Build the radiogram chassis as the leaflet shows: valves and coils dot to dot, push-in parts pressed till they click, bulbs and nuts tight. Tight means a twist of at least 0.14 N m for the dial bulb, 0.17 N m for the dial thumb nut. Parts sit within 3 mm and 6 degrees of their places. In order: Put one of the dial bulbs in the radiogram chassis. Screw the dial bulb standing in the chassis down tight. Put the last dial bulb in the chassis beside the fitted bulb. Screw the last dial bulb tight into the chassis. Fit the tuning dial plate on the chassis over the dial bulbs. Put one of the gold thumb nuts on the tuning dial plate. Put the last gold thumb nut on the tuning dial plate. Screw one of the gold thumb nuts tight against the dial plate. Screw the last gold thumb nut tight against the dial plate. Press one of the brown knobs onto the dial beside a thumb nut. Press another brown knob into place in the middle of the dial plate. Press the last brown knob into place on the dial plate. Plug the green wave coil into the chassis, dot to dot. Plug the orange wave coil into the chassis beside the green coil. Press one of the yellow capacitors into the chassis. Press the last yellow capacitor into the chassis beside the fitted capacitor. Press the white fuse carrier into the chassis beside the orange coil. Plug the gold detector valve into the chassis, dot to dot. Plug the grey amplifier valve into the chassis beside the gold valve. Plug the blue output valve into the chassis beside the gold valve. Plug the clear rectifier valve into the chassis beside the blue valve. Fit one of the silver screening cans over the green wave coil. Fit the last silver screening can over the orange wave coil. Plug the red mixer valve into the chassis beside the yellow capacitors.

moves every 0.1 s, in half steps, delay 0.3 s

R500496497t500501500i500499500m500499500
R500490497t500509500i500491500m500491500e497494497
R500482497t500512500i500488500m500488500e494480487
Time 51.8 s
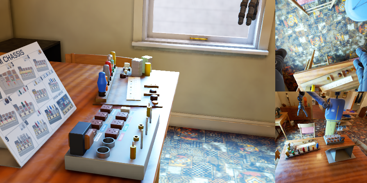C521 R616541582499600500452499413152t500408677i515590678m485590678e715431540

R502482496t500511499i500489499m500489499e494480487
R501488494t500508499i500490499m500490499
Rt500506500i500489500m500489500
Rt500506500i500488500m500488500
Rt500506500i500488500m500488500
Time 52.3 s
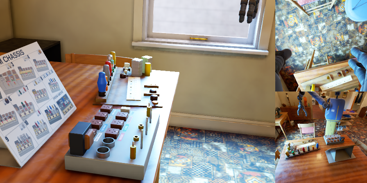C521 R616538582500600500452499413133t500421677i515576678m485576678e714427537

Rt500507500i500488500m500488500
Rt500508500i500488500m500488500
R501494494t500509500i500488500m500488500
R501494494t500509500i500488500m500488500
Rt500509500i500488500m500488500
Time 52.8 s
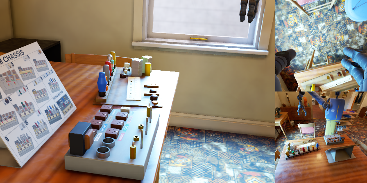C521 R616538582499600499452499413105t500431677i515558678m485558678e713427537

R502496496t500509500i500488500m500488500
Rt500510500i500488500m500488500
Rt500510500i500488500m500488500
Rt500512500i500489500m500489500
R500494497t500512500i500495500m500495500
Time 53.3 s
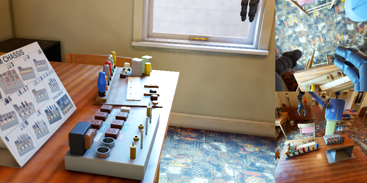C521 R617538581499600500452499413072t500445677i515540678m485540678e714427536

R500486497t500512500i500496500m500496500e501496504
R500478497t500512500e501484504
R500468497t500503499i500496499m500496499e499476506
R502460496t500512496i500489497m500489497e501470504
R500452497t500504499i500498499m500498499e501464502
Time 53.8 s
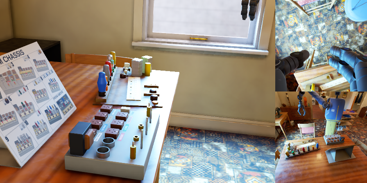C521 R616536582499600499452499413043t500463677i515529678m485529678e714426536

R500448497t500512497i500493498m500493498e500460500
R501452494t500498502i500506502m500506502e500462503
R501454494e500462503
R500458497e501466504
R500458497e501466504
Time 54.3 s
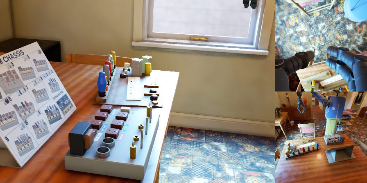C521 R616524582499600500452499413023t500476674i515521676m485521676e714415536

R500456497e501464504
R502458496e501464504
R502458496e501464504
R500458497e499466506
R500454497e501464504
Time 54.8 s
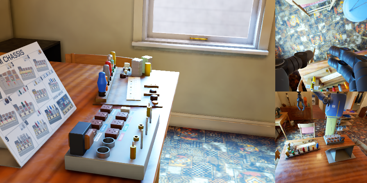C521 R616513582499600500452499413034t500471676i515527678m485527678e714404536

R502454496e501464504
R502456496e501464504
R499458496e499464506
R499456496e499464506
R500456497e501464504
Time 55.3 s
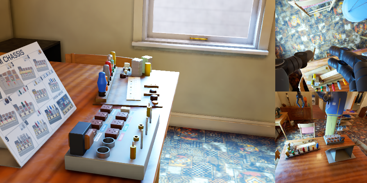C521 R617502582499600500452499413034t500471676i515527678m485527678e714393536

R502458496e501464504
R502452496e500462503
R502454496e501464504
R500454497e501464504
R499458496e499464506
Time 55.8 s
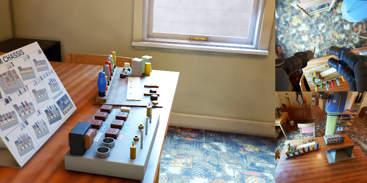C521 R616491581499600499452499413034t500471676i515527678m485527678e714381536

R499458496e499464506
R502464496e501466507
R502470496e501472507
R502480496e501486507
hold
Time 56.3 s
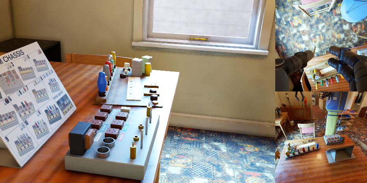C521 R616479581499600500452499413034t500471676i515527678m485527678e714370536

R500494497
hold
hold
hold
B501499501
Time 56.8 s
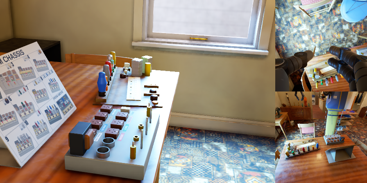C521 R616477582499600499452499413034t500471676i515527678m485527678e714365537

B505494505
B511488512
B517482518
B522476523
B527471528
B531468533
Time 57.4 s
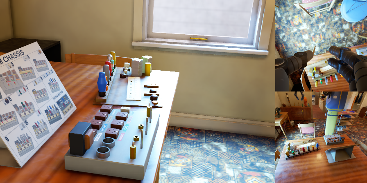C521 R613476584499600500453499412034t500471676i515527678m485527678e710365542

B533465536
B535463537
B536463538
B535463537
B533465535
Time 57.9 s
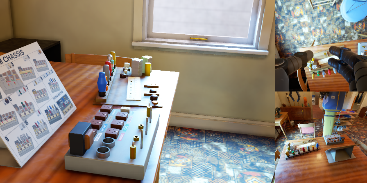C521 R583477602499600499463499407034t500471676i515527678m485527678e685365570

B531468532
B527472528
B521477523
B516483518
B510489511
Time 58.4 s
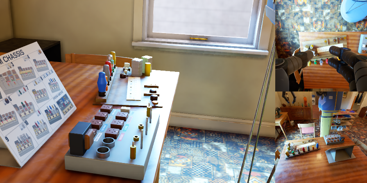C521 R546477619500600499476499403034t500471676i515527678m485527678e652365600

hold
hold
hold
hold
hold
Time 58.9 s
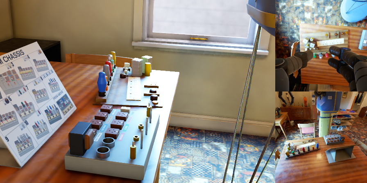C521 R530476623500600499482499402034t500471676i515527678m485527678e638365611

R498500501
R502498499
R504498500501504502500
R506500504501506502500
R505506509499510503500
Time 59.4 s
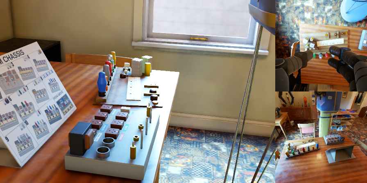C521 R530476623500600499482499402034t500471676i515527678m485527678e637365612

R505512513499514503500
R505516519500516504500
R505520524500518504500
R506524526500522504500
R504528528498526507500e521550526
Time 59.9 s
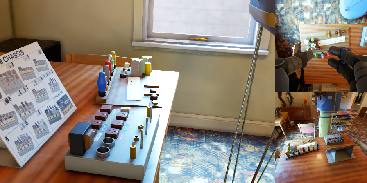C521 R531478626498600499474498403034t500471676i515527678m485527678e639368613

R505534530498528507500e522558530
R506538532498530507500e519556527
R504544533498532505500e516556526
R501548532496534506500e513564529
R500554532496534506500e513568529
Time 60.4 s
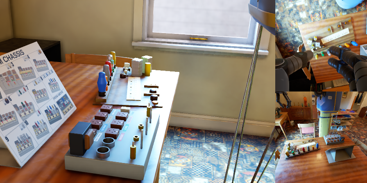C521 R532487635492600498454494412034t500471676i515527678m485527678e644379619

R497560531496536506500e509570529
R494564528496538506500e504574528
R492566524497538503500e500576528
R489570521497538503500e496576527
R486574518495538504500e490574525
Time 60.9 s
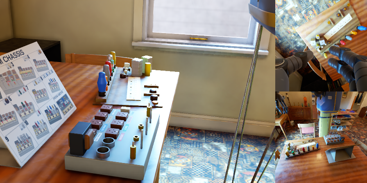C521 R532502645486599496428487432034t500471676i515527678m485527678e648396626

R482576515494538502500e486576525
R477578513494538502500e477578524
R472576506496538501500e476574522
R469574503496536501500e471572520
R465574498496534501500e464570518
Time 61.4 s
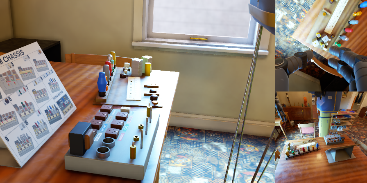C521 R527523652482598496409482463034t500471676i515527678m485527678e647417633

R464572495498534501500e463566516
R461568494498534501500e456564515
R458564492498532501500e456558513
R457560489500530500500
R458556486502528499500
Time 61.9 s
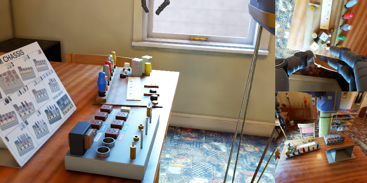C521 R518545653480598497402480497034t500471676i515527678m485527678e638436639

R456550485502526499500
R456544485500524500500
R458540486502524499500
R461536487503522501500
R463530487503518501500e454520503
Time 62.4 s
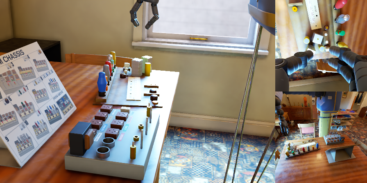C521 R505563651481598501405482525034t500471676i515527678m485527678e625450641

R465524488504516500500e451512502
R461522487505518502500e453512501
R460524485504518500500e449514500
R470514490504514500500
R477508492503510501500
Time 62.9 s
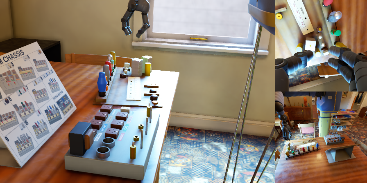C521 R495572649482598506411482542034t500471676i515527678m485527678e614458642

R484506493503508501500
R489504494503506501500
R492502495
R497498497501502502500
R499496498
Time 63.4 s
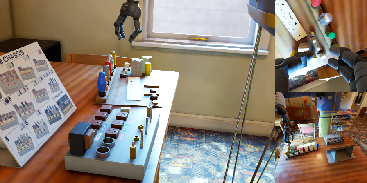C521 R486577647483598510417480552034t500471676i515527678m485527678e604461642

R501496497
hold
hold
R503524497i500499500m500499500
R506552498t500508498i500494498m500494498
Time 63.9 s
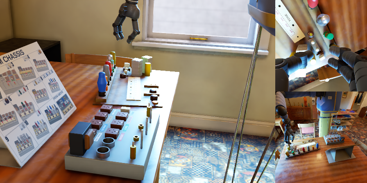C521 R485578647482598511418479554034t500471676i515527678m485527678e603462642

R506574498t500503500i500497500m500497500e481522496
R506582498500500500500t500507499i500495499m500495499e477522496
R507586497t500516494i500487496m500487496
R507584497t500503499i500497499m500497499
R505572496t500494503i500504502m500504502
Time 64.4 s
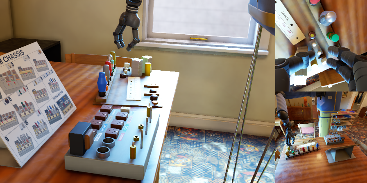C521 R485591647483598511418480554026t500475676i515524677m485524677e601465641

R505556496t500490504i500507503m500507503
R503530497
hold
hold
hold
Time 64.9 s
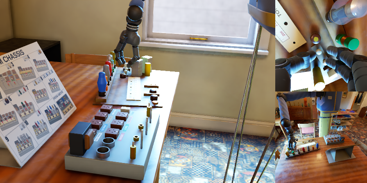C521 R487612647483598511418480554024t500476676i515522678m485522678e596472640

hold
hold
hold
R499496498
hold
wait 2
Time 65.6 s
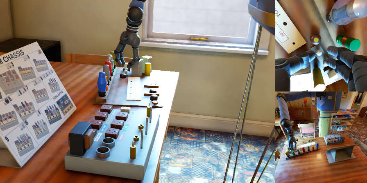C521 R486612647483598511418479554025t500475676i515523678m485523678e595473640

R503508501
R503522501
R502530499
R502532499
R501526497
R501518497
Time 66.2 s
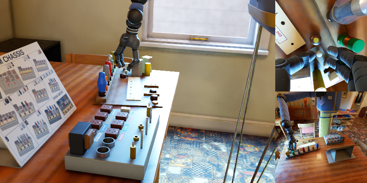C521 R486615648483598511418480554025t500475676i515523678m485523678e594474639

R501508497
hold
hold
Rt500504501i500495500m500495500
hold
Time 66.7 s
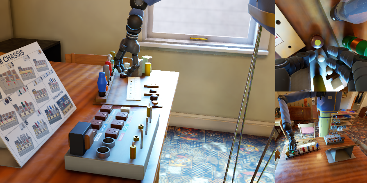C521 R486621648483598511418480554024t500476676i515523678m485523678e592477639

Rt500504500i500495500m500495500
Rt500500499i500495500m500495500
Rt500500499i500495500m500495500
Ri500495500m500495500
Rt500499501i500495500m500495500
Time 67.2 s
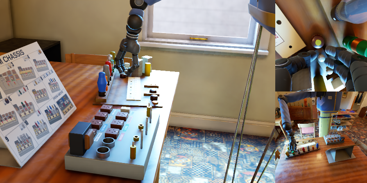C521 R486621648483598511418480554017t500478677i515518678m485518678e592477639

Ri500495500m500495500
Ri500495500m500495500
Rt500501499i500499499m500499499
Rt500503499i500499499m500499499
hold
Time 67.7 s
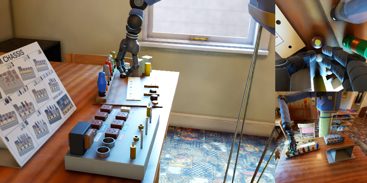C521 R486621648483598511418480554011t500477677i515510678m485511679e592477639

Rt500504500i500499500m500497499
hold
hold
Rt500503499
hold
Rt500501500m500499500
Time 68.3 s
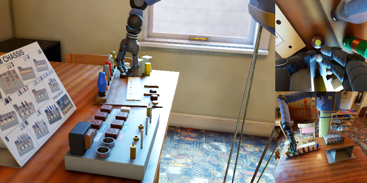C521 R486621648483598511418480554010t500478677i515509677m485511678e592477639

Rt500500501m500500501
Rt500498500i500502500m500502500
Rt500497500i500503500m500503499
Rt500496500i500505500m500504499
Rt500493500i500511500m500510500
Rt500492500i500512500m500509500
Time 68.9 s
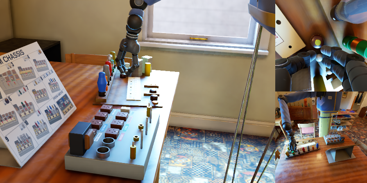C521 R486621648483598511418480554011t500477677i515508677m485512679e592477639

Rt500491501i500509501m500507500
hold
hold
Rt500501500i500501500
Rt500504500
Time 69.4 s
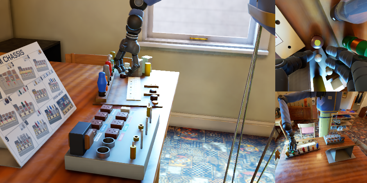C521 R486622648483598511418480554030t500469676i515521678m485522678e592478639

Rt500506500
Rt500506500
Rt500506500
hold
Rt500504499
hold
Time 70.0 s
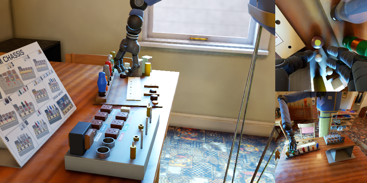C521 R486621648483598511418479554029t500472677i515523678m485523678e593477639

Rt500503499
R499498498t500502500
hold
hold
Rt500500501i500496500m500496500
Rt500499500i500495500m500495500
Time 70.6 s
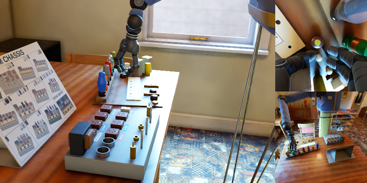C521 R486621648483598511418480554024t500476676i515523678m485523678e592477639

Ri500495500
Rt500499500i500495500m500495500
R501498497i500495500m500495500
Ri500495500m500495500
Ri500495500m500495500
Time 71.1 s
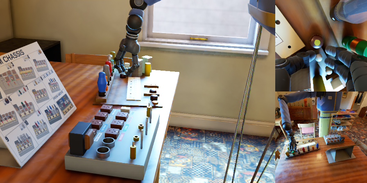C521 R486621648483598511418480554020t500476676i515518678m485519678e592477639

Ri500495500m500495500
Ri500495500m500495500
Ri500495500m500495500
Rt500501500i500499499m500499499
Rt500502500i500500499
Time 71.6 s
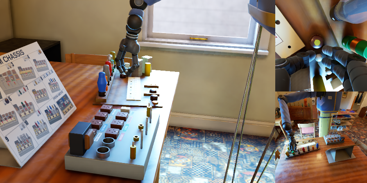C521 R486621648483598511418479554013t500476676i515511678m485511678e592477639

Rt500504499i500499499m500498499
hold
hold
Rt500502500m500498500
Rt500501500m500499500
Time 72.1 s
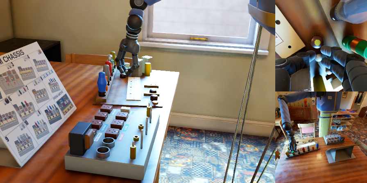C521 R486621648483598511418479554010t500476676i515508677m485510678e592477639

Rt500499500i500502500m500501500
Rt500498500i500503500m500503499
Rt500496500i500505500m500504499
Rt500495500i500505500m500505500
Rt500493501i500513501m500511501
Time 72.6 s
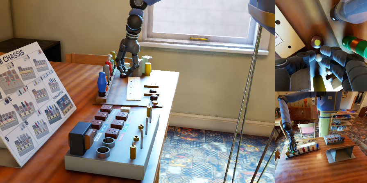C521 R486621648483598511418479554011t500476676i515508677m485511678e592477639

Rt500492501
Rt500493501
hold
Rt500501500
Rt500505500i500501500
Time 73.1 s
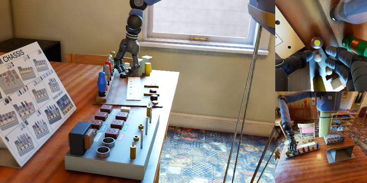C521 R486621648483598511418479554030t500468677i515521678m485522678e592477639

Rt500507500
Rt500507500
Rt500506500
Rt500505499
Rt500504499
hold
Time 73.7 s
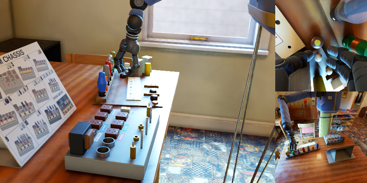C521 R486621648483598511418479554029t500472677i515523678m485523679e592477639

hold
R500496500
hold
Rt500501500
Rt500501500
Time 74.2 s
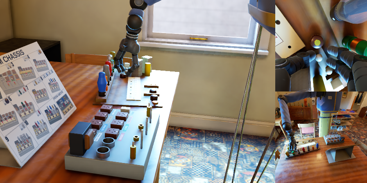C521 R486621648483598511418480554024t500476676i515523678m485523679e592477639

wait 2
Rt500501500i500495500m500494499
Rt500501500
Rt500500499i500495500m500494500
Rt500500499i500495500m500495500
Rt500501500i500495500m500495500
Rt500499501i500495500m500495500
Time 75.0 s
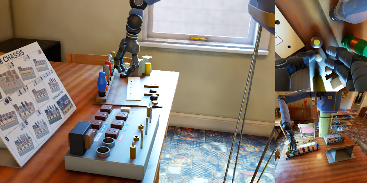C521 R486621648483598511418479554021t500475677i515519678m485518678e592477639

Ri500495500m500495500
Rt500499500i500495500m500495500
Ri500495500m500495500
Rt500501500i500499500m500499500
Rt500504499i500499499m500499499
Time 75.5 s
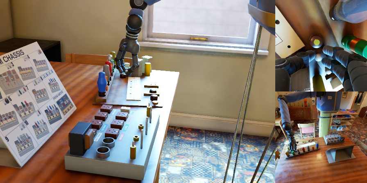C521 R486621648483598511418479554014t500475677i515512678m485511678e592477639

hold
Ri500499499m500498499
R499496498
hold
hold
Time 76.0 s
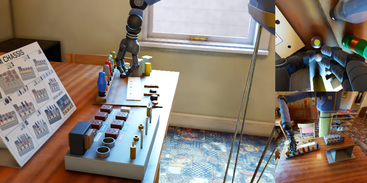C521 R486621648483598511418479554011t500476676i515509677m485509678e592477639

R499494498
R499492498
R499490498
R501488497
R501484497
R501482497m500498499
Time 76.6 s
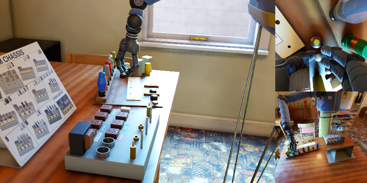C521 R486621648483598511418479554011t500475677i515509677m485509678e592477639

R502470499t500502500
R502456499500498500500m500497499e506482504
R501444497500492500500e508476505
R501434497499484498500e513474506
R502426499497474499500
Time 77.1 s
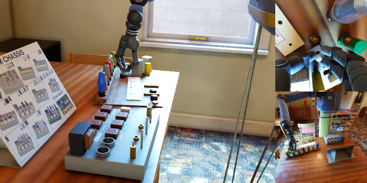C521 R486615648483598511418479554010t500477676i515509677m485510678e594475639

R500424494497466497500
R503436473497464497500
R504458445497462497500
R507478429499462496500
R508490420499464496500
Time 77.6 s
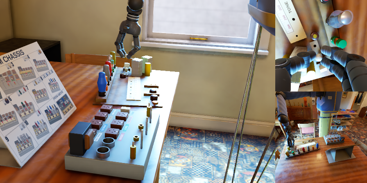C521 R486597647482598506408481534009t500477676i515509677m485509678e599467641

R509496417497464497500
R509496417497464497500
R509496417499464496500
R507498418499464496500e478504498
R507498418499464496500
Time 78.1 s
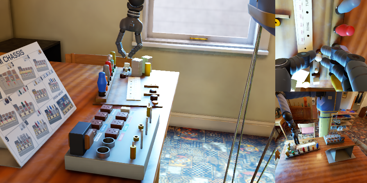C521 R488594627483599498401483500009t500477676i515509677m485509678e601466641

R506496416499464496500
R509496417499464496500
R510496419499464496500
R508496415499462496500
R506496416499462496500
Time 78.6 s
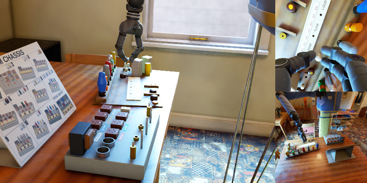C521 R489594604488599493407486467009t500477676i515509677m485509678e595467641

R507496418500464496500e459514492
R509498417501464497500e456510491
R506498416501464497500
R506496416500464496500
R508496415500464496500
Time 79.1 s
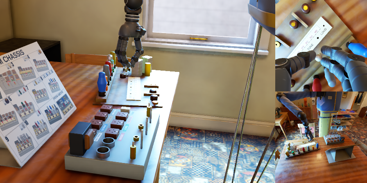C521 R491594582494599490424489436009t500477676i515509677m485509678e586471639

R509498417501464497500
R509498417501464497500
R508498415501464497500e438518477
R507496414501464497500e427508472
R508496415503464497500e418492471
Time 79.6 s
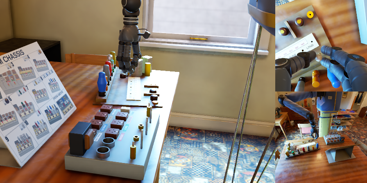C521 R493594559500599490450491414009t500477676i515509677m485509678e572476635

R507496414503464497500e408476467
R508496415501464497500e406468461
R508496415501462497500e408476456
R509498417504464499500e405480449
R510496415504464499500e403476443
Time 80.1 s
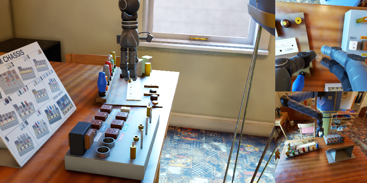C521 R495594536506600493483494402009t500477676i515509677m485509678e549476627

R510496415502464499500e409482436
R509496413502464499500e409480430
R510496415502464499500e411480425
R508496415504464499500e417490423
R510498415504464499500e418490414
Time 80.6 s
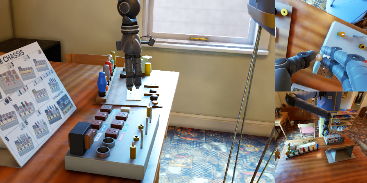C521 R497594514508600499518497402009t500477676i515509677m485509678e522470611

R512498414502464499500e417472406
R510496415502464499500e427484406
R510496415502464499500e438500406
R513498416503464501500
R511496417503464501500
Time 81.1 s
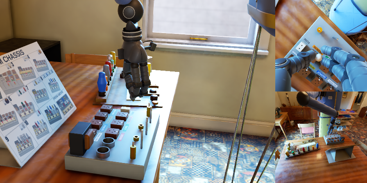C521 R499594491508600505551500414009t500477676i515509677m485509678e496465586

R511498417503464501500e453504400
R511500417503464501500m500496498e448472387
R510504421503464501500e454470387
R507520441501468502500e475498418
R506540466501474502500e490526457
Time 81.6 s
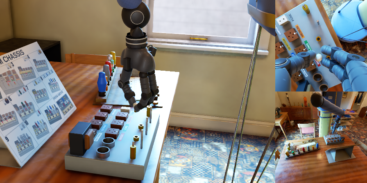C521 R501594468505599510577502436009t500477676i515509677m485509678e480465557

R505546485501484502500
R503540497
R502524499
hold
hold
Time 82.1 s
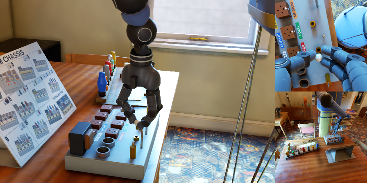C521 R502603458502599513590504456009t500477676i515509677m485509678e473466536

hold
hold
R501498497
hold
R503500497
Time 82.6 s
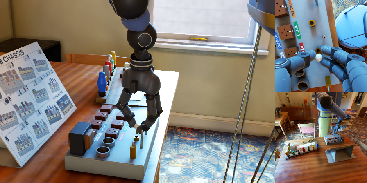C521 R502605458501599512590504456009t500477676i515509677m485509678e473469536

hold
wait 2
R500508506500500504500
R498516511501500508500
R501510508
hold
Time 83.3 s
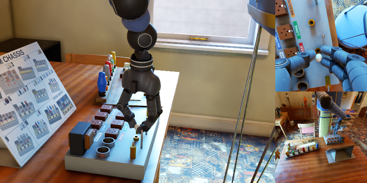C521 R502605458501599512590505456009t500477676i515509677m485509678e473469535

R501498497
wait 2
R501502497502500499500
R501506497504500499500
R501506497
R501506497
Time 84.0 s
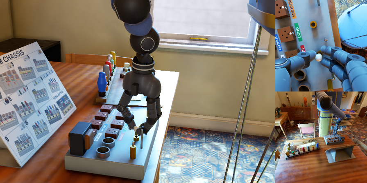C521 R502607460498599513590507456009t500477676i515509677m485509678e473470536

R501508497
R501508497
R501506497
R502504499
hold
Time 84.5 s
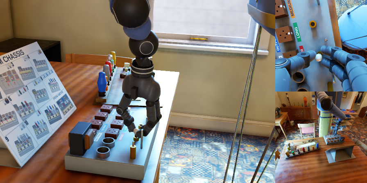C521 R502610460499599514590507456009t500477676i515509677m485509678e473472534

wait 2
Rt500501500m500499500
Rt500499500m500499500
Rt500498500i500502500m500502500
Rt500497500i500503500m500503500
Rt500497500i500504500m500504500
Rt500498500
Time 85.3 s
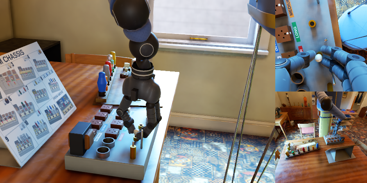C521 R502611460499599514590508456010t500476677i515509677m485509677e473473534

Rt500501500i500508500m500507500
Rt500504500i500508501m500508500
Rt500504500i500507501
Rm500504501
R501494497
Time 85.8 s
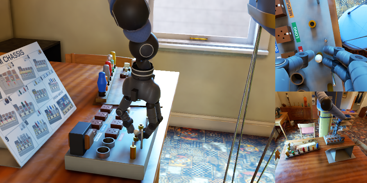C521 R502611460499599514590508456019t500474677i515515677m485515677e473473534

R501488497
R501482497t500502500
R501476497
R496476500493500498500t500501500
R487482501480500497500e524490591
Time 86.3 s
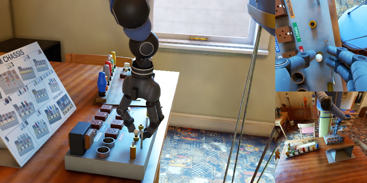C521 R502610460499599514590508456021t500477677i515520678m485521678e473473534

R485488501478500498500t500499500e529494596
R493494503487500499500
Ri500501500
hold
hold
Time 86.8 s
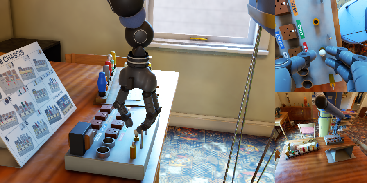C521 R499605460500600502590501456020t500478677i515520678m485521678e476469547

R501498497
R502498499500492500500t500505500i500496500m500495500
R501498497499460498500i500495500
R500500496499424496500t500505500m500494500e494478490
R500500494499408496500t500505500i500495500m500494500
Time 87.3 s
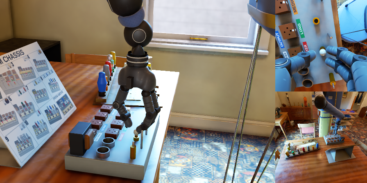C521 R499605460500600501590500457021t500477677i515521678m485521678e477469550

R500498496499406496500t500505500i500495500m500494500
R502498495499406496500t500505500i500495500m500494500e492474484
R501498497498406494500t500505500i500495500m500494500
R503500497496406495500t500505500i500495500e492468484
R503500497494406496500i500495500
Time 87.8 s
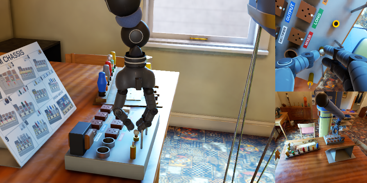C521 R499606459503600501595496530004t500486677i515513678m485512678e475464546

R502498495493406494500t500508497i500494498m500493497
R503500497493408494500t500515492i500489495m500488494
R501498497494408496500t500518491i500487494m500486493e491468478
R502498499492406495500t500518490i500487493m500486493
R504498499492406495500t500513493i500490495m500489495
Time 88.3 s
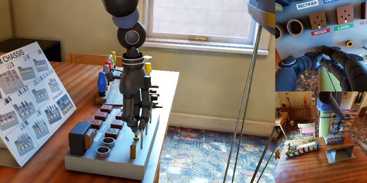C521 R499606459508600502535496593000t500493676i515506677m485506678e473456540

R504498499490406495500t500506497i500496498m500494498e495472481
R504500499489406494500t500502499i500499500m500496499
R502500499489408494500t500498500i500502501m500501500e495468476
R502498499489408494500t500503499i500499500m500497499
R504498499490424495500t500503499m500498499
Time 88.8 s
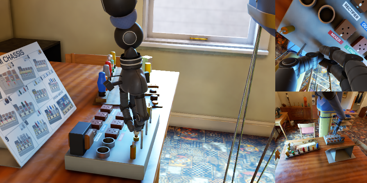C521 R500606459511599502449504586000t500495675i515505677m485505677e471448533

R502498499495462498500t500504499i500497499m500497499
Rt500504498m500496498
Rt500505498
hold
R501502497500496500500t500506497i500496498m500495498e501512508
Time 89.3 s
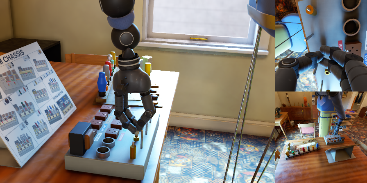C521 R499606459514599502409512540000t500494675i515506677m485505678e470442526

R499508498498486501500t500503499i500498499m500497499e500530523
R497510499500502500500t500502499i500499499m500496499e505544535
R497508497507548502500e505540536
R499508496511584502500e508542531
R497506497514594503500
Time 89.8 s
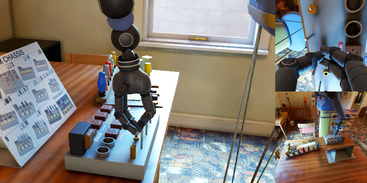C521 R500607459514599502407513535000t500494675i515506677m485505678e470444528

R497508497516596502500
R497508497515596501500
R495506498514596503500
R496506500514596503500e509532524
R496508500516596502500
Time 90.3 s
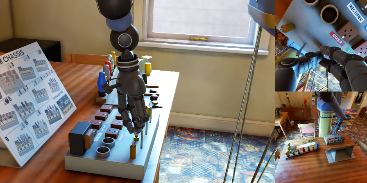C521 R499607458515599502459504591000t500494675i515506677m485505678e472454537

R498506501516596502500t500503500i500498500m500497499
R498506501516596502500t500504499i500497499m500497498
R499506503513596501500m500496498
R499506503514596503500e512534521
R501506504516596502500t500505498i500495498m500494497
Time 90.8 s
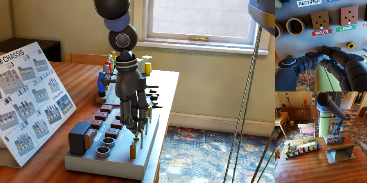C521 R498607458514599502547491588000t500495675i515507677m485505678e474462543

R501506504515596501500
R501506504515596501500t500506497i500494497m500493497e512530521
R503506503516596502500t500507497
R503506501516594502500i500493497m500492497
R503506501513590501500t500508496i500493497e513530517
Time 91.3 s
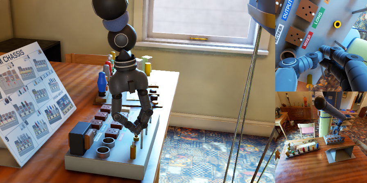C521 R498608459515599502598485515000t500496674i515506677m485505677e478471550

R504504500513590501500t500509496i500492497m500491496e505510509
R504504500513592501500m500490496
R506504500513594501500t500510496i500491497e511522511
R506504500515596501500t500511495i500491496m500489495
R504504499515596501500i500490496
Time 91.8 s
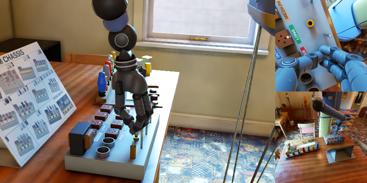C521 R498608460514599502574491434000t500496674i515506677m485505677e480477553

R504504499513596501500i500492496m500490496e514528514
R505502496513592501500i500491496
R502494495511572502500m500489495e500498504
R500486496507546502500m500490495
R500488496503524501500t500512494m500488495
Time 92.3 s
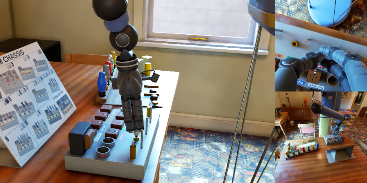C521 R499608460514599502494503400000t500496674i515505677m485505677e483483556

Rt500508496i500494497m500493496
hold
Rt500509496i500493497m500492496
Rt500512494i500491496m500489495
Ri500490496
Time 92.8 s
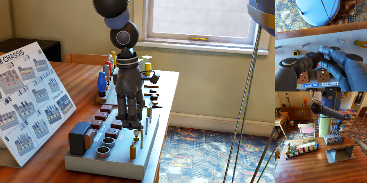C521 R499606460514599502464507407000t500495675i515505677m485505677e483483557

hold
Rt500508496i500494497m500493497
Rt500502499i500498499m500497499
R501498497500492500500t500498500i500502500m500501500
R501498497496458500500t500497500i500502500m500501500e493484494
R503498497489424500500t500499500
R501498497487410499500e493478492
R499500496487408499500
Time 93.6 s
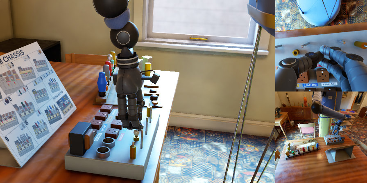C521 R499606460514599502471506405000t500494675i515506677m485506678e483482556

R497500499487408499500e490472491
R499498498487406499500i500499500
R499498498487404499500
R500498496487404499500e491474487
R500498496487406499500
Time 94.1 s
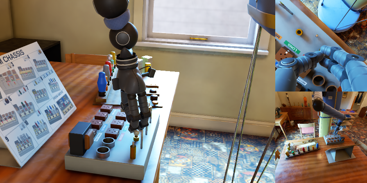C521 R499606460514599502554494416000t500494675i515507677m485506677e480476553

R500498494487406499500e490472485
R501500497487404499500i500499500
R500498496487404499500e490470485
R503498497487406499500
R502498495485406499500e492468484
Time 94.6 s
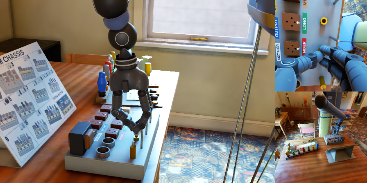C521 R498607459514599502599486493000t500494675i515507677m485506677e477468548

R502498495485404499500
R503498497487404499500
R503498497487406499500
R503498497487406499500e492470479
R506498498487404499500
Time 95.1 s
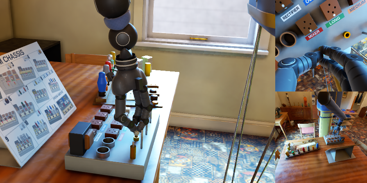C521 R498607459514599502565489576000t500494675i515507677m485506677e474460542

R503496497487404499500m500499500
R504498499487404499500e493466475
R504498499487406499500
R504498499486406497500
R503498501486406497500e496468478
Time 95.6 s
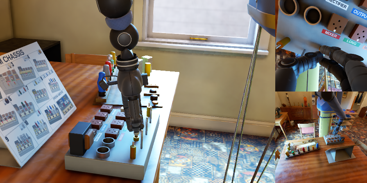C521 R499606458514599503479500598000t500493675i515507677m485506677e471452535

R502498499487406499500
R504504499489428500500m500498500e498494490
R502512499493458498500
R501510497500508500500t500501500i500499499m500498499
R497506499509560501500t500502500i500498499m500497499e519592583
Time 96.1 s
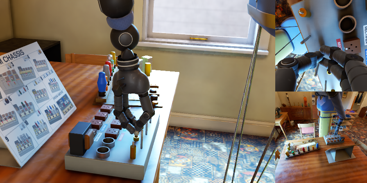C521 R499607459514599503411511545000t500493675i515506677m485505678e470442527

R497508499513588501500
R498508501514598503500
R499508496516600502500t500503500m500497499
R499506496516600502500
R497508499516600502500e510536522
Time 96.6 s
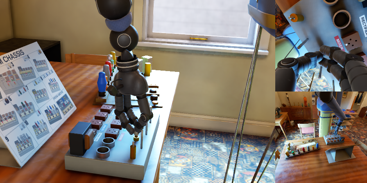C521 R499607459515599502433509574000t500493675i515506677m485504678e472455538

R498508501516600502500
R498508501516598502500m500498499
R496508501516598502500m500497498
R499508503516600502500t500503499i500497499e512536521
R499506503516600502500t500503499i500496499m500495498e512534521
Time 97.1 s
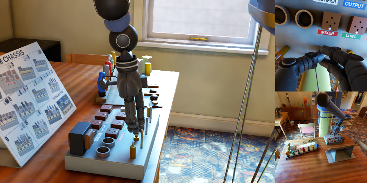C521 R499608458515599502519495598000t500495675i515507677m485505678e475464544

R500506504516600502500t500504499i500495498m500494498
R501506504516600502500t500505498i500494497m500493497e514536520
R501506504515598501500
R503506503515598501500e509520512
R503506503516594502500t500507497i500493497m500492496e503510503
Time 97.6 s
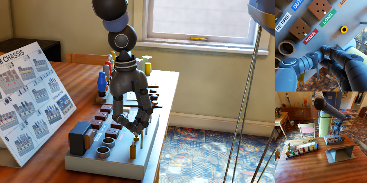C521 R498608459514599502590486542000t500496674i515507677m485506678e478473550

R503506501514590503500t500508496i500492497m500491496
R504506500513590501500e512526515
R507504502513592501500t500509496i500491496m500490496
R506504500513594501500t500510496
R506504498515596501500t500511495i500490496m500489495e513532512
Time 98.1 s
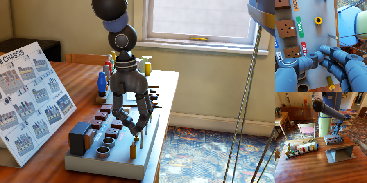C521 R498608460514599502589488456000t500496674i515506677m485505677e480478553

R506504498515596501500
R505504496513596501500t500510495i500491496e512526510
R507504495513596501500m500490495
R507504495513594501500t500511495i500491496m500489495
R504504494513594501500t500513493i500490495m500488494
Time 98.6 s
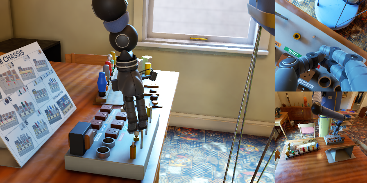C521 R499608460514599502522499402000t500496674i515505677m485505677e484485556

R504504494513596501500i500489495e511524506
R502504495513596501500t500513494i500490496m500488495
R502500493513588501500t500509496i500493497m500491496e508518505
R500492494509566501500t500506498i500496499m500494498e496486500
R500488496507542502500t500502500i500499500m500497499e486466497
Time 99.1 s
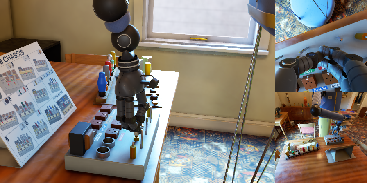C521 R500608460514599502438511422000t500496674i515505677m485504677e486491558

R501490497504522500500t500502500i500500499m500497499e491476499
Rt500499501i500501500m500500499e500492504
Rm500500499
Rt500501500i500499500m500499499
Rt500501499i500498499m500498499
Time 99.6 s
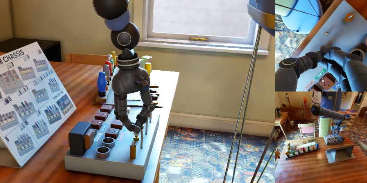C521 R500607459514599502411514457000t500495676i515506677m485505678e485488557

Rt500501499
Rt500499500i500499499m500499499
Ri500499500
R501498497
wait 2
R501498497494460500500m500499500
R500498500487418501500
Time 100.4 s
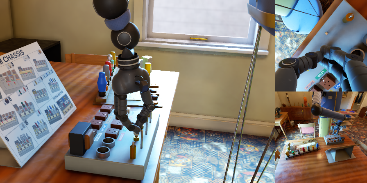C521 R500607459514599502411514457000t500494675i515507678m485506678e485488557

R500498500487406499500e491474499
R499498498487406499500
R499498498487404499500
R499498498487404499500e492476495
R500500500487406499500
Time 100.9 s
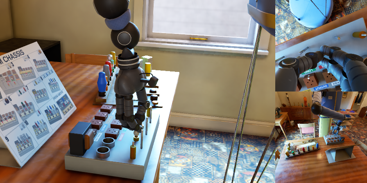C521 R500607460514599502449509414000t500494675i515507678m485506678e484485557

R499500498487406499500e490472491
R497498499487406499500t500499501
R497498497487406499500
R499498498487404499500m500500499e491476488
R500498496487404499500t500499500m500500499
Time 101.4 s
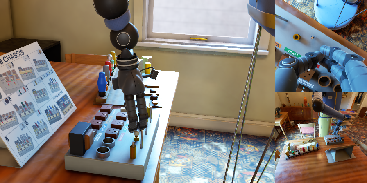C521 R499607460514599502537497407000t500494675i515507678m485506678e481478554

R500498496487406499500m500501500e491474487
R500498496487406499500m500499500
R500498496487406499500e490470485
R502500495487406499500t500501500
R503498497487404499500t500501500e490468485
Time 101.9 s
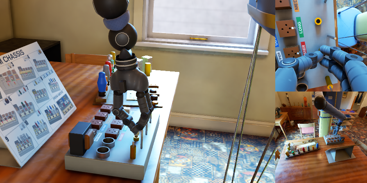C521 R498607460514599502596487474000t500494675i515506678m485507678e478471550

R503498497487404499500t500500501
R502498495487406499500t500504498i500496498m500496498
R502498495487406499500t500510495i500492496m500491496e491468482
R504498499487406499500t500512494i500490495m500489495
R503498497486406497500t500517491i500486493m500485493
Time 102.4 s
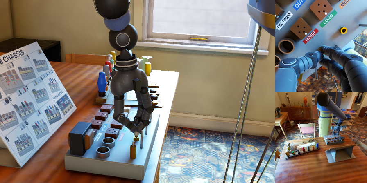C521 R498607459514599503578487561000t500494676i515506678m485506678e474462544

R505500496486404497500e492470479
R504498499485404499500t500525484i500480489m500477488
R504498500485404499500
R504498500487406499500e493468475
R504498500487406499500t500524485i500481490
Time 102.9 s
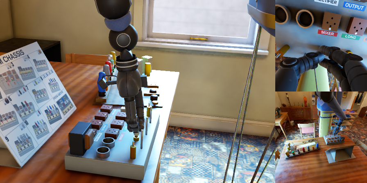C521 R498607458514599502498498600000t500496675i515505677m485504677e472454537

R503498501487406499500t500524485
R501498502487406499500t500521487i500484491m500481490
R503504501489424498500t500515491i500488494m500486493
R502512499494454500500t500510495i500493497m500490496e502524510
R499514498503504501500t500504498i500498499m500495498e507558547
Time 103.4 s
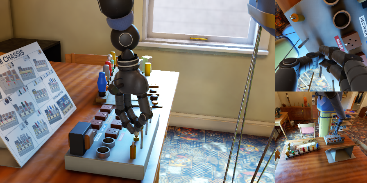C521 R499607459514599502420510560000t500497674i515504676m485503677e470445530

R497508499509556501500t500498500i500502500m500499500e516578569
R497510499513586501500t500505497i500496498m500494497
R499510498516598502500t500507496
R499508496516600502500t500506497
R499508496516600502500t500502499i500499500m500498499
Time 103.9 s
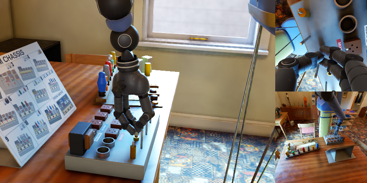C521 R499608459515599502420511559000t500495674i515506677m485504677e472452536

R497506499516600502500t500498501i500502501m500501501
R497506499514600503500t500499501m500499500e512536525
R498506501514600503500t500501501i500501500m500501500
R498506501516600502500t500502500i500499499m500499499
R498506501516598502500t500503500i500497499m500498499
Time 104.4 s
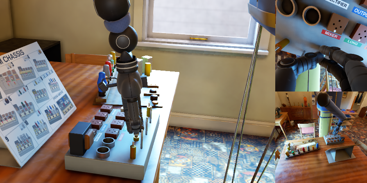C521 R499608458515599502499498600000t500494673i515506677m485504677e475463544

R498506501516598502500t500503500m500497499e512534521
R499506503515600501500t500504499i500496499m500496498
R501506504515600501500t500504499i500495498m500495498
R501506504516600502500t500505499i500494498m500494498e514532518
R501506504516598502500t500506498i500493497m500493497e507518508
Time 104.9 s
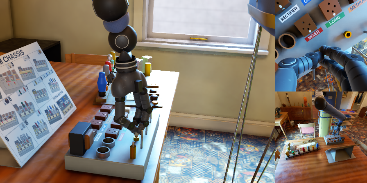C521 R498608459514599502579487560000t500496674i515506677m485505677e478472549

R503506501515594501500t500507497m500492497e504510505
R504506500513590501500t500507497i500492497m500491497
R504506500513590501500t500508497i500491497
R505506502515592501500t500509496i500491496m500490496e513532512
R506506500515594501500t500507497i500493497m500492496
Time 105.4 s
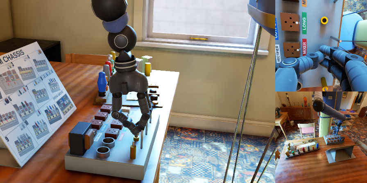C521 R498608459514599502595487473000t500497674i515506677m485505677e480477553

R506506500515596501500t500506498m500493497e513528512
R506504498513596501500t500507497m500492496
R506504498513596501500i500492496
R507504495513596501500e514532508
R507504495515596501500t500509496m500491496e510526505
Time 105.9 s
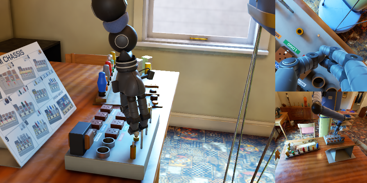C521 R499608460514599502540496409000t500496674i515505677m485505677e483483556

R504504494515596501500t500511495i500491496m500490495e511526506
R504504494513594501500t500515492i500488494m500485493
R504504494514594503500t500511495i500491496m500488495
R502502493513590501500t500508497i500494497m500491497e508518505
R502494493509570501500t500504499i500497499m500495498e496488500
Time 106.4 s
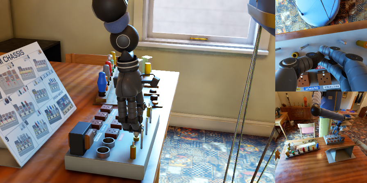C521 R500608460515599502454509411000t500496674i515505677m485504677e486490558

R500488494507546502500t500502500i500499500m500497499e486466497
R500490496504524500500e491476499
Rt500498501i500501500m500501500e500492504
Rt500497501i500501500m500502500
Rm500501500
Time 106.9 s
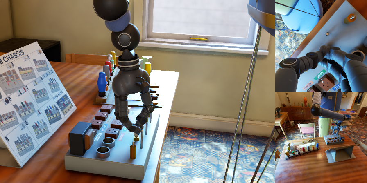C521 R500607459514599502411514456000t500495675i515506678m485504678e485490557

R502498499t500499500i500499499m500499499
Rt500501500i500498499m500498499
Rt500500501m500499499
Rt500499501i500499500
Ri500499500m500500499
Rt500498501i500499500m500500499
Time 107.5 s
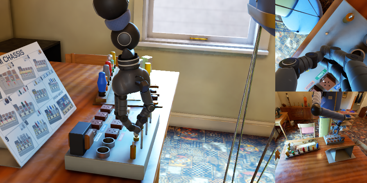C521 R500607459514599502411514457000t500495675i515506678m485506678e485489557

Rt500497500i500500499m500501500
R502498499496474501500i500500499m500500501
R500498500491434499500t500499500i500499500m500499500
R500498500489412498500t500501500i500498500m500498499e492480497
R499498498487406499500m500498499
R499498498485406499500t500501500i500499499e492474497
R500500500487406499500
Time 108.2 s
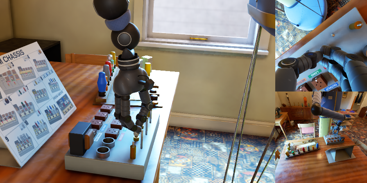C521 R500607460514599502429512430000t500493675i515507678m485506678e485487557

R497498499487406499500i500499500
R499498498487404499500i500499500e491474493
R499498498487404499500
R497500499487406499500e491472493
R499500496487406499500
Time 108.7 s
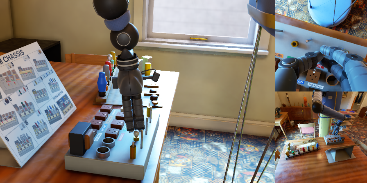C521 R499607460514599502512500401000t500494676i515507678m485506678e482481555

R499498496487404499500
R500498496487406499500e489470489
R501498497487406499500
R500498496487404499500m500499500
R502498495487404499500e491474488
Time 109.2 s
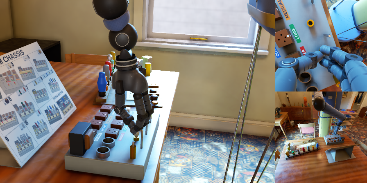C521 R498607460514599502586489450000t500494676i515507678m485506678e479473551

R502498495487406499500
R503498497487406499500t500504498i500496498m500496498e490470480
R503498497487406499500t500510495i500492496m500492496
R502498495487404499500t500514493i500489494m500489494
R503498497487406499500t500517491i500486493m500486493e492470484
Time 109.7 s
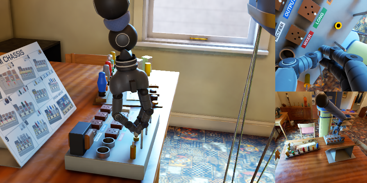C521 R498607459514599502591486539000t500494676i515506678m485506678e476466546

R503498497486406497500t500518490i500485493m500485492
R503498497486404497500t500525485i500480490m500477489e491466478
R506498498487406499500
R506498500487406499500t500525485i500480490m500477489
R504500500487406499500
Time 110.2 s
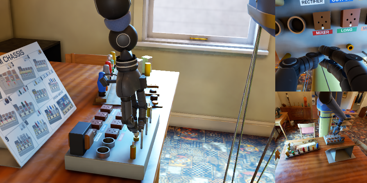C521 R498607458515599502524494597000t500496675i515504677m485504677e473457540

R503500501485406499500m500478488e493468477
R503498501487404499500
R503498501487404499500
R502502499489416498500t500522487i500484491m500481490
R500508500491442499500t500516491i500489494m500486493e498512507
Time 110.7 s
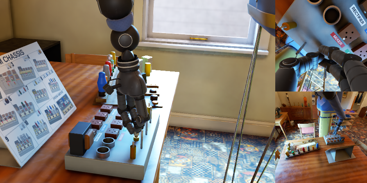C521 R499607459514599502438507578000t500496675i515503677m485503677e471448532

R500512500497482499500t500497501i500503501m500503500
R498510501504538500500t500506497i500496498m500494497e517578571
R497510499511580502500t500504497i500497498m500497497e520592574
R500510500516598502500t500510494i500492496m500490495
R499510496516600502500t500507497i500496498m500493498
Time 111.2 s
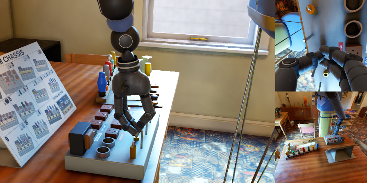C521 R499608459514599502409512540000t500495674i515505677m485505678e470446529

R497508497516600502500t500503499i500499499m500497499
R497508499516600502500t500499501i500502501m500500501
R497508499516600502500e511538524
R498506501516600502500t500499500m500499499e511536517
R498508501516600502500t500501500i500499500m500497499
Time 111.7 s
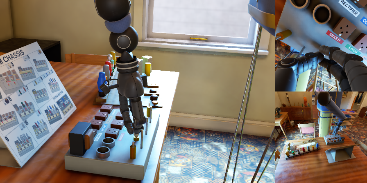C521 R499608458515599502475502597000t500495673i515505676m485504677e474461542

R498508501516600502500t500502500i500498499m500499499
R498506501516598502500t500504500i500497499m500495499e512534521
R499506503516598502500t500505499i500496498m500494498
R499506503516598502500t500505499i500495499m500493498
R501508502514596503500t500506498i500494498m500492497e514532518
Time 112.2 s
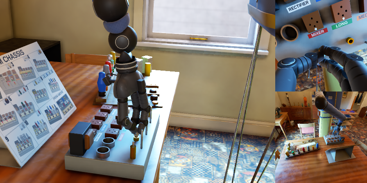C521 R498609459515599502563489577000t500495673i515506677m485505677e477470548

R501508504513590501500m500494497e510520515
R503508503513590501500i500493497e507514506
R503508503515592501500t500507498m500493497e507518508
R503506501515594501500t500509497i500491496m500491496e511528513
R504506500515596501500t500508497
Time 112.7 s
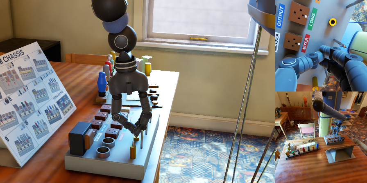C521 R498609459514599501599486499000t500496674i515506677m485505677e480477553

R506506500516596502500t500505498i500493497m500493497
R506506500514594503500e513528512
R507506497513596501500t500506498
R506506498513596501500t500508496i500492496m500491496
R506504498513594501500i500491496
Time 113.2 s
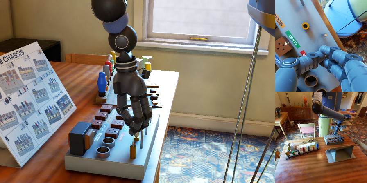C521 R498609460514599502562493421000t500497674i515506677m485505677e482483555

R505504496515594501500t500509496e511526506
R504504494515596501500t500511495i500489495m500489495
R504504494513596501500
R504504494513596501500t500515492i500488494m500485493e512524510
R504504494513594501500t500511495i500491496m500488495
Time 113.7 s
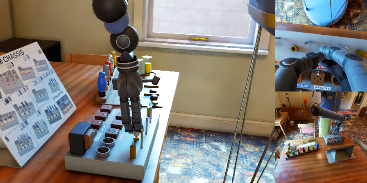C521 R499609460514599502478505403000t500496674i515505677m485505677e485489558

R502498493511578502500t500508497i500494497m500491497e503504501
R500490494509556501500t500504499i500497499m500494498e488472496
R500488496504532500500t500502500i500499500m500496499e488468496
Ri500498499
Rt500497501i500501500m500502499
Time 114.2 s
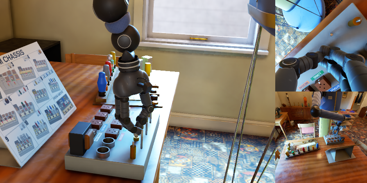C521 R500608459514599502415513449000t500496675i515505677m485504678e487493558

Rm500502499
Rm500501500
Rt500501500i500497499m500497499
hold
Rt500499501i500499500m500499500
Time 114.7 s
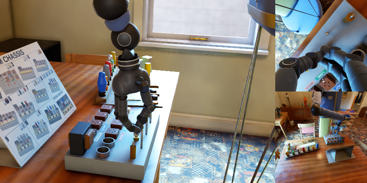C521 R500607459514599502411514457000t500495675i515507678m485506678e486489558

Rt500498501
Ri500500499m500500499
Rt500497501i500501500m500501500
R501498497500496500500i500501500
R501498497496464500500t500498500i500499500m500499500
R500498500489426500500t500499500
R500500500487408501500t500501500e491476499
R500498500487406499500m500499499
R499498498487406499500
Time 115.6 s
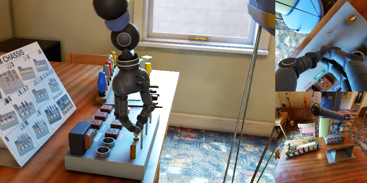C521 R500607459515599502417513447000t500493676i515507678m485507678e485489557

R497498499487404499500t500500501e492476495
R497498499487404499500t500499500
R499498498487406499500m500499500e491474493
R499500498487406499500
R497498499487406499500t500501500e490472491
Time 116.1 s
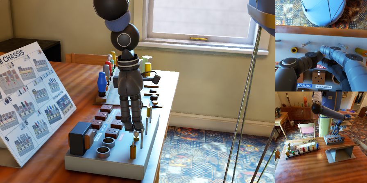C521 R499607460514599502491503400000t500493676i515507678m485506678e482482556

R499498496487406499500
R500498496487404499500e489472489
R500498496487404499500t500500501
R501500497487406499500t500499500e491472487
R500498496487406499500
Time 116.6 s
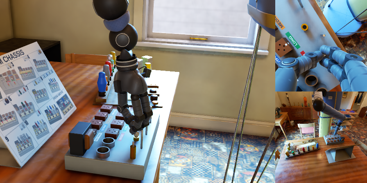C521 R499608460514599502573491432000t500493676i515507678m485506678e479475552

R502498495487406499500t500501499
R503498497487406499500t500508496i500494497m500494497e491470487
R503498497487406499500t500512494i500490495m500490495
R503498497487404499500t500513494i500489495m500489495
R503498497487404499500t500516492i500487494m500487494e491470482
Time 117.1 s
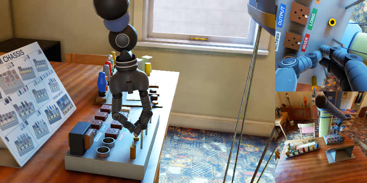C521 R498608459514599502597486518000t500493676i515507678m485506678e476467547

R503498497487406499500t500515492i500488494m500488494
R505498496487406499500t500525485i500480490m500477489e492472479
R505498496486406497500t500526484i500480489
R504500499486404497500i500480489m500477488e493468475
R504500500487404499500
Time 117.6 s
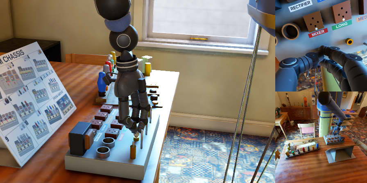C521 R498608459514599502545492589000t500495675i515504677m485504677e473459541

R504498500487406499500
R504498500487406499500
R503498501487404499500e494466472
R502500499487406499500
R502504499489422498500t500524486i500482490m500480489e498488488
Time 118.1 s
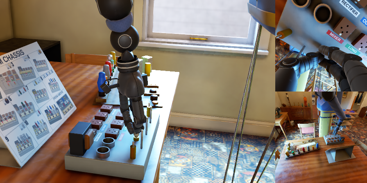C521 R499608459514599502456504590000t500496675i515503677m485503677e471450533

R500510500493452498500t500518490i500487493m500485492e503520518
R500512500500500500500t500498501i500502501m500503500e506540532
R500510500507554502500t500506496i500496498m500494497e508544538
R499510498513586501500t500505497i500496498m500496497
R499510498515598501500t500522486i500482490m500480489
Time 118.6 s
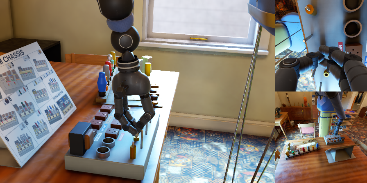C521 R499608459514599502407513535000t500496674i515504677m485503677e470446529

R499508496516598502500t500519489i500485492m500483491
R497508499516598502500t500516492i500488494m500486494
R497508499516600502500t500512495i500492497m500489496e510540526
R498506501516600502500t500510497i500493498m500491497e510536526
R497506503516598502500t500510496i500492497m500493496
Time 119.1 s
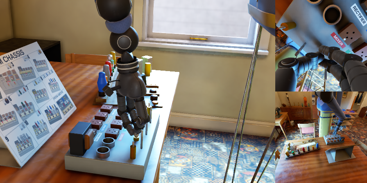C521 R499609458515599502454505588000t500496673i515503676m485503676e472456538

R499508503516600502500t500509496i500493497m500493496
R499508503516600502500t500508497i500494497m500494497e513540523
R500506504516598502500t500511495i500491495m500491495e512534521
R501508504516598502500t500512495
R502508506516600502500t500513494i500490495m500489495
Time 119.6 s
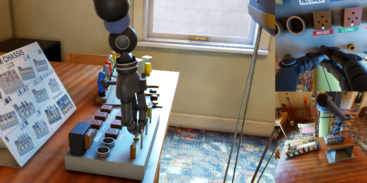C521 R499609458515599502543492590000t500496674i515504677m485504677e475465545

R502506506515600501500t500514493i500488494m500488494e515536522
R504506505515598501500t500514493
R506506504515598501500t500514493m500487494
R506506504515596501500t500515493i500487494e513530517
R508506503515590501500t500515492e503510503
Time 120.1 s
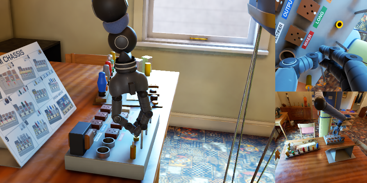C521 R498609459514599501597486519000t500497674i515504677m485504677e478473550

R509506501515588501500t500512494i500489495m500489495
R508504499513590501500t500512492m500489494e510524509
R508504499513594501500t500510494i500491495m500491495e512526515
R508504499513594501500t500517490i500485492m500485492e513530512
R507504497513594501500t500519489i500484492m500484492e514530514
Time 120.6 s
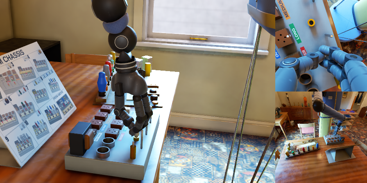C521 R498609460514599502576490436000t500497674i515505677m485504677e481478553

R507504497513596501500t500520489i500484492m500483492e515532511
R507502495513596499500t500520488i500483491m500483491e514530509
R506504493513594499500t500521488m500483491
R506504493513594501500t500522488i500482491m500481491
R504498494513582501500t500523488m500479490e505512502
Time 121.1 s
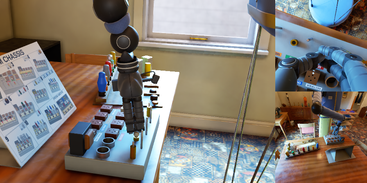C521 R499609460514599502499502400000t500497673i515503676m485503676e484485556

R503490492509560501500t500519490i500485493m500482492e491480493
R502488493503514501500t500516492i500488494m500485493e484462493
R501490497494454500500t500503499i500497499m500498498e488464496
R500494500487416501500i500497499e492468501
R501496502487404501500t500503499i500497499m500497498
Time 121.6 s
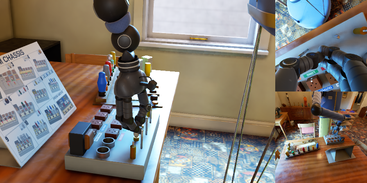C521 R500608460514599502431512429000t500497674i515504677m485503677e484487557

R500496500488402502500t500505498i500495498m500494498
R497498499488402502500t500506497i500494497m500494497e492474495
R499498496488404502500t500505498i500495498m500495498
R499498498490404502500t500502500i500497499m500497499
R499496498490404502500t500499500i500499499m500499499e491472488
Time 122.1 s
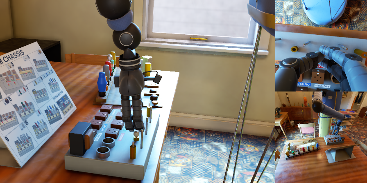C521 R500607460512599502494503400000t500496675i515505677m485505677e481478554

R500496496490404502500t500496501i500502500m500502500
R500496496492402501500t500495501i500502500m500502500e489468487
R501496497492402501500t500497501m500501500
R502496495492402501500t500498500i500501500e490470485
R503498497492404501500
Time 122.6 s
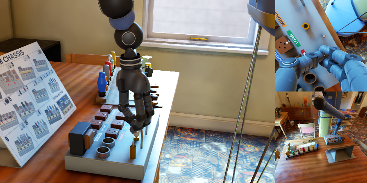C521 R499607460509600502576494436000t500495675i515505677m485505678e478471551

R502498495494426502500i500499500e492476486
R501498497498466501500
R501496497500492500500
R502498499t500500501
hold
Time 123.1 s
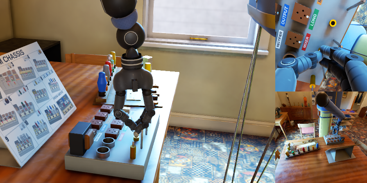C521 R499607459507600502598493517000t500493675i515507677m485506678e475463545

R504498494500500504500t500499501i500501500m500501500
R512498487498498511500t500492501i500507501m500507501
R516500485499496513500t500485501i500513501m500514501
R510504492t500485501i500514501m500514501
R503510497i500510500m500510500
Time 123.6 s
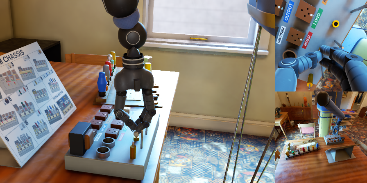C521 R499606459505600502598495521000t500493675i515507678m485507678e475462544

R502514499
R502516499t500499500i500501499m500501499
R501514497
R501512497
R503508497
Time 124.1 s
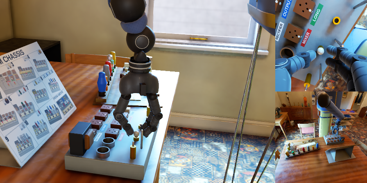C521 R500609458500600502597500523022t500477677i515522678m485522678e474465542

R501504497
hold
hold
hold
R501496497t500505500i500496500m500496500
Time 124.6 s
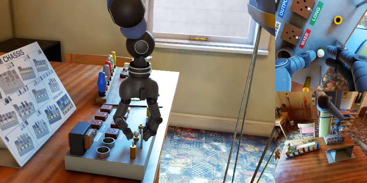C521 R500612458500600502597500523022t500477677i515521678m485521678e475468542

hold
Rt500505500i500496500
R501498497500504500500t500505500i500496500m500496500
R500498496500516500500t500500499i500496501m500496501
R500498496500530500500t500499500i500496501m500496501
R499498498500538500500i500501500m500495500e505508507
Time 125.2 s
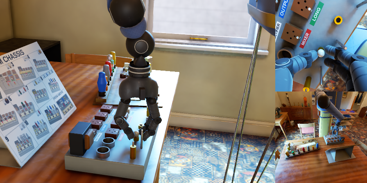C521 R500612458500600501597500523013t500481677i515517678m485518678e475468542

R499498498501540502500m500494499
R499498496500538500500m500494500
R499498496500538500500t500501500i500498500m500499500
R497498499500538500500t500512495i500489496m500493496
R497498499500536500500t500523489i500481492m500485492
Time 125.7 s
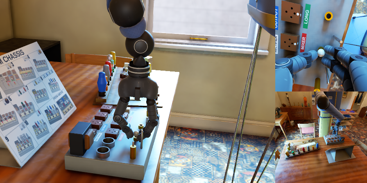C521 R500612457500600501600500492010t500481677i515516678m485510678e475470543

R499498498501522502500t500529485i500475489m500480490
Rt500524488i500477490m500488494
Rt500518492i500480492m500496499
R503498497500500500500t500515494i500482493m500499500
Rt500513494i500485494m500498499
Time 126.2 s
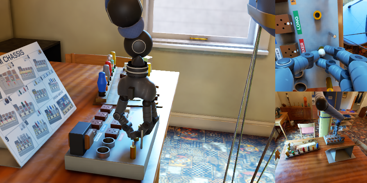C521 R499612457500600501593501464000t500486675i515515678m485497672e477473546

Rt500505498i500495498m500499499
Rt500500499i500501500m500500499
Rt500498499i500502500m500502499
Rt500498500i500503500m500503500
Rt500497500i500504500m500504501
Rt500493501i500506500m500516504
Rt500491501i500503500m500518504
Rt500496501m500516504
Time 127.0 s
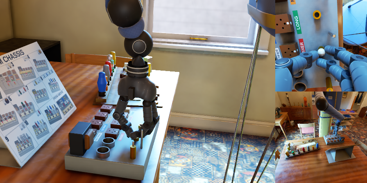C521 R499612457500600501594501465003t500483675i515517678m485499672e477473546

Rt500500501
R501498497500496500500t500502500m500505501
R503498497500478500500
R506498498502460499500e493484494
R506498498502450499500
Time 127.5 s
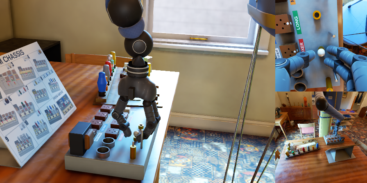C521 R499612457500600501593501464022t500476677i515522678m485519677e477473546

R504498499500448500500
R504498500500450500500e495482493
R506498500500454500500
R504498499500470500500
hold
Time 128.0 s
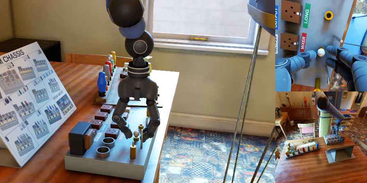C521 R500612457500600502600500500022t500477676i515522678m485521678e475470543

hold
hold
Rt500505500i500495500m500496501
hold
Rt500505500i500495500m500496500
Rt500505500i500494500m500494500
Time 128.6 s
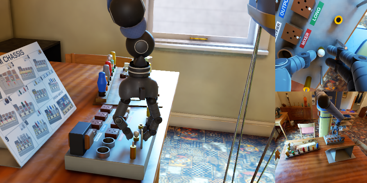C521 R500612458500600501597500523022t500477676i515522678m485521678e474468542

Rt500499500i500495500m500494500
Rt500499500i500499500m500495500
Rm500494499
Rm500494500
Rt500506498i500494498m500497499
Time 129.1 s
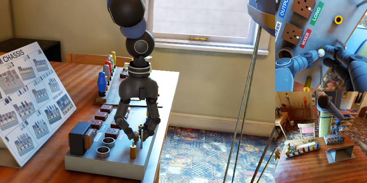C521 R500612457500600501597500523010t500482677i515515679m485514678e474468542

Rt500515494i500487495m500492496
Rt500515494i500486495m500492495
Rt500513495i500487495m500494497
Rt500514494i500485494m500496498
Rt500517492i500482493m500495498
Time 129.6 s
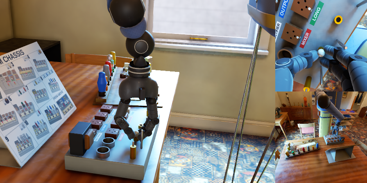C521 R500612457500600501597500523005t500483676i515515678m485506677e474468542

R503496497500508500500t500520490i500480491m500494497
R503496497500524500500t500522489i500478490m500493496
R501498497500536500500t500525487i500476489m500492496
R501496497500538500500t500527486i500474488m500491496
R501496497501538502500e504508511
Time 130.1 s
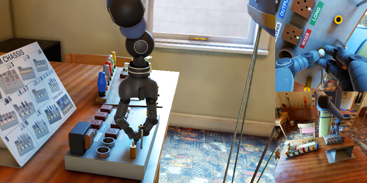C521 R500612457500600501598500520000t500485676i515514678m485498673e475468542

R500496496501540502500m500492496
R500496496500540500500i500473488
R499496498500540500500
R501496497500532500500
R500496496500516500500
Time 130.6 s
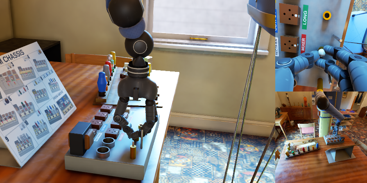C521 R499612457500600502599500486000t500486675i515514678m485496672e476471544

hold
hold
Rt500520490i500480491m500494497
Rt500507497i500493497m500498499
Rt500499500i500501500m500501500
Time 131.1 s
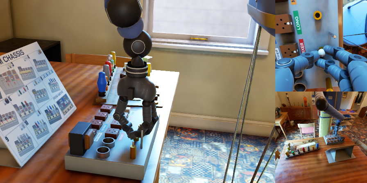C521 R499612457501600502594500466000t500486676i515514678m485496672e477473546

Rt500498500i500502500m500502500
Rt500497500i500503500m500503500
Rt500497499i500503499m500505500
R502498499t500490500i500508499m500519503
Rt500492501i500506500m500521505
Rt500496501i500504500m500518505
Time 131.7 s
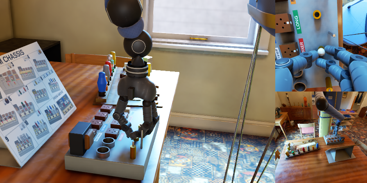C521 R499612457500600501594500465003t500482676i515517679m485498672e477473546

Rm500510503
hold
Rm500503501
R501496497
R502480499m500501500
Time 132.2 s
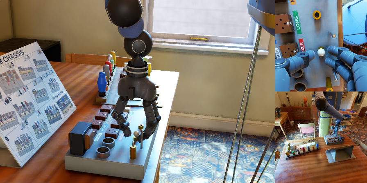C521 R499612457500600501594500465025t500475677i515523678m485521678e477473546

R501460504e498466511
R498442518501504502500e500450523
R500434534503506501500e505442541
R499436558503512501500e517442562
R497446581503520501500
R494464596504524500500
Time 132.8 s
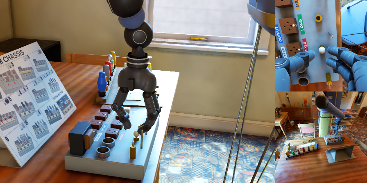C521 R499604459499600501593501464026t500475677i515523678m485523678e476467548

R493478604504524500500
R495490605504522500500e554474597
R493496605504522500500
R493498604506524500500
R496498607506524500500e566484588
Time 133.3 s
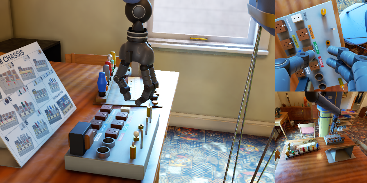C521 R498592482499600504585503448026t500475677i515523678m485523678e486455571

R494496607505522502500e572480588
R494498607505522502500e574484585
R496498607506524500500
R493498605506524500500
R493498605506524500500e576488565
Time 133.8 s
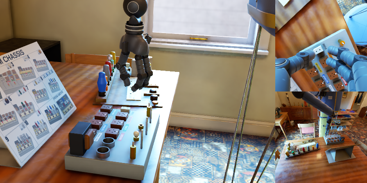C521 R496591512499600507571506430026t500475677i515523678m485523678e503449596

R496498607504524500500e589506569
R493498605504522500500e596520570
R497500608506522500500
R492494608506524500500
R495498605506524500500
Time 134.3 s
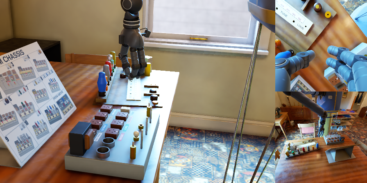C521 R494591542501599511554508416026t500475677i515523678m485523678e525446616

R495496603506524500500e560496533
R493496605506522500500e553492527
R494498607506522500500e550496524
R496498607504524499500e547498521
R494496607504524499500
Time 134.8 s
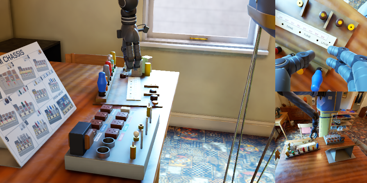C521 R493591573505599514534511406026t500475677i515523678m485523678e546447628

R493496605506522500500e541516518
R495498605506522498500e543524516
R496498607506524498500
R493496605506524498500
R493496605506524498500
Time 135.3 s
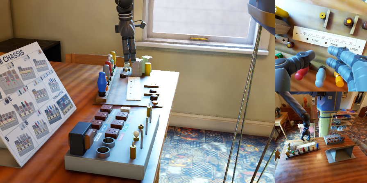C521 R491591603510598515513514402026t500475677i515523678m485523678e560447634

R493500605506522498500e497506499
R495506605506522498500e488508496
R494518601506524498500e479514491
R496532596506522498500e465524488
R496550579504520499500
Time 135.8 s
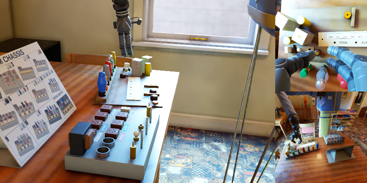C521 R490592634516598515490517402026t500475677i515523678m485523678e565450636

R497564559504516499500
R500564534504508500500
R501556513
R503532501
hold
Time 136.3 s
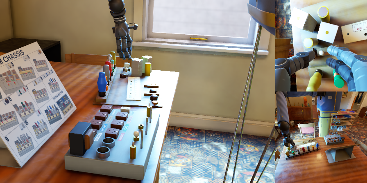C521 R489603658522597514472520406026t500475677i515523678m485523678e557457633

R502496495501500502500
hold
hold
hold
R499496498
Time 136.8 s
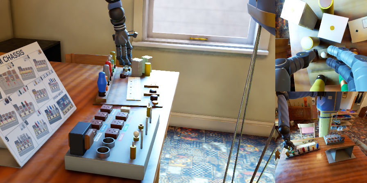C521 R489611660521597515471521407026t500475677i515523678m485523678e555461631

R499494498
hold
hold
R501496497
hold
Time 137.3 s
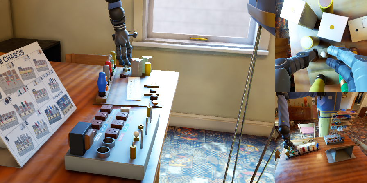C521 R488611660521597515471521407026t500475677i515523678m485523678e554461631

R501500497
R504508499
R504516499
R501522497
R503524497
R503522497e479518489
R504516499
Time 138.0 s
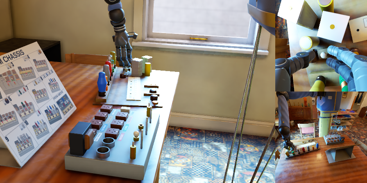C521 R488614661521597515470521407026t500475677i515523678m485523678e554463631

R501512497
R503506497
R503504497m500502501
R504502499
Rm500504502
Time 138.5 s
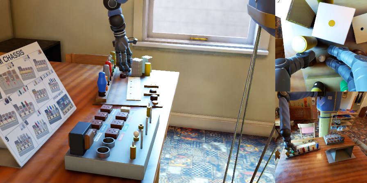C521 R488620661521597515471521407025t500475677i515523678m485522677e551466629

hold
Rt500505500i500495500m500499502
Rm500498501
Rt500505500i500495500m500498501
Rt500505500i500495500m500497501
Rt500505500i500495500m500497501
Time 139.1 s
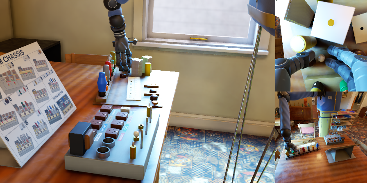C521 R488620660521597514471520407023t500476677i515523678m485521677e551466629

Rt500505500i500495500m500497501
Rt500501500i500495500m500502501
Rt500499500i500495500
Ri500495500
Rt500501500i500498500
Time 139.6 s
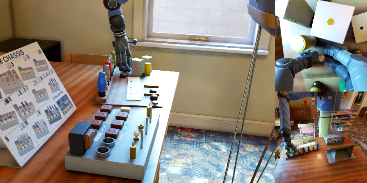C521 R488620660521597514471520407009t500484677i515515678m485516677e551466629

Rt500505498i500499499m500499500
hold
hold
Rt500502500
hold
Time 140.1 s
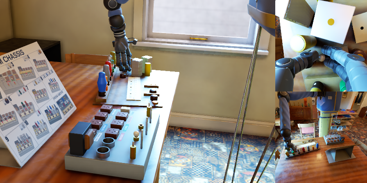C521 R488620661521597515471520407007t500484677i515509678m485517677e551466629

hold
hold
R504498499
R504496499
R506494498
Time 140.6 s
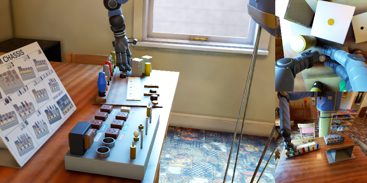C521 R488620661521597515471520407005t500485677i515509677m485517677e551466629

R505490496
R503486497i500499500m500497499
R501480497m500496499
R501468497
R502454499500498500500
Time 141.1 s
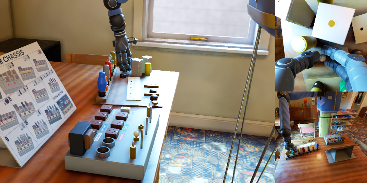C521 R488619661521597515471521407005t500486677i515509677m485518678e552465630

R502436499500494500500
R500420496499488498500
R503414480499482498500e533470513
R505420457502478499500e535474514
R508450426502476499500
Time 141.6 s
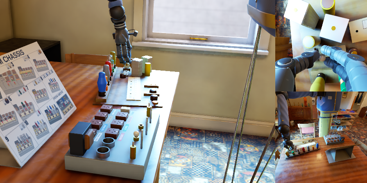C521 R488608661520597515474520406005t500486677i515508677m485517678e556460632

R509480400499476498500
R511496389499476498500
R509498385499476498500
R512498386499476498500e485502495
R513498388497476499500e481496495
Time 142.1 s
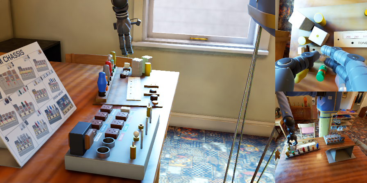C521 R490594643517597520495521402005t500486677i515508677m485517678e565453636

R512498386497476499500
R512496386500476500500
R513496388500476500500
R513498388497476499500e459506484
R513498388497476499500e446494478
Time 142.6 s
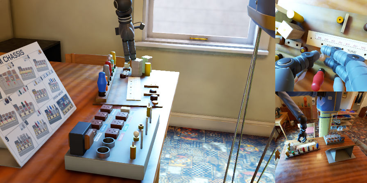C521 R492595612512596524518521404005t500486677i515508677m485517678e561453634

R512498386499474498500e436494473
R512498386499476498500e438506472
R513496388498476501500e440510467
R513496388498476501500e437512464
R513496388499476498500e426516453
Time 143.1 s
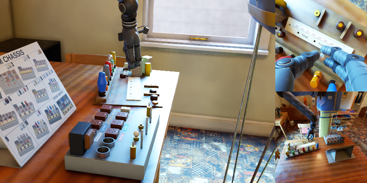C521 R495595581506596526540522411004t500486677i515508677m485517678e547453629

R513498388499476498500e422514448
R513498388500476500500
R513498388500476500500
R512498386497476499500
R513498388497476499500e426522424
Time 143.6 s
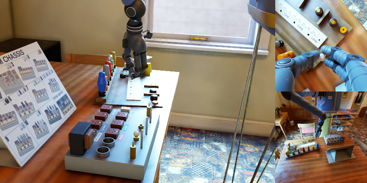C521 R498595551500596527560521423004t500486677i515508677m485517678e526456616

R514496387500476500500e418514414
R514496387500476500500
R514498385500476500500
R513498388498476501500
R513498390498474501500e442520398
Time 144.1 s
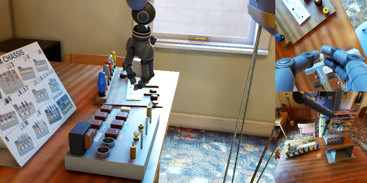C521 R500594521494596526576521439004t500486677i515508677m485517678e502461593

R513498390500474500500
R512500392500476500500e450516393
R512520414500478500500e457500399
R510542443500482500500e465488410
R504548473e478482442
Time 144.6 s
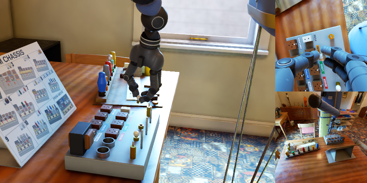C521 R503595490488596524589521459004t500486677i515508677m485517678e482467562

R503542492497496499500e490484469
R503524501e500492494
hold
R501496497
hold
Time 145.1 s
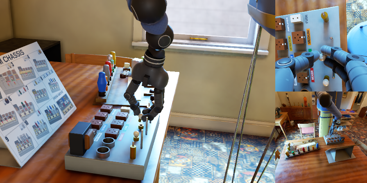C521 R504606480485596523593522469004t500486677i515508677m485517678e473465538

hold
hold
hold
R504498499
hold
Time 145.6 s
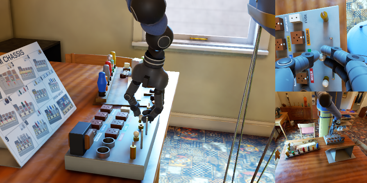C521 R504606480486596522593521469004t500486677i515508677m485517678e473465538

hold
R501498497
hold
R503498497506502504500
R506498493514502514500
R508498488521502520500
R510498488521504520500e484518363
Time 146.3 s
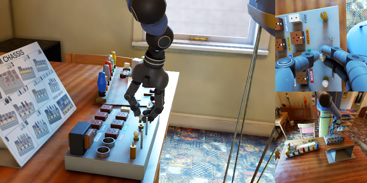C521 R504606480485596523593521469004t500486677i515508677m485517678e473465539

R509498490517504517500e491508375
R505498496511502511500e495500425
hold
hold
hold
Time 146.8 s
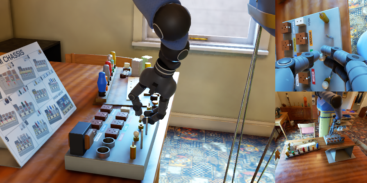C521 R505606479472588537587540471004t500486677i515508677m485517678e469468509

hold
hold
R505498496
hold
hold
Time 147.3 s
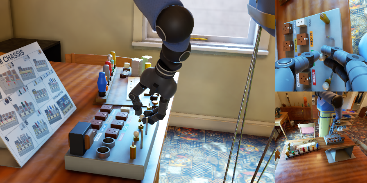C521 R505606479471588538587541471004t500486677i515508677m485517678e469468505

R499498503492498490500e497468555
R495498504481498479500
R492496507476498477500
R493494509476498477500e526472668
R492494507476498477500e534474661
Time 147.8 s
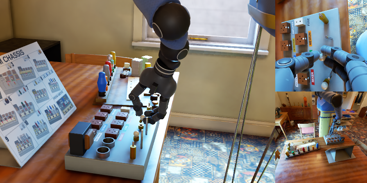C521 R505606479475591534589535471004t500486677i515508677m485517678e469466508

R493494503476498477500e543484651
R494496500483498485500e533492603
hold
R500498496
R500496496498500501500
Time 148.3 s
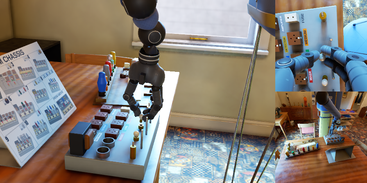C521 R504606481495599514594510467004t500486677i515508677m485517678e475459546

R501498497
hold
hold
hold
R502498499
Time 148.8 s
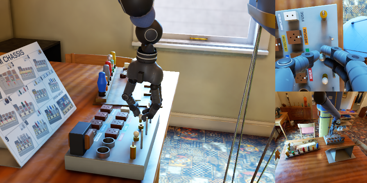C521 R504606480496599512594508467004t500486677i515508677m485517678e477459551

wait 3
R499500498499500496500e509506522
R499502498496500491500e520520540
R499502498496498489500e525528553
R499504498494498490500
R501506497e517520528
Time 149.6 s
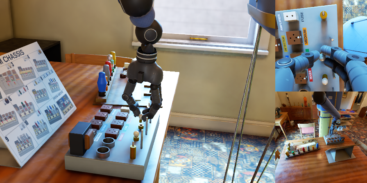C521 R504606481497599511594507467004t500486677i515508677m485517678e477459553

R503506497
R502508495
R501508497
R502506499
hold
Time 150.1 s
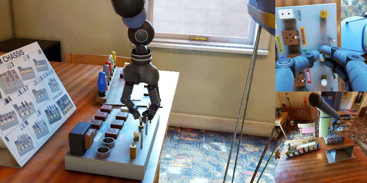C521 R504608481504600508595499468004t500486677i515508677m485517678e482465561

R502500499
hold
hold
R502500499502500499500m500498500
Rt500501500m500499500
Rt500499500i500501500m500501500
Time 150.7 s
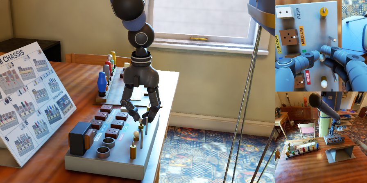C521 R504609480504600508595499468004t500486676i515508677m485517678e482466561

Rt500497500i500503500m500502500
Rt500496500i500504500m500504500
Rt500495500i500505500m500505500
Rt500494500i500510500m500507500
Ri500509501m500504500
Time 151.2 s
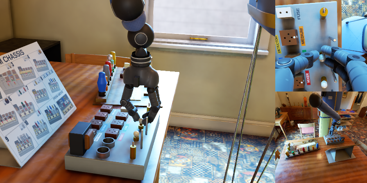C521 R504610480504600508595499468008t500484677i515510677m485519678e482466561

Rm500499500
Rm500497500
hold
hold
R501496497
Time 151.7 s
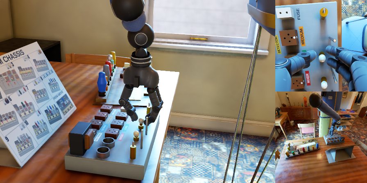C521 R504610481504600508595499468022t500478677i515520678m485523678e482466561

R501490497
R501484497
R501478497
R501476497498500501500
R500484494493500505500
R498494490488500509500
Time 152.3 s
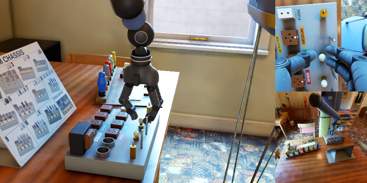C521 R504608481504600508595499468021t500477677i515520678m485522678e481465561

R499498492491500505500
hold
hold
hold
R503500497497462499500t500505500i500495500m500496500e503490507
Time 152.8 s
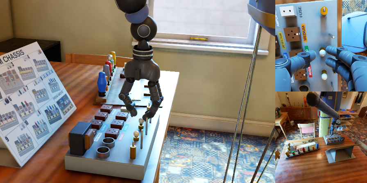C521 R503605479500600502595501468021t500477677i515520678m485522678e484464566

R503500497497424497500
R500498496497412497500t500505500i500495500m500496500
R500500496497410497500t500505500i500495500m500496500e496480495
R501500497497408497500t500505500i500495500m500496500
R501498497495408498500t500505500i500495500m500496500e498478494
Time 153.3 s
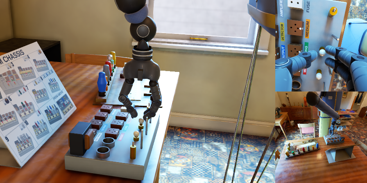C521 R503605479501600501600499496015t500481677i515517678m485519678e484462566

R503498497494410496500t500505500i500495500m500496500
R503498497492408497500t500505500i500495500m500496500e499478496
R501498497493408498500m500496500
R501498497491410499500m500496500
R504500499491410499500m500496500e496476495
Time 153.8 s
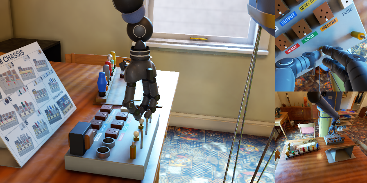C521 R503606478505600499567497574001t500488677i515510678m485513678e482456563

R504500499491408499500t500506498i500495498m500496499
R503498497491408499500t500516492i500487494m500489495
R504498500489408500500t500521489i500483492m500486493e495478493
R503498501487410499500t500516492i500487494m500489495
R503498501487410499500t500511494i500490495m500493496
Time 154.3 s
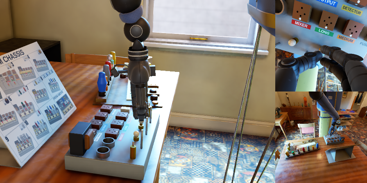C521 R503606478508600497485504599000t500492676i515507678m485508678e480450559

R502498499489418500500t500505497i500495498m500497499e496482489
R502498499494452500500t500501499i500498499m500500499
R501498497498484501500t500498500i500501500m500503501
Rt500501499i500498499m500501500
Rt500503499i500497499m500499500
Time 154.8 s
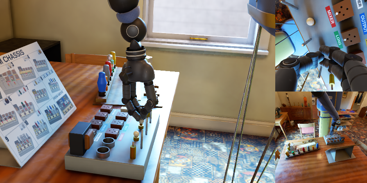C521 R504606479513599495416513553000t500495675i515505677m485506676e478444556

R501500497500500500500t500504498i500496498m500498499
R501506497498490501500t500505498i500495498m500497499e507522519
R499512496498492501500t500506498m500496499
R499508498504534499500t500503500i500496499m500499500e531572563
R497506499511576496500e535582568
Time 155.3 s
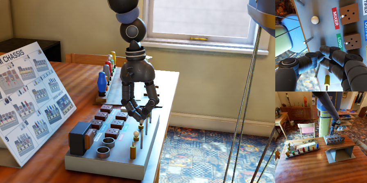C521 R504606479513599495412514546000t500494675i515505677m485507677e478444556

R498506501513592495500
R497508497514594497500
R497508497514594497500e511528517
R497508499513596495500t500503499
R498508501513596495500
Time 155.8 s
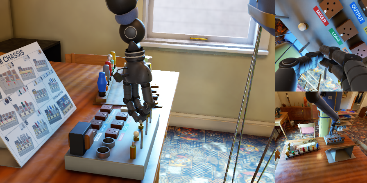C521 R504607478513599494446512584000t500494676i515505678m485507677e483457567

R499506503515596494500
R499506503515596494500e512528515
R499508503514594497500
R499508503514594497500i500497499
R501506502513596495500i500497498m500498499e514528514
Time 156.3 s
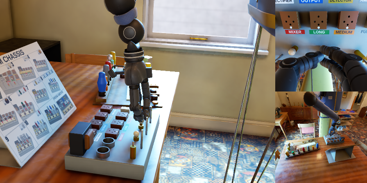C521 R503607478513599495533501594000t500495675i515505678m485507677e487464572

R501506502513596495500t500503499i500496498
R501506504515594494500t500503499i500495498m500497499
R501506504515594494500t500505498i500493497m500495498
R503506503513596495500e516526513
R503506503513596495500t500506498i500492497m500494498
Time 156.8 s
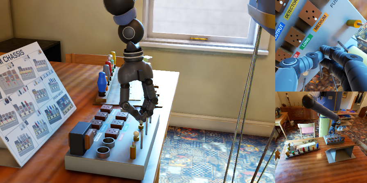C521 R502607479513599495594490532000t500496675i515506678m485508677e490470576

R503506503513596495500t500506497
R505506502513596495500t500507497e515526511
R504506500513594495500t500506497
R504504499513594495500t500507497i500491496m500493497
R504504499512596493500t500508496e514524509
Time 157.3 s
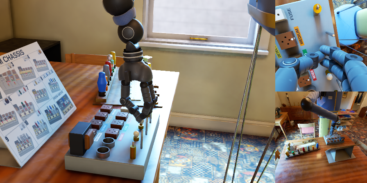C521 R502608480513599495582487445000t500497674i515506678m485507677e494477579

R506506498512596493500t500509496i500491496m500493497
R505504496513592495500t500510495i500490495m500492496e512520508
R503496497509572496500t500511494i500489495m500491496e503498503
R503488497507548497500t500512494m500491496
R501488497504526499500t500513493i500488494m500490495
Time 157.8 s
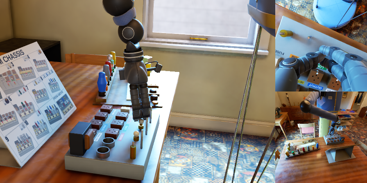C521 R503608480514599495508494400000t500496674i515505677m485507677e497482582

R501494497
Rt500514493i500487494m500489495
Rt500515492i500486494m500489495
R501498497501496502500i500486493m500488494
R501498497497464503500m500489495e493484498
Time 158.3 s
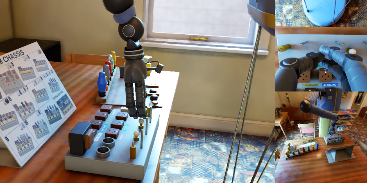C521 R503606480514599495477498403000t500497674i515505677m485506676e497482582

R503498497491426504500
R500498496489408504500t500513494i500488495m500490496
R500500496487406505500t500507496i500493497m500495498e492480495
R499498498487406505500t500501499i500498499m500499500
R499498496488406507500t500496501i500501500m500503501
R500500496490406506500e490480495
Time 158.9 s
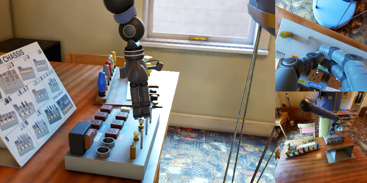C521 R503606480513599496523493403000t500497674i515505677m485506676e495479580

R501498497489406504500t500498500
R499496496489406504500t500499500m500501500e490478491
R500498496487404505500
R502498495487404505500e490476491
R502498495488406507500m500499500
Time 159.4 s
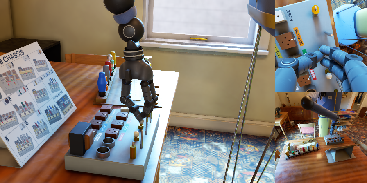C521 R503606479513599496590486460000t500494675i515506678m485509677e492473578

R502498495488406507500
R503498497487406505500e491476488
R503496497489406504500
R504498494489406504500
R503498497487406505500e493476494
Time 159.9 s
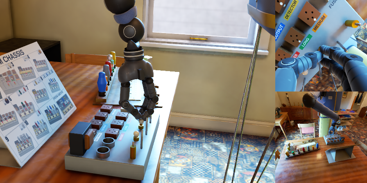C521 R503607479512599495587491549000t500493675i515506678m485508677e489467574

R503498497487406505500
R505498496487406505500
R504498499487404505500e492474490
R502496499488406507500
R504498499487406505500
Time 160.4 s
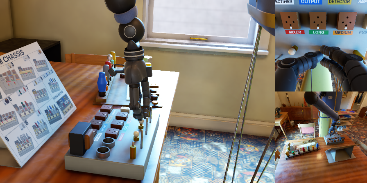C521 R503606478513599495515503599000t500493675i515506678m485508677e485460569

R504498499489406504500
R504498500489406504500e490474485
R504504499491428504500e497494499
R501512497494460502500e510528522
R500510500500508500500t500501500i500499500e517538528
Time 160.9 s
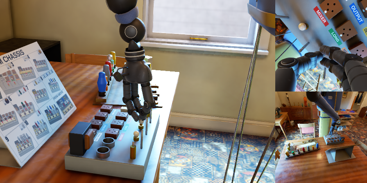C521 R503606478513599495431513571000t500493675i515506678m485508677e482454565

R500506500507560497500t500503500i500497499m500498499e517536528
R499506498513588495500
R499506496513594495500i500497499
R497506499513596495500t500503500i500496499
R497506499514596497500e513528517
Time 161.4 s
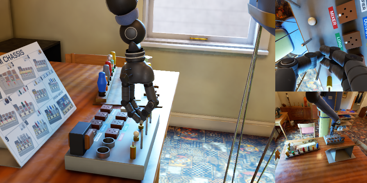C521 R504608478513599494421514560000t500494674i515505678m485508677e484457567

R497506499514596497500
R498506501513596495500
R498506501513594495500
R498508501515594494500e509524513
R499508503515596494500i500497499
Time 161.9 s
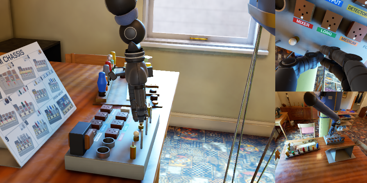C521 R503608478513599494498506600000t500495675i515505678m485508677e487465572

R499506503513596495500i500497498
R500506504513594495500t500502499i500496498m500497499
R500506504515594494500t500503499i500495498m500496499e513526512
R501506504515596494500t500504498i500494497m500495498
R503506501514596497500t500505498e513524512
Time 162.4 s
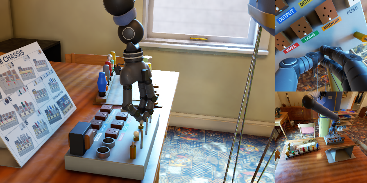C521 R502608478513599495576494565000t500496675i515506678m485508677e491471576

R503506503514594497500t500505498i500493497m500495498
R505506502513594495500t500506498m500494498
R505504502512596493500i500492497e517526511
R504504500513596495500t500507497i500491496m500493497
R506506498513594495500t500508497e509516507
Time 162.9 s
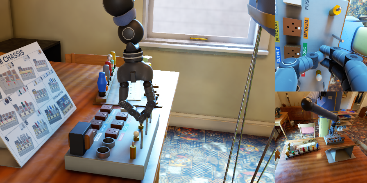C521 R502608479512599495597487481000t500497674i515506678m485508677e494477579

R507504497513592495500t500508496i500490496m500492496e503506503
R507504497512590493500t500509496e506510504
R507504495510590494500t500510495i500489495m500491496e514522508
R507504495511592496500t500511495e517526511
R507504495513594495500t500512494i500489495m500491496e514526509
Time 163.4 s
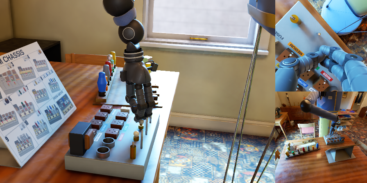C521 R503608480513599495546490412000t500497674i515505677m485507677e496481581

R506504493513596495500i500488495m500490496e514526508
R504504494513596495500t500513493i500488494m500490495e514524509
R502504495511596496500t500514493i500488494m500489495
R502504493511594496500e516524509
R500498494511580496500t500512494i500489495m500492496
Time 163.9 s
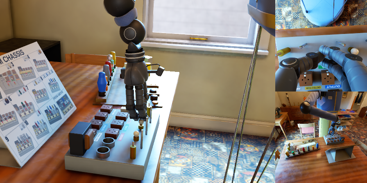C521 R504608480513599495462501408000t500496674i515505677m485506677e499486582

R498490494507558497500t500508497i500492497m500495498
R500488494504534499500t500504499i500495498m500498499
R501492497t500501500i500498499m500501500
Rt500500501i500498499
Rt500501500m500499500
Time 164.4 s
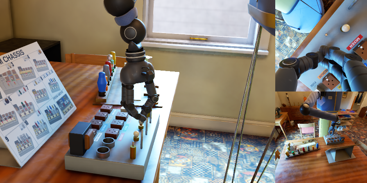C521 R504607479513599495409510459000t500496674i515505677m485506677e501490584

Rt500502499i500497498m500498499
Rt500501499
Ri500497499
Rt500499500i500499499m500499500
Rt500499500
Rt500499500
R503498497498478501500i500499500
R501498497493440503500e494484502
R499498498489414504500
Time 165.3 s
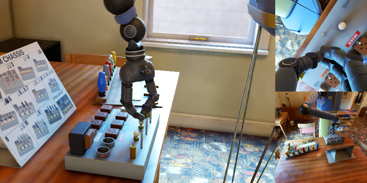C521 R504607479513599495407511465000t500495675i515506678m485508677e502490584

R500498500488408507500
R500498500488410507500e494478502
R500498500489410504500
R499498498489408504500
R499498498489406504500
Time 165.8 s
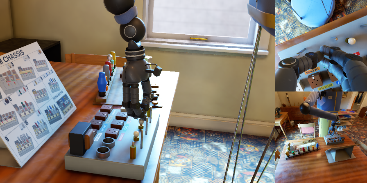C521 R504607479513599495448502415000t500495675i515506678m485508677e500487583

R499498498489406504500t500499500e490478497
R497500497488406507500
R497500497488406507500e492480497
R499498498489406504500
R499498496489406504500e490478495
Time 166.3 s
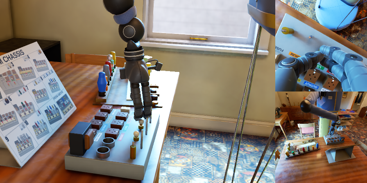C521 R503607480513599495534491406000t500494675i515506678m485508677e497482581

R499498496487406505500
R500496496487404505500e492478495
R503498497488404507500
R500498496488406507500e491478493
R502498495489406504500
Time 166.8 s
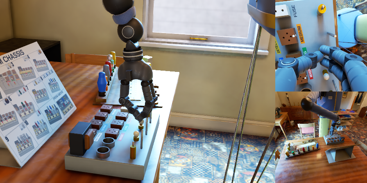C521 R502607479513599495595486471000t500494675i515506678m485507677e494476579

R502498495489406504500
R502498495487406505500e491474493
R503498497487404505500
R505498496487404505500
R505498496487406505500
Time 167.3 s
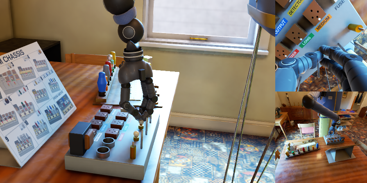C521 R502607479513599496581492558000t500494675i515506678m485507677e490470575

R505496496487406505500e490472491
R504498499488406507500
R504498499488404507500
R506498498489404504500
R504498499489406504500e491476487
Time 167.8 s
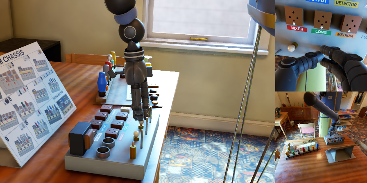C521 R503607478513599495503505600000t500494675i515506678m485507677e487464571

R502498499487406505500
R502498499487408505500e492474486
R504504499491432504500
R502510499496468501500i500499500
R501510497504520499500
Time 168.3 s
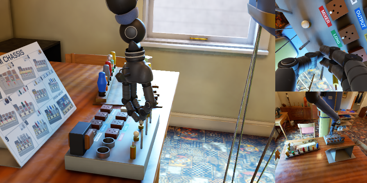C521 R503607479513599495423513562000t500494675i515506678m485507677e484457567

R499508498509568496500t500502500i500497499m500499499
R499506498511590496500
R499506498513594495500e512528521
R497506499513596495500t500503500i500497499
R497506499513596495500
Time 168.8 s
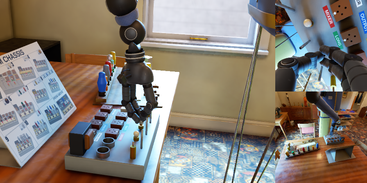C521 R503608478513599495429513569000t500494674i515505678m485507677e483457567

R497506499513596495500i500496499
R498508501514594497500e512528515
R498508501514594497500e511526513
R498508501513596495500e515530516
R499506503515600494500i500496498m500497499e515532518
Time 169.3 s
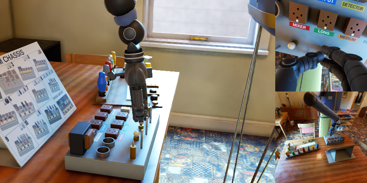C521 R503608478513599494510504599000t500496674i515506678m485508677e487465572

R499506503515598494500t500502500
R499508503513596495500t500503499i500495497m500496499
R501506504513596495500t500503499e517526515
R501506504513596495500t500504499i500494497m500495498
R503506501513596495500i500493497m500494498
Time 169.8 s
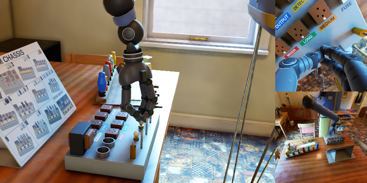C521 R502608478513599495584492553000t500497674i515506678m485508677e490471575

R503506503515596494500t500505498e513526512
R505506502515594494500
R506506500513594495500i500492497
R506506500513596495500t500506497i500491496m500493497e516526513
R506506500513596495500t500507497
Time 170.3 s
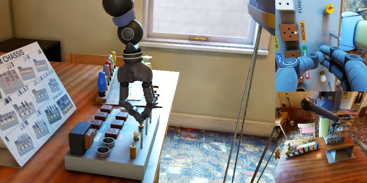C521 R502608479513599495593486466000t500497674i515506678m485508677e494477579

R507504497513594495500t500508496i500490495m500492496
R507504495513594495500t500509496i500489495m500491496e514524509
R507506495513596495500t500510495m500491496e514524509
R507504495511596496500t500511495i500489495m500490496e517524511
R504504494510596494500i500488495e517524511
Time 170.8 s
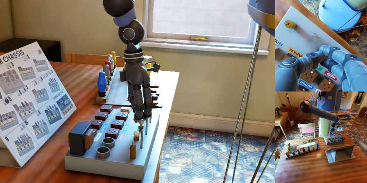C521 R503608480513599496532492406000t500497674i515505677m485507677e497483582

R504504494512596493500t500513494i500488494m500490495
R503504492513594495500i500488494m500489495
R502504493513594495500m500490495e514522508
R502502493511590496500t500515493i500486494m500489495e511514506
R502494493507570497500t500512495i500489495m500492496e499488503
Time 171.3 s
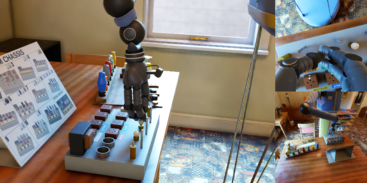C521 R504608480514599495446503416000t500496674i515505677m485506677e500488583

R500488494506546498500t500508497i500492497m500495498e489472498
R498490494504522499500t500504499i500495498m500498499e489474500
Rt500499500i500499499m500501500e500492504
R504496499500502500500t500499500
Rt500500499m500499500
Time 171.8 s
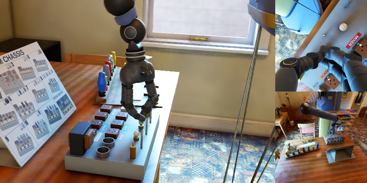C521 R504607479513599495407511464000t500497675i515505678m485507677e500488583

Rt500504498i500495497m500496498
Rt500506498i500493497m500494498
R500500496500496500500t500503499i500495498m500496499
R501500497497466503500t500499501i500499500m500501500
R500498500491430505500t500497501i500500499m500501500e494480502
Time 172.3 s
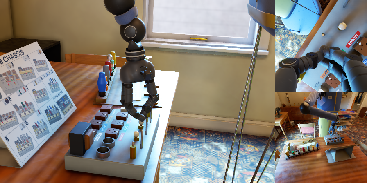C521 R504607479513599495407511465000t500496674i515506678m485507677e499487583

R500498500487410505500i500500499
R501498502489406504500
R500498500489406504500t500499500i500499500m500499500e491478499
R497498499487404505500
R498498501488404507500
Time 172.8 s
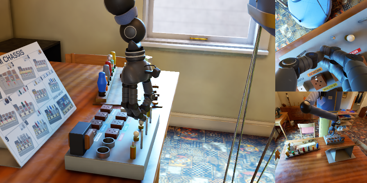C521 R504607479513599495439504421000t500495675i515506678m485508678e498484582

R497498499488406507500e492478497
R499498498489406504500
R499498496489406504500
R499498496487404505500e491478493
R499500498488404507500
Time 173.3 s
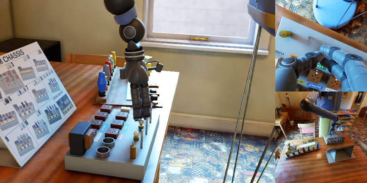C521 R503607480513599495525492403000t500494675i515506678m485508678e495478580

R499498496488406507500
R500498496489406504500e489476494
R500498496489406504500
R500498496488404507500e489474487
R500498496487406505500
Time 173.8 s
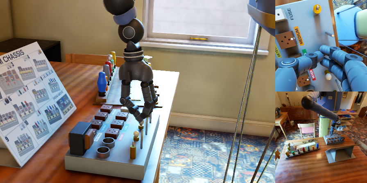C521 R502607479513599495592486462000t500494675i515506678m485508678e492473578

R502498495487406505500
R503498497487406505500e491478488
R505498496488404507500t500499500
R504496494488404507500
R505496496489406504500e490478485
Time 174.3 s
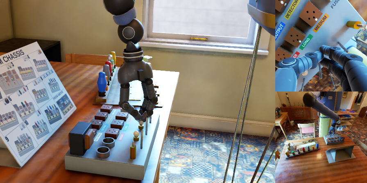C521 R502607479513599495586492551000t500494675i515506678m485508678e488466573

R503498497489406504500
R503500497487406505500e491474487
R504498499487404505500
R506496498487404505500
R504496499487406505500e492474486
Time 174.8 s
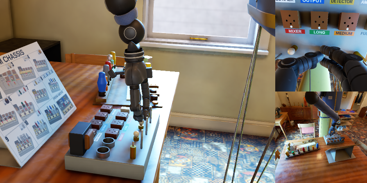C521 R503607478513599495512503599000t500494675i515506678m485507678e485460568

R503498501487406505500
R504498499487404505500
R504502499489420504500
R502510499494448502500e505518513
R502512499500492500500t500500501i500498500e525564544
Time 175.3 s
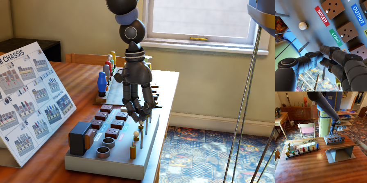C521 R503607479513599495429513569000t500494675i515506678m485507678e481452563

R499508498506546498500t500503500i500497499m500498499e534574555
R499506498512582498500e527560541
R497508499514594497500i500497499
R497508497513596495500e515534518
R497506499513596495500i500496499e513524517
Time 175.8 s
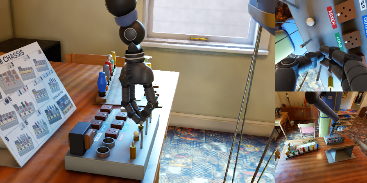C521 R504608478513599494423514563000t500495674i515505678m485507677e485460569

R498508501513596495500t500503500
R498508501513596495500
R498506501514594497500i500496498
R498508501514594497500
R499508503515596494500e512528510
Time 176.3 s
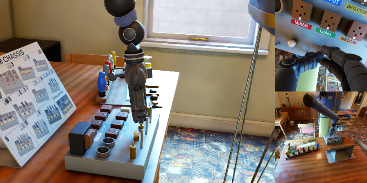C521 R503608478513599494502506600000t500495674i515505678m485507677e489468573

R499506503515596494500t500500501i500498498m500499499e511522513
R499508503513596495500t500501500i500497498m500498499
R499508503513594495500i500496498m500497499
R501506504513594495500t500502499i500494497m500495498e515526511
R503506503513596495500t500503499i500493497
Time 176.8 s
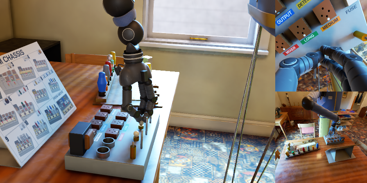C521 R502608478513599495579493561000t500497674i515507678m485508677e492474577

R503506503515596494500t500504499i500492497m500494498
R505506502515596494500t500505498m500493498e512522508
R504506500513594495500i500491496m500493497e508514505
R506506500513590495500i500492497e504504505
R506504500513588495500t500506497i500492496
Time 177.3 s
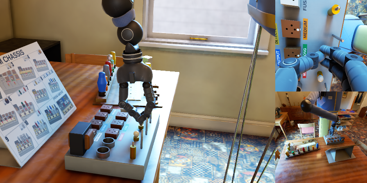C521 R502609479513599495596486476000t500497674i515506678m485508677e496481580

R506504498513590495500t500508497i500490496m500492497
R507504497511592496500t500509496i500490495m500491496e515522511
R507504497513594495500i500489495
R507504495513596495500
R506504493513596495500t500510495m500491496
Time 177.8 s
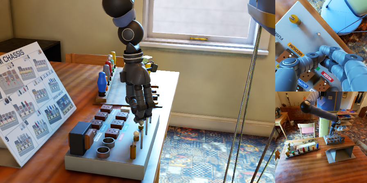C521 R503609480513599495545490411000t500497674i515505677m485507677e497483581

R504504494511596496500t500511495i500489495m500490496e516524509
R503504492511596496500t500512494i500488494m500490495
R502504493511594496500
R502504493513594495500m500490495e513522506
R499502492511588496500t500515493i500486494m500489495e505508502
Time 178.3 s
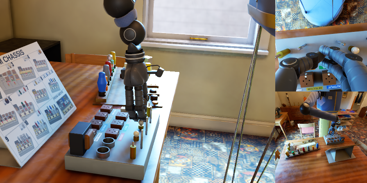C521 R504609480513599495458501409000t500496674i515505677m485506677e500489583

R499492492507566497500t500512494i500489495m500492496e494482500
R498488494504540499500t500508497i500492497m500495498e489470500
R499490496502518499500t500504499i500494498m500498499e494478500
R501494497t500501500i500498499m500499500
Rt500499500i500498499m500500499
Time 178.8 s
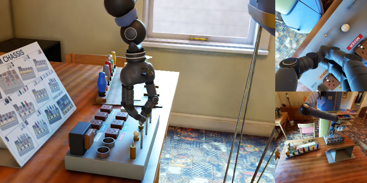C521 R504608479513599495409510460000t500497674i515505678m485506677e501490583

Ri500498499m500499500
Rt500501499i500497498m500498499
Rt500505498i500495497m500496498
Rt500504499
Rt500499501i500499499m500501500
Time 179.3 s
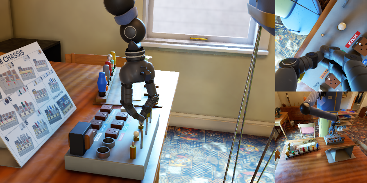C521 R504607479513599495407510465000t500495675i515506678m485507677e500487583

Rt500498501i500499500
Ri500499500
hold
R502498499498480501500t500498500i500499499
R502498499493442503500
R502498499489416504500m500499500e494482500
R500500500490408506500
R500498500490406506500
R500498500489406504500e492476501
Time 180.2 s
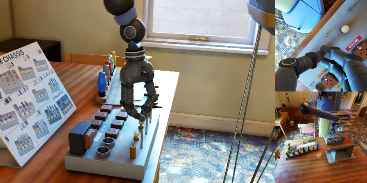C521 R504607479513599495416509446000t500494675i515506678m485508677e500487583

R499498498487406505500
R497498499487406505500
R497498499487404505500e492478495
R497500499490404506500
R499500496490406506500
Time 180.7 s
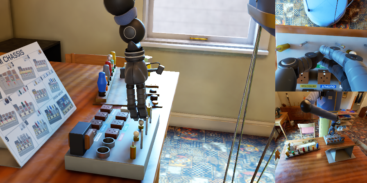C521 R504607480513599495490497401000t500494675i515506678m485508677e497481581

R499498496487406505500e492478495
R499498498487404505500
R499498496487406505500
R500498496489406504500e488476492
R502498495490406506500
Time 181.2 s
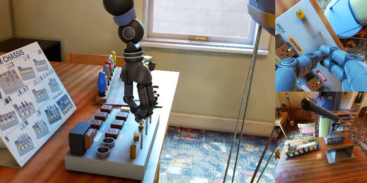C521 R503608480513599496573487433000t500494675i515506678m485508677e493475578

R502498495488406507500i500501500e489476489
R500496496487406505500
R502496495487404505500
R503498497487404505500e491478488
R505498496487406505500i500499500
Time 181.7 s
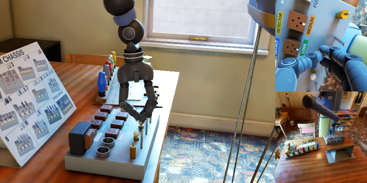C521 R502608479512599496598488518000t500494675i515506678m485508677e489469575

R505498496487406505500e491476488
R505498496488406507500
R503496497488406507500
R506498498489406504500e489476483
R504498499489404504500
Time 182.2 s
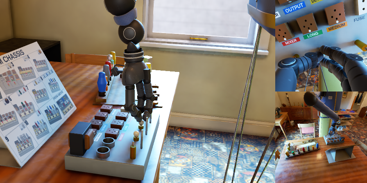C521 R503608478513599495545499589000t500494675i515506678m485507677e486463571

R504498499487404505500
R504498499487406505500e492474484
R502498499487406505500
R502498499489410504500
R504506499493436503500e501508504
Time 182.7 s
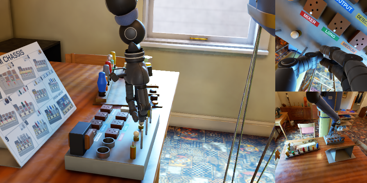C521 R503608478513599495457510590000t500494675i515506678m485507677e483456566

R502512499496472501500t500501500i500498499e514536525
R500510500502526499500t500503499i500496498m500498499e518538530
R499508498509574496500t500503500i500496499e516538526
R499506498513596495500
R499506498515598494500i500496499
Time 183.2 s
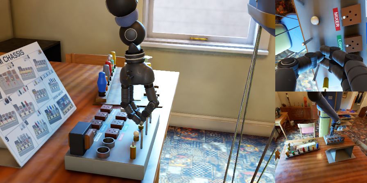C521 R503608478513599495411514543000t500494674i515506678m485507677e482455564

R497508499515598494500t500503500
R497506499514600497500e516534520
R498506501514600497500
R496506501513598495500e515528516
R497506503515598494500
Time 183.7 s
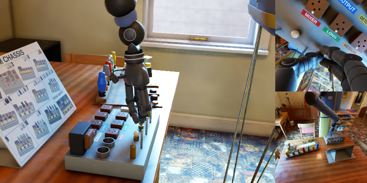C521 R503609478514599495471509595000t500495675i515505678m485507677e486463570

R499506503515600494500
R500506504516600496500t500501500i500498499m500499500
R500506504516598496500t500502499i500497498e515530518
R501506504513598495500m500498499e513522512
R502506506513598495500t500504499i500496498m500497499
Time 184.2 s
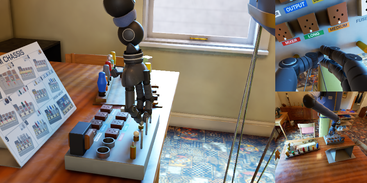C521 R502609478513599495559497581000t500495675i515505678m485507677e489470574

R504504505515598494500t500506498i500495498m500495498
R503504503515600494500t500504499m500498499
R505504502515598494500i500496499e514524514
R507504502513596495500t500503500
R508504499513594495500
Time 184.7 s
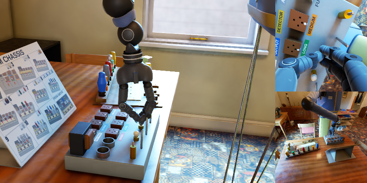C521 R502609479512599495599488501000t500495675i515505678m485507677e493476578

R507504497512592493500t500503499e515526511
R507504497510588494500e506506504
R509504495511590496500e503504503
R508502493513592495500e508516505
R506502493513594495500e514526509
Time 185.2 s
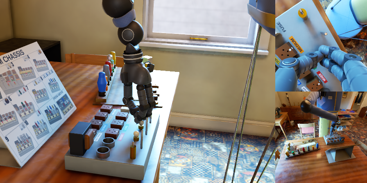C521 R502609480513599496562488422000t500494676i515504678m485507677e497482581

R506504493511594496500e517526511
R506504493511594496500e517526511
R503504492511596496500e516526509
R503502492511592496500
R502496493509572496500
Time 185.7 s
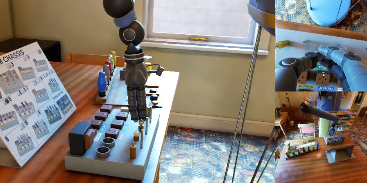C521 R504609480513599496481498402000t500493676i515503677m485507677e498485582

R500488494506540498500
R500488496499484503500e497486503
R501494497491432505500t500501499i500500499m500501500e494480500
R500496500490410506500m500500501
R500496500490406508500t500502499i500498499m500499500
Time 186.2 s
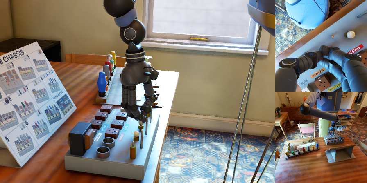C521 R504608479513599495424507436000t500494676i515504678m485507677e500489583

R499496498490404508500t500505498i500496498m500496499e490478495
R499498498492404507500m500496498
R499496498491404505500t500504498m500497498
R499496498491404505500t500499501i500499500m500501500e490478491
R499496496492408507500t500499500i500500499
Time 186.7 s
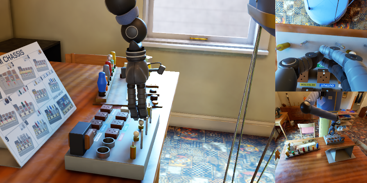C521 R504607480511599496492497400000t500495675i515505678m485507677e497484581

R499498496494412507500i500500499e497494497
R500498496493412505500i500500499
R500496496493408505500i500499500m500499500
R500496496494406507500
R500496496496404506500
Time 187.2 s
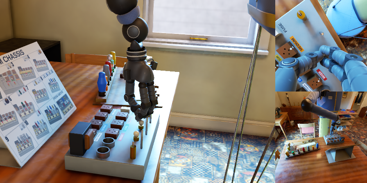C521 R503607479509600498573492432000t500494675i515506677m485508677e494479579

R502496495495414504500e489480487
R502498495497450503500
hold
R502498499500498500500
hold
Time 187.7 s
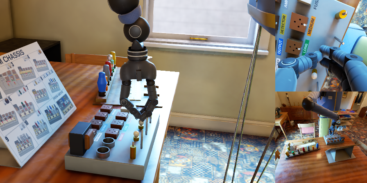C521 R503606479507600498599494514000t500494675i515506678m485507677e491475576

hold
R506498493501494504500
R511496489503488507500t500495500i500504500m500504500
R513496489504484509500t500488501i500512501m500510501
R510498488504484509500t500484502i500516501m500513501
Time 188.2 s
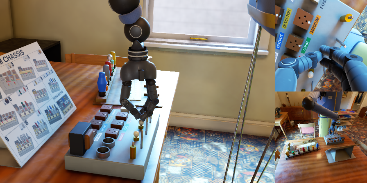C521 R503606479506600498598494521000t500494675i515506678m485507677e491474575

R507504491t500488501
R504508499m500506500
R502512499i500502500
R502514499
R501516497
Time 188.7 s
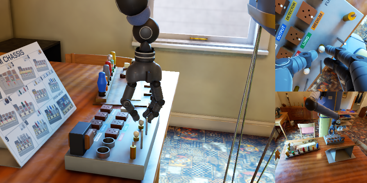C521 R505607477500600501595500532018t500479677i515519678m485519678e488475570

R501514497
R503510497
R503504497
R501500497
hold
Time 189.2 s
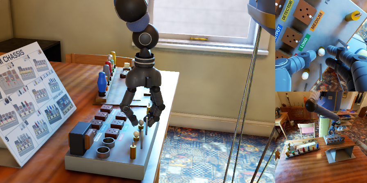C521 R504611477500600501595500532022t500477676i515521678m485521678e489478570

hold
Rt500504500i500495500m500496500
Rt500505500i500494500m500495500
Rt500505500i500494500m500495500
Rt500505500i500494500m500495500
Rt500505500i500499499m500495500
Rt500499500i500499499m500495500
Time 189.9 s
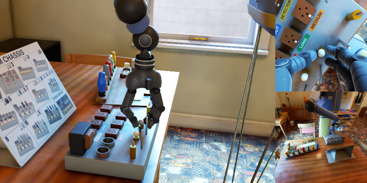C521 R505612477500600501595500532016t500480676i515518679m485519678e489479570

R504498499t500499500m500495500
R504498499m500495500
Rt500502499m500499499
Rt500511496i500492497m500494497
Rt500516494i500488496m500491496
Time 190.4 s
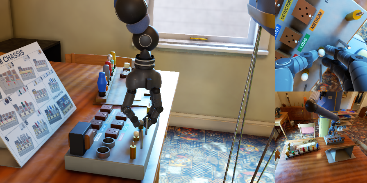C521 R505612477500600501595500532010t500482677i515516678m485511678e489479570

Rt500514494i500489496
Rt500515493i500487495m500493497
Rt500518492i500484494m500494497
R504498499500502500500t500520490i500482492m500494496
R504498499500516500500t500523488i500479491m500493496
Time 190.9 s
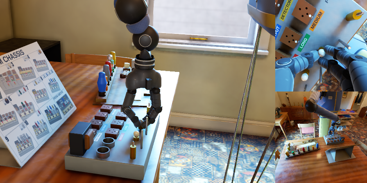C521 R504612477500600501595500532001t500485676i515515678m485502675e489479570

R501496497502530499500t500525486i500477489m500492495
R501496497502536499500t500526486i500476489m500491495e502502506
R501496497500538500500t500527486i500475489
R501496497500538500500
R501496497501538502500t500526486m500492496
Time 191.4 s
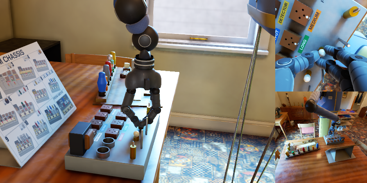C521 R504612477500600501598500520000t500486675i515515678m485498672e489480570

R503496497501538502500i500475488
R503496497500536500500
R503496497500524500500
hold
hold
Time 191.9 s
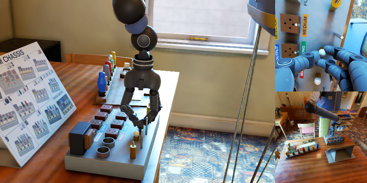C521 R503612477500600502599501486000t500487675i515515678m485497672e490482571

Rt500520490i500481492m500494497
Rt500507497i500493498m500498499
Rt500499500i500501500m500501500
Rt500498500i500502500m500502500
Rt500498499i500503500m500504500
Rt500497499i500504500m500505500
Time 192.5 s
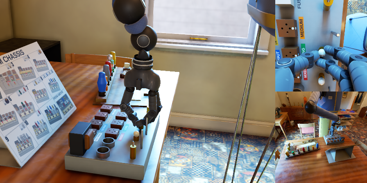C521 R503612477500600502597501476000t500485676i515515678m485497672e491483571

Rt500493500i500506500m500516504
Rt500492501i500503500m500518505
Rt500497501m500515504
Rm500509502
R501498497500496500500m500505501
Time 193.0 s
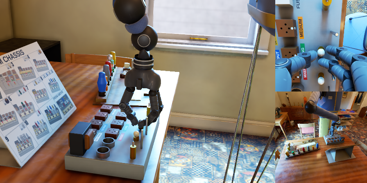C521 R504612477500600502597501475014t500478676i515521678m485508674e491483571

R501498497500478500500m500503501e499490503
R504498499500460500500
R506498498500452500500
R506498498500450500500
R506498500500450500500e496484500
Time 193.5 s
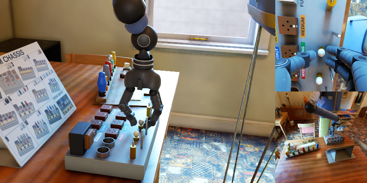C521 R504612477500600502599501487022t500477677i515521678m485520678e490482571

R506498500500454500500
R504498499500472500500
hold
hold
Rt500504500i500496500m500496500
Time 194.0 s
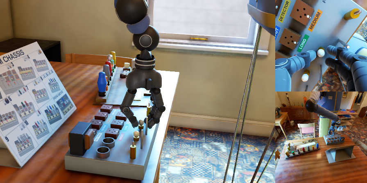C521 R505612477499600501595500531022t500477677i515521678m485521678e489479570

R501496497t500505500i500495500
Rt500505500i500495500m500496500
Rt500505500i500495500m500496500
Rt500505500i500495500m500496500
Rt500499500i500495500m500495500
Ri500500499m500495500
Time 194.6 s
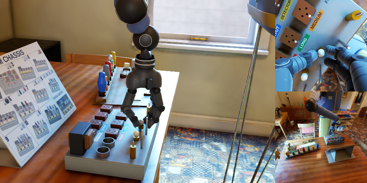C521 R505612477500600501595500532013t500481677i515517678m485517678e489478570

Rt500499499i500500499m500495500
Rm500495500
Rt500506498i500496499m500497499
Rt500517493i500487495m500490495
R501498497t500526488i500479491m500483491
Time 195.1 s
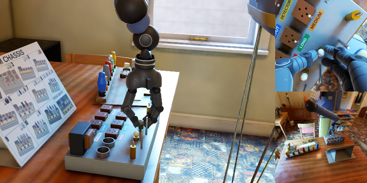C521 R505612477500600501595500532010t500481677i515515678m485511678e489478570

Rt500528485i500476488m500483490
Ri500474488m500488494
R504498499500502500500t500526486
R503498497500516500500m500492496
R503496497500530500500
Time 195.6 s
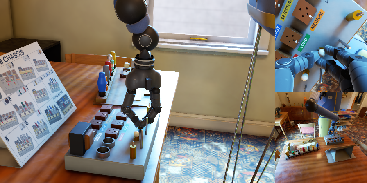C521 R504612477500600501595500532000t500486675i515515678m485497672e489478570

R501496497500536500500
R501498497500538500500
R501498497500538500500
R500498496500538500500
R500498496501540502500
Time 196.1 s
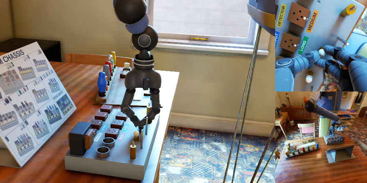C521 R504612477500600501599500514000t500486675i515514678m485496672e489480570

R500496496501538502500e505506507
R502498495500524500500
hold
hold
Rt500519491i500480492m500494497
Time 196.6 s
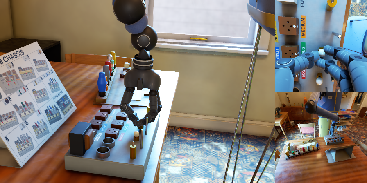C521 R503612477500600502598501480000t500487675i515514678m485496672e490482571

Rt500507497i500493498m500498499
Rt500499500i500501500m500501500
R501498497t500498500i500502500m500502500
Rt500498500i500503500m500503500
Rt500497499i500503499m500505500
R502498499t500493500i500506500m500519504
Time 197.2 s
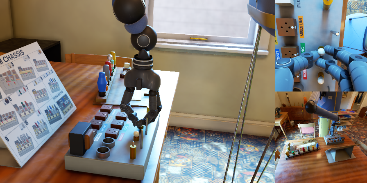C521 R504612476500600502597500476000t500484676i515516678m485497672e490482571

Rt500492501i500504500m500521505
Rt500496501i500502500
Rt500500501m500508503
hold
hold
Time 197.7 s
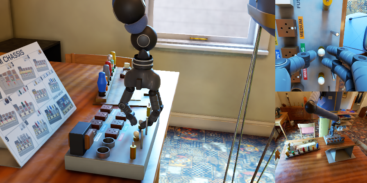C521 R504612477500600502597500476019t500477676i515521678m485515676e490483571

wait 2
R504498499500482500500t500499500m500501500
R504498499500464500500
R506498498500456500500
R506498498500456500500e495484498
R506498498500456500500
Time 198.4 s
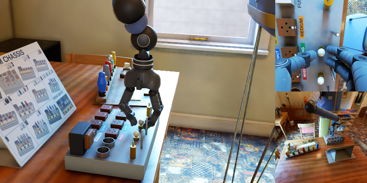C521 R504612477500600502598500481021t500478677i515521678m485521678e490482571

R504496499500460500500
R504498499500476500500
hold
R501498497
hold
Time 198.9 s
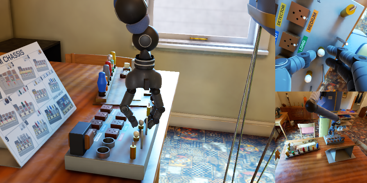C521 R505612477500600502598500522022t500477677i515521678m485521678e489479570

Rt500504500i500496500m500496500
Rt500505500m500495500
Rt500505500i500496500m500495500
Rt500505500i500495500m500495500
Rt500505500m500495500
Rt500500499i500495500m500495500
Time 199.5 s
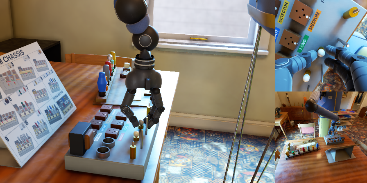C521 R504612477500600501597500525015t500481677i515518678m485518678e489479570

Rt500499500i500501500m500495500
Rm500495500
Rt500502499i500498499m500499499
Rt500512495i500489496m500493496
Rt500523489i500481492m500485492
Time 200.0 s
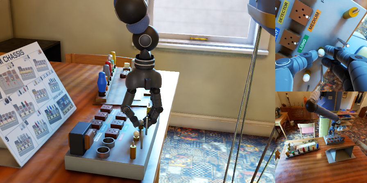C521 R505612477500600502597500525009t500482677i515516678m485511678e489479570

Rt500529485i500476489m500480490
Ri500476489m500486493
Ri500474489
Ri500474488
R504496499500512500500
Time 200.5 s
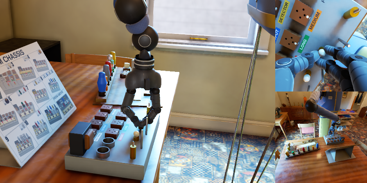C521 R504612477500600501597500525000t500486675i515515678m485497672e489479570

R503496497500524500500
R501496497500530500500
R501496497500530500500
R501496497501530502500
R503496497501530502500
R503496497500520500500
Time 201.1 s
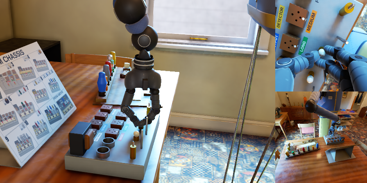C521 R504612477500600501599500510000t500486675i515515678m485496671e489480570

hold
hold
Rt500520490i500480491m500494497
Rt500507497i500493498m500498499
Rt500499500i500501500m500501500
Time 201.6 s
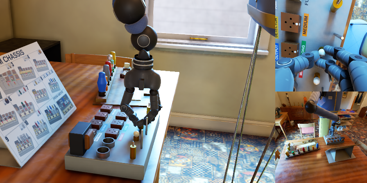C521 R504612477500600502600500492000t500487675i515514678m485497671e490482571

Rt500498500i500502500m500502500
Rt500498500i500503500m500503500
Rt500497499i500504499m500505500
Rt500487500i500512500m500522504
Rt500475500i500519500m500528505
Rt500483501i500515500m500528505
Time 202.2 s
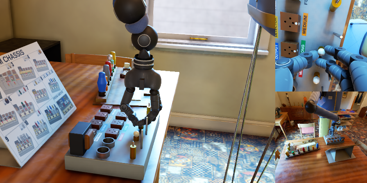C521 R504612477500600502600500491002t500483676i515517678m485498672e490482571

Rt500493501m500518503
Rm500510501
Rt500501500
Rm500503500
hold
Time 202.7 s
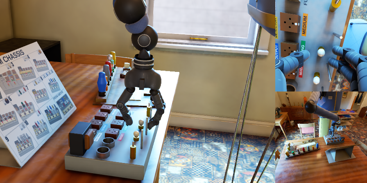C521 R504612477500600502600500491048t500462677i515535678m485530678e490482571

R501496497
R501480497
R502460499e496468506
R503444501500502500500e495456510
R500436504500508500500
R501442513502520499500
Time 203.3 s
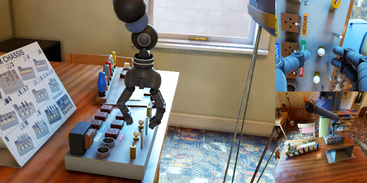C521 R504610477500600502600500491050t500463677i515536678m485535678e490481571

R500452522502530499500
R498464535500534500500
R498474546500536500500
R499484552499536498500
R499492552501536497500e542488559
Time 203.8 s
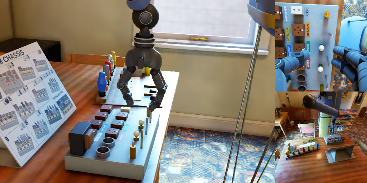C521 R504595480500600502597501477050t500463677i515536678m485535678e490470575

R499496552502536499500e541486555
R496498551500536500500
R497498553500536500500
R498498556502536499500
R499498554502536499500
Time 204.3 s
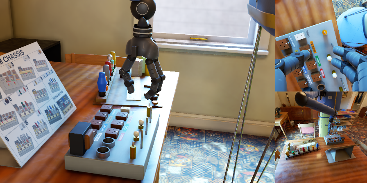C521 R503592494501600501583500445050t500463677i515536678m485535678e500465591

R499498552501536502500
R497498555501534502500e556490551
R497498555500534500500e557490547
R499498552500536500500e557490547
R499498554500536500500
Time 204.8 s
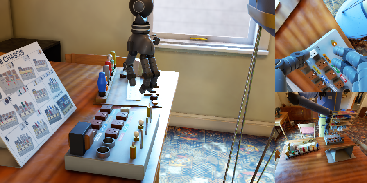C521 R502592510501600501559500419050t500463677i515536678m485535678e514464606

R497498555502536499500
R499498554502536499500
R499498554500536500500
R499498554500536500500
R499498554501536502500
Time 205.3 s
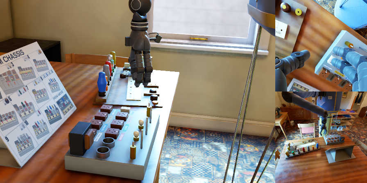C521 R501592525501600500529500404050t500463677i515536678m485535678e528462617

R497498553503536501500e550490530
R499496554502536499500e549488526
R499496552500536500500e556492528
R497498553500536500500e555496526
R497498555500536500500e554496524
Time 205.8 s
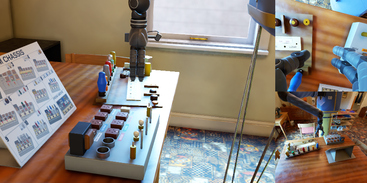C521 R501592541501600500494500400050t500463677i515536678m485535678e543460626

R499496554500534500500e550496519
R499496554503534501500e548498518
R499498554503536501500e544498515
R499498554500536500500e547496516
R497496555500536500500e544498513
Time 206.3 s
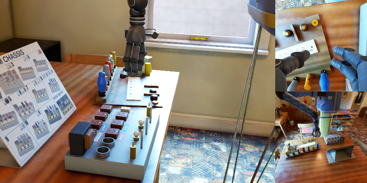C521 R500592556501600499460500408050t500463677i515536678m485535678e557458633

R499496554502536499500e542498514
R499498552503536501500e539496513
R499498552501536502500
R497496555500536500500
R497496555500536500500
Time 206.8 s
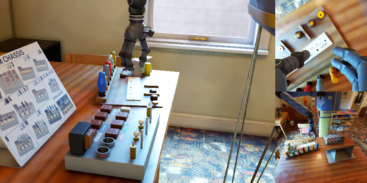C521 R499592572501600499431500427050t500463677i515536678m485535678e569457637

R499498552503536501500
R499500552503536501500
R498508550500536500500
R499516548500536500500e516504502
R500528539502534499500e504508500
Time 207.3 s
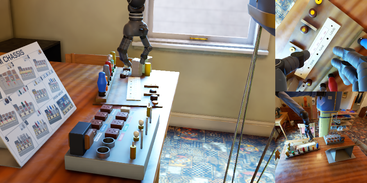C521 R499592587501600499410500456050t500463677i515536678m485535678e578457639

R500540528503534501500e497512499
R501550515501530502500e492520497
R502554506501524502500e488520496
R503556501501514502500
R501552497
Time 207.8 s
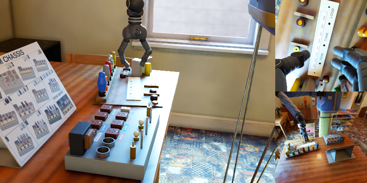C521 R498599600501600499401501488050t500463677i515536678m485535678e581458640

R501530497
R503508497
hold
hold
hold
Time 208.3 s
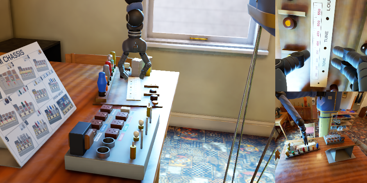C521 R498613601501600499400501500050t500463677i515536678m485535678e577464638

hold
R499496498
R499494498
hold
R501496497
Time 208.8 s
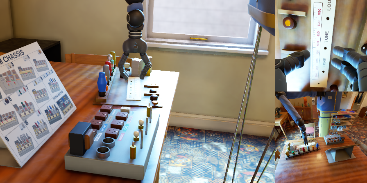C521 R498613601500600499400500500050t500463677i515536678m485535678e577464638

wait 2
R500510496
R500524494
R500532494
R500534496
R501530497
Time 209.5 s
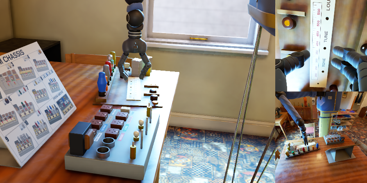C521 R498614601500600499400500500050t500463677i515536678m485535678e576464638

R501522497
R503510497
hold
hold
Rt500505500i500496500m500496500
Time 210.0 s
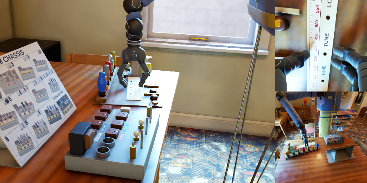C521 R497623600500600499400500500050t500463677i515536678m485535678e573469637

hold
Rt500505500i500496500m500496500
Rt500505500i500496500m500496500
Rt500505500i500496500m500496500
Rt500505500i500496500m500496500
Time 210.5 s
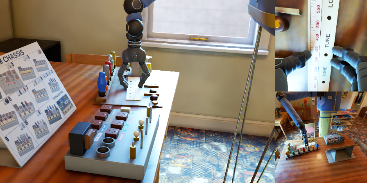C521 R497623600500600500400500500043t500467677i515533678m485532678e573469637

Rt500500499i500496500m500496500
Rt500502499i500499500m500499500
Rt500506498i500497499m500497499
Rt500509498i500495499m500495499
Rt500509498
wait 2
R502480499
R502460499e506480504
R500438500
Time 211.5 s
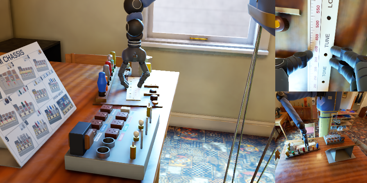C521 R497623600500600500400500500038t500470677i515530678m485530678e573469637

R501422497
R504408499
R501400497
R500402489501494497500e517466506
R500414478501488497500e510470505
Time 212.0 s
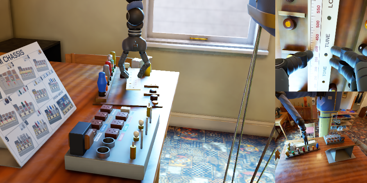C521 R497609600499600499400499500037t500470677i515530679m485530678e578463638

R501438463499478498500e496482500
R503462452499468498500
R504478445501464497500
R506488442499464498500
R505494440500464500500
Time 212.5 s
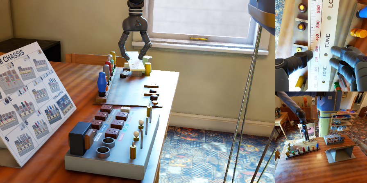C521 R498588594500600499401500487037t500470677i515530679m485530678e583455640

R505496440500464500500
R505496440499464498500
R505496440499464498500e465498492
R505496440500464500500
R505496440500464500500
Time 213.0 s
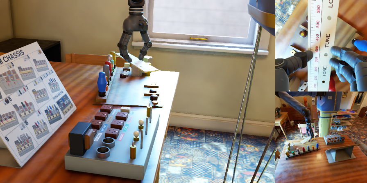C521 R498586579501600500411500453037t500470677i515530679m485530678e576455639

R505498440498464501500
R505496440498464501500
R505496440500464500500e458500486
R504496438500466500500
R504496438500466500500
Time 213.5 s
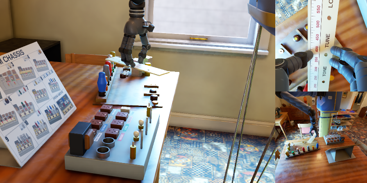C521 R499586563501600500433500426037t500470677i515530679m485530678e565456636

R507496440499464498500
R507498441499464498500
R507498440500464500500
R505496440500464500500e453500477
R505496440500464500500
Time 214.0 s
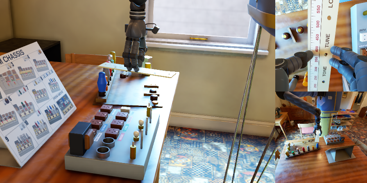C521 R500586547501600500462500407037t500470677i515530679m485530678e552457630

R505496440500464500500
R507496440500464500500
R505496440498464501500
R505496440498464501500
R505496440500466500500e450504464
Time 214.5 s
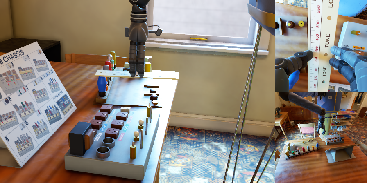C521 R501586531501600501496501400037t500470677i515530679m485530678e537459623

R504496438500466500500e445500457
R504496438500464500500
R505496440500464500500
R507498441500464500500
R507498441500464500500
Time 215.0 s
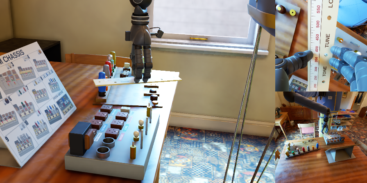C521 R502586515501600501530500405037t500470677i515530679m485530678e521460612

R507496440500464500500
R505496440500464500500
R505498440500464500500e459506454
R507498440500466500500e455494449
R507496440498464501500e450470436
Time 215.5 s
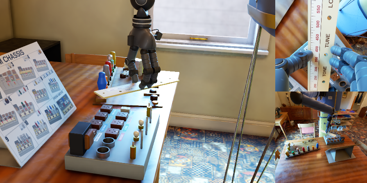C521 R503586500501600501562501421037t500470677i515530679m485530678e507463598

R507496440498464501500e451466433
R505496440500464500500e459488439
R506498442500464500500e468506446
R505506447500464500500e472512451
R505514451498466501500e478514455
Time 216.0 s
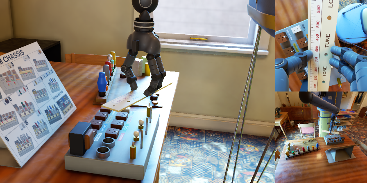C521 R504586483500600502585501447037t500470677i515530679m485530678e492458580

R505522457498470501500e484522465
R507530467500474500500
R504538477500484500500
R501536487
R504522494
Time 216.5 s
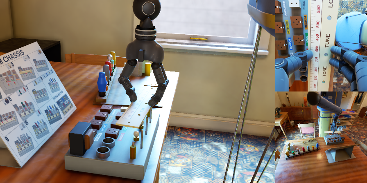C521 R505590471500600501597500477037t500470677i515530679m485530678e483462565

hold
hold
hold
hold
R501498497501500502500
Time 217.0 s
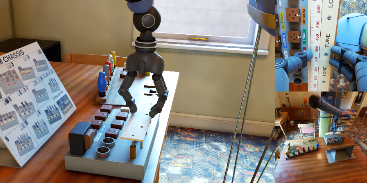C521 R505597469500600501598500481037t500470677i515530679m485530678e482468561

hold
R501498497500500500500
R501498497501500497500
R503500497
R503502497
R501504497
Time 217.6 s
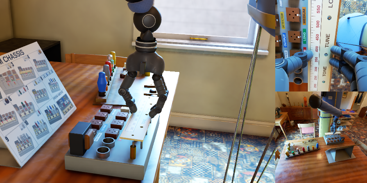C521 R505597469500600502598500481037t500470677i515530679m485530678e482468561

R501506497
R501510497
R501510497
R504508499
R502506499
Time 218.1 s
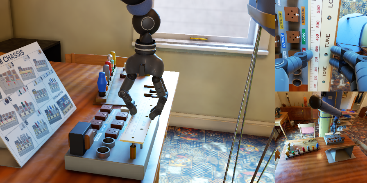C521 R505599468501600502598500481037t500470677i515530679m485530678e482470561

R501504497
R501502497
hold
hold
hold
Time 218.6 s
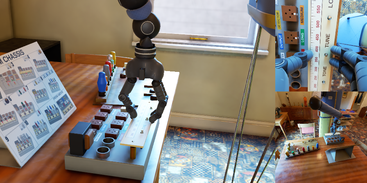C521 R505602468501600502598500481037t500470677i515530679m485530678e482472561

hold
hold
R503498497
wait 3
R502504499
R502508499
R502508499
R501506497
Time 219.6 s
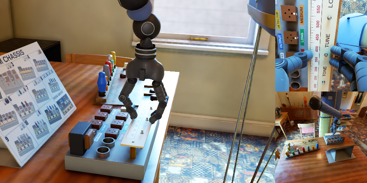C521 R505602468501600502598500481037t500470677i515530679m485530678e482472561

hold
hold
Ri500494498m500494498
Rt500504499i500497499m500497499
Rt500498499i500501499m500501499
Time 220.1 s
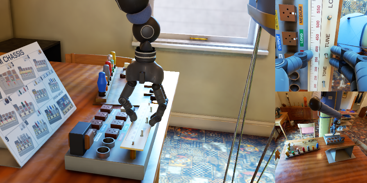C521 R505604469501600502598500481037t500470677i515530678m485530678e483474561

Rt500493500i500505500m500505500
Rt500492500
hold
Rt500498500i500502500
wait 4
R504490499
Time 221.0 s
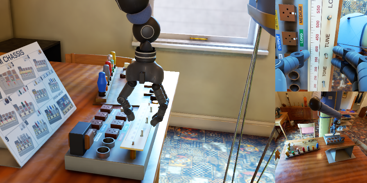C521 R505604469501600502598500481050t500463676i515535678m485535678e483474561

R502480499
R501470497
R501468497
R501478497
hold
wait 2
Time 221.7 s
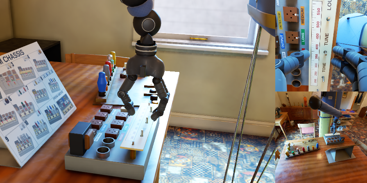C521 R505599469500600502598500481050t500463676i515536678m485535678e482470561

Rt500497502i500503501m500503501
Rt500484505i500516504m500516504
Rt500470505i500532504m500533504
Rt500457500i500546499m500546499
Rt500464497i500534497
Rt500479496i500523495m500523495
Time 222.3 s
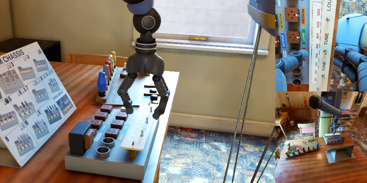C521 R505598469501600502598500481070t500453680i515545681m485545681e482470561

Rt500487496
hold
Rt500497499
R501498504t500509500i500492500m500491500e504494511
R504500516t500513500i500488500m500488500e511496524
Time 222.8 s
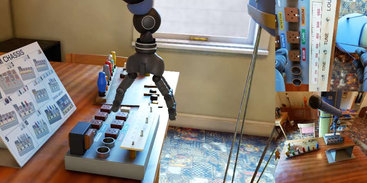C521 R505598469501600502598500481152t500409677i515589678m485589678e482470561

R507502525500498500500t500511499i500488500m500488500e516496537
R510504531t500509499i500489499m500489499
R507502534500498500500t500507500i500489500m500489500
R508502538500496500500t500506500i500488500m500488500
R508504542t500506500i500488500m500488500
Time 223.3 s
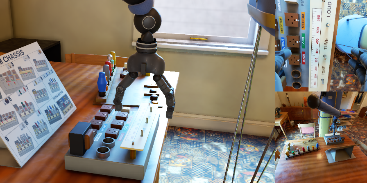C521 R506599473501600502598500482133t500420677i515576678m485576678e484469565

R510506543500498500500t500507500i500488500m500488500
R512504547500498500500t500508500i500488500m500488500
R510504550500498500500t500509500i500488500m500488500e537490558
R510504548500498500500t500509500i500488497m500488496
R510504548501496502500t500510500i500488491m500488491
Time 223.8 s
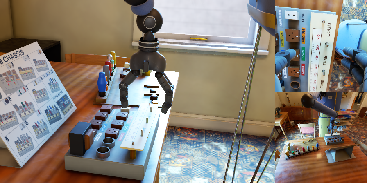C521 R508600485501600501599499484104t500431677i515558678m485558678e491469577

R510504550t500510499i500487484m500487483
R510504550500498500500t500510500i500488486m500488487
R510506548500498500500t500511494i500489491m500489491
R510506548500496500500t500512489i500497497m500497498
R510504548t500512485i500496499m500496499e549492550
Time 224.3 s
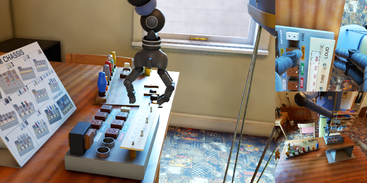C521 R511602499500600501599500487068t500446676i515537666m485536665e501467591

R510504550500498500500t500512488i500497500e551488549
R510504548500498500500t500510493e560498556
R510504550501498502500t500505500i500499500e575516561
R511504550501498502500t500496504i500498499m500497499e578520558
R511504550500496500500t500494502i500499500m500499500e570508548
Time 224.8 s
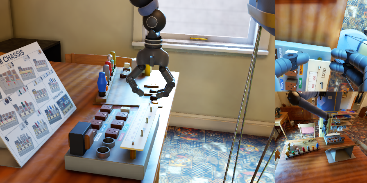C521 R513604513500600500599500490040t500466660i515528660m485528660e513466605

R510504548t500504497
R510506548500498500500t500506496i500501500
R510506548
R510506548501498502500
R510508550501496502500
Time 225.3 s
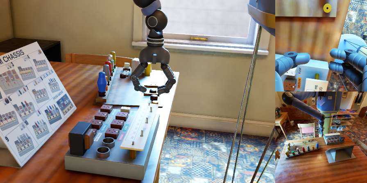C521 R516606527500600500600500492037t500468660i515527660m485527660e531468618

R510512550e556492528
R511512545500498500500e558498527
R510514543500496500500e568514527
R509516541e568518525
R507518536501498502500
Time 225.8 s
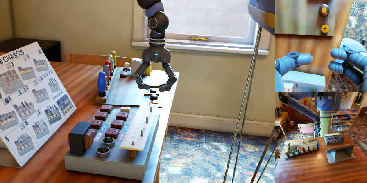C521 R518609541500600500600500495034t500471658i515528660m485527660e546466627

R507520529
R505522524500498500500
R505522513
R503522507
R501516504
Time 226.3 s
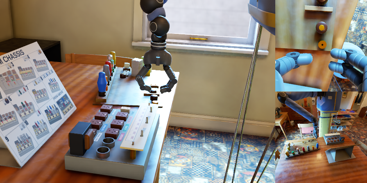C521 R520615552500600500600500497034t500471658i515528660m485527660e560469632

hold
hold
hold
R502510499
R501524502
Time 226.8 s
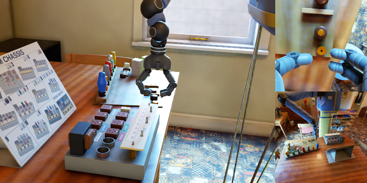C521 R521619553500600500600500498034t500471658i515528660m485527660e562471633

R498532501
R500534500
R504530499
R501522497
R501510497
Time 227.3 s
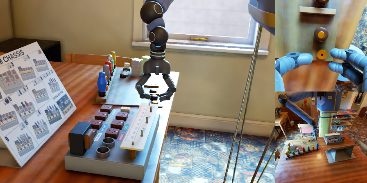C521 R520625554500600500600500498034t500471658i515528660m485527660e561474632

hold
Ri500500501m500501501
hold
Rt500503501i500497501m500497501
Rt500505501i500496501m500496501
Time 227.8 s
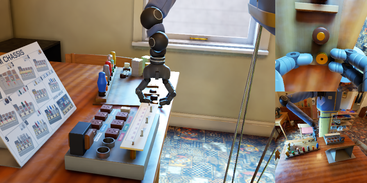C521 R521629554500600500600500498034t500471658i515527659m485527660e560477631

Ri500496500m500495500
Rt500504500i500495500m500495500
Ri500495500m500495500
Rt500502500m500495500
Rt500503500i500496500m500495500
Rt500503500i500496500m500495500
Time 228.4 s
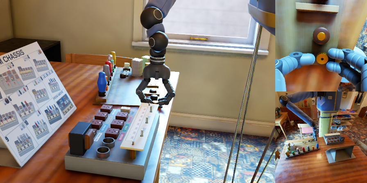C521 R520629554500600500600500498023t500476659i515522660m485521660e560477631

Rt500504500i500496500m500496500
Rt500499500i500496500m500499500
Rt500500499i500501500
Rt500502499i500499499m500499499
hold
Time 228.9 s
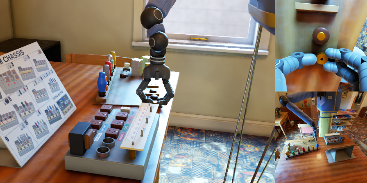C521 R520629554500600500600500498014t500479658i515517660m485515660e560477631

Rt500503499m500498500
hold
Ri500498500
hold
R502496499
R502482499e503488503
R501462497e505476507
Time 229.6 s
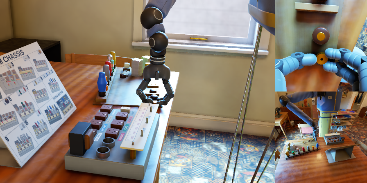C521 R521629554500600500600500498014t500480658i515517659m485515659e560477631

R501442497502498499500t500503499i500498499m500497499
R499426498502496499500
R499410496500496500500
R500404489500496500500
R495412464502494499500e483464500
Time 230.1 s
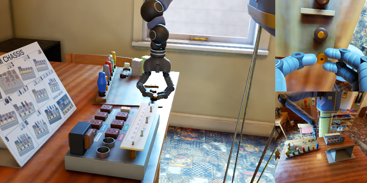C521 R521620554500600500600500499013t500480658i515517660m485515660e561473632

R490430435e442478484
R483460412501496497500e410496466
R482484398499494498500e393510451
R481496394
R484498392500496500500
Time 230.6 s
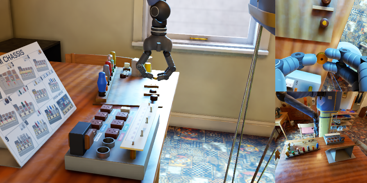C521 R519599545499600500600501503013t500480658i515517660m485515660e559463633

R484496392500494500500
R485496394500494500500e398518424
R485498394500496500500e402518418
R482498393500496500500e409522415
R483496395499496498500e417518412
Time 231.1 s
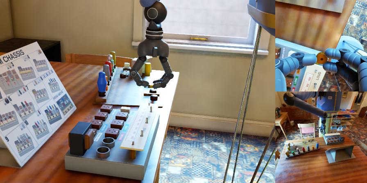C521 R513598516500600500600500508013t500480658i515517660m485515660e527469615

R483496395498494501500e425514411
R485498394498494501500
R485496394500496500500
R483496395500496500500
R483498395500496500500e446512405
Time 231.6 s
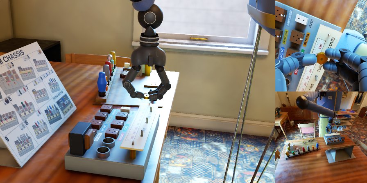C521 R508598488500600500599500512013t500480658i515517660m485515660e500474589

R485498394498496501500e453510400
R485496394498494501500
R486498396e457488394
R485500401500496500500e455466389
R485508411500496500500e469484409
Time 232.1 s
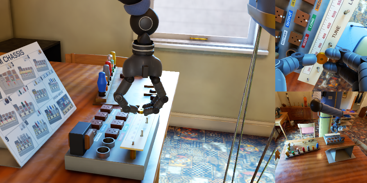C521 R502598459500600500599500516013t500480658i515517660m485515660e483477559

R489518427498496501500
R495530455
R498532477
R501520491
hold
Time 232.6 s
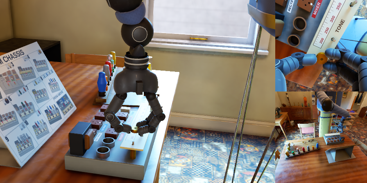C521 R498602435500600500598500520013t500480658i515517660m485515660e473476532

hold
hold
R497498499
R496500500499498498500t500502500i500497499m500497498
hold
R500502500501500497500
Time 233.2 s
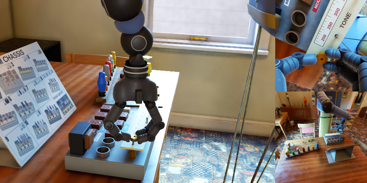C521 R498605434500600500598500520013t500480658i515517660m485515660e474480529

R502502499
R503504497
R503504497
R501502497
hold
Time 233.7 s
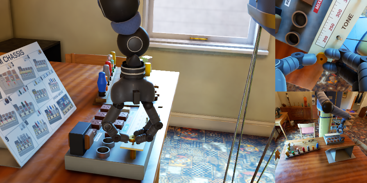C521 R497606434502600500598498521013t500479659i515516659m485514659e474480530

hold
R501502497503500503500
R503504497
R503504497503500501500
R501502497503508501500
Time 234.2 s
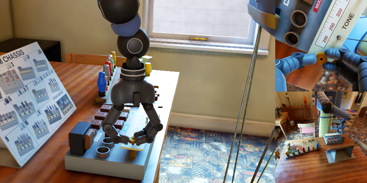C521 R497607434502600500598498521013t500479659i515516659m485514659e474481530

R499500498501540502500
R499500498500572500500
R500500500500588500500
R500500500500592500500e511526513
R499500498500592500500
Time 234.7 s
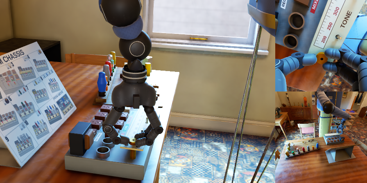C521 R497608434500600502600500508013t500480659i515516660m485514659e474483528

R499498498500590500500
R499498498500588500500
R501500497500586500500e498492501
R501500497502588499500e492480495
R499498498502586499500
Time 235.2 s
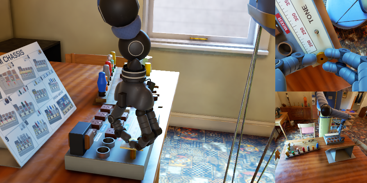C521 R497608435501600501571500429013t500480659i515516660m485514659e477490533

R499498498500556500500
Rt500503499m500499500
R499498498500502500500
hold
Ri500498499
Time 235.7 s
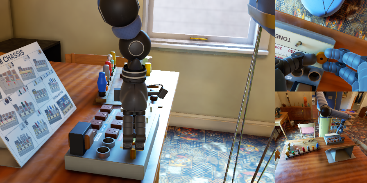C521 R497608435500600501504501400013t500480659i515516660m485514659e478491533

Rt500501500i500499500m500499500e496486500
R501500497t500499500i500501500m500501500e492476495
Rt500498500i500502500m500502500e495484498
Rt500497500i500504500m500504500
Rt500496500i500505500m500505500
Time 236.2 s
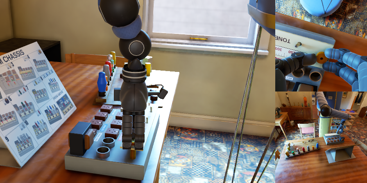C521 R497608435500600501503501400013t500479659i515516660m485514660e477490533

Rt500489501i500513500m500513500
Rt500485503i500519505m500520505
Rt500484512i500524518m500526518
Rt500481517m500520517
Rt500481516i500509510
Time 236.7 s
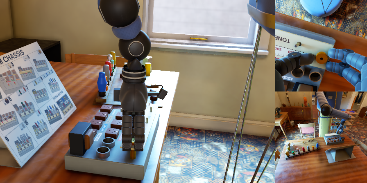C521 R497609435500600501503501400032t500471660i515526660m485524660e476488532

Rt500479512i500503503m500503503
Rt500480508i500501501
Rt500480505
Rt500479504
Rt500477504
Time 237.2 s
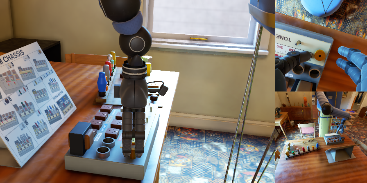C521 R497605434500600502503502400060t500466671i515548678m485548678e475486530

Rt500474505
Rt500471505
Rt500469505
Rt500468505
R503522507t500468505
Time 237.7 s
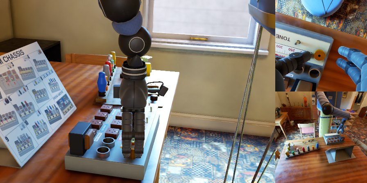C521 R497605434500600503503503400060t500466671i515548678m485548678e475486529

Rt500470504
Rt500473503
hold
hold
Rt500487501e513516540
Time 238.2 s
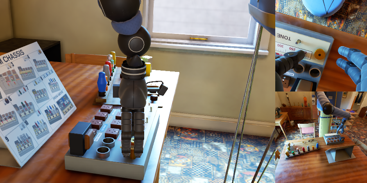C521 R497605434500600505503505400076t500450675i515548678m485548678e475485528

R507520506t500493501e509502539
R507506508t500498502
R508488514t500500502e517512566
R509466529489498500500t500504501e518502579
R510450543492494501500t500510500
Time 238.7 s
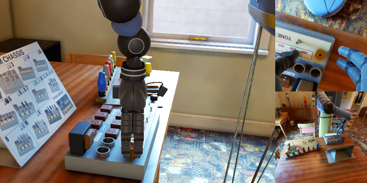C521 R496605434500600506503506400089t500437677i515548678m485548678e474483525

R514452563496488501500t500512499
R516464582497484499500t500510499
R516478592497482499500
R517488599500480500500e539476607
R517494601500480500500e545476607
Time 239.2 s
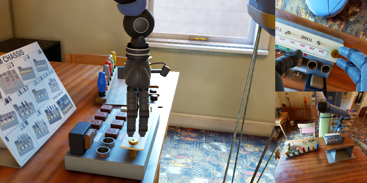C521 R499596447500600501510501401079t500447678i515548678m485548678e477479541

R517498601500480500500e555482610
R518500602502480499500e561486609
R517500601501482497500e568482611
R517500601499482498500e578482609
R517498601500480500500
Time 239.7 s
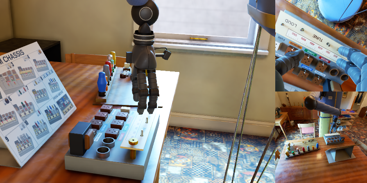C521 R504593475500600499529499404076t500450677i515548678m485548678e488473571

R518498602500480500500
R517498601500482500500
R517498601502482499500e597476591
R517498601502480499500e601474585
R517500601500480500500e613478581
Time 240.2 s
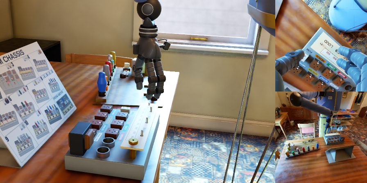C521 R509593504501600498546498411076t500450677i515548678m485548678e510468600

R517498601500482500500e617478577
R518498602502482499500e614478568
R517498601502482499500e615482561
R517498601500482500500e619482553
R517498601500480500500e613478544
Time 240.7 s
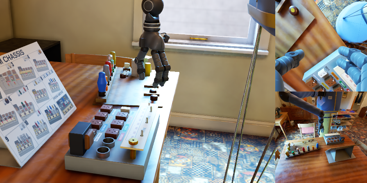C521 R513593532502600498562497421076t500450677i515548678m485548678e538461623

R519498600502480499500
R517496601502482499500
R518498602502482499500
R517498601502480499500
R517502601502480499500
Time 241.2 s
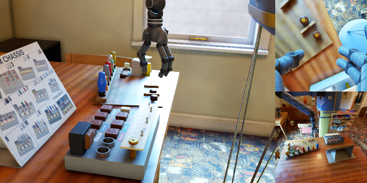C521 R519593560503600498575496434076t500450677i515548678m485548678e569456637

R517510601502482499500e575492510
R520524595500482500500
R516538586500482500500
R514556570502482499500
R509568550502484499500
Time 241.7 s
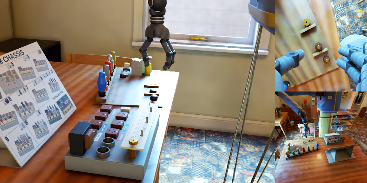C521 R523596589504600498586496449076t500450677i515548678m485548678e594454642

R504566528
R504556511e471512496
R504532500e480506497
Re497506499
hold
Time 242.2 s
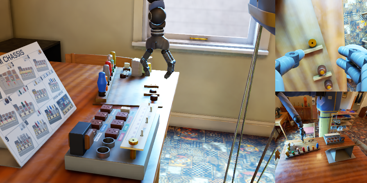C521 R526613604505600498592494461076t500450677i515548678m485548678e597457642

hold
hold
hold
R499498498
R497496499
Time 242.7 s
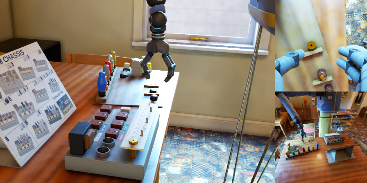C521 R526615604505600498592495460076t500450677i515548678m485548678e595458642

R499496498
hold
hold
hold
R503504497
R504514494
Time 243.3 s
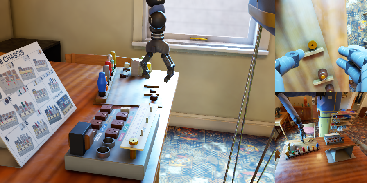C521 R526615605505600498592495460076t500450677i515548678m485548678e595458642

R502520495e495520498
R503522497e497524497
R503520497
R501518497
R501514497
R503508497
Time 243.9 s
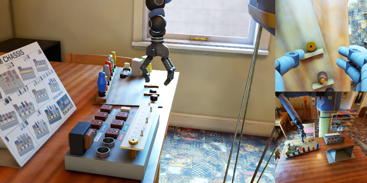C521 R526620604505600498592495460076t500450677i515548678m485548678e594461641

R507502497
R513500499
R519498499t500500499
R522498500t500501499
R522498502
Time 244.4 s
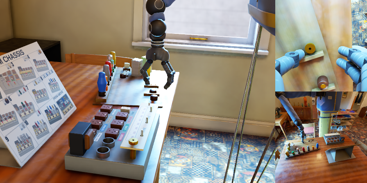C521 R526624604504600499592495460075t500450677i515548678m485548678e592463641

R525498503
R522496502
R517496500
hold
R499492498
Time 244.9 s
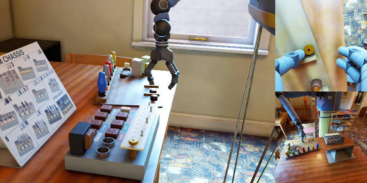C521 R532624605504600498592495460075t500450676i515548678m485548678e597462641

R497482497
R499472498
R502460499
R502456499
R501470497
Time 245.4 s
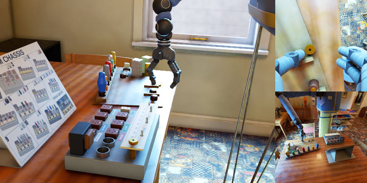C521 R533622605504600498592495460075t500450676i515548678m485548678e600461642

hold
hold
hold
R493498505500492500500t500506494i500496496m500496496
R485498512501482502500t500511489i500488484m500488484
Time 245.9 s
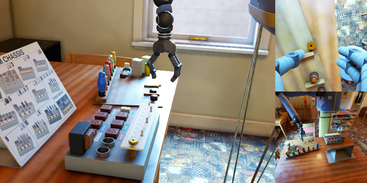C521 R533615605504600498592495460075t500450676i515548678m485548678e604459642

R485500512501476504500t500513484i500487483m500487483
R488502509501472504500t500511488i500489488m500489488e492494501
R492502507501470504500i500492495m500492495
R491504505502472506500t500503498i500497499m500497499
R493514505501478504500t500502500i500496500m500497500
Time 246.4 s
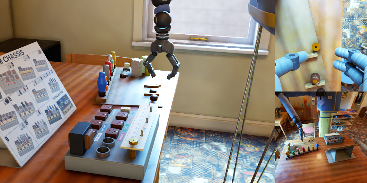C521 R531616607503600499596496471052t500462665i515536665m485536665e603459642

R491520505501486502500t500498504i500498500m500499500
R494514502t500496504i500496499m500496499
R500502500501498502500t500502499i500499500m500499500
Rt500505497
hold
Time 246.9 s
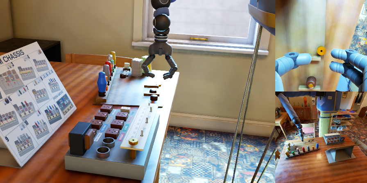C521 R528619610501600500600499494038t500468660i515528660m485529660e600460642

Rt500502499
hold
R501504497
R501516497
R501526497
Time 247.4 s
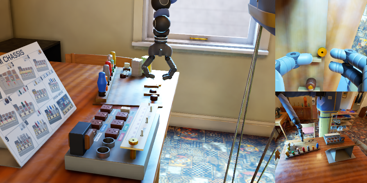C521 R528620610500600501600500495034t500471659i515527660m485527660e600460642

R503532497
R501530497498502501500
R503526497e492522497
R501514497e499516498
R504504499e502508499
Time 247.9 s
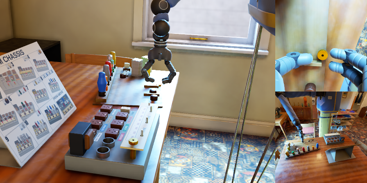C521 R528626610500600501600500495034t500471658i515527660m485527660e597462641

hold
hold
Rt500499502
Rt500504501i500495500m500495500
hold
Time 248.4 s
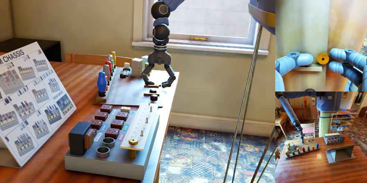C521 R527629610499600500600501494033t500471658i515527660m485528660e596465641

Ri500495500m500495500
Rt500503501i500495500m500495500
Ri500495500m500495500
Rt500503501i500495500m500495500
Rt500503501i500494500m500500499
Rt500504501i500500499m500501500
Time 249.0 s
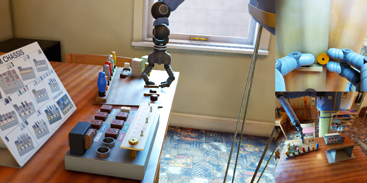C521 R527629610499600500600501494024t500475658i515522660m485522660e597465641

hold
Rt500499500i500497498m500498500
Rt500500499i500494498m500496499
hold
hold
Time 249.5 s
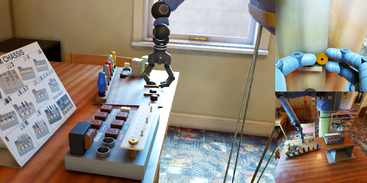C521 R527629610499600500600501494019t500479658i515520661m485521660e597465641

Ri500496499
hold
hold
R499480498
R500458500
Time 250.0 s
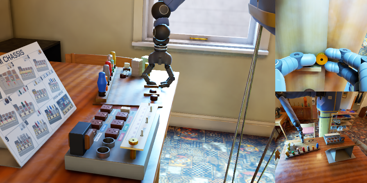C521 R528630610499600500600501494018t500478657i515518660m485519660e597465641

R500436500502496499500t500502500m500498499
R501422497502494499500m500499500
R502408489500494500500t500502500
R498402477500494500500t500502500m500499500
R493422447501494497500t500503499i500497499
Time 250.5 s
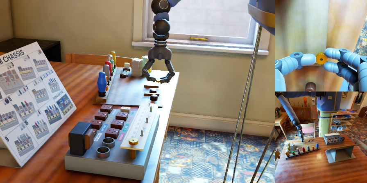C521 R527622610499600500600501495017t500478657i515517660m485517659e601462642

R487450415501494497500i500496499m500498499
R480474396499494498500e439506498
R484490391499494498500t500503499e423506495
R484496391500494500500m500499500
R485498390499494498500i500497499
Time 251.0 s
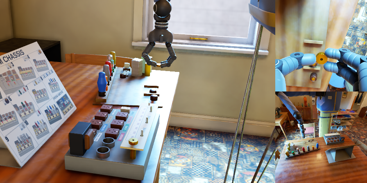C521 R526601599499600501600501501016t500478658i515517661m485516659e606458642

R487498389499494498500t500502499
R485496388500494500500e405520481
R485498390500494500500e400522474
R484498391500494500500e399522470
R484496391498494501500e397522460
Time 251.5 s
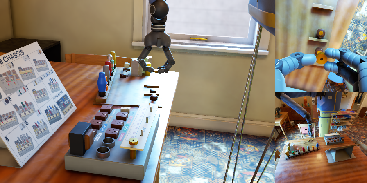C521 R521601570500600501600500506015t500478658i515517661m485516660e582462639

R485496390498492501500
R485498390499494498500
R485496390499494498500
R484496391500494500500e394524431
R485498394500494500500e398522424
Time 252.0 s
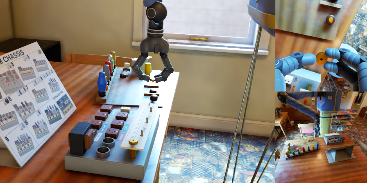C521 R516601540500600501599500512016t500478658i515517661m485516660e551468629

R488500402500494500500e413524429
R491504416500494500500e431524437
R493512438e454522453
R497518458498498501500
R498512479
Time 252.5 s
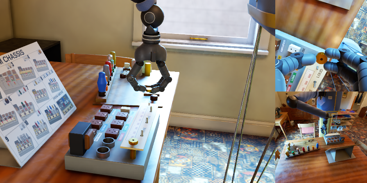C521 R511601512500600502598499518016t500478658i515517661m485516660e520476608

R500502494
hold
R503498497
hold
hold
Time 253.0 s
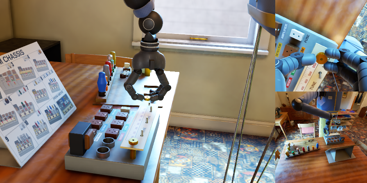C521 R510604502500600501598499520016t500478658i515517661m485516660e513480600

hold
R504498499
hold
hold
hold
R509498495497500499500
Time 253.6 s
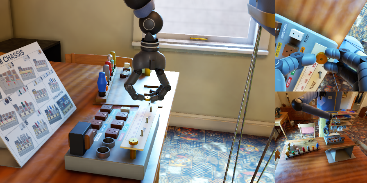C521 R510604502500600501598500520016t500478658i515517661m485516660e513480600

R512500493495500498500
R509498496495500498500
hold
hold
hold
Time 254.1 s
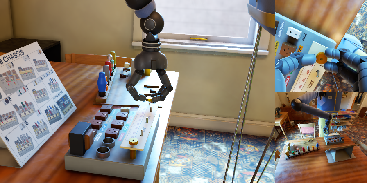C521 R511605502501600499598499520016t500478658i515517661m485516660e514481602

R501500497
R501504497498500501500
R501504497
R502502499
R501502497
R501502497
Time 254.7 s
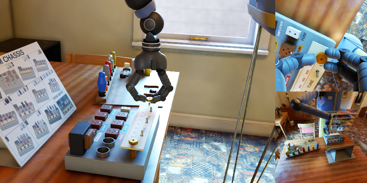C521 R511605501502600497598499520016t500478658i515517661m485516660e516481603

R503502497
R503502497
hold
hold
hold
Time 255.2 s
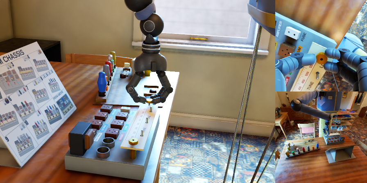C521 R511607502501600497598499520016t500478658i515517661m485516660e517482603

R501500497
R501502497
R501504497
R501502497501506502500
R502500499501532502500
R502498499500560500500e511504506
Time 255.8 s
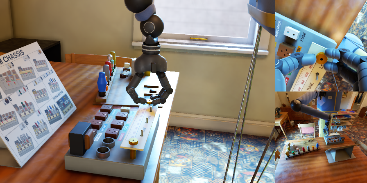C521 R511607502501600497598499520016t500478658i515517661m485516660e517483603

R502498499500572500500
R501498497500576500500t500504499m500498499
R501498497500576500500
R501496497502570499500i500498499m500497499
R501496497502544499500
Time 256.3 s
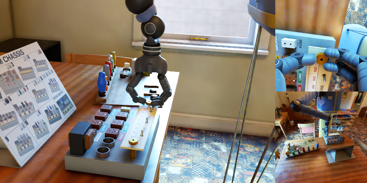C521 R511608502500600497598500482014t500479658i515515661m485516660e518484604

hold
hold
R501498497
Rt500502499m500499500
Rt500501500i500499500
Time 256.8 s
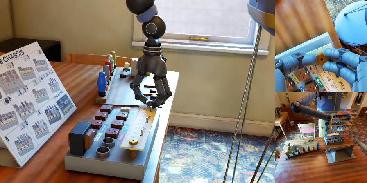C521 R511608502499600498578500437013t500480658i515515661m485515659e519487604

Rt500499500i500501500m500501500
Rt500498500i500502500m500502500
Rt500496500i500504500m500504500
Rt500495500i500505500m500505500
Rt500494500i500511499m500508500
Rt500497500i500508499
Ri500505499
Ri500501500m500502500
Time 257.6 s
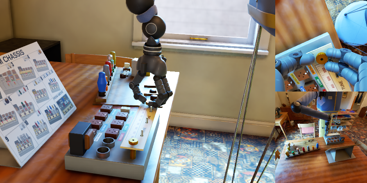C521 R511608502499600498578500438023t500475658i515520661m485520660e519487604

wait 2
R503494497
R503482497e501484508
R501468497e499476509
R501456497e498470511
R501452497
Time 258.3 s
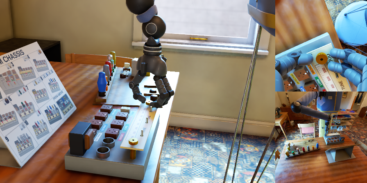C521 R511608502499600498578500438031t500473658i515526660m485525660e519487604

R501466497
hold
hold
hold
Rt500500501m500501501
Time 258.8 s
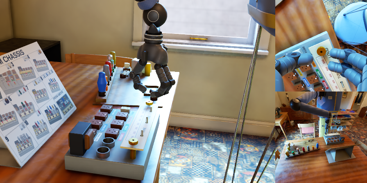C521 R511598502498600498578500438031t500473658i515526660m485525660e517480604

Rt500493508i500507507m500508507
Rt500473518i500527517m500528517
Rt500453518i500549518m500549518
Rt500451510i500553509m500553509
Rt500467502i500536501m500536501
Rt500480497i500517498m500517498
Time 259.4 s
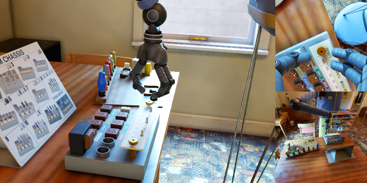C521 R511598502499600498578500438051t500463668i515536669m485536669e517480604

hold
hold
R499488485500496500500t500503500i500496500m500496500
R496482472500490500500t500512500i500488500m500488500e469472482
R496486467500482500500t500512500i500489500e457458472
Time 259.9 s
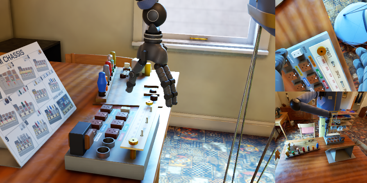C521 R511598502499600498578500438152t500409677i515590678m485590678e517480604

R497490471500474500500t500510499i500490499m500490499e469472475
R498492473500470500500t500507499i500490499m500490499
R496494474500470500500t500506500i500489500m500489500
R496496472500470500500t500506500i500488500m500488500
R496496467500470500500t500507500i500488500m500488500
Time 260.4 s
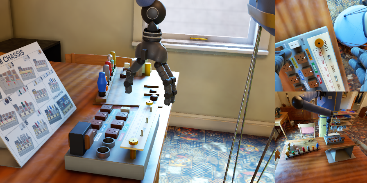C521 R510596496499600498586500449133t500422677i515577678m485577678e508474598

R497496465500470500500t500507500i500488500m500488500
R495496465502470499500t500508500i500488500m500488500
R495496465501470502500t500508500i500488500m500488500
R495496465501470502500t500509500i500488500m500488500e478498470
R495496465500470500500t500509500i500488500m500488500e477494468
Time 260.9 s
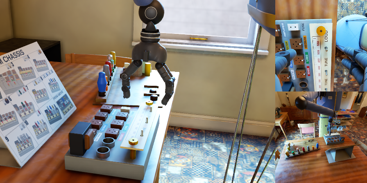C521 R509595488500600497597500476104t500432677i515559678m485559678e502475590

R495496465500470500500t500510500i500488500m500488500
R495496465500470500500t500509500i500488500m500488500
R495498464500470500500t500511500i500488500m500488500
R495498464500472500500t500512500i500488500m500488500
R495498465501472502500t500512500i500494500m500494500
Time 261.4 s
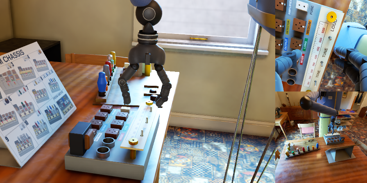C521 R507594479500600498600500505073t500446677i515541678m485541678e494474580

R495496465501470502500t500512500i500495500m500495500
R496498463500470500500t500512500i500496500m500496500
R495498465500470500500i500499500m500499500
R495498465500470500500t500503499i500496499m500496499
R495498464501470502500t500503500i500499500m500499500e481492467
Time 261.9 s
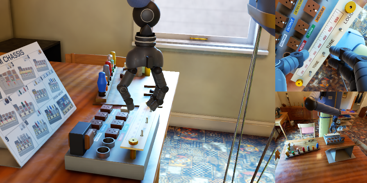C521 R505594470500600499594500533042t500463677i515527678m485527678e488474570

R496498463501470502500t500502500i500499500m500499500
R495498465500470500500t500505499i500498500m500498500
R495498465500470500500t500501500i500499500m500499500
R497498465500470500500t500503499i500498499m500497499
R497498465500470500500t500501500i500501500m500501500
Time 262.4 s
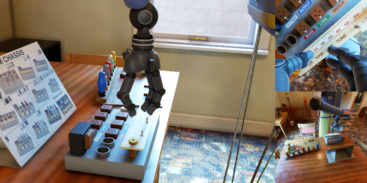C521 R503594461501600499581500559029t500472677i515524678m485524678e482473559

R495498464501472502500
R495500465501472502500t500500501
R497500465500470500500
R496500467500470500500
R496500467501470502500
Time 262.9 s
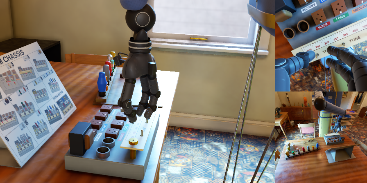C521 R501594452501600500561500580025t500475676i515523677m485523678e478473548

R497500469501470502500
R497500469498470501500
R496502472498470501500e494494479
R497502475501470502500
R497502475501472502500
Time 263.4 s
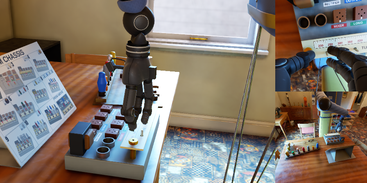C521 R499595443501600501535499594026t500475677i515523678m485523678e474472538

R496508472500480500500
R497512471500488500500
R499508481
hold
hold
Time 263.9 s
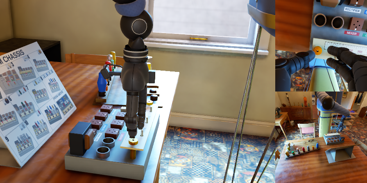C521 R497597436500600501510499600026t500475677i515523678m485523678e472472530

hold
R503498497500462500500
R505498496500424500500
R506500498500410500500
R504502499500410500500e493468488
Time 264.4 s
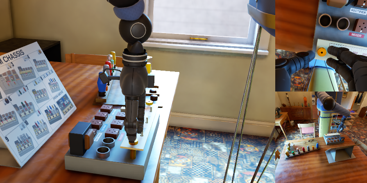C521 R497598434500600501507499600026t500475677i515523678m485523678e472472528

R504500499500410500500
R502500499500410500500
R504500500500410500500
R503500501500418500500
R502504499499450498500
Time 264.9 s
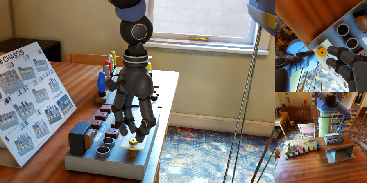C521 R498598434500600501433500574026t500475677i515523678m485523678e470465523

R503510497499482498500
R501514497
R501518497
R502518499
R504516499
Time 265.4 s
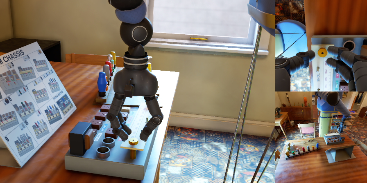C521 R498600434501600501403501525026t500475677i515523678m485523678e469461521

hold
R501504497i500501501
R501504497m500501501
hold
Rt500505500i500497501m500498501
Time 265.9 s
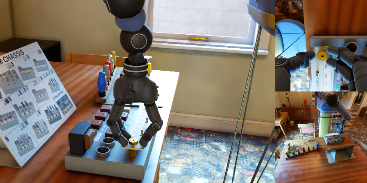C521 R498604434501600501403501525026t500475677i515523677m485523677e469464521

R501500497i500496501m500496501
R501498497t500501499
R501498497t500500499i500494500m500494500
R501498497500508500500i500494499m500494499
R501498497500542500500i500494500m500494500
R501498497500576500500t500502499i500499499m500498499
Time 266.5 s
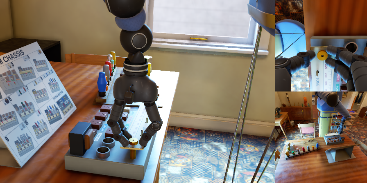C521 R498604434501600501403501525022t500475677i515520679m485520679e469464520

R501498497501592502500t500507498i500498499m500497499
R501500497503596501500t500511497i500495498m500494498
R500498496502594499500i500494498m500494498e508532516
R501498497500594500500t500506498i500494498m500493497
R500498496501594502500m500493498
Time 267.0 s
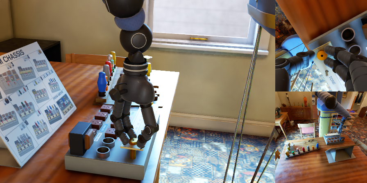C521 R498604434501600501433500574017t500477676i515516678m485517678e471469524

R501498497503594501500
R499498496502594499500m500494498e508524514
R499498496500594500500
R497498499501594502500
R497498499503594501500
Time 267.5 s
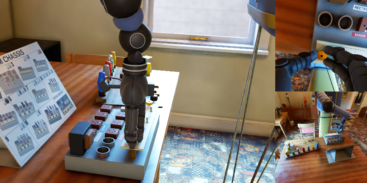C521 R497604434501600501517499599013t500480675i515515678m485516678e473478528

R497498499503594501500
R496498500501594502500
R496498500501594502500
R497498499502594499500t500504499m500492497e509520512
R497498499502592499500i500494498
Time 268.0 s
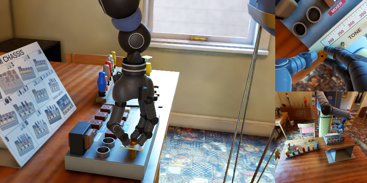C521 R497604434501600501588499548013t500481675i515515678m485517678e476486532

R497498499501588502500e502502506
R499496498501590502500e493480498
R499496498503592501500
R499498498502592499500e505512509
R500498500500590500500m500493498
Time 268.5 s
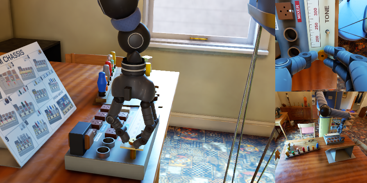C521 R497604435501600501593500463012t500481675i515515678m485517678e478491534

R500496500501588502500e496486501
R499498498503588501500e490476497
R499498498502592499500
R500496500500594500500
R500498500501590502500e499494503
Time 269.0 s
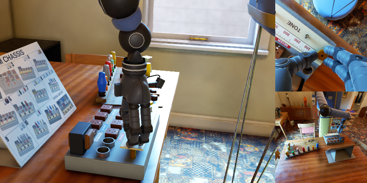C521 R497604435501600501531501405012t500481675i515516678m485516678e478490534

R499498498503588501500m500495498e489472494
R501498497502588499500
R501498497500592500500e508516510
R500498500501572502500
R500498500501534502500
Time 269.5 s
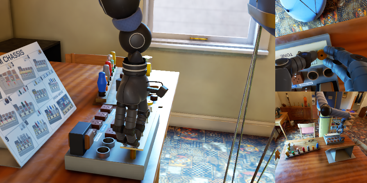C521 R498604435501600501447502415012t500480676i515515678m485515678e477489533

hold
hold
Rt500504499i500496499m500497499
Rt500501500i500499500m500499500e496488501
Rt500499500i500501500m500501500e493478498
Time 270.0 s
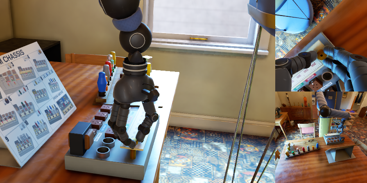C521 R498604435501600501417501444012t500480676i515514678m485515678e478492534

Rt500498500i500502500m500502500
Rt500497500i500503500m500503500
R502498499t500496500i500504500m500505500
Ri500504500
Rt500500499
Rt500502500m500501500
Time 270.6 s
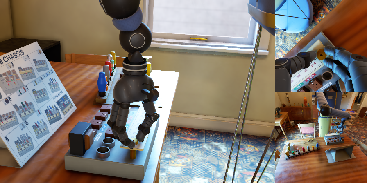C521 R498604435501600501417501444017t500477676i515517678m485517678e477489533

Rt500501500i500504500m500503500
R501498497500494500500e496488501
R503498497500466500500t500499501e488468492
R504496499500436500500
R503496497500420500500e490470495
R501498497499412498500
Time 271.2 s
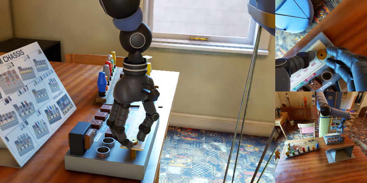C521 R498604435501600501419501442024t500476676i515523678m485523678e477488533

R499498498500408500500e492472495
R500498500500406500500
R499498498500406500500e490466491
R499498498499406498500
R499498496500406500500
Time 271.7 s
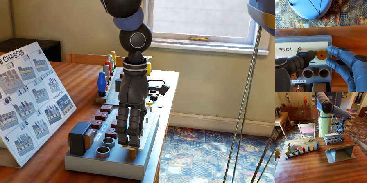C521 R498604435501600501480502402026t500475677i515524678m485523678e474480529

R499498496498408501500e497482497
R501498497500410500500
R499498498500412500500
R500498496499410498500
R502498495499408498500
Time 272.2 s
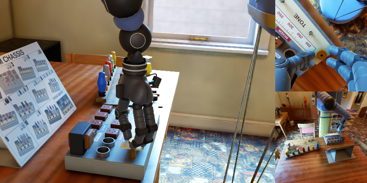C521 R497604435500600501565501424026t500475677i515524678m485523678e471472526

R500498496498406501500
R501498497498404501500e495466481
R503498497500402500500
R505498496500400500500
R507498495497402499500e497466480
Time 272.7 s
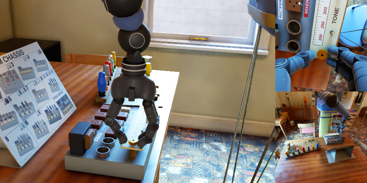C521 R497604434501600501600499501026t500475677i515524678m485523678e470465521

R505498496497402499500
R505498496498402501500
R506498498500402500500
R506498498500402500500e497462469
R504498499497402499500
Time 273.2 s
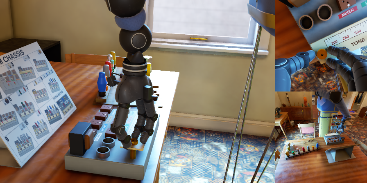C521 R497604434501600501557499582026t500475677i515524678m485523678e468455514

R504498499499402498500
R504498499500402500500e500464468
R504500499498402501500
R504498499497402499500e502460467
R503500501499402498500
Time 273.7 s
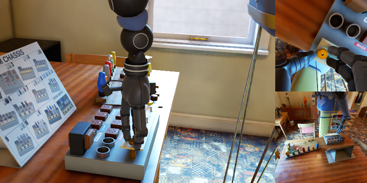C521 R498603434501600501467499594026t500475677i515524678m485523678e467445505

R502500499500414500500
R502500499500452500500
hold
hold
R497500499500500500500t500502500i500499500m500499500e498512518
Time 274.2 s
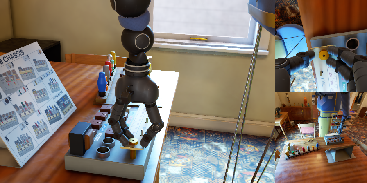C521 R498603434500600501405500532026t500475677i515524678m485523678e468435494

R496500500t500506500i500495500m500495500e497520527
hold
R499500498500506500500t500501499i500496500m500496500e497512520
R499500498500538500500t500501499i500495500m500495500e497536542
R499500496500572500500i500501500
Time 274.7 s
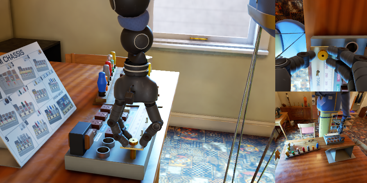C521 R498603434501600501403500525023t500476677i515522678m485522678e468436496

R499500498502588499500t500505499i500500499m500499500
R499500498503596501500t500509497i500498499m500497499
R499500496503600501500t500513496i500495499m500495498
R497500499501600502500t500513496i500494499
R499498498501598502500m500495498e502534533
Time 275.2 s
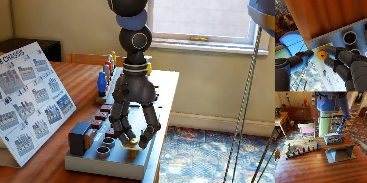C521 R497603434501600501424501565024t500472678i515519678m485518678e467444505

R499498498503598501500i500496499m500494498
R499498498503600501500
R497498499503598501500m500493498
R497498499500598500500e506532528
R497498499501598502500
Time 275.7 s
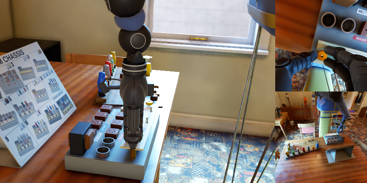C521 R497604434501600501508499600013t500481676i515515677m485517677e468454514

R496498500503598501500
R496498500502598499500
R496498501500596500500
R498498501501594502500e508528521
R497498499503592501500i500496498
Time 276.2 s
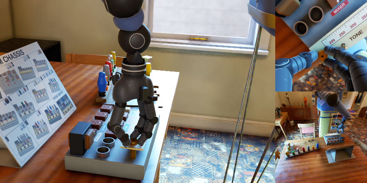C521 R496604434501600501586499551013t500481676i515515677m485517678e470465521

R499498498503588501500t500504499i500495498m500491497e502510506
R499498498503588501500m500493498
R499498498503592501500m500491497e506522515
R497496499500594500500
R499498498500594500500e509524518
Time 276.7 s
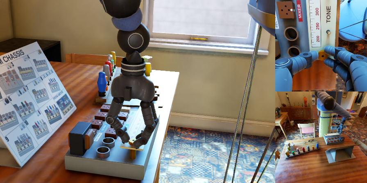C521 R497604435501600501594500466012t500482676i515516677m485518678e471472526

R499498498503594501500
R499496498503594501500
R499496498501594502500i500494498
R499498498501596502500m500493497e510526515
R499498498503596501500
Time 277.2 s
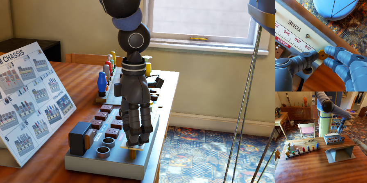C521 R497604435501600501532501405012t500482676i515516677m485517678e474479530

R499496498502594499500
R501496497500594500500
R501498497501582502500e508520510
R501498497501546502500m500496498
hold
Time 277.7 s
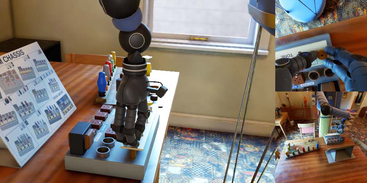C521 R498604435502600501445502417012t500481676i515516677m485515677e477488533

hold
Ri500496498m500496499
Rt500502499i500498499m500498499e498492501
Rt500499500i500501500m500501500e492478497
Rt500498500i500502500m500502500
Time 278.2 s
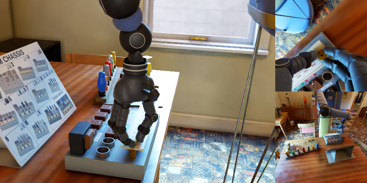C521 R498604435501600501417501444012t500481676i515515677m485515677e478491534

Rt500497500i500503500m500503500
Rt500496500i500504500m500504500
Ri500504500m500504500
hold
Ri500503500m500503500
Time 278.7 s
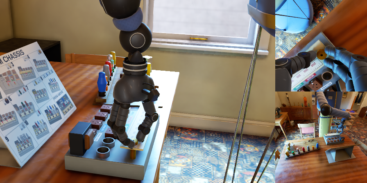C521 R498604435501600501417501444018t500478677i515518677m485517677e477488533

R503498497500476500500i500503501m500503501e490470491
R503496497500442500500
R503496497500426500500e489466489
R502498499500432500500m500501500
R500498500500440500500
R500498500500446500500
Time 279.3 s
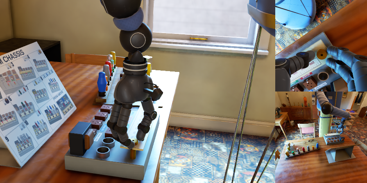C521 R498604435501600501431501427025t500475677i515523678m485523678e475483531

R499498498500444500500e494480496
R499498498500430500500
R499498498500414500500
R499498496500410500500e492468490
R500498496499414498500e496482495
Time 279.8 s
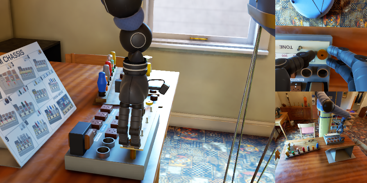C521 R497604435500600501484501401026t500475677i515523678m485523678e473477528

R499498498500416500500
R499498498500412500500
R500498496500408500500
R503500497500406500500
R500498496498406501500e495470487
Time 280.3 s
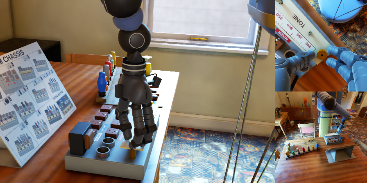C521 R497604435501600502562501421026t500475677i515523678m485523678e471471525

R501498497497406499500
R503498497499404498500e494464483
R503498497500402500500
R504498494500400500500
R503498497498400501500e496462478
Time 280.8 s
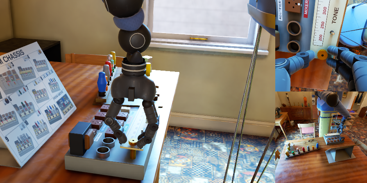C521 R497604435500600501600500499026t500475677i515523678m485523678e469463521

R505498496497402499500
R506498498500402500500
R506498498500402500500e497464469
R505498496497402499500
R506498498497402499500e500462472
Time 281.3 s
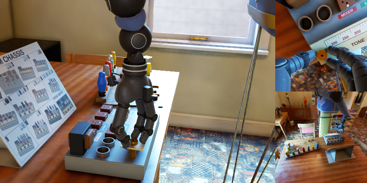C521 R497604434500600501559499581026t500475677i515523678m485523678e468453513

R504498499500402500500
R502500499500402500500
R502500499499402498500
R502498499497402499500i500501500e503462469
R505500502497402499500
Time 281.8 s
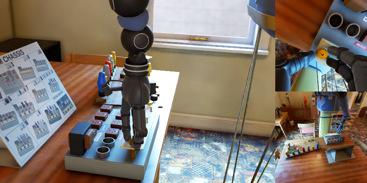C521 R498603434500600501468499595026t500475677i515523678m485523678e467442502

R503500501500410500500
R502500499500446500500
hold
hold
hold
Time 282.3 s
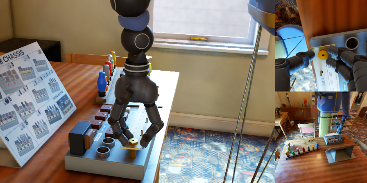C521 R498603434500600501405500532026t500474677i515524678m485523678e469432492

Rt500501500
R499500498t500505500i500496500m500496500e498510516
R497500499e497518525
Rt500505500i500496500
R500500500500506500500t500500499i500496500m500496500e498518518
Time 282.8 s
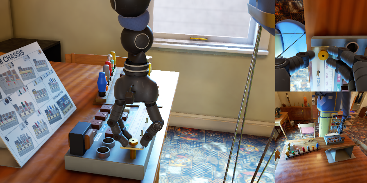C521 R498603434501600501403500525026t500475677i515524678m485523678e469432492

R499500498500538500500i500496500m500496500e497534536
R499500496502570499500i500496500m500496500
R499500498502588499500t500504499i500501500m500499500
R501500497501596502500t500509498i500499499m500498499
R501500497501600502500t500513496i500497498m500495498
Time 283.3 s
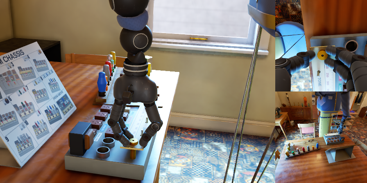C521 R497603434501600501407501537022t500474677i515519678m485519678e468436498

R499500496503600501500t500513496i500495498
R499498498503600501500
R499498498503600501500m500496499e501536532
R499498498500598500500
R499498498501598502500
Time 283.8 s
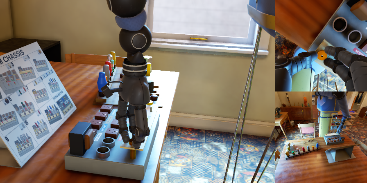C521 R497604434501600501471500596013t500481675i515516677m485517677e467448509

R497498499503598501500e504534526
R497498499502598499500
R497498499502600499500
R498498501503598501500m500495498
R498498501503598501500t500504499i500497499m500494498e507532523
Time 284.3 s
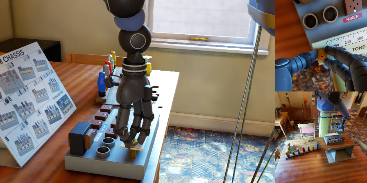C521 R497604434501600501561499579013t500481675i515516677m485516677e468458517

R498498501503598501500
R500498500503596501500i500496499
R499498498501594502500e508530521
R500498500501592502500e505516513
R499498498502588499500e502506506
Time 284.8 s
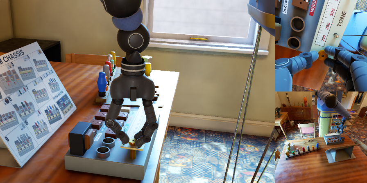C521 R496604435501600501600499497012t500482675i515517677m485518678e471468524

R501498497502588499500
R501498497501592502500
R501498497501594502500e509528518
R501498497500594500500
R501498497500592500500e509524513
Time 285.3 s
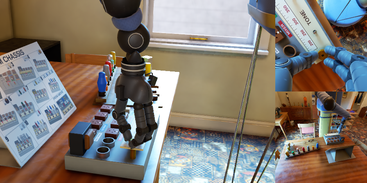C521 R497604435501600502562501421012t500482675i515517677m485517678e472474527

R501498497502580499500e501502502
R500498496503564501500e497496499
R502498495501554502500e493476492
R503498497500554500500m500496499e493472492
R503498497500554500500
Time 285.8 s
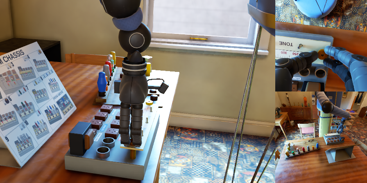C521 R497604435501600501481501402012t500482675i515516677m485516677e474480530

R503498497500554500500
R503498497500554500500
R503498497500550500500e505514509
R503498497500532500500
hold
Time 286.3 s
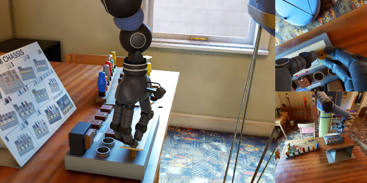C521 R498604435501600501434501425012t500481676i515516677m485515677e473478529

hold
hold
Rt500502500i500499500m500499500
Rt500499500i500501500m500501500
Rt500498500i500502500m500502500
Rt500497500i500503500m500503500
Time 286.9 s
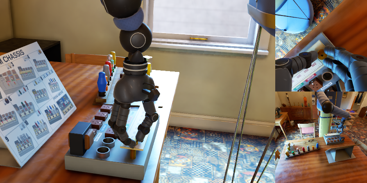C521 R498604435501600501418501443014t500480676i515517677m485516678e474480530

Rt500496500i500504500m500504500
Rt500498500
Rm500503500
R501498497500496500500t500499500i500503500m500503500
R499498498500464500500m500503500
R500498500500426500500t500498501i500502501e493474492
R500498500500420500500
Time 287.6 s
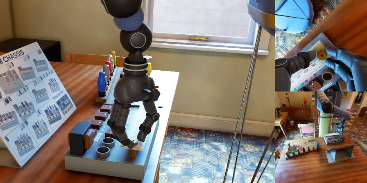C521 R498604435501600501418501443021t500477676i515521677m485521678e474480530

R499498498500434500500
R499498498500444500500i500501500
R499496498500446500500e495480493
R499498498500436500500
R499500498500420500500e492470486
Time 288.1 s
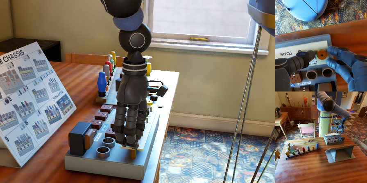C521 R497604435501600501464502407026t500475677i515523678m485523678e472475528

R499498498498410501500
R499498498498406501500e493464488
R500498496500406500500
R500498496500406500500
R501498497500406500500e494466483
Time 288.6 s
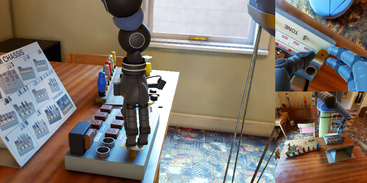C521 R497604435501600501536501407026t500475677i515524678m485523678e471468524

R501498497499404498500
R500498496499402498500e494460479
R501498497498402501500
R502498495498402501500
R503498497500402500500e496466474
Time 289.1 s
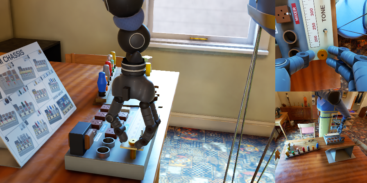C521 R496604435501600502596500472026t500475677i515524678m485523678e469459517

R503498497500402500500e496462467
R505498496499402498500
R505500496499402498500e499466470
R507500495497402499500
R506498498498402501500e502460465
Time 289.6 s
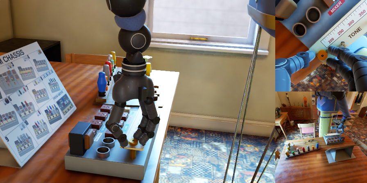C521 R496603434500600501579499561026t500475677i515524678m485523678e467448509

R504498499498402501500
R504498499499402498500
R504500499499402498500e505464462
R504500499497402499500
R502500499498402501500
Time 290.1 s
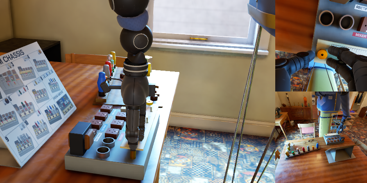C521 R497603434500600501497499600026t500475677i515524678m485523678e468438498

R502500499498402501500m500501501e507468463
R503500503499400498500i500500501
R501500504499410498500t500503499
R501500502500448500500m500502501
R502500499500484500500t500502499
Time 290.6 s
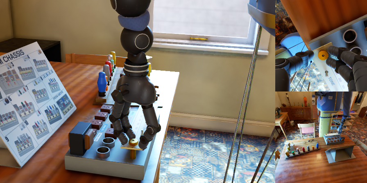C521 R497603434500600501417500556028t500473677i515524678m485522678e470428486

Rm500501500
Ri500499500
Rt500501500i500494500m500495500
R501502497t500500501
R499502498i500494500m500494500e494518524
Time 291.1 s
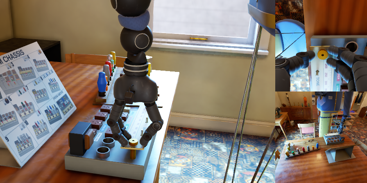C521 R497603435501600501403500525027t500475676i515524678m485524678e471424481

Rt500501500i500494500m500494500e493518526
R501502497500508500500t500501499i500494500m500494500e493520526
R503502497500536500500i500494500m500494500e489532545
R503502497500566500500i500494499m500498499
R503502497502582499500t500506499i500498499m500497499
R502502495502592499500t500510498i500496498m500494498
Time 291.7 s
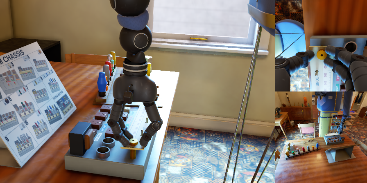C521 R497603435500600501404500527022t500473678i515518679m485516678e470426485

R501502497500598500500t500512496i500495497m500491497e495540543
R501502497501602502500i500494497
R505500496500602500500t500506498m500493498
R502500495500602500500m500493498
R500500496502602499500t500504499
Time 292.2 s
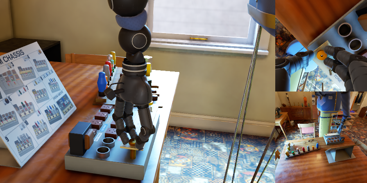C521 R496603434501600501449500586016t500477676i515515678m485516678e468435497

R500500496503602501500
R499500496501602502500e502538533
R499498496501602502500
R497498497501602502500i500496499
R497500497501602502500m500491497e504540533
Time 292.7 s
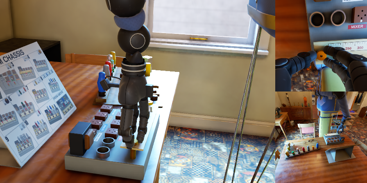C521 R496604435501600501540498591014t500479676i515514677m485516678e467447508

R497500497502602499500m500491497
R497498497502600499500m500491497
R495498498501600502500i500495498e507536529
R496500500501598502500m500490496
R497498497503598501500t500502499
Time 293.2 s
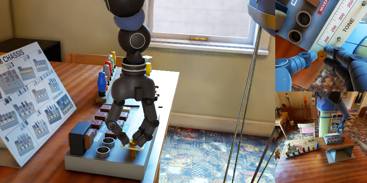C521 R497604435501600501598499521014t500480675i515514678m485517679e468457517

R497498499503598501500m500491497
R496498500503598501500m500490497e509534522
R496498500501598502500
R497498499501598502500i500495498e510532520
R498498501503596501500m500493497
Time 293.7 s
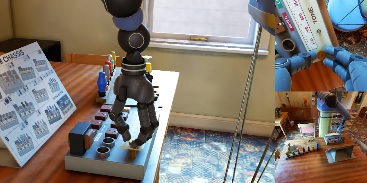C521 R497604435501600501576500435013t500480675i515515678m485517678e470467524

R498498501503594501500i500494498e508528516
R500500500503582501500e503508507
R500500500503568501500
R500498500501558502500e505512507
R502498499501556502500m500496499
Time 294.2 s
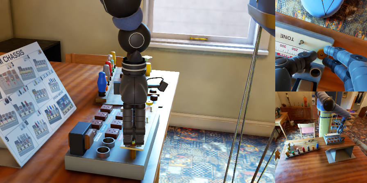C521 R497604435501600501497501400012t500480675i515515678m485514677e472475528

R503498501500556500500
R503500501502556499500
R504500499502556499500t500503499i500495498m500495498e505516509
R504500499500554500500
R504500500501534502500
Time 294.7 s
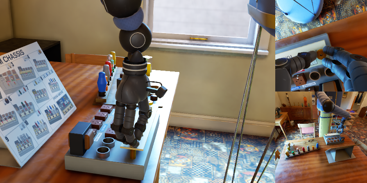C521 R498604435501600501443501418011t500480675i515513677m485513677e473479530

R504500500503514501500
R504500499502504499500t500503500
Rm500494498
Rt500502500i500497499m500495499
Rt500501500i500499500m500498500
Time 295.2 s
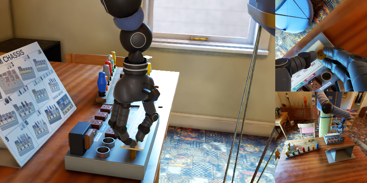C521 R498604435501600501418501443010t500480675i515512677m485513677e474482530

Rt500499500i500501500m500501500
Rt500498500i500502500m500502500
Rt500496499i500503499m500503499
R502500499t500496500i500503500m500503500
Rt500498500i500503500m500503500
Rt500502500
R502498499500496500500
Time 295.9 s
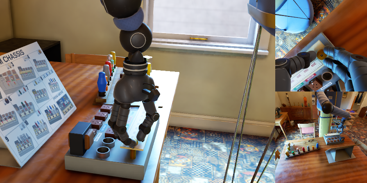C521 R498604435501600501418502444016t500477675i515515677m485516677e474482530

R502498499500464500500t500501500i500505500m500504500
R500498500500426500500t500499501i500505501m500505500e492474497
R499496498500420500500t500498501
R499496498500434500500t500498501i500503501
R499498498500444500500e494478500
R499498498498446501500t500498500
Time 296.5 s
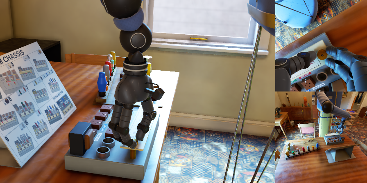C521 R498604435501600501437502423021t500478675i515521677m485521678e474479529

R497498499500436500500t500498500
R499500498500420500500e493472492
R499498498500408500500
R499496496500406500500
R501498497499406498500e494470485
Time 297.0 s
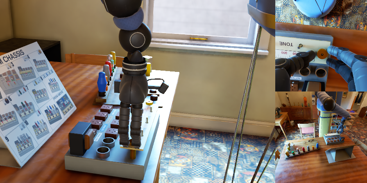C521 R497604435501600501492501400026t500475676i515523678m485523678e472473527

R500498496499406498500
R499498498498406501500e495464481
R501498497498404501500
R501498497500404500500
R502500495500402500500e494466474
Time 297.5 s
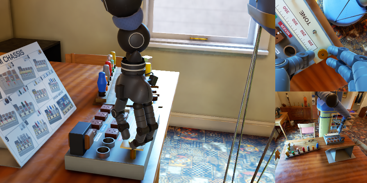C521 R496603435501600502573501432026t500474676i515523678m485523678e470464522

R500498496500402500500
R502498495499402498500e495462476
R503498497497402499500
R506498498498402501500e496464474
R506498498500402500500
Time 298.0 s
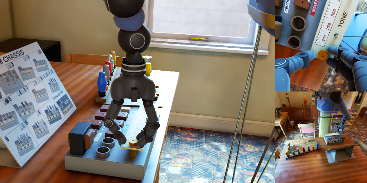C521 R496604435500600502598500518026t500474676i515523678m485523678e468454514

R505498496499402498500e500462466
R505498496497402499500
R506498498498402501500
R504500499500402500500e502464465
R504500499499402498500
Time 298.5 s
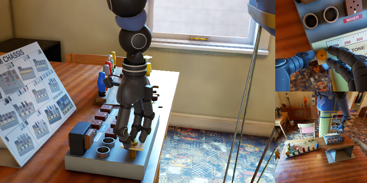C521 R497603434500600501543499590026t500474676i515523678m485523678e467444504

R502500499497400499500e505464464
R502500499497402499500
R502500499500402500500m500501501
R503500503500402500500i500499500e509468456
R503500501497410499500t500506498i500497499m500498499
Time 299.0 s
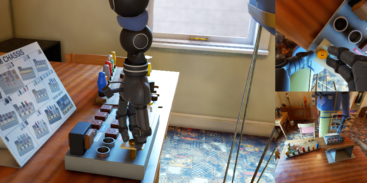C521 R497603434501600501451499587026t500474676i515523678m485523677e468433494

R501500502499446498500t500509498i500495499m500496499
Rt500507498i500495499m500496499
Rt500505499i500497500m500498500
Rt500503499i500499500
hold
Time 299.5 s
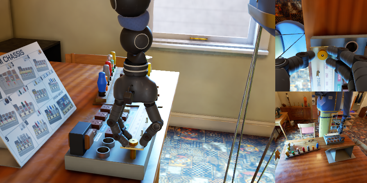C521 R497603434501600501403500526023t500475676i515521677m485521677e470426483

Rt500505498i500499499e497510514
R499500498m500499499e494518524
hold
R499500498501508502500e494516524
R499498498501538502500i500499500e491530544
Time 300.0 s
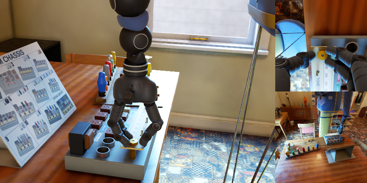C521 R497603435501600501403501525021t500476676i515519677m485519677e470426484

R499498498501568502500
R497498497501584502500
R497498497501594502500
R497498499503600501500e496538540
R497498499503602501500t500508498m500499500
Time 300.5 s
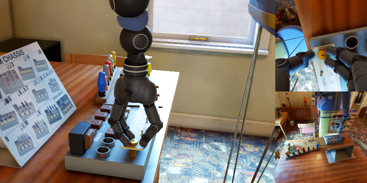C521 R498604434501600501413501550023t500474676i515519676m485519676e469432492

R501498497503600501500t500505499i500498500m500498500
R501498497503600501500i500497500
R499498498501598502500t500503500m500498500e500534532
R497498499501598502500t500503500i500497500m500498500
R499498498502598499500t500504499
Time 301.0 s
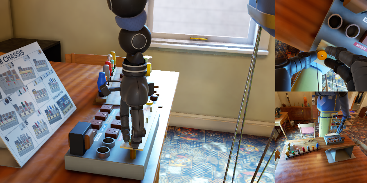C521 R497604434501600501488499599016t500480675i515518676m485518676e467443504

R498498501502598499500t500504499m500497500
R498500501503598501500t500504499i500497499m500496500e503534529
R498500501503598501500t500504499i500496499m500496499
R500498500503600501500t500504499
R500498500503598501500m500495499e505536530
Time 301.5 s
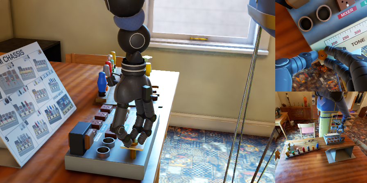C521 R496604434501600501573499568013t500482675i515516677m485517677e468453514

R498500501503596501500t500504499i500496499
R500500500501594502500e507532523
R502500499501594502500m500493498
R499500498502594499500
R499500498502592499500
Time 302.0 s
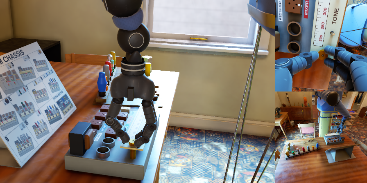C521 R496604435501600502598500481011t500483675i515516677m485518678e469463521

R501500497501590502500m500494498e509532518
R501500497501588502500m500495498e503508507
R501500497502590499500e502506506
R501500497502592499500
R501498497501580502500
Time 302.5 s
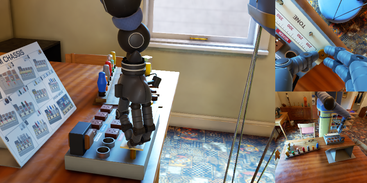C521 R497604435501600501547501412011t500483675i515516677m485517677e472473527

R501500497501564502500e506520510
R500500496500556500500
R502498495500554500500t500502499i500498499m500498499
R503500497501554502500t500501500i500499500m500499500
R503500497503554501500e503514503
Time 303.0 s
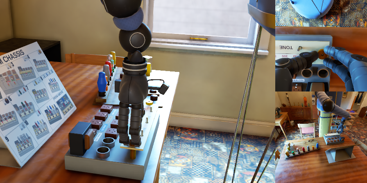C521 R498604435501600501472501404010t500483675i515515677m485516677e473477529

R503498497502554499500e499496496
R503500497500552500500e499494498
R503500497500536500500
Rt500503499i500498499m500497499
hold
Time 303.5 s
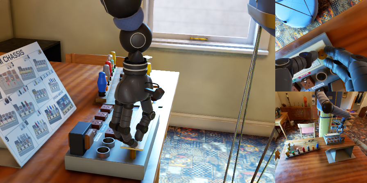C521 R498604435501600501427502431012t500482676i515515677m485516677e474480530

hold
Rt500502500i500499500m500498500
Rt500501500i500499500m500499500
Rt500499500i500501500m500501500
Rt500497500i500503500m500503500
Rt500496500i500504500m500504500
Rt500495500i500505500m500505500
Rt500498500
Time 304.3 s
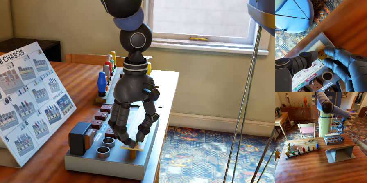C521 R498604435501600501417502444013t500481676i515516677m485517678e474480530

Rt500498500i500504500m500503500
R501498497500492500500
R501496497500472500500t500498501
R499496498500456500500i500502501
R499498498500452500500e495482493
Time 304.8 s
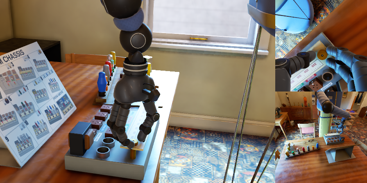C521 R498604435501600501418502443023t500477676i515522677m485522678e474480530

R500498500500452500500m500501500
R500498500500450500500
R499498498502450499500
R499498498502452499500e493478488
R499498498500444500500
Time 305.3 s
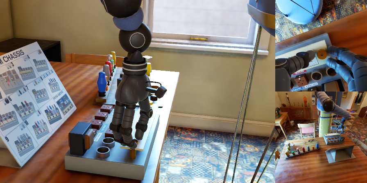C521 R498604435501600501448502415026t500475677i515524678m485523678e473477528

R499498498500424500500
R499498498502408499500e491468478
R499498496503402501500
R500498496501400502500e493466475
R501498497500402500500
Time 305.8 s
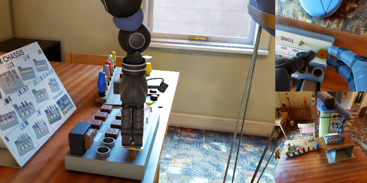C521 R497603435501600503507503400027t500475677i515524678m485524678e471471525

R501498497500402500500e495464481
R501498497501404502500
R500498496501406502500e495464481
R501498497498406501500
R503498497498406501500e498468494
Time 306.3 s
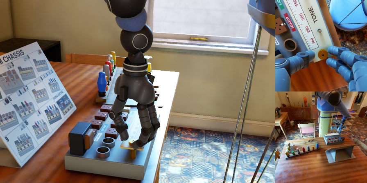C521 R496603435498600503585504448027t500475677i515524678m485524678e469461517

R503498497499406503500
R503500497499412503500
R503506497500446500500e497488497
R501510497500482500500
R501510497
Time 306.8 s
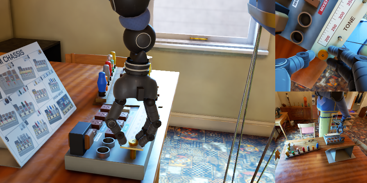C521 R496603434495600500594504534027t500475677i515524678m485524678e468452512

Rm500501501
hold
Rm500502502
Rt500505500i500498502m500499502
Rt500506500i500497501m500497501
R499510498t500506500i500497501m500497501
Rt500502499i500496500m500496500
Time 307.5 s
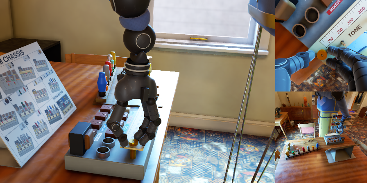C521 R497604434496600500587503549026t500475677i515523677m485522677e468449510

Rt500500499i500496500m500496500
Ri500496500m500496500
Ri500496501m500496501
hold
Ri500496500m500496500
Ri500495500m500495500
Rm500495500
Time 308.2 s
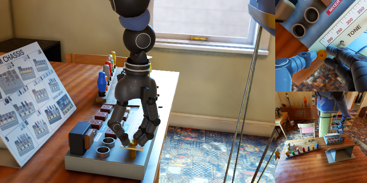C521 R497604435497600500587503549018t500478677i515520678m485518678e468449510

Ri500496500m500501500
Rt500504499i500498499m500497499
Rt500514494i500491496m500490496
Rt500523490i500483493m500482493
Rt500524489i500482493m500480493
R499506498499508503500m500481493
R500506500501542502500e500520511
R502508499500578500500i500483493m500480492
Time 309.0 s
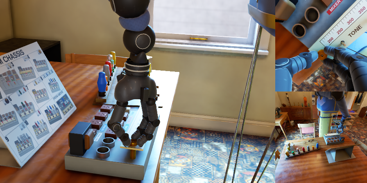C521 R497604434496600499587504549010t500482675i515515676m485515676e468450511

R502508499501594502500e501540515
R500506500503598501500e503540507
R499506498502598499500
R499506498502598499500e505542513
R500506500503598501500
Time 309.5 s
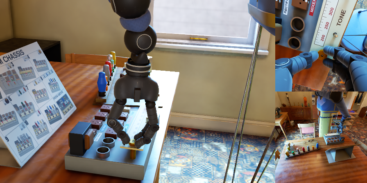C521 R497604435495600501600505495009t500482675i515514676m485515677e468455513

R501506497503598501500
R499508498501572502500e505530513
R497508497501534502500t500518492i500489495m500482493
Rt500511495i500493497m500485494
Rt500509497i500493497m500483494
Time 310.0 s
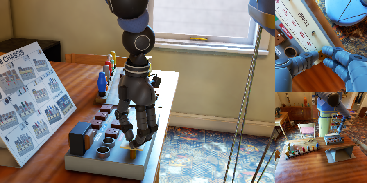C521 R497604435498600505560506421006t500485674i515510675m485516677e469464517

R495510498500504500500
R495510498500530500500t500510496i500492497m500482493
R495510498500570500500
R495512498499576503500t500511495i500490496m500481492
R495512498499544503500
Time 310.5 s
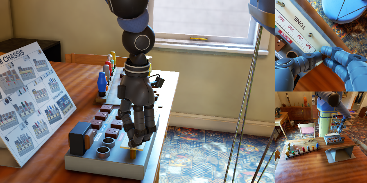C521 R497603435498600507552506415000t500491671i515508675m485516678e469465516

Rt500513494i500489495m500479491
hold
Rt500514493i500489495m500479491
R495512498500524500500e503512507
R495512498500562500500e507528519
R496512500501580502500e510538526
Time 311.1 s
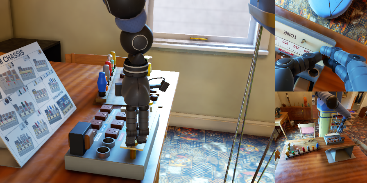C521 R498603435500600507516507402000t500491671i515507675m485515678e470470519

R496512500499554503500e508526521
Re505514513
hold
hold
Rt500514494i500491496m500480492
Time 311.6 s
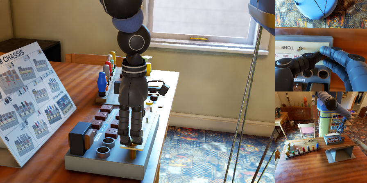C521 R498603435503600507476507403000t500491671i515506675m485515677e471473521

Rt500505498i500499498m500489495
Rt500492503i500511502m500501499
Rt500485505i500517504m500508501
Rt500482506i500520504m500509501
Rt500479507i500523505m500508501
Rt500477508i500525506m500506501
Rt500477508i500507502m500501500
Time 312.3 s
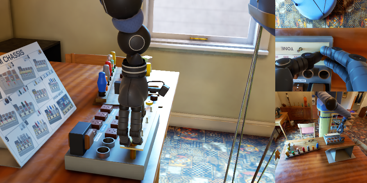C521 R498604435503600507475507403001t500490671i515507673m485520678e471473522

Rt500476508i500497500m500499500
Rt500474508
R502506506t500485504i500496499
R504486505t500498501m500499500
R507472512500498500500t500504500
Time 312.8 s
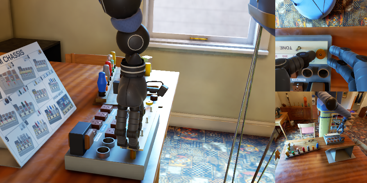C521 R497604435502600507474507404033t500470677i515527679m485525678e471473522

R508462527500488500500t500509498
R511460545498478501500t500509498
R516468563498472501500
R516478575498468501500e514466580
R516484582498466501500e520472586
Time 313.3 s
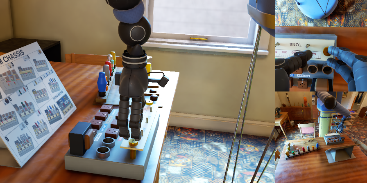C521 R498598440502600506480506402032t500470678i515524678m485524678e471470526

R517490583499468498500e525478593
R518496585499468498500e531484593
R520498586500466500500e535484596
R520498586500466500500e540484598
R518500585497468499500e550484601
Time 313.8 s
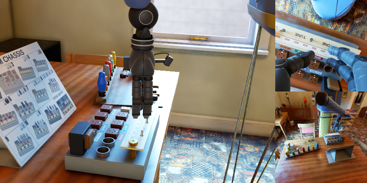C521 R503593462501600504510504401028t500474677i515524678m485524678e475461547

R518502585499468498500
R517502583500466500500
R518504579500466500500
R516508569499470498500
R513512555499478498500e562518579
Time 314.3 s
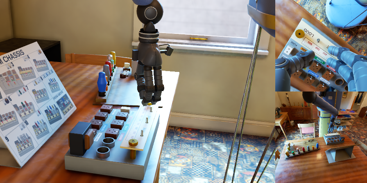C521 R508594486500600502542502409028t500474677i515524678m485524678e487457573

R509514539500486500500e558536561
R505510519e534526534
Re514510514
hold
hold
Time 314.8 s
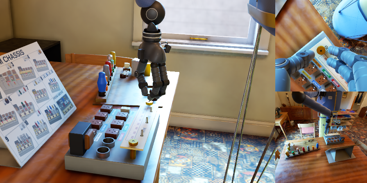C521 R511597502501600501560500420027t500474677i515524678m485524678e503460594

R503498497500480500500
R504500499500458500500
R502500499500450500500
R501500497500446500500
R500500496500430500500e496488495
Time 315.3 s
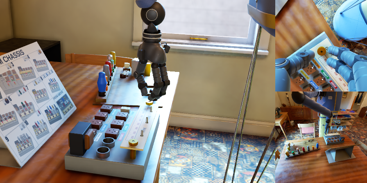C521 R511597502501600501569500427027t500474677i515524678m485524678e504461595

R502500495500414500500
R502500495500406500500
R502500495500404500500e497490497
R500500496500406500500
R501500497500406500500e497486497
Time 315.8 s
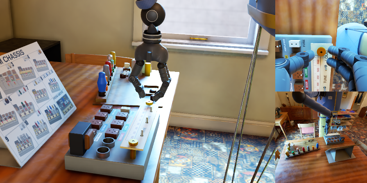C521 R511598502501600501599499486027t500474677i515524678m485524678e502460594

R503500497500404500500
R504500494500404500500
R505500496500404500500e498490501
R504500499500406500500
R503500497500406500500e498488501
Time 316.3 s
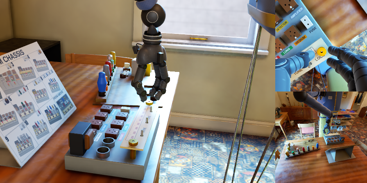C521 R511598501500600501571499570027t500474677i515524678m485524678e499457591

R503500497499408498500
R504500499499408498500e500488500
R504500499500408500500
R503498497498410501500e499484498
R502498499500410500500
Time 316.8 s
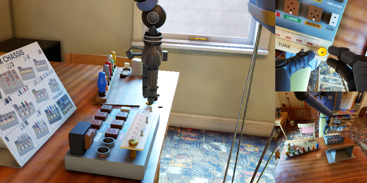C521 R512599501501600501488499599027t500474677i515524678m485524678e497454588

R502500499500414500500
R504500499499444498500e509504513
R504500499e514514520
R502508499500498500500e517526521
R501514497e519536521
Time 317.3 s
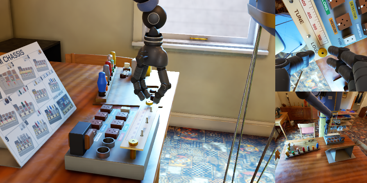C521 R512600501500600501419500559027t500474677i515524678m485524678e495450586

R501516497e520540518
R501516497e520538518
R501510497e514522514
Re509506512
hold
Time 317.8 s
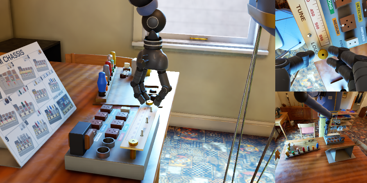C521 R512603502501600501417500556027t500474677i515524678m485524678e498458589

hold
R499498498t500506500i500495500m500495500e511508511
R499496496e515516518
R499496496t500506500m500495500e511510513
R501496497500506500500t500506500i500495500m500495500e514512514
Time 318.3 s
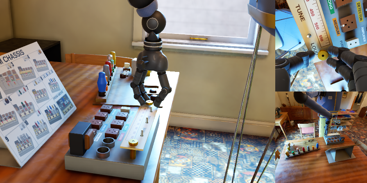C521 R512604502501600501417500556027t500474677i515524678m485523678e500460591

R501496497501538502500t500501500m500495500e520522518
R501496497501572502500i500495500m500499500
R500496496500588500500t500503499i500499500m500499499
R501498497502594499500t500507497i500499499m500496498
R501498497503594501500t500510497i500497499m500493498
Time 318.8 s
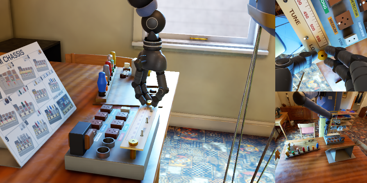C521 R512603501501600500430500571014t500480677i515517678m485517679e502464593

R501498497501594502500t500510497i500495498m500493498e513512512
R501498497501594502500t500510497
R502498499500594500500
R502498499500594500500e515512511
R503498501502594499500
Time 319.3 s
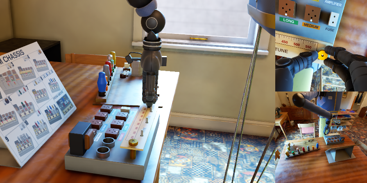C521 R511603501500600501512499599012t500482677i515517678m485517678e505469595

R502498499502594499500
R504498500501596502500e513510512
R504498500501596502500
R504498500502594499500
R504498500502594499500
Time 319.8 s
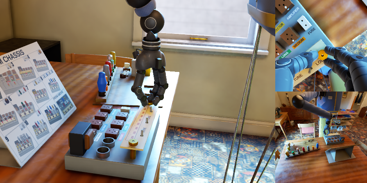C521 R511603501500600501586499552012t500482677i515516678m485517678e508473597

R504498500500594500500e515510511
R504498500500592500500
R504498500500590500500e504492505
R504498499500592500500
R504498499502594499500e507504508
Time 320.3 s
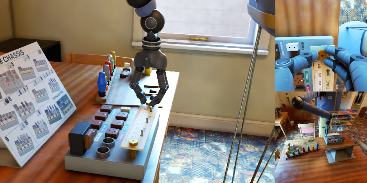C521 R511603502500600501593500464012t500482677i515516678m485517678e510476599

R504496499500594500500
R504498499500592500500e515508511
R506498498500594500500
R503498497500594500500
R503496497500594500500e512508510
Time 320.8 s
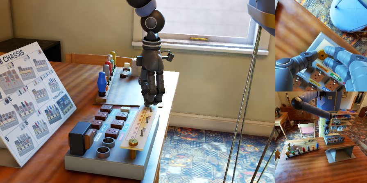C521 R511603503501600501531501405012t500482677i515516678m485517678e511477600

R503496497500594500500
R503498497500594500500
R503498497500594500500e514508508
R501498497503594501500
R500496496503590501500
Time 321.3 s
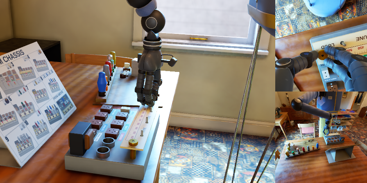C521 R512603503501600501444501417012t500482677i515517678m485517678e513480601

R501496497500558500500
R499498498500520500500
hold
hold
Rt500507497i500496498m500494498
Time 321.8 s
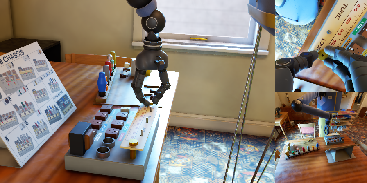C521 R512603502501600501404502473012t500482677i515517678m485517678e515483601

Rt500503499i500498499m500498499
Rt500499500i500501500m500501500
Rt500498500i500502500m500502500
Rt500497500i500504500m500504500
Rt500497500i500505500m500505500
Rt500494499i500507500m500505500
Rt500496499i500504500
hold
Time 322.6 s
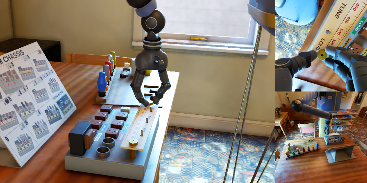C521 R512603502501600501404501473018t500479677i515519678m485520678e515483601

hold
R501496497500496500500
R503496497500464500500
R503496497500428500500e500490504
R501496497500410500500
R499496498500406500500e497484503
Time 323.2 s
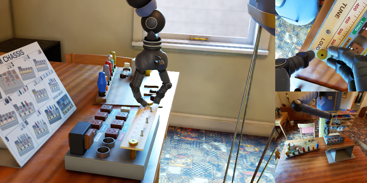C521 R512603502501600501404501472027t500474677i515524678m485524678e515483601

R502498499500406500500
R502498499500406500500e500486504
R499498498500406500500
R499498498500406500500
R499498498499406498500e498486501
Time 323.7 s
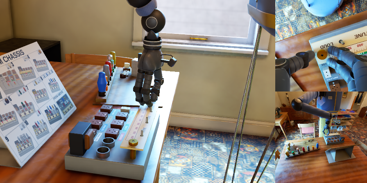C521 R512603502501600501454502411027t500474677i515524678m485524678e513480601

R499498498500406500500
R499496498500406500500
R501498497500406500500e497488499
R500498496500406500500
R500496496500406500500e495484498
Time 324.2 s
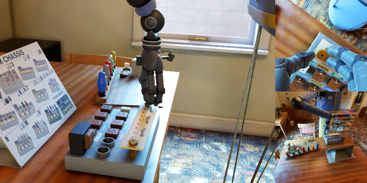C521 R511603502501600501542501409027t500474677i515524678m485524678e511477600

R503498497500406500500
R502498495500406500500
R502498495500406500500e495486498
R500496496500406500500
R500496496500406500500
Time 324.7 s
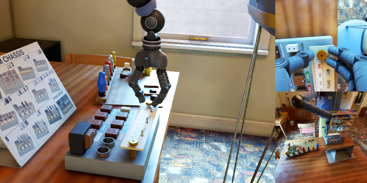C521 R511603502501600501597500477027t500474677i515524678m485524678e508473598

R502498495500406500500e499490503
R503498497500408500500
R503498497500406500500e497486497
R503498497500406500500
R503498497499406498500
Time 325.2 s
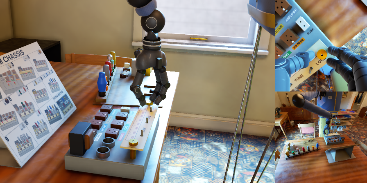C521 R511603501500600501578499563027t500474677i515524678m485524678e506470596

R503498497499406498500e499486503
R503496497500406500500
R503496497500406500500e495482498
R504498499500406500500
R502498499500406500500
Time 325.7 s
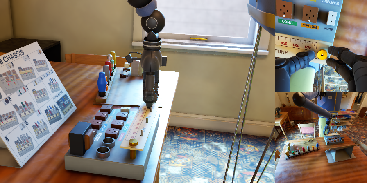C521 R512603501501600501498499600027t500474677i515524678m485524678e503466594

R502498499499414498500e498484501
R502498499499446498500
R501498497500482500500
hold
hold
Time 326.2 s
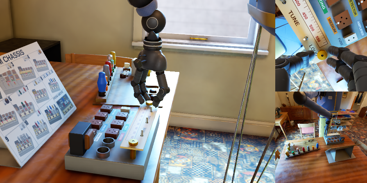C521 R512603501501600501422500562027t500474677i515524678m485524678e501462592

Rt500504500i500497500m500495499
Rt500505500i500496500m500494499
Rt500505500i500496500
R501498497500506500500t500505500i500496500m500496500
R501498497500540500500t500505500i500496500m500496500
R501498497500576500500t500499500i500496500m500501500
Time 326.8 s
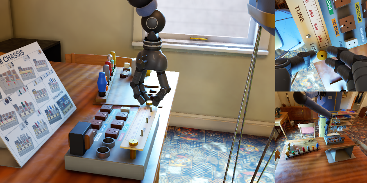C521 R512603501501600501417500556020t500478677i515521678m485520678e501462592

R501498497501592502500t500499500i500496501e513514512
R500500496501594502500t500503499i500501500m500498500
R500498496500594500500t500507498i500499499m500495499
R502498499502594499500t500509497i500496498m500493498e513516512
R502498499502594499500t500509497i500494498m500492497
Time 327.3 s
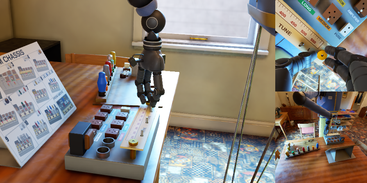C521 R511603501500600501461500592017t500479677i515517678m485520678e502464593

R501498497501594502500m500495498e512512510
R502498499501594502500
R502498499500594500500m500496499
R502498499500594500500e514514509
R503498501502596499500
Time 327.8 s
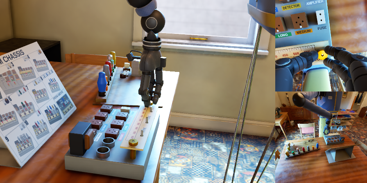C521 R511603501500600501548499588012t500482676i515516678m485516677e505468595

R504498500502594499500e510508509
R504498500503594501500
R504498500501594502500
R504498500500594500500e517510515
R504498500500594500500
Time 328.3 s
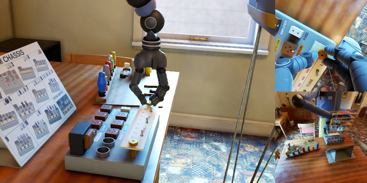C521 R511603502500600501599499516011t500482677i515516677m485516677e507471597

R504498500502594499500
R504498500502594499500e512512510
R504498499500594500500
R504498499500594500500e515510511
R506498498500594500500
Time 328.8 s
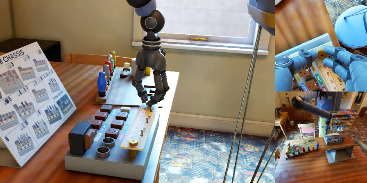C521 R511603502501600501573501432011t500482677i515516677m485516677e510475599

R505498496500594500500
R505498496500594500500e512508508
R505498496502594499500
R504498494502594499500
R504498494500594500500
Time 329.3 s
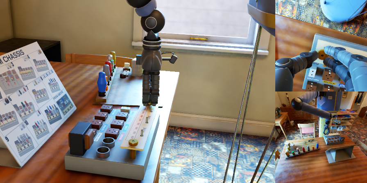C521 R512603503501600501492501400011t500482677i515516678m485516678e513479601

R504498494501594502500e512510510
R504498494501594502500
R502498493500586500500
R502498495500550500500
R500498496500516500500
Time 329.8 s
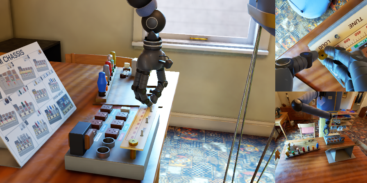C521 R512603502501600501417501445011t500482677i515516678m485516678e514482601

R500498496
hold
Rt500505498i500497499m500497499
Rt500502500i500499500m500499500
Rt500499500i500501500m500501500
Rt500498500i500502500m500502500
Rt500497500i500504500m500504500
Rt500495500i500505500m500505500
Rt500494499i500505500m500507500
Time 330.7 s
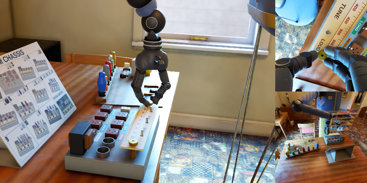C521 R512603502501600501403502474013t500481677i515517678m485517678e515483601

Rt500496499m500504500
Ri500502500
hold
R502498499500490500500i500501500
R502496499500456500500e502490506
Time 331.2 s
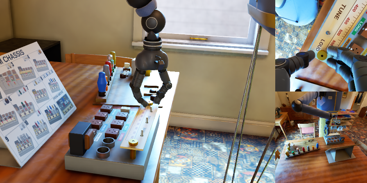C521 R512603502501600501404501474026t500475676i515523678m485524678e515484601

R500496500500422500500
R499496498500408500500e497484503
R499496498500406500500
R500498500500406500500e500486504
R500498500500406500500
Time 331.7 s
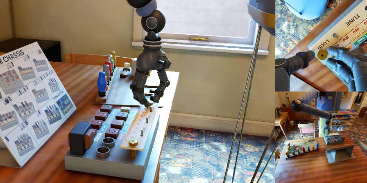C521 R512603502501600501422502437027t500474676i515524678m485524678e514482601

R499496498500406500500
R501498497500406500500e496484501
R499498498500406500500
R499496498500406500500
R501498497500406500500e498488501
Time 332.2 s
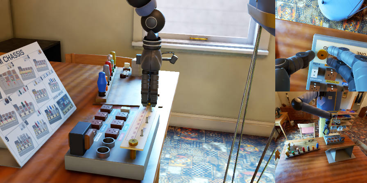C521 R512603502501600501501501400027t500474676i515524678m485524678e512479600

R501498497500406500500
R500498496500406500500
R500498496500406500500e497488499
R502498495500406500500
R502498495500406500500
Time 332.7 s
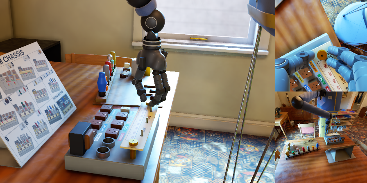C521 R511603502500600501580500440027t500474676i515524678m485524678e510475599

R502496495500406500500e495486498
R500496496500406500500
R500498496500406500500
R503498497500408500500e497486499
R503498497500408500500
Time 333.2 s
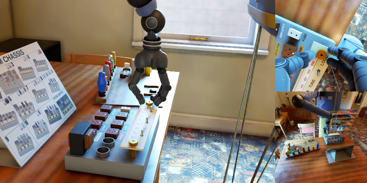C521 R511603502500600501597500526027t500474676i515524678m485524678e507472597

R503496497500406500500
R503498497500406500500e497486499
R503498497500406500500
R503498497499406498500
R503496497499406498500e498484501
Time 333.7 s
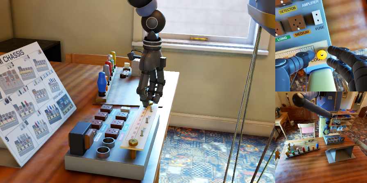C521 R511603501500600501540499592027t500474676i515524678m485524678e505469595

R501496497500406500500
R501498497500406500500
R504498499500406500500e498486501
R504498499500418500500
R502498499500454500500
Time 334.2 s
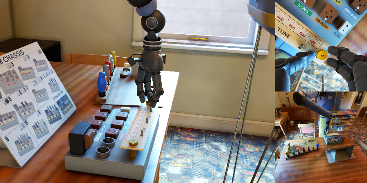C521 R511603501500600501452499588027t500474676i515524678m485524678e502465593

hold
hold
R503498497500500500500i500499500m500499500
Rt500504500i500495500m500496500
hold
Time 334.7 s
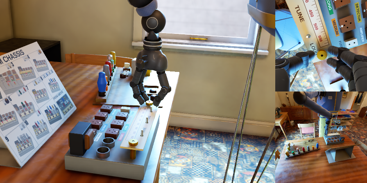C521 R512603502500600501417500556027t500474676i515524678m485524678e501462592

R501498497500508500500i500495500m500496500
R501498497500540500500t500504500i500495500m500496500
R501498497500576500500i500495500m500496500e512510510
R501498497500592500500t500504500i500495500m500496500
R501498497500594500500t500499500i500499500m500499500
R501498497502594499500t500502499i500498499m500498499e511514513
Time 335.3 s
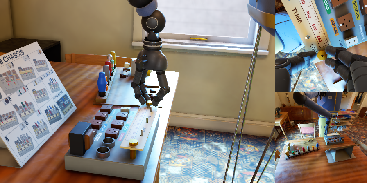C521 R512603501501600501425500566017t500479676i515518678m485519678e502463593

R501500497503594501500t500505498i500496498m500495498
R501498497501594502500t500508497i500495498m500495498e512512510
R501498497500594500500t500507498
R504498499500594500500i500494498m500495498
R504498499502594499500e511510511
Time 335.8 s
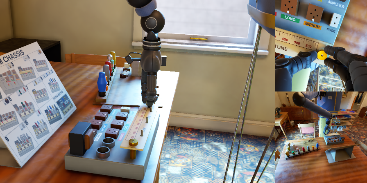C521 R511603501500600501505499600014t500480676i515516678m485518678e504467594

R502498499502594499500
R502498499503594501500i500495498
R504498499501594502500e515514511
R504498499500596500500
R503498501500594500500
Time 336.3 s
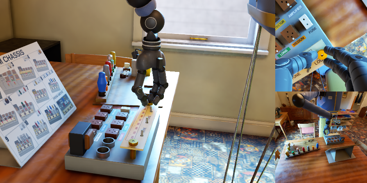C521 R511603502501600501582499558012t500481676i515515678m485516677e506470596

R503498501502594499500e512512510
R504498499502594499500
R502498499500594500500e514508509
R502498499501594502500
R504498499501594502500
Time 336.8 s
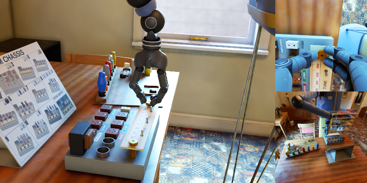C521 R511603502501600501596500471012t500481676i515514677m485516677e509474598

R504498499500594500500e515512511
R504498499500594500500
R503498497500594500500
R503498497500594500500e514510508
R503498497502594499500
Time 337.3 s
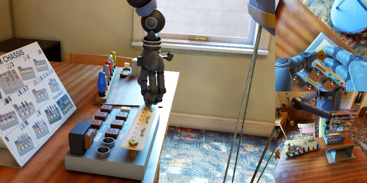C521 R511603502501600501536501407012t500481676i515514677m485517677e511477600

R503498497500594500500
R503498497500594500500e514510509
R503498497500594500500t500507497m500496499
R502498495501596502500
R502498495501586502500e508506505
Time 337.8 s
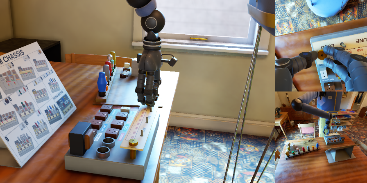C521 R512603502501600501449501414012t500481676i515514677m485517677e514481601

R502498495500550500500
hold
R501498497500502500500t500505498i500497499m500496499
Rt500506498i500496499
Rt500505498i500497499m500497499
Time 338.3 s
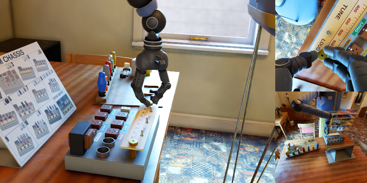C521 R512603502501600501404501473011t500482676i515514677m485517677e515483601

Rt500502500i500499500m500499500
Rt500499500i500501500m500501500
Rt500498500i500502500m500503500
Rt500497500i500504500m500504500
Rt500496500i500505500m500505500
Rm500503500
Ri500505500m500502500
Rt500499500
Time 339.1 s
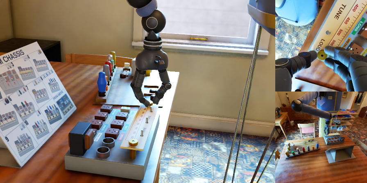C521 R512603502501600501404501474016t500479676i515517678m485520678e515483601

Rt500499500m500501500
R501496497500490500500t500499500
R501496497500456500500
R502496499500422500500
R500498500500408500500e499486503
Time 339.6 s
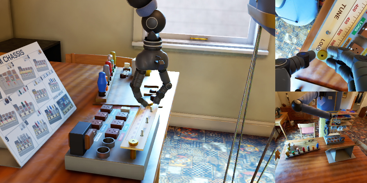C521 R512603502501600501404501474025t500476676i515523678m485523678e515483601

R500498500500406500500
R500496500500406500500
R500498500500406500500e498486501
R499498498500406500500
R499498498500406500500
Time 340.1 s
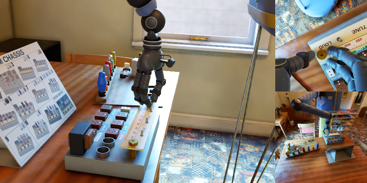C521 R512603502501600501442501419026t500475676i515523678m485523678e514480601

R501498497500406500500e496486500
R501496497500406500500
R499496498500406500500
R501498497500406500500
R500498496500406500500e495488498
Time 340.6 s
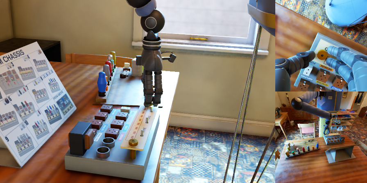C521 R512603502501600501528501404026t500475676i515523678m485523678e511477600

R500498496500406500500
R500498496500406500500e495486498
R502498495500406500500
R502496495500406500500
R502496495500406500500e496486501
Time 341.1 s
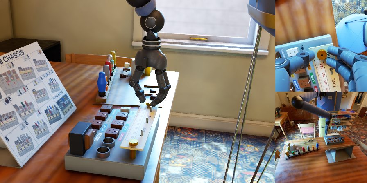C521 R511603502501600501593500463026t500475676i515523678m485523678e509474598

R502498495500406500500
R503498497500406500500e499488503
R503498497500406500500
R503498497500406500500e497484503
R503498497500406500500
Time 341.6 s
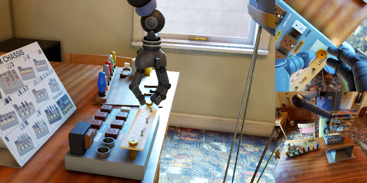C521 R511603501500600502586499551026t500475676i515523678m485523678e506471596

R500496496499406498500
R503498497499406498500e499484503
R504498499500406500500
R504498499500406500500
R503498497499408498500e498484505
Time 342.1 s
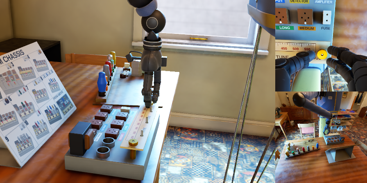C521 R511603501500600501513499599026t500475676i515523678m485523678e504468594

R502498499499408498500
R502496499500418500500
R501496497500454500500
R503498497500486500500
hold
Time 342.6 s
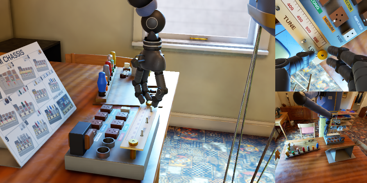C521 R512603501501600501430500572026t500475676i515523678m485523678e501464592

hold
Rt500504500i500496500m500496500
R501500497
Rt500504500i500496500m500496500
R501498497500506500500t500504500i500496500m500496500
R501496497500540500500t500504500i500496500m500496500e508500510
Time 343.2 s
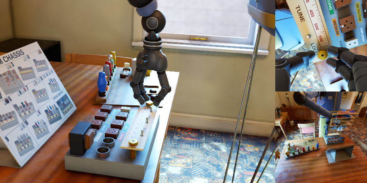C521 R512603501501600501417500556024t500476676i515523678m485523678e501463592

R501498497500576500500t500499500i500496500m500501500
R501498497501592502500t500501499i500500499m500499499
R501498497501594502500t500504498i500499499m500496498e513514512
R501498497500594500500t500507497i500496498m500493498
R501498497500596500500t500507498
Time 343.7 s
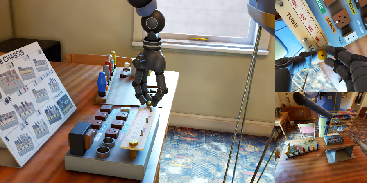C521 R512603501501600501437500578016t500480677i515517678m485519678e502464593

R501498497502594499500i500496499e511512511
R502498499502594499500
R502498499503594501500i500496499
R502498499501594502500t500506498e513510512
R502498499501594502500
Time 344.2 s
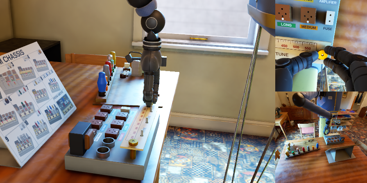C521 R511603501501600501523499597011t500483676i515516677m485516677e504468595

R503498501502594499500
R503498501502594499500t500504499i500498500m500499500
R503498501500594500500e517512511
R503500501500594500500
R503500501500594500500i500499500e514510509
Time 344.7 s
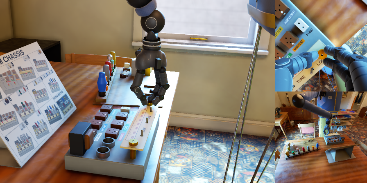C521 R511603502500600501591499542011t500482676i515515677m485516677e507471597

R504498500503594501500
R504500500503594501500
R504500499500594500500i500499499
R504498499500594500500e516510513
R504500500500594500500
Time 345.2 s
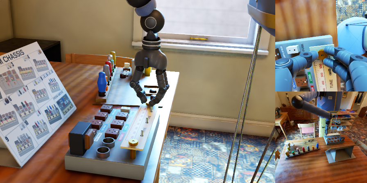C521 R511603502500600501589500455011t500482676i515515678m485516677e509475598

R504500499500596500500e514510508
R505498496502596499500
R505498496502594499500
R502500495500594500500e514512509
R502498495501594502500
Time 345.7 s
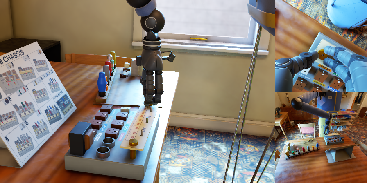C521 R511603503501600501519501402011t500483676i515516677m485517678e512478600

R504498494501594502500
R504500494500594500500e512510510
R502498495500594500500
R502498493500584500500
R502498493500550500500
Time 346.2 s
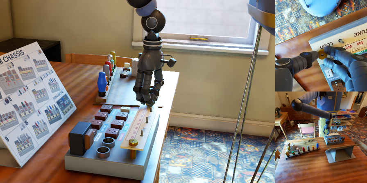C521 R512603502501600501434502425011t500483676i515516677m485517678e514482601

R500498496
hold
hold
Rt500503499
Rt500501500i500499500m500499500
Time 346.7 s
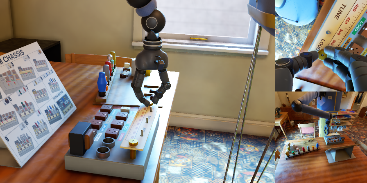C521 R512603502501600501403502474011t500483676i515516677m485517678e515484601

Rt500499500i500501500m500501500
Rt500498500i500503500m500503500
Rt500497500i500504500m500504500
R501498497501500502500t500495500i500505500m500505500
Rt500494500i500505500m500504500
R504498499500500500500i500504501
Rt500498500m500502500
R501498497
R501498497500490500500i500501500
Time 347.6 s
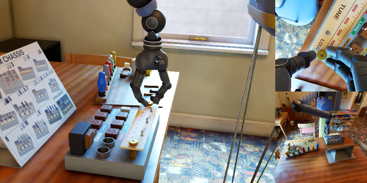C521 R512603502501600501403501474022t500477676i515521677m485522678e515484601

R502498499500456500500e502490506
R500496500500422500500
R499496498500408500500
R500496500500406500500e499484503
R500498500500406500500
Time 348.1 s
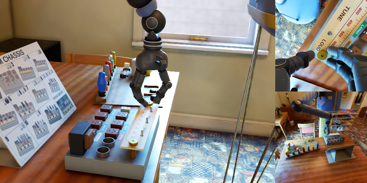C521 R512603502501600501408501460026t500475676i515523678m485524678e515483601

R499498498500406500500
R501498497500406500500e499488503
R499496498500406500500
R499498498500406500500
R499498498500406500500e496484501
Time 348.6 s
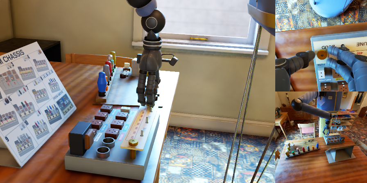C521 R512603502501600501474501403027t500475676i515524678m485524678e513480601

R499498498500406500500
R501496497500406500500
R501496497500406500500e497486499
R500498496500406500500
R502498495500406500500
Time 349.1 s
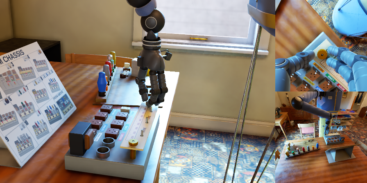C521 R511603502500600501560501420027t500475676i515524678m485524678e511476599

R502498495500406500500e497490497
R502498495500406500500
R502498495500406500500
R503496497500406500500e497486499
R503496497500406500500
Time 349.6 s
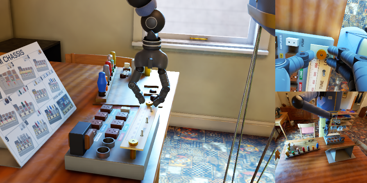C521 R511603502500600501600500499027t500475676i515524678m485524678e508473598

R502498495500406500500e496484500
R502498495500406500500
R501498497500406500500
R503498497500406500500e500488504
R503498497500406500500
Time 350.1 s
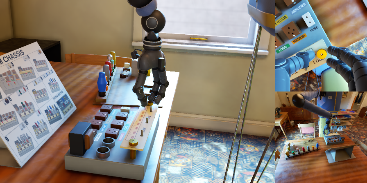C521 R511603501500600501563499578027t500475676i515524678m485524678e505470596

R504498499499406498500e497482499
R504496499499406498500
R501496497500406500500
R504498499500406500500
R502498499500418500500e498486501
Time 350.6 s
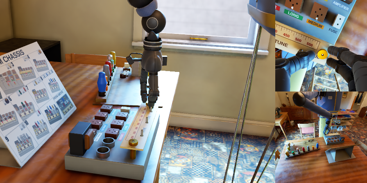C521 R512603501501600501477499597027t500475676i515524678m485524678e503466594

R502498499500454500500
hold
hold
R501498497t500501500i500499500m500499500
Rt500505500i500496500m500496500
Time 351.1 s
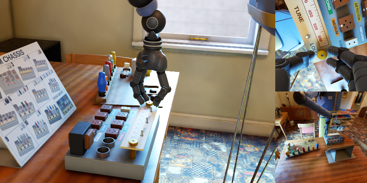C521 R512603502500600501417500556027t500475676i515524678m485524678e501463592

hold
R501498497500506500500t500505500i500496500m500496500
R501498497500540500500t500505500i500495500m500496500
R501498497500576500500t500505500m500496500
R501498497500592500500t500499500i500495500m500496500e512510510
R501500497503594501500t500502499i500499500m500499500
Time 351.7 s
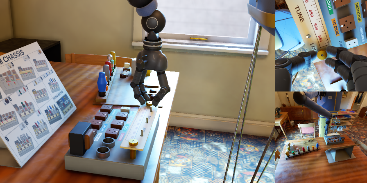C521 R512603501501600501418500557018t500479676i515520678m485520678e501463593

R501500497503594501500t500505498i500498499m500498499
R501498497500594500500t500509497i500498498m500497498
R501498497500594500500i500497498m500496498e516514513
R502498499501594502500i500496498m500495498
R502498499501594502500t500504499i500498500m500498500
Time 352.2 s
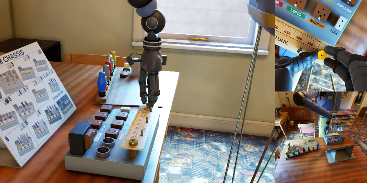C521 R512603501501600501487499599012t500482676i515516678m485517678e503467594

R502498499500594500500m500499500e514512508
R503498501502594499500
R503498501502594499500
R502500499500594500500i500499500e515512511
R503500501501594502500
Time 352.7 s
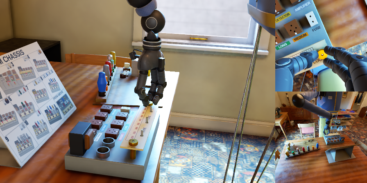C521 R511603501500600501570499572011t500482677i515515677m485516677e506470596

R504498500502594499500
R504500500502596499500e512514510
R504500500500594500500t500506498
R504498500500594500500e515508511
R504500500502594499500
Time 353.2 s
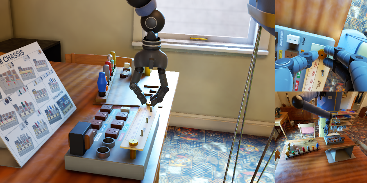C521 R511603502501600501599500489011t500482677i515515678m485516677e509474598

R504500499502594499500
R504498499500594500500t500505498
R506500498501594502500e512510510
R505500496501594502500t500505498i500498499m500498500
R504498494500594500500
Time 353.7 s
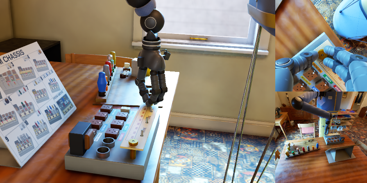C521 R511603502501600501553501415011t500483677i515515678m485516677e511477600

R504498494500594500500e512510508
R504500494500594500500
R504498494500594500500
R502498495500594500500e511508506
R502500493500594500500
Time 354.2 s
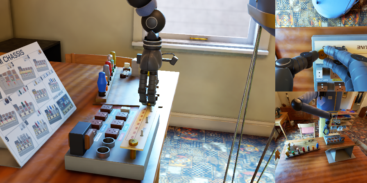C521 R512603502501600501465501406010t500483676i515515677m485516678e513480601

R502498493500586500500
R502498495500552500500
hold
hold
Ri500499500m500497499
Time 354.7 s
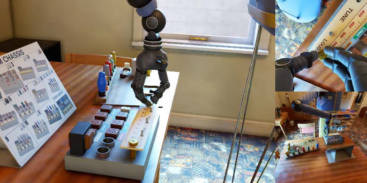C521 R512603502501600501406501467010t500483676i515515677m485516678e515483601

Rt500502499m500498499
Rt500499500i500501500m500501500
Rt500498500i500502500m500502500
Rt500497500i500503500m500503500
Rt500496500i500505500m500504500
Rt500493500i500506500m500507500
Rt500495500i500505500m500505500
Ri500504500
hold
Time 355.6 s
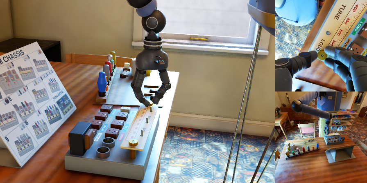C521 R512603502501600501403501474016t500480676i515518677m485519678e515484601

Ri500502500
R499498498500474500500i500501501
R499496498502434499500e494488500
R500496500502412499500
R502498499501406497500e493486498
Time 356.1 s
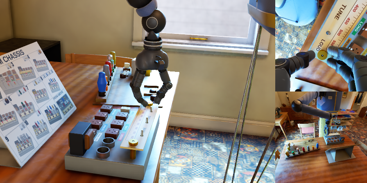C521 R512603502501600501404501471026t500475676i515524677m485524678e515484601

R499498498501404497500
R499496498502404499500
R501498497502404499500e490486495
R499498498502404499500
R499496498502404499500
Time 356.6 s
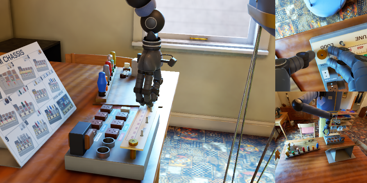C521 R512603502502600502459503409027t500475676i515524678m485524678e512481600

R501498497503404501500e496490500
R501498497503404501500
R501498497503406501500e499488503
R501498497501408502500
R500496496501412502500
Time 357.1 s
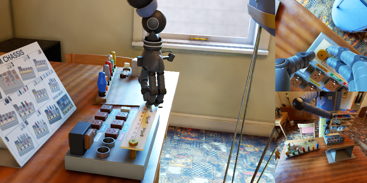C521 R511603502499600504548504412027t500475676i515524678m485524678e509478597

R503496497501414502500e509490512
R503502497500436500500
R501508497500472500500
R501508497
hold
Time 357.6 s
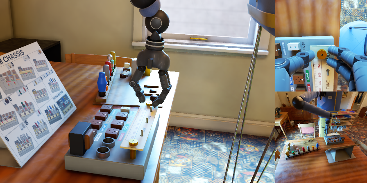C521 R511603502495600503597505478027t500475676i515524678m485524678e508475597

hold
Rm500501501
Rt500504500i500496501m500497501
hold
Rt500504501m500497501
Rt500499500i500495500m500496500
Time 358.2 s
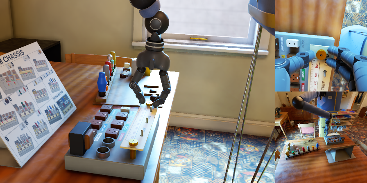C521 R512604502496600502599504484026t500475676i515523677m485523677e509475598

Ri500495500m500495500
Ri500495500
Ri500495500m500496500
Rm500496500
Ri500496500
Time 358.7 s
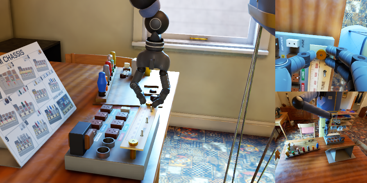C521 R512604502496600502599504485020t500477677i515519678m485520678e509475598

Ri500501501m500496501
hold
Rt500501500i500500501m500501500
Rt500511496i500492497m500493497
Rt500521492i500485494m500486494
Rt500525488i500480491m500481491
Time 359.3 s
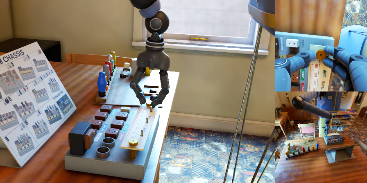C521 R512604502496600502599504485017t500476677i515515678m485515678e509475598

Rt500523490m500482493
R501502497501524502500t500522490i500480492
R500502500500560500500m500482493
R500504500500582500500m500482492e501508497
R500504500500590500500t500519491m500481491
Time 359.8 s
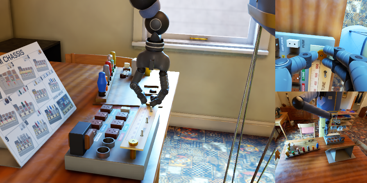C521 R511604502496600502598505482009t500482675i515513677m485513677e509476598

R499506498502592499500t500512495i500484493m500483493
R500508500502592499500
R500508500500592500500t500513495i500484493m500482493e505510502
R500508500500594500500t500514494i500483492m500482492
R500508500500594500500
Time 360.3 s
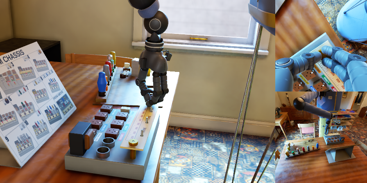C521 R512603502498600506558506418000t500490671i515510677m485512677e508478596

R500508500500566500500
R503508501500528500500
hold
hold
R502508499500538500500e491474499
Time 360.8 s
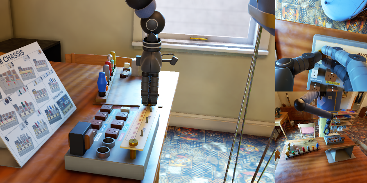C521 R512603502502600507490507401000t500490672i515510677m485512677e508480595

R502508499500572500500e492472501
R504508499500584500500e511500513
R504508500500580500500e523518521
R504508500498552501500e522514517
hold
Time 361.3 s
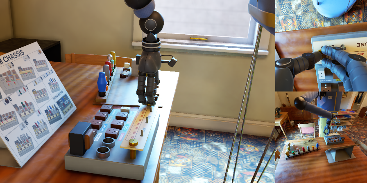C521 R512603502503600506458507410000t500490672i515510677m485512677e505476594

hold
R504508499500504500500
hold
Rt500508497i500490495m500489495
Rt500495502i500504499m500502499
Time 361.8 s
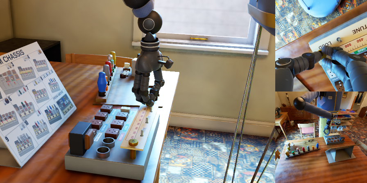C521 R512603502505600505434507425000t500490672i515510677m485512677e507477595

Rt500486504i500513501m500511501
Rt500484505i500514502m500512502
R506508500t500482506i500513502m500511502
Rt500480507i500505501m500504501
Rt500478507i500501500
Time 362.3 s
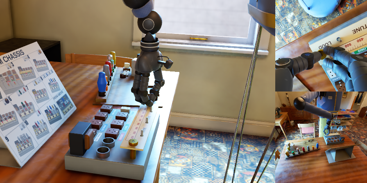C521 R511603502505600505434507426007t500488672i515517677m485518677e507477595

Rt500476507i500499500m500499500
Rt500491502
R504506500t500505499
R504498500t500509498
R504492500t500508498
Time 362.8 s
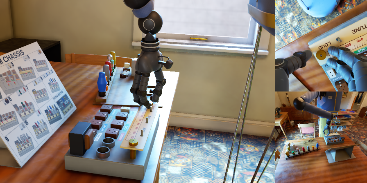C521 R512603502504600505433506426037t500465679i515525678m485524678e507477596

Rt500504499
hold
hold
R501498497497466503500
R502498499493432505500e522496524
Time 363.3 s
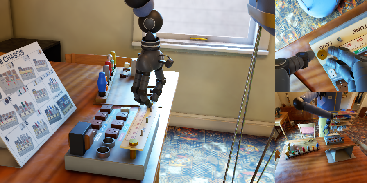C521 R512603502505600505433507426027t500474676i515524678m485524678e507477596

R503500501494416502500
R500500500498410501500e502486506
R499498498502408499500
R499496496502406499500
R501498497502406499500e495488498
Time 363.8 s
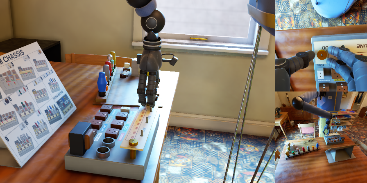C521 R512603502501600502478503403027t500474676i515524678m485524678e509476598

R501498497503408501500
R501498497501408502500e497486499
R501498497501408502500
R500496496501408502500
R501498497501410502500
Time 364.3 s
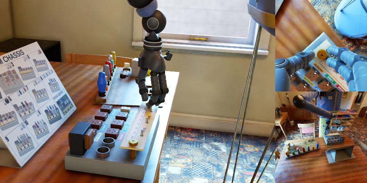C521 R511603502499600504562504422027t500474676i515524678m485524678e506473595

R501502497501436502500e508494510
R501508497501472502500
R501508497
hold
hold
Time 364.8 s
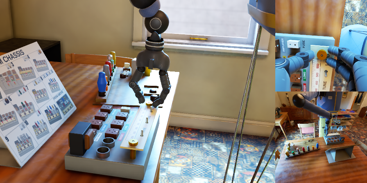C521 R511603502496600502599505484027t500474676i515524678m485523678e505470595

hold
Rt500505500i500496501m500497501
hold
Rt500505500m500496501
Rt500499500i500495500m500495500
Rt500499500i500495500m500495500
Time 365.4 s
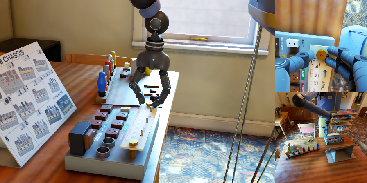C521 R512604502496600502599504485025t500475676i515523677m485522677e506470596

Ri500495500m500495500
Ri500496500m500496500
Ri500496501m500496501
Ri500496501m500501501
Ri500496500
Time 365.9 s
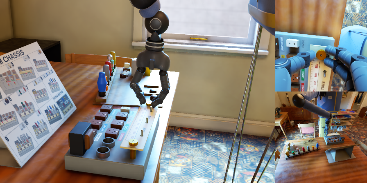C521 R512604502496600502599504485018t500477677i515517678m485517678e506470596

Rt500501500i500499500m500499500
Rt500512496i500492497m500492497
Rt500521491i500485494m500484494
Rt500526488i500479491m500479491
R497504499501524502500e515522511
R499504498501562502500m500479491
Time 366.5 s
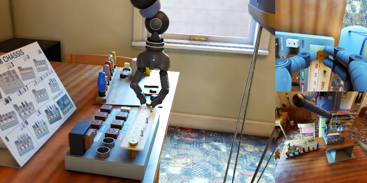C521 R512604502496600502599504485013t500479676i515513677m485515677e506470596

R500504500501584502500i500482492
R499504498500590500500t500520491i500486494
R499508496502590499500t500512495i500491496m500481492
R499508496502566499500e500514496
R499508496500532500500t500513495i500492496m500479492e503504503
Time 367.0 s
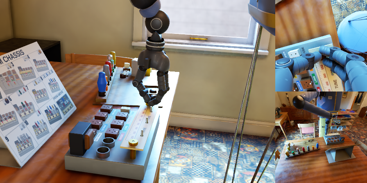C521 R512603503496600504582505443000t500490671i515504674m485514677e507474596

Rt500514494i500491495m500477491e507504506
hold
Rm500477491
Rt500507498i500496498m500489497
Rt500499500i500501500m500500501
Rt500498500i500502500m500501500
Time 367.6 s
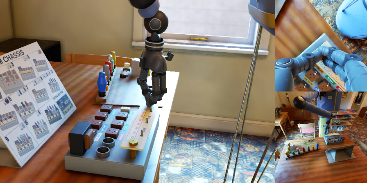C521 R512603503498600506556506417000t500491671i515502674m485516678e506475595

Rt500497500i500503500m500502499
Rt500496501i500505501m500503499
Rt500488504i500516503m500506500
Rt500482506i500524504m500506500
R498506494t500477508i500528506m500506501
Rt500477507i500529506m500503500
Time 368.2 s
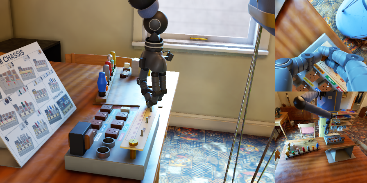C521 R512603503498600506555506417000t500490670i515502673m485520678e506475595

Rt500497502i500509503m500504502
Rt500506500i500504502m500504502
Ri500502502m500504502
Rt500505499i500502502m500505502
hold
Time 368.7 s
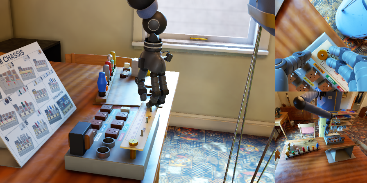C521 R511604502498600505555505417034t500468678i515526677m485523677e506475595

Ri500502502m500506502
Ri500502502
Rm500506502
Ri500501502
R502502499500502500500m500506502
R502494499494502496500i500501502
R502494499494500496500m500504502
R502494499497500499500i500499500m500499500
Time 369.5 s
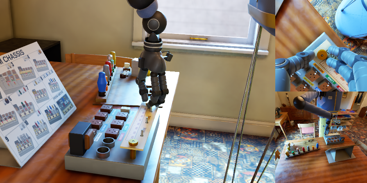C521 R511603502499600505555505416027t500475677i515525678m485524678e506475595

R501496497i500498499m500496499
Rm500495498
Rt500499500i500499499m500497499
R503484507t500493500i500507499m500506499
R503462520
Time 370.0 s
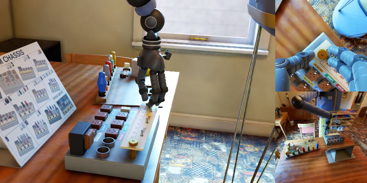C521 R511603503501600502555501416028t500475677i515525679m485526679e509475599

R508458544500494500500
R511472573500486500500t500498500m500502500
R514486593500480500500e600468588
R514494602500480500500e610468584
R514498602500480500500e620474583
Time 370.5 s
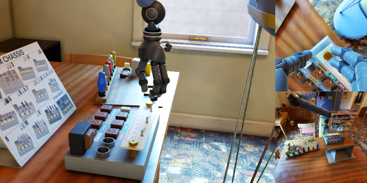C521 R512596510501600502557501418040t500468677i515531678m485531678e514470604

R514498602500478500500e625478574
R514496604501478502500e626474565
R514498604501480502500
R515506601502480499500
R514514597502480499500
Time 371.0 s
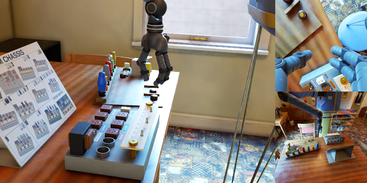C521 R516595539501600500573500432041t500468677i515531678m485531678e544462626

R510538577500480500500
R509564550500480500500e538514511
R505572524501484502500e503522497
R502564506
R503542497501498502500
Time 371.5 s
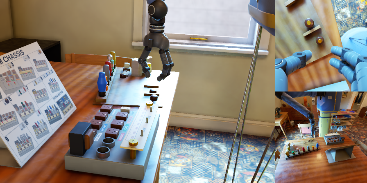C521 R520602564501600500585499447041t500468677i515531678m485531678e572459637

R503516497
hold
R503496497
hold
hold
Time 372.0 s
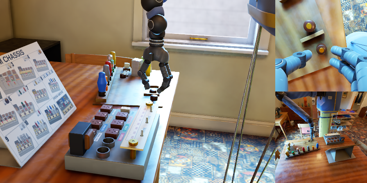C521 R520614566500600500588500452041t500468677i515531678m485531678e571464637

hold
R499498498
hold
R501496497
hold
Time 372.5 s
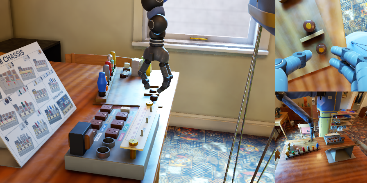C521 R520614566500600500588500452041t500468677i515531678m485531678e571464637

hold
R501510497
R502524499
R502532499
R501532497
R502528499
R503520497
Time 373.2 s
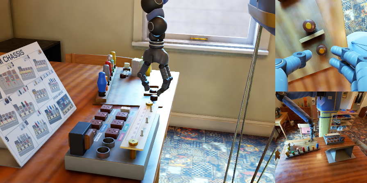C521 R520617566500600500588500452041t500468677i515531678m485531678e570466636

R501510497e504512499
Re506508500
hold
hold
hold
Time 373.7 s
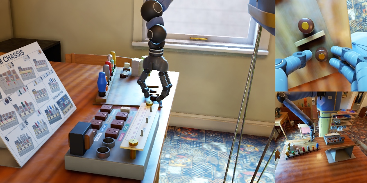C521 R520624566500600500588500452041t500468677i515531678m485531678e568470635

Rt500504500i500496500m500497500
Rt500505500m500496500
Rt500505500i500495500m500496500
Rt500505500i500496500m500496500
Rt500505500i500496500m500496500
Rt500505500i500496500m500496500
Rt500505500i500496500m500496500
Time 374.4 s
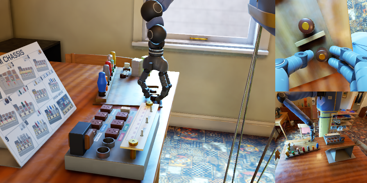C521 R520624566500600500588500452033t500472677i515528678m485528678e568470635

Rt500505500i500496500m500496500
Rt500500499i500501500m500496501
Rt500499500i500501500m500500501
Rt500507498i500495499m500497499
Rt500514496i500491498m500494498
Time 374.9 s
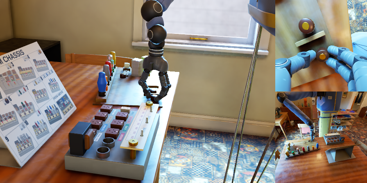C521 R519624566500600500588501452024t500477677i515524678m485522678e568470635

Rt500517494i500488496m500490496
Rt500513495m500491497
Rt500514494i500488496m500490496
hold
hold
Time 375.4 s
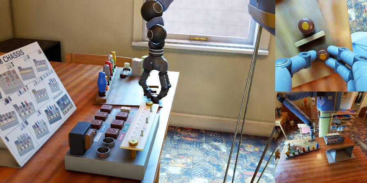C521 R520624566500600500588500452021t500479676i515524678m485521678e568470635

R501470497t500513495
R502440499
R502418499502504499500
R500408496502510499500
R497404482499510498500e513462506
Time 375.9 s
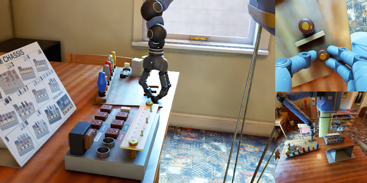C521 R520622566500600500588500452020t500480676i515523678m485521678e569469636

R497410465501510497500e493466503
R492434435501510497500e453484488
R488464406499510498500e415498475
R485486394501510497500
R486494392501510497500
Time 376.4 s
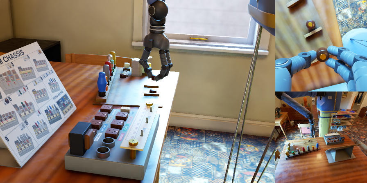C521 R519598563500600500584500446020t500480676i515523678m485521678e574460638

R489496393500510500500
R491496394500510500500e395520444
R491498392497510499500e396518435
R489498393497510499500
R489498393500510500500
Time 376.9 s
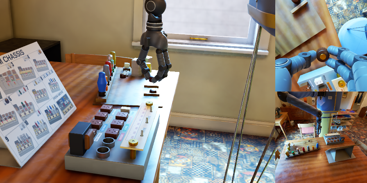C521 R515594536501600501578500438020t500480676i515523678m485521678e545463627

R489496393500508500500
R489496393499508498500e411520414
R489498393497510499500e418514409
R489498395498510501500
R491496394500510500500
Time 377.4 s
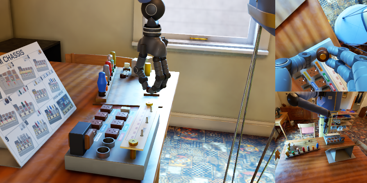C521 R511594507501600501572500431020t500480676i515523678m485521678e514469605

R491498394500510500500
R487496394500510500500
R488496397500510500500e449514406
R492498400498510501500e449492402
R493502409498510501500e452474403
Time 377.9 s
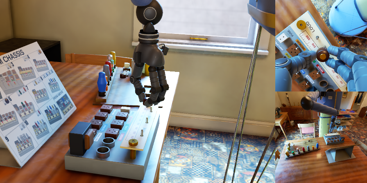C521 R508594478502600501565499424020t500480676i515523678m485521678e492475576

R493502419499508498500e458464409
R494510440499506498500e470466428
R498518460e483484457
R501514480498502501500e497504486
R502504493
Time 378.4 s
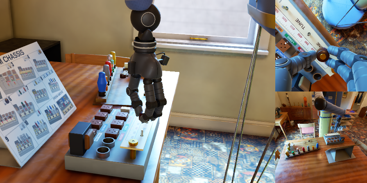C521 R504595452502600501558500418020t500480676i515523678m485521678e477471547

hold
hold
hold
hold
hold
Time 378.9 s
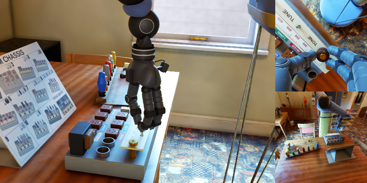C521 R503598447502600500556499417020t500480676i515523678m485521678e474470540

R504498499
hold
hold
hold
R499504498
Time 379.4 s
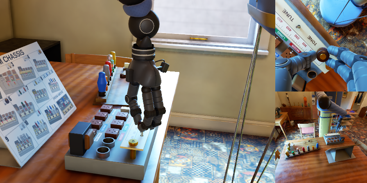C521 R504598447502600500556499417020t500480676i515523678m485521678e474470540

R496508500499500498500
R498506501
R500504500
R501506497t500512496i500487496m500490496
R501506497
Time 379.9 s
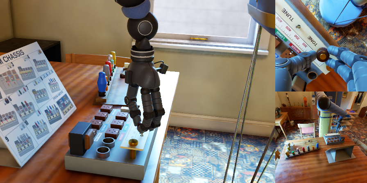C521 R503599447503600500556498417020t500480676i515523678m485521677e475471541

R503504497
hold
hold
hold
R501502497504500499500t500518492i500484494m500487495
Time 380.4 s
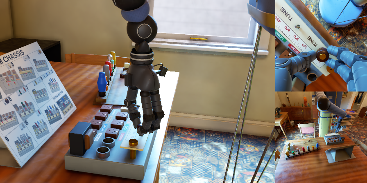C521 R503601447503600500556498417020t500479677i515523678m485520677e475472541

R503508497507500497500t500520492i500483494m500486495
R502508495i500482494m500485495
R503508497
R504510499
R504512499
R504518499
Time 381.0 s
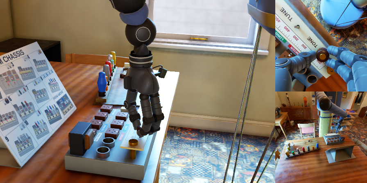C521 R503602447504600503556500417020t500479676i515523678m485520677e474473538

R504522499t500521491i500484494m500486495
R504520499
R504520499
hold
hold
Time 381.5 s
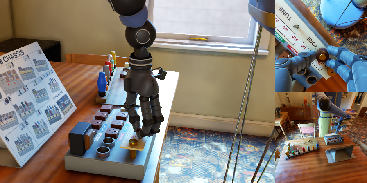C521 R503603447504600503556500417019t500479676i515522677m485519676e474474538

R504512499
R504504499
R504496499
R504492499
R504492499
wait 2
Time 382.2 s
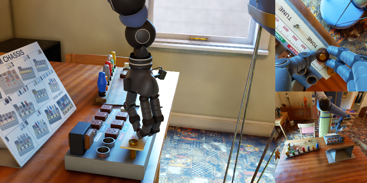C521 R503603447504600503556500417019t500479676i515522677m485520676e474474538

Rt500511496i500491498m500493498
Rt500500499i500499500m500499500
Rt500499500i500501500m500501500
Rt500498500i500503500m500503500
Rt500497500i500504500m500504500
Rt500491500i500508500m500508500
Rt500491500i500505500m500508500
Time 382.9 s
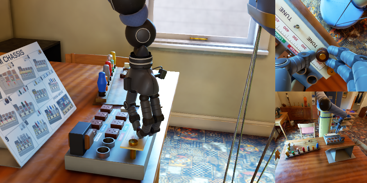C521 R503603447504600503556500417023t500477676i515524678m485521677e474474538

Rt500494500
Rm500503501
hold
hold
hold
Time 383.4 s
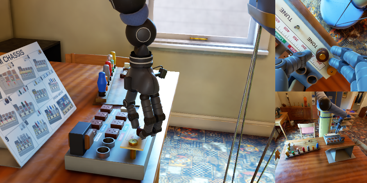C521 R503602447504600503556500417040t500468677i515531678m485530677e474473538

R502488499
R503470501
R502458512500504500500e499462520
R504454528500512500500e505458535
R506460545500520500500e515472556
R508474559500528500500
R510488569500534500500
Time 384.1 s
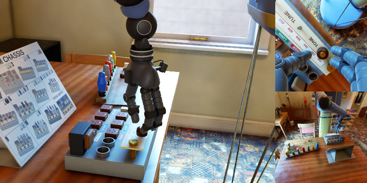C521 R503597449504600503555500416041t500467677i515531678m485531678e474469540

R509496574502536499500
R511498573502536499500
R511498573500536500500e546494587
R512498575500536500500
R510498576502536499500
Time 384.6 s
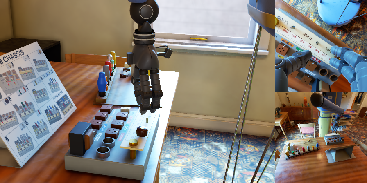C521 R505591466504600501530500405041t500467677i515531678m485531678e481465560

R510500576502536499500
R509498574501536502500e562492583
R509498574501536502500e567490584
R510498576502536499500e571490584
R512498575502536499500e575490583
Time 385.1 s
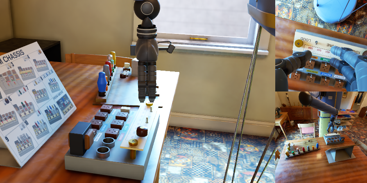C521 R508591487504600500495500400041t500467677i515531678m485531678e495463584

R512498575501536502500e582492580
R509498574501536502500e585492577
R510498576502536499500e586490574
R510498576502536499500e589490569
R512498575503536501500e590494562
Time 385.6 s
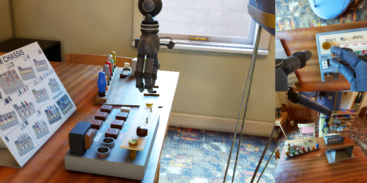C521 R511591508503600499461500408041t500467677i515531678m485531678e514461606

R511498573503536501500e591494559
R512498575500536500500e596488555
R510498576500536500500
R510496576503536501500
R512496575503536501500
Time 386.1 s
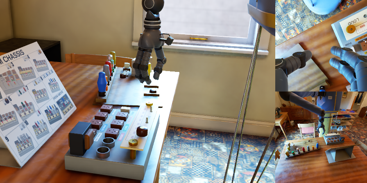C521 R514591530502600498432500427041t500467677i515531678m485531678e537458623

R511498573502534499500e588490535
R509498574502534499500e584488530
R509498574503536501500e588492528
R512498575503536501500e588498524
R512496575503536501500e583494520
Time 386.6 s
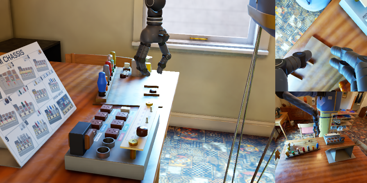C521 R516591551501600498411500454041t500467677i515531678m485531678e562455635

R511502573502536499500
R510510571502536499500
R509526563502536499500
R507546547503536501500
R504560528503536501500
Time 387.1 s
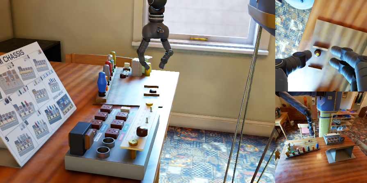C521 R519591572501600499401500487041t500467677i515531678m485531678e584454640

R502562510501536502500e486516497
R502560499501526502500
R503558497501512502500
R505544496
R503518497
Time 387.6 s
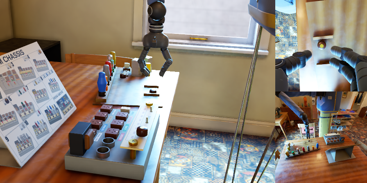C521 R520605584501600499403501522041t500467677i515531678m485531678e588457641

hold
hold
hold
hold
hold
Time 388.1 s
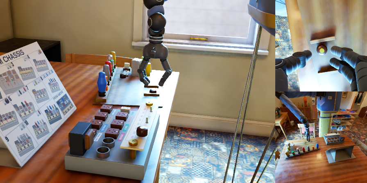C521 R521615584500600499404500528041t500467677i515531678m485531678e584461640

R499496498
hold
hold
hold
R501506497
R503514497e499516496
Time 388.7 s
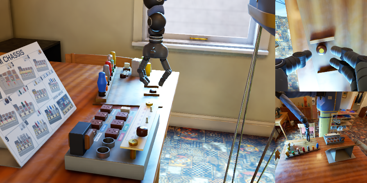C521 R520614584500600499404500527041t500467677i515531678m485531678e584461640

R504522499e500524496
R502526499e499522496
R501526497
R501522497
R502518499
R504512499
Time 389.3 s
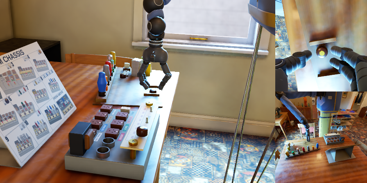C521 R520620584500600500404500527041t500467677i515531678m485531678e583465639

R503506497
hold
hold
Rt500505500i500495500m500495500
hold
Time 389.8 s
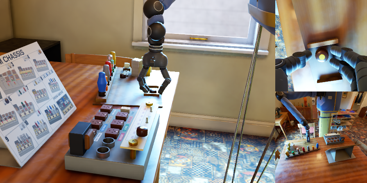C521 R520624584500600500404500527041t500467677i515531678m485531678e582467639

hold
Rt500505500i500495500m500495500
Rt500505500i500495500m500495500
Rt500505500i500495500m500495500
Rt500505500i500495500m500495500
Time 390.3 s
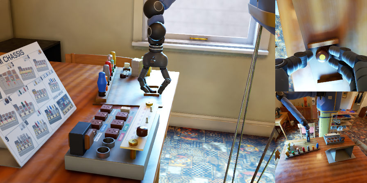C521 R521624584500600500404500527034t500470677i515526678m485528678e582467639

Rt500506500i500495500m500495500
Ri500495500m500495500
Rt500501499i500499500m500495500
Rt500507498i500497499m500497499
R499502498t500513495i500493497m500494497
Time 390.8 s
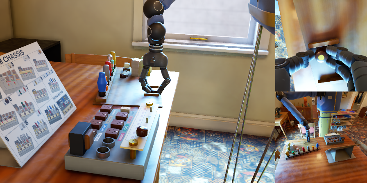C521 R521624584501600499404501527024t500474677i515520678m485522678e581467639

Rt500518494i500490496m500491496
Rt500516494
Rm500490497
Rt500514495i500490496
hold
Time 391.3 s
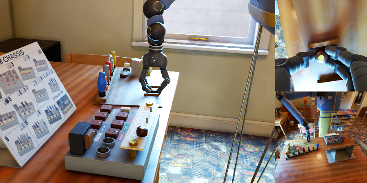C521 R521624584500600499404501527020t500476676i515518678m485520677e581467639

hold
R501472497
R499444498502498499500
R500420500502490499500
R500408496502484499500e531464509
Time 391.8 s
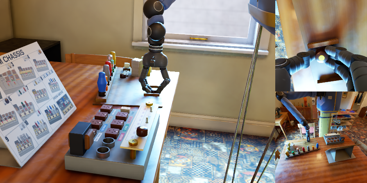C521 R521624584500600500404500527020t500477676i515518677m485520678e582467639

R501404485502482499500e522464507
R497408469502482499500
R494432440502482499500
R492460413501482497500
R489480399501480497500e409506481
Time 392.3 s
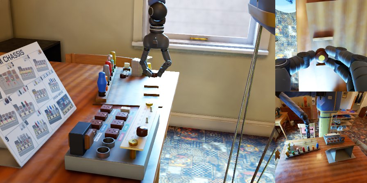C521 R520601582500600500401499516020t500477676i515518677m485520678e589459641

R490492395502480499500e398508475
R491496392502482499500
R493498391500482500500
R493498393500482500500e394518457
R491498394499482498500
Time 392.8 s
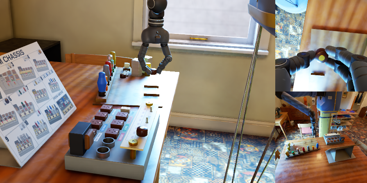C521 R517594558500600502400500498020t500477676i515518677m485520678e571459637

R491496394500482500500
R491498394500482500500
R491498394500482500500e392518426
R491496394500482500500
R493496393500482500500
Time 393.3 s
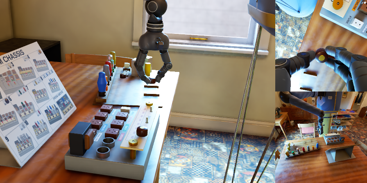C521 R515594529500600503402500481020t500477676i515518677m485520678e539465623

R493498393500482500500
R493498393501482502500e410518400
R493498393503482501500e410512395
R492496396500482500500e426512396
R493498398500482500500e434508401
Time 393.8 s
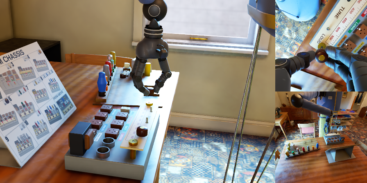C521 R511594500499600504407500464020t500477676i515518677m485520678e509471599

R495500410501480502500e435484399
R496504422501482502500e445476408
R497512443500488500500t500513496m500489496
R498518462500494500500
R500512483
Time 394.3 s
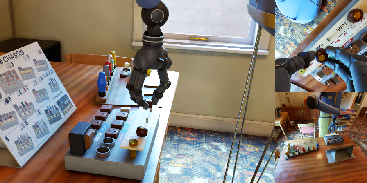C521 R509594474497600505415500448020t500477676i515518677m485520678e486471567

hold
R501498497
hold
hold
hold
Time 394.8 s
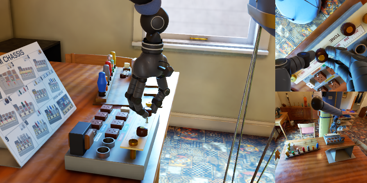C521 R508597468497600505417501444020t500477676i515518677m485520678e481472557

hold
R504498499
hold
hold
hold
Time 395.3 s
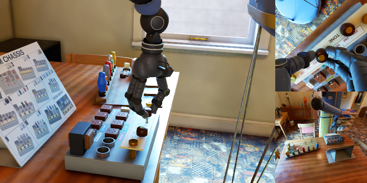C521 R508597467497600505417500444020t500477676i515518677m485520678e481473556

R504504499498500501500
R504508500496500500500
R504508500
R503506497
R501506497
R501506497
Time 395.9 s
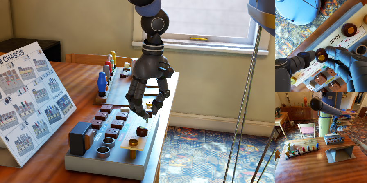C521 R508599468497600503417500444020t500477676i515518677m485520678e482474559

R501504497
hold
hold
R502504499t500516494i500487495m500487495
R502508499498500501500t500519493i500485494m500484494
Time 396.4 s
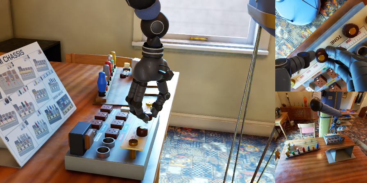C521 R508601467497600503417499444020t500477676i515518677m485520677e482476559

R501508497t500519492
R501506497t500520492i500484494
R503508497m500484494
R503512497
R503516497
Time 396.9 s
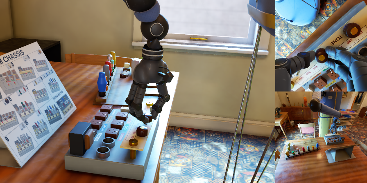C521 R508603468497600502417499444019t500477676i515518677m485520677e483477560

R503520497
R501520497
hold
R504518499t500520492i500486495m500486495
hold
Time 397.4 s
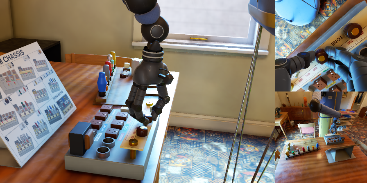C521 R508604468497600502417498444018t500478676i515517676m485519677e484479561

R504516499
R503510497e501502504
R501502497
R501496497
R503490497
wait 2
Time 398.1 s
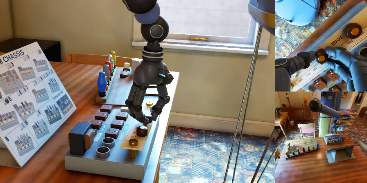C521 R508603468497600502417499444018t500478675i515517676m485519676e484478560

Rt500516494i500489496m500489496
Rt500505498i500496499m500496499
R501492497t500499500i500501500m500501500
Rt500498500i500502500m500502500
Rt500497500i500503500m500503500
Rt500497499i500504499m500504499
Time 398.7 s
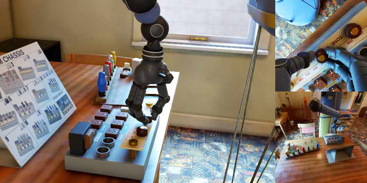C521 R508603468497600502417499444019t500477676i515518677m485520677e483478560

Rt500493500i500511500m500509500
Rt500495500
Ri500507501m500505501
hold
hold
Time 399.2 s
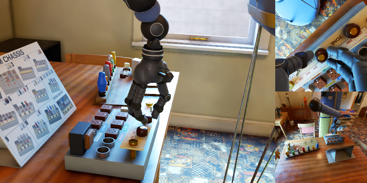C521 R508602468497600502417499444031t500471676i515524677m485526677e483477560

hold
R502494499
R503480501
R500462506500498500500
R497452525500492500500
R493452550502486499500e521448560
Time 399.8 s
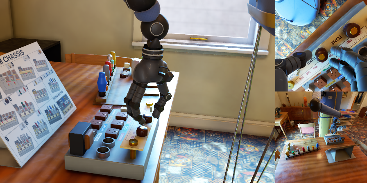C521 R508602468497600502417499444040t500468676i515531678m485531678e483477560

R489468577502482499500e540450587
R485484596502476499500
R485494605502474499500
R485498606504474499500
R485498606504474500500e581474599
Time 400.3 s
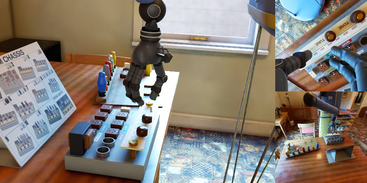C521 R506591481497600502424499435040t500468676i515531678m485531678e488466573

R484498605503472501500e589472599
R484498605503472501500e595478592
R485498606504474500500e593476586
R485498606504474500500e595478579
R486498604503474501500e599480573
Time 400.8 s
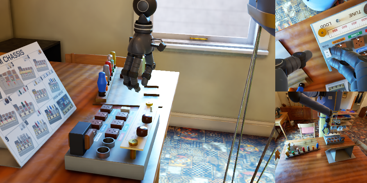C521 R502591511497600502444500417040t500468676i515531678m485531678e509459602

R485498606503474501500e601482568
R485498606503474501500e598482559
R485498605503474501500
R485496605503472501500e598504548
R485496606504472500500e600514543
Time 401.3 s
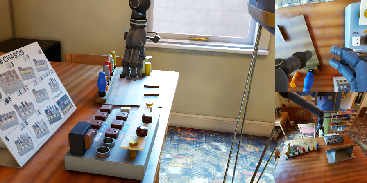C521 R498591542496600503467502406040t500468676i515531678m485531678e535453622

R487498606504474500500e592512538
R485496606503474503500e579492527
R487500606503474501500
R483496605503474501500
R485498606503474501500
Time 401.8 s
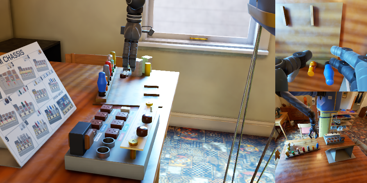C521 R494591571495600503492503400040t500468676i515531678m485531678e561452634

R487496606503474503500e552494512
R486496604503474503500e542492509
R485496605503472501500e533498507
R487498606503472501500e530504506
R485498605503474503500e529514504
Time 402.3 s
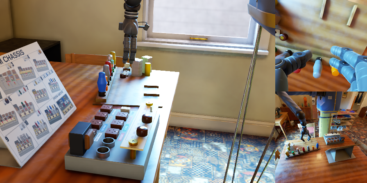C521 R489591602492600503518504402040t500468676i515531678m485531678e578450639

R486500602503474503500
R490520596503474501500
R488546580503474501500
R493570548501474504500
R498584518501476504500
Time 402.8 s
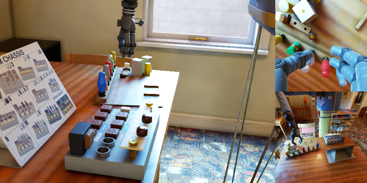C521 R485592631491600501543505410040t500468676i515531678m485531678e586451641

R503578501503486503500e462530491
R503560497e467524491
R502530495
R504508494501500502500
hold
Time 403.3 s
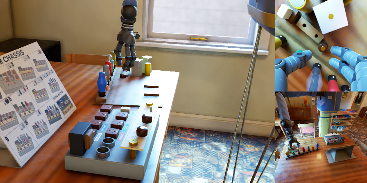C521 R484612641490599500559506420040t500468676i515531678m485531678e578458639

hold
hold
hold
R499496496
R499494496
hold
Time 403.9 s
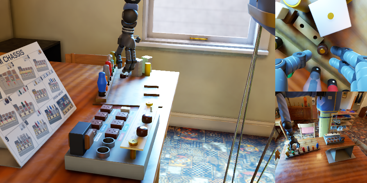C521 R484615641489599501559507420040t500468676i515531678m485531678e577459639

hold
hold
R501504497
R499514496
R499520496
R501522497
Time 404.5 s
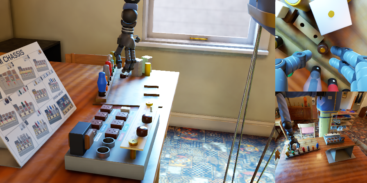C521 R483615641489599501559507420040t500468676i515531678m485531678e577459639

R504522499
R503520497
R501516497
R503510497500500500500
R502508499
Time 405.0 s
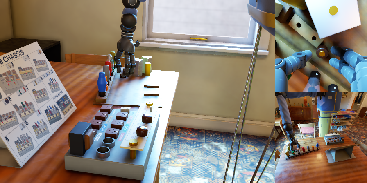C521 R483621641489599501559507420040t500468676i515531678m485531678e574462638

hold
Ri500502502
Ri500502502
Rt500503500i500499502m500496500
Rt500504500i500498501m500495500
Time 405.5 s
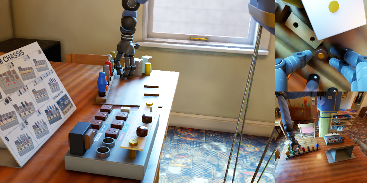C521 R483623640490599500559506420040t500468676i515530677m485531678e572463637

Ri500497501
Rt500504500m500495500
Rt500504500m500495500
hold
Rt500504500i500502501m500495500
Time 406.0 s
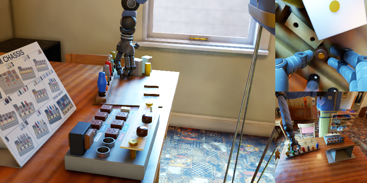C521 R483623640490600500559506420034t500471676i515530677m485526678e572464637

Rm500495500
Rt500504500
Rt500499500m500499500
Rt500504499i500497501m500496499
Rt500510497i500493500m500492497
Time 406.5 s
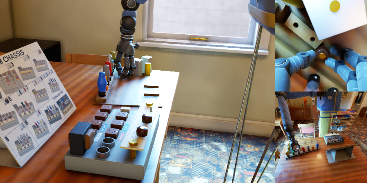C521 R483623641490600500559506420026t500477676i515530676m485520678e572464637

Rt500514495i500490499m500490496
Rm500490496
Rt500512495i500492499m500487495
Rt500511496
hold
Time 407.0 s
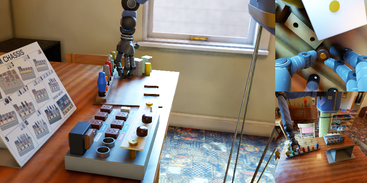C521 R483623641490600500559506420020t500480676i515527676m485519678e572464637

R502498499m500487496
R502476499
R502446499501498502500e520476507
R502418499501494502500e530464510
R502402495500490500500e530466510
R504398483500490500500e531468509
R506404466501490497500e528470506
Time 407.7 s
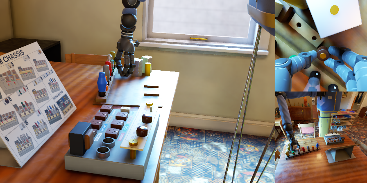C521 R483619641489599500560507420020t500480676i515526677m485519678e575461638

R512432437501490497500e519482504
R515464411499488498500e507492502
R518484397499488498500e496496500
R519494394499490498500
R519496394499490498500
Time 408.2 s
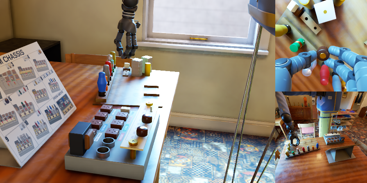C521 R485595633489599500567508426020t500480676i515526677m485519678e586452641

R522498395499490498500
R522496395497490499500e480502497
R522496395498490501500e469498493
R519496394500490500500e462504491
R521498393499490498500e460510492
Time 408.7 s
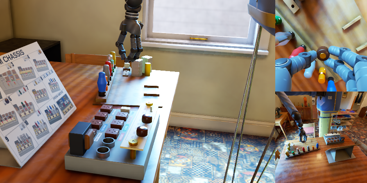C521 R489594605490599499574507433020t500480676i515526677m485519678e584452640

R521498393497488499500e457508489
R522498395497488499500
R519496394500490500500
R521498393500490500500
R522498395499490498500e433512476
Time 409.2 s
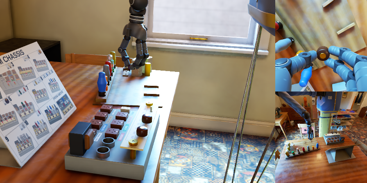C521 R495594576490600498580507441020t500480676i515526677m485519678e573452638

R520496396497490499500e429506472
R519496394497490499500
R521498393499490498500
R521498393500490500500
R522496395500490500500e413518446
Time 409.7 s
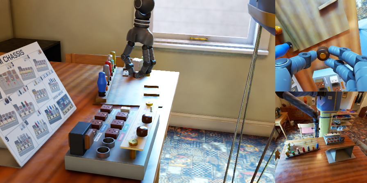C521 R500593547491600497586506449020t500480676i515526677m485519678e553455631

R521496393499490498500e409516441
R521498393499488498500e410522434
R522498395498488501500e414520428
R521496398498490501500e417518423
R518498407499490498500e428524425
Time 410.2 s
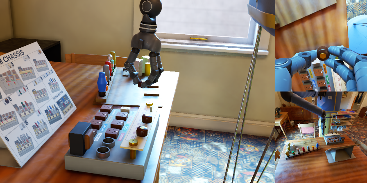C521 R505593519492600497590506457020t500480676i515526677m485519678e527460616

R517504421499490498500e442524432
R514514441e462524452
R509518462500496500500e480524471
R505512481
hold
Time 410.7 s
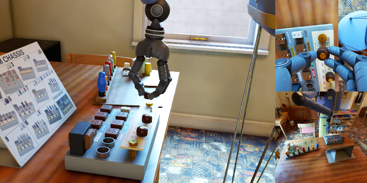C521 R510594493493600496594505467020t500480676i515526677m485519678e503466594

hold
hold
hold
hold
hold
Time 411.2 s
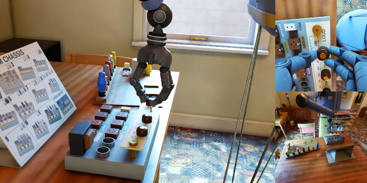C521 R511597488493600496595505468020t500480676i515526677m485519678e499470589

R504498499
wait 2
R501498497
hold
R502502495503500501500
R504506494504502500500
R504506494
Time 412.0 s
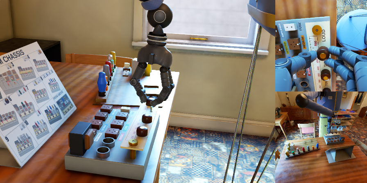C521 R511597488493600496595505468020t500480676i515526677m485519678e500470589

R503506497
R502506499
R501506497
R501504497
hold
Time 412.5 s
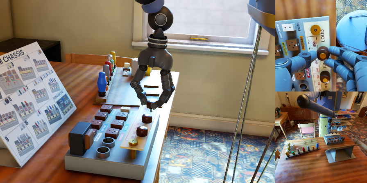C521 R511599488493600497594506468020t500480676i515526677m485519678e498471586

hold
hold
R503502497t500516494i500490497m500483494
R501508497t500518493i500489497m500483493
R501508497i500488496m500482493
R502506499t500519492
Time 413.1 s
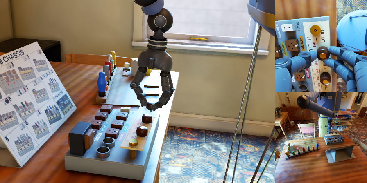C521 R511600488493600497594506468019t500480676i515526677m485518678e498472586

R502508499
R502512499
R502518499
R502522499
R502520499
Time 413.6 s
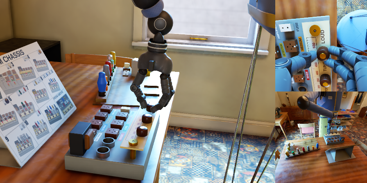C521 R511602488493600497594506468019t500480676i515525676m485518678e499474587

R502520499
hold
hold
R502510499
R502502499
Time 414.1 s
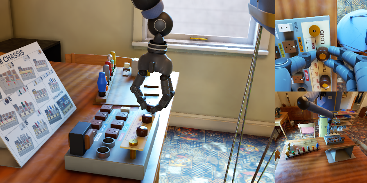C521 R511603488493600497595506468018t500480676i515524675m485517676e499475587

R502496499
R502492499
R501492497
hold
hold
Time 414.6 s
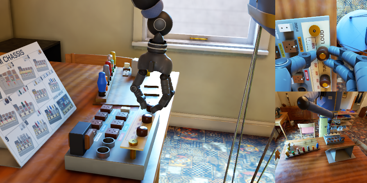C521 R511603488493600497594505468019t500480676i515525676m485517677e499475587

Rt500510496i500494498m500491497
Rt500500499i500499500m500499500
Rt500499500i500501500m500501500
Rt500498500i500503500m500503500
Rt500497500i500504500m500504500
Rt500492500i500507501m500509500
Rm500509500
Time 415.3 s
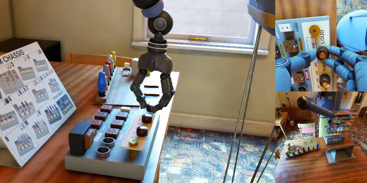C521 R511602488493600497594506468022t500478676i515526676m485519678e499474587

Ri500503501
Ri500499501m500503500
Rt500499500i500496501
hold
Ri500498500
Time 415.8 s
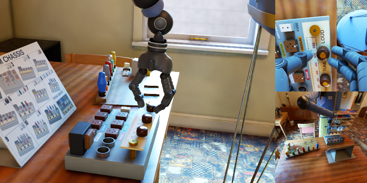C521 R511602488493600497594506468038t500470676i515533677m485529678e499474587

R502488499
R502468499
R500450504500504500500e502458512
R497440514502512499500e504448516
R491444533502522499500e521446539
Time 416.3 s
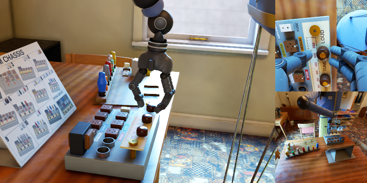C521 R511601488493600497594506468038t500469676i515530678m485530678e499473587

R484458558502532499500e547454566
R481474578501536497500e568464583
R477488586499538498500e582474584
R476496588499538498500e584478579
R476496588502536499500e581480572
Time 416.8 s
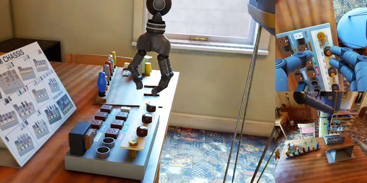C521 R509588496493600499588506453038t500469676i515530678m485530678e503461594

R476498588502536499500
R475498587502538499500
R478500588501538497500
R476496588502536499500e575484550
R474498589502538499500
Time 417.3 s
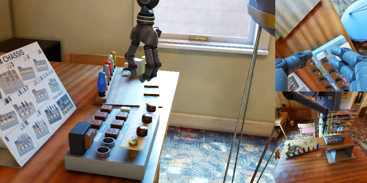C521 R502586521494600501566504425038t500469676i515530678m485530678e524454615

R476498588500538500500
R476498588500536500500
R478498588502536499500e558492529
R475496587502538499500e552494523
R475496587500538500500e553496520
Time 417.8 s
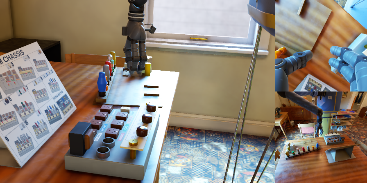C521 R496586546496600502535503406038t500469676i515530678m485530678e545452627

R478498588500536500500e550498519
R476498588500536500500e543498516
R476498588502538499500e533498513
R476496588502538499500
R478496588500538500500
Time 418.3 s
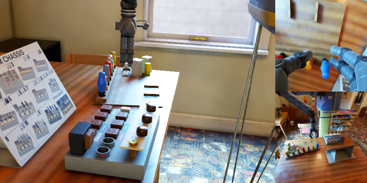C521 R489586571498600502500502400038t500469676i515530678m485530678e559450634

R478496588500536500500
R478498588500536500500
R476498588500538500500e510500503
R478498588502538499500e500498500
R477496586503536501500e500500500
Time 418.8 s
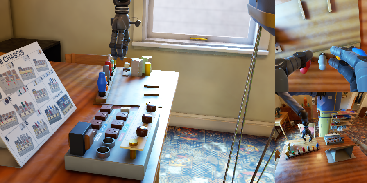C521 R482586597500600502464502407038t500469676i515530678m485530678e568450637

R475496587501536502500
R476496588501538502500
R478498588500538500500
R477500586500536500500
R478506581501536502500
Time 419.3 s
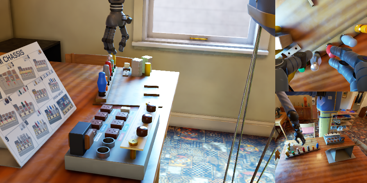C521 R475586622501600501434501425038t500469676i515530678m485530678e569450637

R482522571503538501500e466516490
R490540553503530501500
R492550529
R500542511
R502518499
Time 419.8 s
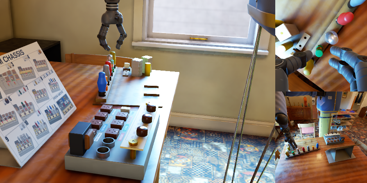C521 R469589646501600499411500454038t500469676i515530678m485530678e565453636

R503500497
hold
R501494497500500500500
R501496497
hold
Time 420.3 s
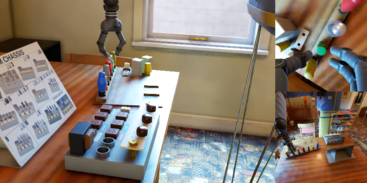C521 R468598650500600500409500459038t500469676i515530678m485530678e562457634

R501504497t500502500i500498500m500498500
R502516499t500509498i500493498m500493498
R503528501t500503499i500497499m500497499
R504534499t500510497i500492498m500492498
R504534499t500496501i500502501m500502501
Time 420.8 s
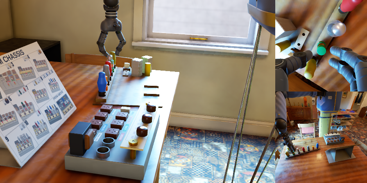C521 R468598650500600500409500459037t500469676i515529678m485529678e561458634

R502526499
R503516497t500494502
hold
hold
hold
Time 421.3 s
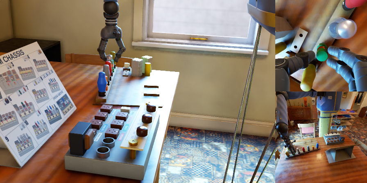C521 R468608651501600500409500459030t500473676i515525677m485525677e558462633

hold
hold
hold
R501494497
hold
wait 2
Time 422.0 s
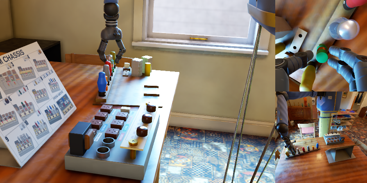C521 R468608651500600500409500459033t500471676i515527678m485527678e558463633

Rt500504500i500496500m500496500
hold
Rt500504500i500496500m500496500
Rt500504500i500496500m500496500
Rt500504500i500496500m500496500
Rt500504500i500496500m500496500
Rt500504500i500496500m500496500
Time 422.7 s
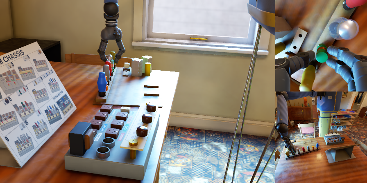C521 R468608651500600500409500459025t500475676i515523678m485523678e558463633

Rt500499500i500496500m500501500
Rt500503499i500498499m500498499
Rt500510496i500494497m500493497
Rt500517494i500490496m500488496
Rt500513495i500492497m500491497
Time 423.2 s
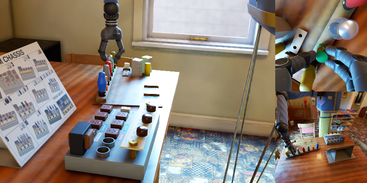C521 R468608651500600500409500459019t500478677i515519678m485520678e558463633

Ri500491497m500490497
hold
hold
R502466499t500512495m500489496e498488501
R502436499t500513495i500490496e508472505
R501412497t500514494i500489496m500488496e514464508
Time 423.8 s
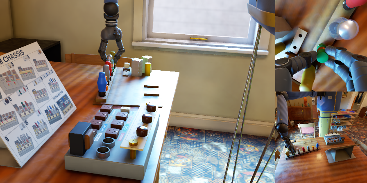C521 R468608651500600500409500459016t500481676i515518677m485519678e558463633

R499398498t500515494i500488496m500487496
R499390498500498500500t500516493i500487495m500486495
R502390493
R504400466499496498500e513464506
R507418440
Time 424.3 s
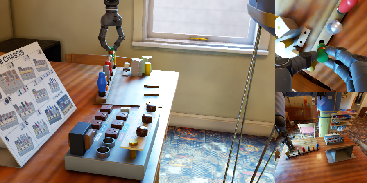C521 R468588651499600500409500459015t500481676i515518677m485519678e564454635

R509448411502498499500
R511478395502496499500
R513494390499496498500e490498497
R513498388
R513496388497498499500
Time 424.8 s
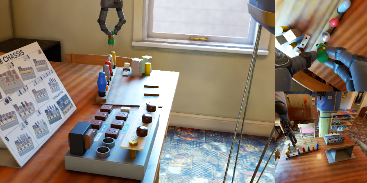C521 R470568636499600501410500456015t500481676i515518677m485519678e572446638

R514496387498496501500
R514496387
R514498387499498498500e467498491
R513498388499496498500e459494488
R513496388e458502486
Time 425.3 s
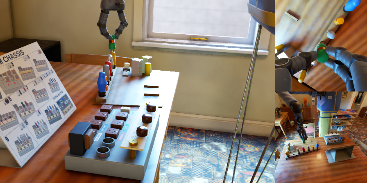C521 R473568606499600501411500454015t500481676i515518677m485519678e570446637

R513496390498498501500e460504485
R515496389498496501500e454506481
R515496389e450506481
R513496390e443504475
R513498388497498499500
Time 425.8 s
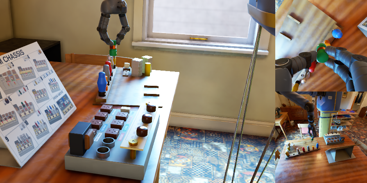C521 R476568575499600502412500452015t500481676i515518677m485519678e559445634

R514500387499496498500
R513496390500496500500e433508464
R513496388
R514496387498498501500
R515496389498496501500e415470436
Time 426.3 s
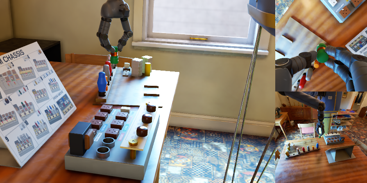C521 R479568545499600502414500449015t500481676i515518677m485519678e540447625

R515498389e411462429
R513496388500498500500
R516498387499496498500
R515498389e429512427
R513500390498498501500e432514423
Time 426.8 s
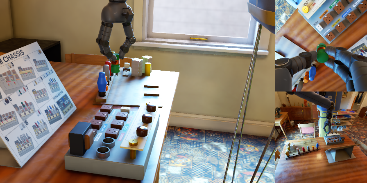C521 R482568515499600502415500447015t500481676i515518677m485519678e516443608

R515508394498496501500e433512416
R513536411e436502413
R510570436500498500500e453524433
R504582466e479552467
R503580490
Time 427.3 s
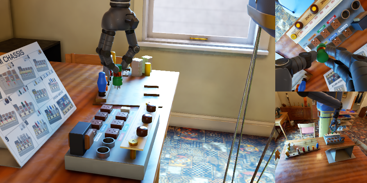C521 R485571486499600502417500444015t500481676i515518677m485519678e494446584

R502564499e511570511
R504548500e512558515
R504524499e509530512
R501506497
hold
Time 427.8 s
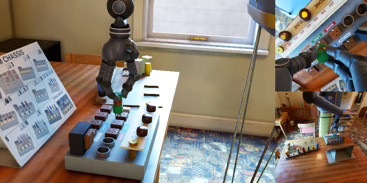C521 R486591480499600502417501444015t500481676i515518677m485519678e487458573

hold
hold
hold
hold
R504498499
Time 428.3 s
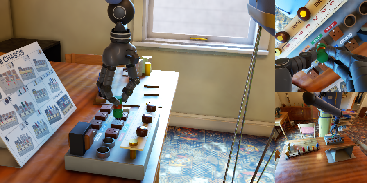C521 R486593480499600502417500444015t500481676i515518677m485519678e488462574

hold
R501498497
hold
hold
R502502499499494503500
R500504500495490504500
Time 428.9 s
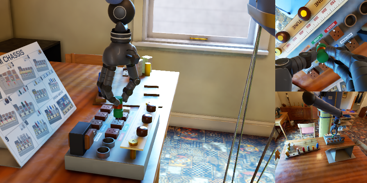C521 R486593480499600502417500444015t500481676i515518677m485519678e488462574

R500504500
R502504499
R501506497
R500506496
R503504497
Rt500515494i500488496m500485494
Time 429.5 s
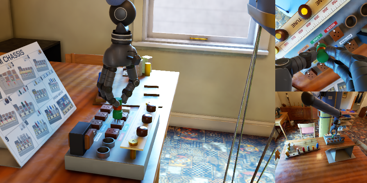C521 R486595480497600500420497440015t500481676i515518677m485519678e490464576

hold
hold
R499504498t500519492i500485494m500483493
R499510498499500498500m500482493
R501512497t500520491i500484494
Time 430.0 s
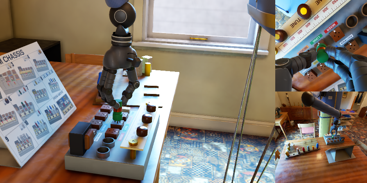C521 R486596480497600500420497440015t500481676i515518677m485519677e490465576

R501510497
R501510497
R502514499
R502520499
R502524499
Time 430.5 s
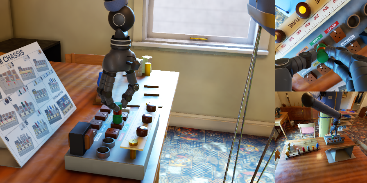C521 R486599480498600499420498440014t500481676i515517677m485518677e490467576

R502524499
hold
Rt500520492m500484495
hold
R502520499
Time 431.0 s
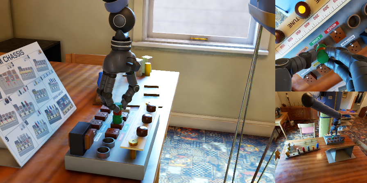C521 R486600480497600499420497440014t500482675i515517677m485518677e490468577

R502514499
R502506499e500498500
R502498499
R502492499
R502492499
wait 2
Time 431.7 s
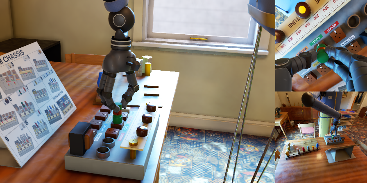C521 R486599480498600499420498440014t500481675i515517677m485519677e490466576

Rt500510496i500491497m500491497
R499492498t500499500i500499500m500499500
Rt500498500i500501500m500501500
Rt500498500i500503500m500502500
Rt500497499i500504499m500504499
Rt500494500i500507500m500507500
Rt500494501i500508500m500506500
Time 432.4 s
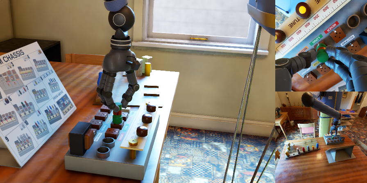C521 R486599480498600499420498440018t500479676i515519678m485520678e490466576

Rt500495501i500505500
hold
hold
Rt500499500
hold
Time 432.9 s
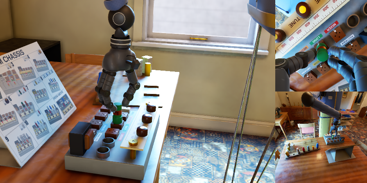C521 R486598480498600499420498440032t500473676i515528678m485527678e490466576

R502488499
R502470499
R500458511
R496458534
R488470563502502499500e538470560
R484486587502504499500e553472576
R481496600501506497500e565482584
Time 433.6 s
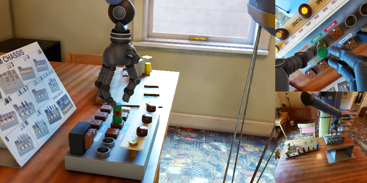C521 R486593481498600499420498440034t500471676i515528678m485528678e491462578

R478498605e570486582
R480500604502504499500e571486580
R482498603e573488573
R480498604502504499500e570486565
R478498605502506499500e567486558
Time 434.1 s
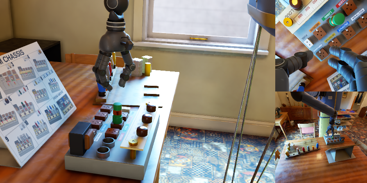C521 R481589505499600499418499443034t500471676i515528678m485528678e505455598

R479498602e568492555
R482498603500504500500e565488548
R482498603502506499500
R480496604503506501500
R480496604
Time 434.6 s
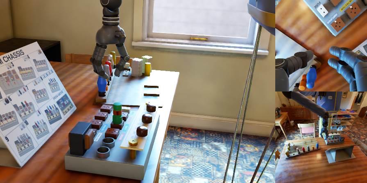C521 R475589535499600499416499446034t500471676i515528678m485528678e524452615

R480498604502504499500e544494526
R481500600502504499500e533494519
R481504595502504499500e530500516
R487516572e519510510
R493536537501502502500e503520501
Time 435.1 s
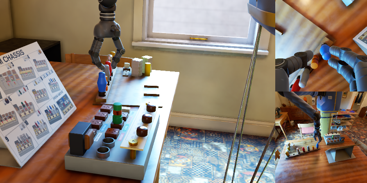C521 R470589565500600499413500450034t500471676i515528678m485528678e540449625

R498538511501502502500
R503518501
hold
hold
R501496497
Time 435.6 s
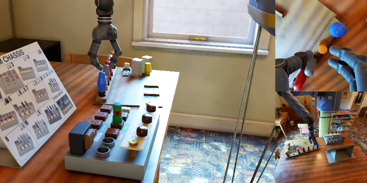C521 R466596581500600499412500452034t500471676i515528678m485528678e544451627

hold
hold
R500496496
R500496496
R500496496
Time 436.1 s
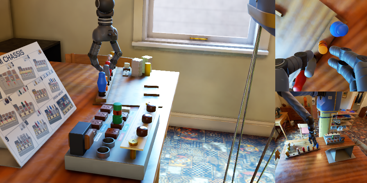C521 R466597581500600500412500452034t500471676i515528678m485528678e544452627

hold
hold
R499512498
R499526496
R500534496
R500538496
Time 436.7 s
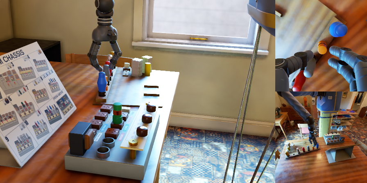C521 R466597581500600500412500452034t500471676i515528678m485528678e544452627

R501532497
R503524497
R501510497
R501500497e492502495
hold
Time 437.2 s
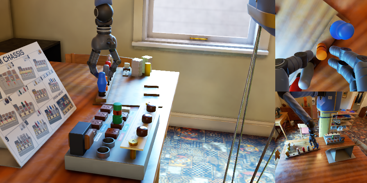C521 R465606581500600500412500452034t500471676i515528678m485528678e541457625

hold
hold
hold
hold
R504496499
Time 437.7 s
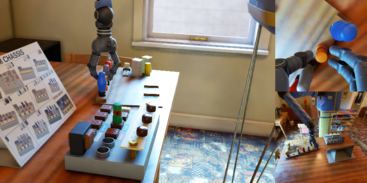C521 R465608581500600500412500452034t500471676i515528678m485528678e540457624

hold
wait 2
Rt500505500i500496500m500495500
hold
Rt500505500i500496500
Rt500505500i500496500m500495500
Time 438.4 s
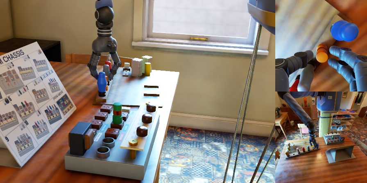C521 R466608581500600500412500452034t500471676i515528678m485528678e540457625

Rt500505500i500496500m500495500
Rt500505500i500496500m500495500
Rt500499500i500496500m500501500
Ri500496501m500501500
Ri500496500
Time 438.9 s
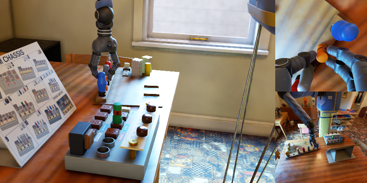C521 R466608581500600500412500452020t500479677i515521678m485521678e540457625

Ri500495500
Rt500501499i500499499m500498499
Rt500507498i500496498m500494498
Rt500510497i500494498m500493498
Ri500493498m500493498
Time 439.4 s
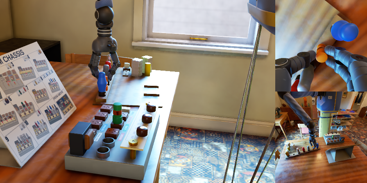C521 R466608581500600500412500452020t500477677i515516678m485522678e540457625

Rt500510496i500492497m500492497
Rt500512496i500491497m500490497
hold
Ri500491497
hold
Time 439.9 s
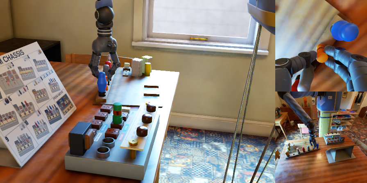C521 R466608581500600500412500452015t500480676i515516678m485520678e540457625

R502482499
R502456499
R501430497502502499500
R501410497502504499500e514460509
R501400497500508500500t500513495i500489496m500489496
R502396493500510500500t500515494i500488495m500487495
R507406474499510498500t500517493i500486495m500486495e510458505
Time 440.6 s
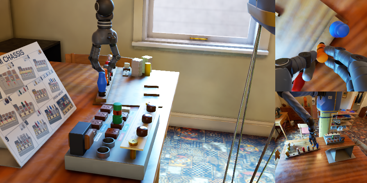C521 R466597581500600500412500453015t500480676i515516678m485520678e543454626

R514424443499510498500
R522450417502510499500i500487495
R527478402502512499500
R529494397499512498500e457502478
R529496397499510498500
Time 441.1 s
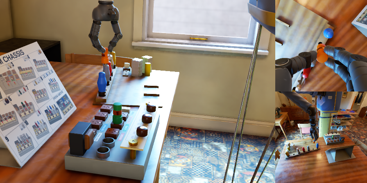C521 R468574572499600500408499461015t500480676i515515678m485519678e548442629

R528496399500510500500
R529498397498512501500e452510471
R531496396498510501500e445510463
R531496396500510500500e443512462
R529496397499512498500e438512455
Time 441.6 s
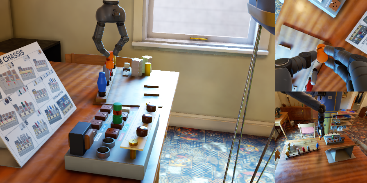C521 R475573545499600501404499472015t500480676i515515678m485519678e536442622

R529498397497510499500e438512451
R529498397498510501500e436512445
R531498396500510500500e431514439
R529512403500510500500e436524439
R526538413498512501500e445542442
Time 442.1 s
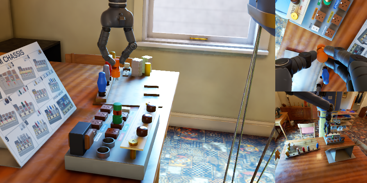C521 R483573517499600501402499482015t500480676i515515678m485519678e517444609

R519558437498510501500e463552459
R509564469498506501500
R505560490
R505552496
R503532497
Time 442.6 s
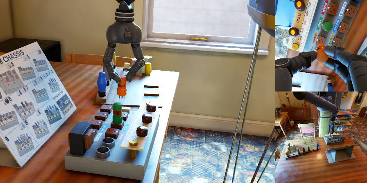C521 R488582495499600501400499491015t500480676i515515678m485519678e500453592

R503512497500500500500
Rt500514495i500489496m500488496
Rt500511496i500491497m500491497
hold
R502500499
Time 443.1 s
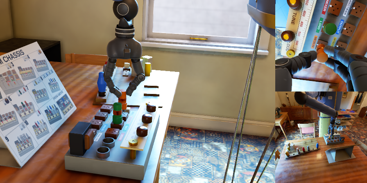C521 R489593495499600501400499492015t500480676i515515678m485519678e499462590

R502504499499500503500
R502506499
R503506497498500501500
R503506497
R501506497
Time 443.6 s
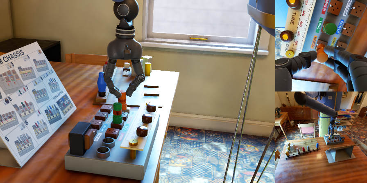C521 R489594495498600500400498492015t500480676i515515678m485519678e500463590

R501504497
hold
hold
hold
hold
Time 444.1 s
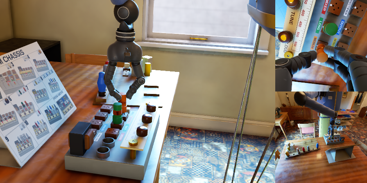C521 R489596495498600499400498492015t500480676i515515678m485519678e500465591

R501502497t500514495i500489496m500488496
R501508497t500514494i500489495
R503508497e499500498
R503508497e499500498
R501510497e504512500
R503512497e504512500
R502516499t500516494i500487495m500486495e504512500
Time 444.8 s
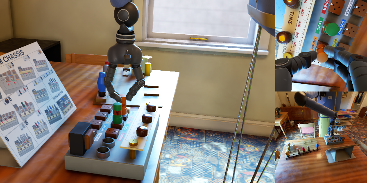C521 R489597495498600500400498492015t500480676i515515678m485519678e500465590

R502520499t500518492i500485494m500484494e507520502
R502520499t500521491i500484494
hold
hold
R502510499
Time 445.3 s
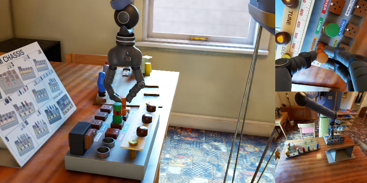C521 R489599495498600500400498492014t500481675i515515677m485519677e500466590

R502502499
R502496499
R502490499
hold
hold
Rt500516494i500488495m500488496
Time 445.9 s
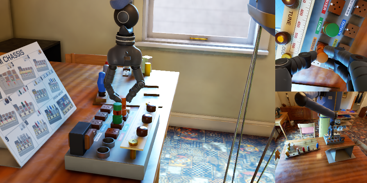C521 R489598495498600499400498492014t500481675i515515677m485519677e500467590

R502492499t500505498i500496498m500496498
Rt500499500i500501500m500501500
R502492499t500498500i500502500m500502500
Rt500497500i500503500m500503500
Rt500496500i500503500m500503500
Rt500490500i500513500m500509500
Rt500492500i500515499m500507500
Ri500510500
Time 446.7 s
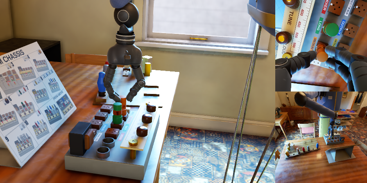C521 R489598495498600499400498492020t500478676i515518678m485522678e500466591

Ri500503500
hold
Ri500499500
R502494499i500499500
R503480503
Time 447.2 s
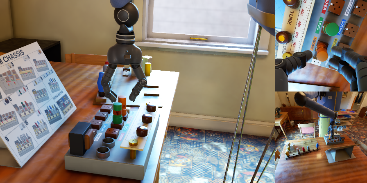C521 R489598495498600500400498492039t500469676i515531678m485530678e500466591

R505466513
R506466532502490499500e524468534
R509472552502478499500e538464548
R512482570500470500500e559472563
R515492582500466500500
R516496586502464499500
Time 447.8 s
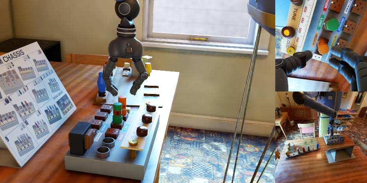C521 R490592499498600500401498489039t500469676i515531678m485530678e503461594

R516498586502464499500e579486566
R514498587502464499500e581480565
R515498589502464499500e584482562
R517498588502464499500e586488557
R515496589500464500500e591486553
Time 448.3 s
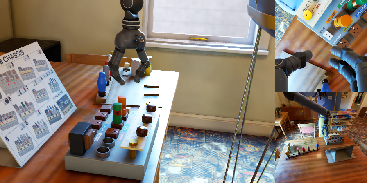C521 R494590521499600499409498458039t500469676i515531678m485530678e521455613

R515498589500464500500
R515498589503464501500
R516500586503464501500e593510541
R515496589502464499500e599516541
R517496590502464499500e589506530
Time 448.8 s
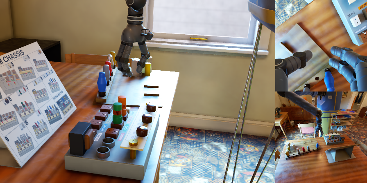C521 R497590547499600498430498429039t500469676i515531678m485530678e545451628

R515494589502464499500e578492526
R514498587502464499500e573494521
R516498586502464499500e572496520
R517498588503464501500e570496516
R517496590503464501500
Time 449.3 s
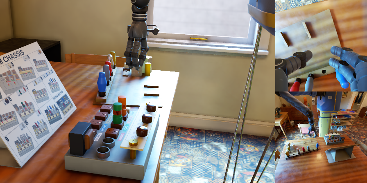C521 R502590572500600498458498409039t500469676i515531678m485530678e569451637

R515496589502464499500
R517498588502464499500e560514507
R514496587502464499500
R517496588502464499500
R515496589503464501500
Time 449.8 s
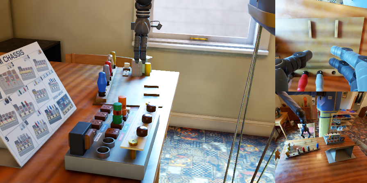C521 R506590597500600499492499400039t500469676i515531678m485530678e588450641

R517498588503466501500
R516496586502464499500
R516496586502464499500
R515498589503464501500e520496501
R516502586503464501500
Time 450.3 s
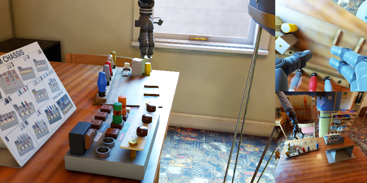C521 R510590622500600499527499404039t500469676i515531678m485530678e602452642

R514514576502464499500
R513530561502466499500
R507542540503478501500
R505548518
R503530503
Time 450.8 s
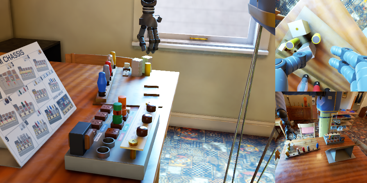C521 R514592646500600499558499419039t500469676i515531678m485530678e607452642

R504506499501500502500
R503494497
hold
hold
hold
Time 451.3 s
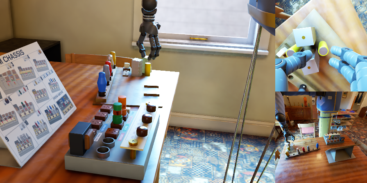C521 R515601652500600500566500425039t500469676i515531678m485530678e605453642

R499498496
hold
hold
hold
R502504495
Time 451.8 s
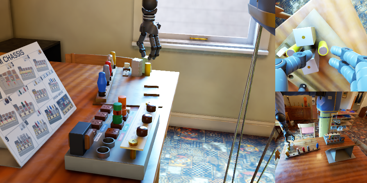C521 R515601652500600500566500425039t500469676i515531678m485530678e604453642

R503514492
R503520492500498500500
R504524494
R502526495
R503522497
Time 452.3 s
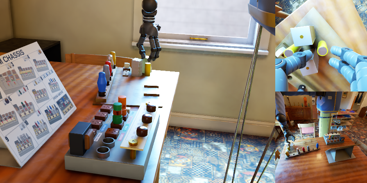C521 R515604651500600500566500425039t500469676i515531678m485530678e604454642

R503516497
R501512497
R501504497
hold
hold
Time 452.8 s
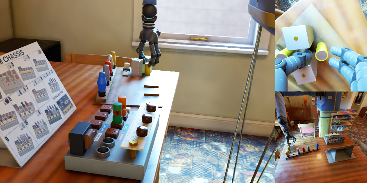C521 R515611651500600500567500426039t500469676i515531678m485530678e600456642

hold
hold
R504496499
hold
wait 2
Rt500504500i500496500m500496500
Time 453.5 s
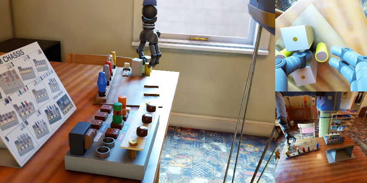C521 R516611651500600500567500426039t500469676i515531678m485530678e600456642

hold
Ri500496500m500496500
Rt500504500i500496500m500496500
Ri500496500m500496500
Rt500504500i500496500m500496500
Rt500504500i500496500m500496500
Ri500496500m500496500
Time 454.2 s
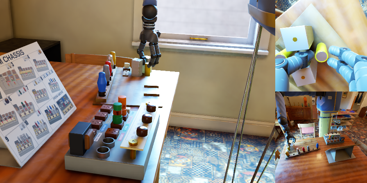C521 R516611651500600500567500426030t500473676i515526678m485525678e600456642

Rt500499500i500496500m500496500
Rt500502500i500499500m500499500
Rt500508497i500496498m500496498
Rt500514495i500492497m500493497
Rt500514494i500490496m500490496
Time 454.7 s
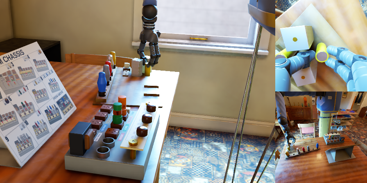C521 R516611651500600500567500426022t500476676i515521678m485520678e600456642

Ri500489497
Rt500512496
hold
hold
R501466497
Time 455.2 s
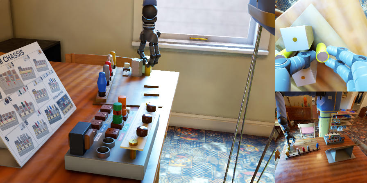C521 R516611651500600500567500426019t500479675i515521678m485520677e600456642

R501436497
R502412499
R502400499
R500394494501502497500
R495396482
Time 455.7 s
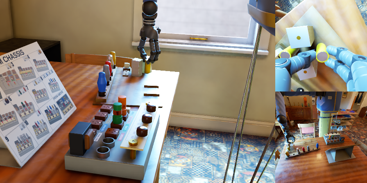C521 R515605651499600500567500426019t500479676i515521678m485520677e604455642

R490416452499502498500
R486442420499502498500
R483468401
R482488391499502498500
R483498389
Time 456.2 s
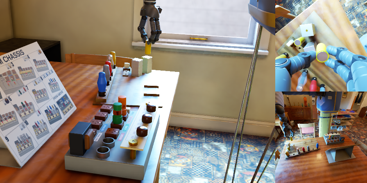C521 R515579646499600500566500425019t500479676i515521678m485519677e614451642

R483498389497502499500e449494500
R484496391497502499500e442492501
R482496391497502499500
R483496389
R483496389497502499500
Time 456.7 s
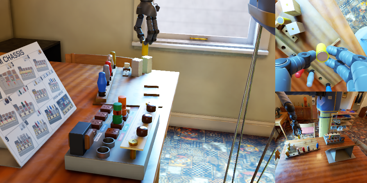C521 R510576617501600500564500424019t500479676i515521678m485519677e605450642

R484498391e428500491
R484498391498502501500e425496488
R484496391498502501500
R484496391499502498500
R484496391499502498500
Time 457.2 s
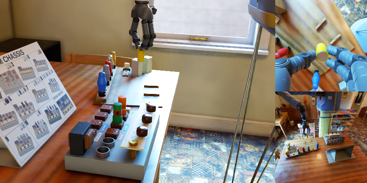C521 R504576588502600499563498422019t500479676i515521678m485519677e586450641

R481496389498502501500e413504474
R484498391497502499500e411502470
R484496391497502499500e408506462
R485496390e408512456
R485498390498502501500e408514450
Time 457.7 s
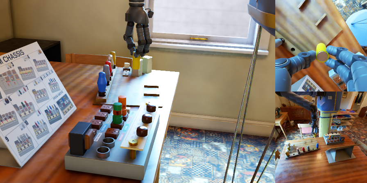C521 R499575558502600500561498421019t500479676i515521678m485519677e560450634

R483498389e406508444
R484496391497502499500
R484496391
R485498390i500489496
R484496391498502501500e417512425
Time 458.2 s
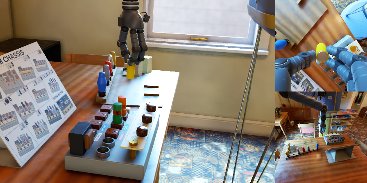C521 R494576528502600499560498420019t500479676i515521678m485519677e531452620

R484496391e420508421
R485496390497502499500e419486413
R485498390e420474402
R484496391500502500500e428490403
R484496392500502500500e440508410
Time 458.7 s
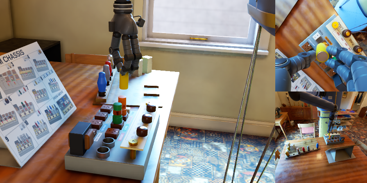C521 R488575498503600498558497419019t500479676i515520678m485519677e505455598

R486498392497502499500e448510415
R485502394
R483514401498502501500
R490542414
R496562444498502501500
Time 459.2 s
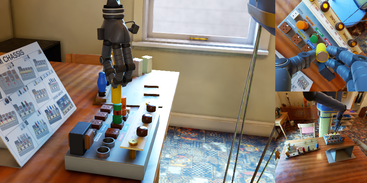C521 R483576469504600498557496418019t500479676i515520678m485519677e485453569

R499570475e497552475
R502564493
R502548499
R503524501
hold
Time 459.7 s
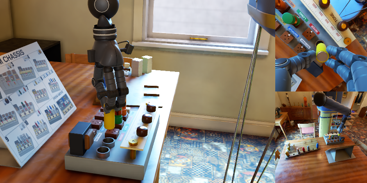C521 R480588450505600498556495417019t500479676i515520678m485519677e477464551

R503498497
hold
hold
hold
hold
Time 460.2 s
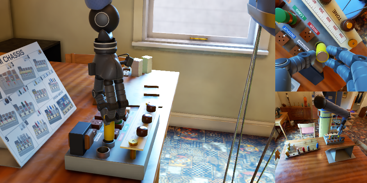C521 R480595450504600497556495417019t500479676i515520678m485519677e478469551

R502500499
hold
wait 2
R499500498504500500500
R497504497506500500500
R499506496
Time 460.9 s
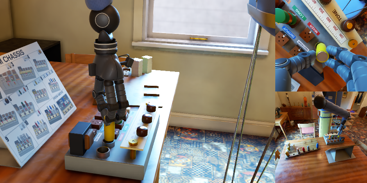C521 R480596451504600497556495417019t500479676i515520678m485519677e478469551

R501506497
R502506499
R501506497
R501502497
hold
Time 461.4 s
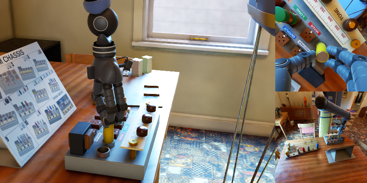C521 R479598451504600500556497417019t500479676i515520678m485519677e477470548

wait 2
R501502497502500499500t500518493i500483493m500486496
R501508497503500497500t500521491i500481492m500485495
R501512497t500522491m500484494
R501512497i500481492
R504512499
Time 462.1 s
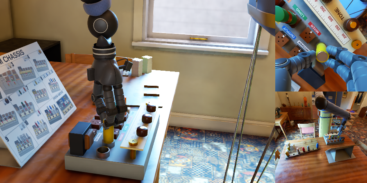C521 R479599451505600500556497417018t500479676i515520678m485519677e477471548

R504512499
R504518499
R504524499
Rt500522491i500483494m500484494
hold
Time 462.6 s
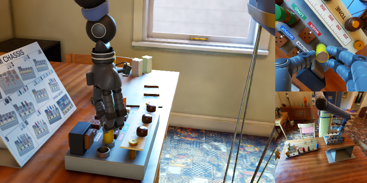C521 R479601450506600501556497417017t500479675i515520677m485519677e477473547

hold
R504512499
R504504499
R504496499
R503490497
R503490497e499490503
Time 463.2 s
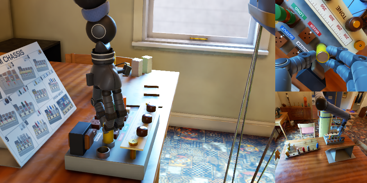C521 R479602451505600501556497417017t500480675i515520677m485519677e477473547

hold
hold
Rt500511496i500491497m500491497
Rt500501500i500501500m500501500
Rt500499500i500502500m500502500
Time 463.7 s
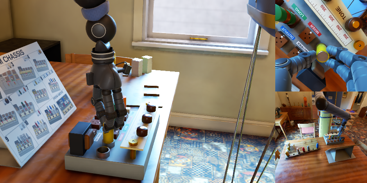C521 R479601451506600501555497417018t500480676i515520678m485519677e477472546

Rt500498500i500503500m500503500
Rt500497499i500503500m500503500
Rt500493499i500507500m500508500
Rt500492500
Rm500506500
Ri500502500
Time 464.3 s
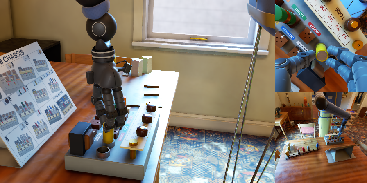C521 R479600450506600501556497417025t500476676i515524678m485522678e477471547

hold
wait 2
R502488499
R501470504
R502456516500504500500
R504452533500512500500
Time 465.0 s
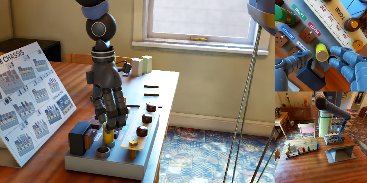C521 R479600451506600501556497417039t500468676i515530678m485530678e477472547

R506460555500522500500
R507476579500530500500e535480585
R508490593500534500500
R510496597502536499500
R510498597502538499500
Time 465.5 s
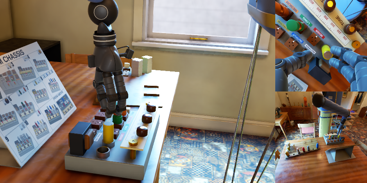C521 R480590458505600500548497412039t500468676i515530678m485530678e480465557

R511498596502536499500e563496596
R511498596502536499500e566490594
R509498597501536502500e574494592
R508498598501536502500e576492586
R510498599502536499500
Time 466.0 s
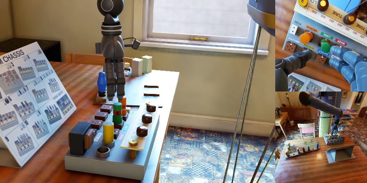C521 R482589485505600498515497401039t500468676i515530678m485530678e494463583

R510498599502536499500
R509498597503536501500
R510498597503536501500e584492568
R509498597502536499500e585486564
R510498597502536499500e588490561
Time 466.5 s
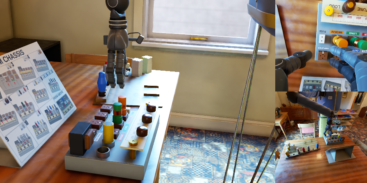C521 R485589513504600497480498402039t500468676i515530678m485530678e516461607

R510498597503536501500e587494554
R510498597503536501500e588496550
R510496597503536501500e586490546
R510498597502536499500e585490542
R510498599502536499500e582498535
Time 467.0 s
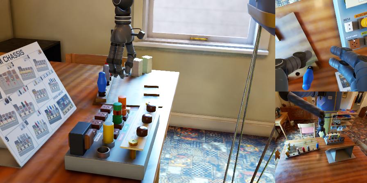C521 R488589541502600497448498415040t500468676i515530678m485530678e539458624

R511498596503536501500e581498531
R511498596503536501500e575492527
R510496597502536499500
R509496597502536499500
R509496597503536501500
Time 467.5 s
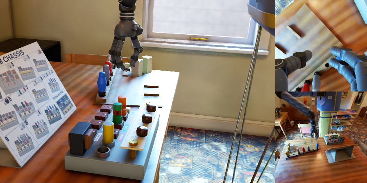C521 R490589568501600497421499438040t500468676i515530678m485530678e562457634

R512496598503536501500e556496513
R511496596502536499500e547494510
R509498595502536499500e544496509
R509498597503538501500e539500506
R510496597503536501500e536498505
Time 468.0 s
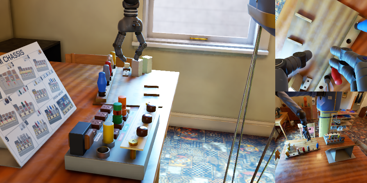C521 R493589596500600498405499469040t500468676i515530678m485530678e580455639

R510496597502536499500
R511496596502536499500
R511496596504536500500
R511496594504536500500
R510496597502536499500
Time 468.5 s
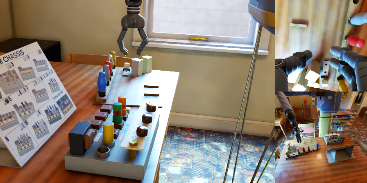C521 R495589624500600498400500504040t500468676i515530678m485530678e590454641

R510498597502536499500e494502500
R508510589502536499500e489504498
R508526576502536499500e475512497
R508542555502528499500e474518495
R504552528503512501500e468520495
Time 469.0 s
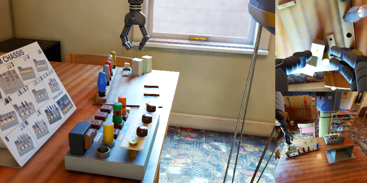C521 R498589652500600499408501538040t500468676i515530678m485530678e594454642

R502542510
R502516499
hold
hold
R503496497
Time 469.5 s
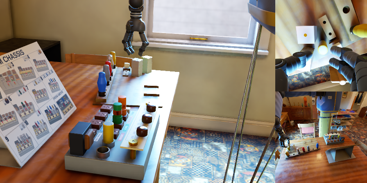C521 R499601666501600499417501555040t500468676i515530678m485530678e589458641

hold
hold
R500496496
hold
hold
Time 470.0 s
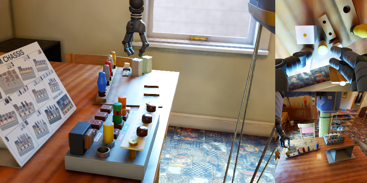C521 R499601665500600500417500555040t500468676i515530678m485530678e589458641

hold
R501508497
R500522500
R500530500
R499530498
R500526496
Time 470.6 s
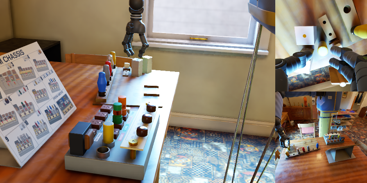C521 R499603665500600500417500555040t500468676i515530678m485530678e589458641

R501518497
R504506499
hold
hold
R501496497
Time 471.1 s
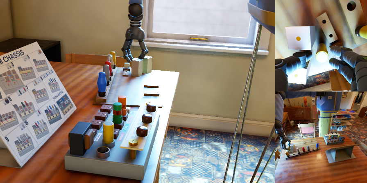C521 R499611666500600500417500555040t500468676i515530678m485530678e585462640

Rt500504500i500495500m500496500
hold
Rt500504500i500495500m500495500
Rt500504500i500495500m500496500
Rt500504500i500495500m500496500
Rt500504500i500495500m500496500
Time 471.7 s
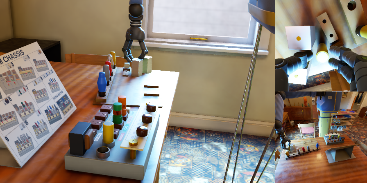C521 R499611666500600500417500555034t500471676i515527678m485528678e585462640

Rt500504500i500495500m500496500
Rt500504500i500494500m500496500
Rt500501500i500499499m500499500
Rt500505498i500495498m500496499
Rt500511496i500492496m500492497
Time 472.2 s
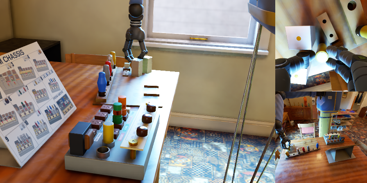C521 R499611666500600500417500555022t500476677i515520679m485522678e585462640

Rt500514494i500489496m500489496
Rt500513495
Rt500513495i500489496m500489496
hold
hold
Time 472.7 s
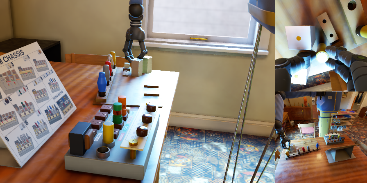C521 R499611666500600500417500555019t500478676i515519678m485521678e585462640

hold
hold
hold
R501494497
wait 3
R502466499
R502436499500498500500
R502412499500490500500
R500398496500482500500e519466505
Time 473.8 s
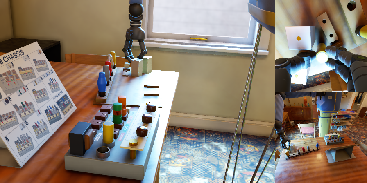C521 R499610666500600500417500555019t500478676i515519678m485521678e585462640

R501392491502474499500
R498394479501470497500
R495416448499468498500
R492444417499466498500
R491472398499464498500
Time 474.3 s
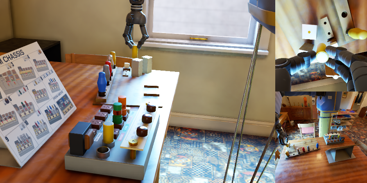C521 R499588665499600500410499544019t500478676i515519678m485521678e595453642

R490490390499464498500
R491496388499466498500
R489496388497466499500e474494499
R492498390497466499500
R491494388497466499500
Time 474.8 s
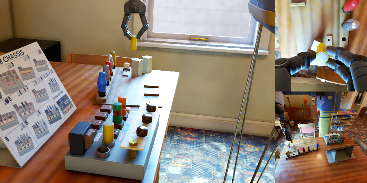C521 R497575643500600501401500513019t500478676i515519678m485521678e598451642

R492496385497466499500
R493498387498466501500
R492496390498466501500e452498493
R492496391500466500500e443494490
R491496388500466500500
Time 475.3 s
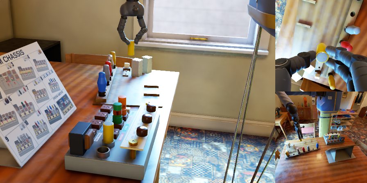C521 R494575613500600500402500481019t500478676i515519678m485521678e589451641

R492498390497468499500
R492496390497468499500
R492498390497466499500e427504479
R492496390498466501500e423498474
R492496390500466500500
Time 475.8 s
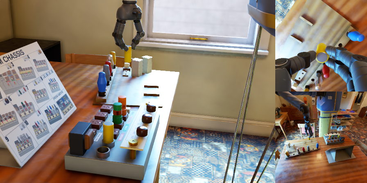C521 R491575583500600501413500450019t500478676i515519678m485521678e573451638

R494496389500466500500
R493498387497466499500e417508461
R491496388497466499500e415504458
R492496390498468501500e414508449
R494496389498468501500e415506445
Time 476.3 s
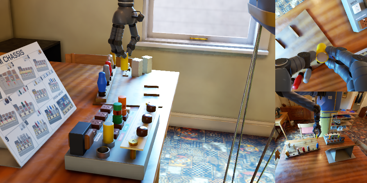C521 R488575553500600501434501425019t500478676i515519678m485521678e549451630

R494496389498466501500e411500436
R494496389500466500500e403478426
R494498389500466500500e405478421
R491494388498466501500e416488421
R496500390497466499500
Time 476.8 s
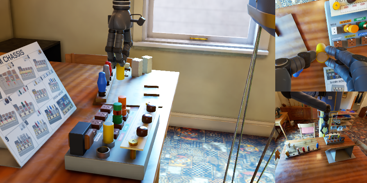C521 R485575523500600500462500408018t500478676i515518677m485520677e523452614

R492496391498468501500
R492496390500468500500
R494496389500466500500
R494496389498466501500e441500403
R494498389498466501500
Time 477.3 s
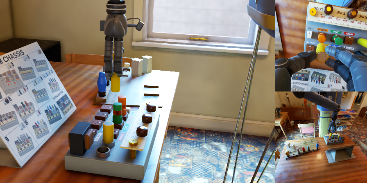C521 R482575493500600500493500400018t500478676i515518677m485520677e498449589

R494498389498466501500
R494500391500466500500
R493498393499468503500e460502395
R495518399499468503500
R496540412498468501500
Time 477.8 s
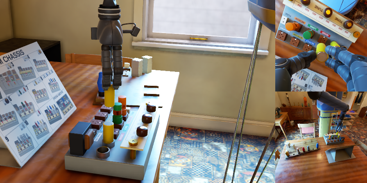C521 R480575462501600501526500403018t500478676i515518677m485520677e480451560

R497558443498474501500
R501572474498484501500
R502564493498492501500e502544489
R503548501
R503524501
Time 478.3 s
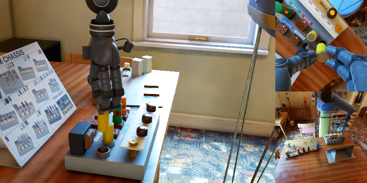C521 R477584438500600501553501415018t500478676i515518677m485520677e472457535

R504506499
hold
hold
hold
hold
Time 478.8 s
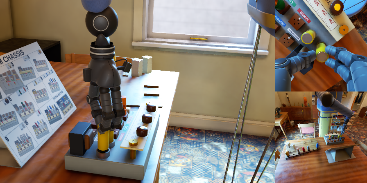C521 R477595438500600500556500417018t500478676i515518677m485520677e472464533

hold
R502500499
Ri500491497m500489496
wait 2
R499502496501500497500
R499504496500500496500
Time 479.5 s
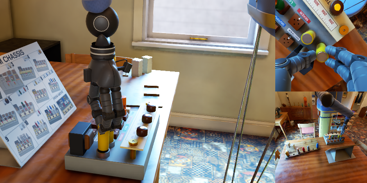C521 R477595438500600500556500417018t500478676i515518677m485520677e472465534

R499506496
R499506498
R501506497
R501504497
R501502497
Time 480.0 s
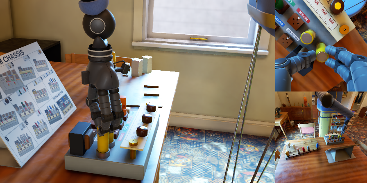C521 R477597438502600500556499417018t500478676i515518677m485520677e472466534

hold
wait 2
R504502499501500497500t500519492i500486495m500484494
R504506499t500522491i500484494m500482493
R501508497501500497500
R501510497i500483494
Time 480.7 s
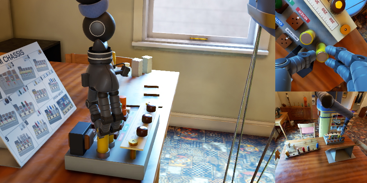C521 R477598438502600500556499417018t500478676i515518677m485520677e472467533

R502512499m500481493
R504514499
R504520499
R504524499i500482493m500483494
R504524499
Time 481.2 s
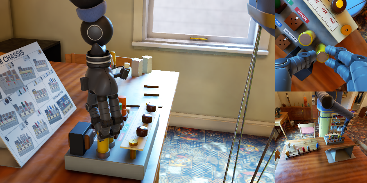C521 R477600438504600501556498417017t500479676i515518677m485520677e472469533

hold
hold
R504514499
R504506499
R504498499
R504490499
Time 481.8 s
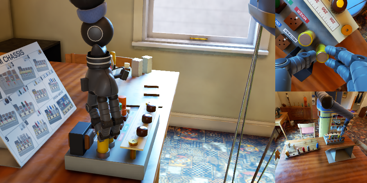C521 R477601438504600500556498417017t500479675i515517677m485520677e472469533

hold
hold
Rt500517493i500486495m500487495
Rt500506498i500495499m500495499
Rt500499500i500501500m500501500
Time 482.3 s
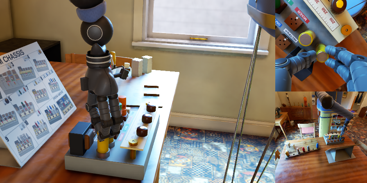C521 R477600438504600501556498417017t500479676i515518678m485520677e472469533

Rt500498500i500502500m500502500
Rt500497499i500503499m500503499
Rt500497499i500504499m500504499
Rt500494500i500508500m500506500
Rt500496501
Rm500502501
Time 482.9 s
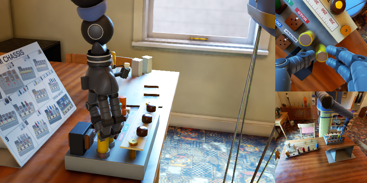C521 R477600438504600501556498417023t500476676i515520678m485523678e472468533

R501498497
R501494497
R501480504
R501464515e500468517
R502458538501498502500
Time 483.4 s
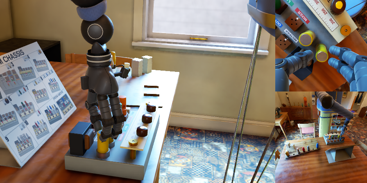C521 R477600438504600501556498417035t500471676i515528678m485528678e472468533

R504460561501494502500
R506470583499490503500
R506478599499488503500
R504488606499488503500e540476605
R504494606499488503500e545474607
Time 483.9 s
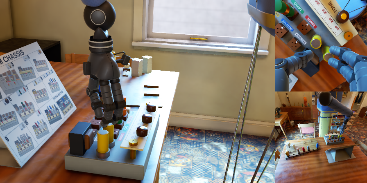C521 R477591446503600501558499418035t500471676i515528678m485528678e474461542

R507498607499488503500e554484608
R507498607499488503500e561486609
R505498607499488503500e566484605
R505498607499488503500e573486605
R505498607499488503500e577486601
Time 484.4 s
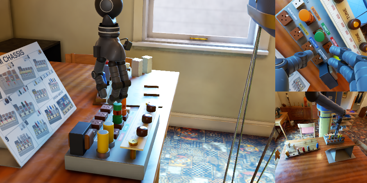C521 R479588475500600499567499426035t500471676i515528678m485528678e485454571

R505498607499486503500e582486597
R505498607498486501500
R507498609498488501500
R507498609499488503500e591492581
R506498609499488503500e593488574
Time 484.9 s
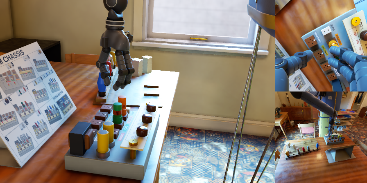C521 R480588506498600496576499435035t500471676i515528678m485528678e506450598

R505496607499488503500e594488567
R507498607499488503500e597498563
R505498607499488503500e608520563
R503498608499488503500e605520556
R508500609498488501500e595508547
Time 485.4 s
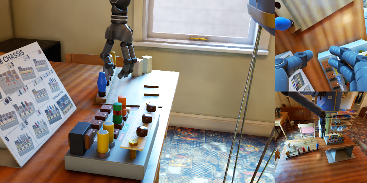C521 R482588536497600493583499444035t500471676i515528678m485528678e531446620

R505494607499488503500e585496536
R507498607499488503500e578496530
R506498605499488503500
R505496607498488501500
R505496607498488501500
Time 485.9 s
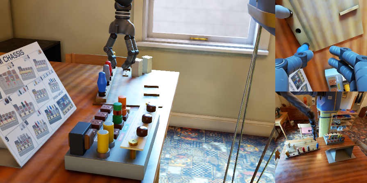C521 R483588567496599490589499455035t500471676i515528678m485528678e558448633

R506496609499488503500e560520516
R507498607499488503500e550518513
R507498607498488501500e531506507
R505496607498488501500e520496503
R507498607498488501500
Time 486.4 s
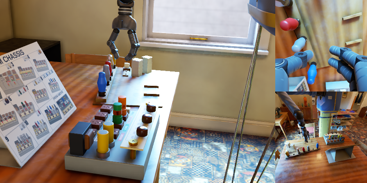C521 R485588597496599487594499466035t500471676i515528678m485528678e577449639

R506498605498488501500
R505496607498488501500
R505496607498488501500
R507500607498488501500
R506506605498488501500
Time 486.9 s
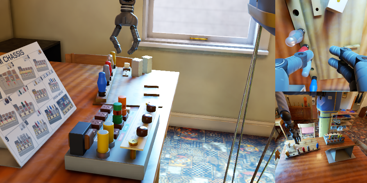C521 R486589628497598483597499478035t500471676i515528678m485528678e584449640

R505518601498488501500
R505532597498488501500
R507552581500488500500
R506566560500490500500
R502566533501494502500
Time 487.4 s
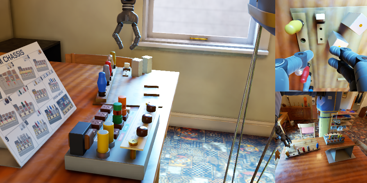C521 R487591658498598478599500490035t500471676i515528678m485528678e578452639

R502558512
R504532500
hold
hold
hold
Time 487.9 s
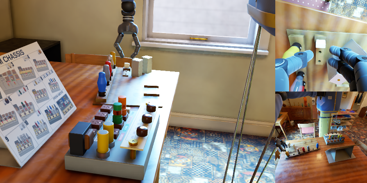C521 R488607673500597477600500497035t500471676i515528678m485528678e564462635

hold
R501498497
hold
R500496496
hold
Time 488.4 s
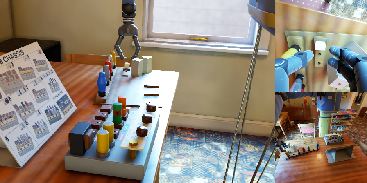C521 R488608673499597477600500497035t500471676i515528678m485528678e564462635

hold
hold
R502508499500498500500t500499500
R500520500500496500500
R499530498500496500500
R501532497
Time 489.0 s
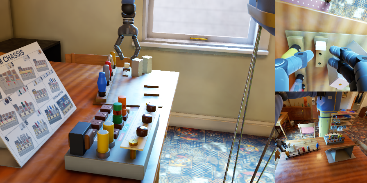C521 R488609673499597478600500497035t500471676i515528678m485528678e564462635

R504526499
R505518496
R503508497
hold
hold
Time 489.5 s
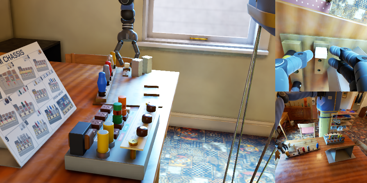C521 R488617674500597477600500500035t500470677i515528678m485528678e560468632

hold
hold
hold
R503494497
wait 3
Rt500505500i500495500m500495500
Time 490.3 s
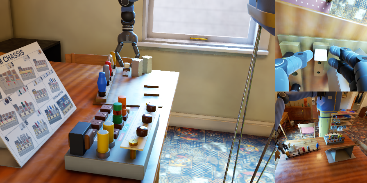C521 R488618674500597477600500500035t500470677i515528678m485528678e560469632

hold
Rt500505500i500495500m500495500
Rt500505500i500495500m500495500
Rt500501500i500495500m500495500
Rt500499500i500499500m500495500
Rm500495500
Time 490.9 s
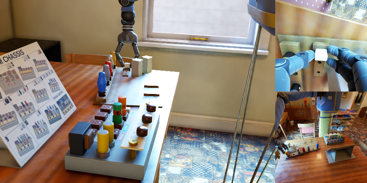C521 R488618673500597477600500500026t500474677i515523678m485523678e560469632

Ri500501500m500495500
Rt500504499i500497499m500498499
Rt500507498i500495498m500497498
hold
Rt500506498i500495499m500497499
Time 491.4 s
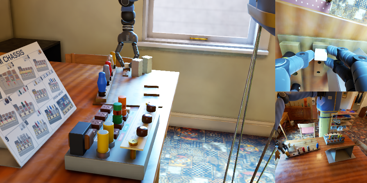C521 R488618673500597477600500500023t500474677i515522678m485517679e560469632

Rt500506498i500494498
Rt500507498i500493498
Ri500492498m500498499
Rt500505498i500493498
Rt500505498i500492498
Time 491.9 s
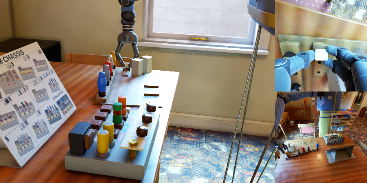C521 R488618673500597477600500500019t500476676i515521678m485515677e560469632

R501480497t500506498
R501452497m500499500
R501424497
R504408494i500491497
R502410471499502498500t500508498i500490497m500498499
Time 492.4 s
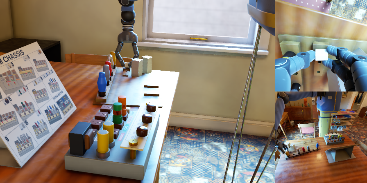C521 R488617673500597477600500500018t500477676i515521678m485513676e560468633

R502430437501504497500t500509497i500489496m500497499
R502454409501504497500
R503478396499504498500t500509497i500488496m500497499
R503492392499504498500e519496504
R505498391499504498500e511496502
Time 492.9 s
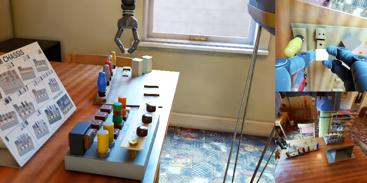C521 R488597667499598478600500498017t500478676i515521678m485513676e572455638

R503496390497504499500t500508498m500499500
R505496391498504501500t500507498i500489496m500501500
R505496391498504501500t500508497i500488496m500499500
R504496389497504499500t500509497
R503496390499504498500e488504496
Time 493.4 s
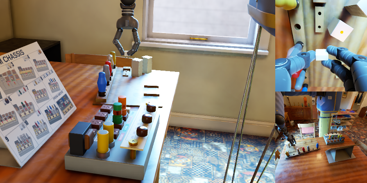C521 R488594638500598479600499494016t500478676i515521678m485512676e581453640

R501496390500504500500t500505499i500490497m500501501e481500496
R503496390498504501500t500505498e481504496
R505496391498504501500m500501500e477510496
R505496391499504498500t500507497i500489496m500500499e469508493
R503496390499504498500t500506499i500490497e467508491
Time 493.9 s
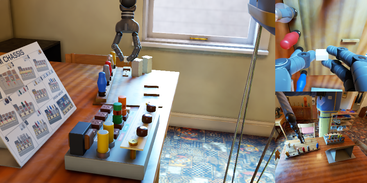C521 R489594608500598480599498490016t500478676i515521678m485512676e581453640

R503498390498504501500e460508490
R505498391500504500500t500506498
R503494392500504500500m500501501
R503496392
R504498389497504499500
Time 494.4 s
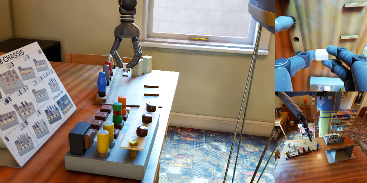C521 R489595578499598480599498486017t500477677i515521678m485512676e572455638

R504498389e439516476
R503496390500504500500i500489496m500499499e434514472
R503496390500504500500e433514470
R505496391500504500500m500499500e431516466
R505498391500504500500e430520463
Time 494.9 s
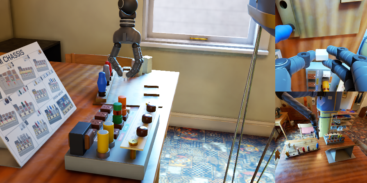C521 R490595548499598480598497482017t500478676i515522678m485513677e556459632

R504504398497504499500e432524458
R503512413497504499500t500507498i500489496
R503524437t500506499i500490497
R503532463
R502528482t500506498
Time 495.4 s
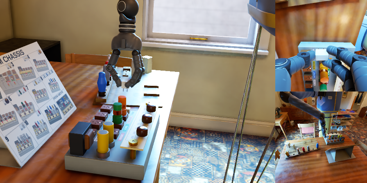C521 R490595519499598480598496478017t500477676i515521678m485512677e535464621

R502512493
hold
R503496497
hold
hold
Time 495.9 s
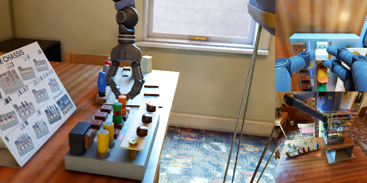C521 R490602509499598480597496477017t500477677i515521678m485512677e528470615

R501498497
R501500497
hold
hold
hold
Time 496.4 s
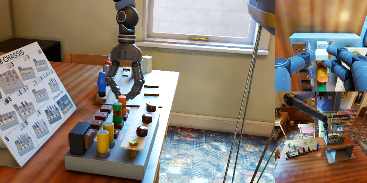C521 R490602509499598480597496477017t500477676i515521678m485512677e528470615

R505502496504500499500
R506508493507500495500
R504510494
R503508497
R504506499
R502504499
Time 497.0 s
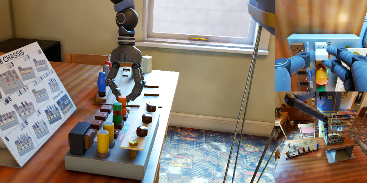C521 R491604509501598482597495477017t500477676i515521678m485512677e525471613

R502502499
R501500497
Ri500489496
Rt500506498i500488496
Rt500508497i500487495m500498499
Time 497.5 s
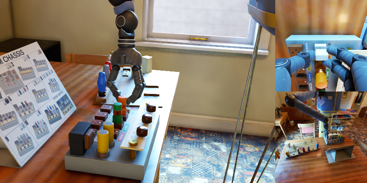C521 R491605509501598482597495477017t500477676i515521678m485512677e525472613

R501504497499500498500
R501506497
R501508497i500488496
R501510497
hold
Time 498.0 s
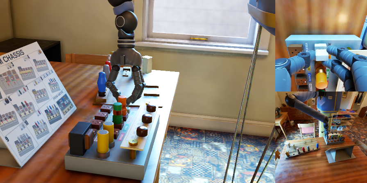C521 R491606509502598482597494477016t500478676i515521678m485512676e525473613

hold
Rt500505499i500490498
Rt500502500i500497500
Rt500499500i500501500m500501500
Rt500498500i500502500m500503500
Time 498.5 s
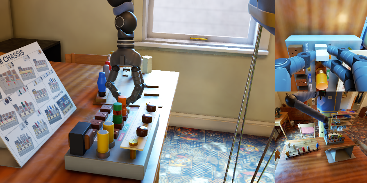C521 R491606509502598482597494477015t500479675i515522678m485511676e525473612

R503500497500500500500t500497499i500503499m500504500
Rt500496500i500504500m500505501
Rt500495501i500504500m500515502
hold
Ri500500501m500509501
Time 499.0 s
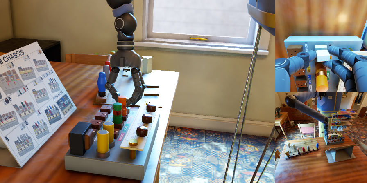C521 R491607509502598482597493477021t500476675i515526678m485514676e525474612

Ri500499500
Rm500501500
hold
R501496497t500499500
R502484499e502486506
R502472499
R506470500504490500500
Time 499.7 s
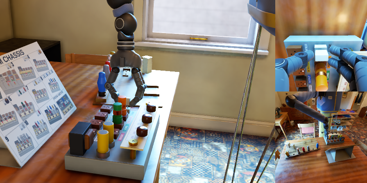C521 R491607509502598482597494477033t500472676i515527678m485527678e525474612

R511476500506478500500
R511482500507472502500
R511488500508470503500
R511492502510470503500
R513494501510468503500
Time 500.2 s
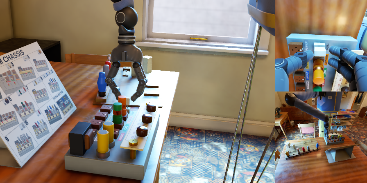C521 R492602509503599484599494485034t500471676i515527678m485527678e523469612

R513496499508468503500e480484488
R513498501508470503500e482488488
R511498500508468503500e485494489
R511498500508468503500e488498490
R509498501507470506500t500500501e490494491
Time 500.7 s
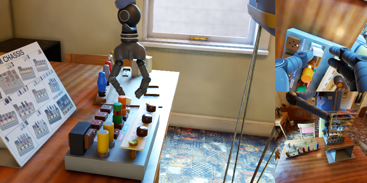C521 R495600511504600493599498514034t500471676i515527678m485527678e517466608

R508500499507472506500
R506504498503482503500
R506510498503494501500
R504512499
R501512497500500500500
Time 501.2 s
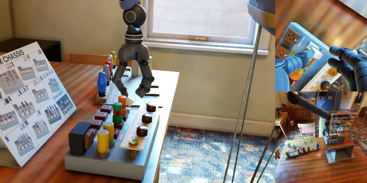C521 R497600511500600499591500542034t500471677i515527678m485527678e513464604

R501512497
R501512497
hold
hold
R501488497
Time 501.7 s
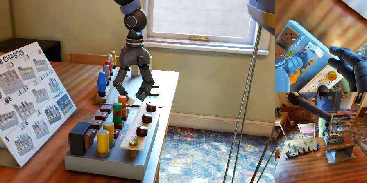C521 R497604512500600500589500545034t500471677i515527678m485527678e512467603

R501478497
R501470497
R502468499
R502464499
R501466497
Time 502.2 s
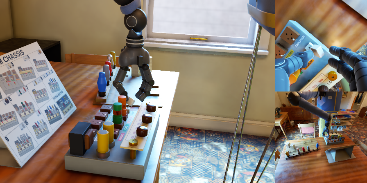C521 R497603511500600500589500545034t500471677i515527678m485527678e513466604

R501478497
hold
hold
hold
hold
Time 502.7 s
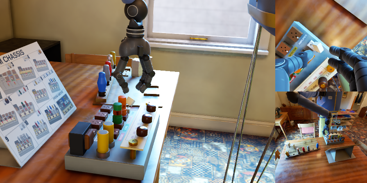C521 R497595512500600500589500545034t500471677i515527678m485527678e513461605

hold
R502502495
R500510496
R501518497e500506500
R502520499e502510499
R501520497
R503516497
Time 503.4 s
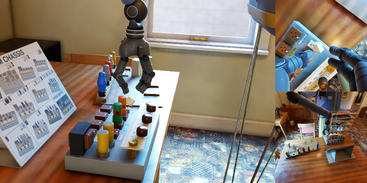C521 R497597511500600500589500545034t500471677i515527678m485527678e513462605

R504514499
R502512499
R501512497
R501518497
R501516497
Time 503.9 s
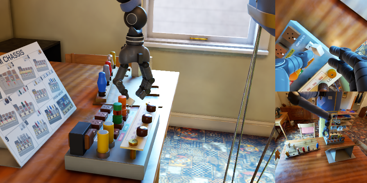C521 R497602511500600500589500545034t500471677i515527678m485527678e512465604

hold
R501492497
R503478497
R501468497
R501466497
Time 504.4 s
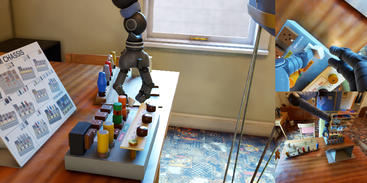C521 R497606512500600500589500545034t500471677i515527678m485527678e512468603

R502464499
R501462497e502472506
R501472497
R501486497
hold
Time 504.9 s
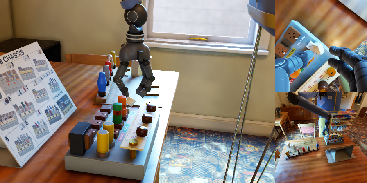C521 R497599512500600500589500545034t500471677i515527678m485527678e513464605

hold
hold
hold
R501506497
R501516497
R503520497
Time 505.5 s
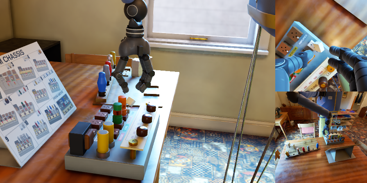C521 R497595512500600500589500545034t500471677i515527678m485527678e513461605

R501520497
R501518497
R501514497
R503512497
R503512497
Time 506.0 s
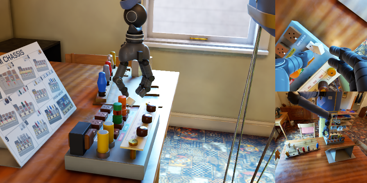C521 R497601512500600500589500545034t500471677i515527678m485527678e512464604

R502518499
R502524499
R501518497
R501502497
R501480497
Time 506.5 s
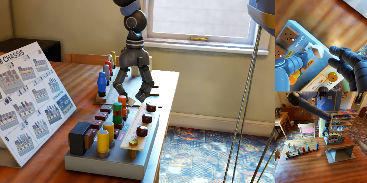C521 R497606512500600500589500545034t500471677i515527678m485527678e513467603

R501464497e503472507
R501460497
R501464497
R502464499
R502466499
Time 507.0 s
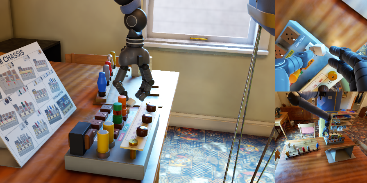C521 R497603511500600500589500545034t500471677i515527678m485527678e513466604

R501478497
hold
hold
hold
R507498506497506499500
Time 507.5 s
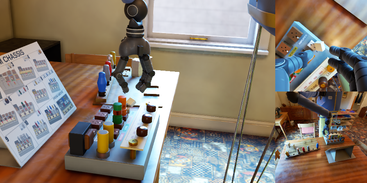C521 R497595512500600500589500545034t500471677i515527678m485527678e513461605

R509498513495514498500
R509498512490522497500
R504498505486528497500
R504498505484530498500
R504498505484530498500e565510546
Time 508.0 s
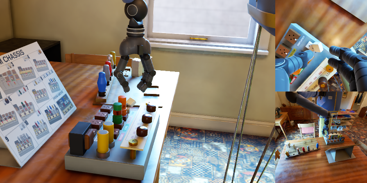C521 R498595513501600497592500538034t500471677i515527678m485527678e516461608

R503498503482532498500
R503498503483532500500
R506500504484530502500e572510543
R506500504484530502500
R506500504482532503500
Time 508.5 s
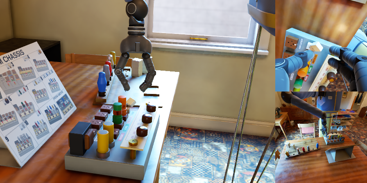C521 R499596515500598482600502509034t500471677i515527678m485527678e531464619

R505500502482532505500
R505500502483532506500
R506500504483530506500
R508500503484530508500
R507500502486532508500e573512523
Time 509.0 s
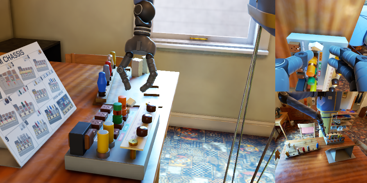C521 R500596515490594468598504479034t500471677i515527678m485527678e550467628

R505502502487532509500
R505502502485532510500
R507502502485532512500
R507504502487530511500
R510514505491522510500
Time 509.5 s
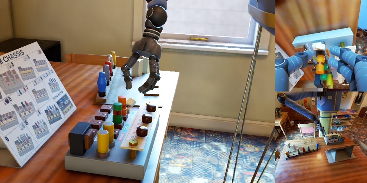C521 R500597517473588461587505451034t500471677i515527678m485527678e568471635

R509524507494512507500e534512504
R507524502488506513500e538512505
R504516499482502520500
R507512502479500523500
R504510500479500523500
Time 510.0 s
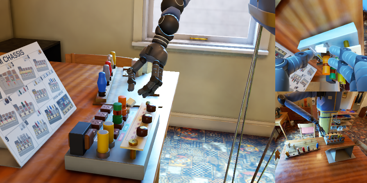C521 R501601518458581460575506434034t500471677i515527678m485527678e581476637

R504506499487500516500
R502500499
hold
hold
R498504490
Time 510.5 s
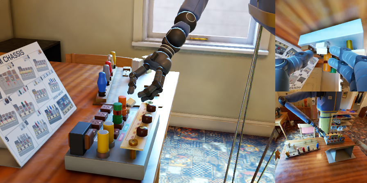C521 R502603519446567449574508433034t500471677i515527678m485527678e591480638

R492510484
R489512483
R490512485
R491512487
R492508490
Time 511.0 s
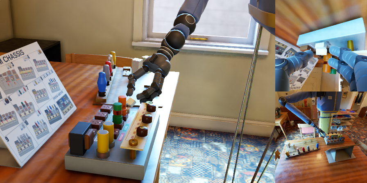C521 R500605517446566449574508433034t500471677i515527678m485527678e589482637

R495506491
R497504493
hold
hold
Ri500502501
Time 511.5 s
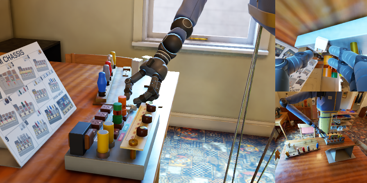C521 R498608514446567449574508433033t500471677i515526678m485527678e585485636

hold
hold
hold
Ri500502501
hold
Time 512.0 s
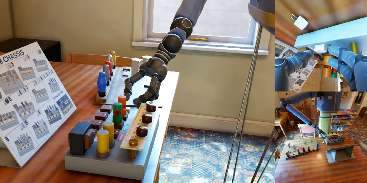C521 R498608514446567448574508433033t500471677i515526678m485527678e584485636

Ri500503501
hold
R503494497
R507488502
R513480506
R518474512i500501500
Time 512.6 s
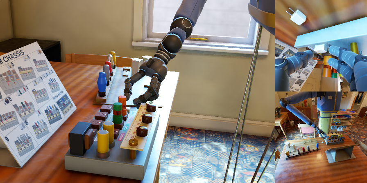C521 R498608514446567448574508433033t500471677i515527678m485527678e584485636

R519468516i500499499
R518464514
R512472508
hold
hold
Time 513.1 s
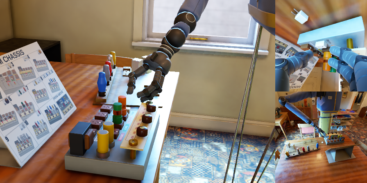C521 R501602518446567449573508433034t500471677i515528678m485527678e590481638

R493500503503494497500t500499499i500501500m500502500
R487502511506488493500t500498499i500502500e482478503
R485502512511480489500t500498500e470476501
R487502509517474487500
R488500507518472486500
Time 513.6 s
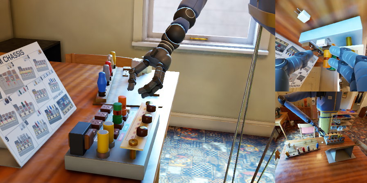C521 R501600519448568448576508435035t500471676i515528678m485528678e593478639

R488500507520470486500
R486502508520470486500
R486504508521472488500
R486504508524472489500
R486504508524470489500
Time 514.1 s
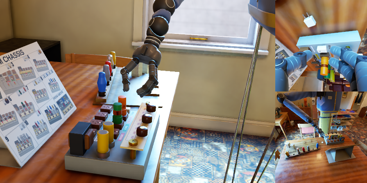C521 R498602522469580449590507457038t500469677i515529678m485529678e582473638

R486506508522470491500e418484476
R484508508523472493500
R484508508525472493500
R486508508526470494500
R487510505525470497500
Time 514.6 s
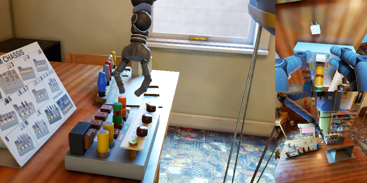C521 R494604526489591461598505483038t500469677i515529678m485529678e563470633

R489512504525472497500
R491512504525472499500
R492512501524470501500
R494512500525472503500e432496458
R496514500523474504500e437496458
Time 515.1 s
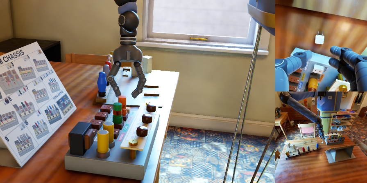C521 R491608529500598480599502510038t500469677i515529678m485529678e542467624

R496522500516480502500
R498528501511488502500
R500518500
R501504497503498501500
hold
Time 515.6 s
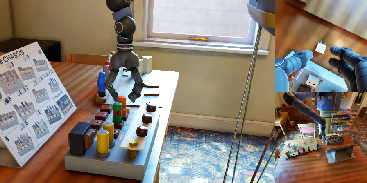C521 R489613531501600498594500533038t500469677i515529678m485529678e526467614

hold
R502506499500502500500
R501514502500506500500
R501522502500506500500
R500526500500504500500
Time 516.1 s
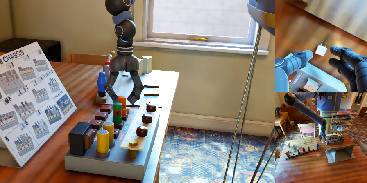C521 R488615531500600500594500534038t500469677i515529678m485529678e524469613

R501524497
R503522497500502500500
R504518499
R501512497
R501504497
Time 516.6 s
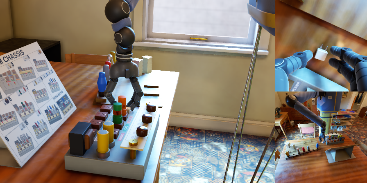C521 R488622532500600500595500531038t500469677i515529678m485529678e524473612

R501500497
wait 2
Rt500505500i500496500m500496500
Ri500495500m500495500
Rt500505500
Rt500505500i500495500m500495500
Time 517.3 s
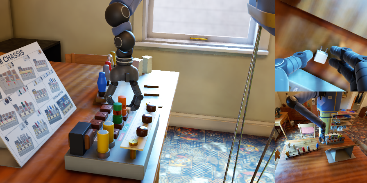C521 R488625532500600500595500530038t500469677i515529678m485529678e524475611

Rt500505500i500495500m500495500
Rt500505500i500495500m500495500
Rt500501500i500495500m500501500
Rt500504498i500498499m500498499
Rt500507497i500496498m500495498
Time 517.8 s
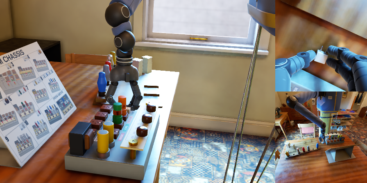C521 R488625532500600500595500530024t500477677i515523678m485523678e524475611

Rt500511496i500494497m500491497
Rt500509497i500495498
hold
Rm500491497
hold
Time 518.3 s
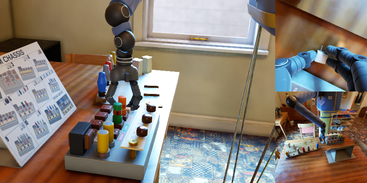C521 R488625532500600500595500530020t500479676i515520677m485522678e524475611

hold
R502484499
R502468499
R501456497e504472509
R499456498e500470506
R501470497
hold
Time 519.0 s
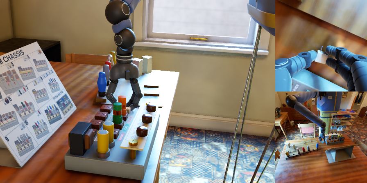C521 R488622532500600500595500530019t500479676i515519677m485522678e524474612

hold
hold
R509498496500508500500
R518498495500516500500
R514498497500524500500
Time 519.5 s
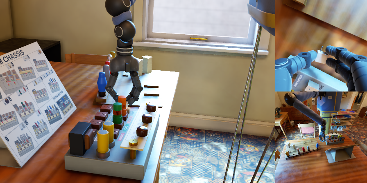C521 R488616532500600500595500530019t500479676i515519677m485522678e524469613

R507498497500532500500
R504498499502536499500
R504498499502538499500
R503498497500538500500
R503496497500536500500e509504507
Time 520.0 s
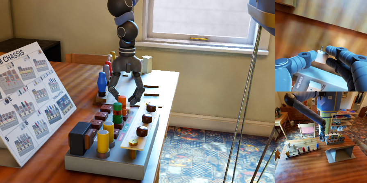C521 R491616531500600499599500512019t500479676i515519677m485522678e526471614

R504496499500536500500
R504498499500536500500
R506498498500536500500
R503498497501536502500i500498500m500490497
R503498497503538501500
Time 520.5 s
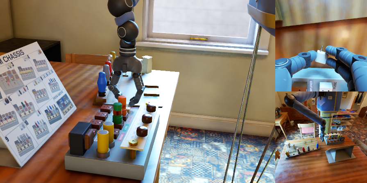C521 R491616531500600500597500477019t500479676i515519677m485522678e528473615

R505498496502538499500e503504501
R503498497500536500500
R504498499500536500500
R506498498500536500500
R503496497500536500500
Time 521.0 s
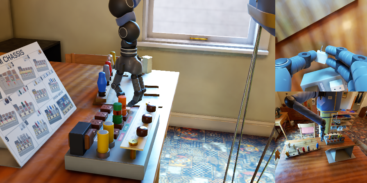C521 R492616531500600500583500444019t500479676i515519677m485522678e529476615

R504498499500536500500
R504498499500536500500e508504505
R504498499500538500500
R503498497500538500500
R505498496500536500500
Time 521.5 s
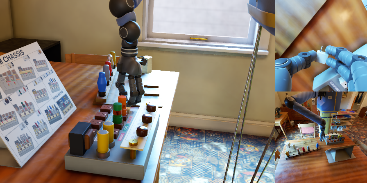C521 R493617531500600500558500419019t500479676i515519677m485522678e531478616

R506498498500536500500
R506498498500536500500e508504503
R504498499500536500500
R503498497500536500500
R505500496500536500500
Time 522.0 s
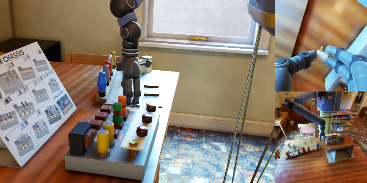C521 R494617531500600500526500403019t500479676i515519677m485522678e533480617

R504498499500536500500
R504498499500538500500
R505500496500538500500e505504502
R505500496500536500500
R503498497500536500500
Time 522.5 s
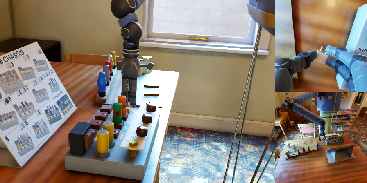C521 R494617531500600500491500400019t500479676i515519677m485522678e535482617

R504498499500536500500
R504498499500536500500
R506498498502536499500
R506500498502536499500
R503500497500538500500m500489496e508504503
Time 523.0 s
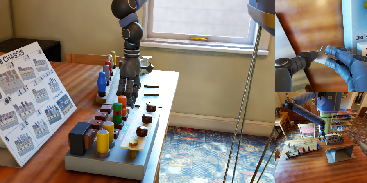C521 R495617531500600500456500410019t500479676i515519677m485522678e536483618

R504500499500538500500
R504498499500536500500
R504500499500536500500
R503500497500536500500
R503500497500536500500e507506502
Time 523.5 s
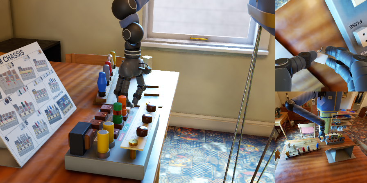C521 R496618531500600500427500431019t500479676i515519677m485522678e537485618

R506500498500534500500
R507512497500526500500
R509524496500516500500
R507524495
R505520496
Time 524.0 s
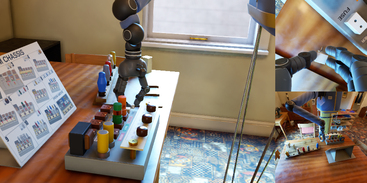C521 R497619531500600500408500460019t500479676i515519677m485522678e539487618

R502512499501500502500
hold
R501498497
hold
hold
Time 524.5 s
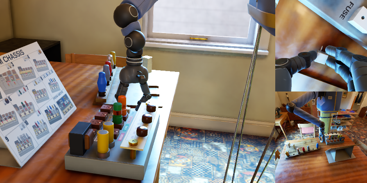C521 R498625531500600500406500467019t500479676i515519677m485522678e540492617

hold
Rt500504499i500499500m500494498
Rt500501500i500500501m500499500
Rt500499500i500502500m500502500
Rt500497500i500503500m500503500
Rt500496500i500505500m500504500
Rt500491500i500509500m500507500
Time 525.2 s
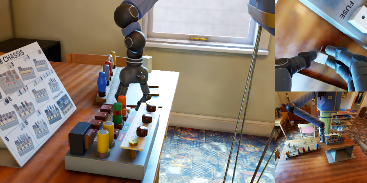C521 R498625531500600500406500467020t500479676i515519677m485523678e540492617

Rt500492500i500509500
Rt500494500
Ri500504500
hold
hold
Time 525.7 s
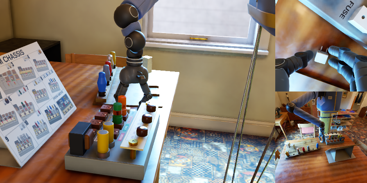C521 R498625531500600500406500467036t500470677i515527678m485530678e540492617

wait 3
R502494499
R502490499
R501482497e497486503
R501472497
R501460497
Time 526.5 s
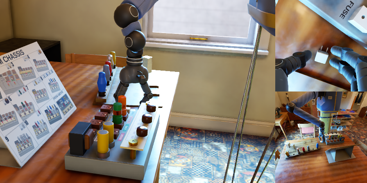C521 R498625531500600500406500467041t500468677i515531678m485531678e540491617

R502450499
R501456497
R501478497
R501494497
hold
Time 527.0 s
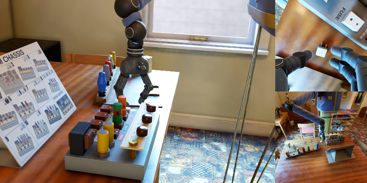C521 R498615531499600500406499467041t500468677i515531678m485531678e540487619

hold
R502496499487500499500t500502500m500499500
R503492501473498497500t500505499i500497500m500496499
R503490507469496497500t500502500i500500501m500499500
R501492508467498498500t500499500i500499500
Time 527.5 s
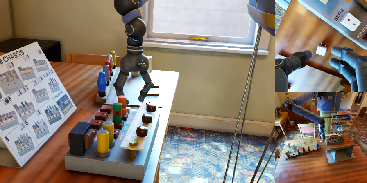C521 R498614530500600498406500466041t500468677i515531678m485531678e540485619

R499492509467498498500e569484534
R499494509468498500500e562486528
R497496510466498500500
R500498511465498498500
R501498513467498498500
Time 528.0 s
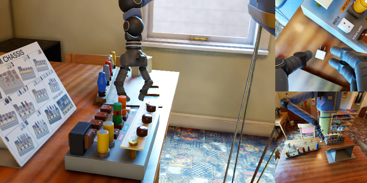C521 R498612532503595470407492465038t500469676i515530678m485530678e557482628

R502500510467498498500
R500504506467498498500
R501510504467500498500
R501512502467502498500
R503512501467502498500
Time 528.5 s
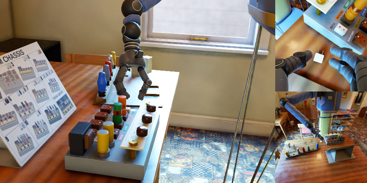C521 R497612534506582443407483467039t500469676i515530678m485530678e569482633

R503512501467500498500
R502512499467500498500e489528489
R499512498469502497500
R500512500471502498500
R502506499482500498500
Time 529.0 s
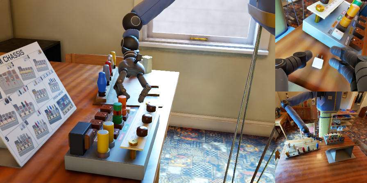C521 R497615534508560420407476473039t500469676i515530678m485530678e571488632

R503500497494500500500
R501498497
hold
hold
R500506500
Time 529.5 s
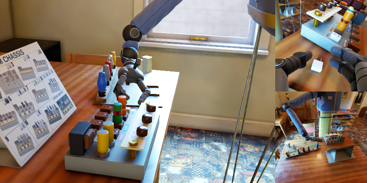C521 R497617534508545411406473478039t500469676i515530678m485530678e569494629

R500514500500502500500
R500518500
R502522499500502500500
R501522497
R501520497
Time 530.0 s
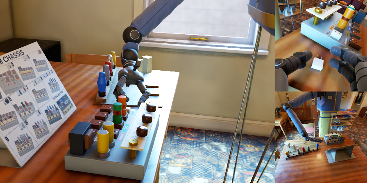C521 R497619535507545411406473479039t500469676i515530678m485530678e569496629

R501516497
R501512497
hold
hold
Rt500503500i500497500m500496500
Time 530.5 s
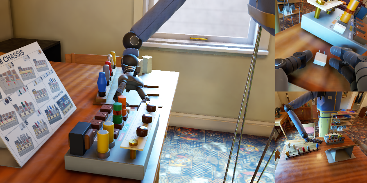C521 R497625535507545411406473479039t500469676i515530678m485530678e568499627

Rt500504500i500496500m500495500
hold
R501498497t500504500i500496500m500495500
Rt500504500i500496500m500495500
Rt500504500i500496500m500495500
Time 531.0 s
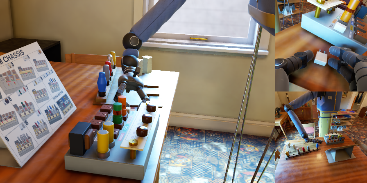C521 R497626535507545411406474479032t500472676i515527678m485526678e567500626

Rt500504500i500496500m500495500
Rt500499500i500496500m500499500
Ri500496500
Ri500496500m500500499
Ri500496500
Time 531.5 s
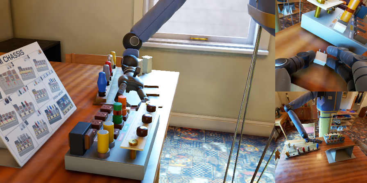C521 R497626535507545411406473479023t500476676i515521678m485522679e567500626

Ri500496500
Ri500496500
Ri500496500
Ri500496500m500501500
Ri500496500
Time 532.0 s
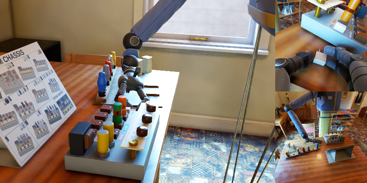C521 R497626535507545411406473479022t500474676i515516678m485522678e568500626

Ri500496500
Ri500496500
Rt500501500i500499500m500499500
Rt500506499i500497499m500496499
Rt500504500i500498500m500496500
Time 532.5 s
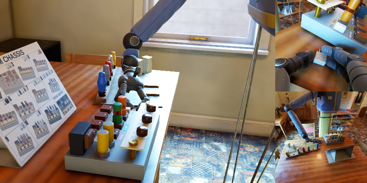C521 R497626535507545411406473479019t500475676i515510678m485523678e568500626

Rt500499500i500501500m500500501
Rt500502499i500498499m500496499
Rt500508497i500495497m500493497
Rt500511496i500493497m500491496
Rt500509497m500492497
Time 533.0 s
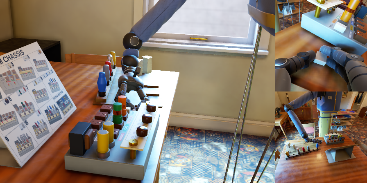C521 R497626535507545411406473479017t500476676i515508677m485522679e568500626

Ri500496499m500490497
Rm500489497
hold
hold
Rt500504499m500494498
Rt500501500m500500499
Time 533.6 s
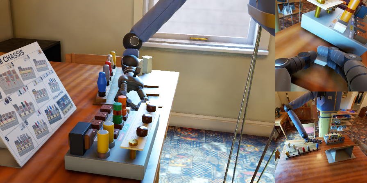C521 R497626535507545411406473479009t500479675i515500674m485523678e568500626

Rt500499500i500502500m500502500
Rm500501500
hold
hold
Rt500498501i500508504
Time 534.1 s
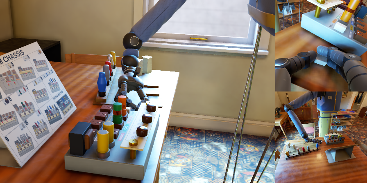C521 R497626535507545411406473479011t500479675i515500674m485524678e568500626

Rt500503500i500504503m500496499
Rt500508498i500499500m500492498
Rt500512496i500492497m500489497
hold
Rt500510496i500494498m500488496
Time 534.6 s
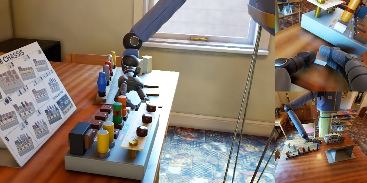C521 R497626535507545411406473479015t500477676i515506677m485524678e568500626

Rt500509497m500487496
Rm500486496
hold
R501496497
R501488497
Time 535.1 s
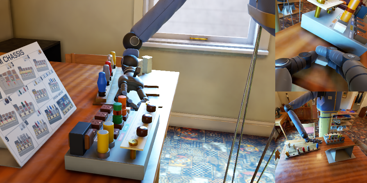C521 R497626535507545411406473479007t500481675i515497674m485524678e568500626

R502478499
R502470499
R501468497
R501478497
hold
R501496497
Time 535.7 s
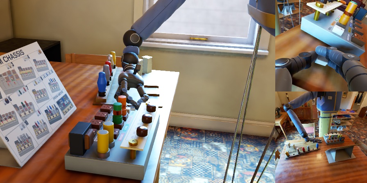C521 R497622535507545411406473479007t500481675i515497674m485524678e569498628

hold
R501494497
R500478496
R500462496502498499500e498478507
R500464494506490500500e473472502
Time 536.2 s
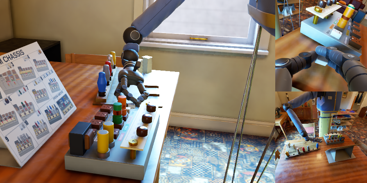C521 R497619535507545411406473479007t500481675i515497674m485524678e570496628

R497476493511478502500e450474492
R496484491516472502500e430480484
R497486493516468502500e424474480
R497488493517466504500
R499488492519466504500
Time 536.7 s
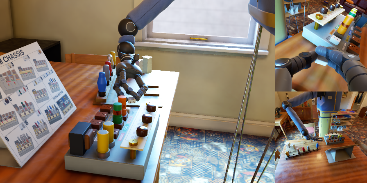C521 R497613534515550415409474468007t500481675i515497674m485524678e566491629

R499486492517466506500
R499488492517466506500
R499488492518466508500
R496488491516466509500
R498488490514466509500m500485495
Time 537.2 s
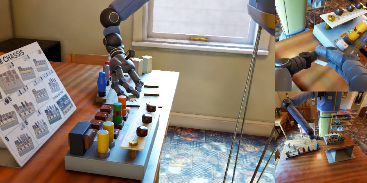C521 R496610533535564431424477440007t500481675i515497674m485524678e548484624

R500488489515466511500e438470468
R500488489515468511500
R498486488513468512500
R498486488511468513500
R499488487511466513500
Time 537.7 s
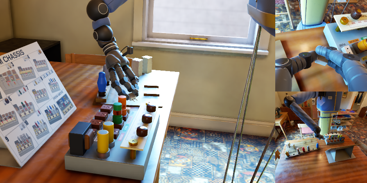C521 R496608532546576454448481417007t500481675i515497674m485524678e532476617

R499488487512468515500
R501488485510468515500
R501490487508468516500e465476475
R501490487506468517500
R499488485506468517500
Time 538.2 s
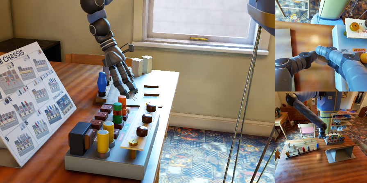C521 R495606530546586477478486404007t500481675i515497674m485524678e521470610

R501490485505470518500
R499490485504470516500
R501490487502468516500
R501492487503468518500
R501492487501470519500
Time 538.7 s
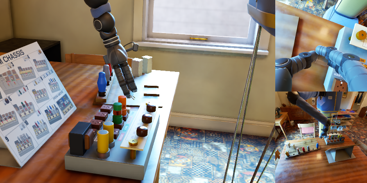C521 R494604527536593494509490401007t500481675i515497674m485524678e514464605

R501492485498470518500e494484496
R501492487498470518500e497484499
R501492487498468518500e507496508
R500494489496468517500e514498514
R500494489494470517500
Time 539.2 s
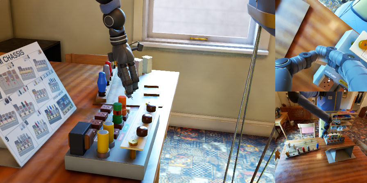C521 R494602524521598503540495408007t500481675i515497674m485524678e510460602

R500494489494470517500
R502494489493470516500
R502494489491470516500
R501494491491470516500
R501496491491468514500e542500535
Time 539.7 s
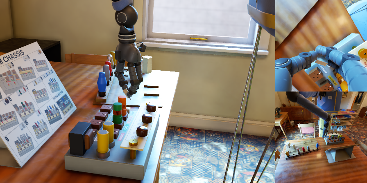C521 R493602521504600503566500425007t500481675i515497674m485524678e513459605

R501496491488468513500
R501496491488470513500
R500496494486470514500
R500496494485468512500
R502496493485468510500
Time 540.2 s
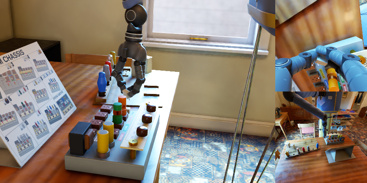C521 R493601519491599493585504448007t500481675i515497674m485524678e522459613

R499496492485470510500
R497498493484470508500e564516538
R500498494483470506500e567526534
R500498494481470507500t500508498m500484494
R500498494481470507500
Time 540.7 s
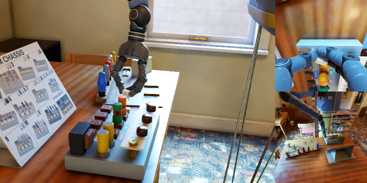C521 R492601517486596476596508474007t500481675i515497674m485524678e536461622

R498498494482468505500
R497500493482470503500
R496508484485478501500
R497512480492486501500
R499508485
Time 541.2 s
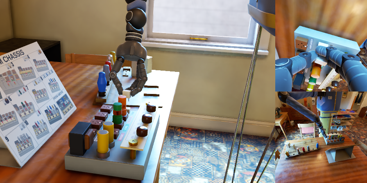C521 R491601515491590458599511503007t500481676i515497674m485523678e548465628

hold
hold
R501496497
Rt500510496i500499500m500485495
hold
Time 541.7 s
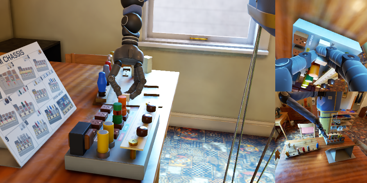C521 R490603512494588452599512511007t500481676i515497674m485523678e547467627

R500500496503500501500
R500504496510498505500
R500506496512496504500
R502506495
R503504497503500501500
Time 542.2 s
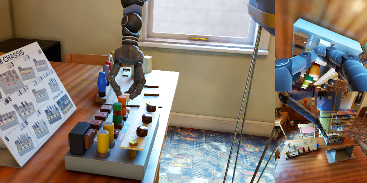C521 R490603512494588454599513511006t500481676i515496674m485523678e546467627

hold
hold
R499500498
R499502498
hold
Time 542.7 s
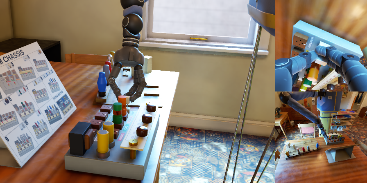C521 R490605512493590457598514513006t500481676i515496674m485523678e543468625

R502500499
hold
hold
R501498497
R500500496
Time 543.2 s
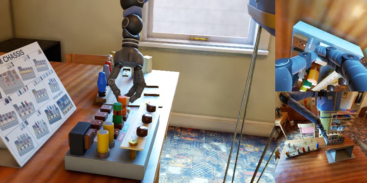C521 R490606512493590458598514513006t500481676i515496674m485523678e543468625

R501502497
R502504499
hold
hold
hold
R501502497t500516493i500495497m500480493
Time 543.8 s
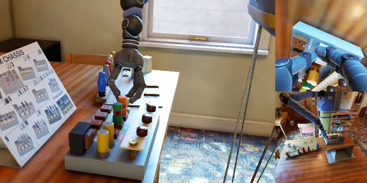C521 R490607512493590458598514513006t500481676i515496674m485523678e543469625

R501506497t500520492i500492496m500477492e497500499
R501510497
R501512497t500519492m500477491
R503512497m500476491
R503512497i500494497
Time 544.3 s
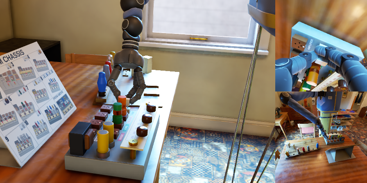C521 R490607512493590457598514513005t500482676i515494673m485523678e543469625

R503512497
R503512497
R503512497
hold
hold
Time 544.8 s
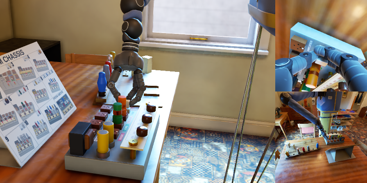C521 R490609512493590457598514513004t500482676i515493673m485523678e542470624

R504508499
R504512499
hold
Rt500521490m500479493
hold
hold
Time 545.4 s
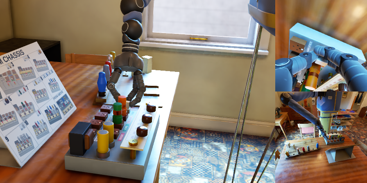C521 R490610512493590457598514513004t500482676i515493673m485523677e542470624

R504506499
R504500499
R503498497
R503494497
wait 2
Rt500516494i500496498m500483495
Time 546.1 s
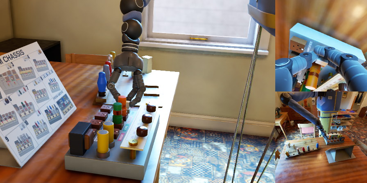C521 R490610512493590457598514513004t500483675i515493673m485524678e542470624

Rt500505498i500499499m500494499
Rt500499500i500501500m500501500
Rt500498500i500502500m500502500
Rt500497499i500503500m500503499
Rt500497499i500505500m500504499
Rt500487500i500524503m500511500
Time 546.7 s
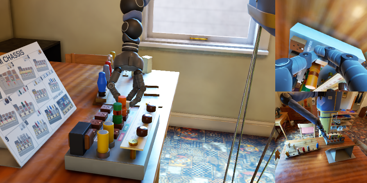C521 R490609512493590458598514513007t500480676i515494673m485526678e542470624

Rt500489501i500530504m500507500
Rt500494501i500526504m500502500
Ri500515503m500497500
Rm500495500
hold
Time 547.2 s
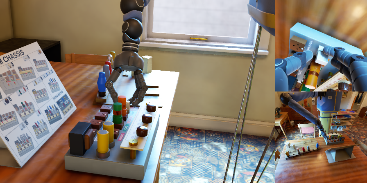C521 R490609512493590458598514513035t500469676i515519676m485534678e542470624

R502494499i500502500
R502478499
R502458499500502500500
R500440500502512499500e516466513
R501428508506522498500
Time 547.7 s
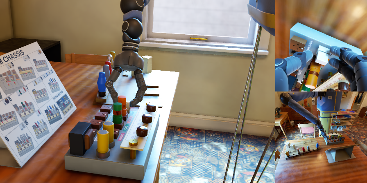C521 R490608512493590458598514513038t500469676i515529678m485530678e542470624

R497428536507530497500
R491440566509532496500
R490464590509534496500e565470531
R487486599507534497500e566480526
R484496603507532495500e561482524
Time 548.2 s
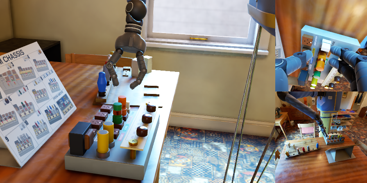C521 R489592518486592463599513495038t500469676i515530678m485529678e549461629

R486498602509532495500
R486498604509534495500
R486498602509534495500
R486498604509534495500e539488513
R486498602507534495500e533488509
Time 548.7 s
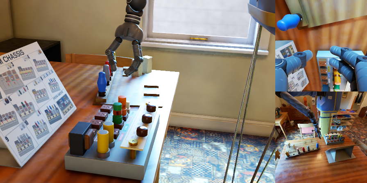C521 R485589547480595475593510464038t500469676i515530678m485529678e566455636

R484496603506534493500
R485496605506534493500
R486498604508534493500
R484498603505532492500e504496500
R484498603505534492500e498490501
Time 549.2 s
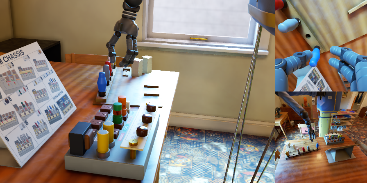C521 R481589576479597486577507437038t500469676i515530678m485529678e577452639

R484496603506534493500
R484496603505534492500
R486496602503534492500
R484498603503534492500
R485496605503534492500e470496494
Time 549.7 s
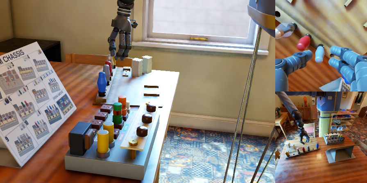C521 R477589606484599495553505416038t500469676i515530678m485529678e580451640

R484498603503532490500
R483498601501532491500
R484498603502534493500
R486498604502534493500
R486498598501534491500
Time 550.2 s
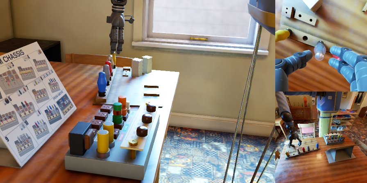C521 R472589636492600499524502403038t500469676i515530678m485529678e575450639

R487502589501532491500e436516478
R488512569502524495500e436516479
R493518548501516497500
R499512524501508497500
hold
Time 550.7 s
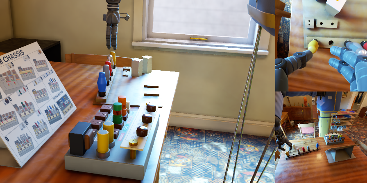C521 R468590664499600499493499400038t500469676i515530678m485529678e564453635

R503496497503500501500
hold
R503498497t500499500
R503510497t500504499i500496499m500497499
R504524499500498500500t500501500i500499500m500499500
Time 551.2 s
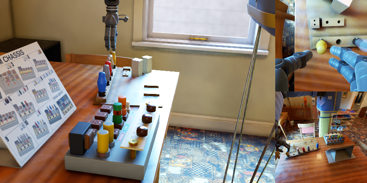C521 R468593669500600500488500401038t500469676i515530678m485529678e558455633

R504532499t500506499i500495499m500495499
R503534497t500499501i500501501m500501501
R505528496501498502500t500499501m500501501
R503518497
R503508497i500501500
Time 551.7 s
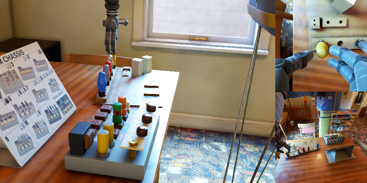C521 R468599669500600500488500401031t500473676i515526677m485526677e557458633

hold
R501496497
hold
hold
hold
R501494497
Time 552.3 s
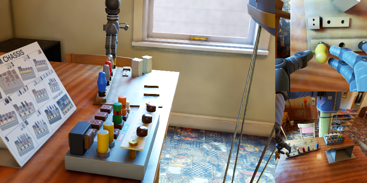C521 R468603669499600500489500401035t500471677i515528678m485528678e556461632

R501492497
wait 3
Rt500505500i500495500m500495500
hold
Rt500505500i500495500m500494500
Rt500505500i500494500m500494500
Rt500505500i500495500m500494500
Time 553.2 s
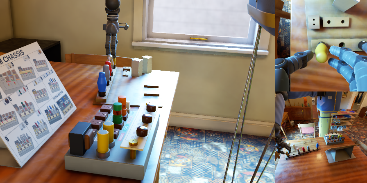C521 R468603669499600500489500401033t500472677i515528678m485527678e556461632

Rt500502500i500494500m500494500
Rt500502499i500498499m500499499
Rt500507497i500495498m500496498
Rt500512496i500492497m500493497
Rt500514495i500490497m500491497
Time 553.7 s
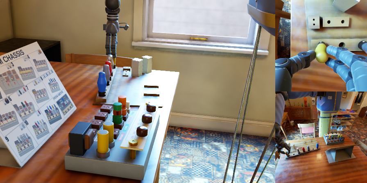C521 R468603669499600500489500401021t500477677i515521679m485520679e556461632

Ri500490496m500491497
Ri500489496m500490497
hold
Rm500491497
hold
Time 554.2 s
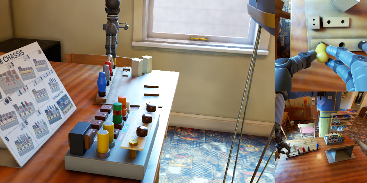C521 R468603669499600500489500401018t500479676i515521678m485519678e556461632

R501480497
R501454497
R503428497
R502408499502502499500e507464506
R503396497501504497500e506460504
R501392491499504498500e507460506
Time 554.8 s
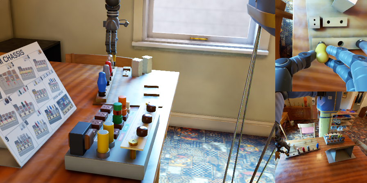C521 R468597669499600500489500401018t500479676i515520678m485519678e558458633

R502404471499506498500e511468502
R500422440499506498500e516474507
R503450413499504498500e512486504
R504476398499506498500e505494502
R503492392499506498500e501502502
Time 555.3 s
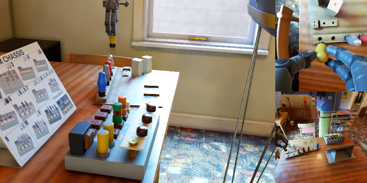C521 R468571664499600501485500401018t500479676i515520678m485518678e566447636

R503496390497504499500e496504500
R505498391497504499500e490504497
R505496391498506501500e490502497
R505496391498506501500e483504494
R503496392498506501500e481506495
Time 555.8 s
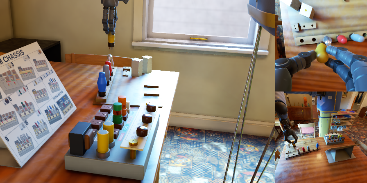C521 R468567636500600501481501402018t500479676i515520678m485518678e570444637

R503498392498506501500e476508492
R503498392497504499500e469502491
R503496392497504499500
R503496390498506501500
R505498391498506501500
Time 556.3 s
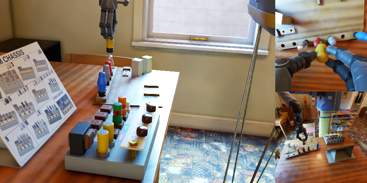C521 R469567607499600501475501403018t500479676i515520678m485519678e567444636

R505496391498504501500e454504481
R505496391497504499500e449502479
R503496392497506499500e446500478
R503496392498506501500
R503496392500504500500
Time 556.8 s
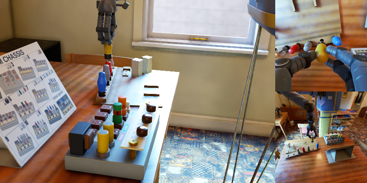C521 R470567577499600500470500404018t500479676i515520678m485518678e556445632

R505498391500504500500
R503496392498506501500
R505496391498506501500
R505496391498504501500
R505498391497504499500
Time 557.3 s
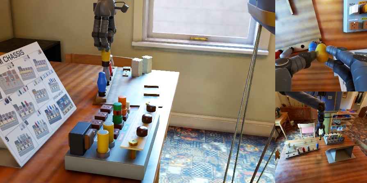C521 R470567547499600501465500406018t500479676i515520678m485519678e538446624

R505498391497506499500
R503496392
R505498391500504500500
R505510395498506501500
R505532406498506501500e426464424
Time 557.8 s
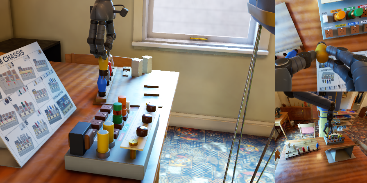C521 R470567518499600500461499408018t500479676i515520678m485518678e518450610

R506554431
R501564463500502500500
R505566490
R504554499
R502534499
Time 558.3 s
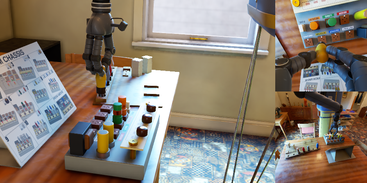C521 R471576494499600500457500410018t500479676i515520678m485519678e498449590

R503512497
hold
hold
hold
hold
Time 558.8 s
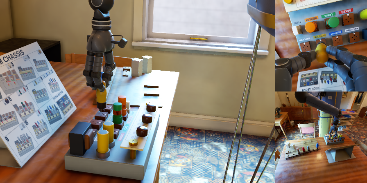C521 R471587494499600500456500410018t500479676i515520678m485518678e497458588

R502498499
R502500499
hold
hold
hold
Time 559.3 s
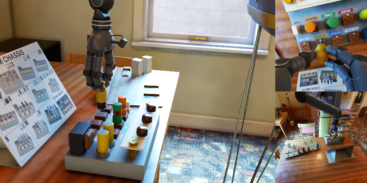C521 R471587494499600500456499410018t500479676i515520678m485518678e497458588

R502502499499500503500
R503508501
R503508501e505502507
R502506499
R501504497
R503506497
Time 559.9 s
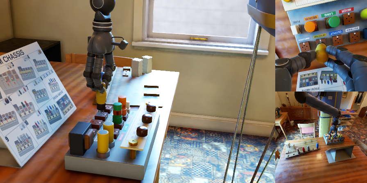C521 R471589495498600499457498410018t500479676i515520678m485518678e498459589

hold
hold
hold
hold
hold
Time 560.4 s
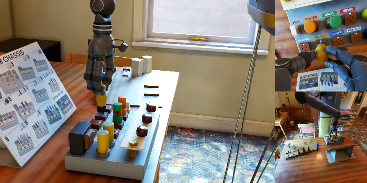C521 R471590495498600499457498410018t500479676i515520678m485518678e498460588

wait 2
R500504496t500518493i500484494m500486495
R500510496t500522490i500481492m500483493
R501512497t500522490
R502514499
R501516497
R503516497i500481493
R504520499
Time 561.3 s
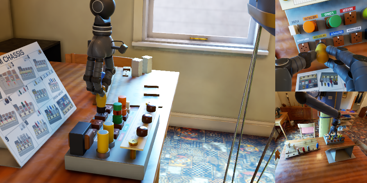C521 R471592495498600499456498410017t500480676i515520678m485518678e498461588

R504522499
R504518499
R504516499
hold
R503516497501500497500
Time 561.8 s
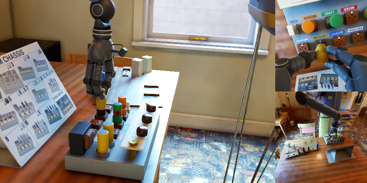C521 R471594495498600499457498410016t500480675i515520677m485518677e498463588

hold
hold
R504510499
R504504499
R504500499
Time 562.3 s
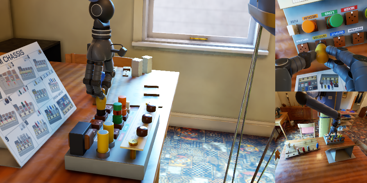C521 R471594495499600499457499410016t500480675i515520677m485518677e497463588

R504494499
hold
hold
hold
hold
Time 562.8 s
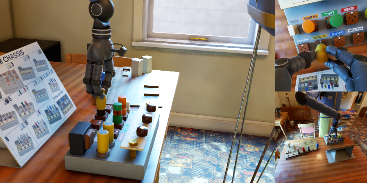C521 R471594495499600499457499410017t500480676i515520678m485518677e498463588

R503496497t500512496i500491497m500491497
Rt500500499i500499500m500499500
Rt500499500i500501500m500501500
Rt500498500i500503500m500503500
Rt500497500i500504500m500504500
Rt500494500i500506500m500508500
Rt500494500i500506500m500509500
Ri500504500m500506500
Ri500501500m500502500
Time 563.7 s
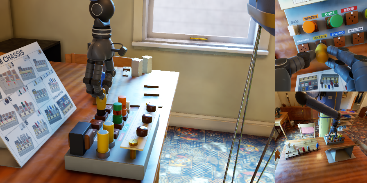C521 R471594495499600499457499410023t500476676i515523678m485521678e498462588

hold
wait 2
R501486497
R501470497e503480507
R503450501500502500500e504462509
R502434506500506500500
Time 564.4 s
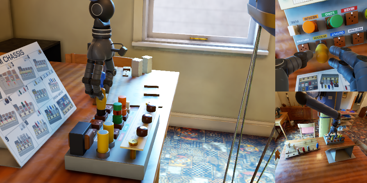C521 R471593495499600499457499410035t500470676i515528678m485529678e498463588

R499440530500512500500
R496464568502518499500
R495486594502522499500
R495496605500522500500e570488571
R496498607500520500500
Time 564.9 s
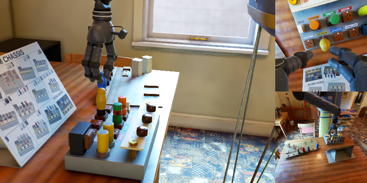C521 R471580500498600499451499413035t500470676i515528678m485528678e500453592

R497496604502522499500
R496498602502522499500
R495498603502520499500e569496553
R495498605502520499500e567494547
R495496605502522499500e566496543
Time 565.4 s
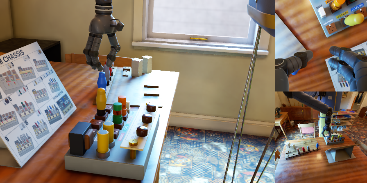C521 R469579529499600500434499425035t500470676i515528678m485528678e519451611

R497498604502522499500e564498539
R497498604502522499500e560498535
R497498604502522499500e557500532
R497498604502522499500e553500527
R495496605502520499500e551500527
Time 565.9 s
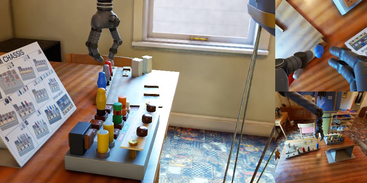C521 R468579559500600500420500440035t500470676i515528678m485528678e538449624

R495494603501520502500e547496523
R498508595502522499500
R499524580502522499500
R499542552502516499500
R500550522
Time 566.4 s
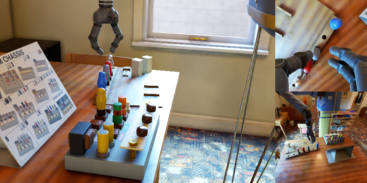C521 R467579588500600499409500458035t500470676i515528678m485528678e553448631

R500540500
R503518497
hold
R505496496501500502500
R503496497
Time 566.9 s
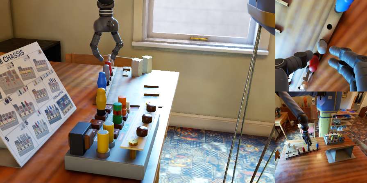C521 R466591598501600500406501467035t500470676i515528678m485528678e554453632

R501504497
R499518496
R500530496
R503538497e484516493
R501534497
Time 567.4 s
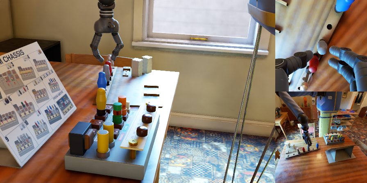C521 R466592598500600500406500467035t500470676i515528678m485528678e555454632

R501526497
R503516497
R503506497
hold
hold
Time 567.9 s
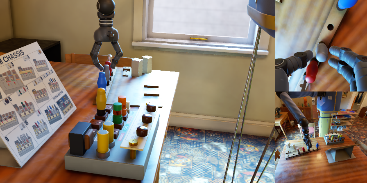C521 R466601598500600500406501467035t500470676i515528678m485528678e551458630

Rt500503500i500496500m500496500
Rt500504500i500495500
Ri500495500m500496500
Rt500504500i500495500m500496500
Rt500504500i500495500m500496500
Rt500504500i500495500m500496500
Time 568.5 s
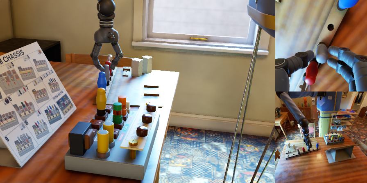C521 R466602598500600500406500466029t500473676i515524678m485525678e551458630

Rt500504500i500495500m500496500
Rt500499500i500495500m500501500
Rt500499500i500499500m500499500
Rt500505498i500497498m500496498
Rt500510497i500495498m500493498
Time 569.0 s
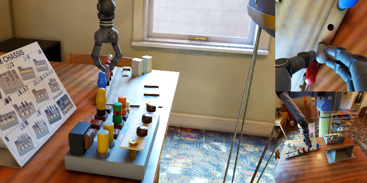C521 R466602598500600500406500466020t500478676i515518678m485521678e551458630

Rt500508497m500494498
Rt500508497i500494498m500494498
hold
Rt500507498m500493498
hold
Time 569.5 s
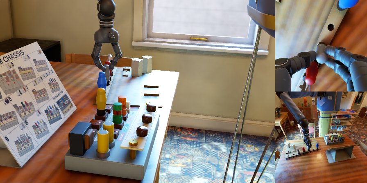C521 R466602598500600500406500466018t500479676i515517678m485521678e551458630

hold
R501470497
R501440497
R501416497t500508497e516466509
R501404497t500509497i500494498m500493498e518458508
R500398496500498500500t500510496i500493497m500492497e519462510
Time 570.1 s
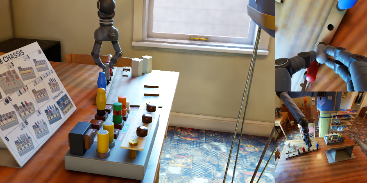C521 R466598598500600500406500466017t500479676i515517678m485520678e552457631

R499398485t500511496i500492497m500491497e516466507
R503416458499498498500e500472500
R507434429500498500500t500511496
R509464407502496499500i500492497
R512488397
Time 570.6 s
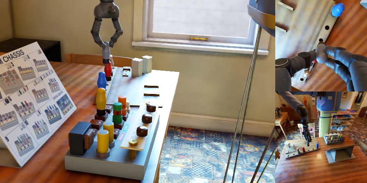C521 R467573595499600500406499465017t500479676i515517678m485520678e559447634

R510496391499498498500e448502477
R510498393e448496477
R511496395498496501500
R513496394
R513498394499498498500
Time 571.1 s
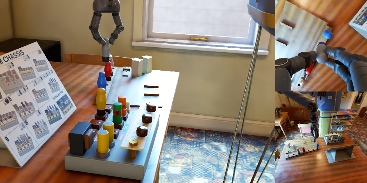C521 R469567569499600501407500463017t500479676i515517678m485520678e550444630

R512496392499498498500e437506464
R510496393498496501500e437498460
R510496393
R512498392500496500500e429490448
R514504396e426480441
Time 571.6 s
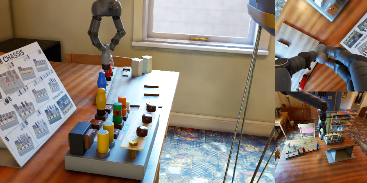C521 R471567541499600501408500461017t500479676i515517678m485520678e533445621

R511522406e434500444
R508544422497498499500e448528454
R507562450
R505568479498498501500
R504558494
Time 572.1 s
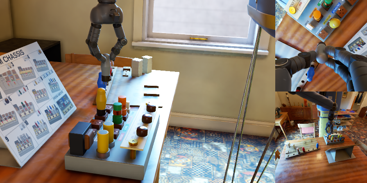C521 R474571514499600501409500458017t500479676i515517678m485520678e512442605

R504542499
R504522499
hold
hold
hold
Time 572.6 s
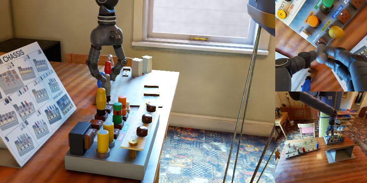C521 R474586509500600500410500457017t500479676i515517678m485520678e506454599

R502500495
R504504494503500501500
R502506495
R503506497e496498495
R503506497e499502496
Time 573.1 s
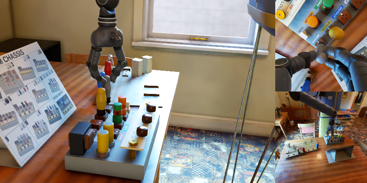C521 R474587509499600501410499457017t500479676i515517678m485520678e507455599

R501504497
hold
hold
hold
R503504497t500513495i500490496m500488496
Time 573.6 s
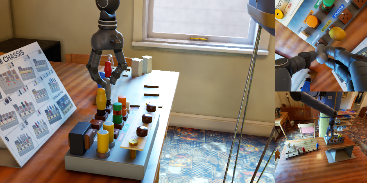C521 R474589509499600501410500457017t500479676i515517678m485520678e505455598

R503510497500502500500t500520492i500485494m500483494
R501512497i500484494
R501514497t500520492m500483494
R501514497
R504518499
R504520499
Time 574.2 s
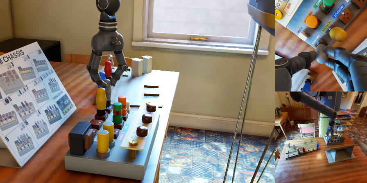C521 R474590509499600501409500458015t500480675i515516677m485520677e505457598

R504522499
R502518499
hold
hold
R503512497
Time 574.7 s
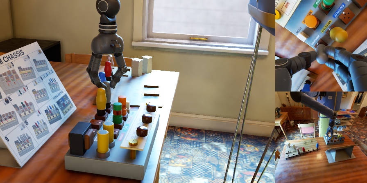C521 R474592509499600501409499458015t500480675i515516677m485520677e505458597

R503506497
R503500497
R503496497
R503494497
hold
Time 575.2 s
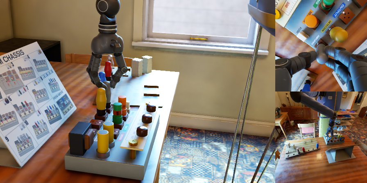C521 R474592509499600501409499458015t500480675i515516677m485520677e505458597

hold
Rt500511496i500492497m500491497
Rt500500499i500499500m500499500
Rt500499500i500501500m500501500
Rt500498500i500503500m500503500
Rt500497500i500504500m500504500
Rt500493500i500510500m500507500
Ri500509500m500505500
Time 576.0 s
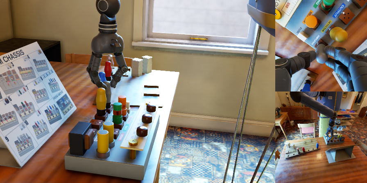C521 R475592509499600501409500458019t500478676i515517678m485521678e505458598

hold
hold
hold
hold
Rt500500501
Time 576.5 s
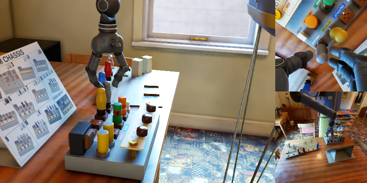C521 R474592509499600501409500458035t500471676i515528678m485528678e505458598

R501490497
R501474497e501480504
R501458504
R499446513500498500500
R494454534500496500500
R491478566502496499500
R486492587501494497500e556486556
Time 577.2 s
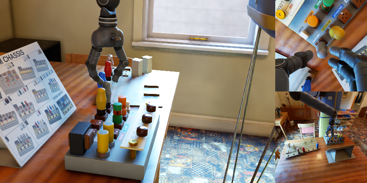C521 R474585510499600501409499458035t500471677i515528678m485528678e506454598

R485498594499494498500e559486554
R485498594500494500500e560492550
R485498594500494500500e558494544
R484496592500494500500
R484498592500494500500
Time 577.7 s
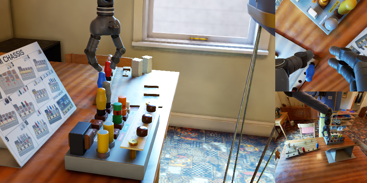C521 R471581531499600501412500453035t500471677i515528678m485528678e518448610

R486502591502494499500
R487506582502494499500e540500525
R491520559e523504515
R496536527e503518503
R498534507e494520496
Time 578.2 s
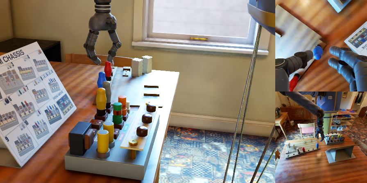C521 R466581556500600500415500448035t500471677i515528678m485528678e534447621

hold
R501498497
hold
hold
R499512498
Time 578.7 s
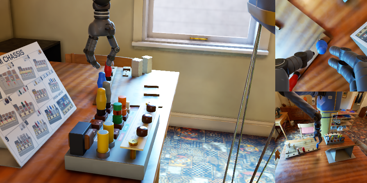C521 R465588563500600500415500447035t500471677i515528678m485528678e536449623

R499528498
R499536498
R502538499
R504534499
R501524497e497512499
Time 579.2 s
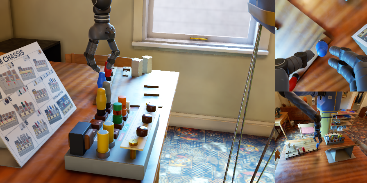C521 R465593563500600500415500447035t500471677i515528678m485528678e535451622

R503510497
R503500497
R501496497
hold
Rt500505500i500496500m500496500
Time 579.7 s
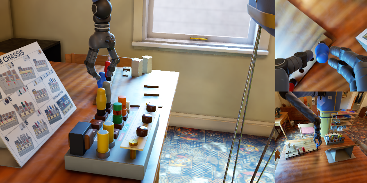C521 R465600563500600500415500447035t500471677i515528678m485528678e533455621

Rt500506500i500495500m500495500
Rt500506500i500495500m500495500
Rt500506500i500495500m500495500
Rt500506500i500495500m500495500
Rt500506500i500495500m500495500
Rt500501500i500495500m500499500
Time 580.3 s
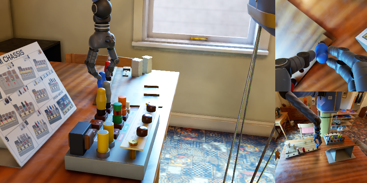C521 R465600563500600500415500447024t500477677i515523678m485523678e533455621

Rt500502499i500499500m500499500
Rt500507497i500497498m500495498
Rt500512495i500494497m500492497
Rt500511496
hold
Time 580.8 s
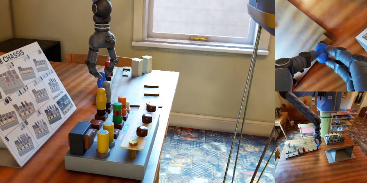C521 R465600563500600500415500447018t500480677i515519678m485521679e534455621

hold
R501468497m500492497
R501438497
R502414499500498500500t500510496i500493498m500491497e518456512
R502402499t500511496i500492498m500490497e520450512
R499392498500496500500t500513495i500491497m500489496e521448511
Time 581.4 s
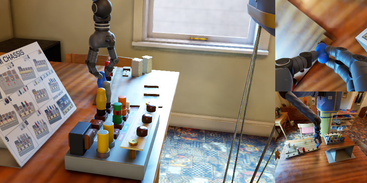C521 R465598563500600500415500447015t500482676i515519678m485521678e534454621

R499390496500492500500e524450512
R501390491500492500500e517452506
R502398478502492499500e503454497
R503420445501492497500
R505448412501492497500
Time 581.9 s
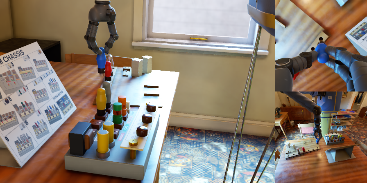C521 R465571563498600500417499444015t500482676i515518678m485520678e541440625

R505474395500492500500e440490461
R504492389500492500500e434492457
R508498388500492500500e433496455
R509496389500494500500
R509496389498494501500
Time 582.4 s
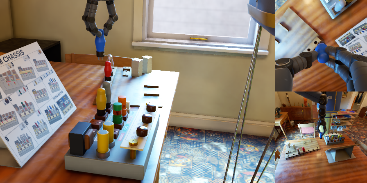C521 R466553546498600500422499438015t500482676i515518678m485520678e534431620

R508496388498492501500e433502444
R509498389498492501500e433500438
R506496388498492501500e434504433
R509496389500492500500e434506429
R509500389500492500500e435508426
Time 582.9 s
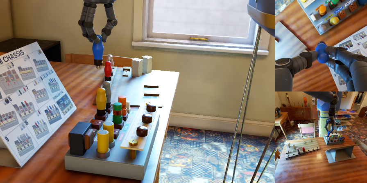C521 R467553516498600501426499433015t500482676i515518678m485520678e513430604

R507520396498492501500e440522429
R506540410498492501500e448536432
R507570441498492501500e465560453
R504590473498494501500e482570481
R503590492498496501500e491570493
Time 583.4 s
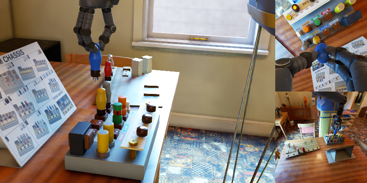C521 R468555487497600501431499427015t500482676i515518678m485520678e494432582

R504582499e496560500
R504564499
R504546499
R501520497
hold
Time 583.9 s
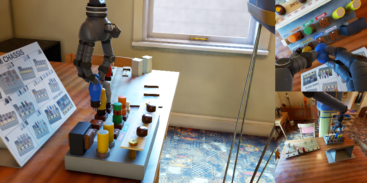C521 R468578479498600500435499424015t500482676i515518678m485520678e487448573

R502498499
R502498499
hold
hold
R500502500498498501500
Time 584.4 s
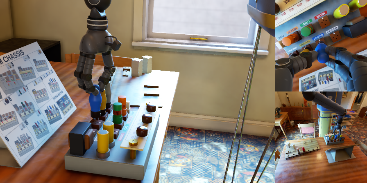C521 R469584479497600500435498424015t500482676i515518678m485520678e487453573

R498506501497498499500
R501506502
R502504499
R501506497
R501506497
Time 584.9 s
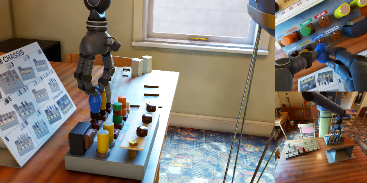C521 R468586479498600499436498423015t500482676i515518678m485520678e487454574

hold
hold
R504506499t500514494i500489496m500487495
R504510499t500521491i500484494m500482493
R501514497t500522490i500483493m500481493
R501516497
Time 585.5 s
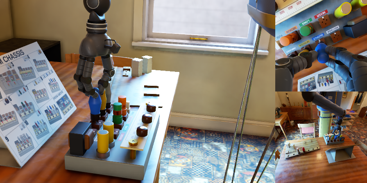C521 R468587479498600499436498423015t500482676i515518678m485520678e488455574

R504514499
R504518499
R504522499
R502526499500500500500
hold
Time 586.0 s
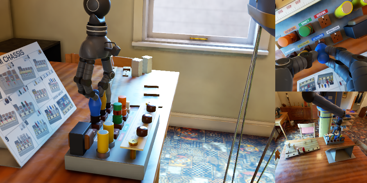C521 R468589479498600498436497423014t500483676i515518677m485520678e488457574

hold
hold
R502512499
R502506499
R502500499e499496498
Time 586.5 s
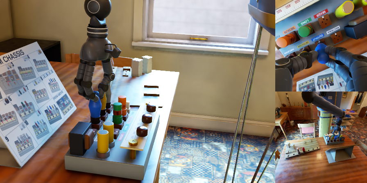C521 R468590479497600498436497423013t500483676i515518677m485520677e488458575

R501496497
R503496497
hold
hold
Rt500517493i500488496m500486495
R501496497t500506498i500496499m500495499
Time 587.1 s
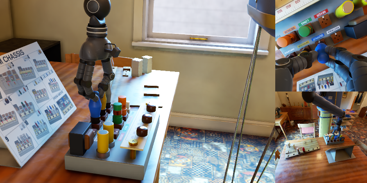C521 R468590479498600498436497423014t500483676i515518677m485520678e488457574

Rt500499500i500501500m500501500
Rt500498500i500502500m500502500
Rt500497500i500503500m500503500
Rt500496500i500504500m500504500
Rt500491500i500509500m500508500
Ri500507500m500505500
Rm500502500
hold
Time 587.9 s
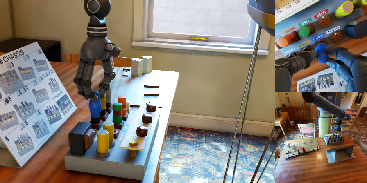C521 R468590479498600498436497423022t500478676i515521678m485524678e488457574

hold
hold
R502494499
R502480499
R501462502
R502448516
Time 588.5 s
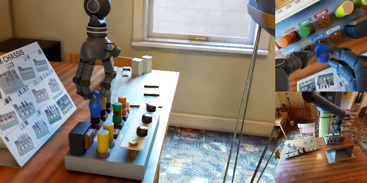C521 R468590479498600498436497423035t500471676i515528678m485528678e488457574

R503442535
R500454562500498500500e540462560
R499474586502496499500e551468570
R499488599502496499500e559480576
R499496603502496499500e568490581
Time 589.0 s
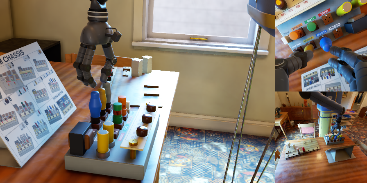C521 R468578485497600498436497423035t500471676i515528678m485528678e491450580

R499498603502496499500e571496578
R498498601502496499500e570496571
R500498601502496499500e571492567
R501496603e571492561
R499498603502498499500e568492555
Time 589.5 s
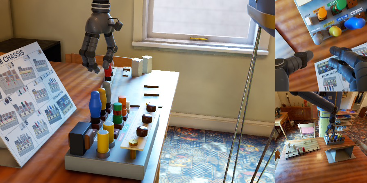C521 R468576514498600498439497421035t500471676i515528678m485528678e507444600

R499500603502496499500e570496553
R501498603502496499500e567496547
R501498603502496499500e566498543
R498496601502496499500e562500538
R499498603502496499500e560500535
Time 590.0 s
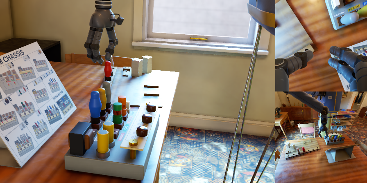C521 R468577543498600498442498419035t500471676i515528678m485528678e527442617

R501498603e556498530
R500496601503498501500e553498527
R498494601502496499500
R501498603502496499500
R501498603
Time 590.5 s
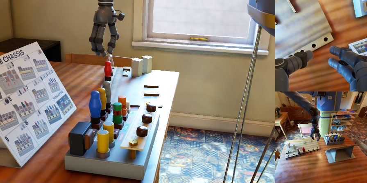C521 R468576572499600498445498417035t500471676i515528678m485528678e545441627

R501498603502496499500e544520520
R499496603504496499500e536518516
R498496601504496500500
R500498601
R499500599502498499500
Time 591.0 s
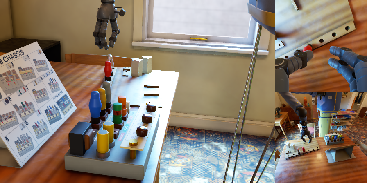C521 R467576601500600498448498415035t500471676i515528678m485528678e558442633

R500516590502496499500e500510500
R501534575e490510497
R503546546
R501546519
R501528504
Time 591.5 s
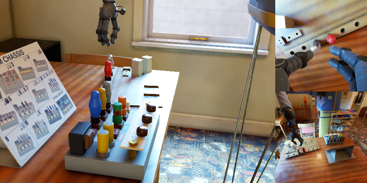C521 R467580629500600499451499413035t500471676i515528678m485528678e564444635

hold
hold
hold
hold
hold
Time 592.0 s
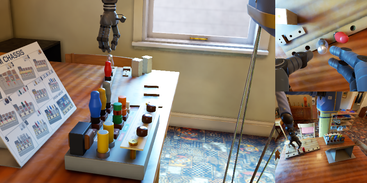C521 R467588634500600500451500413035t500471676i515528678m485528678e562448635

hold
R499496496
hold
hold
hold
R503510497500496500500
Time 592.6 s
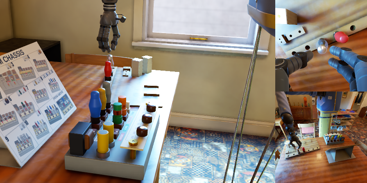C521 R467588634500600500451500413035t500471676i515528678m485528678e562448635

R503524497500492500500
R503534497500492500500
R503538497500494500500
R503532497
R503522497
R503510497
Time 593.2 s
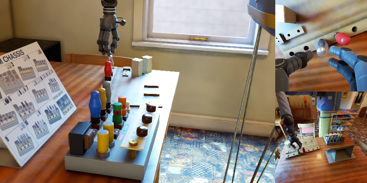C521 R467593633500600500455500411035t500471676i515528678m485528678e560450634

hold
hold
hold
Rt500504500i500497500m500496500
Ri500496500m500495500
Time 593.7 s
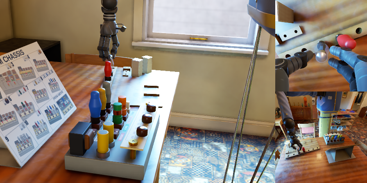C521 R467599633500600500456500410035t500471676i515528678m485528678e558453633

Rt500504500i500496500m500495500
Rt500504500i500496500m500495500
Rt500504500i500496500m500495500
Rt500504500i500496500m500495500
Rt500504500i500496500m500495500
Rt500501500i500496500m500495500
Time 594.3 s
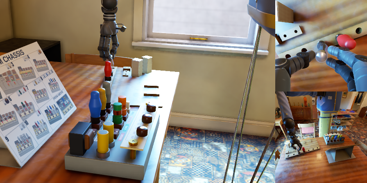C521 R467599633500600500456500410024t500476676i515523678m485522678e558453633

Rt500499500i500496500m500500499
Rt500503499i500499500m500497499
Rt500509497i500497499m500495498
Rt500513495i500494497m500491497
Rt500510497i500495498m500493498
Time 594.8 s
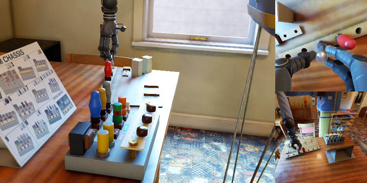C521 R467599633500600500456500410019t500477677i515519678m485518678e558453633

Ri500494498m500492498
hold
Rt500508497
Rm500492497
R501492497
R502468499e500488500
R502438499e510472503
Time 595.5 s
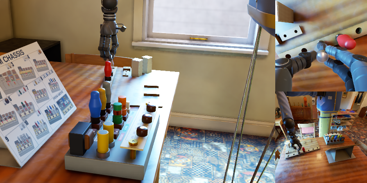C521 R467599633500600500456500410016t500480676i515519678m485518678e558453633

R502412499t500510497i500493498m500491497
R503400497500502500500t500511496i500492497
R501392497500506500500t500512495i500491497m500490496
R499390498499508498500e514462503
R499388492501508497500e506460500
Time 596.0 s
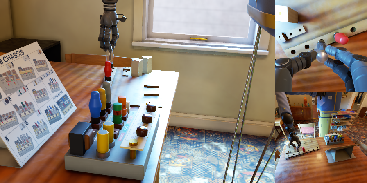C521 R467585633499600500456500410016t500480676i515519678m485518678e562447635

R500392477501508497500e506468500
R500420444499508498500e499478498
R499448415499508498500e487482494
R501474397499508498500
R500490389499508498500
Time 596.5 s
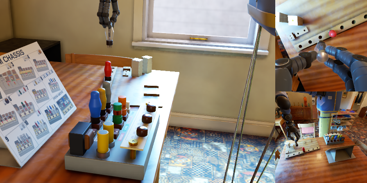C521 R467556630499600500449499414015t500481676i515519678m485518678e570437637

R499496387499508498500
R500498389499508498500e458494486
R500496389498508501500
R501496386498508501500
R502498388498508501500
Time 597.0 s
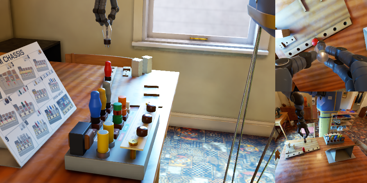C521 R467552601500600500443500418015t500481676i515519678m485518678e565435635

R500496389498506501500e449496479
R500496389497506499500e443494475
R500496389497508499500e439496470
R502498388498508501500
R502496388498508501500
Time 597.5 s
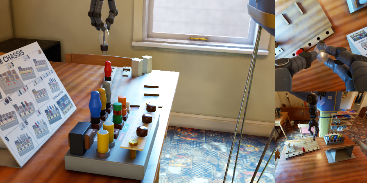C521 R466552571499600500437500422015t500481676i515519678m485518678e551433630

R502496388498508501500e433504459
R500498389498508501500e431500456
R502498388498508501500e433502453
R503496390497508499500e433498449
R502496388497508499500e425476433
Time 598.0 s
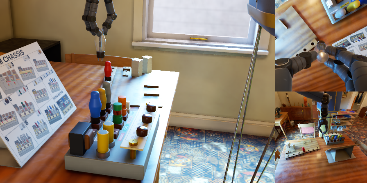C521 R466552541499600500431499428015t500481676i515519678m485518678e532432619

R500496389500508500500e426470430
R502496388500506500500e430490430
R503496390498506501500e437504432
R501496390498508501500e439506431
R503498390498508501500e439510425
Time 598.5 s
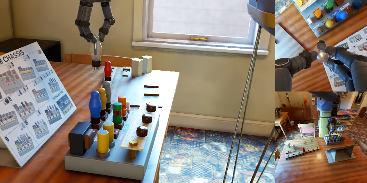C521 R465552510499600500425500433015t500481676i515519678m485518678e510427601

R502496388498508501500e441512420
R503500390498508501500e445514418
R502518394498508501500e448526421
R501540408498508501500e454540425
R503570441500508500500e467560453
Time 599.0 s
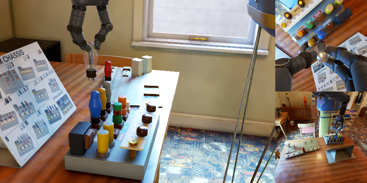C521 R465552480499600500421499439015t500481676i515519678m485518678e492428578

R502590471498508501500e482572475
R503592490e492568490
R504582499
R502562499
R504546499
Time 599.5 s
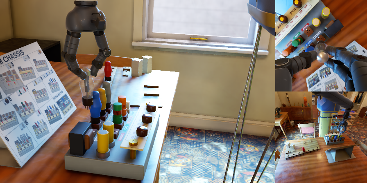C521 R464570463500600500416500445015t500481676i515519678m485518678e480440560

R504524499
hold
R503498497500500500500
hold
hold
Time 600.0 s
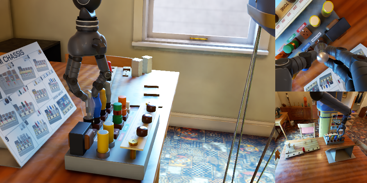C521 R464583464499600499416499445015t500481676i515519678m485518678e479452559

R502502499501498502500
R504506499500494504500
R504506499
R502504499
R502506499
R503506497
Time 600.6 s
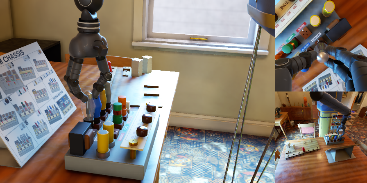C521 R465584464497600499418497443015t500481676i515519678m485518678e479452559

R501502497
hold
hold
Rt500511496i500490496
hold
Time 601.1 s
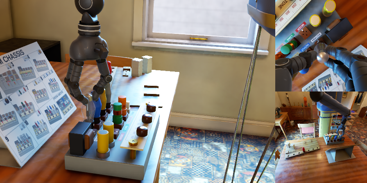C521 R465586464497600499418497443015t500481676i515519678m485518678e480454559

hold
R503500497
Rt500509497i500492497m500491497
Rt500507498i500493498m500493498
Ri500493497
Rt500509497m500492497
Rt500510496i500491497m500491497
R504502499t500517493i500486495m500486495
R502506499500502500500t500521491i500483493m500482493
R501510497t500521491
R501514497499502498500i500483493m500482493
R502516499
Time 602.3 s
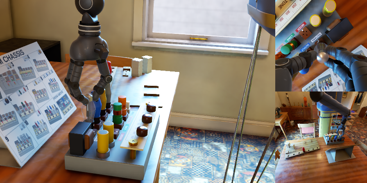C521 R465586464497600499418497443015t500481676i515519677m485517678e480454559

R504516499500500500500
R504520499e500510500
R504524499t500521491i500484494
R504522499
hold
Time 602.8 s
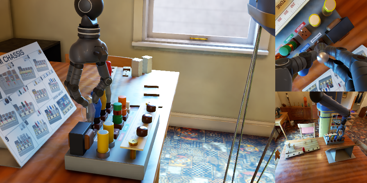C521 R465588464498600499417497444014t500481676i515518677m485517678e480456559

hold
R503512497
R503506497
R503500497
R503496497
R503496497
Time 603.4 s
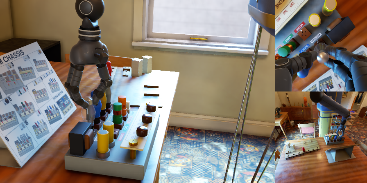C521 R465589464497600499417497444014t500481676i515518677m485517678e480456559

hold
hold
hold
Rt500516493i500488496m500486495
Rt500506498i500496499m500495499
Rt500499500i500501500m500501500
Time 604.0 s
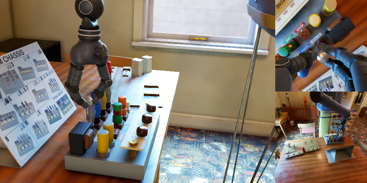C521 R465589464498600499417497444015t500481676i515519678m485518678e479456559

Rt500498500i500502500m500502500
Rt500497500i500503500m500503500
Rt500496500i500504500m500504500
Rt500488500i500513500m500515499
Rt500483500i500517500m500519499
Ri500513500m500515500
Rm500507500
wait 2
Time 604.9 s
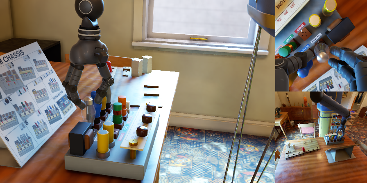C521 R465589464498600499417497444042t500468676i515532678m485532678e479456559

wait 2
R501494497
R502480499
R503462501
R505448513502494499500
R508446531502486499500e513454529
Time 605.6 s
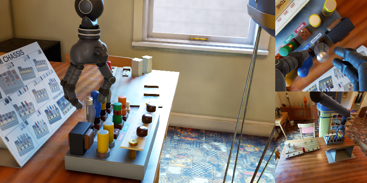C521 R465588464498600499417498444056t500460676i515538678m485538678e480455559

R512466560502478499500e526462550
R516488586504472499500e537476567
R522498601506470498500e543484578
R521496604506470500500e549482578
R522500601506470500500e551480577
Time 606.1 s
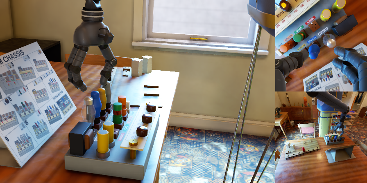C521 R467578474498600500425498434056t500460676i515538678m485539678e483446566

R524502600506470498500e554486574
R519494600504470500500e558478574
R522500601504472500500e566488577
R520496602506472500500e570492576
R522498603506470500500e573494573
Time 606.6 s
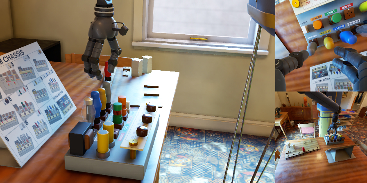C521 R473578503498600503447502415056t500460676i515538678m485539678e497440587

R520496602507470502500e573486568
R522498601507470502500e576488565
R522498601505470502500e585494566
R522496603505470502500e595496568
R522496603505472502500e594498560
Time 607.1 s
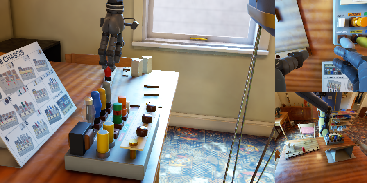C521 R478578532496600506474505404056t500460676i515538678m485539678e516436608

R522498601505472502500e597498557
R520496602505470502500
R522496601505470502500
R524498602505470502500e607510544
R522496603506470504500e612508540
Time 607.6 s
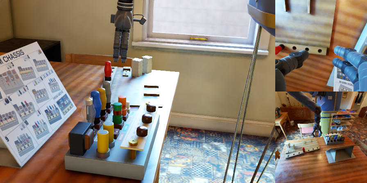C521 R484578561492599508502508400056t500460676i515538678m485539678e542434625

R522496601504472505500
R520496597503472503500e615538533
R521496599505472502500e625556529
R522498603503472503500e624560523
R525498604504470505500
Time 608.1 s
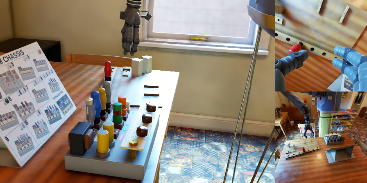C521 R490578590486599508530511405056t500460676i515538678m485539678e573437637

R522496603504470505500
R520494602504470505500
R522496601504470505500
R524496602501470504500
R522498603501470504500
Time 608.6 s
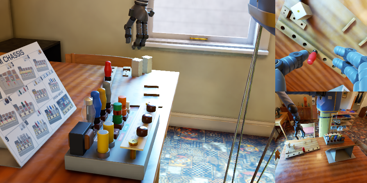C521 R496578619481598505555515418056t500460676i515538678m485539678e603448642

R520510597502472506500
R520526585502472506500
R513552551502470506500
R504576516501472504500
R499576498501484504500e457504506
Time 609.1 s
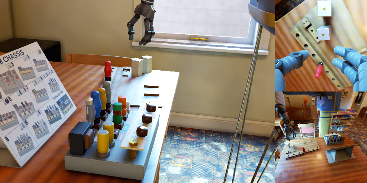C521 R502580647477597500575518437056t500460676i515538678m485539678e620451642

R502562493e463500504
R502532493501500502500e475500501
R504508494e487502501
Re493504498
hold
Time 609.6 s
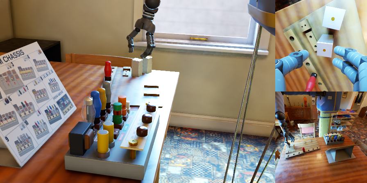C521 R503598651475597496584520450056t500460676i515538678m485539678e614452642

hold
R500510496
R502524493500498500500
R502532493e482516498
R502532495e480522499
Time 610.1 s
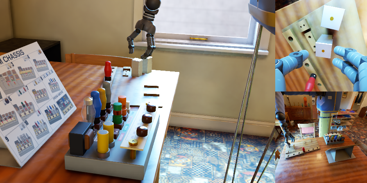C521 R503599651474597497584521450056t500460676i515538678m485539678e613452642

R505530496
R503520497
R501508497
hold
R501496497
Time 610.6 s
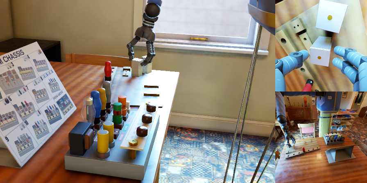C521 R503608650475597496585520451056t500460676i515538678m485539678e609455642

hold
hold
hold
R499494498
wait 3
Rt500504500i500495500m500495500
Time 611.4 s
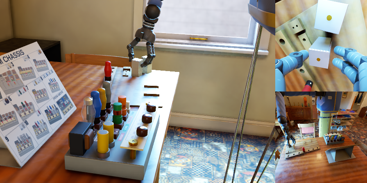C521 R503609651475597496585520451056t500460676i515538678m485539678e609456642

hold
Rt500504500m500495500
Rt500504500i500495500m500495500
Rt500504500i500495500m500495500
Rt500504500m500495500
Rt500499500i500501500m500495500
Rt500505499i500497499m500497499
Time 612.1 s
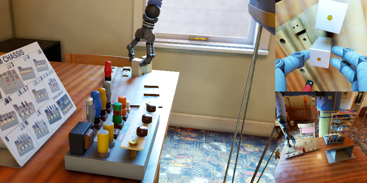C521 R503609651475597496585520451046t500465676i515533678m485533678e609456642

Rt500511497i500492498m500494498
Rt500516495i500489497m500491497
Rt500514496m500490497
Ri500488497m500488497
Rt500513497
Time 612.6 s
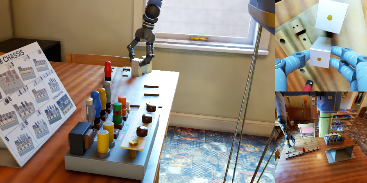C521 R503609651475597496585520451041t500467676i515531678m485530678e609456642

hold
hold
R502466499
R502434499
R504412499500498500500
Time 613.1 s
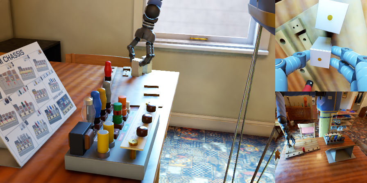C521 R503609651475597496585520451039t500468676i515530678m485530678e609456642

R503400497500494500500
R500392494499494498500
R497394482501494497500
R494416451501494497500
R493442419499494498500
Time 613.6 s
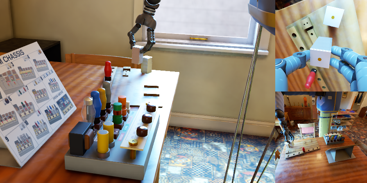C521 R503589650474596496586521453039t500468676i515530678m485530678e619453642

R491468398499494498500
R490488390499494498500
R490496386
R491498388497496499500
R491498388497494499500
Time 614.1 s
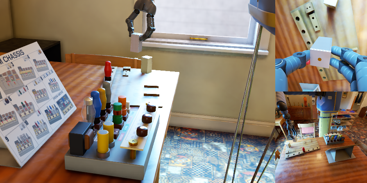C521 R501573632475597495588520458039t500468676i515530678m485530678e624451642

R491496388499494498500e450496504
R491496388499494498500e444492504
R489496388497494499500e441494501
R491498388497494499500e441500501
R491496388498494501500e431498494
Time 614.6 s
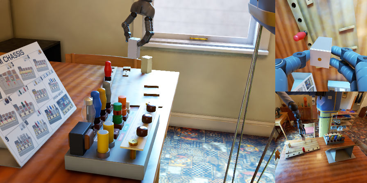C521 R498573601477597494590519462039t500468676i515530678m485530678e613451642

R492496390500494500500e425498495
R491496388499494498500
R490498386497494499500
R491498388497494499500
R492496390499494498500e402502480
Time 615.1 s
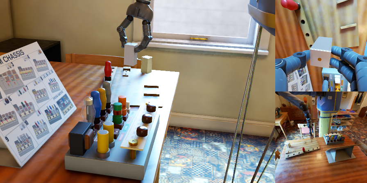C521 R494573571478597492592518466039t500468676i515530678m485530678e593450642

R491496388500494500500e396500474
R490496386498494501500e397502467
R491496388497494499500e396504459
R491496388
R493496387499496498500
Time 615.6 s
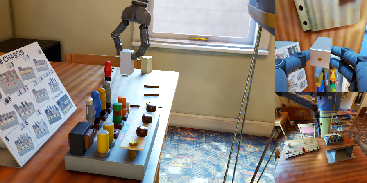C521 R491573541479597491594518471039t500468676i515530678m485530678e563451635

R493496387499494498500
R491498388500494500500e394508430
R492498390498494501500e400504423
R492498390497494499500e409504419
R496500401499494498500e420510426
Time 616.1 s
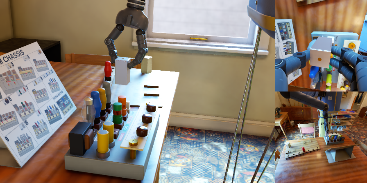C521 R488573510481598490596516476039t500468676i515530678m485530678e530452619

R495500414500494500500
R499514436
R497516458498498501500
R500512478
hold
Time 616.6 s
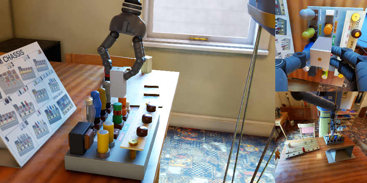C521 R485574484482598489597516481039t500468676i515530678m485530678e503454596

hold
hold
hold
hold
R501500497
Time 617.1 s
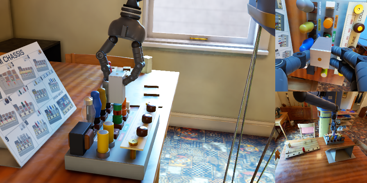C521 R485576480482598488597516481039t500468676i515530678m485530678e500457591

R503500497
hold
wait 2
R503502497501500502500
R505510496
R505522496
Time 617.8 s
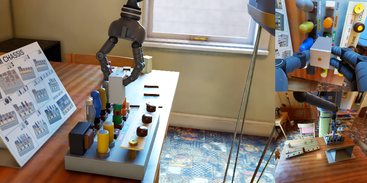C521 R485577480482598488597516481039t500468676i515530678m485530678e500457591

R503532497
R501546497
R501552497e509538501
R503548497501500502500
R503536497
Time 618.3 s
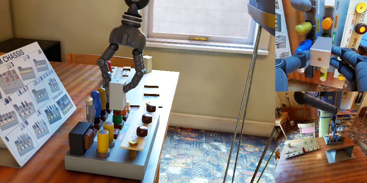C521 R485583480481598488597516481039t500468676i515530678m485530678e500462591

R503520497
hold
hold
R503498497
R503502497
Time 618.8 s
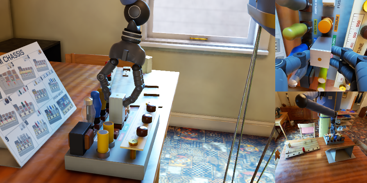C521 R485594480481597488597517481039t500468676i515530678m485530678e500470590

R501506497
R501510497
R504512499
R504514499
R501512497
R501508497
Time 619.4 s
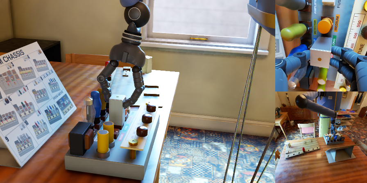C521 R486595480481597488597517481039t500468676i515530678m485530678e501472590

R501506497
hold
hold
hold
R504500499t500507499i500494499m500494499
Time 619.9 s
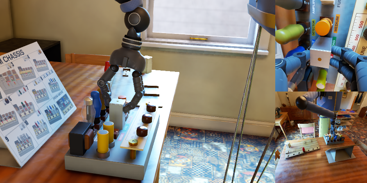C521 R486599480481597488597517481039t500468676i515530678m485530678e501475590

Rt500500501i500499500m500499500
Rt500499500i500502500m500502500
R501498497t500498499i500503500m500503500
Rt500497499i500504500m500504500
Rt500494500i500506500m500507500
hold
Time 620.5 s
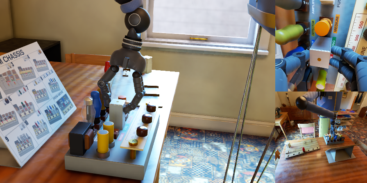C521 R486599480481597488597517481043t500466677i515531678m485531678e502475590

Ri500504500
Rt500499500
hold
hold
hold
R501488497
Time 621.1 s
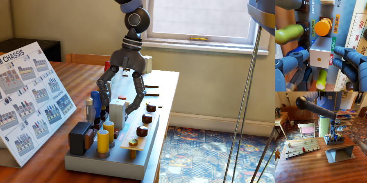C521 R486599480481597488597517481056t500460676i515538678m485538678e501475590

R502470499
R502452506e503462514
R505436518500502500500e511448524
R508440542500504500500e534452545
R513458572502506499500e561464575
R515476595502508499500e586478589
R516490603500508500500e602482593
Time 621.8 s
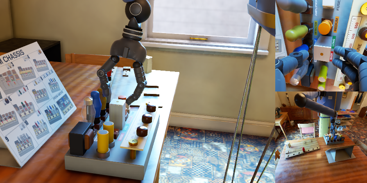C521 R486590482480597488597517481056t500460676i515538678m485538678e502467592

R519498604500508500500e609484589
R519498604503508501500
R516498603503508501500
R516498603500508500500
R517498605500508500500e628486566
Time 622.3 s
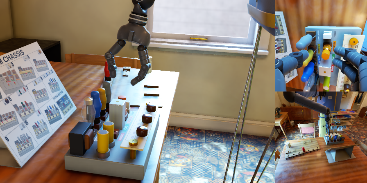C521 R490584507480597489595517474056t500460676i515538678m485538678e524460614

R519498604503508501500e622486556
R518496602503508501500e622488550
R518498602501508502500e625490540
R519498604500508500500e619488531
R517498605502508499500
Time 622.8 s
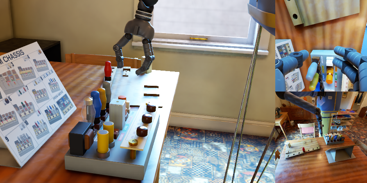C521 R495584537478597491593518467056t500460676i515538678m485538678e557457633

R516496603503508501500
R519498604501508502500
R519498604500508500500
R519496604503510501500
R516496603503510501500
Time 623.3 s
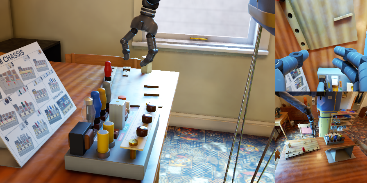C521 R499584566477597493590519460056t500460676i515538678m485538678e588454641

R518498602502508499500
R516496603500508500500
R516496603501508502500
R519498604503508501500
R519496604503508501500
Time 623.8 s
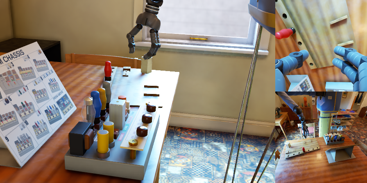C521 R505584596476597495586519453056t500460676i515538678m485538678e612453642

R518496602503508501500
R518496602503510501500
R518496602503510501500
R520498602502508499500
R518498602500508500500
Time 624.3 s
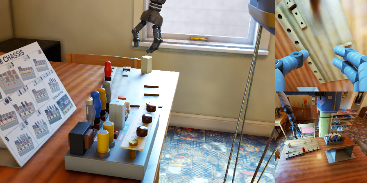C521 R509584625475597497583520447056t500460676i515538678m485538678e627452641

R516500603501508502500
R516518592503508501500
R513542572503508501500
R507556547503506501500
R505560518
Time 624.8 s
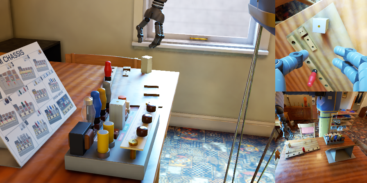C521 R514584655474597499578520441056t500460676i515538678m485538678e632452640

R503544501
R502518495
hold
hold
R501496497
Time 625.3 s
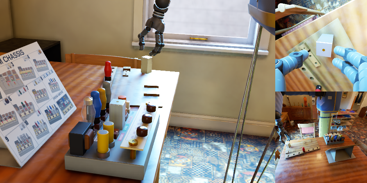C521 R516598667474597500576520438056t500460676i515538678m485538678e625454641

hold
hold
R499498496
hold
hold
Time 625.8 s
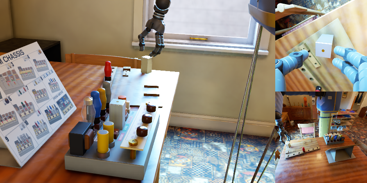C521 R516599667474597501575521438056t500460676i515538678m485538678e625454641

hold
R503508497
R503520497500498500500
R503528497
R502532499500498500500
R502528499
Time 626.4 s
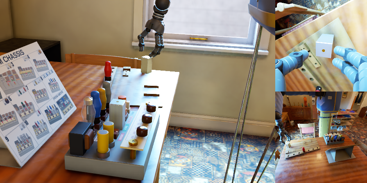C521 R516600667474597501575521438056t500460676i515538678m485538678e625454641

R501518497
R503506497
hold
R501496497
hold
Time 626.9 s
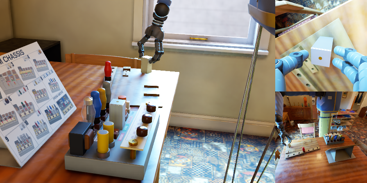C521 R516608667474597500577520439056t500460676i515538678m485538678e620456642

hold
hold
hold
R504494499
hold
hold
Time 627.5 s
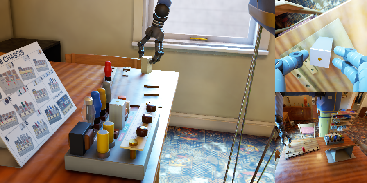C521 R516609667474597500576521439056t500460676i515538678m485538678e620456642

hold
Rt500505500i500495500m500495500
hold
Rm500495500
Rt500505500i500495500m500495500
Ri500495500m500495500
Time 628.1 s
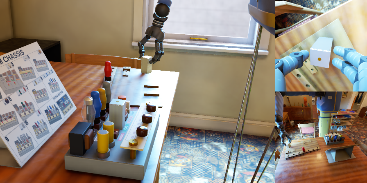C521 R516608667474597500576521439051t500462676i515536678m485536678e620456642

Rt500505500m500495500
Rt500502500i500499500m500498500
Rt500508498i500495499m500495499
Rt500514496i500491497m500490497
Rt500515495i500489497m500489496
Rt500515496i500488497m500487497
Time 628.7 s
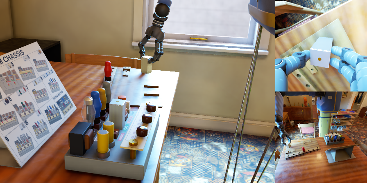C521 R516608667474597500576521439042t500467677i515531678m485531679e620456642

Ri500488497
Rm500487497
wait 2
R501468497
R501438497
R502416499500496500500
R501404497500494500500
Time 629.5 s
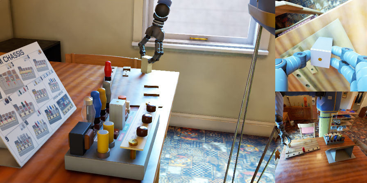C521 R516608667474597500576521439039t500469676i515531678m485530678e620456642

R500396496499492498500
R498396488499492498500
R493412460499492498500
R491434431499492498500
R486462407499492498500
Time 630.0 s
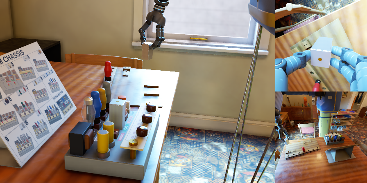C521 R516586667474597500579521442039t500469676i515531678m485530678e631451641

R484484397499492498500
R484496392499494498500
R484498392500494500500
R484496392498492501500
R485496394497492499500
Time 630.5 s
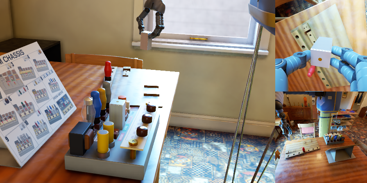C521 R513572647475597498583520448039t500469676i515531678m485530678e635450640

R485496394497492499500
R484496392500492500500
R487498394500492500500
R487498394497492499500
R485496394497492499500e445506506
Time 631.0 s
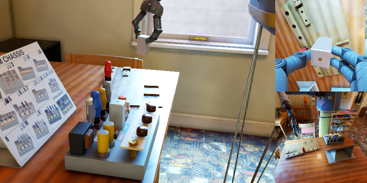C521 R508572619476597496586520453039t500469676i515531678m485530678e628451641

R482496393498492501500e435502504
R485496394500494500500e432506501
R487496387500492500500
R485496390497492499500
R485498394497492499500
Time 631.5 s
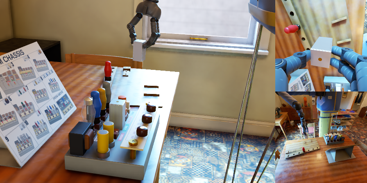C521 R503572590476597494589519459039t500469676i515531678m485530678e613453642

R485496394500492500500
R486496392500492500500e402508484
R485498394499494498500
R484496392497494499500
R486498392497492499500
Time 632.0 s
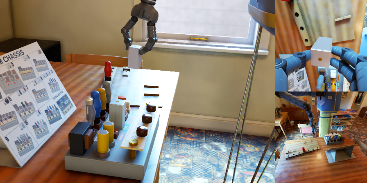C521 R499572561477597493592519466039t500469676i515531678m485530678e589457641

R487496394500492500500
R485496394500492500500e390512454
R486496392500492500500e387508447
R486496392500492500500
R488498397500492500500
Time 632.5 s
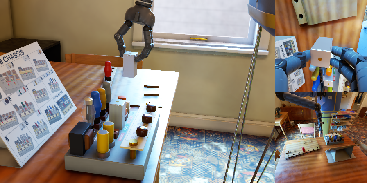C521 R494572532479597491594518472039t500469676i515531678m485530678e557461632

R488500408499494498500
R491502420499494498500
R494512440e453516460
R498518460498498501500e475512475
R498512479e495508491
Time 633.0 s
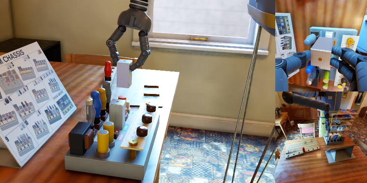C521 R490573505480597490596517479039t500469676i515531678m485530678e526465615

Re505508502
hold
hold
hold
hold
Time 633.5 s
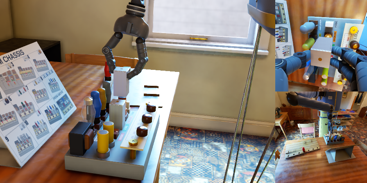C521 R488576495480597489597517481039t500469676i515531678m485530678e517467607

R503498497
hold
R504498499503500501500
hold
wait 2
R504502494498500501500
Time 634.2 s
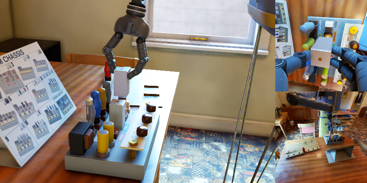C521 R488576496480597489597518481039t500469676i515531678m485530678e517467607

R506508493
R506520498498498501500
R502532499
R501546497
R501552497
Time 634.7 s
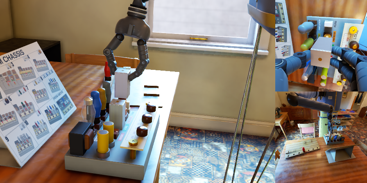C521 R489578495480597489597518481039t500469676i515531678m485530678e517469607

R501548497
R504538499
R504518499
hold
hold
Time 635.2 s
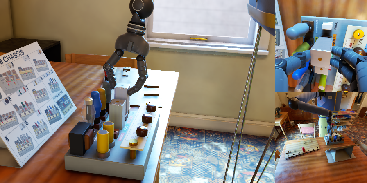C521 R489591495480597488597517482039t500469676i515531678m485530678e520478608

R503498497
hold
R501498497
R501498497
R501502497
R501506497
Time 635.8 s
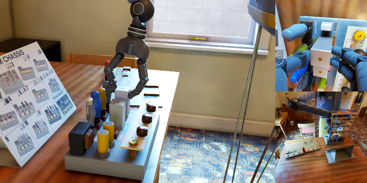C521 R489593495480597488597518481039t500469676i515531678m485530678e521480608

R501508497
R501510497
R503512497
R503512497
R501510497
R501508497
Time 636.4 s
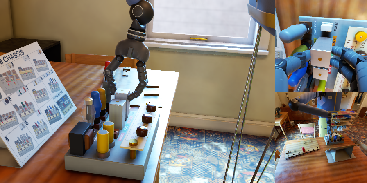C521 R489595495480597488597518481039t500469676i515531678m485530678e522482608

R501504497
R501502497
hold
hold
Rt500510497i500491498m500490497
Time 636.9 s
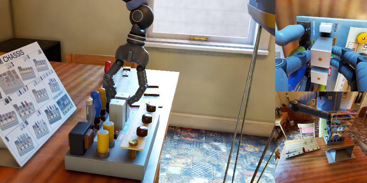C521 R489599495480597488597518481039t500469676i515531678m485530678e522484607

Rt500503499i500497499m500497499
Rt500499500i500501500m500501500
Rt500498500i500502500m500502500
Rt500497500i500503500m500503500
Ri500503500m500503500
Ri500502500
Rt500499500m500502500
hold
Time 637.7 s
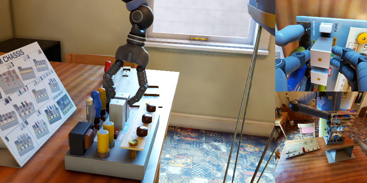C521 R489599495480597488597518481046t500465676i515534678m485534678e522484608

hold
R501494497
R501478497e501482508
R502460499500502500500e499472509
R501442502500508500500e496462506
R501434508501516497500
R496436527502526495500
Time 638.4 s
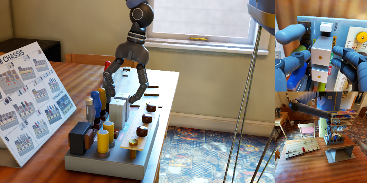C521 R489596495480597488597518481048t500464676i515535678m485535678e522483608

R491448549502534495500
R487466567502538495500
R486484580502538495500
R485496583502538495500e549478539
R485498583502538495500e549478537
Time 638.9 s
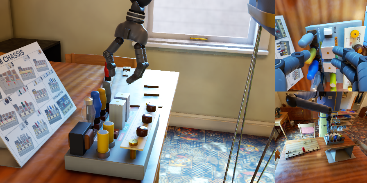C521 R487581504480598493590516460048t500464676i515535678m485535678e522471611

R484498581502538495500e548480535
R484498581502536495500
R484498581502536495500
R487496582500538496500
R485496583500538496500
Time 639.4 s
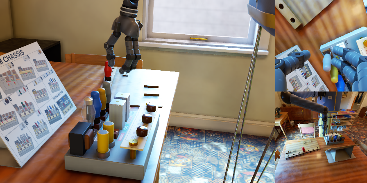C521 R483580527484599500571512430048t500464676i515535678m485535678e534465621

R485498583500536496500
R484498581500536496500e544488524
R485498583499538496500e542486520
R484496581499538496500
R487496582499536496500
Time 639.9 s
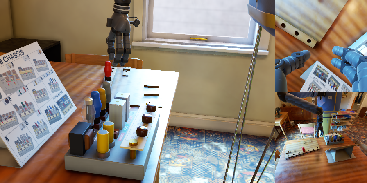C521 R479580551489599504542508410048t500464676i515535678m485535678e547463628

R487496582499536496500
R487498582499538498500
R485498583499538498500
R485496583499536496500e520494507
R484496581499536496500e516490507
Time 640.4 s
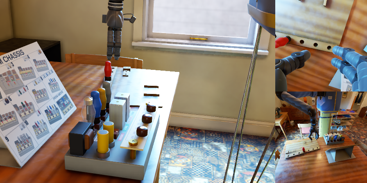C521 R475580575495600504508505400048t500464676i515535678m485535678e558460633

R484498581497538499500
R487498582497538499500
R487500582497536499500
R489516573497536499500
R491532559497534499500
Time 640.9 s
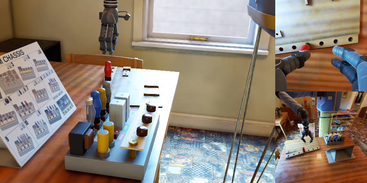C521 R470580599499600502472502404048t500464676i515535678m485535678e564459635

R493544537500522500500
R498548518e492518495
R500530504e490508495
hold
hold
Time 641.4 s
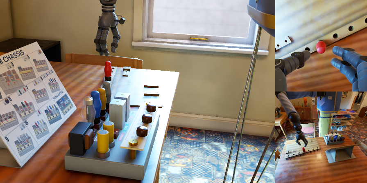C521 R467589615501600499447500415048t500464676i515535678m485535678e565462635

hold
hold
hold
hold
hold
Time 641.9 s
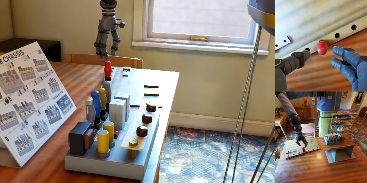C521 R467591616500600500447500415048t500464676i515535678m485535678e564463635

hold
R499508496t500504500i500495500m500494500
R497524497
R499534496t500504500m500494500
R501538497t500501500i500499500m500498500
R501532497t500506499i500496499m500495499
R503522497t500502500i500499500m500498500
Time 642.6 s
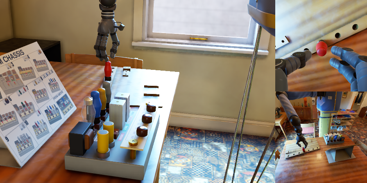C521 R467595616501600500447500415041t500467676i515531678m485531678e563464634

R501508497t500507498i500495499m500494498
R501500497t500499501i500500501m500501500
hold
hold
Rt500503500i500496500m500497500
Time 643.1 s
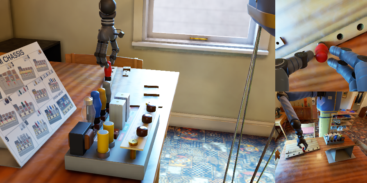C521 R466602616500600500447500415031t500473675i515527677m485525677e561468633

Rt500505500i500495500m500496500
Rt500505500i500495500m500496500
Rt500505500i500495500m500496500
Rt500505500i500495500m500496500
Rt500505500i500495500m500496500
Rt500500499i500499500m500496501
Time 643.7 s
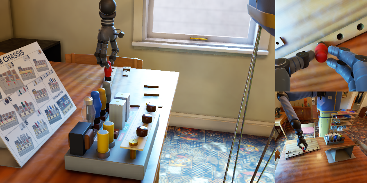C521 R466602616500600500447500415026t500475677i515524678m485524678e561468633

Rt500503499i500497499m500499500
Rt500508497i500494498m500496498
Rt500513496i500491497m500494497
Rt500510497i500493498m500495498
Ri500492497m500494498
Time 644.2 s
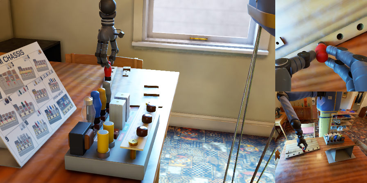C521 R466602616500600500447500415020t500478677i515521678m485520678e561468633

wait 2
R501468497
R501438497t500510496i500491497
R501416497m500493497
R503406497500502500500t500512496i500490497m500491497e509464507
R500398496500506500500t500512495i500489496
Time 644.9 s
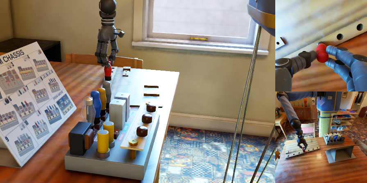C521 R466600616500600500447500415018t500479677i515520678m485520678e562467633

R501396487499508498500
R506406466499508498500
R507418440499508498500e498474501
R509438417499508498500
R509456402499508498500e469448493
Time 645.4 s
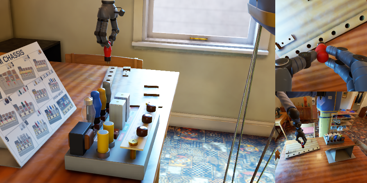C521 R467575614499600500444500417018t500480676i515520678m485520678e567457636

R511472395500510500500
R515480387500510500500
R515492389497508499500
R513494394497508499500
R513494394497510499500
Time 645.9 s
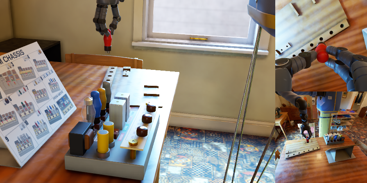C521 R469561593499600500437499422018t500480676i515520678m485520677e563448635

R514494392497510499500
R514494392498508501500
R514494392498508501500
R514494392497508499500
R515494394499508498500e413396448
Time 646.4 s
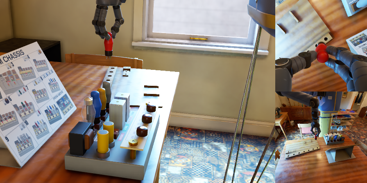C521 R472559564499600500431499428018t500480676i515520678m485520678e551450631

R513494394500508500500e408380439
R517492382498510501500e411414436
R518492380498510501500e421472440
R516492391497510499500e432504445
R514494396497510499500e433508444
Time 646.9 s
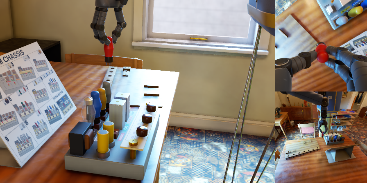C521 R475559536499600500426499433018t500480676i515520678m485520678e531440619

R515496394498508501500e431506437
R514492392498508501500e428482425
R514494392498508501500e428468414
R515500394500508500500e432486419
R515510395497508499500e440512416
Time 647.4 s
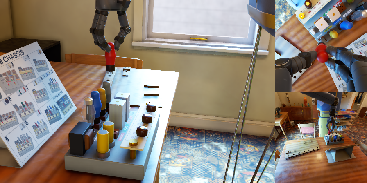C521 R478558506499600500420499440018t500480676i515520678m485520678e509436601

R513528401497510499500e444532421
R513544411498510501500e449550423
R511562427498508501500e460558440
R511578444498506501500e471570451
R507580463498504501500e482570470
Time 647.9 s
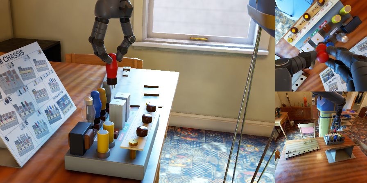C521 R482561477499600500415499448018t500480676i515520678m485520678e489434575

R505574479e494566490
R503558490e505570507
R503542497e508558510
R504524499
hold
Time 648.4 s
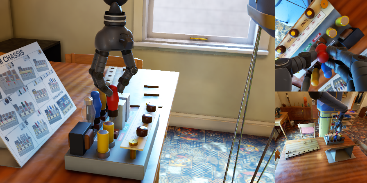C521 R483581464499600499412499452018t500480676i515520678m485520678e480451561

hold
hold
R500496500501514502500
R499496503501526502500
R498498501500518500500
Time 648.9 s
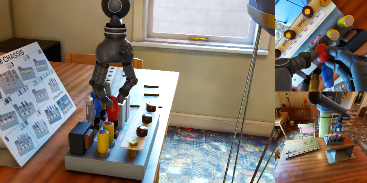C521 R483588464499600499412498452018t500480676i515520678m485520678e481459561

R501498497500506500500
hold
hold
hold
hold
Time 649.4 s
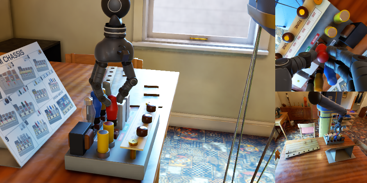C521 R482587464498600499407498463018t500480676i515520678m485520678e481460562

hold
R504498499
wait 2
R501498497
hold
R501500497500502500500
R502504499500504500500
R502506499500504500500t500511496m500490496
R503504497
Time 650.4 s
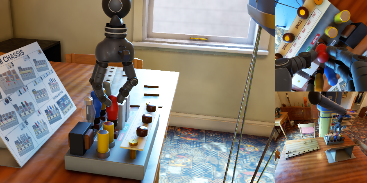C521 R483588464498600499407498463018t500480676i515520678m485520678e481460562

R503504497
R501506497
R501506497
hold
hold
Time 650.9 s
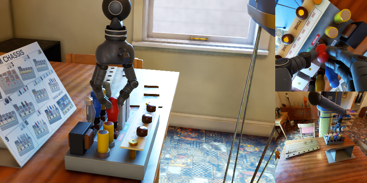C521 R483589464498600499406498465018t500480676i515520678m485520677e482461562

hold
R499508498499500498500t500518493i500485494m500487495
R499514498499500496500t500521491i500482493m500484494
R500516500t500521491i500481493
R502516499
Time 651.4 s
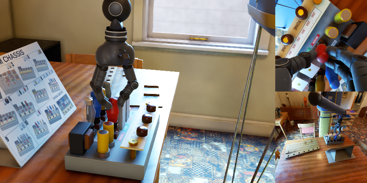C521 R483590464498600499406498466018t500480676i515520678m485519677e482462562

R504516499t500521491
R504520499
R504522499t500522491i500482494
R502522499e502512499
R502520499
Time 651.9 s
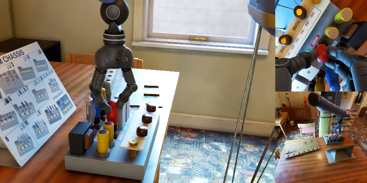C521 R482592464499600498406499466017t500480676i515520678m485519677e482464563

R504520499
hold
hold
R502514499
R502508499
R504502499
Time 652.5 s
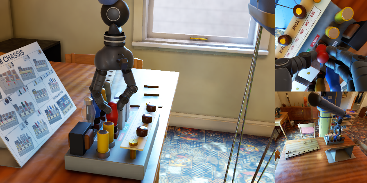C521 R483593464499600498406498466017t500480676i515520678m485519677e482464563

R503496497
R501496497
hold
hold
Rt500511496i500491497m500492498
Rt500499500i500499500m500499500
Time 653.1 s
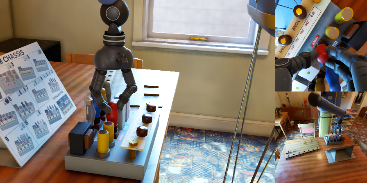C521 R482593464499600498406499466017t500480676i515520678m485519677e482464563

Rt500498500i500501500m500501500
Rt500498500i500502500m500503500
Rt500497500i500504500m500504500
Rt500492500i500509500m500509500
Rt500483500i500517499m500517500
Rt500478500i500522499m500527500
R501498497t500481500i500518500m500529500
Rt500489500m500526499
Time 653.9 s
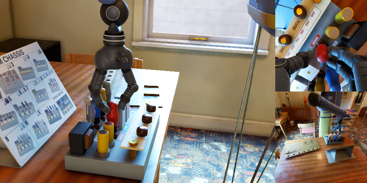C521 R483593465499600498406499466032t500472677i515527678m485526677e482464563

Rm500523499
Rm500521499
Rm500521499
hold
R492488497m500521498
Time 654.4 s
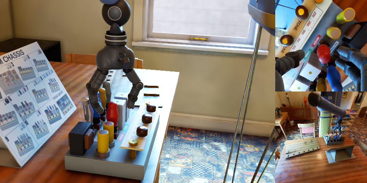C521 R484593465499600498406499466073t500451677i515548678m485546678e482464563

R492470497
R496448500m500521498
R498430507e505446518
R510428526m500511499e514438535
R523430553m500501500
R534442577m500485502
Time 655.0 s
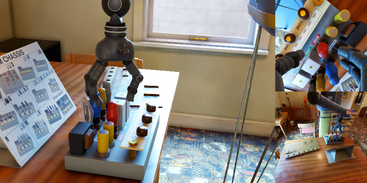C521 R483585465499600498406498466081t500451677i515548678m485561677e482460564

R539458590m500482502
R541470596m500485501e566476593
R541474596e574476592
R540474592502500499500e582476595
R542474593e589480592
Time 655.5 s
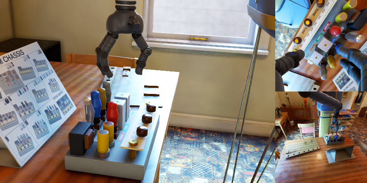C521 R491570484499600498406498466077t500451677i515548678m485553678e492447582

R540470594e597476591
R543474595
R541474596
R539474596504500499500
R540474592e619490570
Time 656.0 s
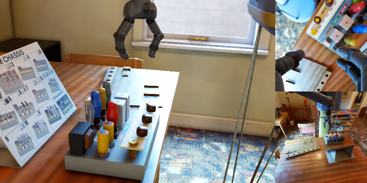C521 R502563510499600498406498466075t500451677i515548678m485549678e515440607

R535476581e619490564
R530478568e604496548
R523482555e587498537
R516488535
R507494512
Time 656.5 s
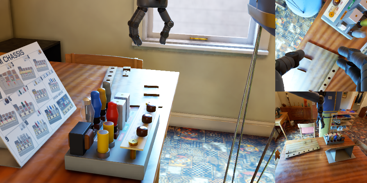C521 R513557536499600498406499466075t500451677i515548678m485548678e548437629

hold
hold
hold
hold
hold
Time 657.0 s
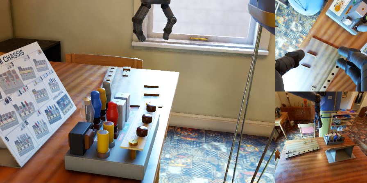C521 R515555542500600498406499466075t500451677i515548678m485548678e560437634

hold
hold
hold
hold
hold
hold
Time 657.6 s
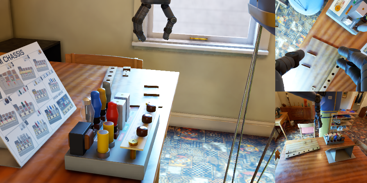C521 R515555542500600499406499466075t500451677i515548678m485548678e560437633

hold
hold
hold
hold
hold
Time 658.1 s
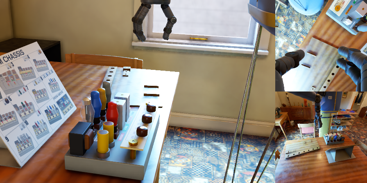C521 R515555542500600499406499466075t500451677i515548678m485548678e560437633

hold
hold
hold
hold
hold
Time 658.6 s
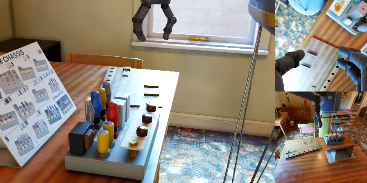C521 R515555542500600499406499466075t500451677i515548678m485548678e560437633

done
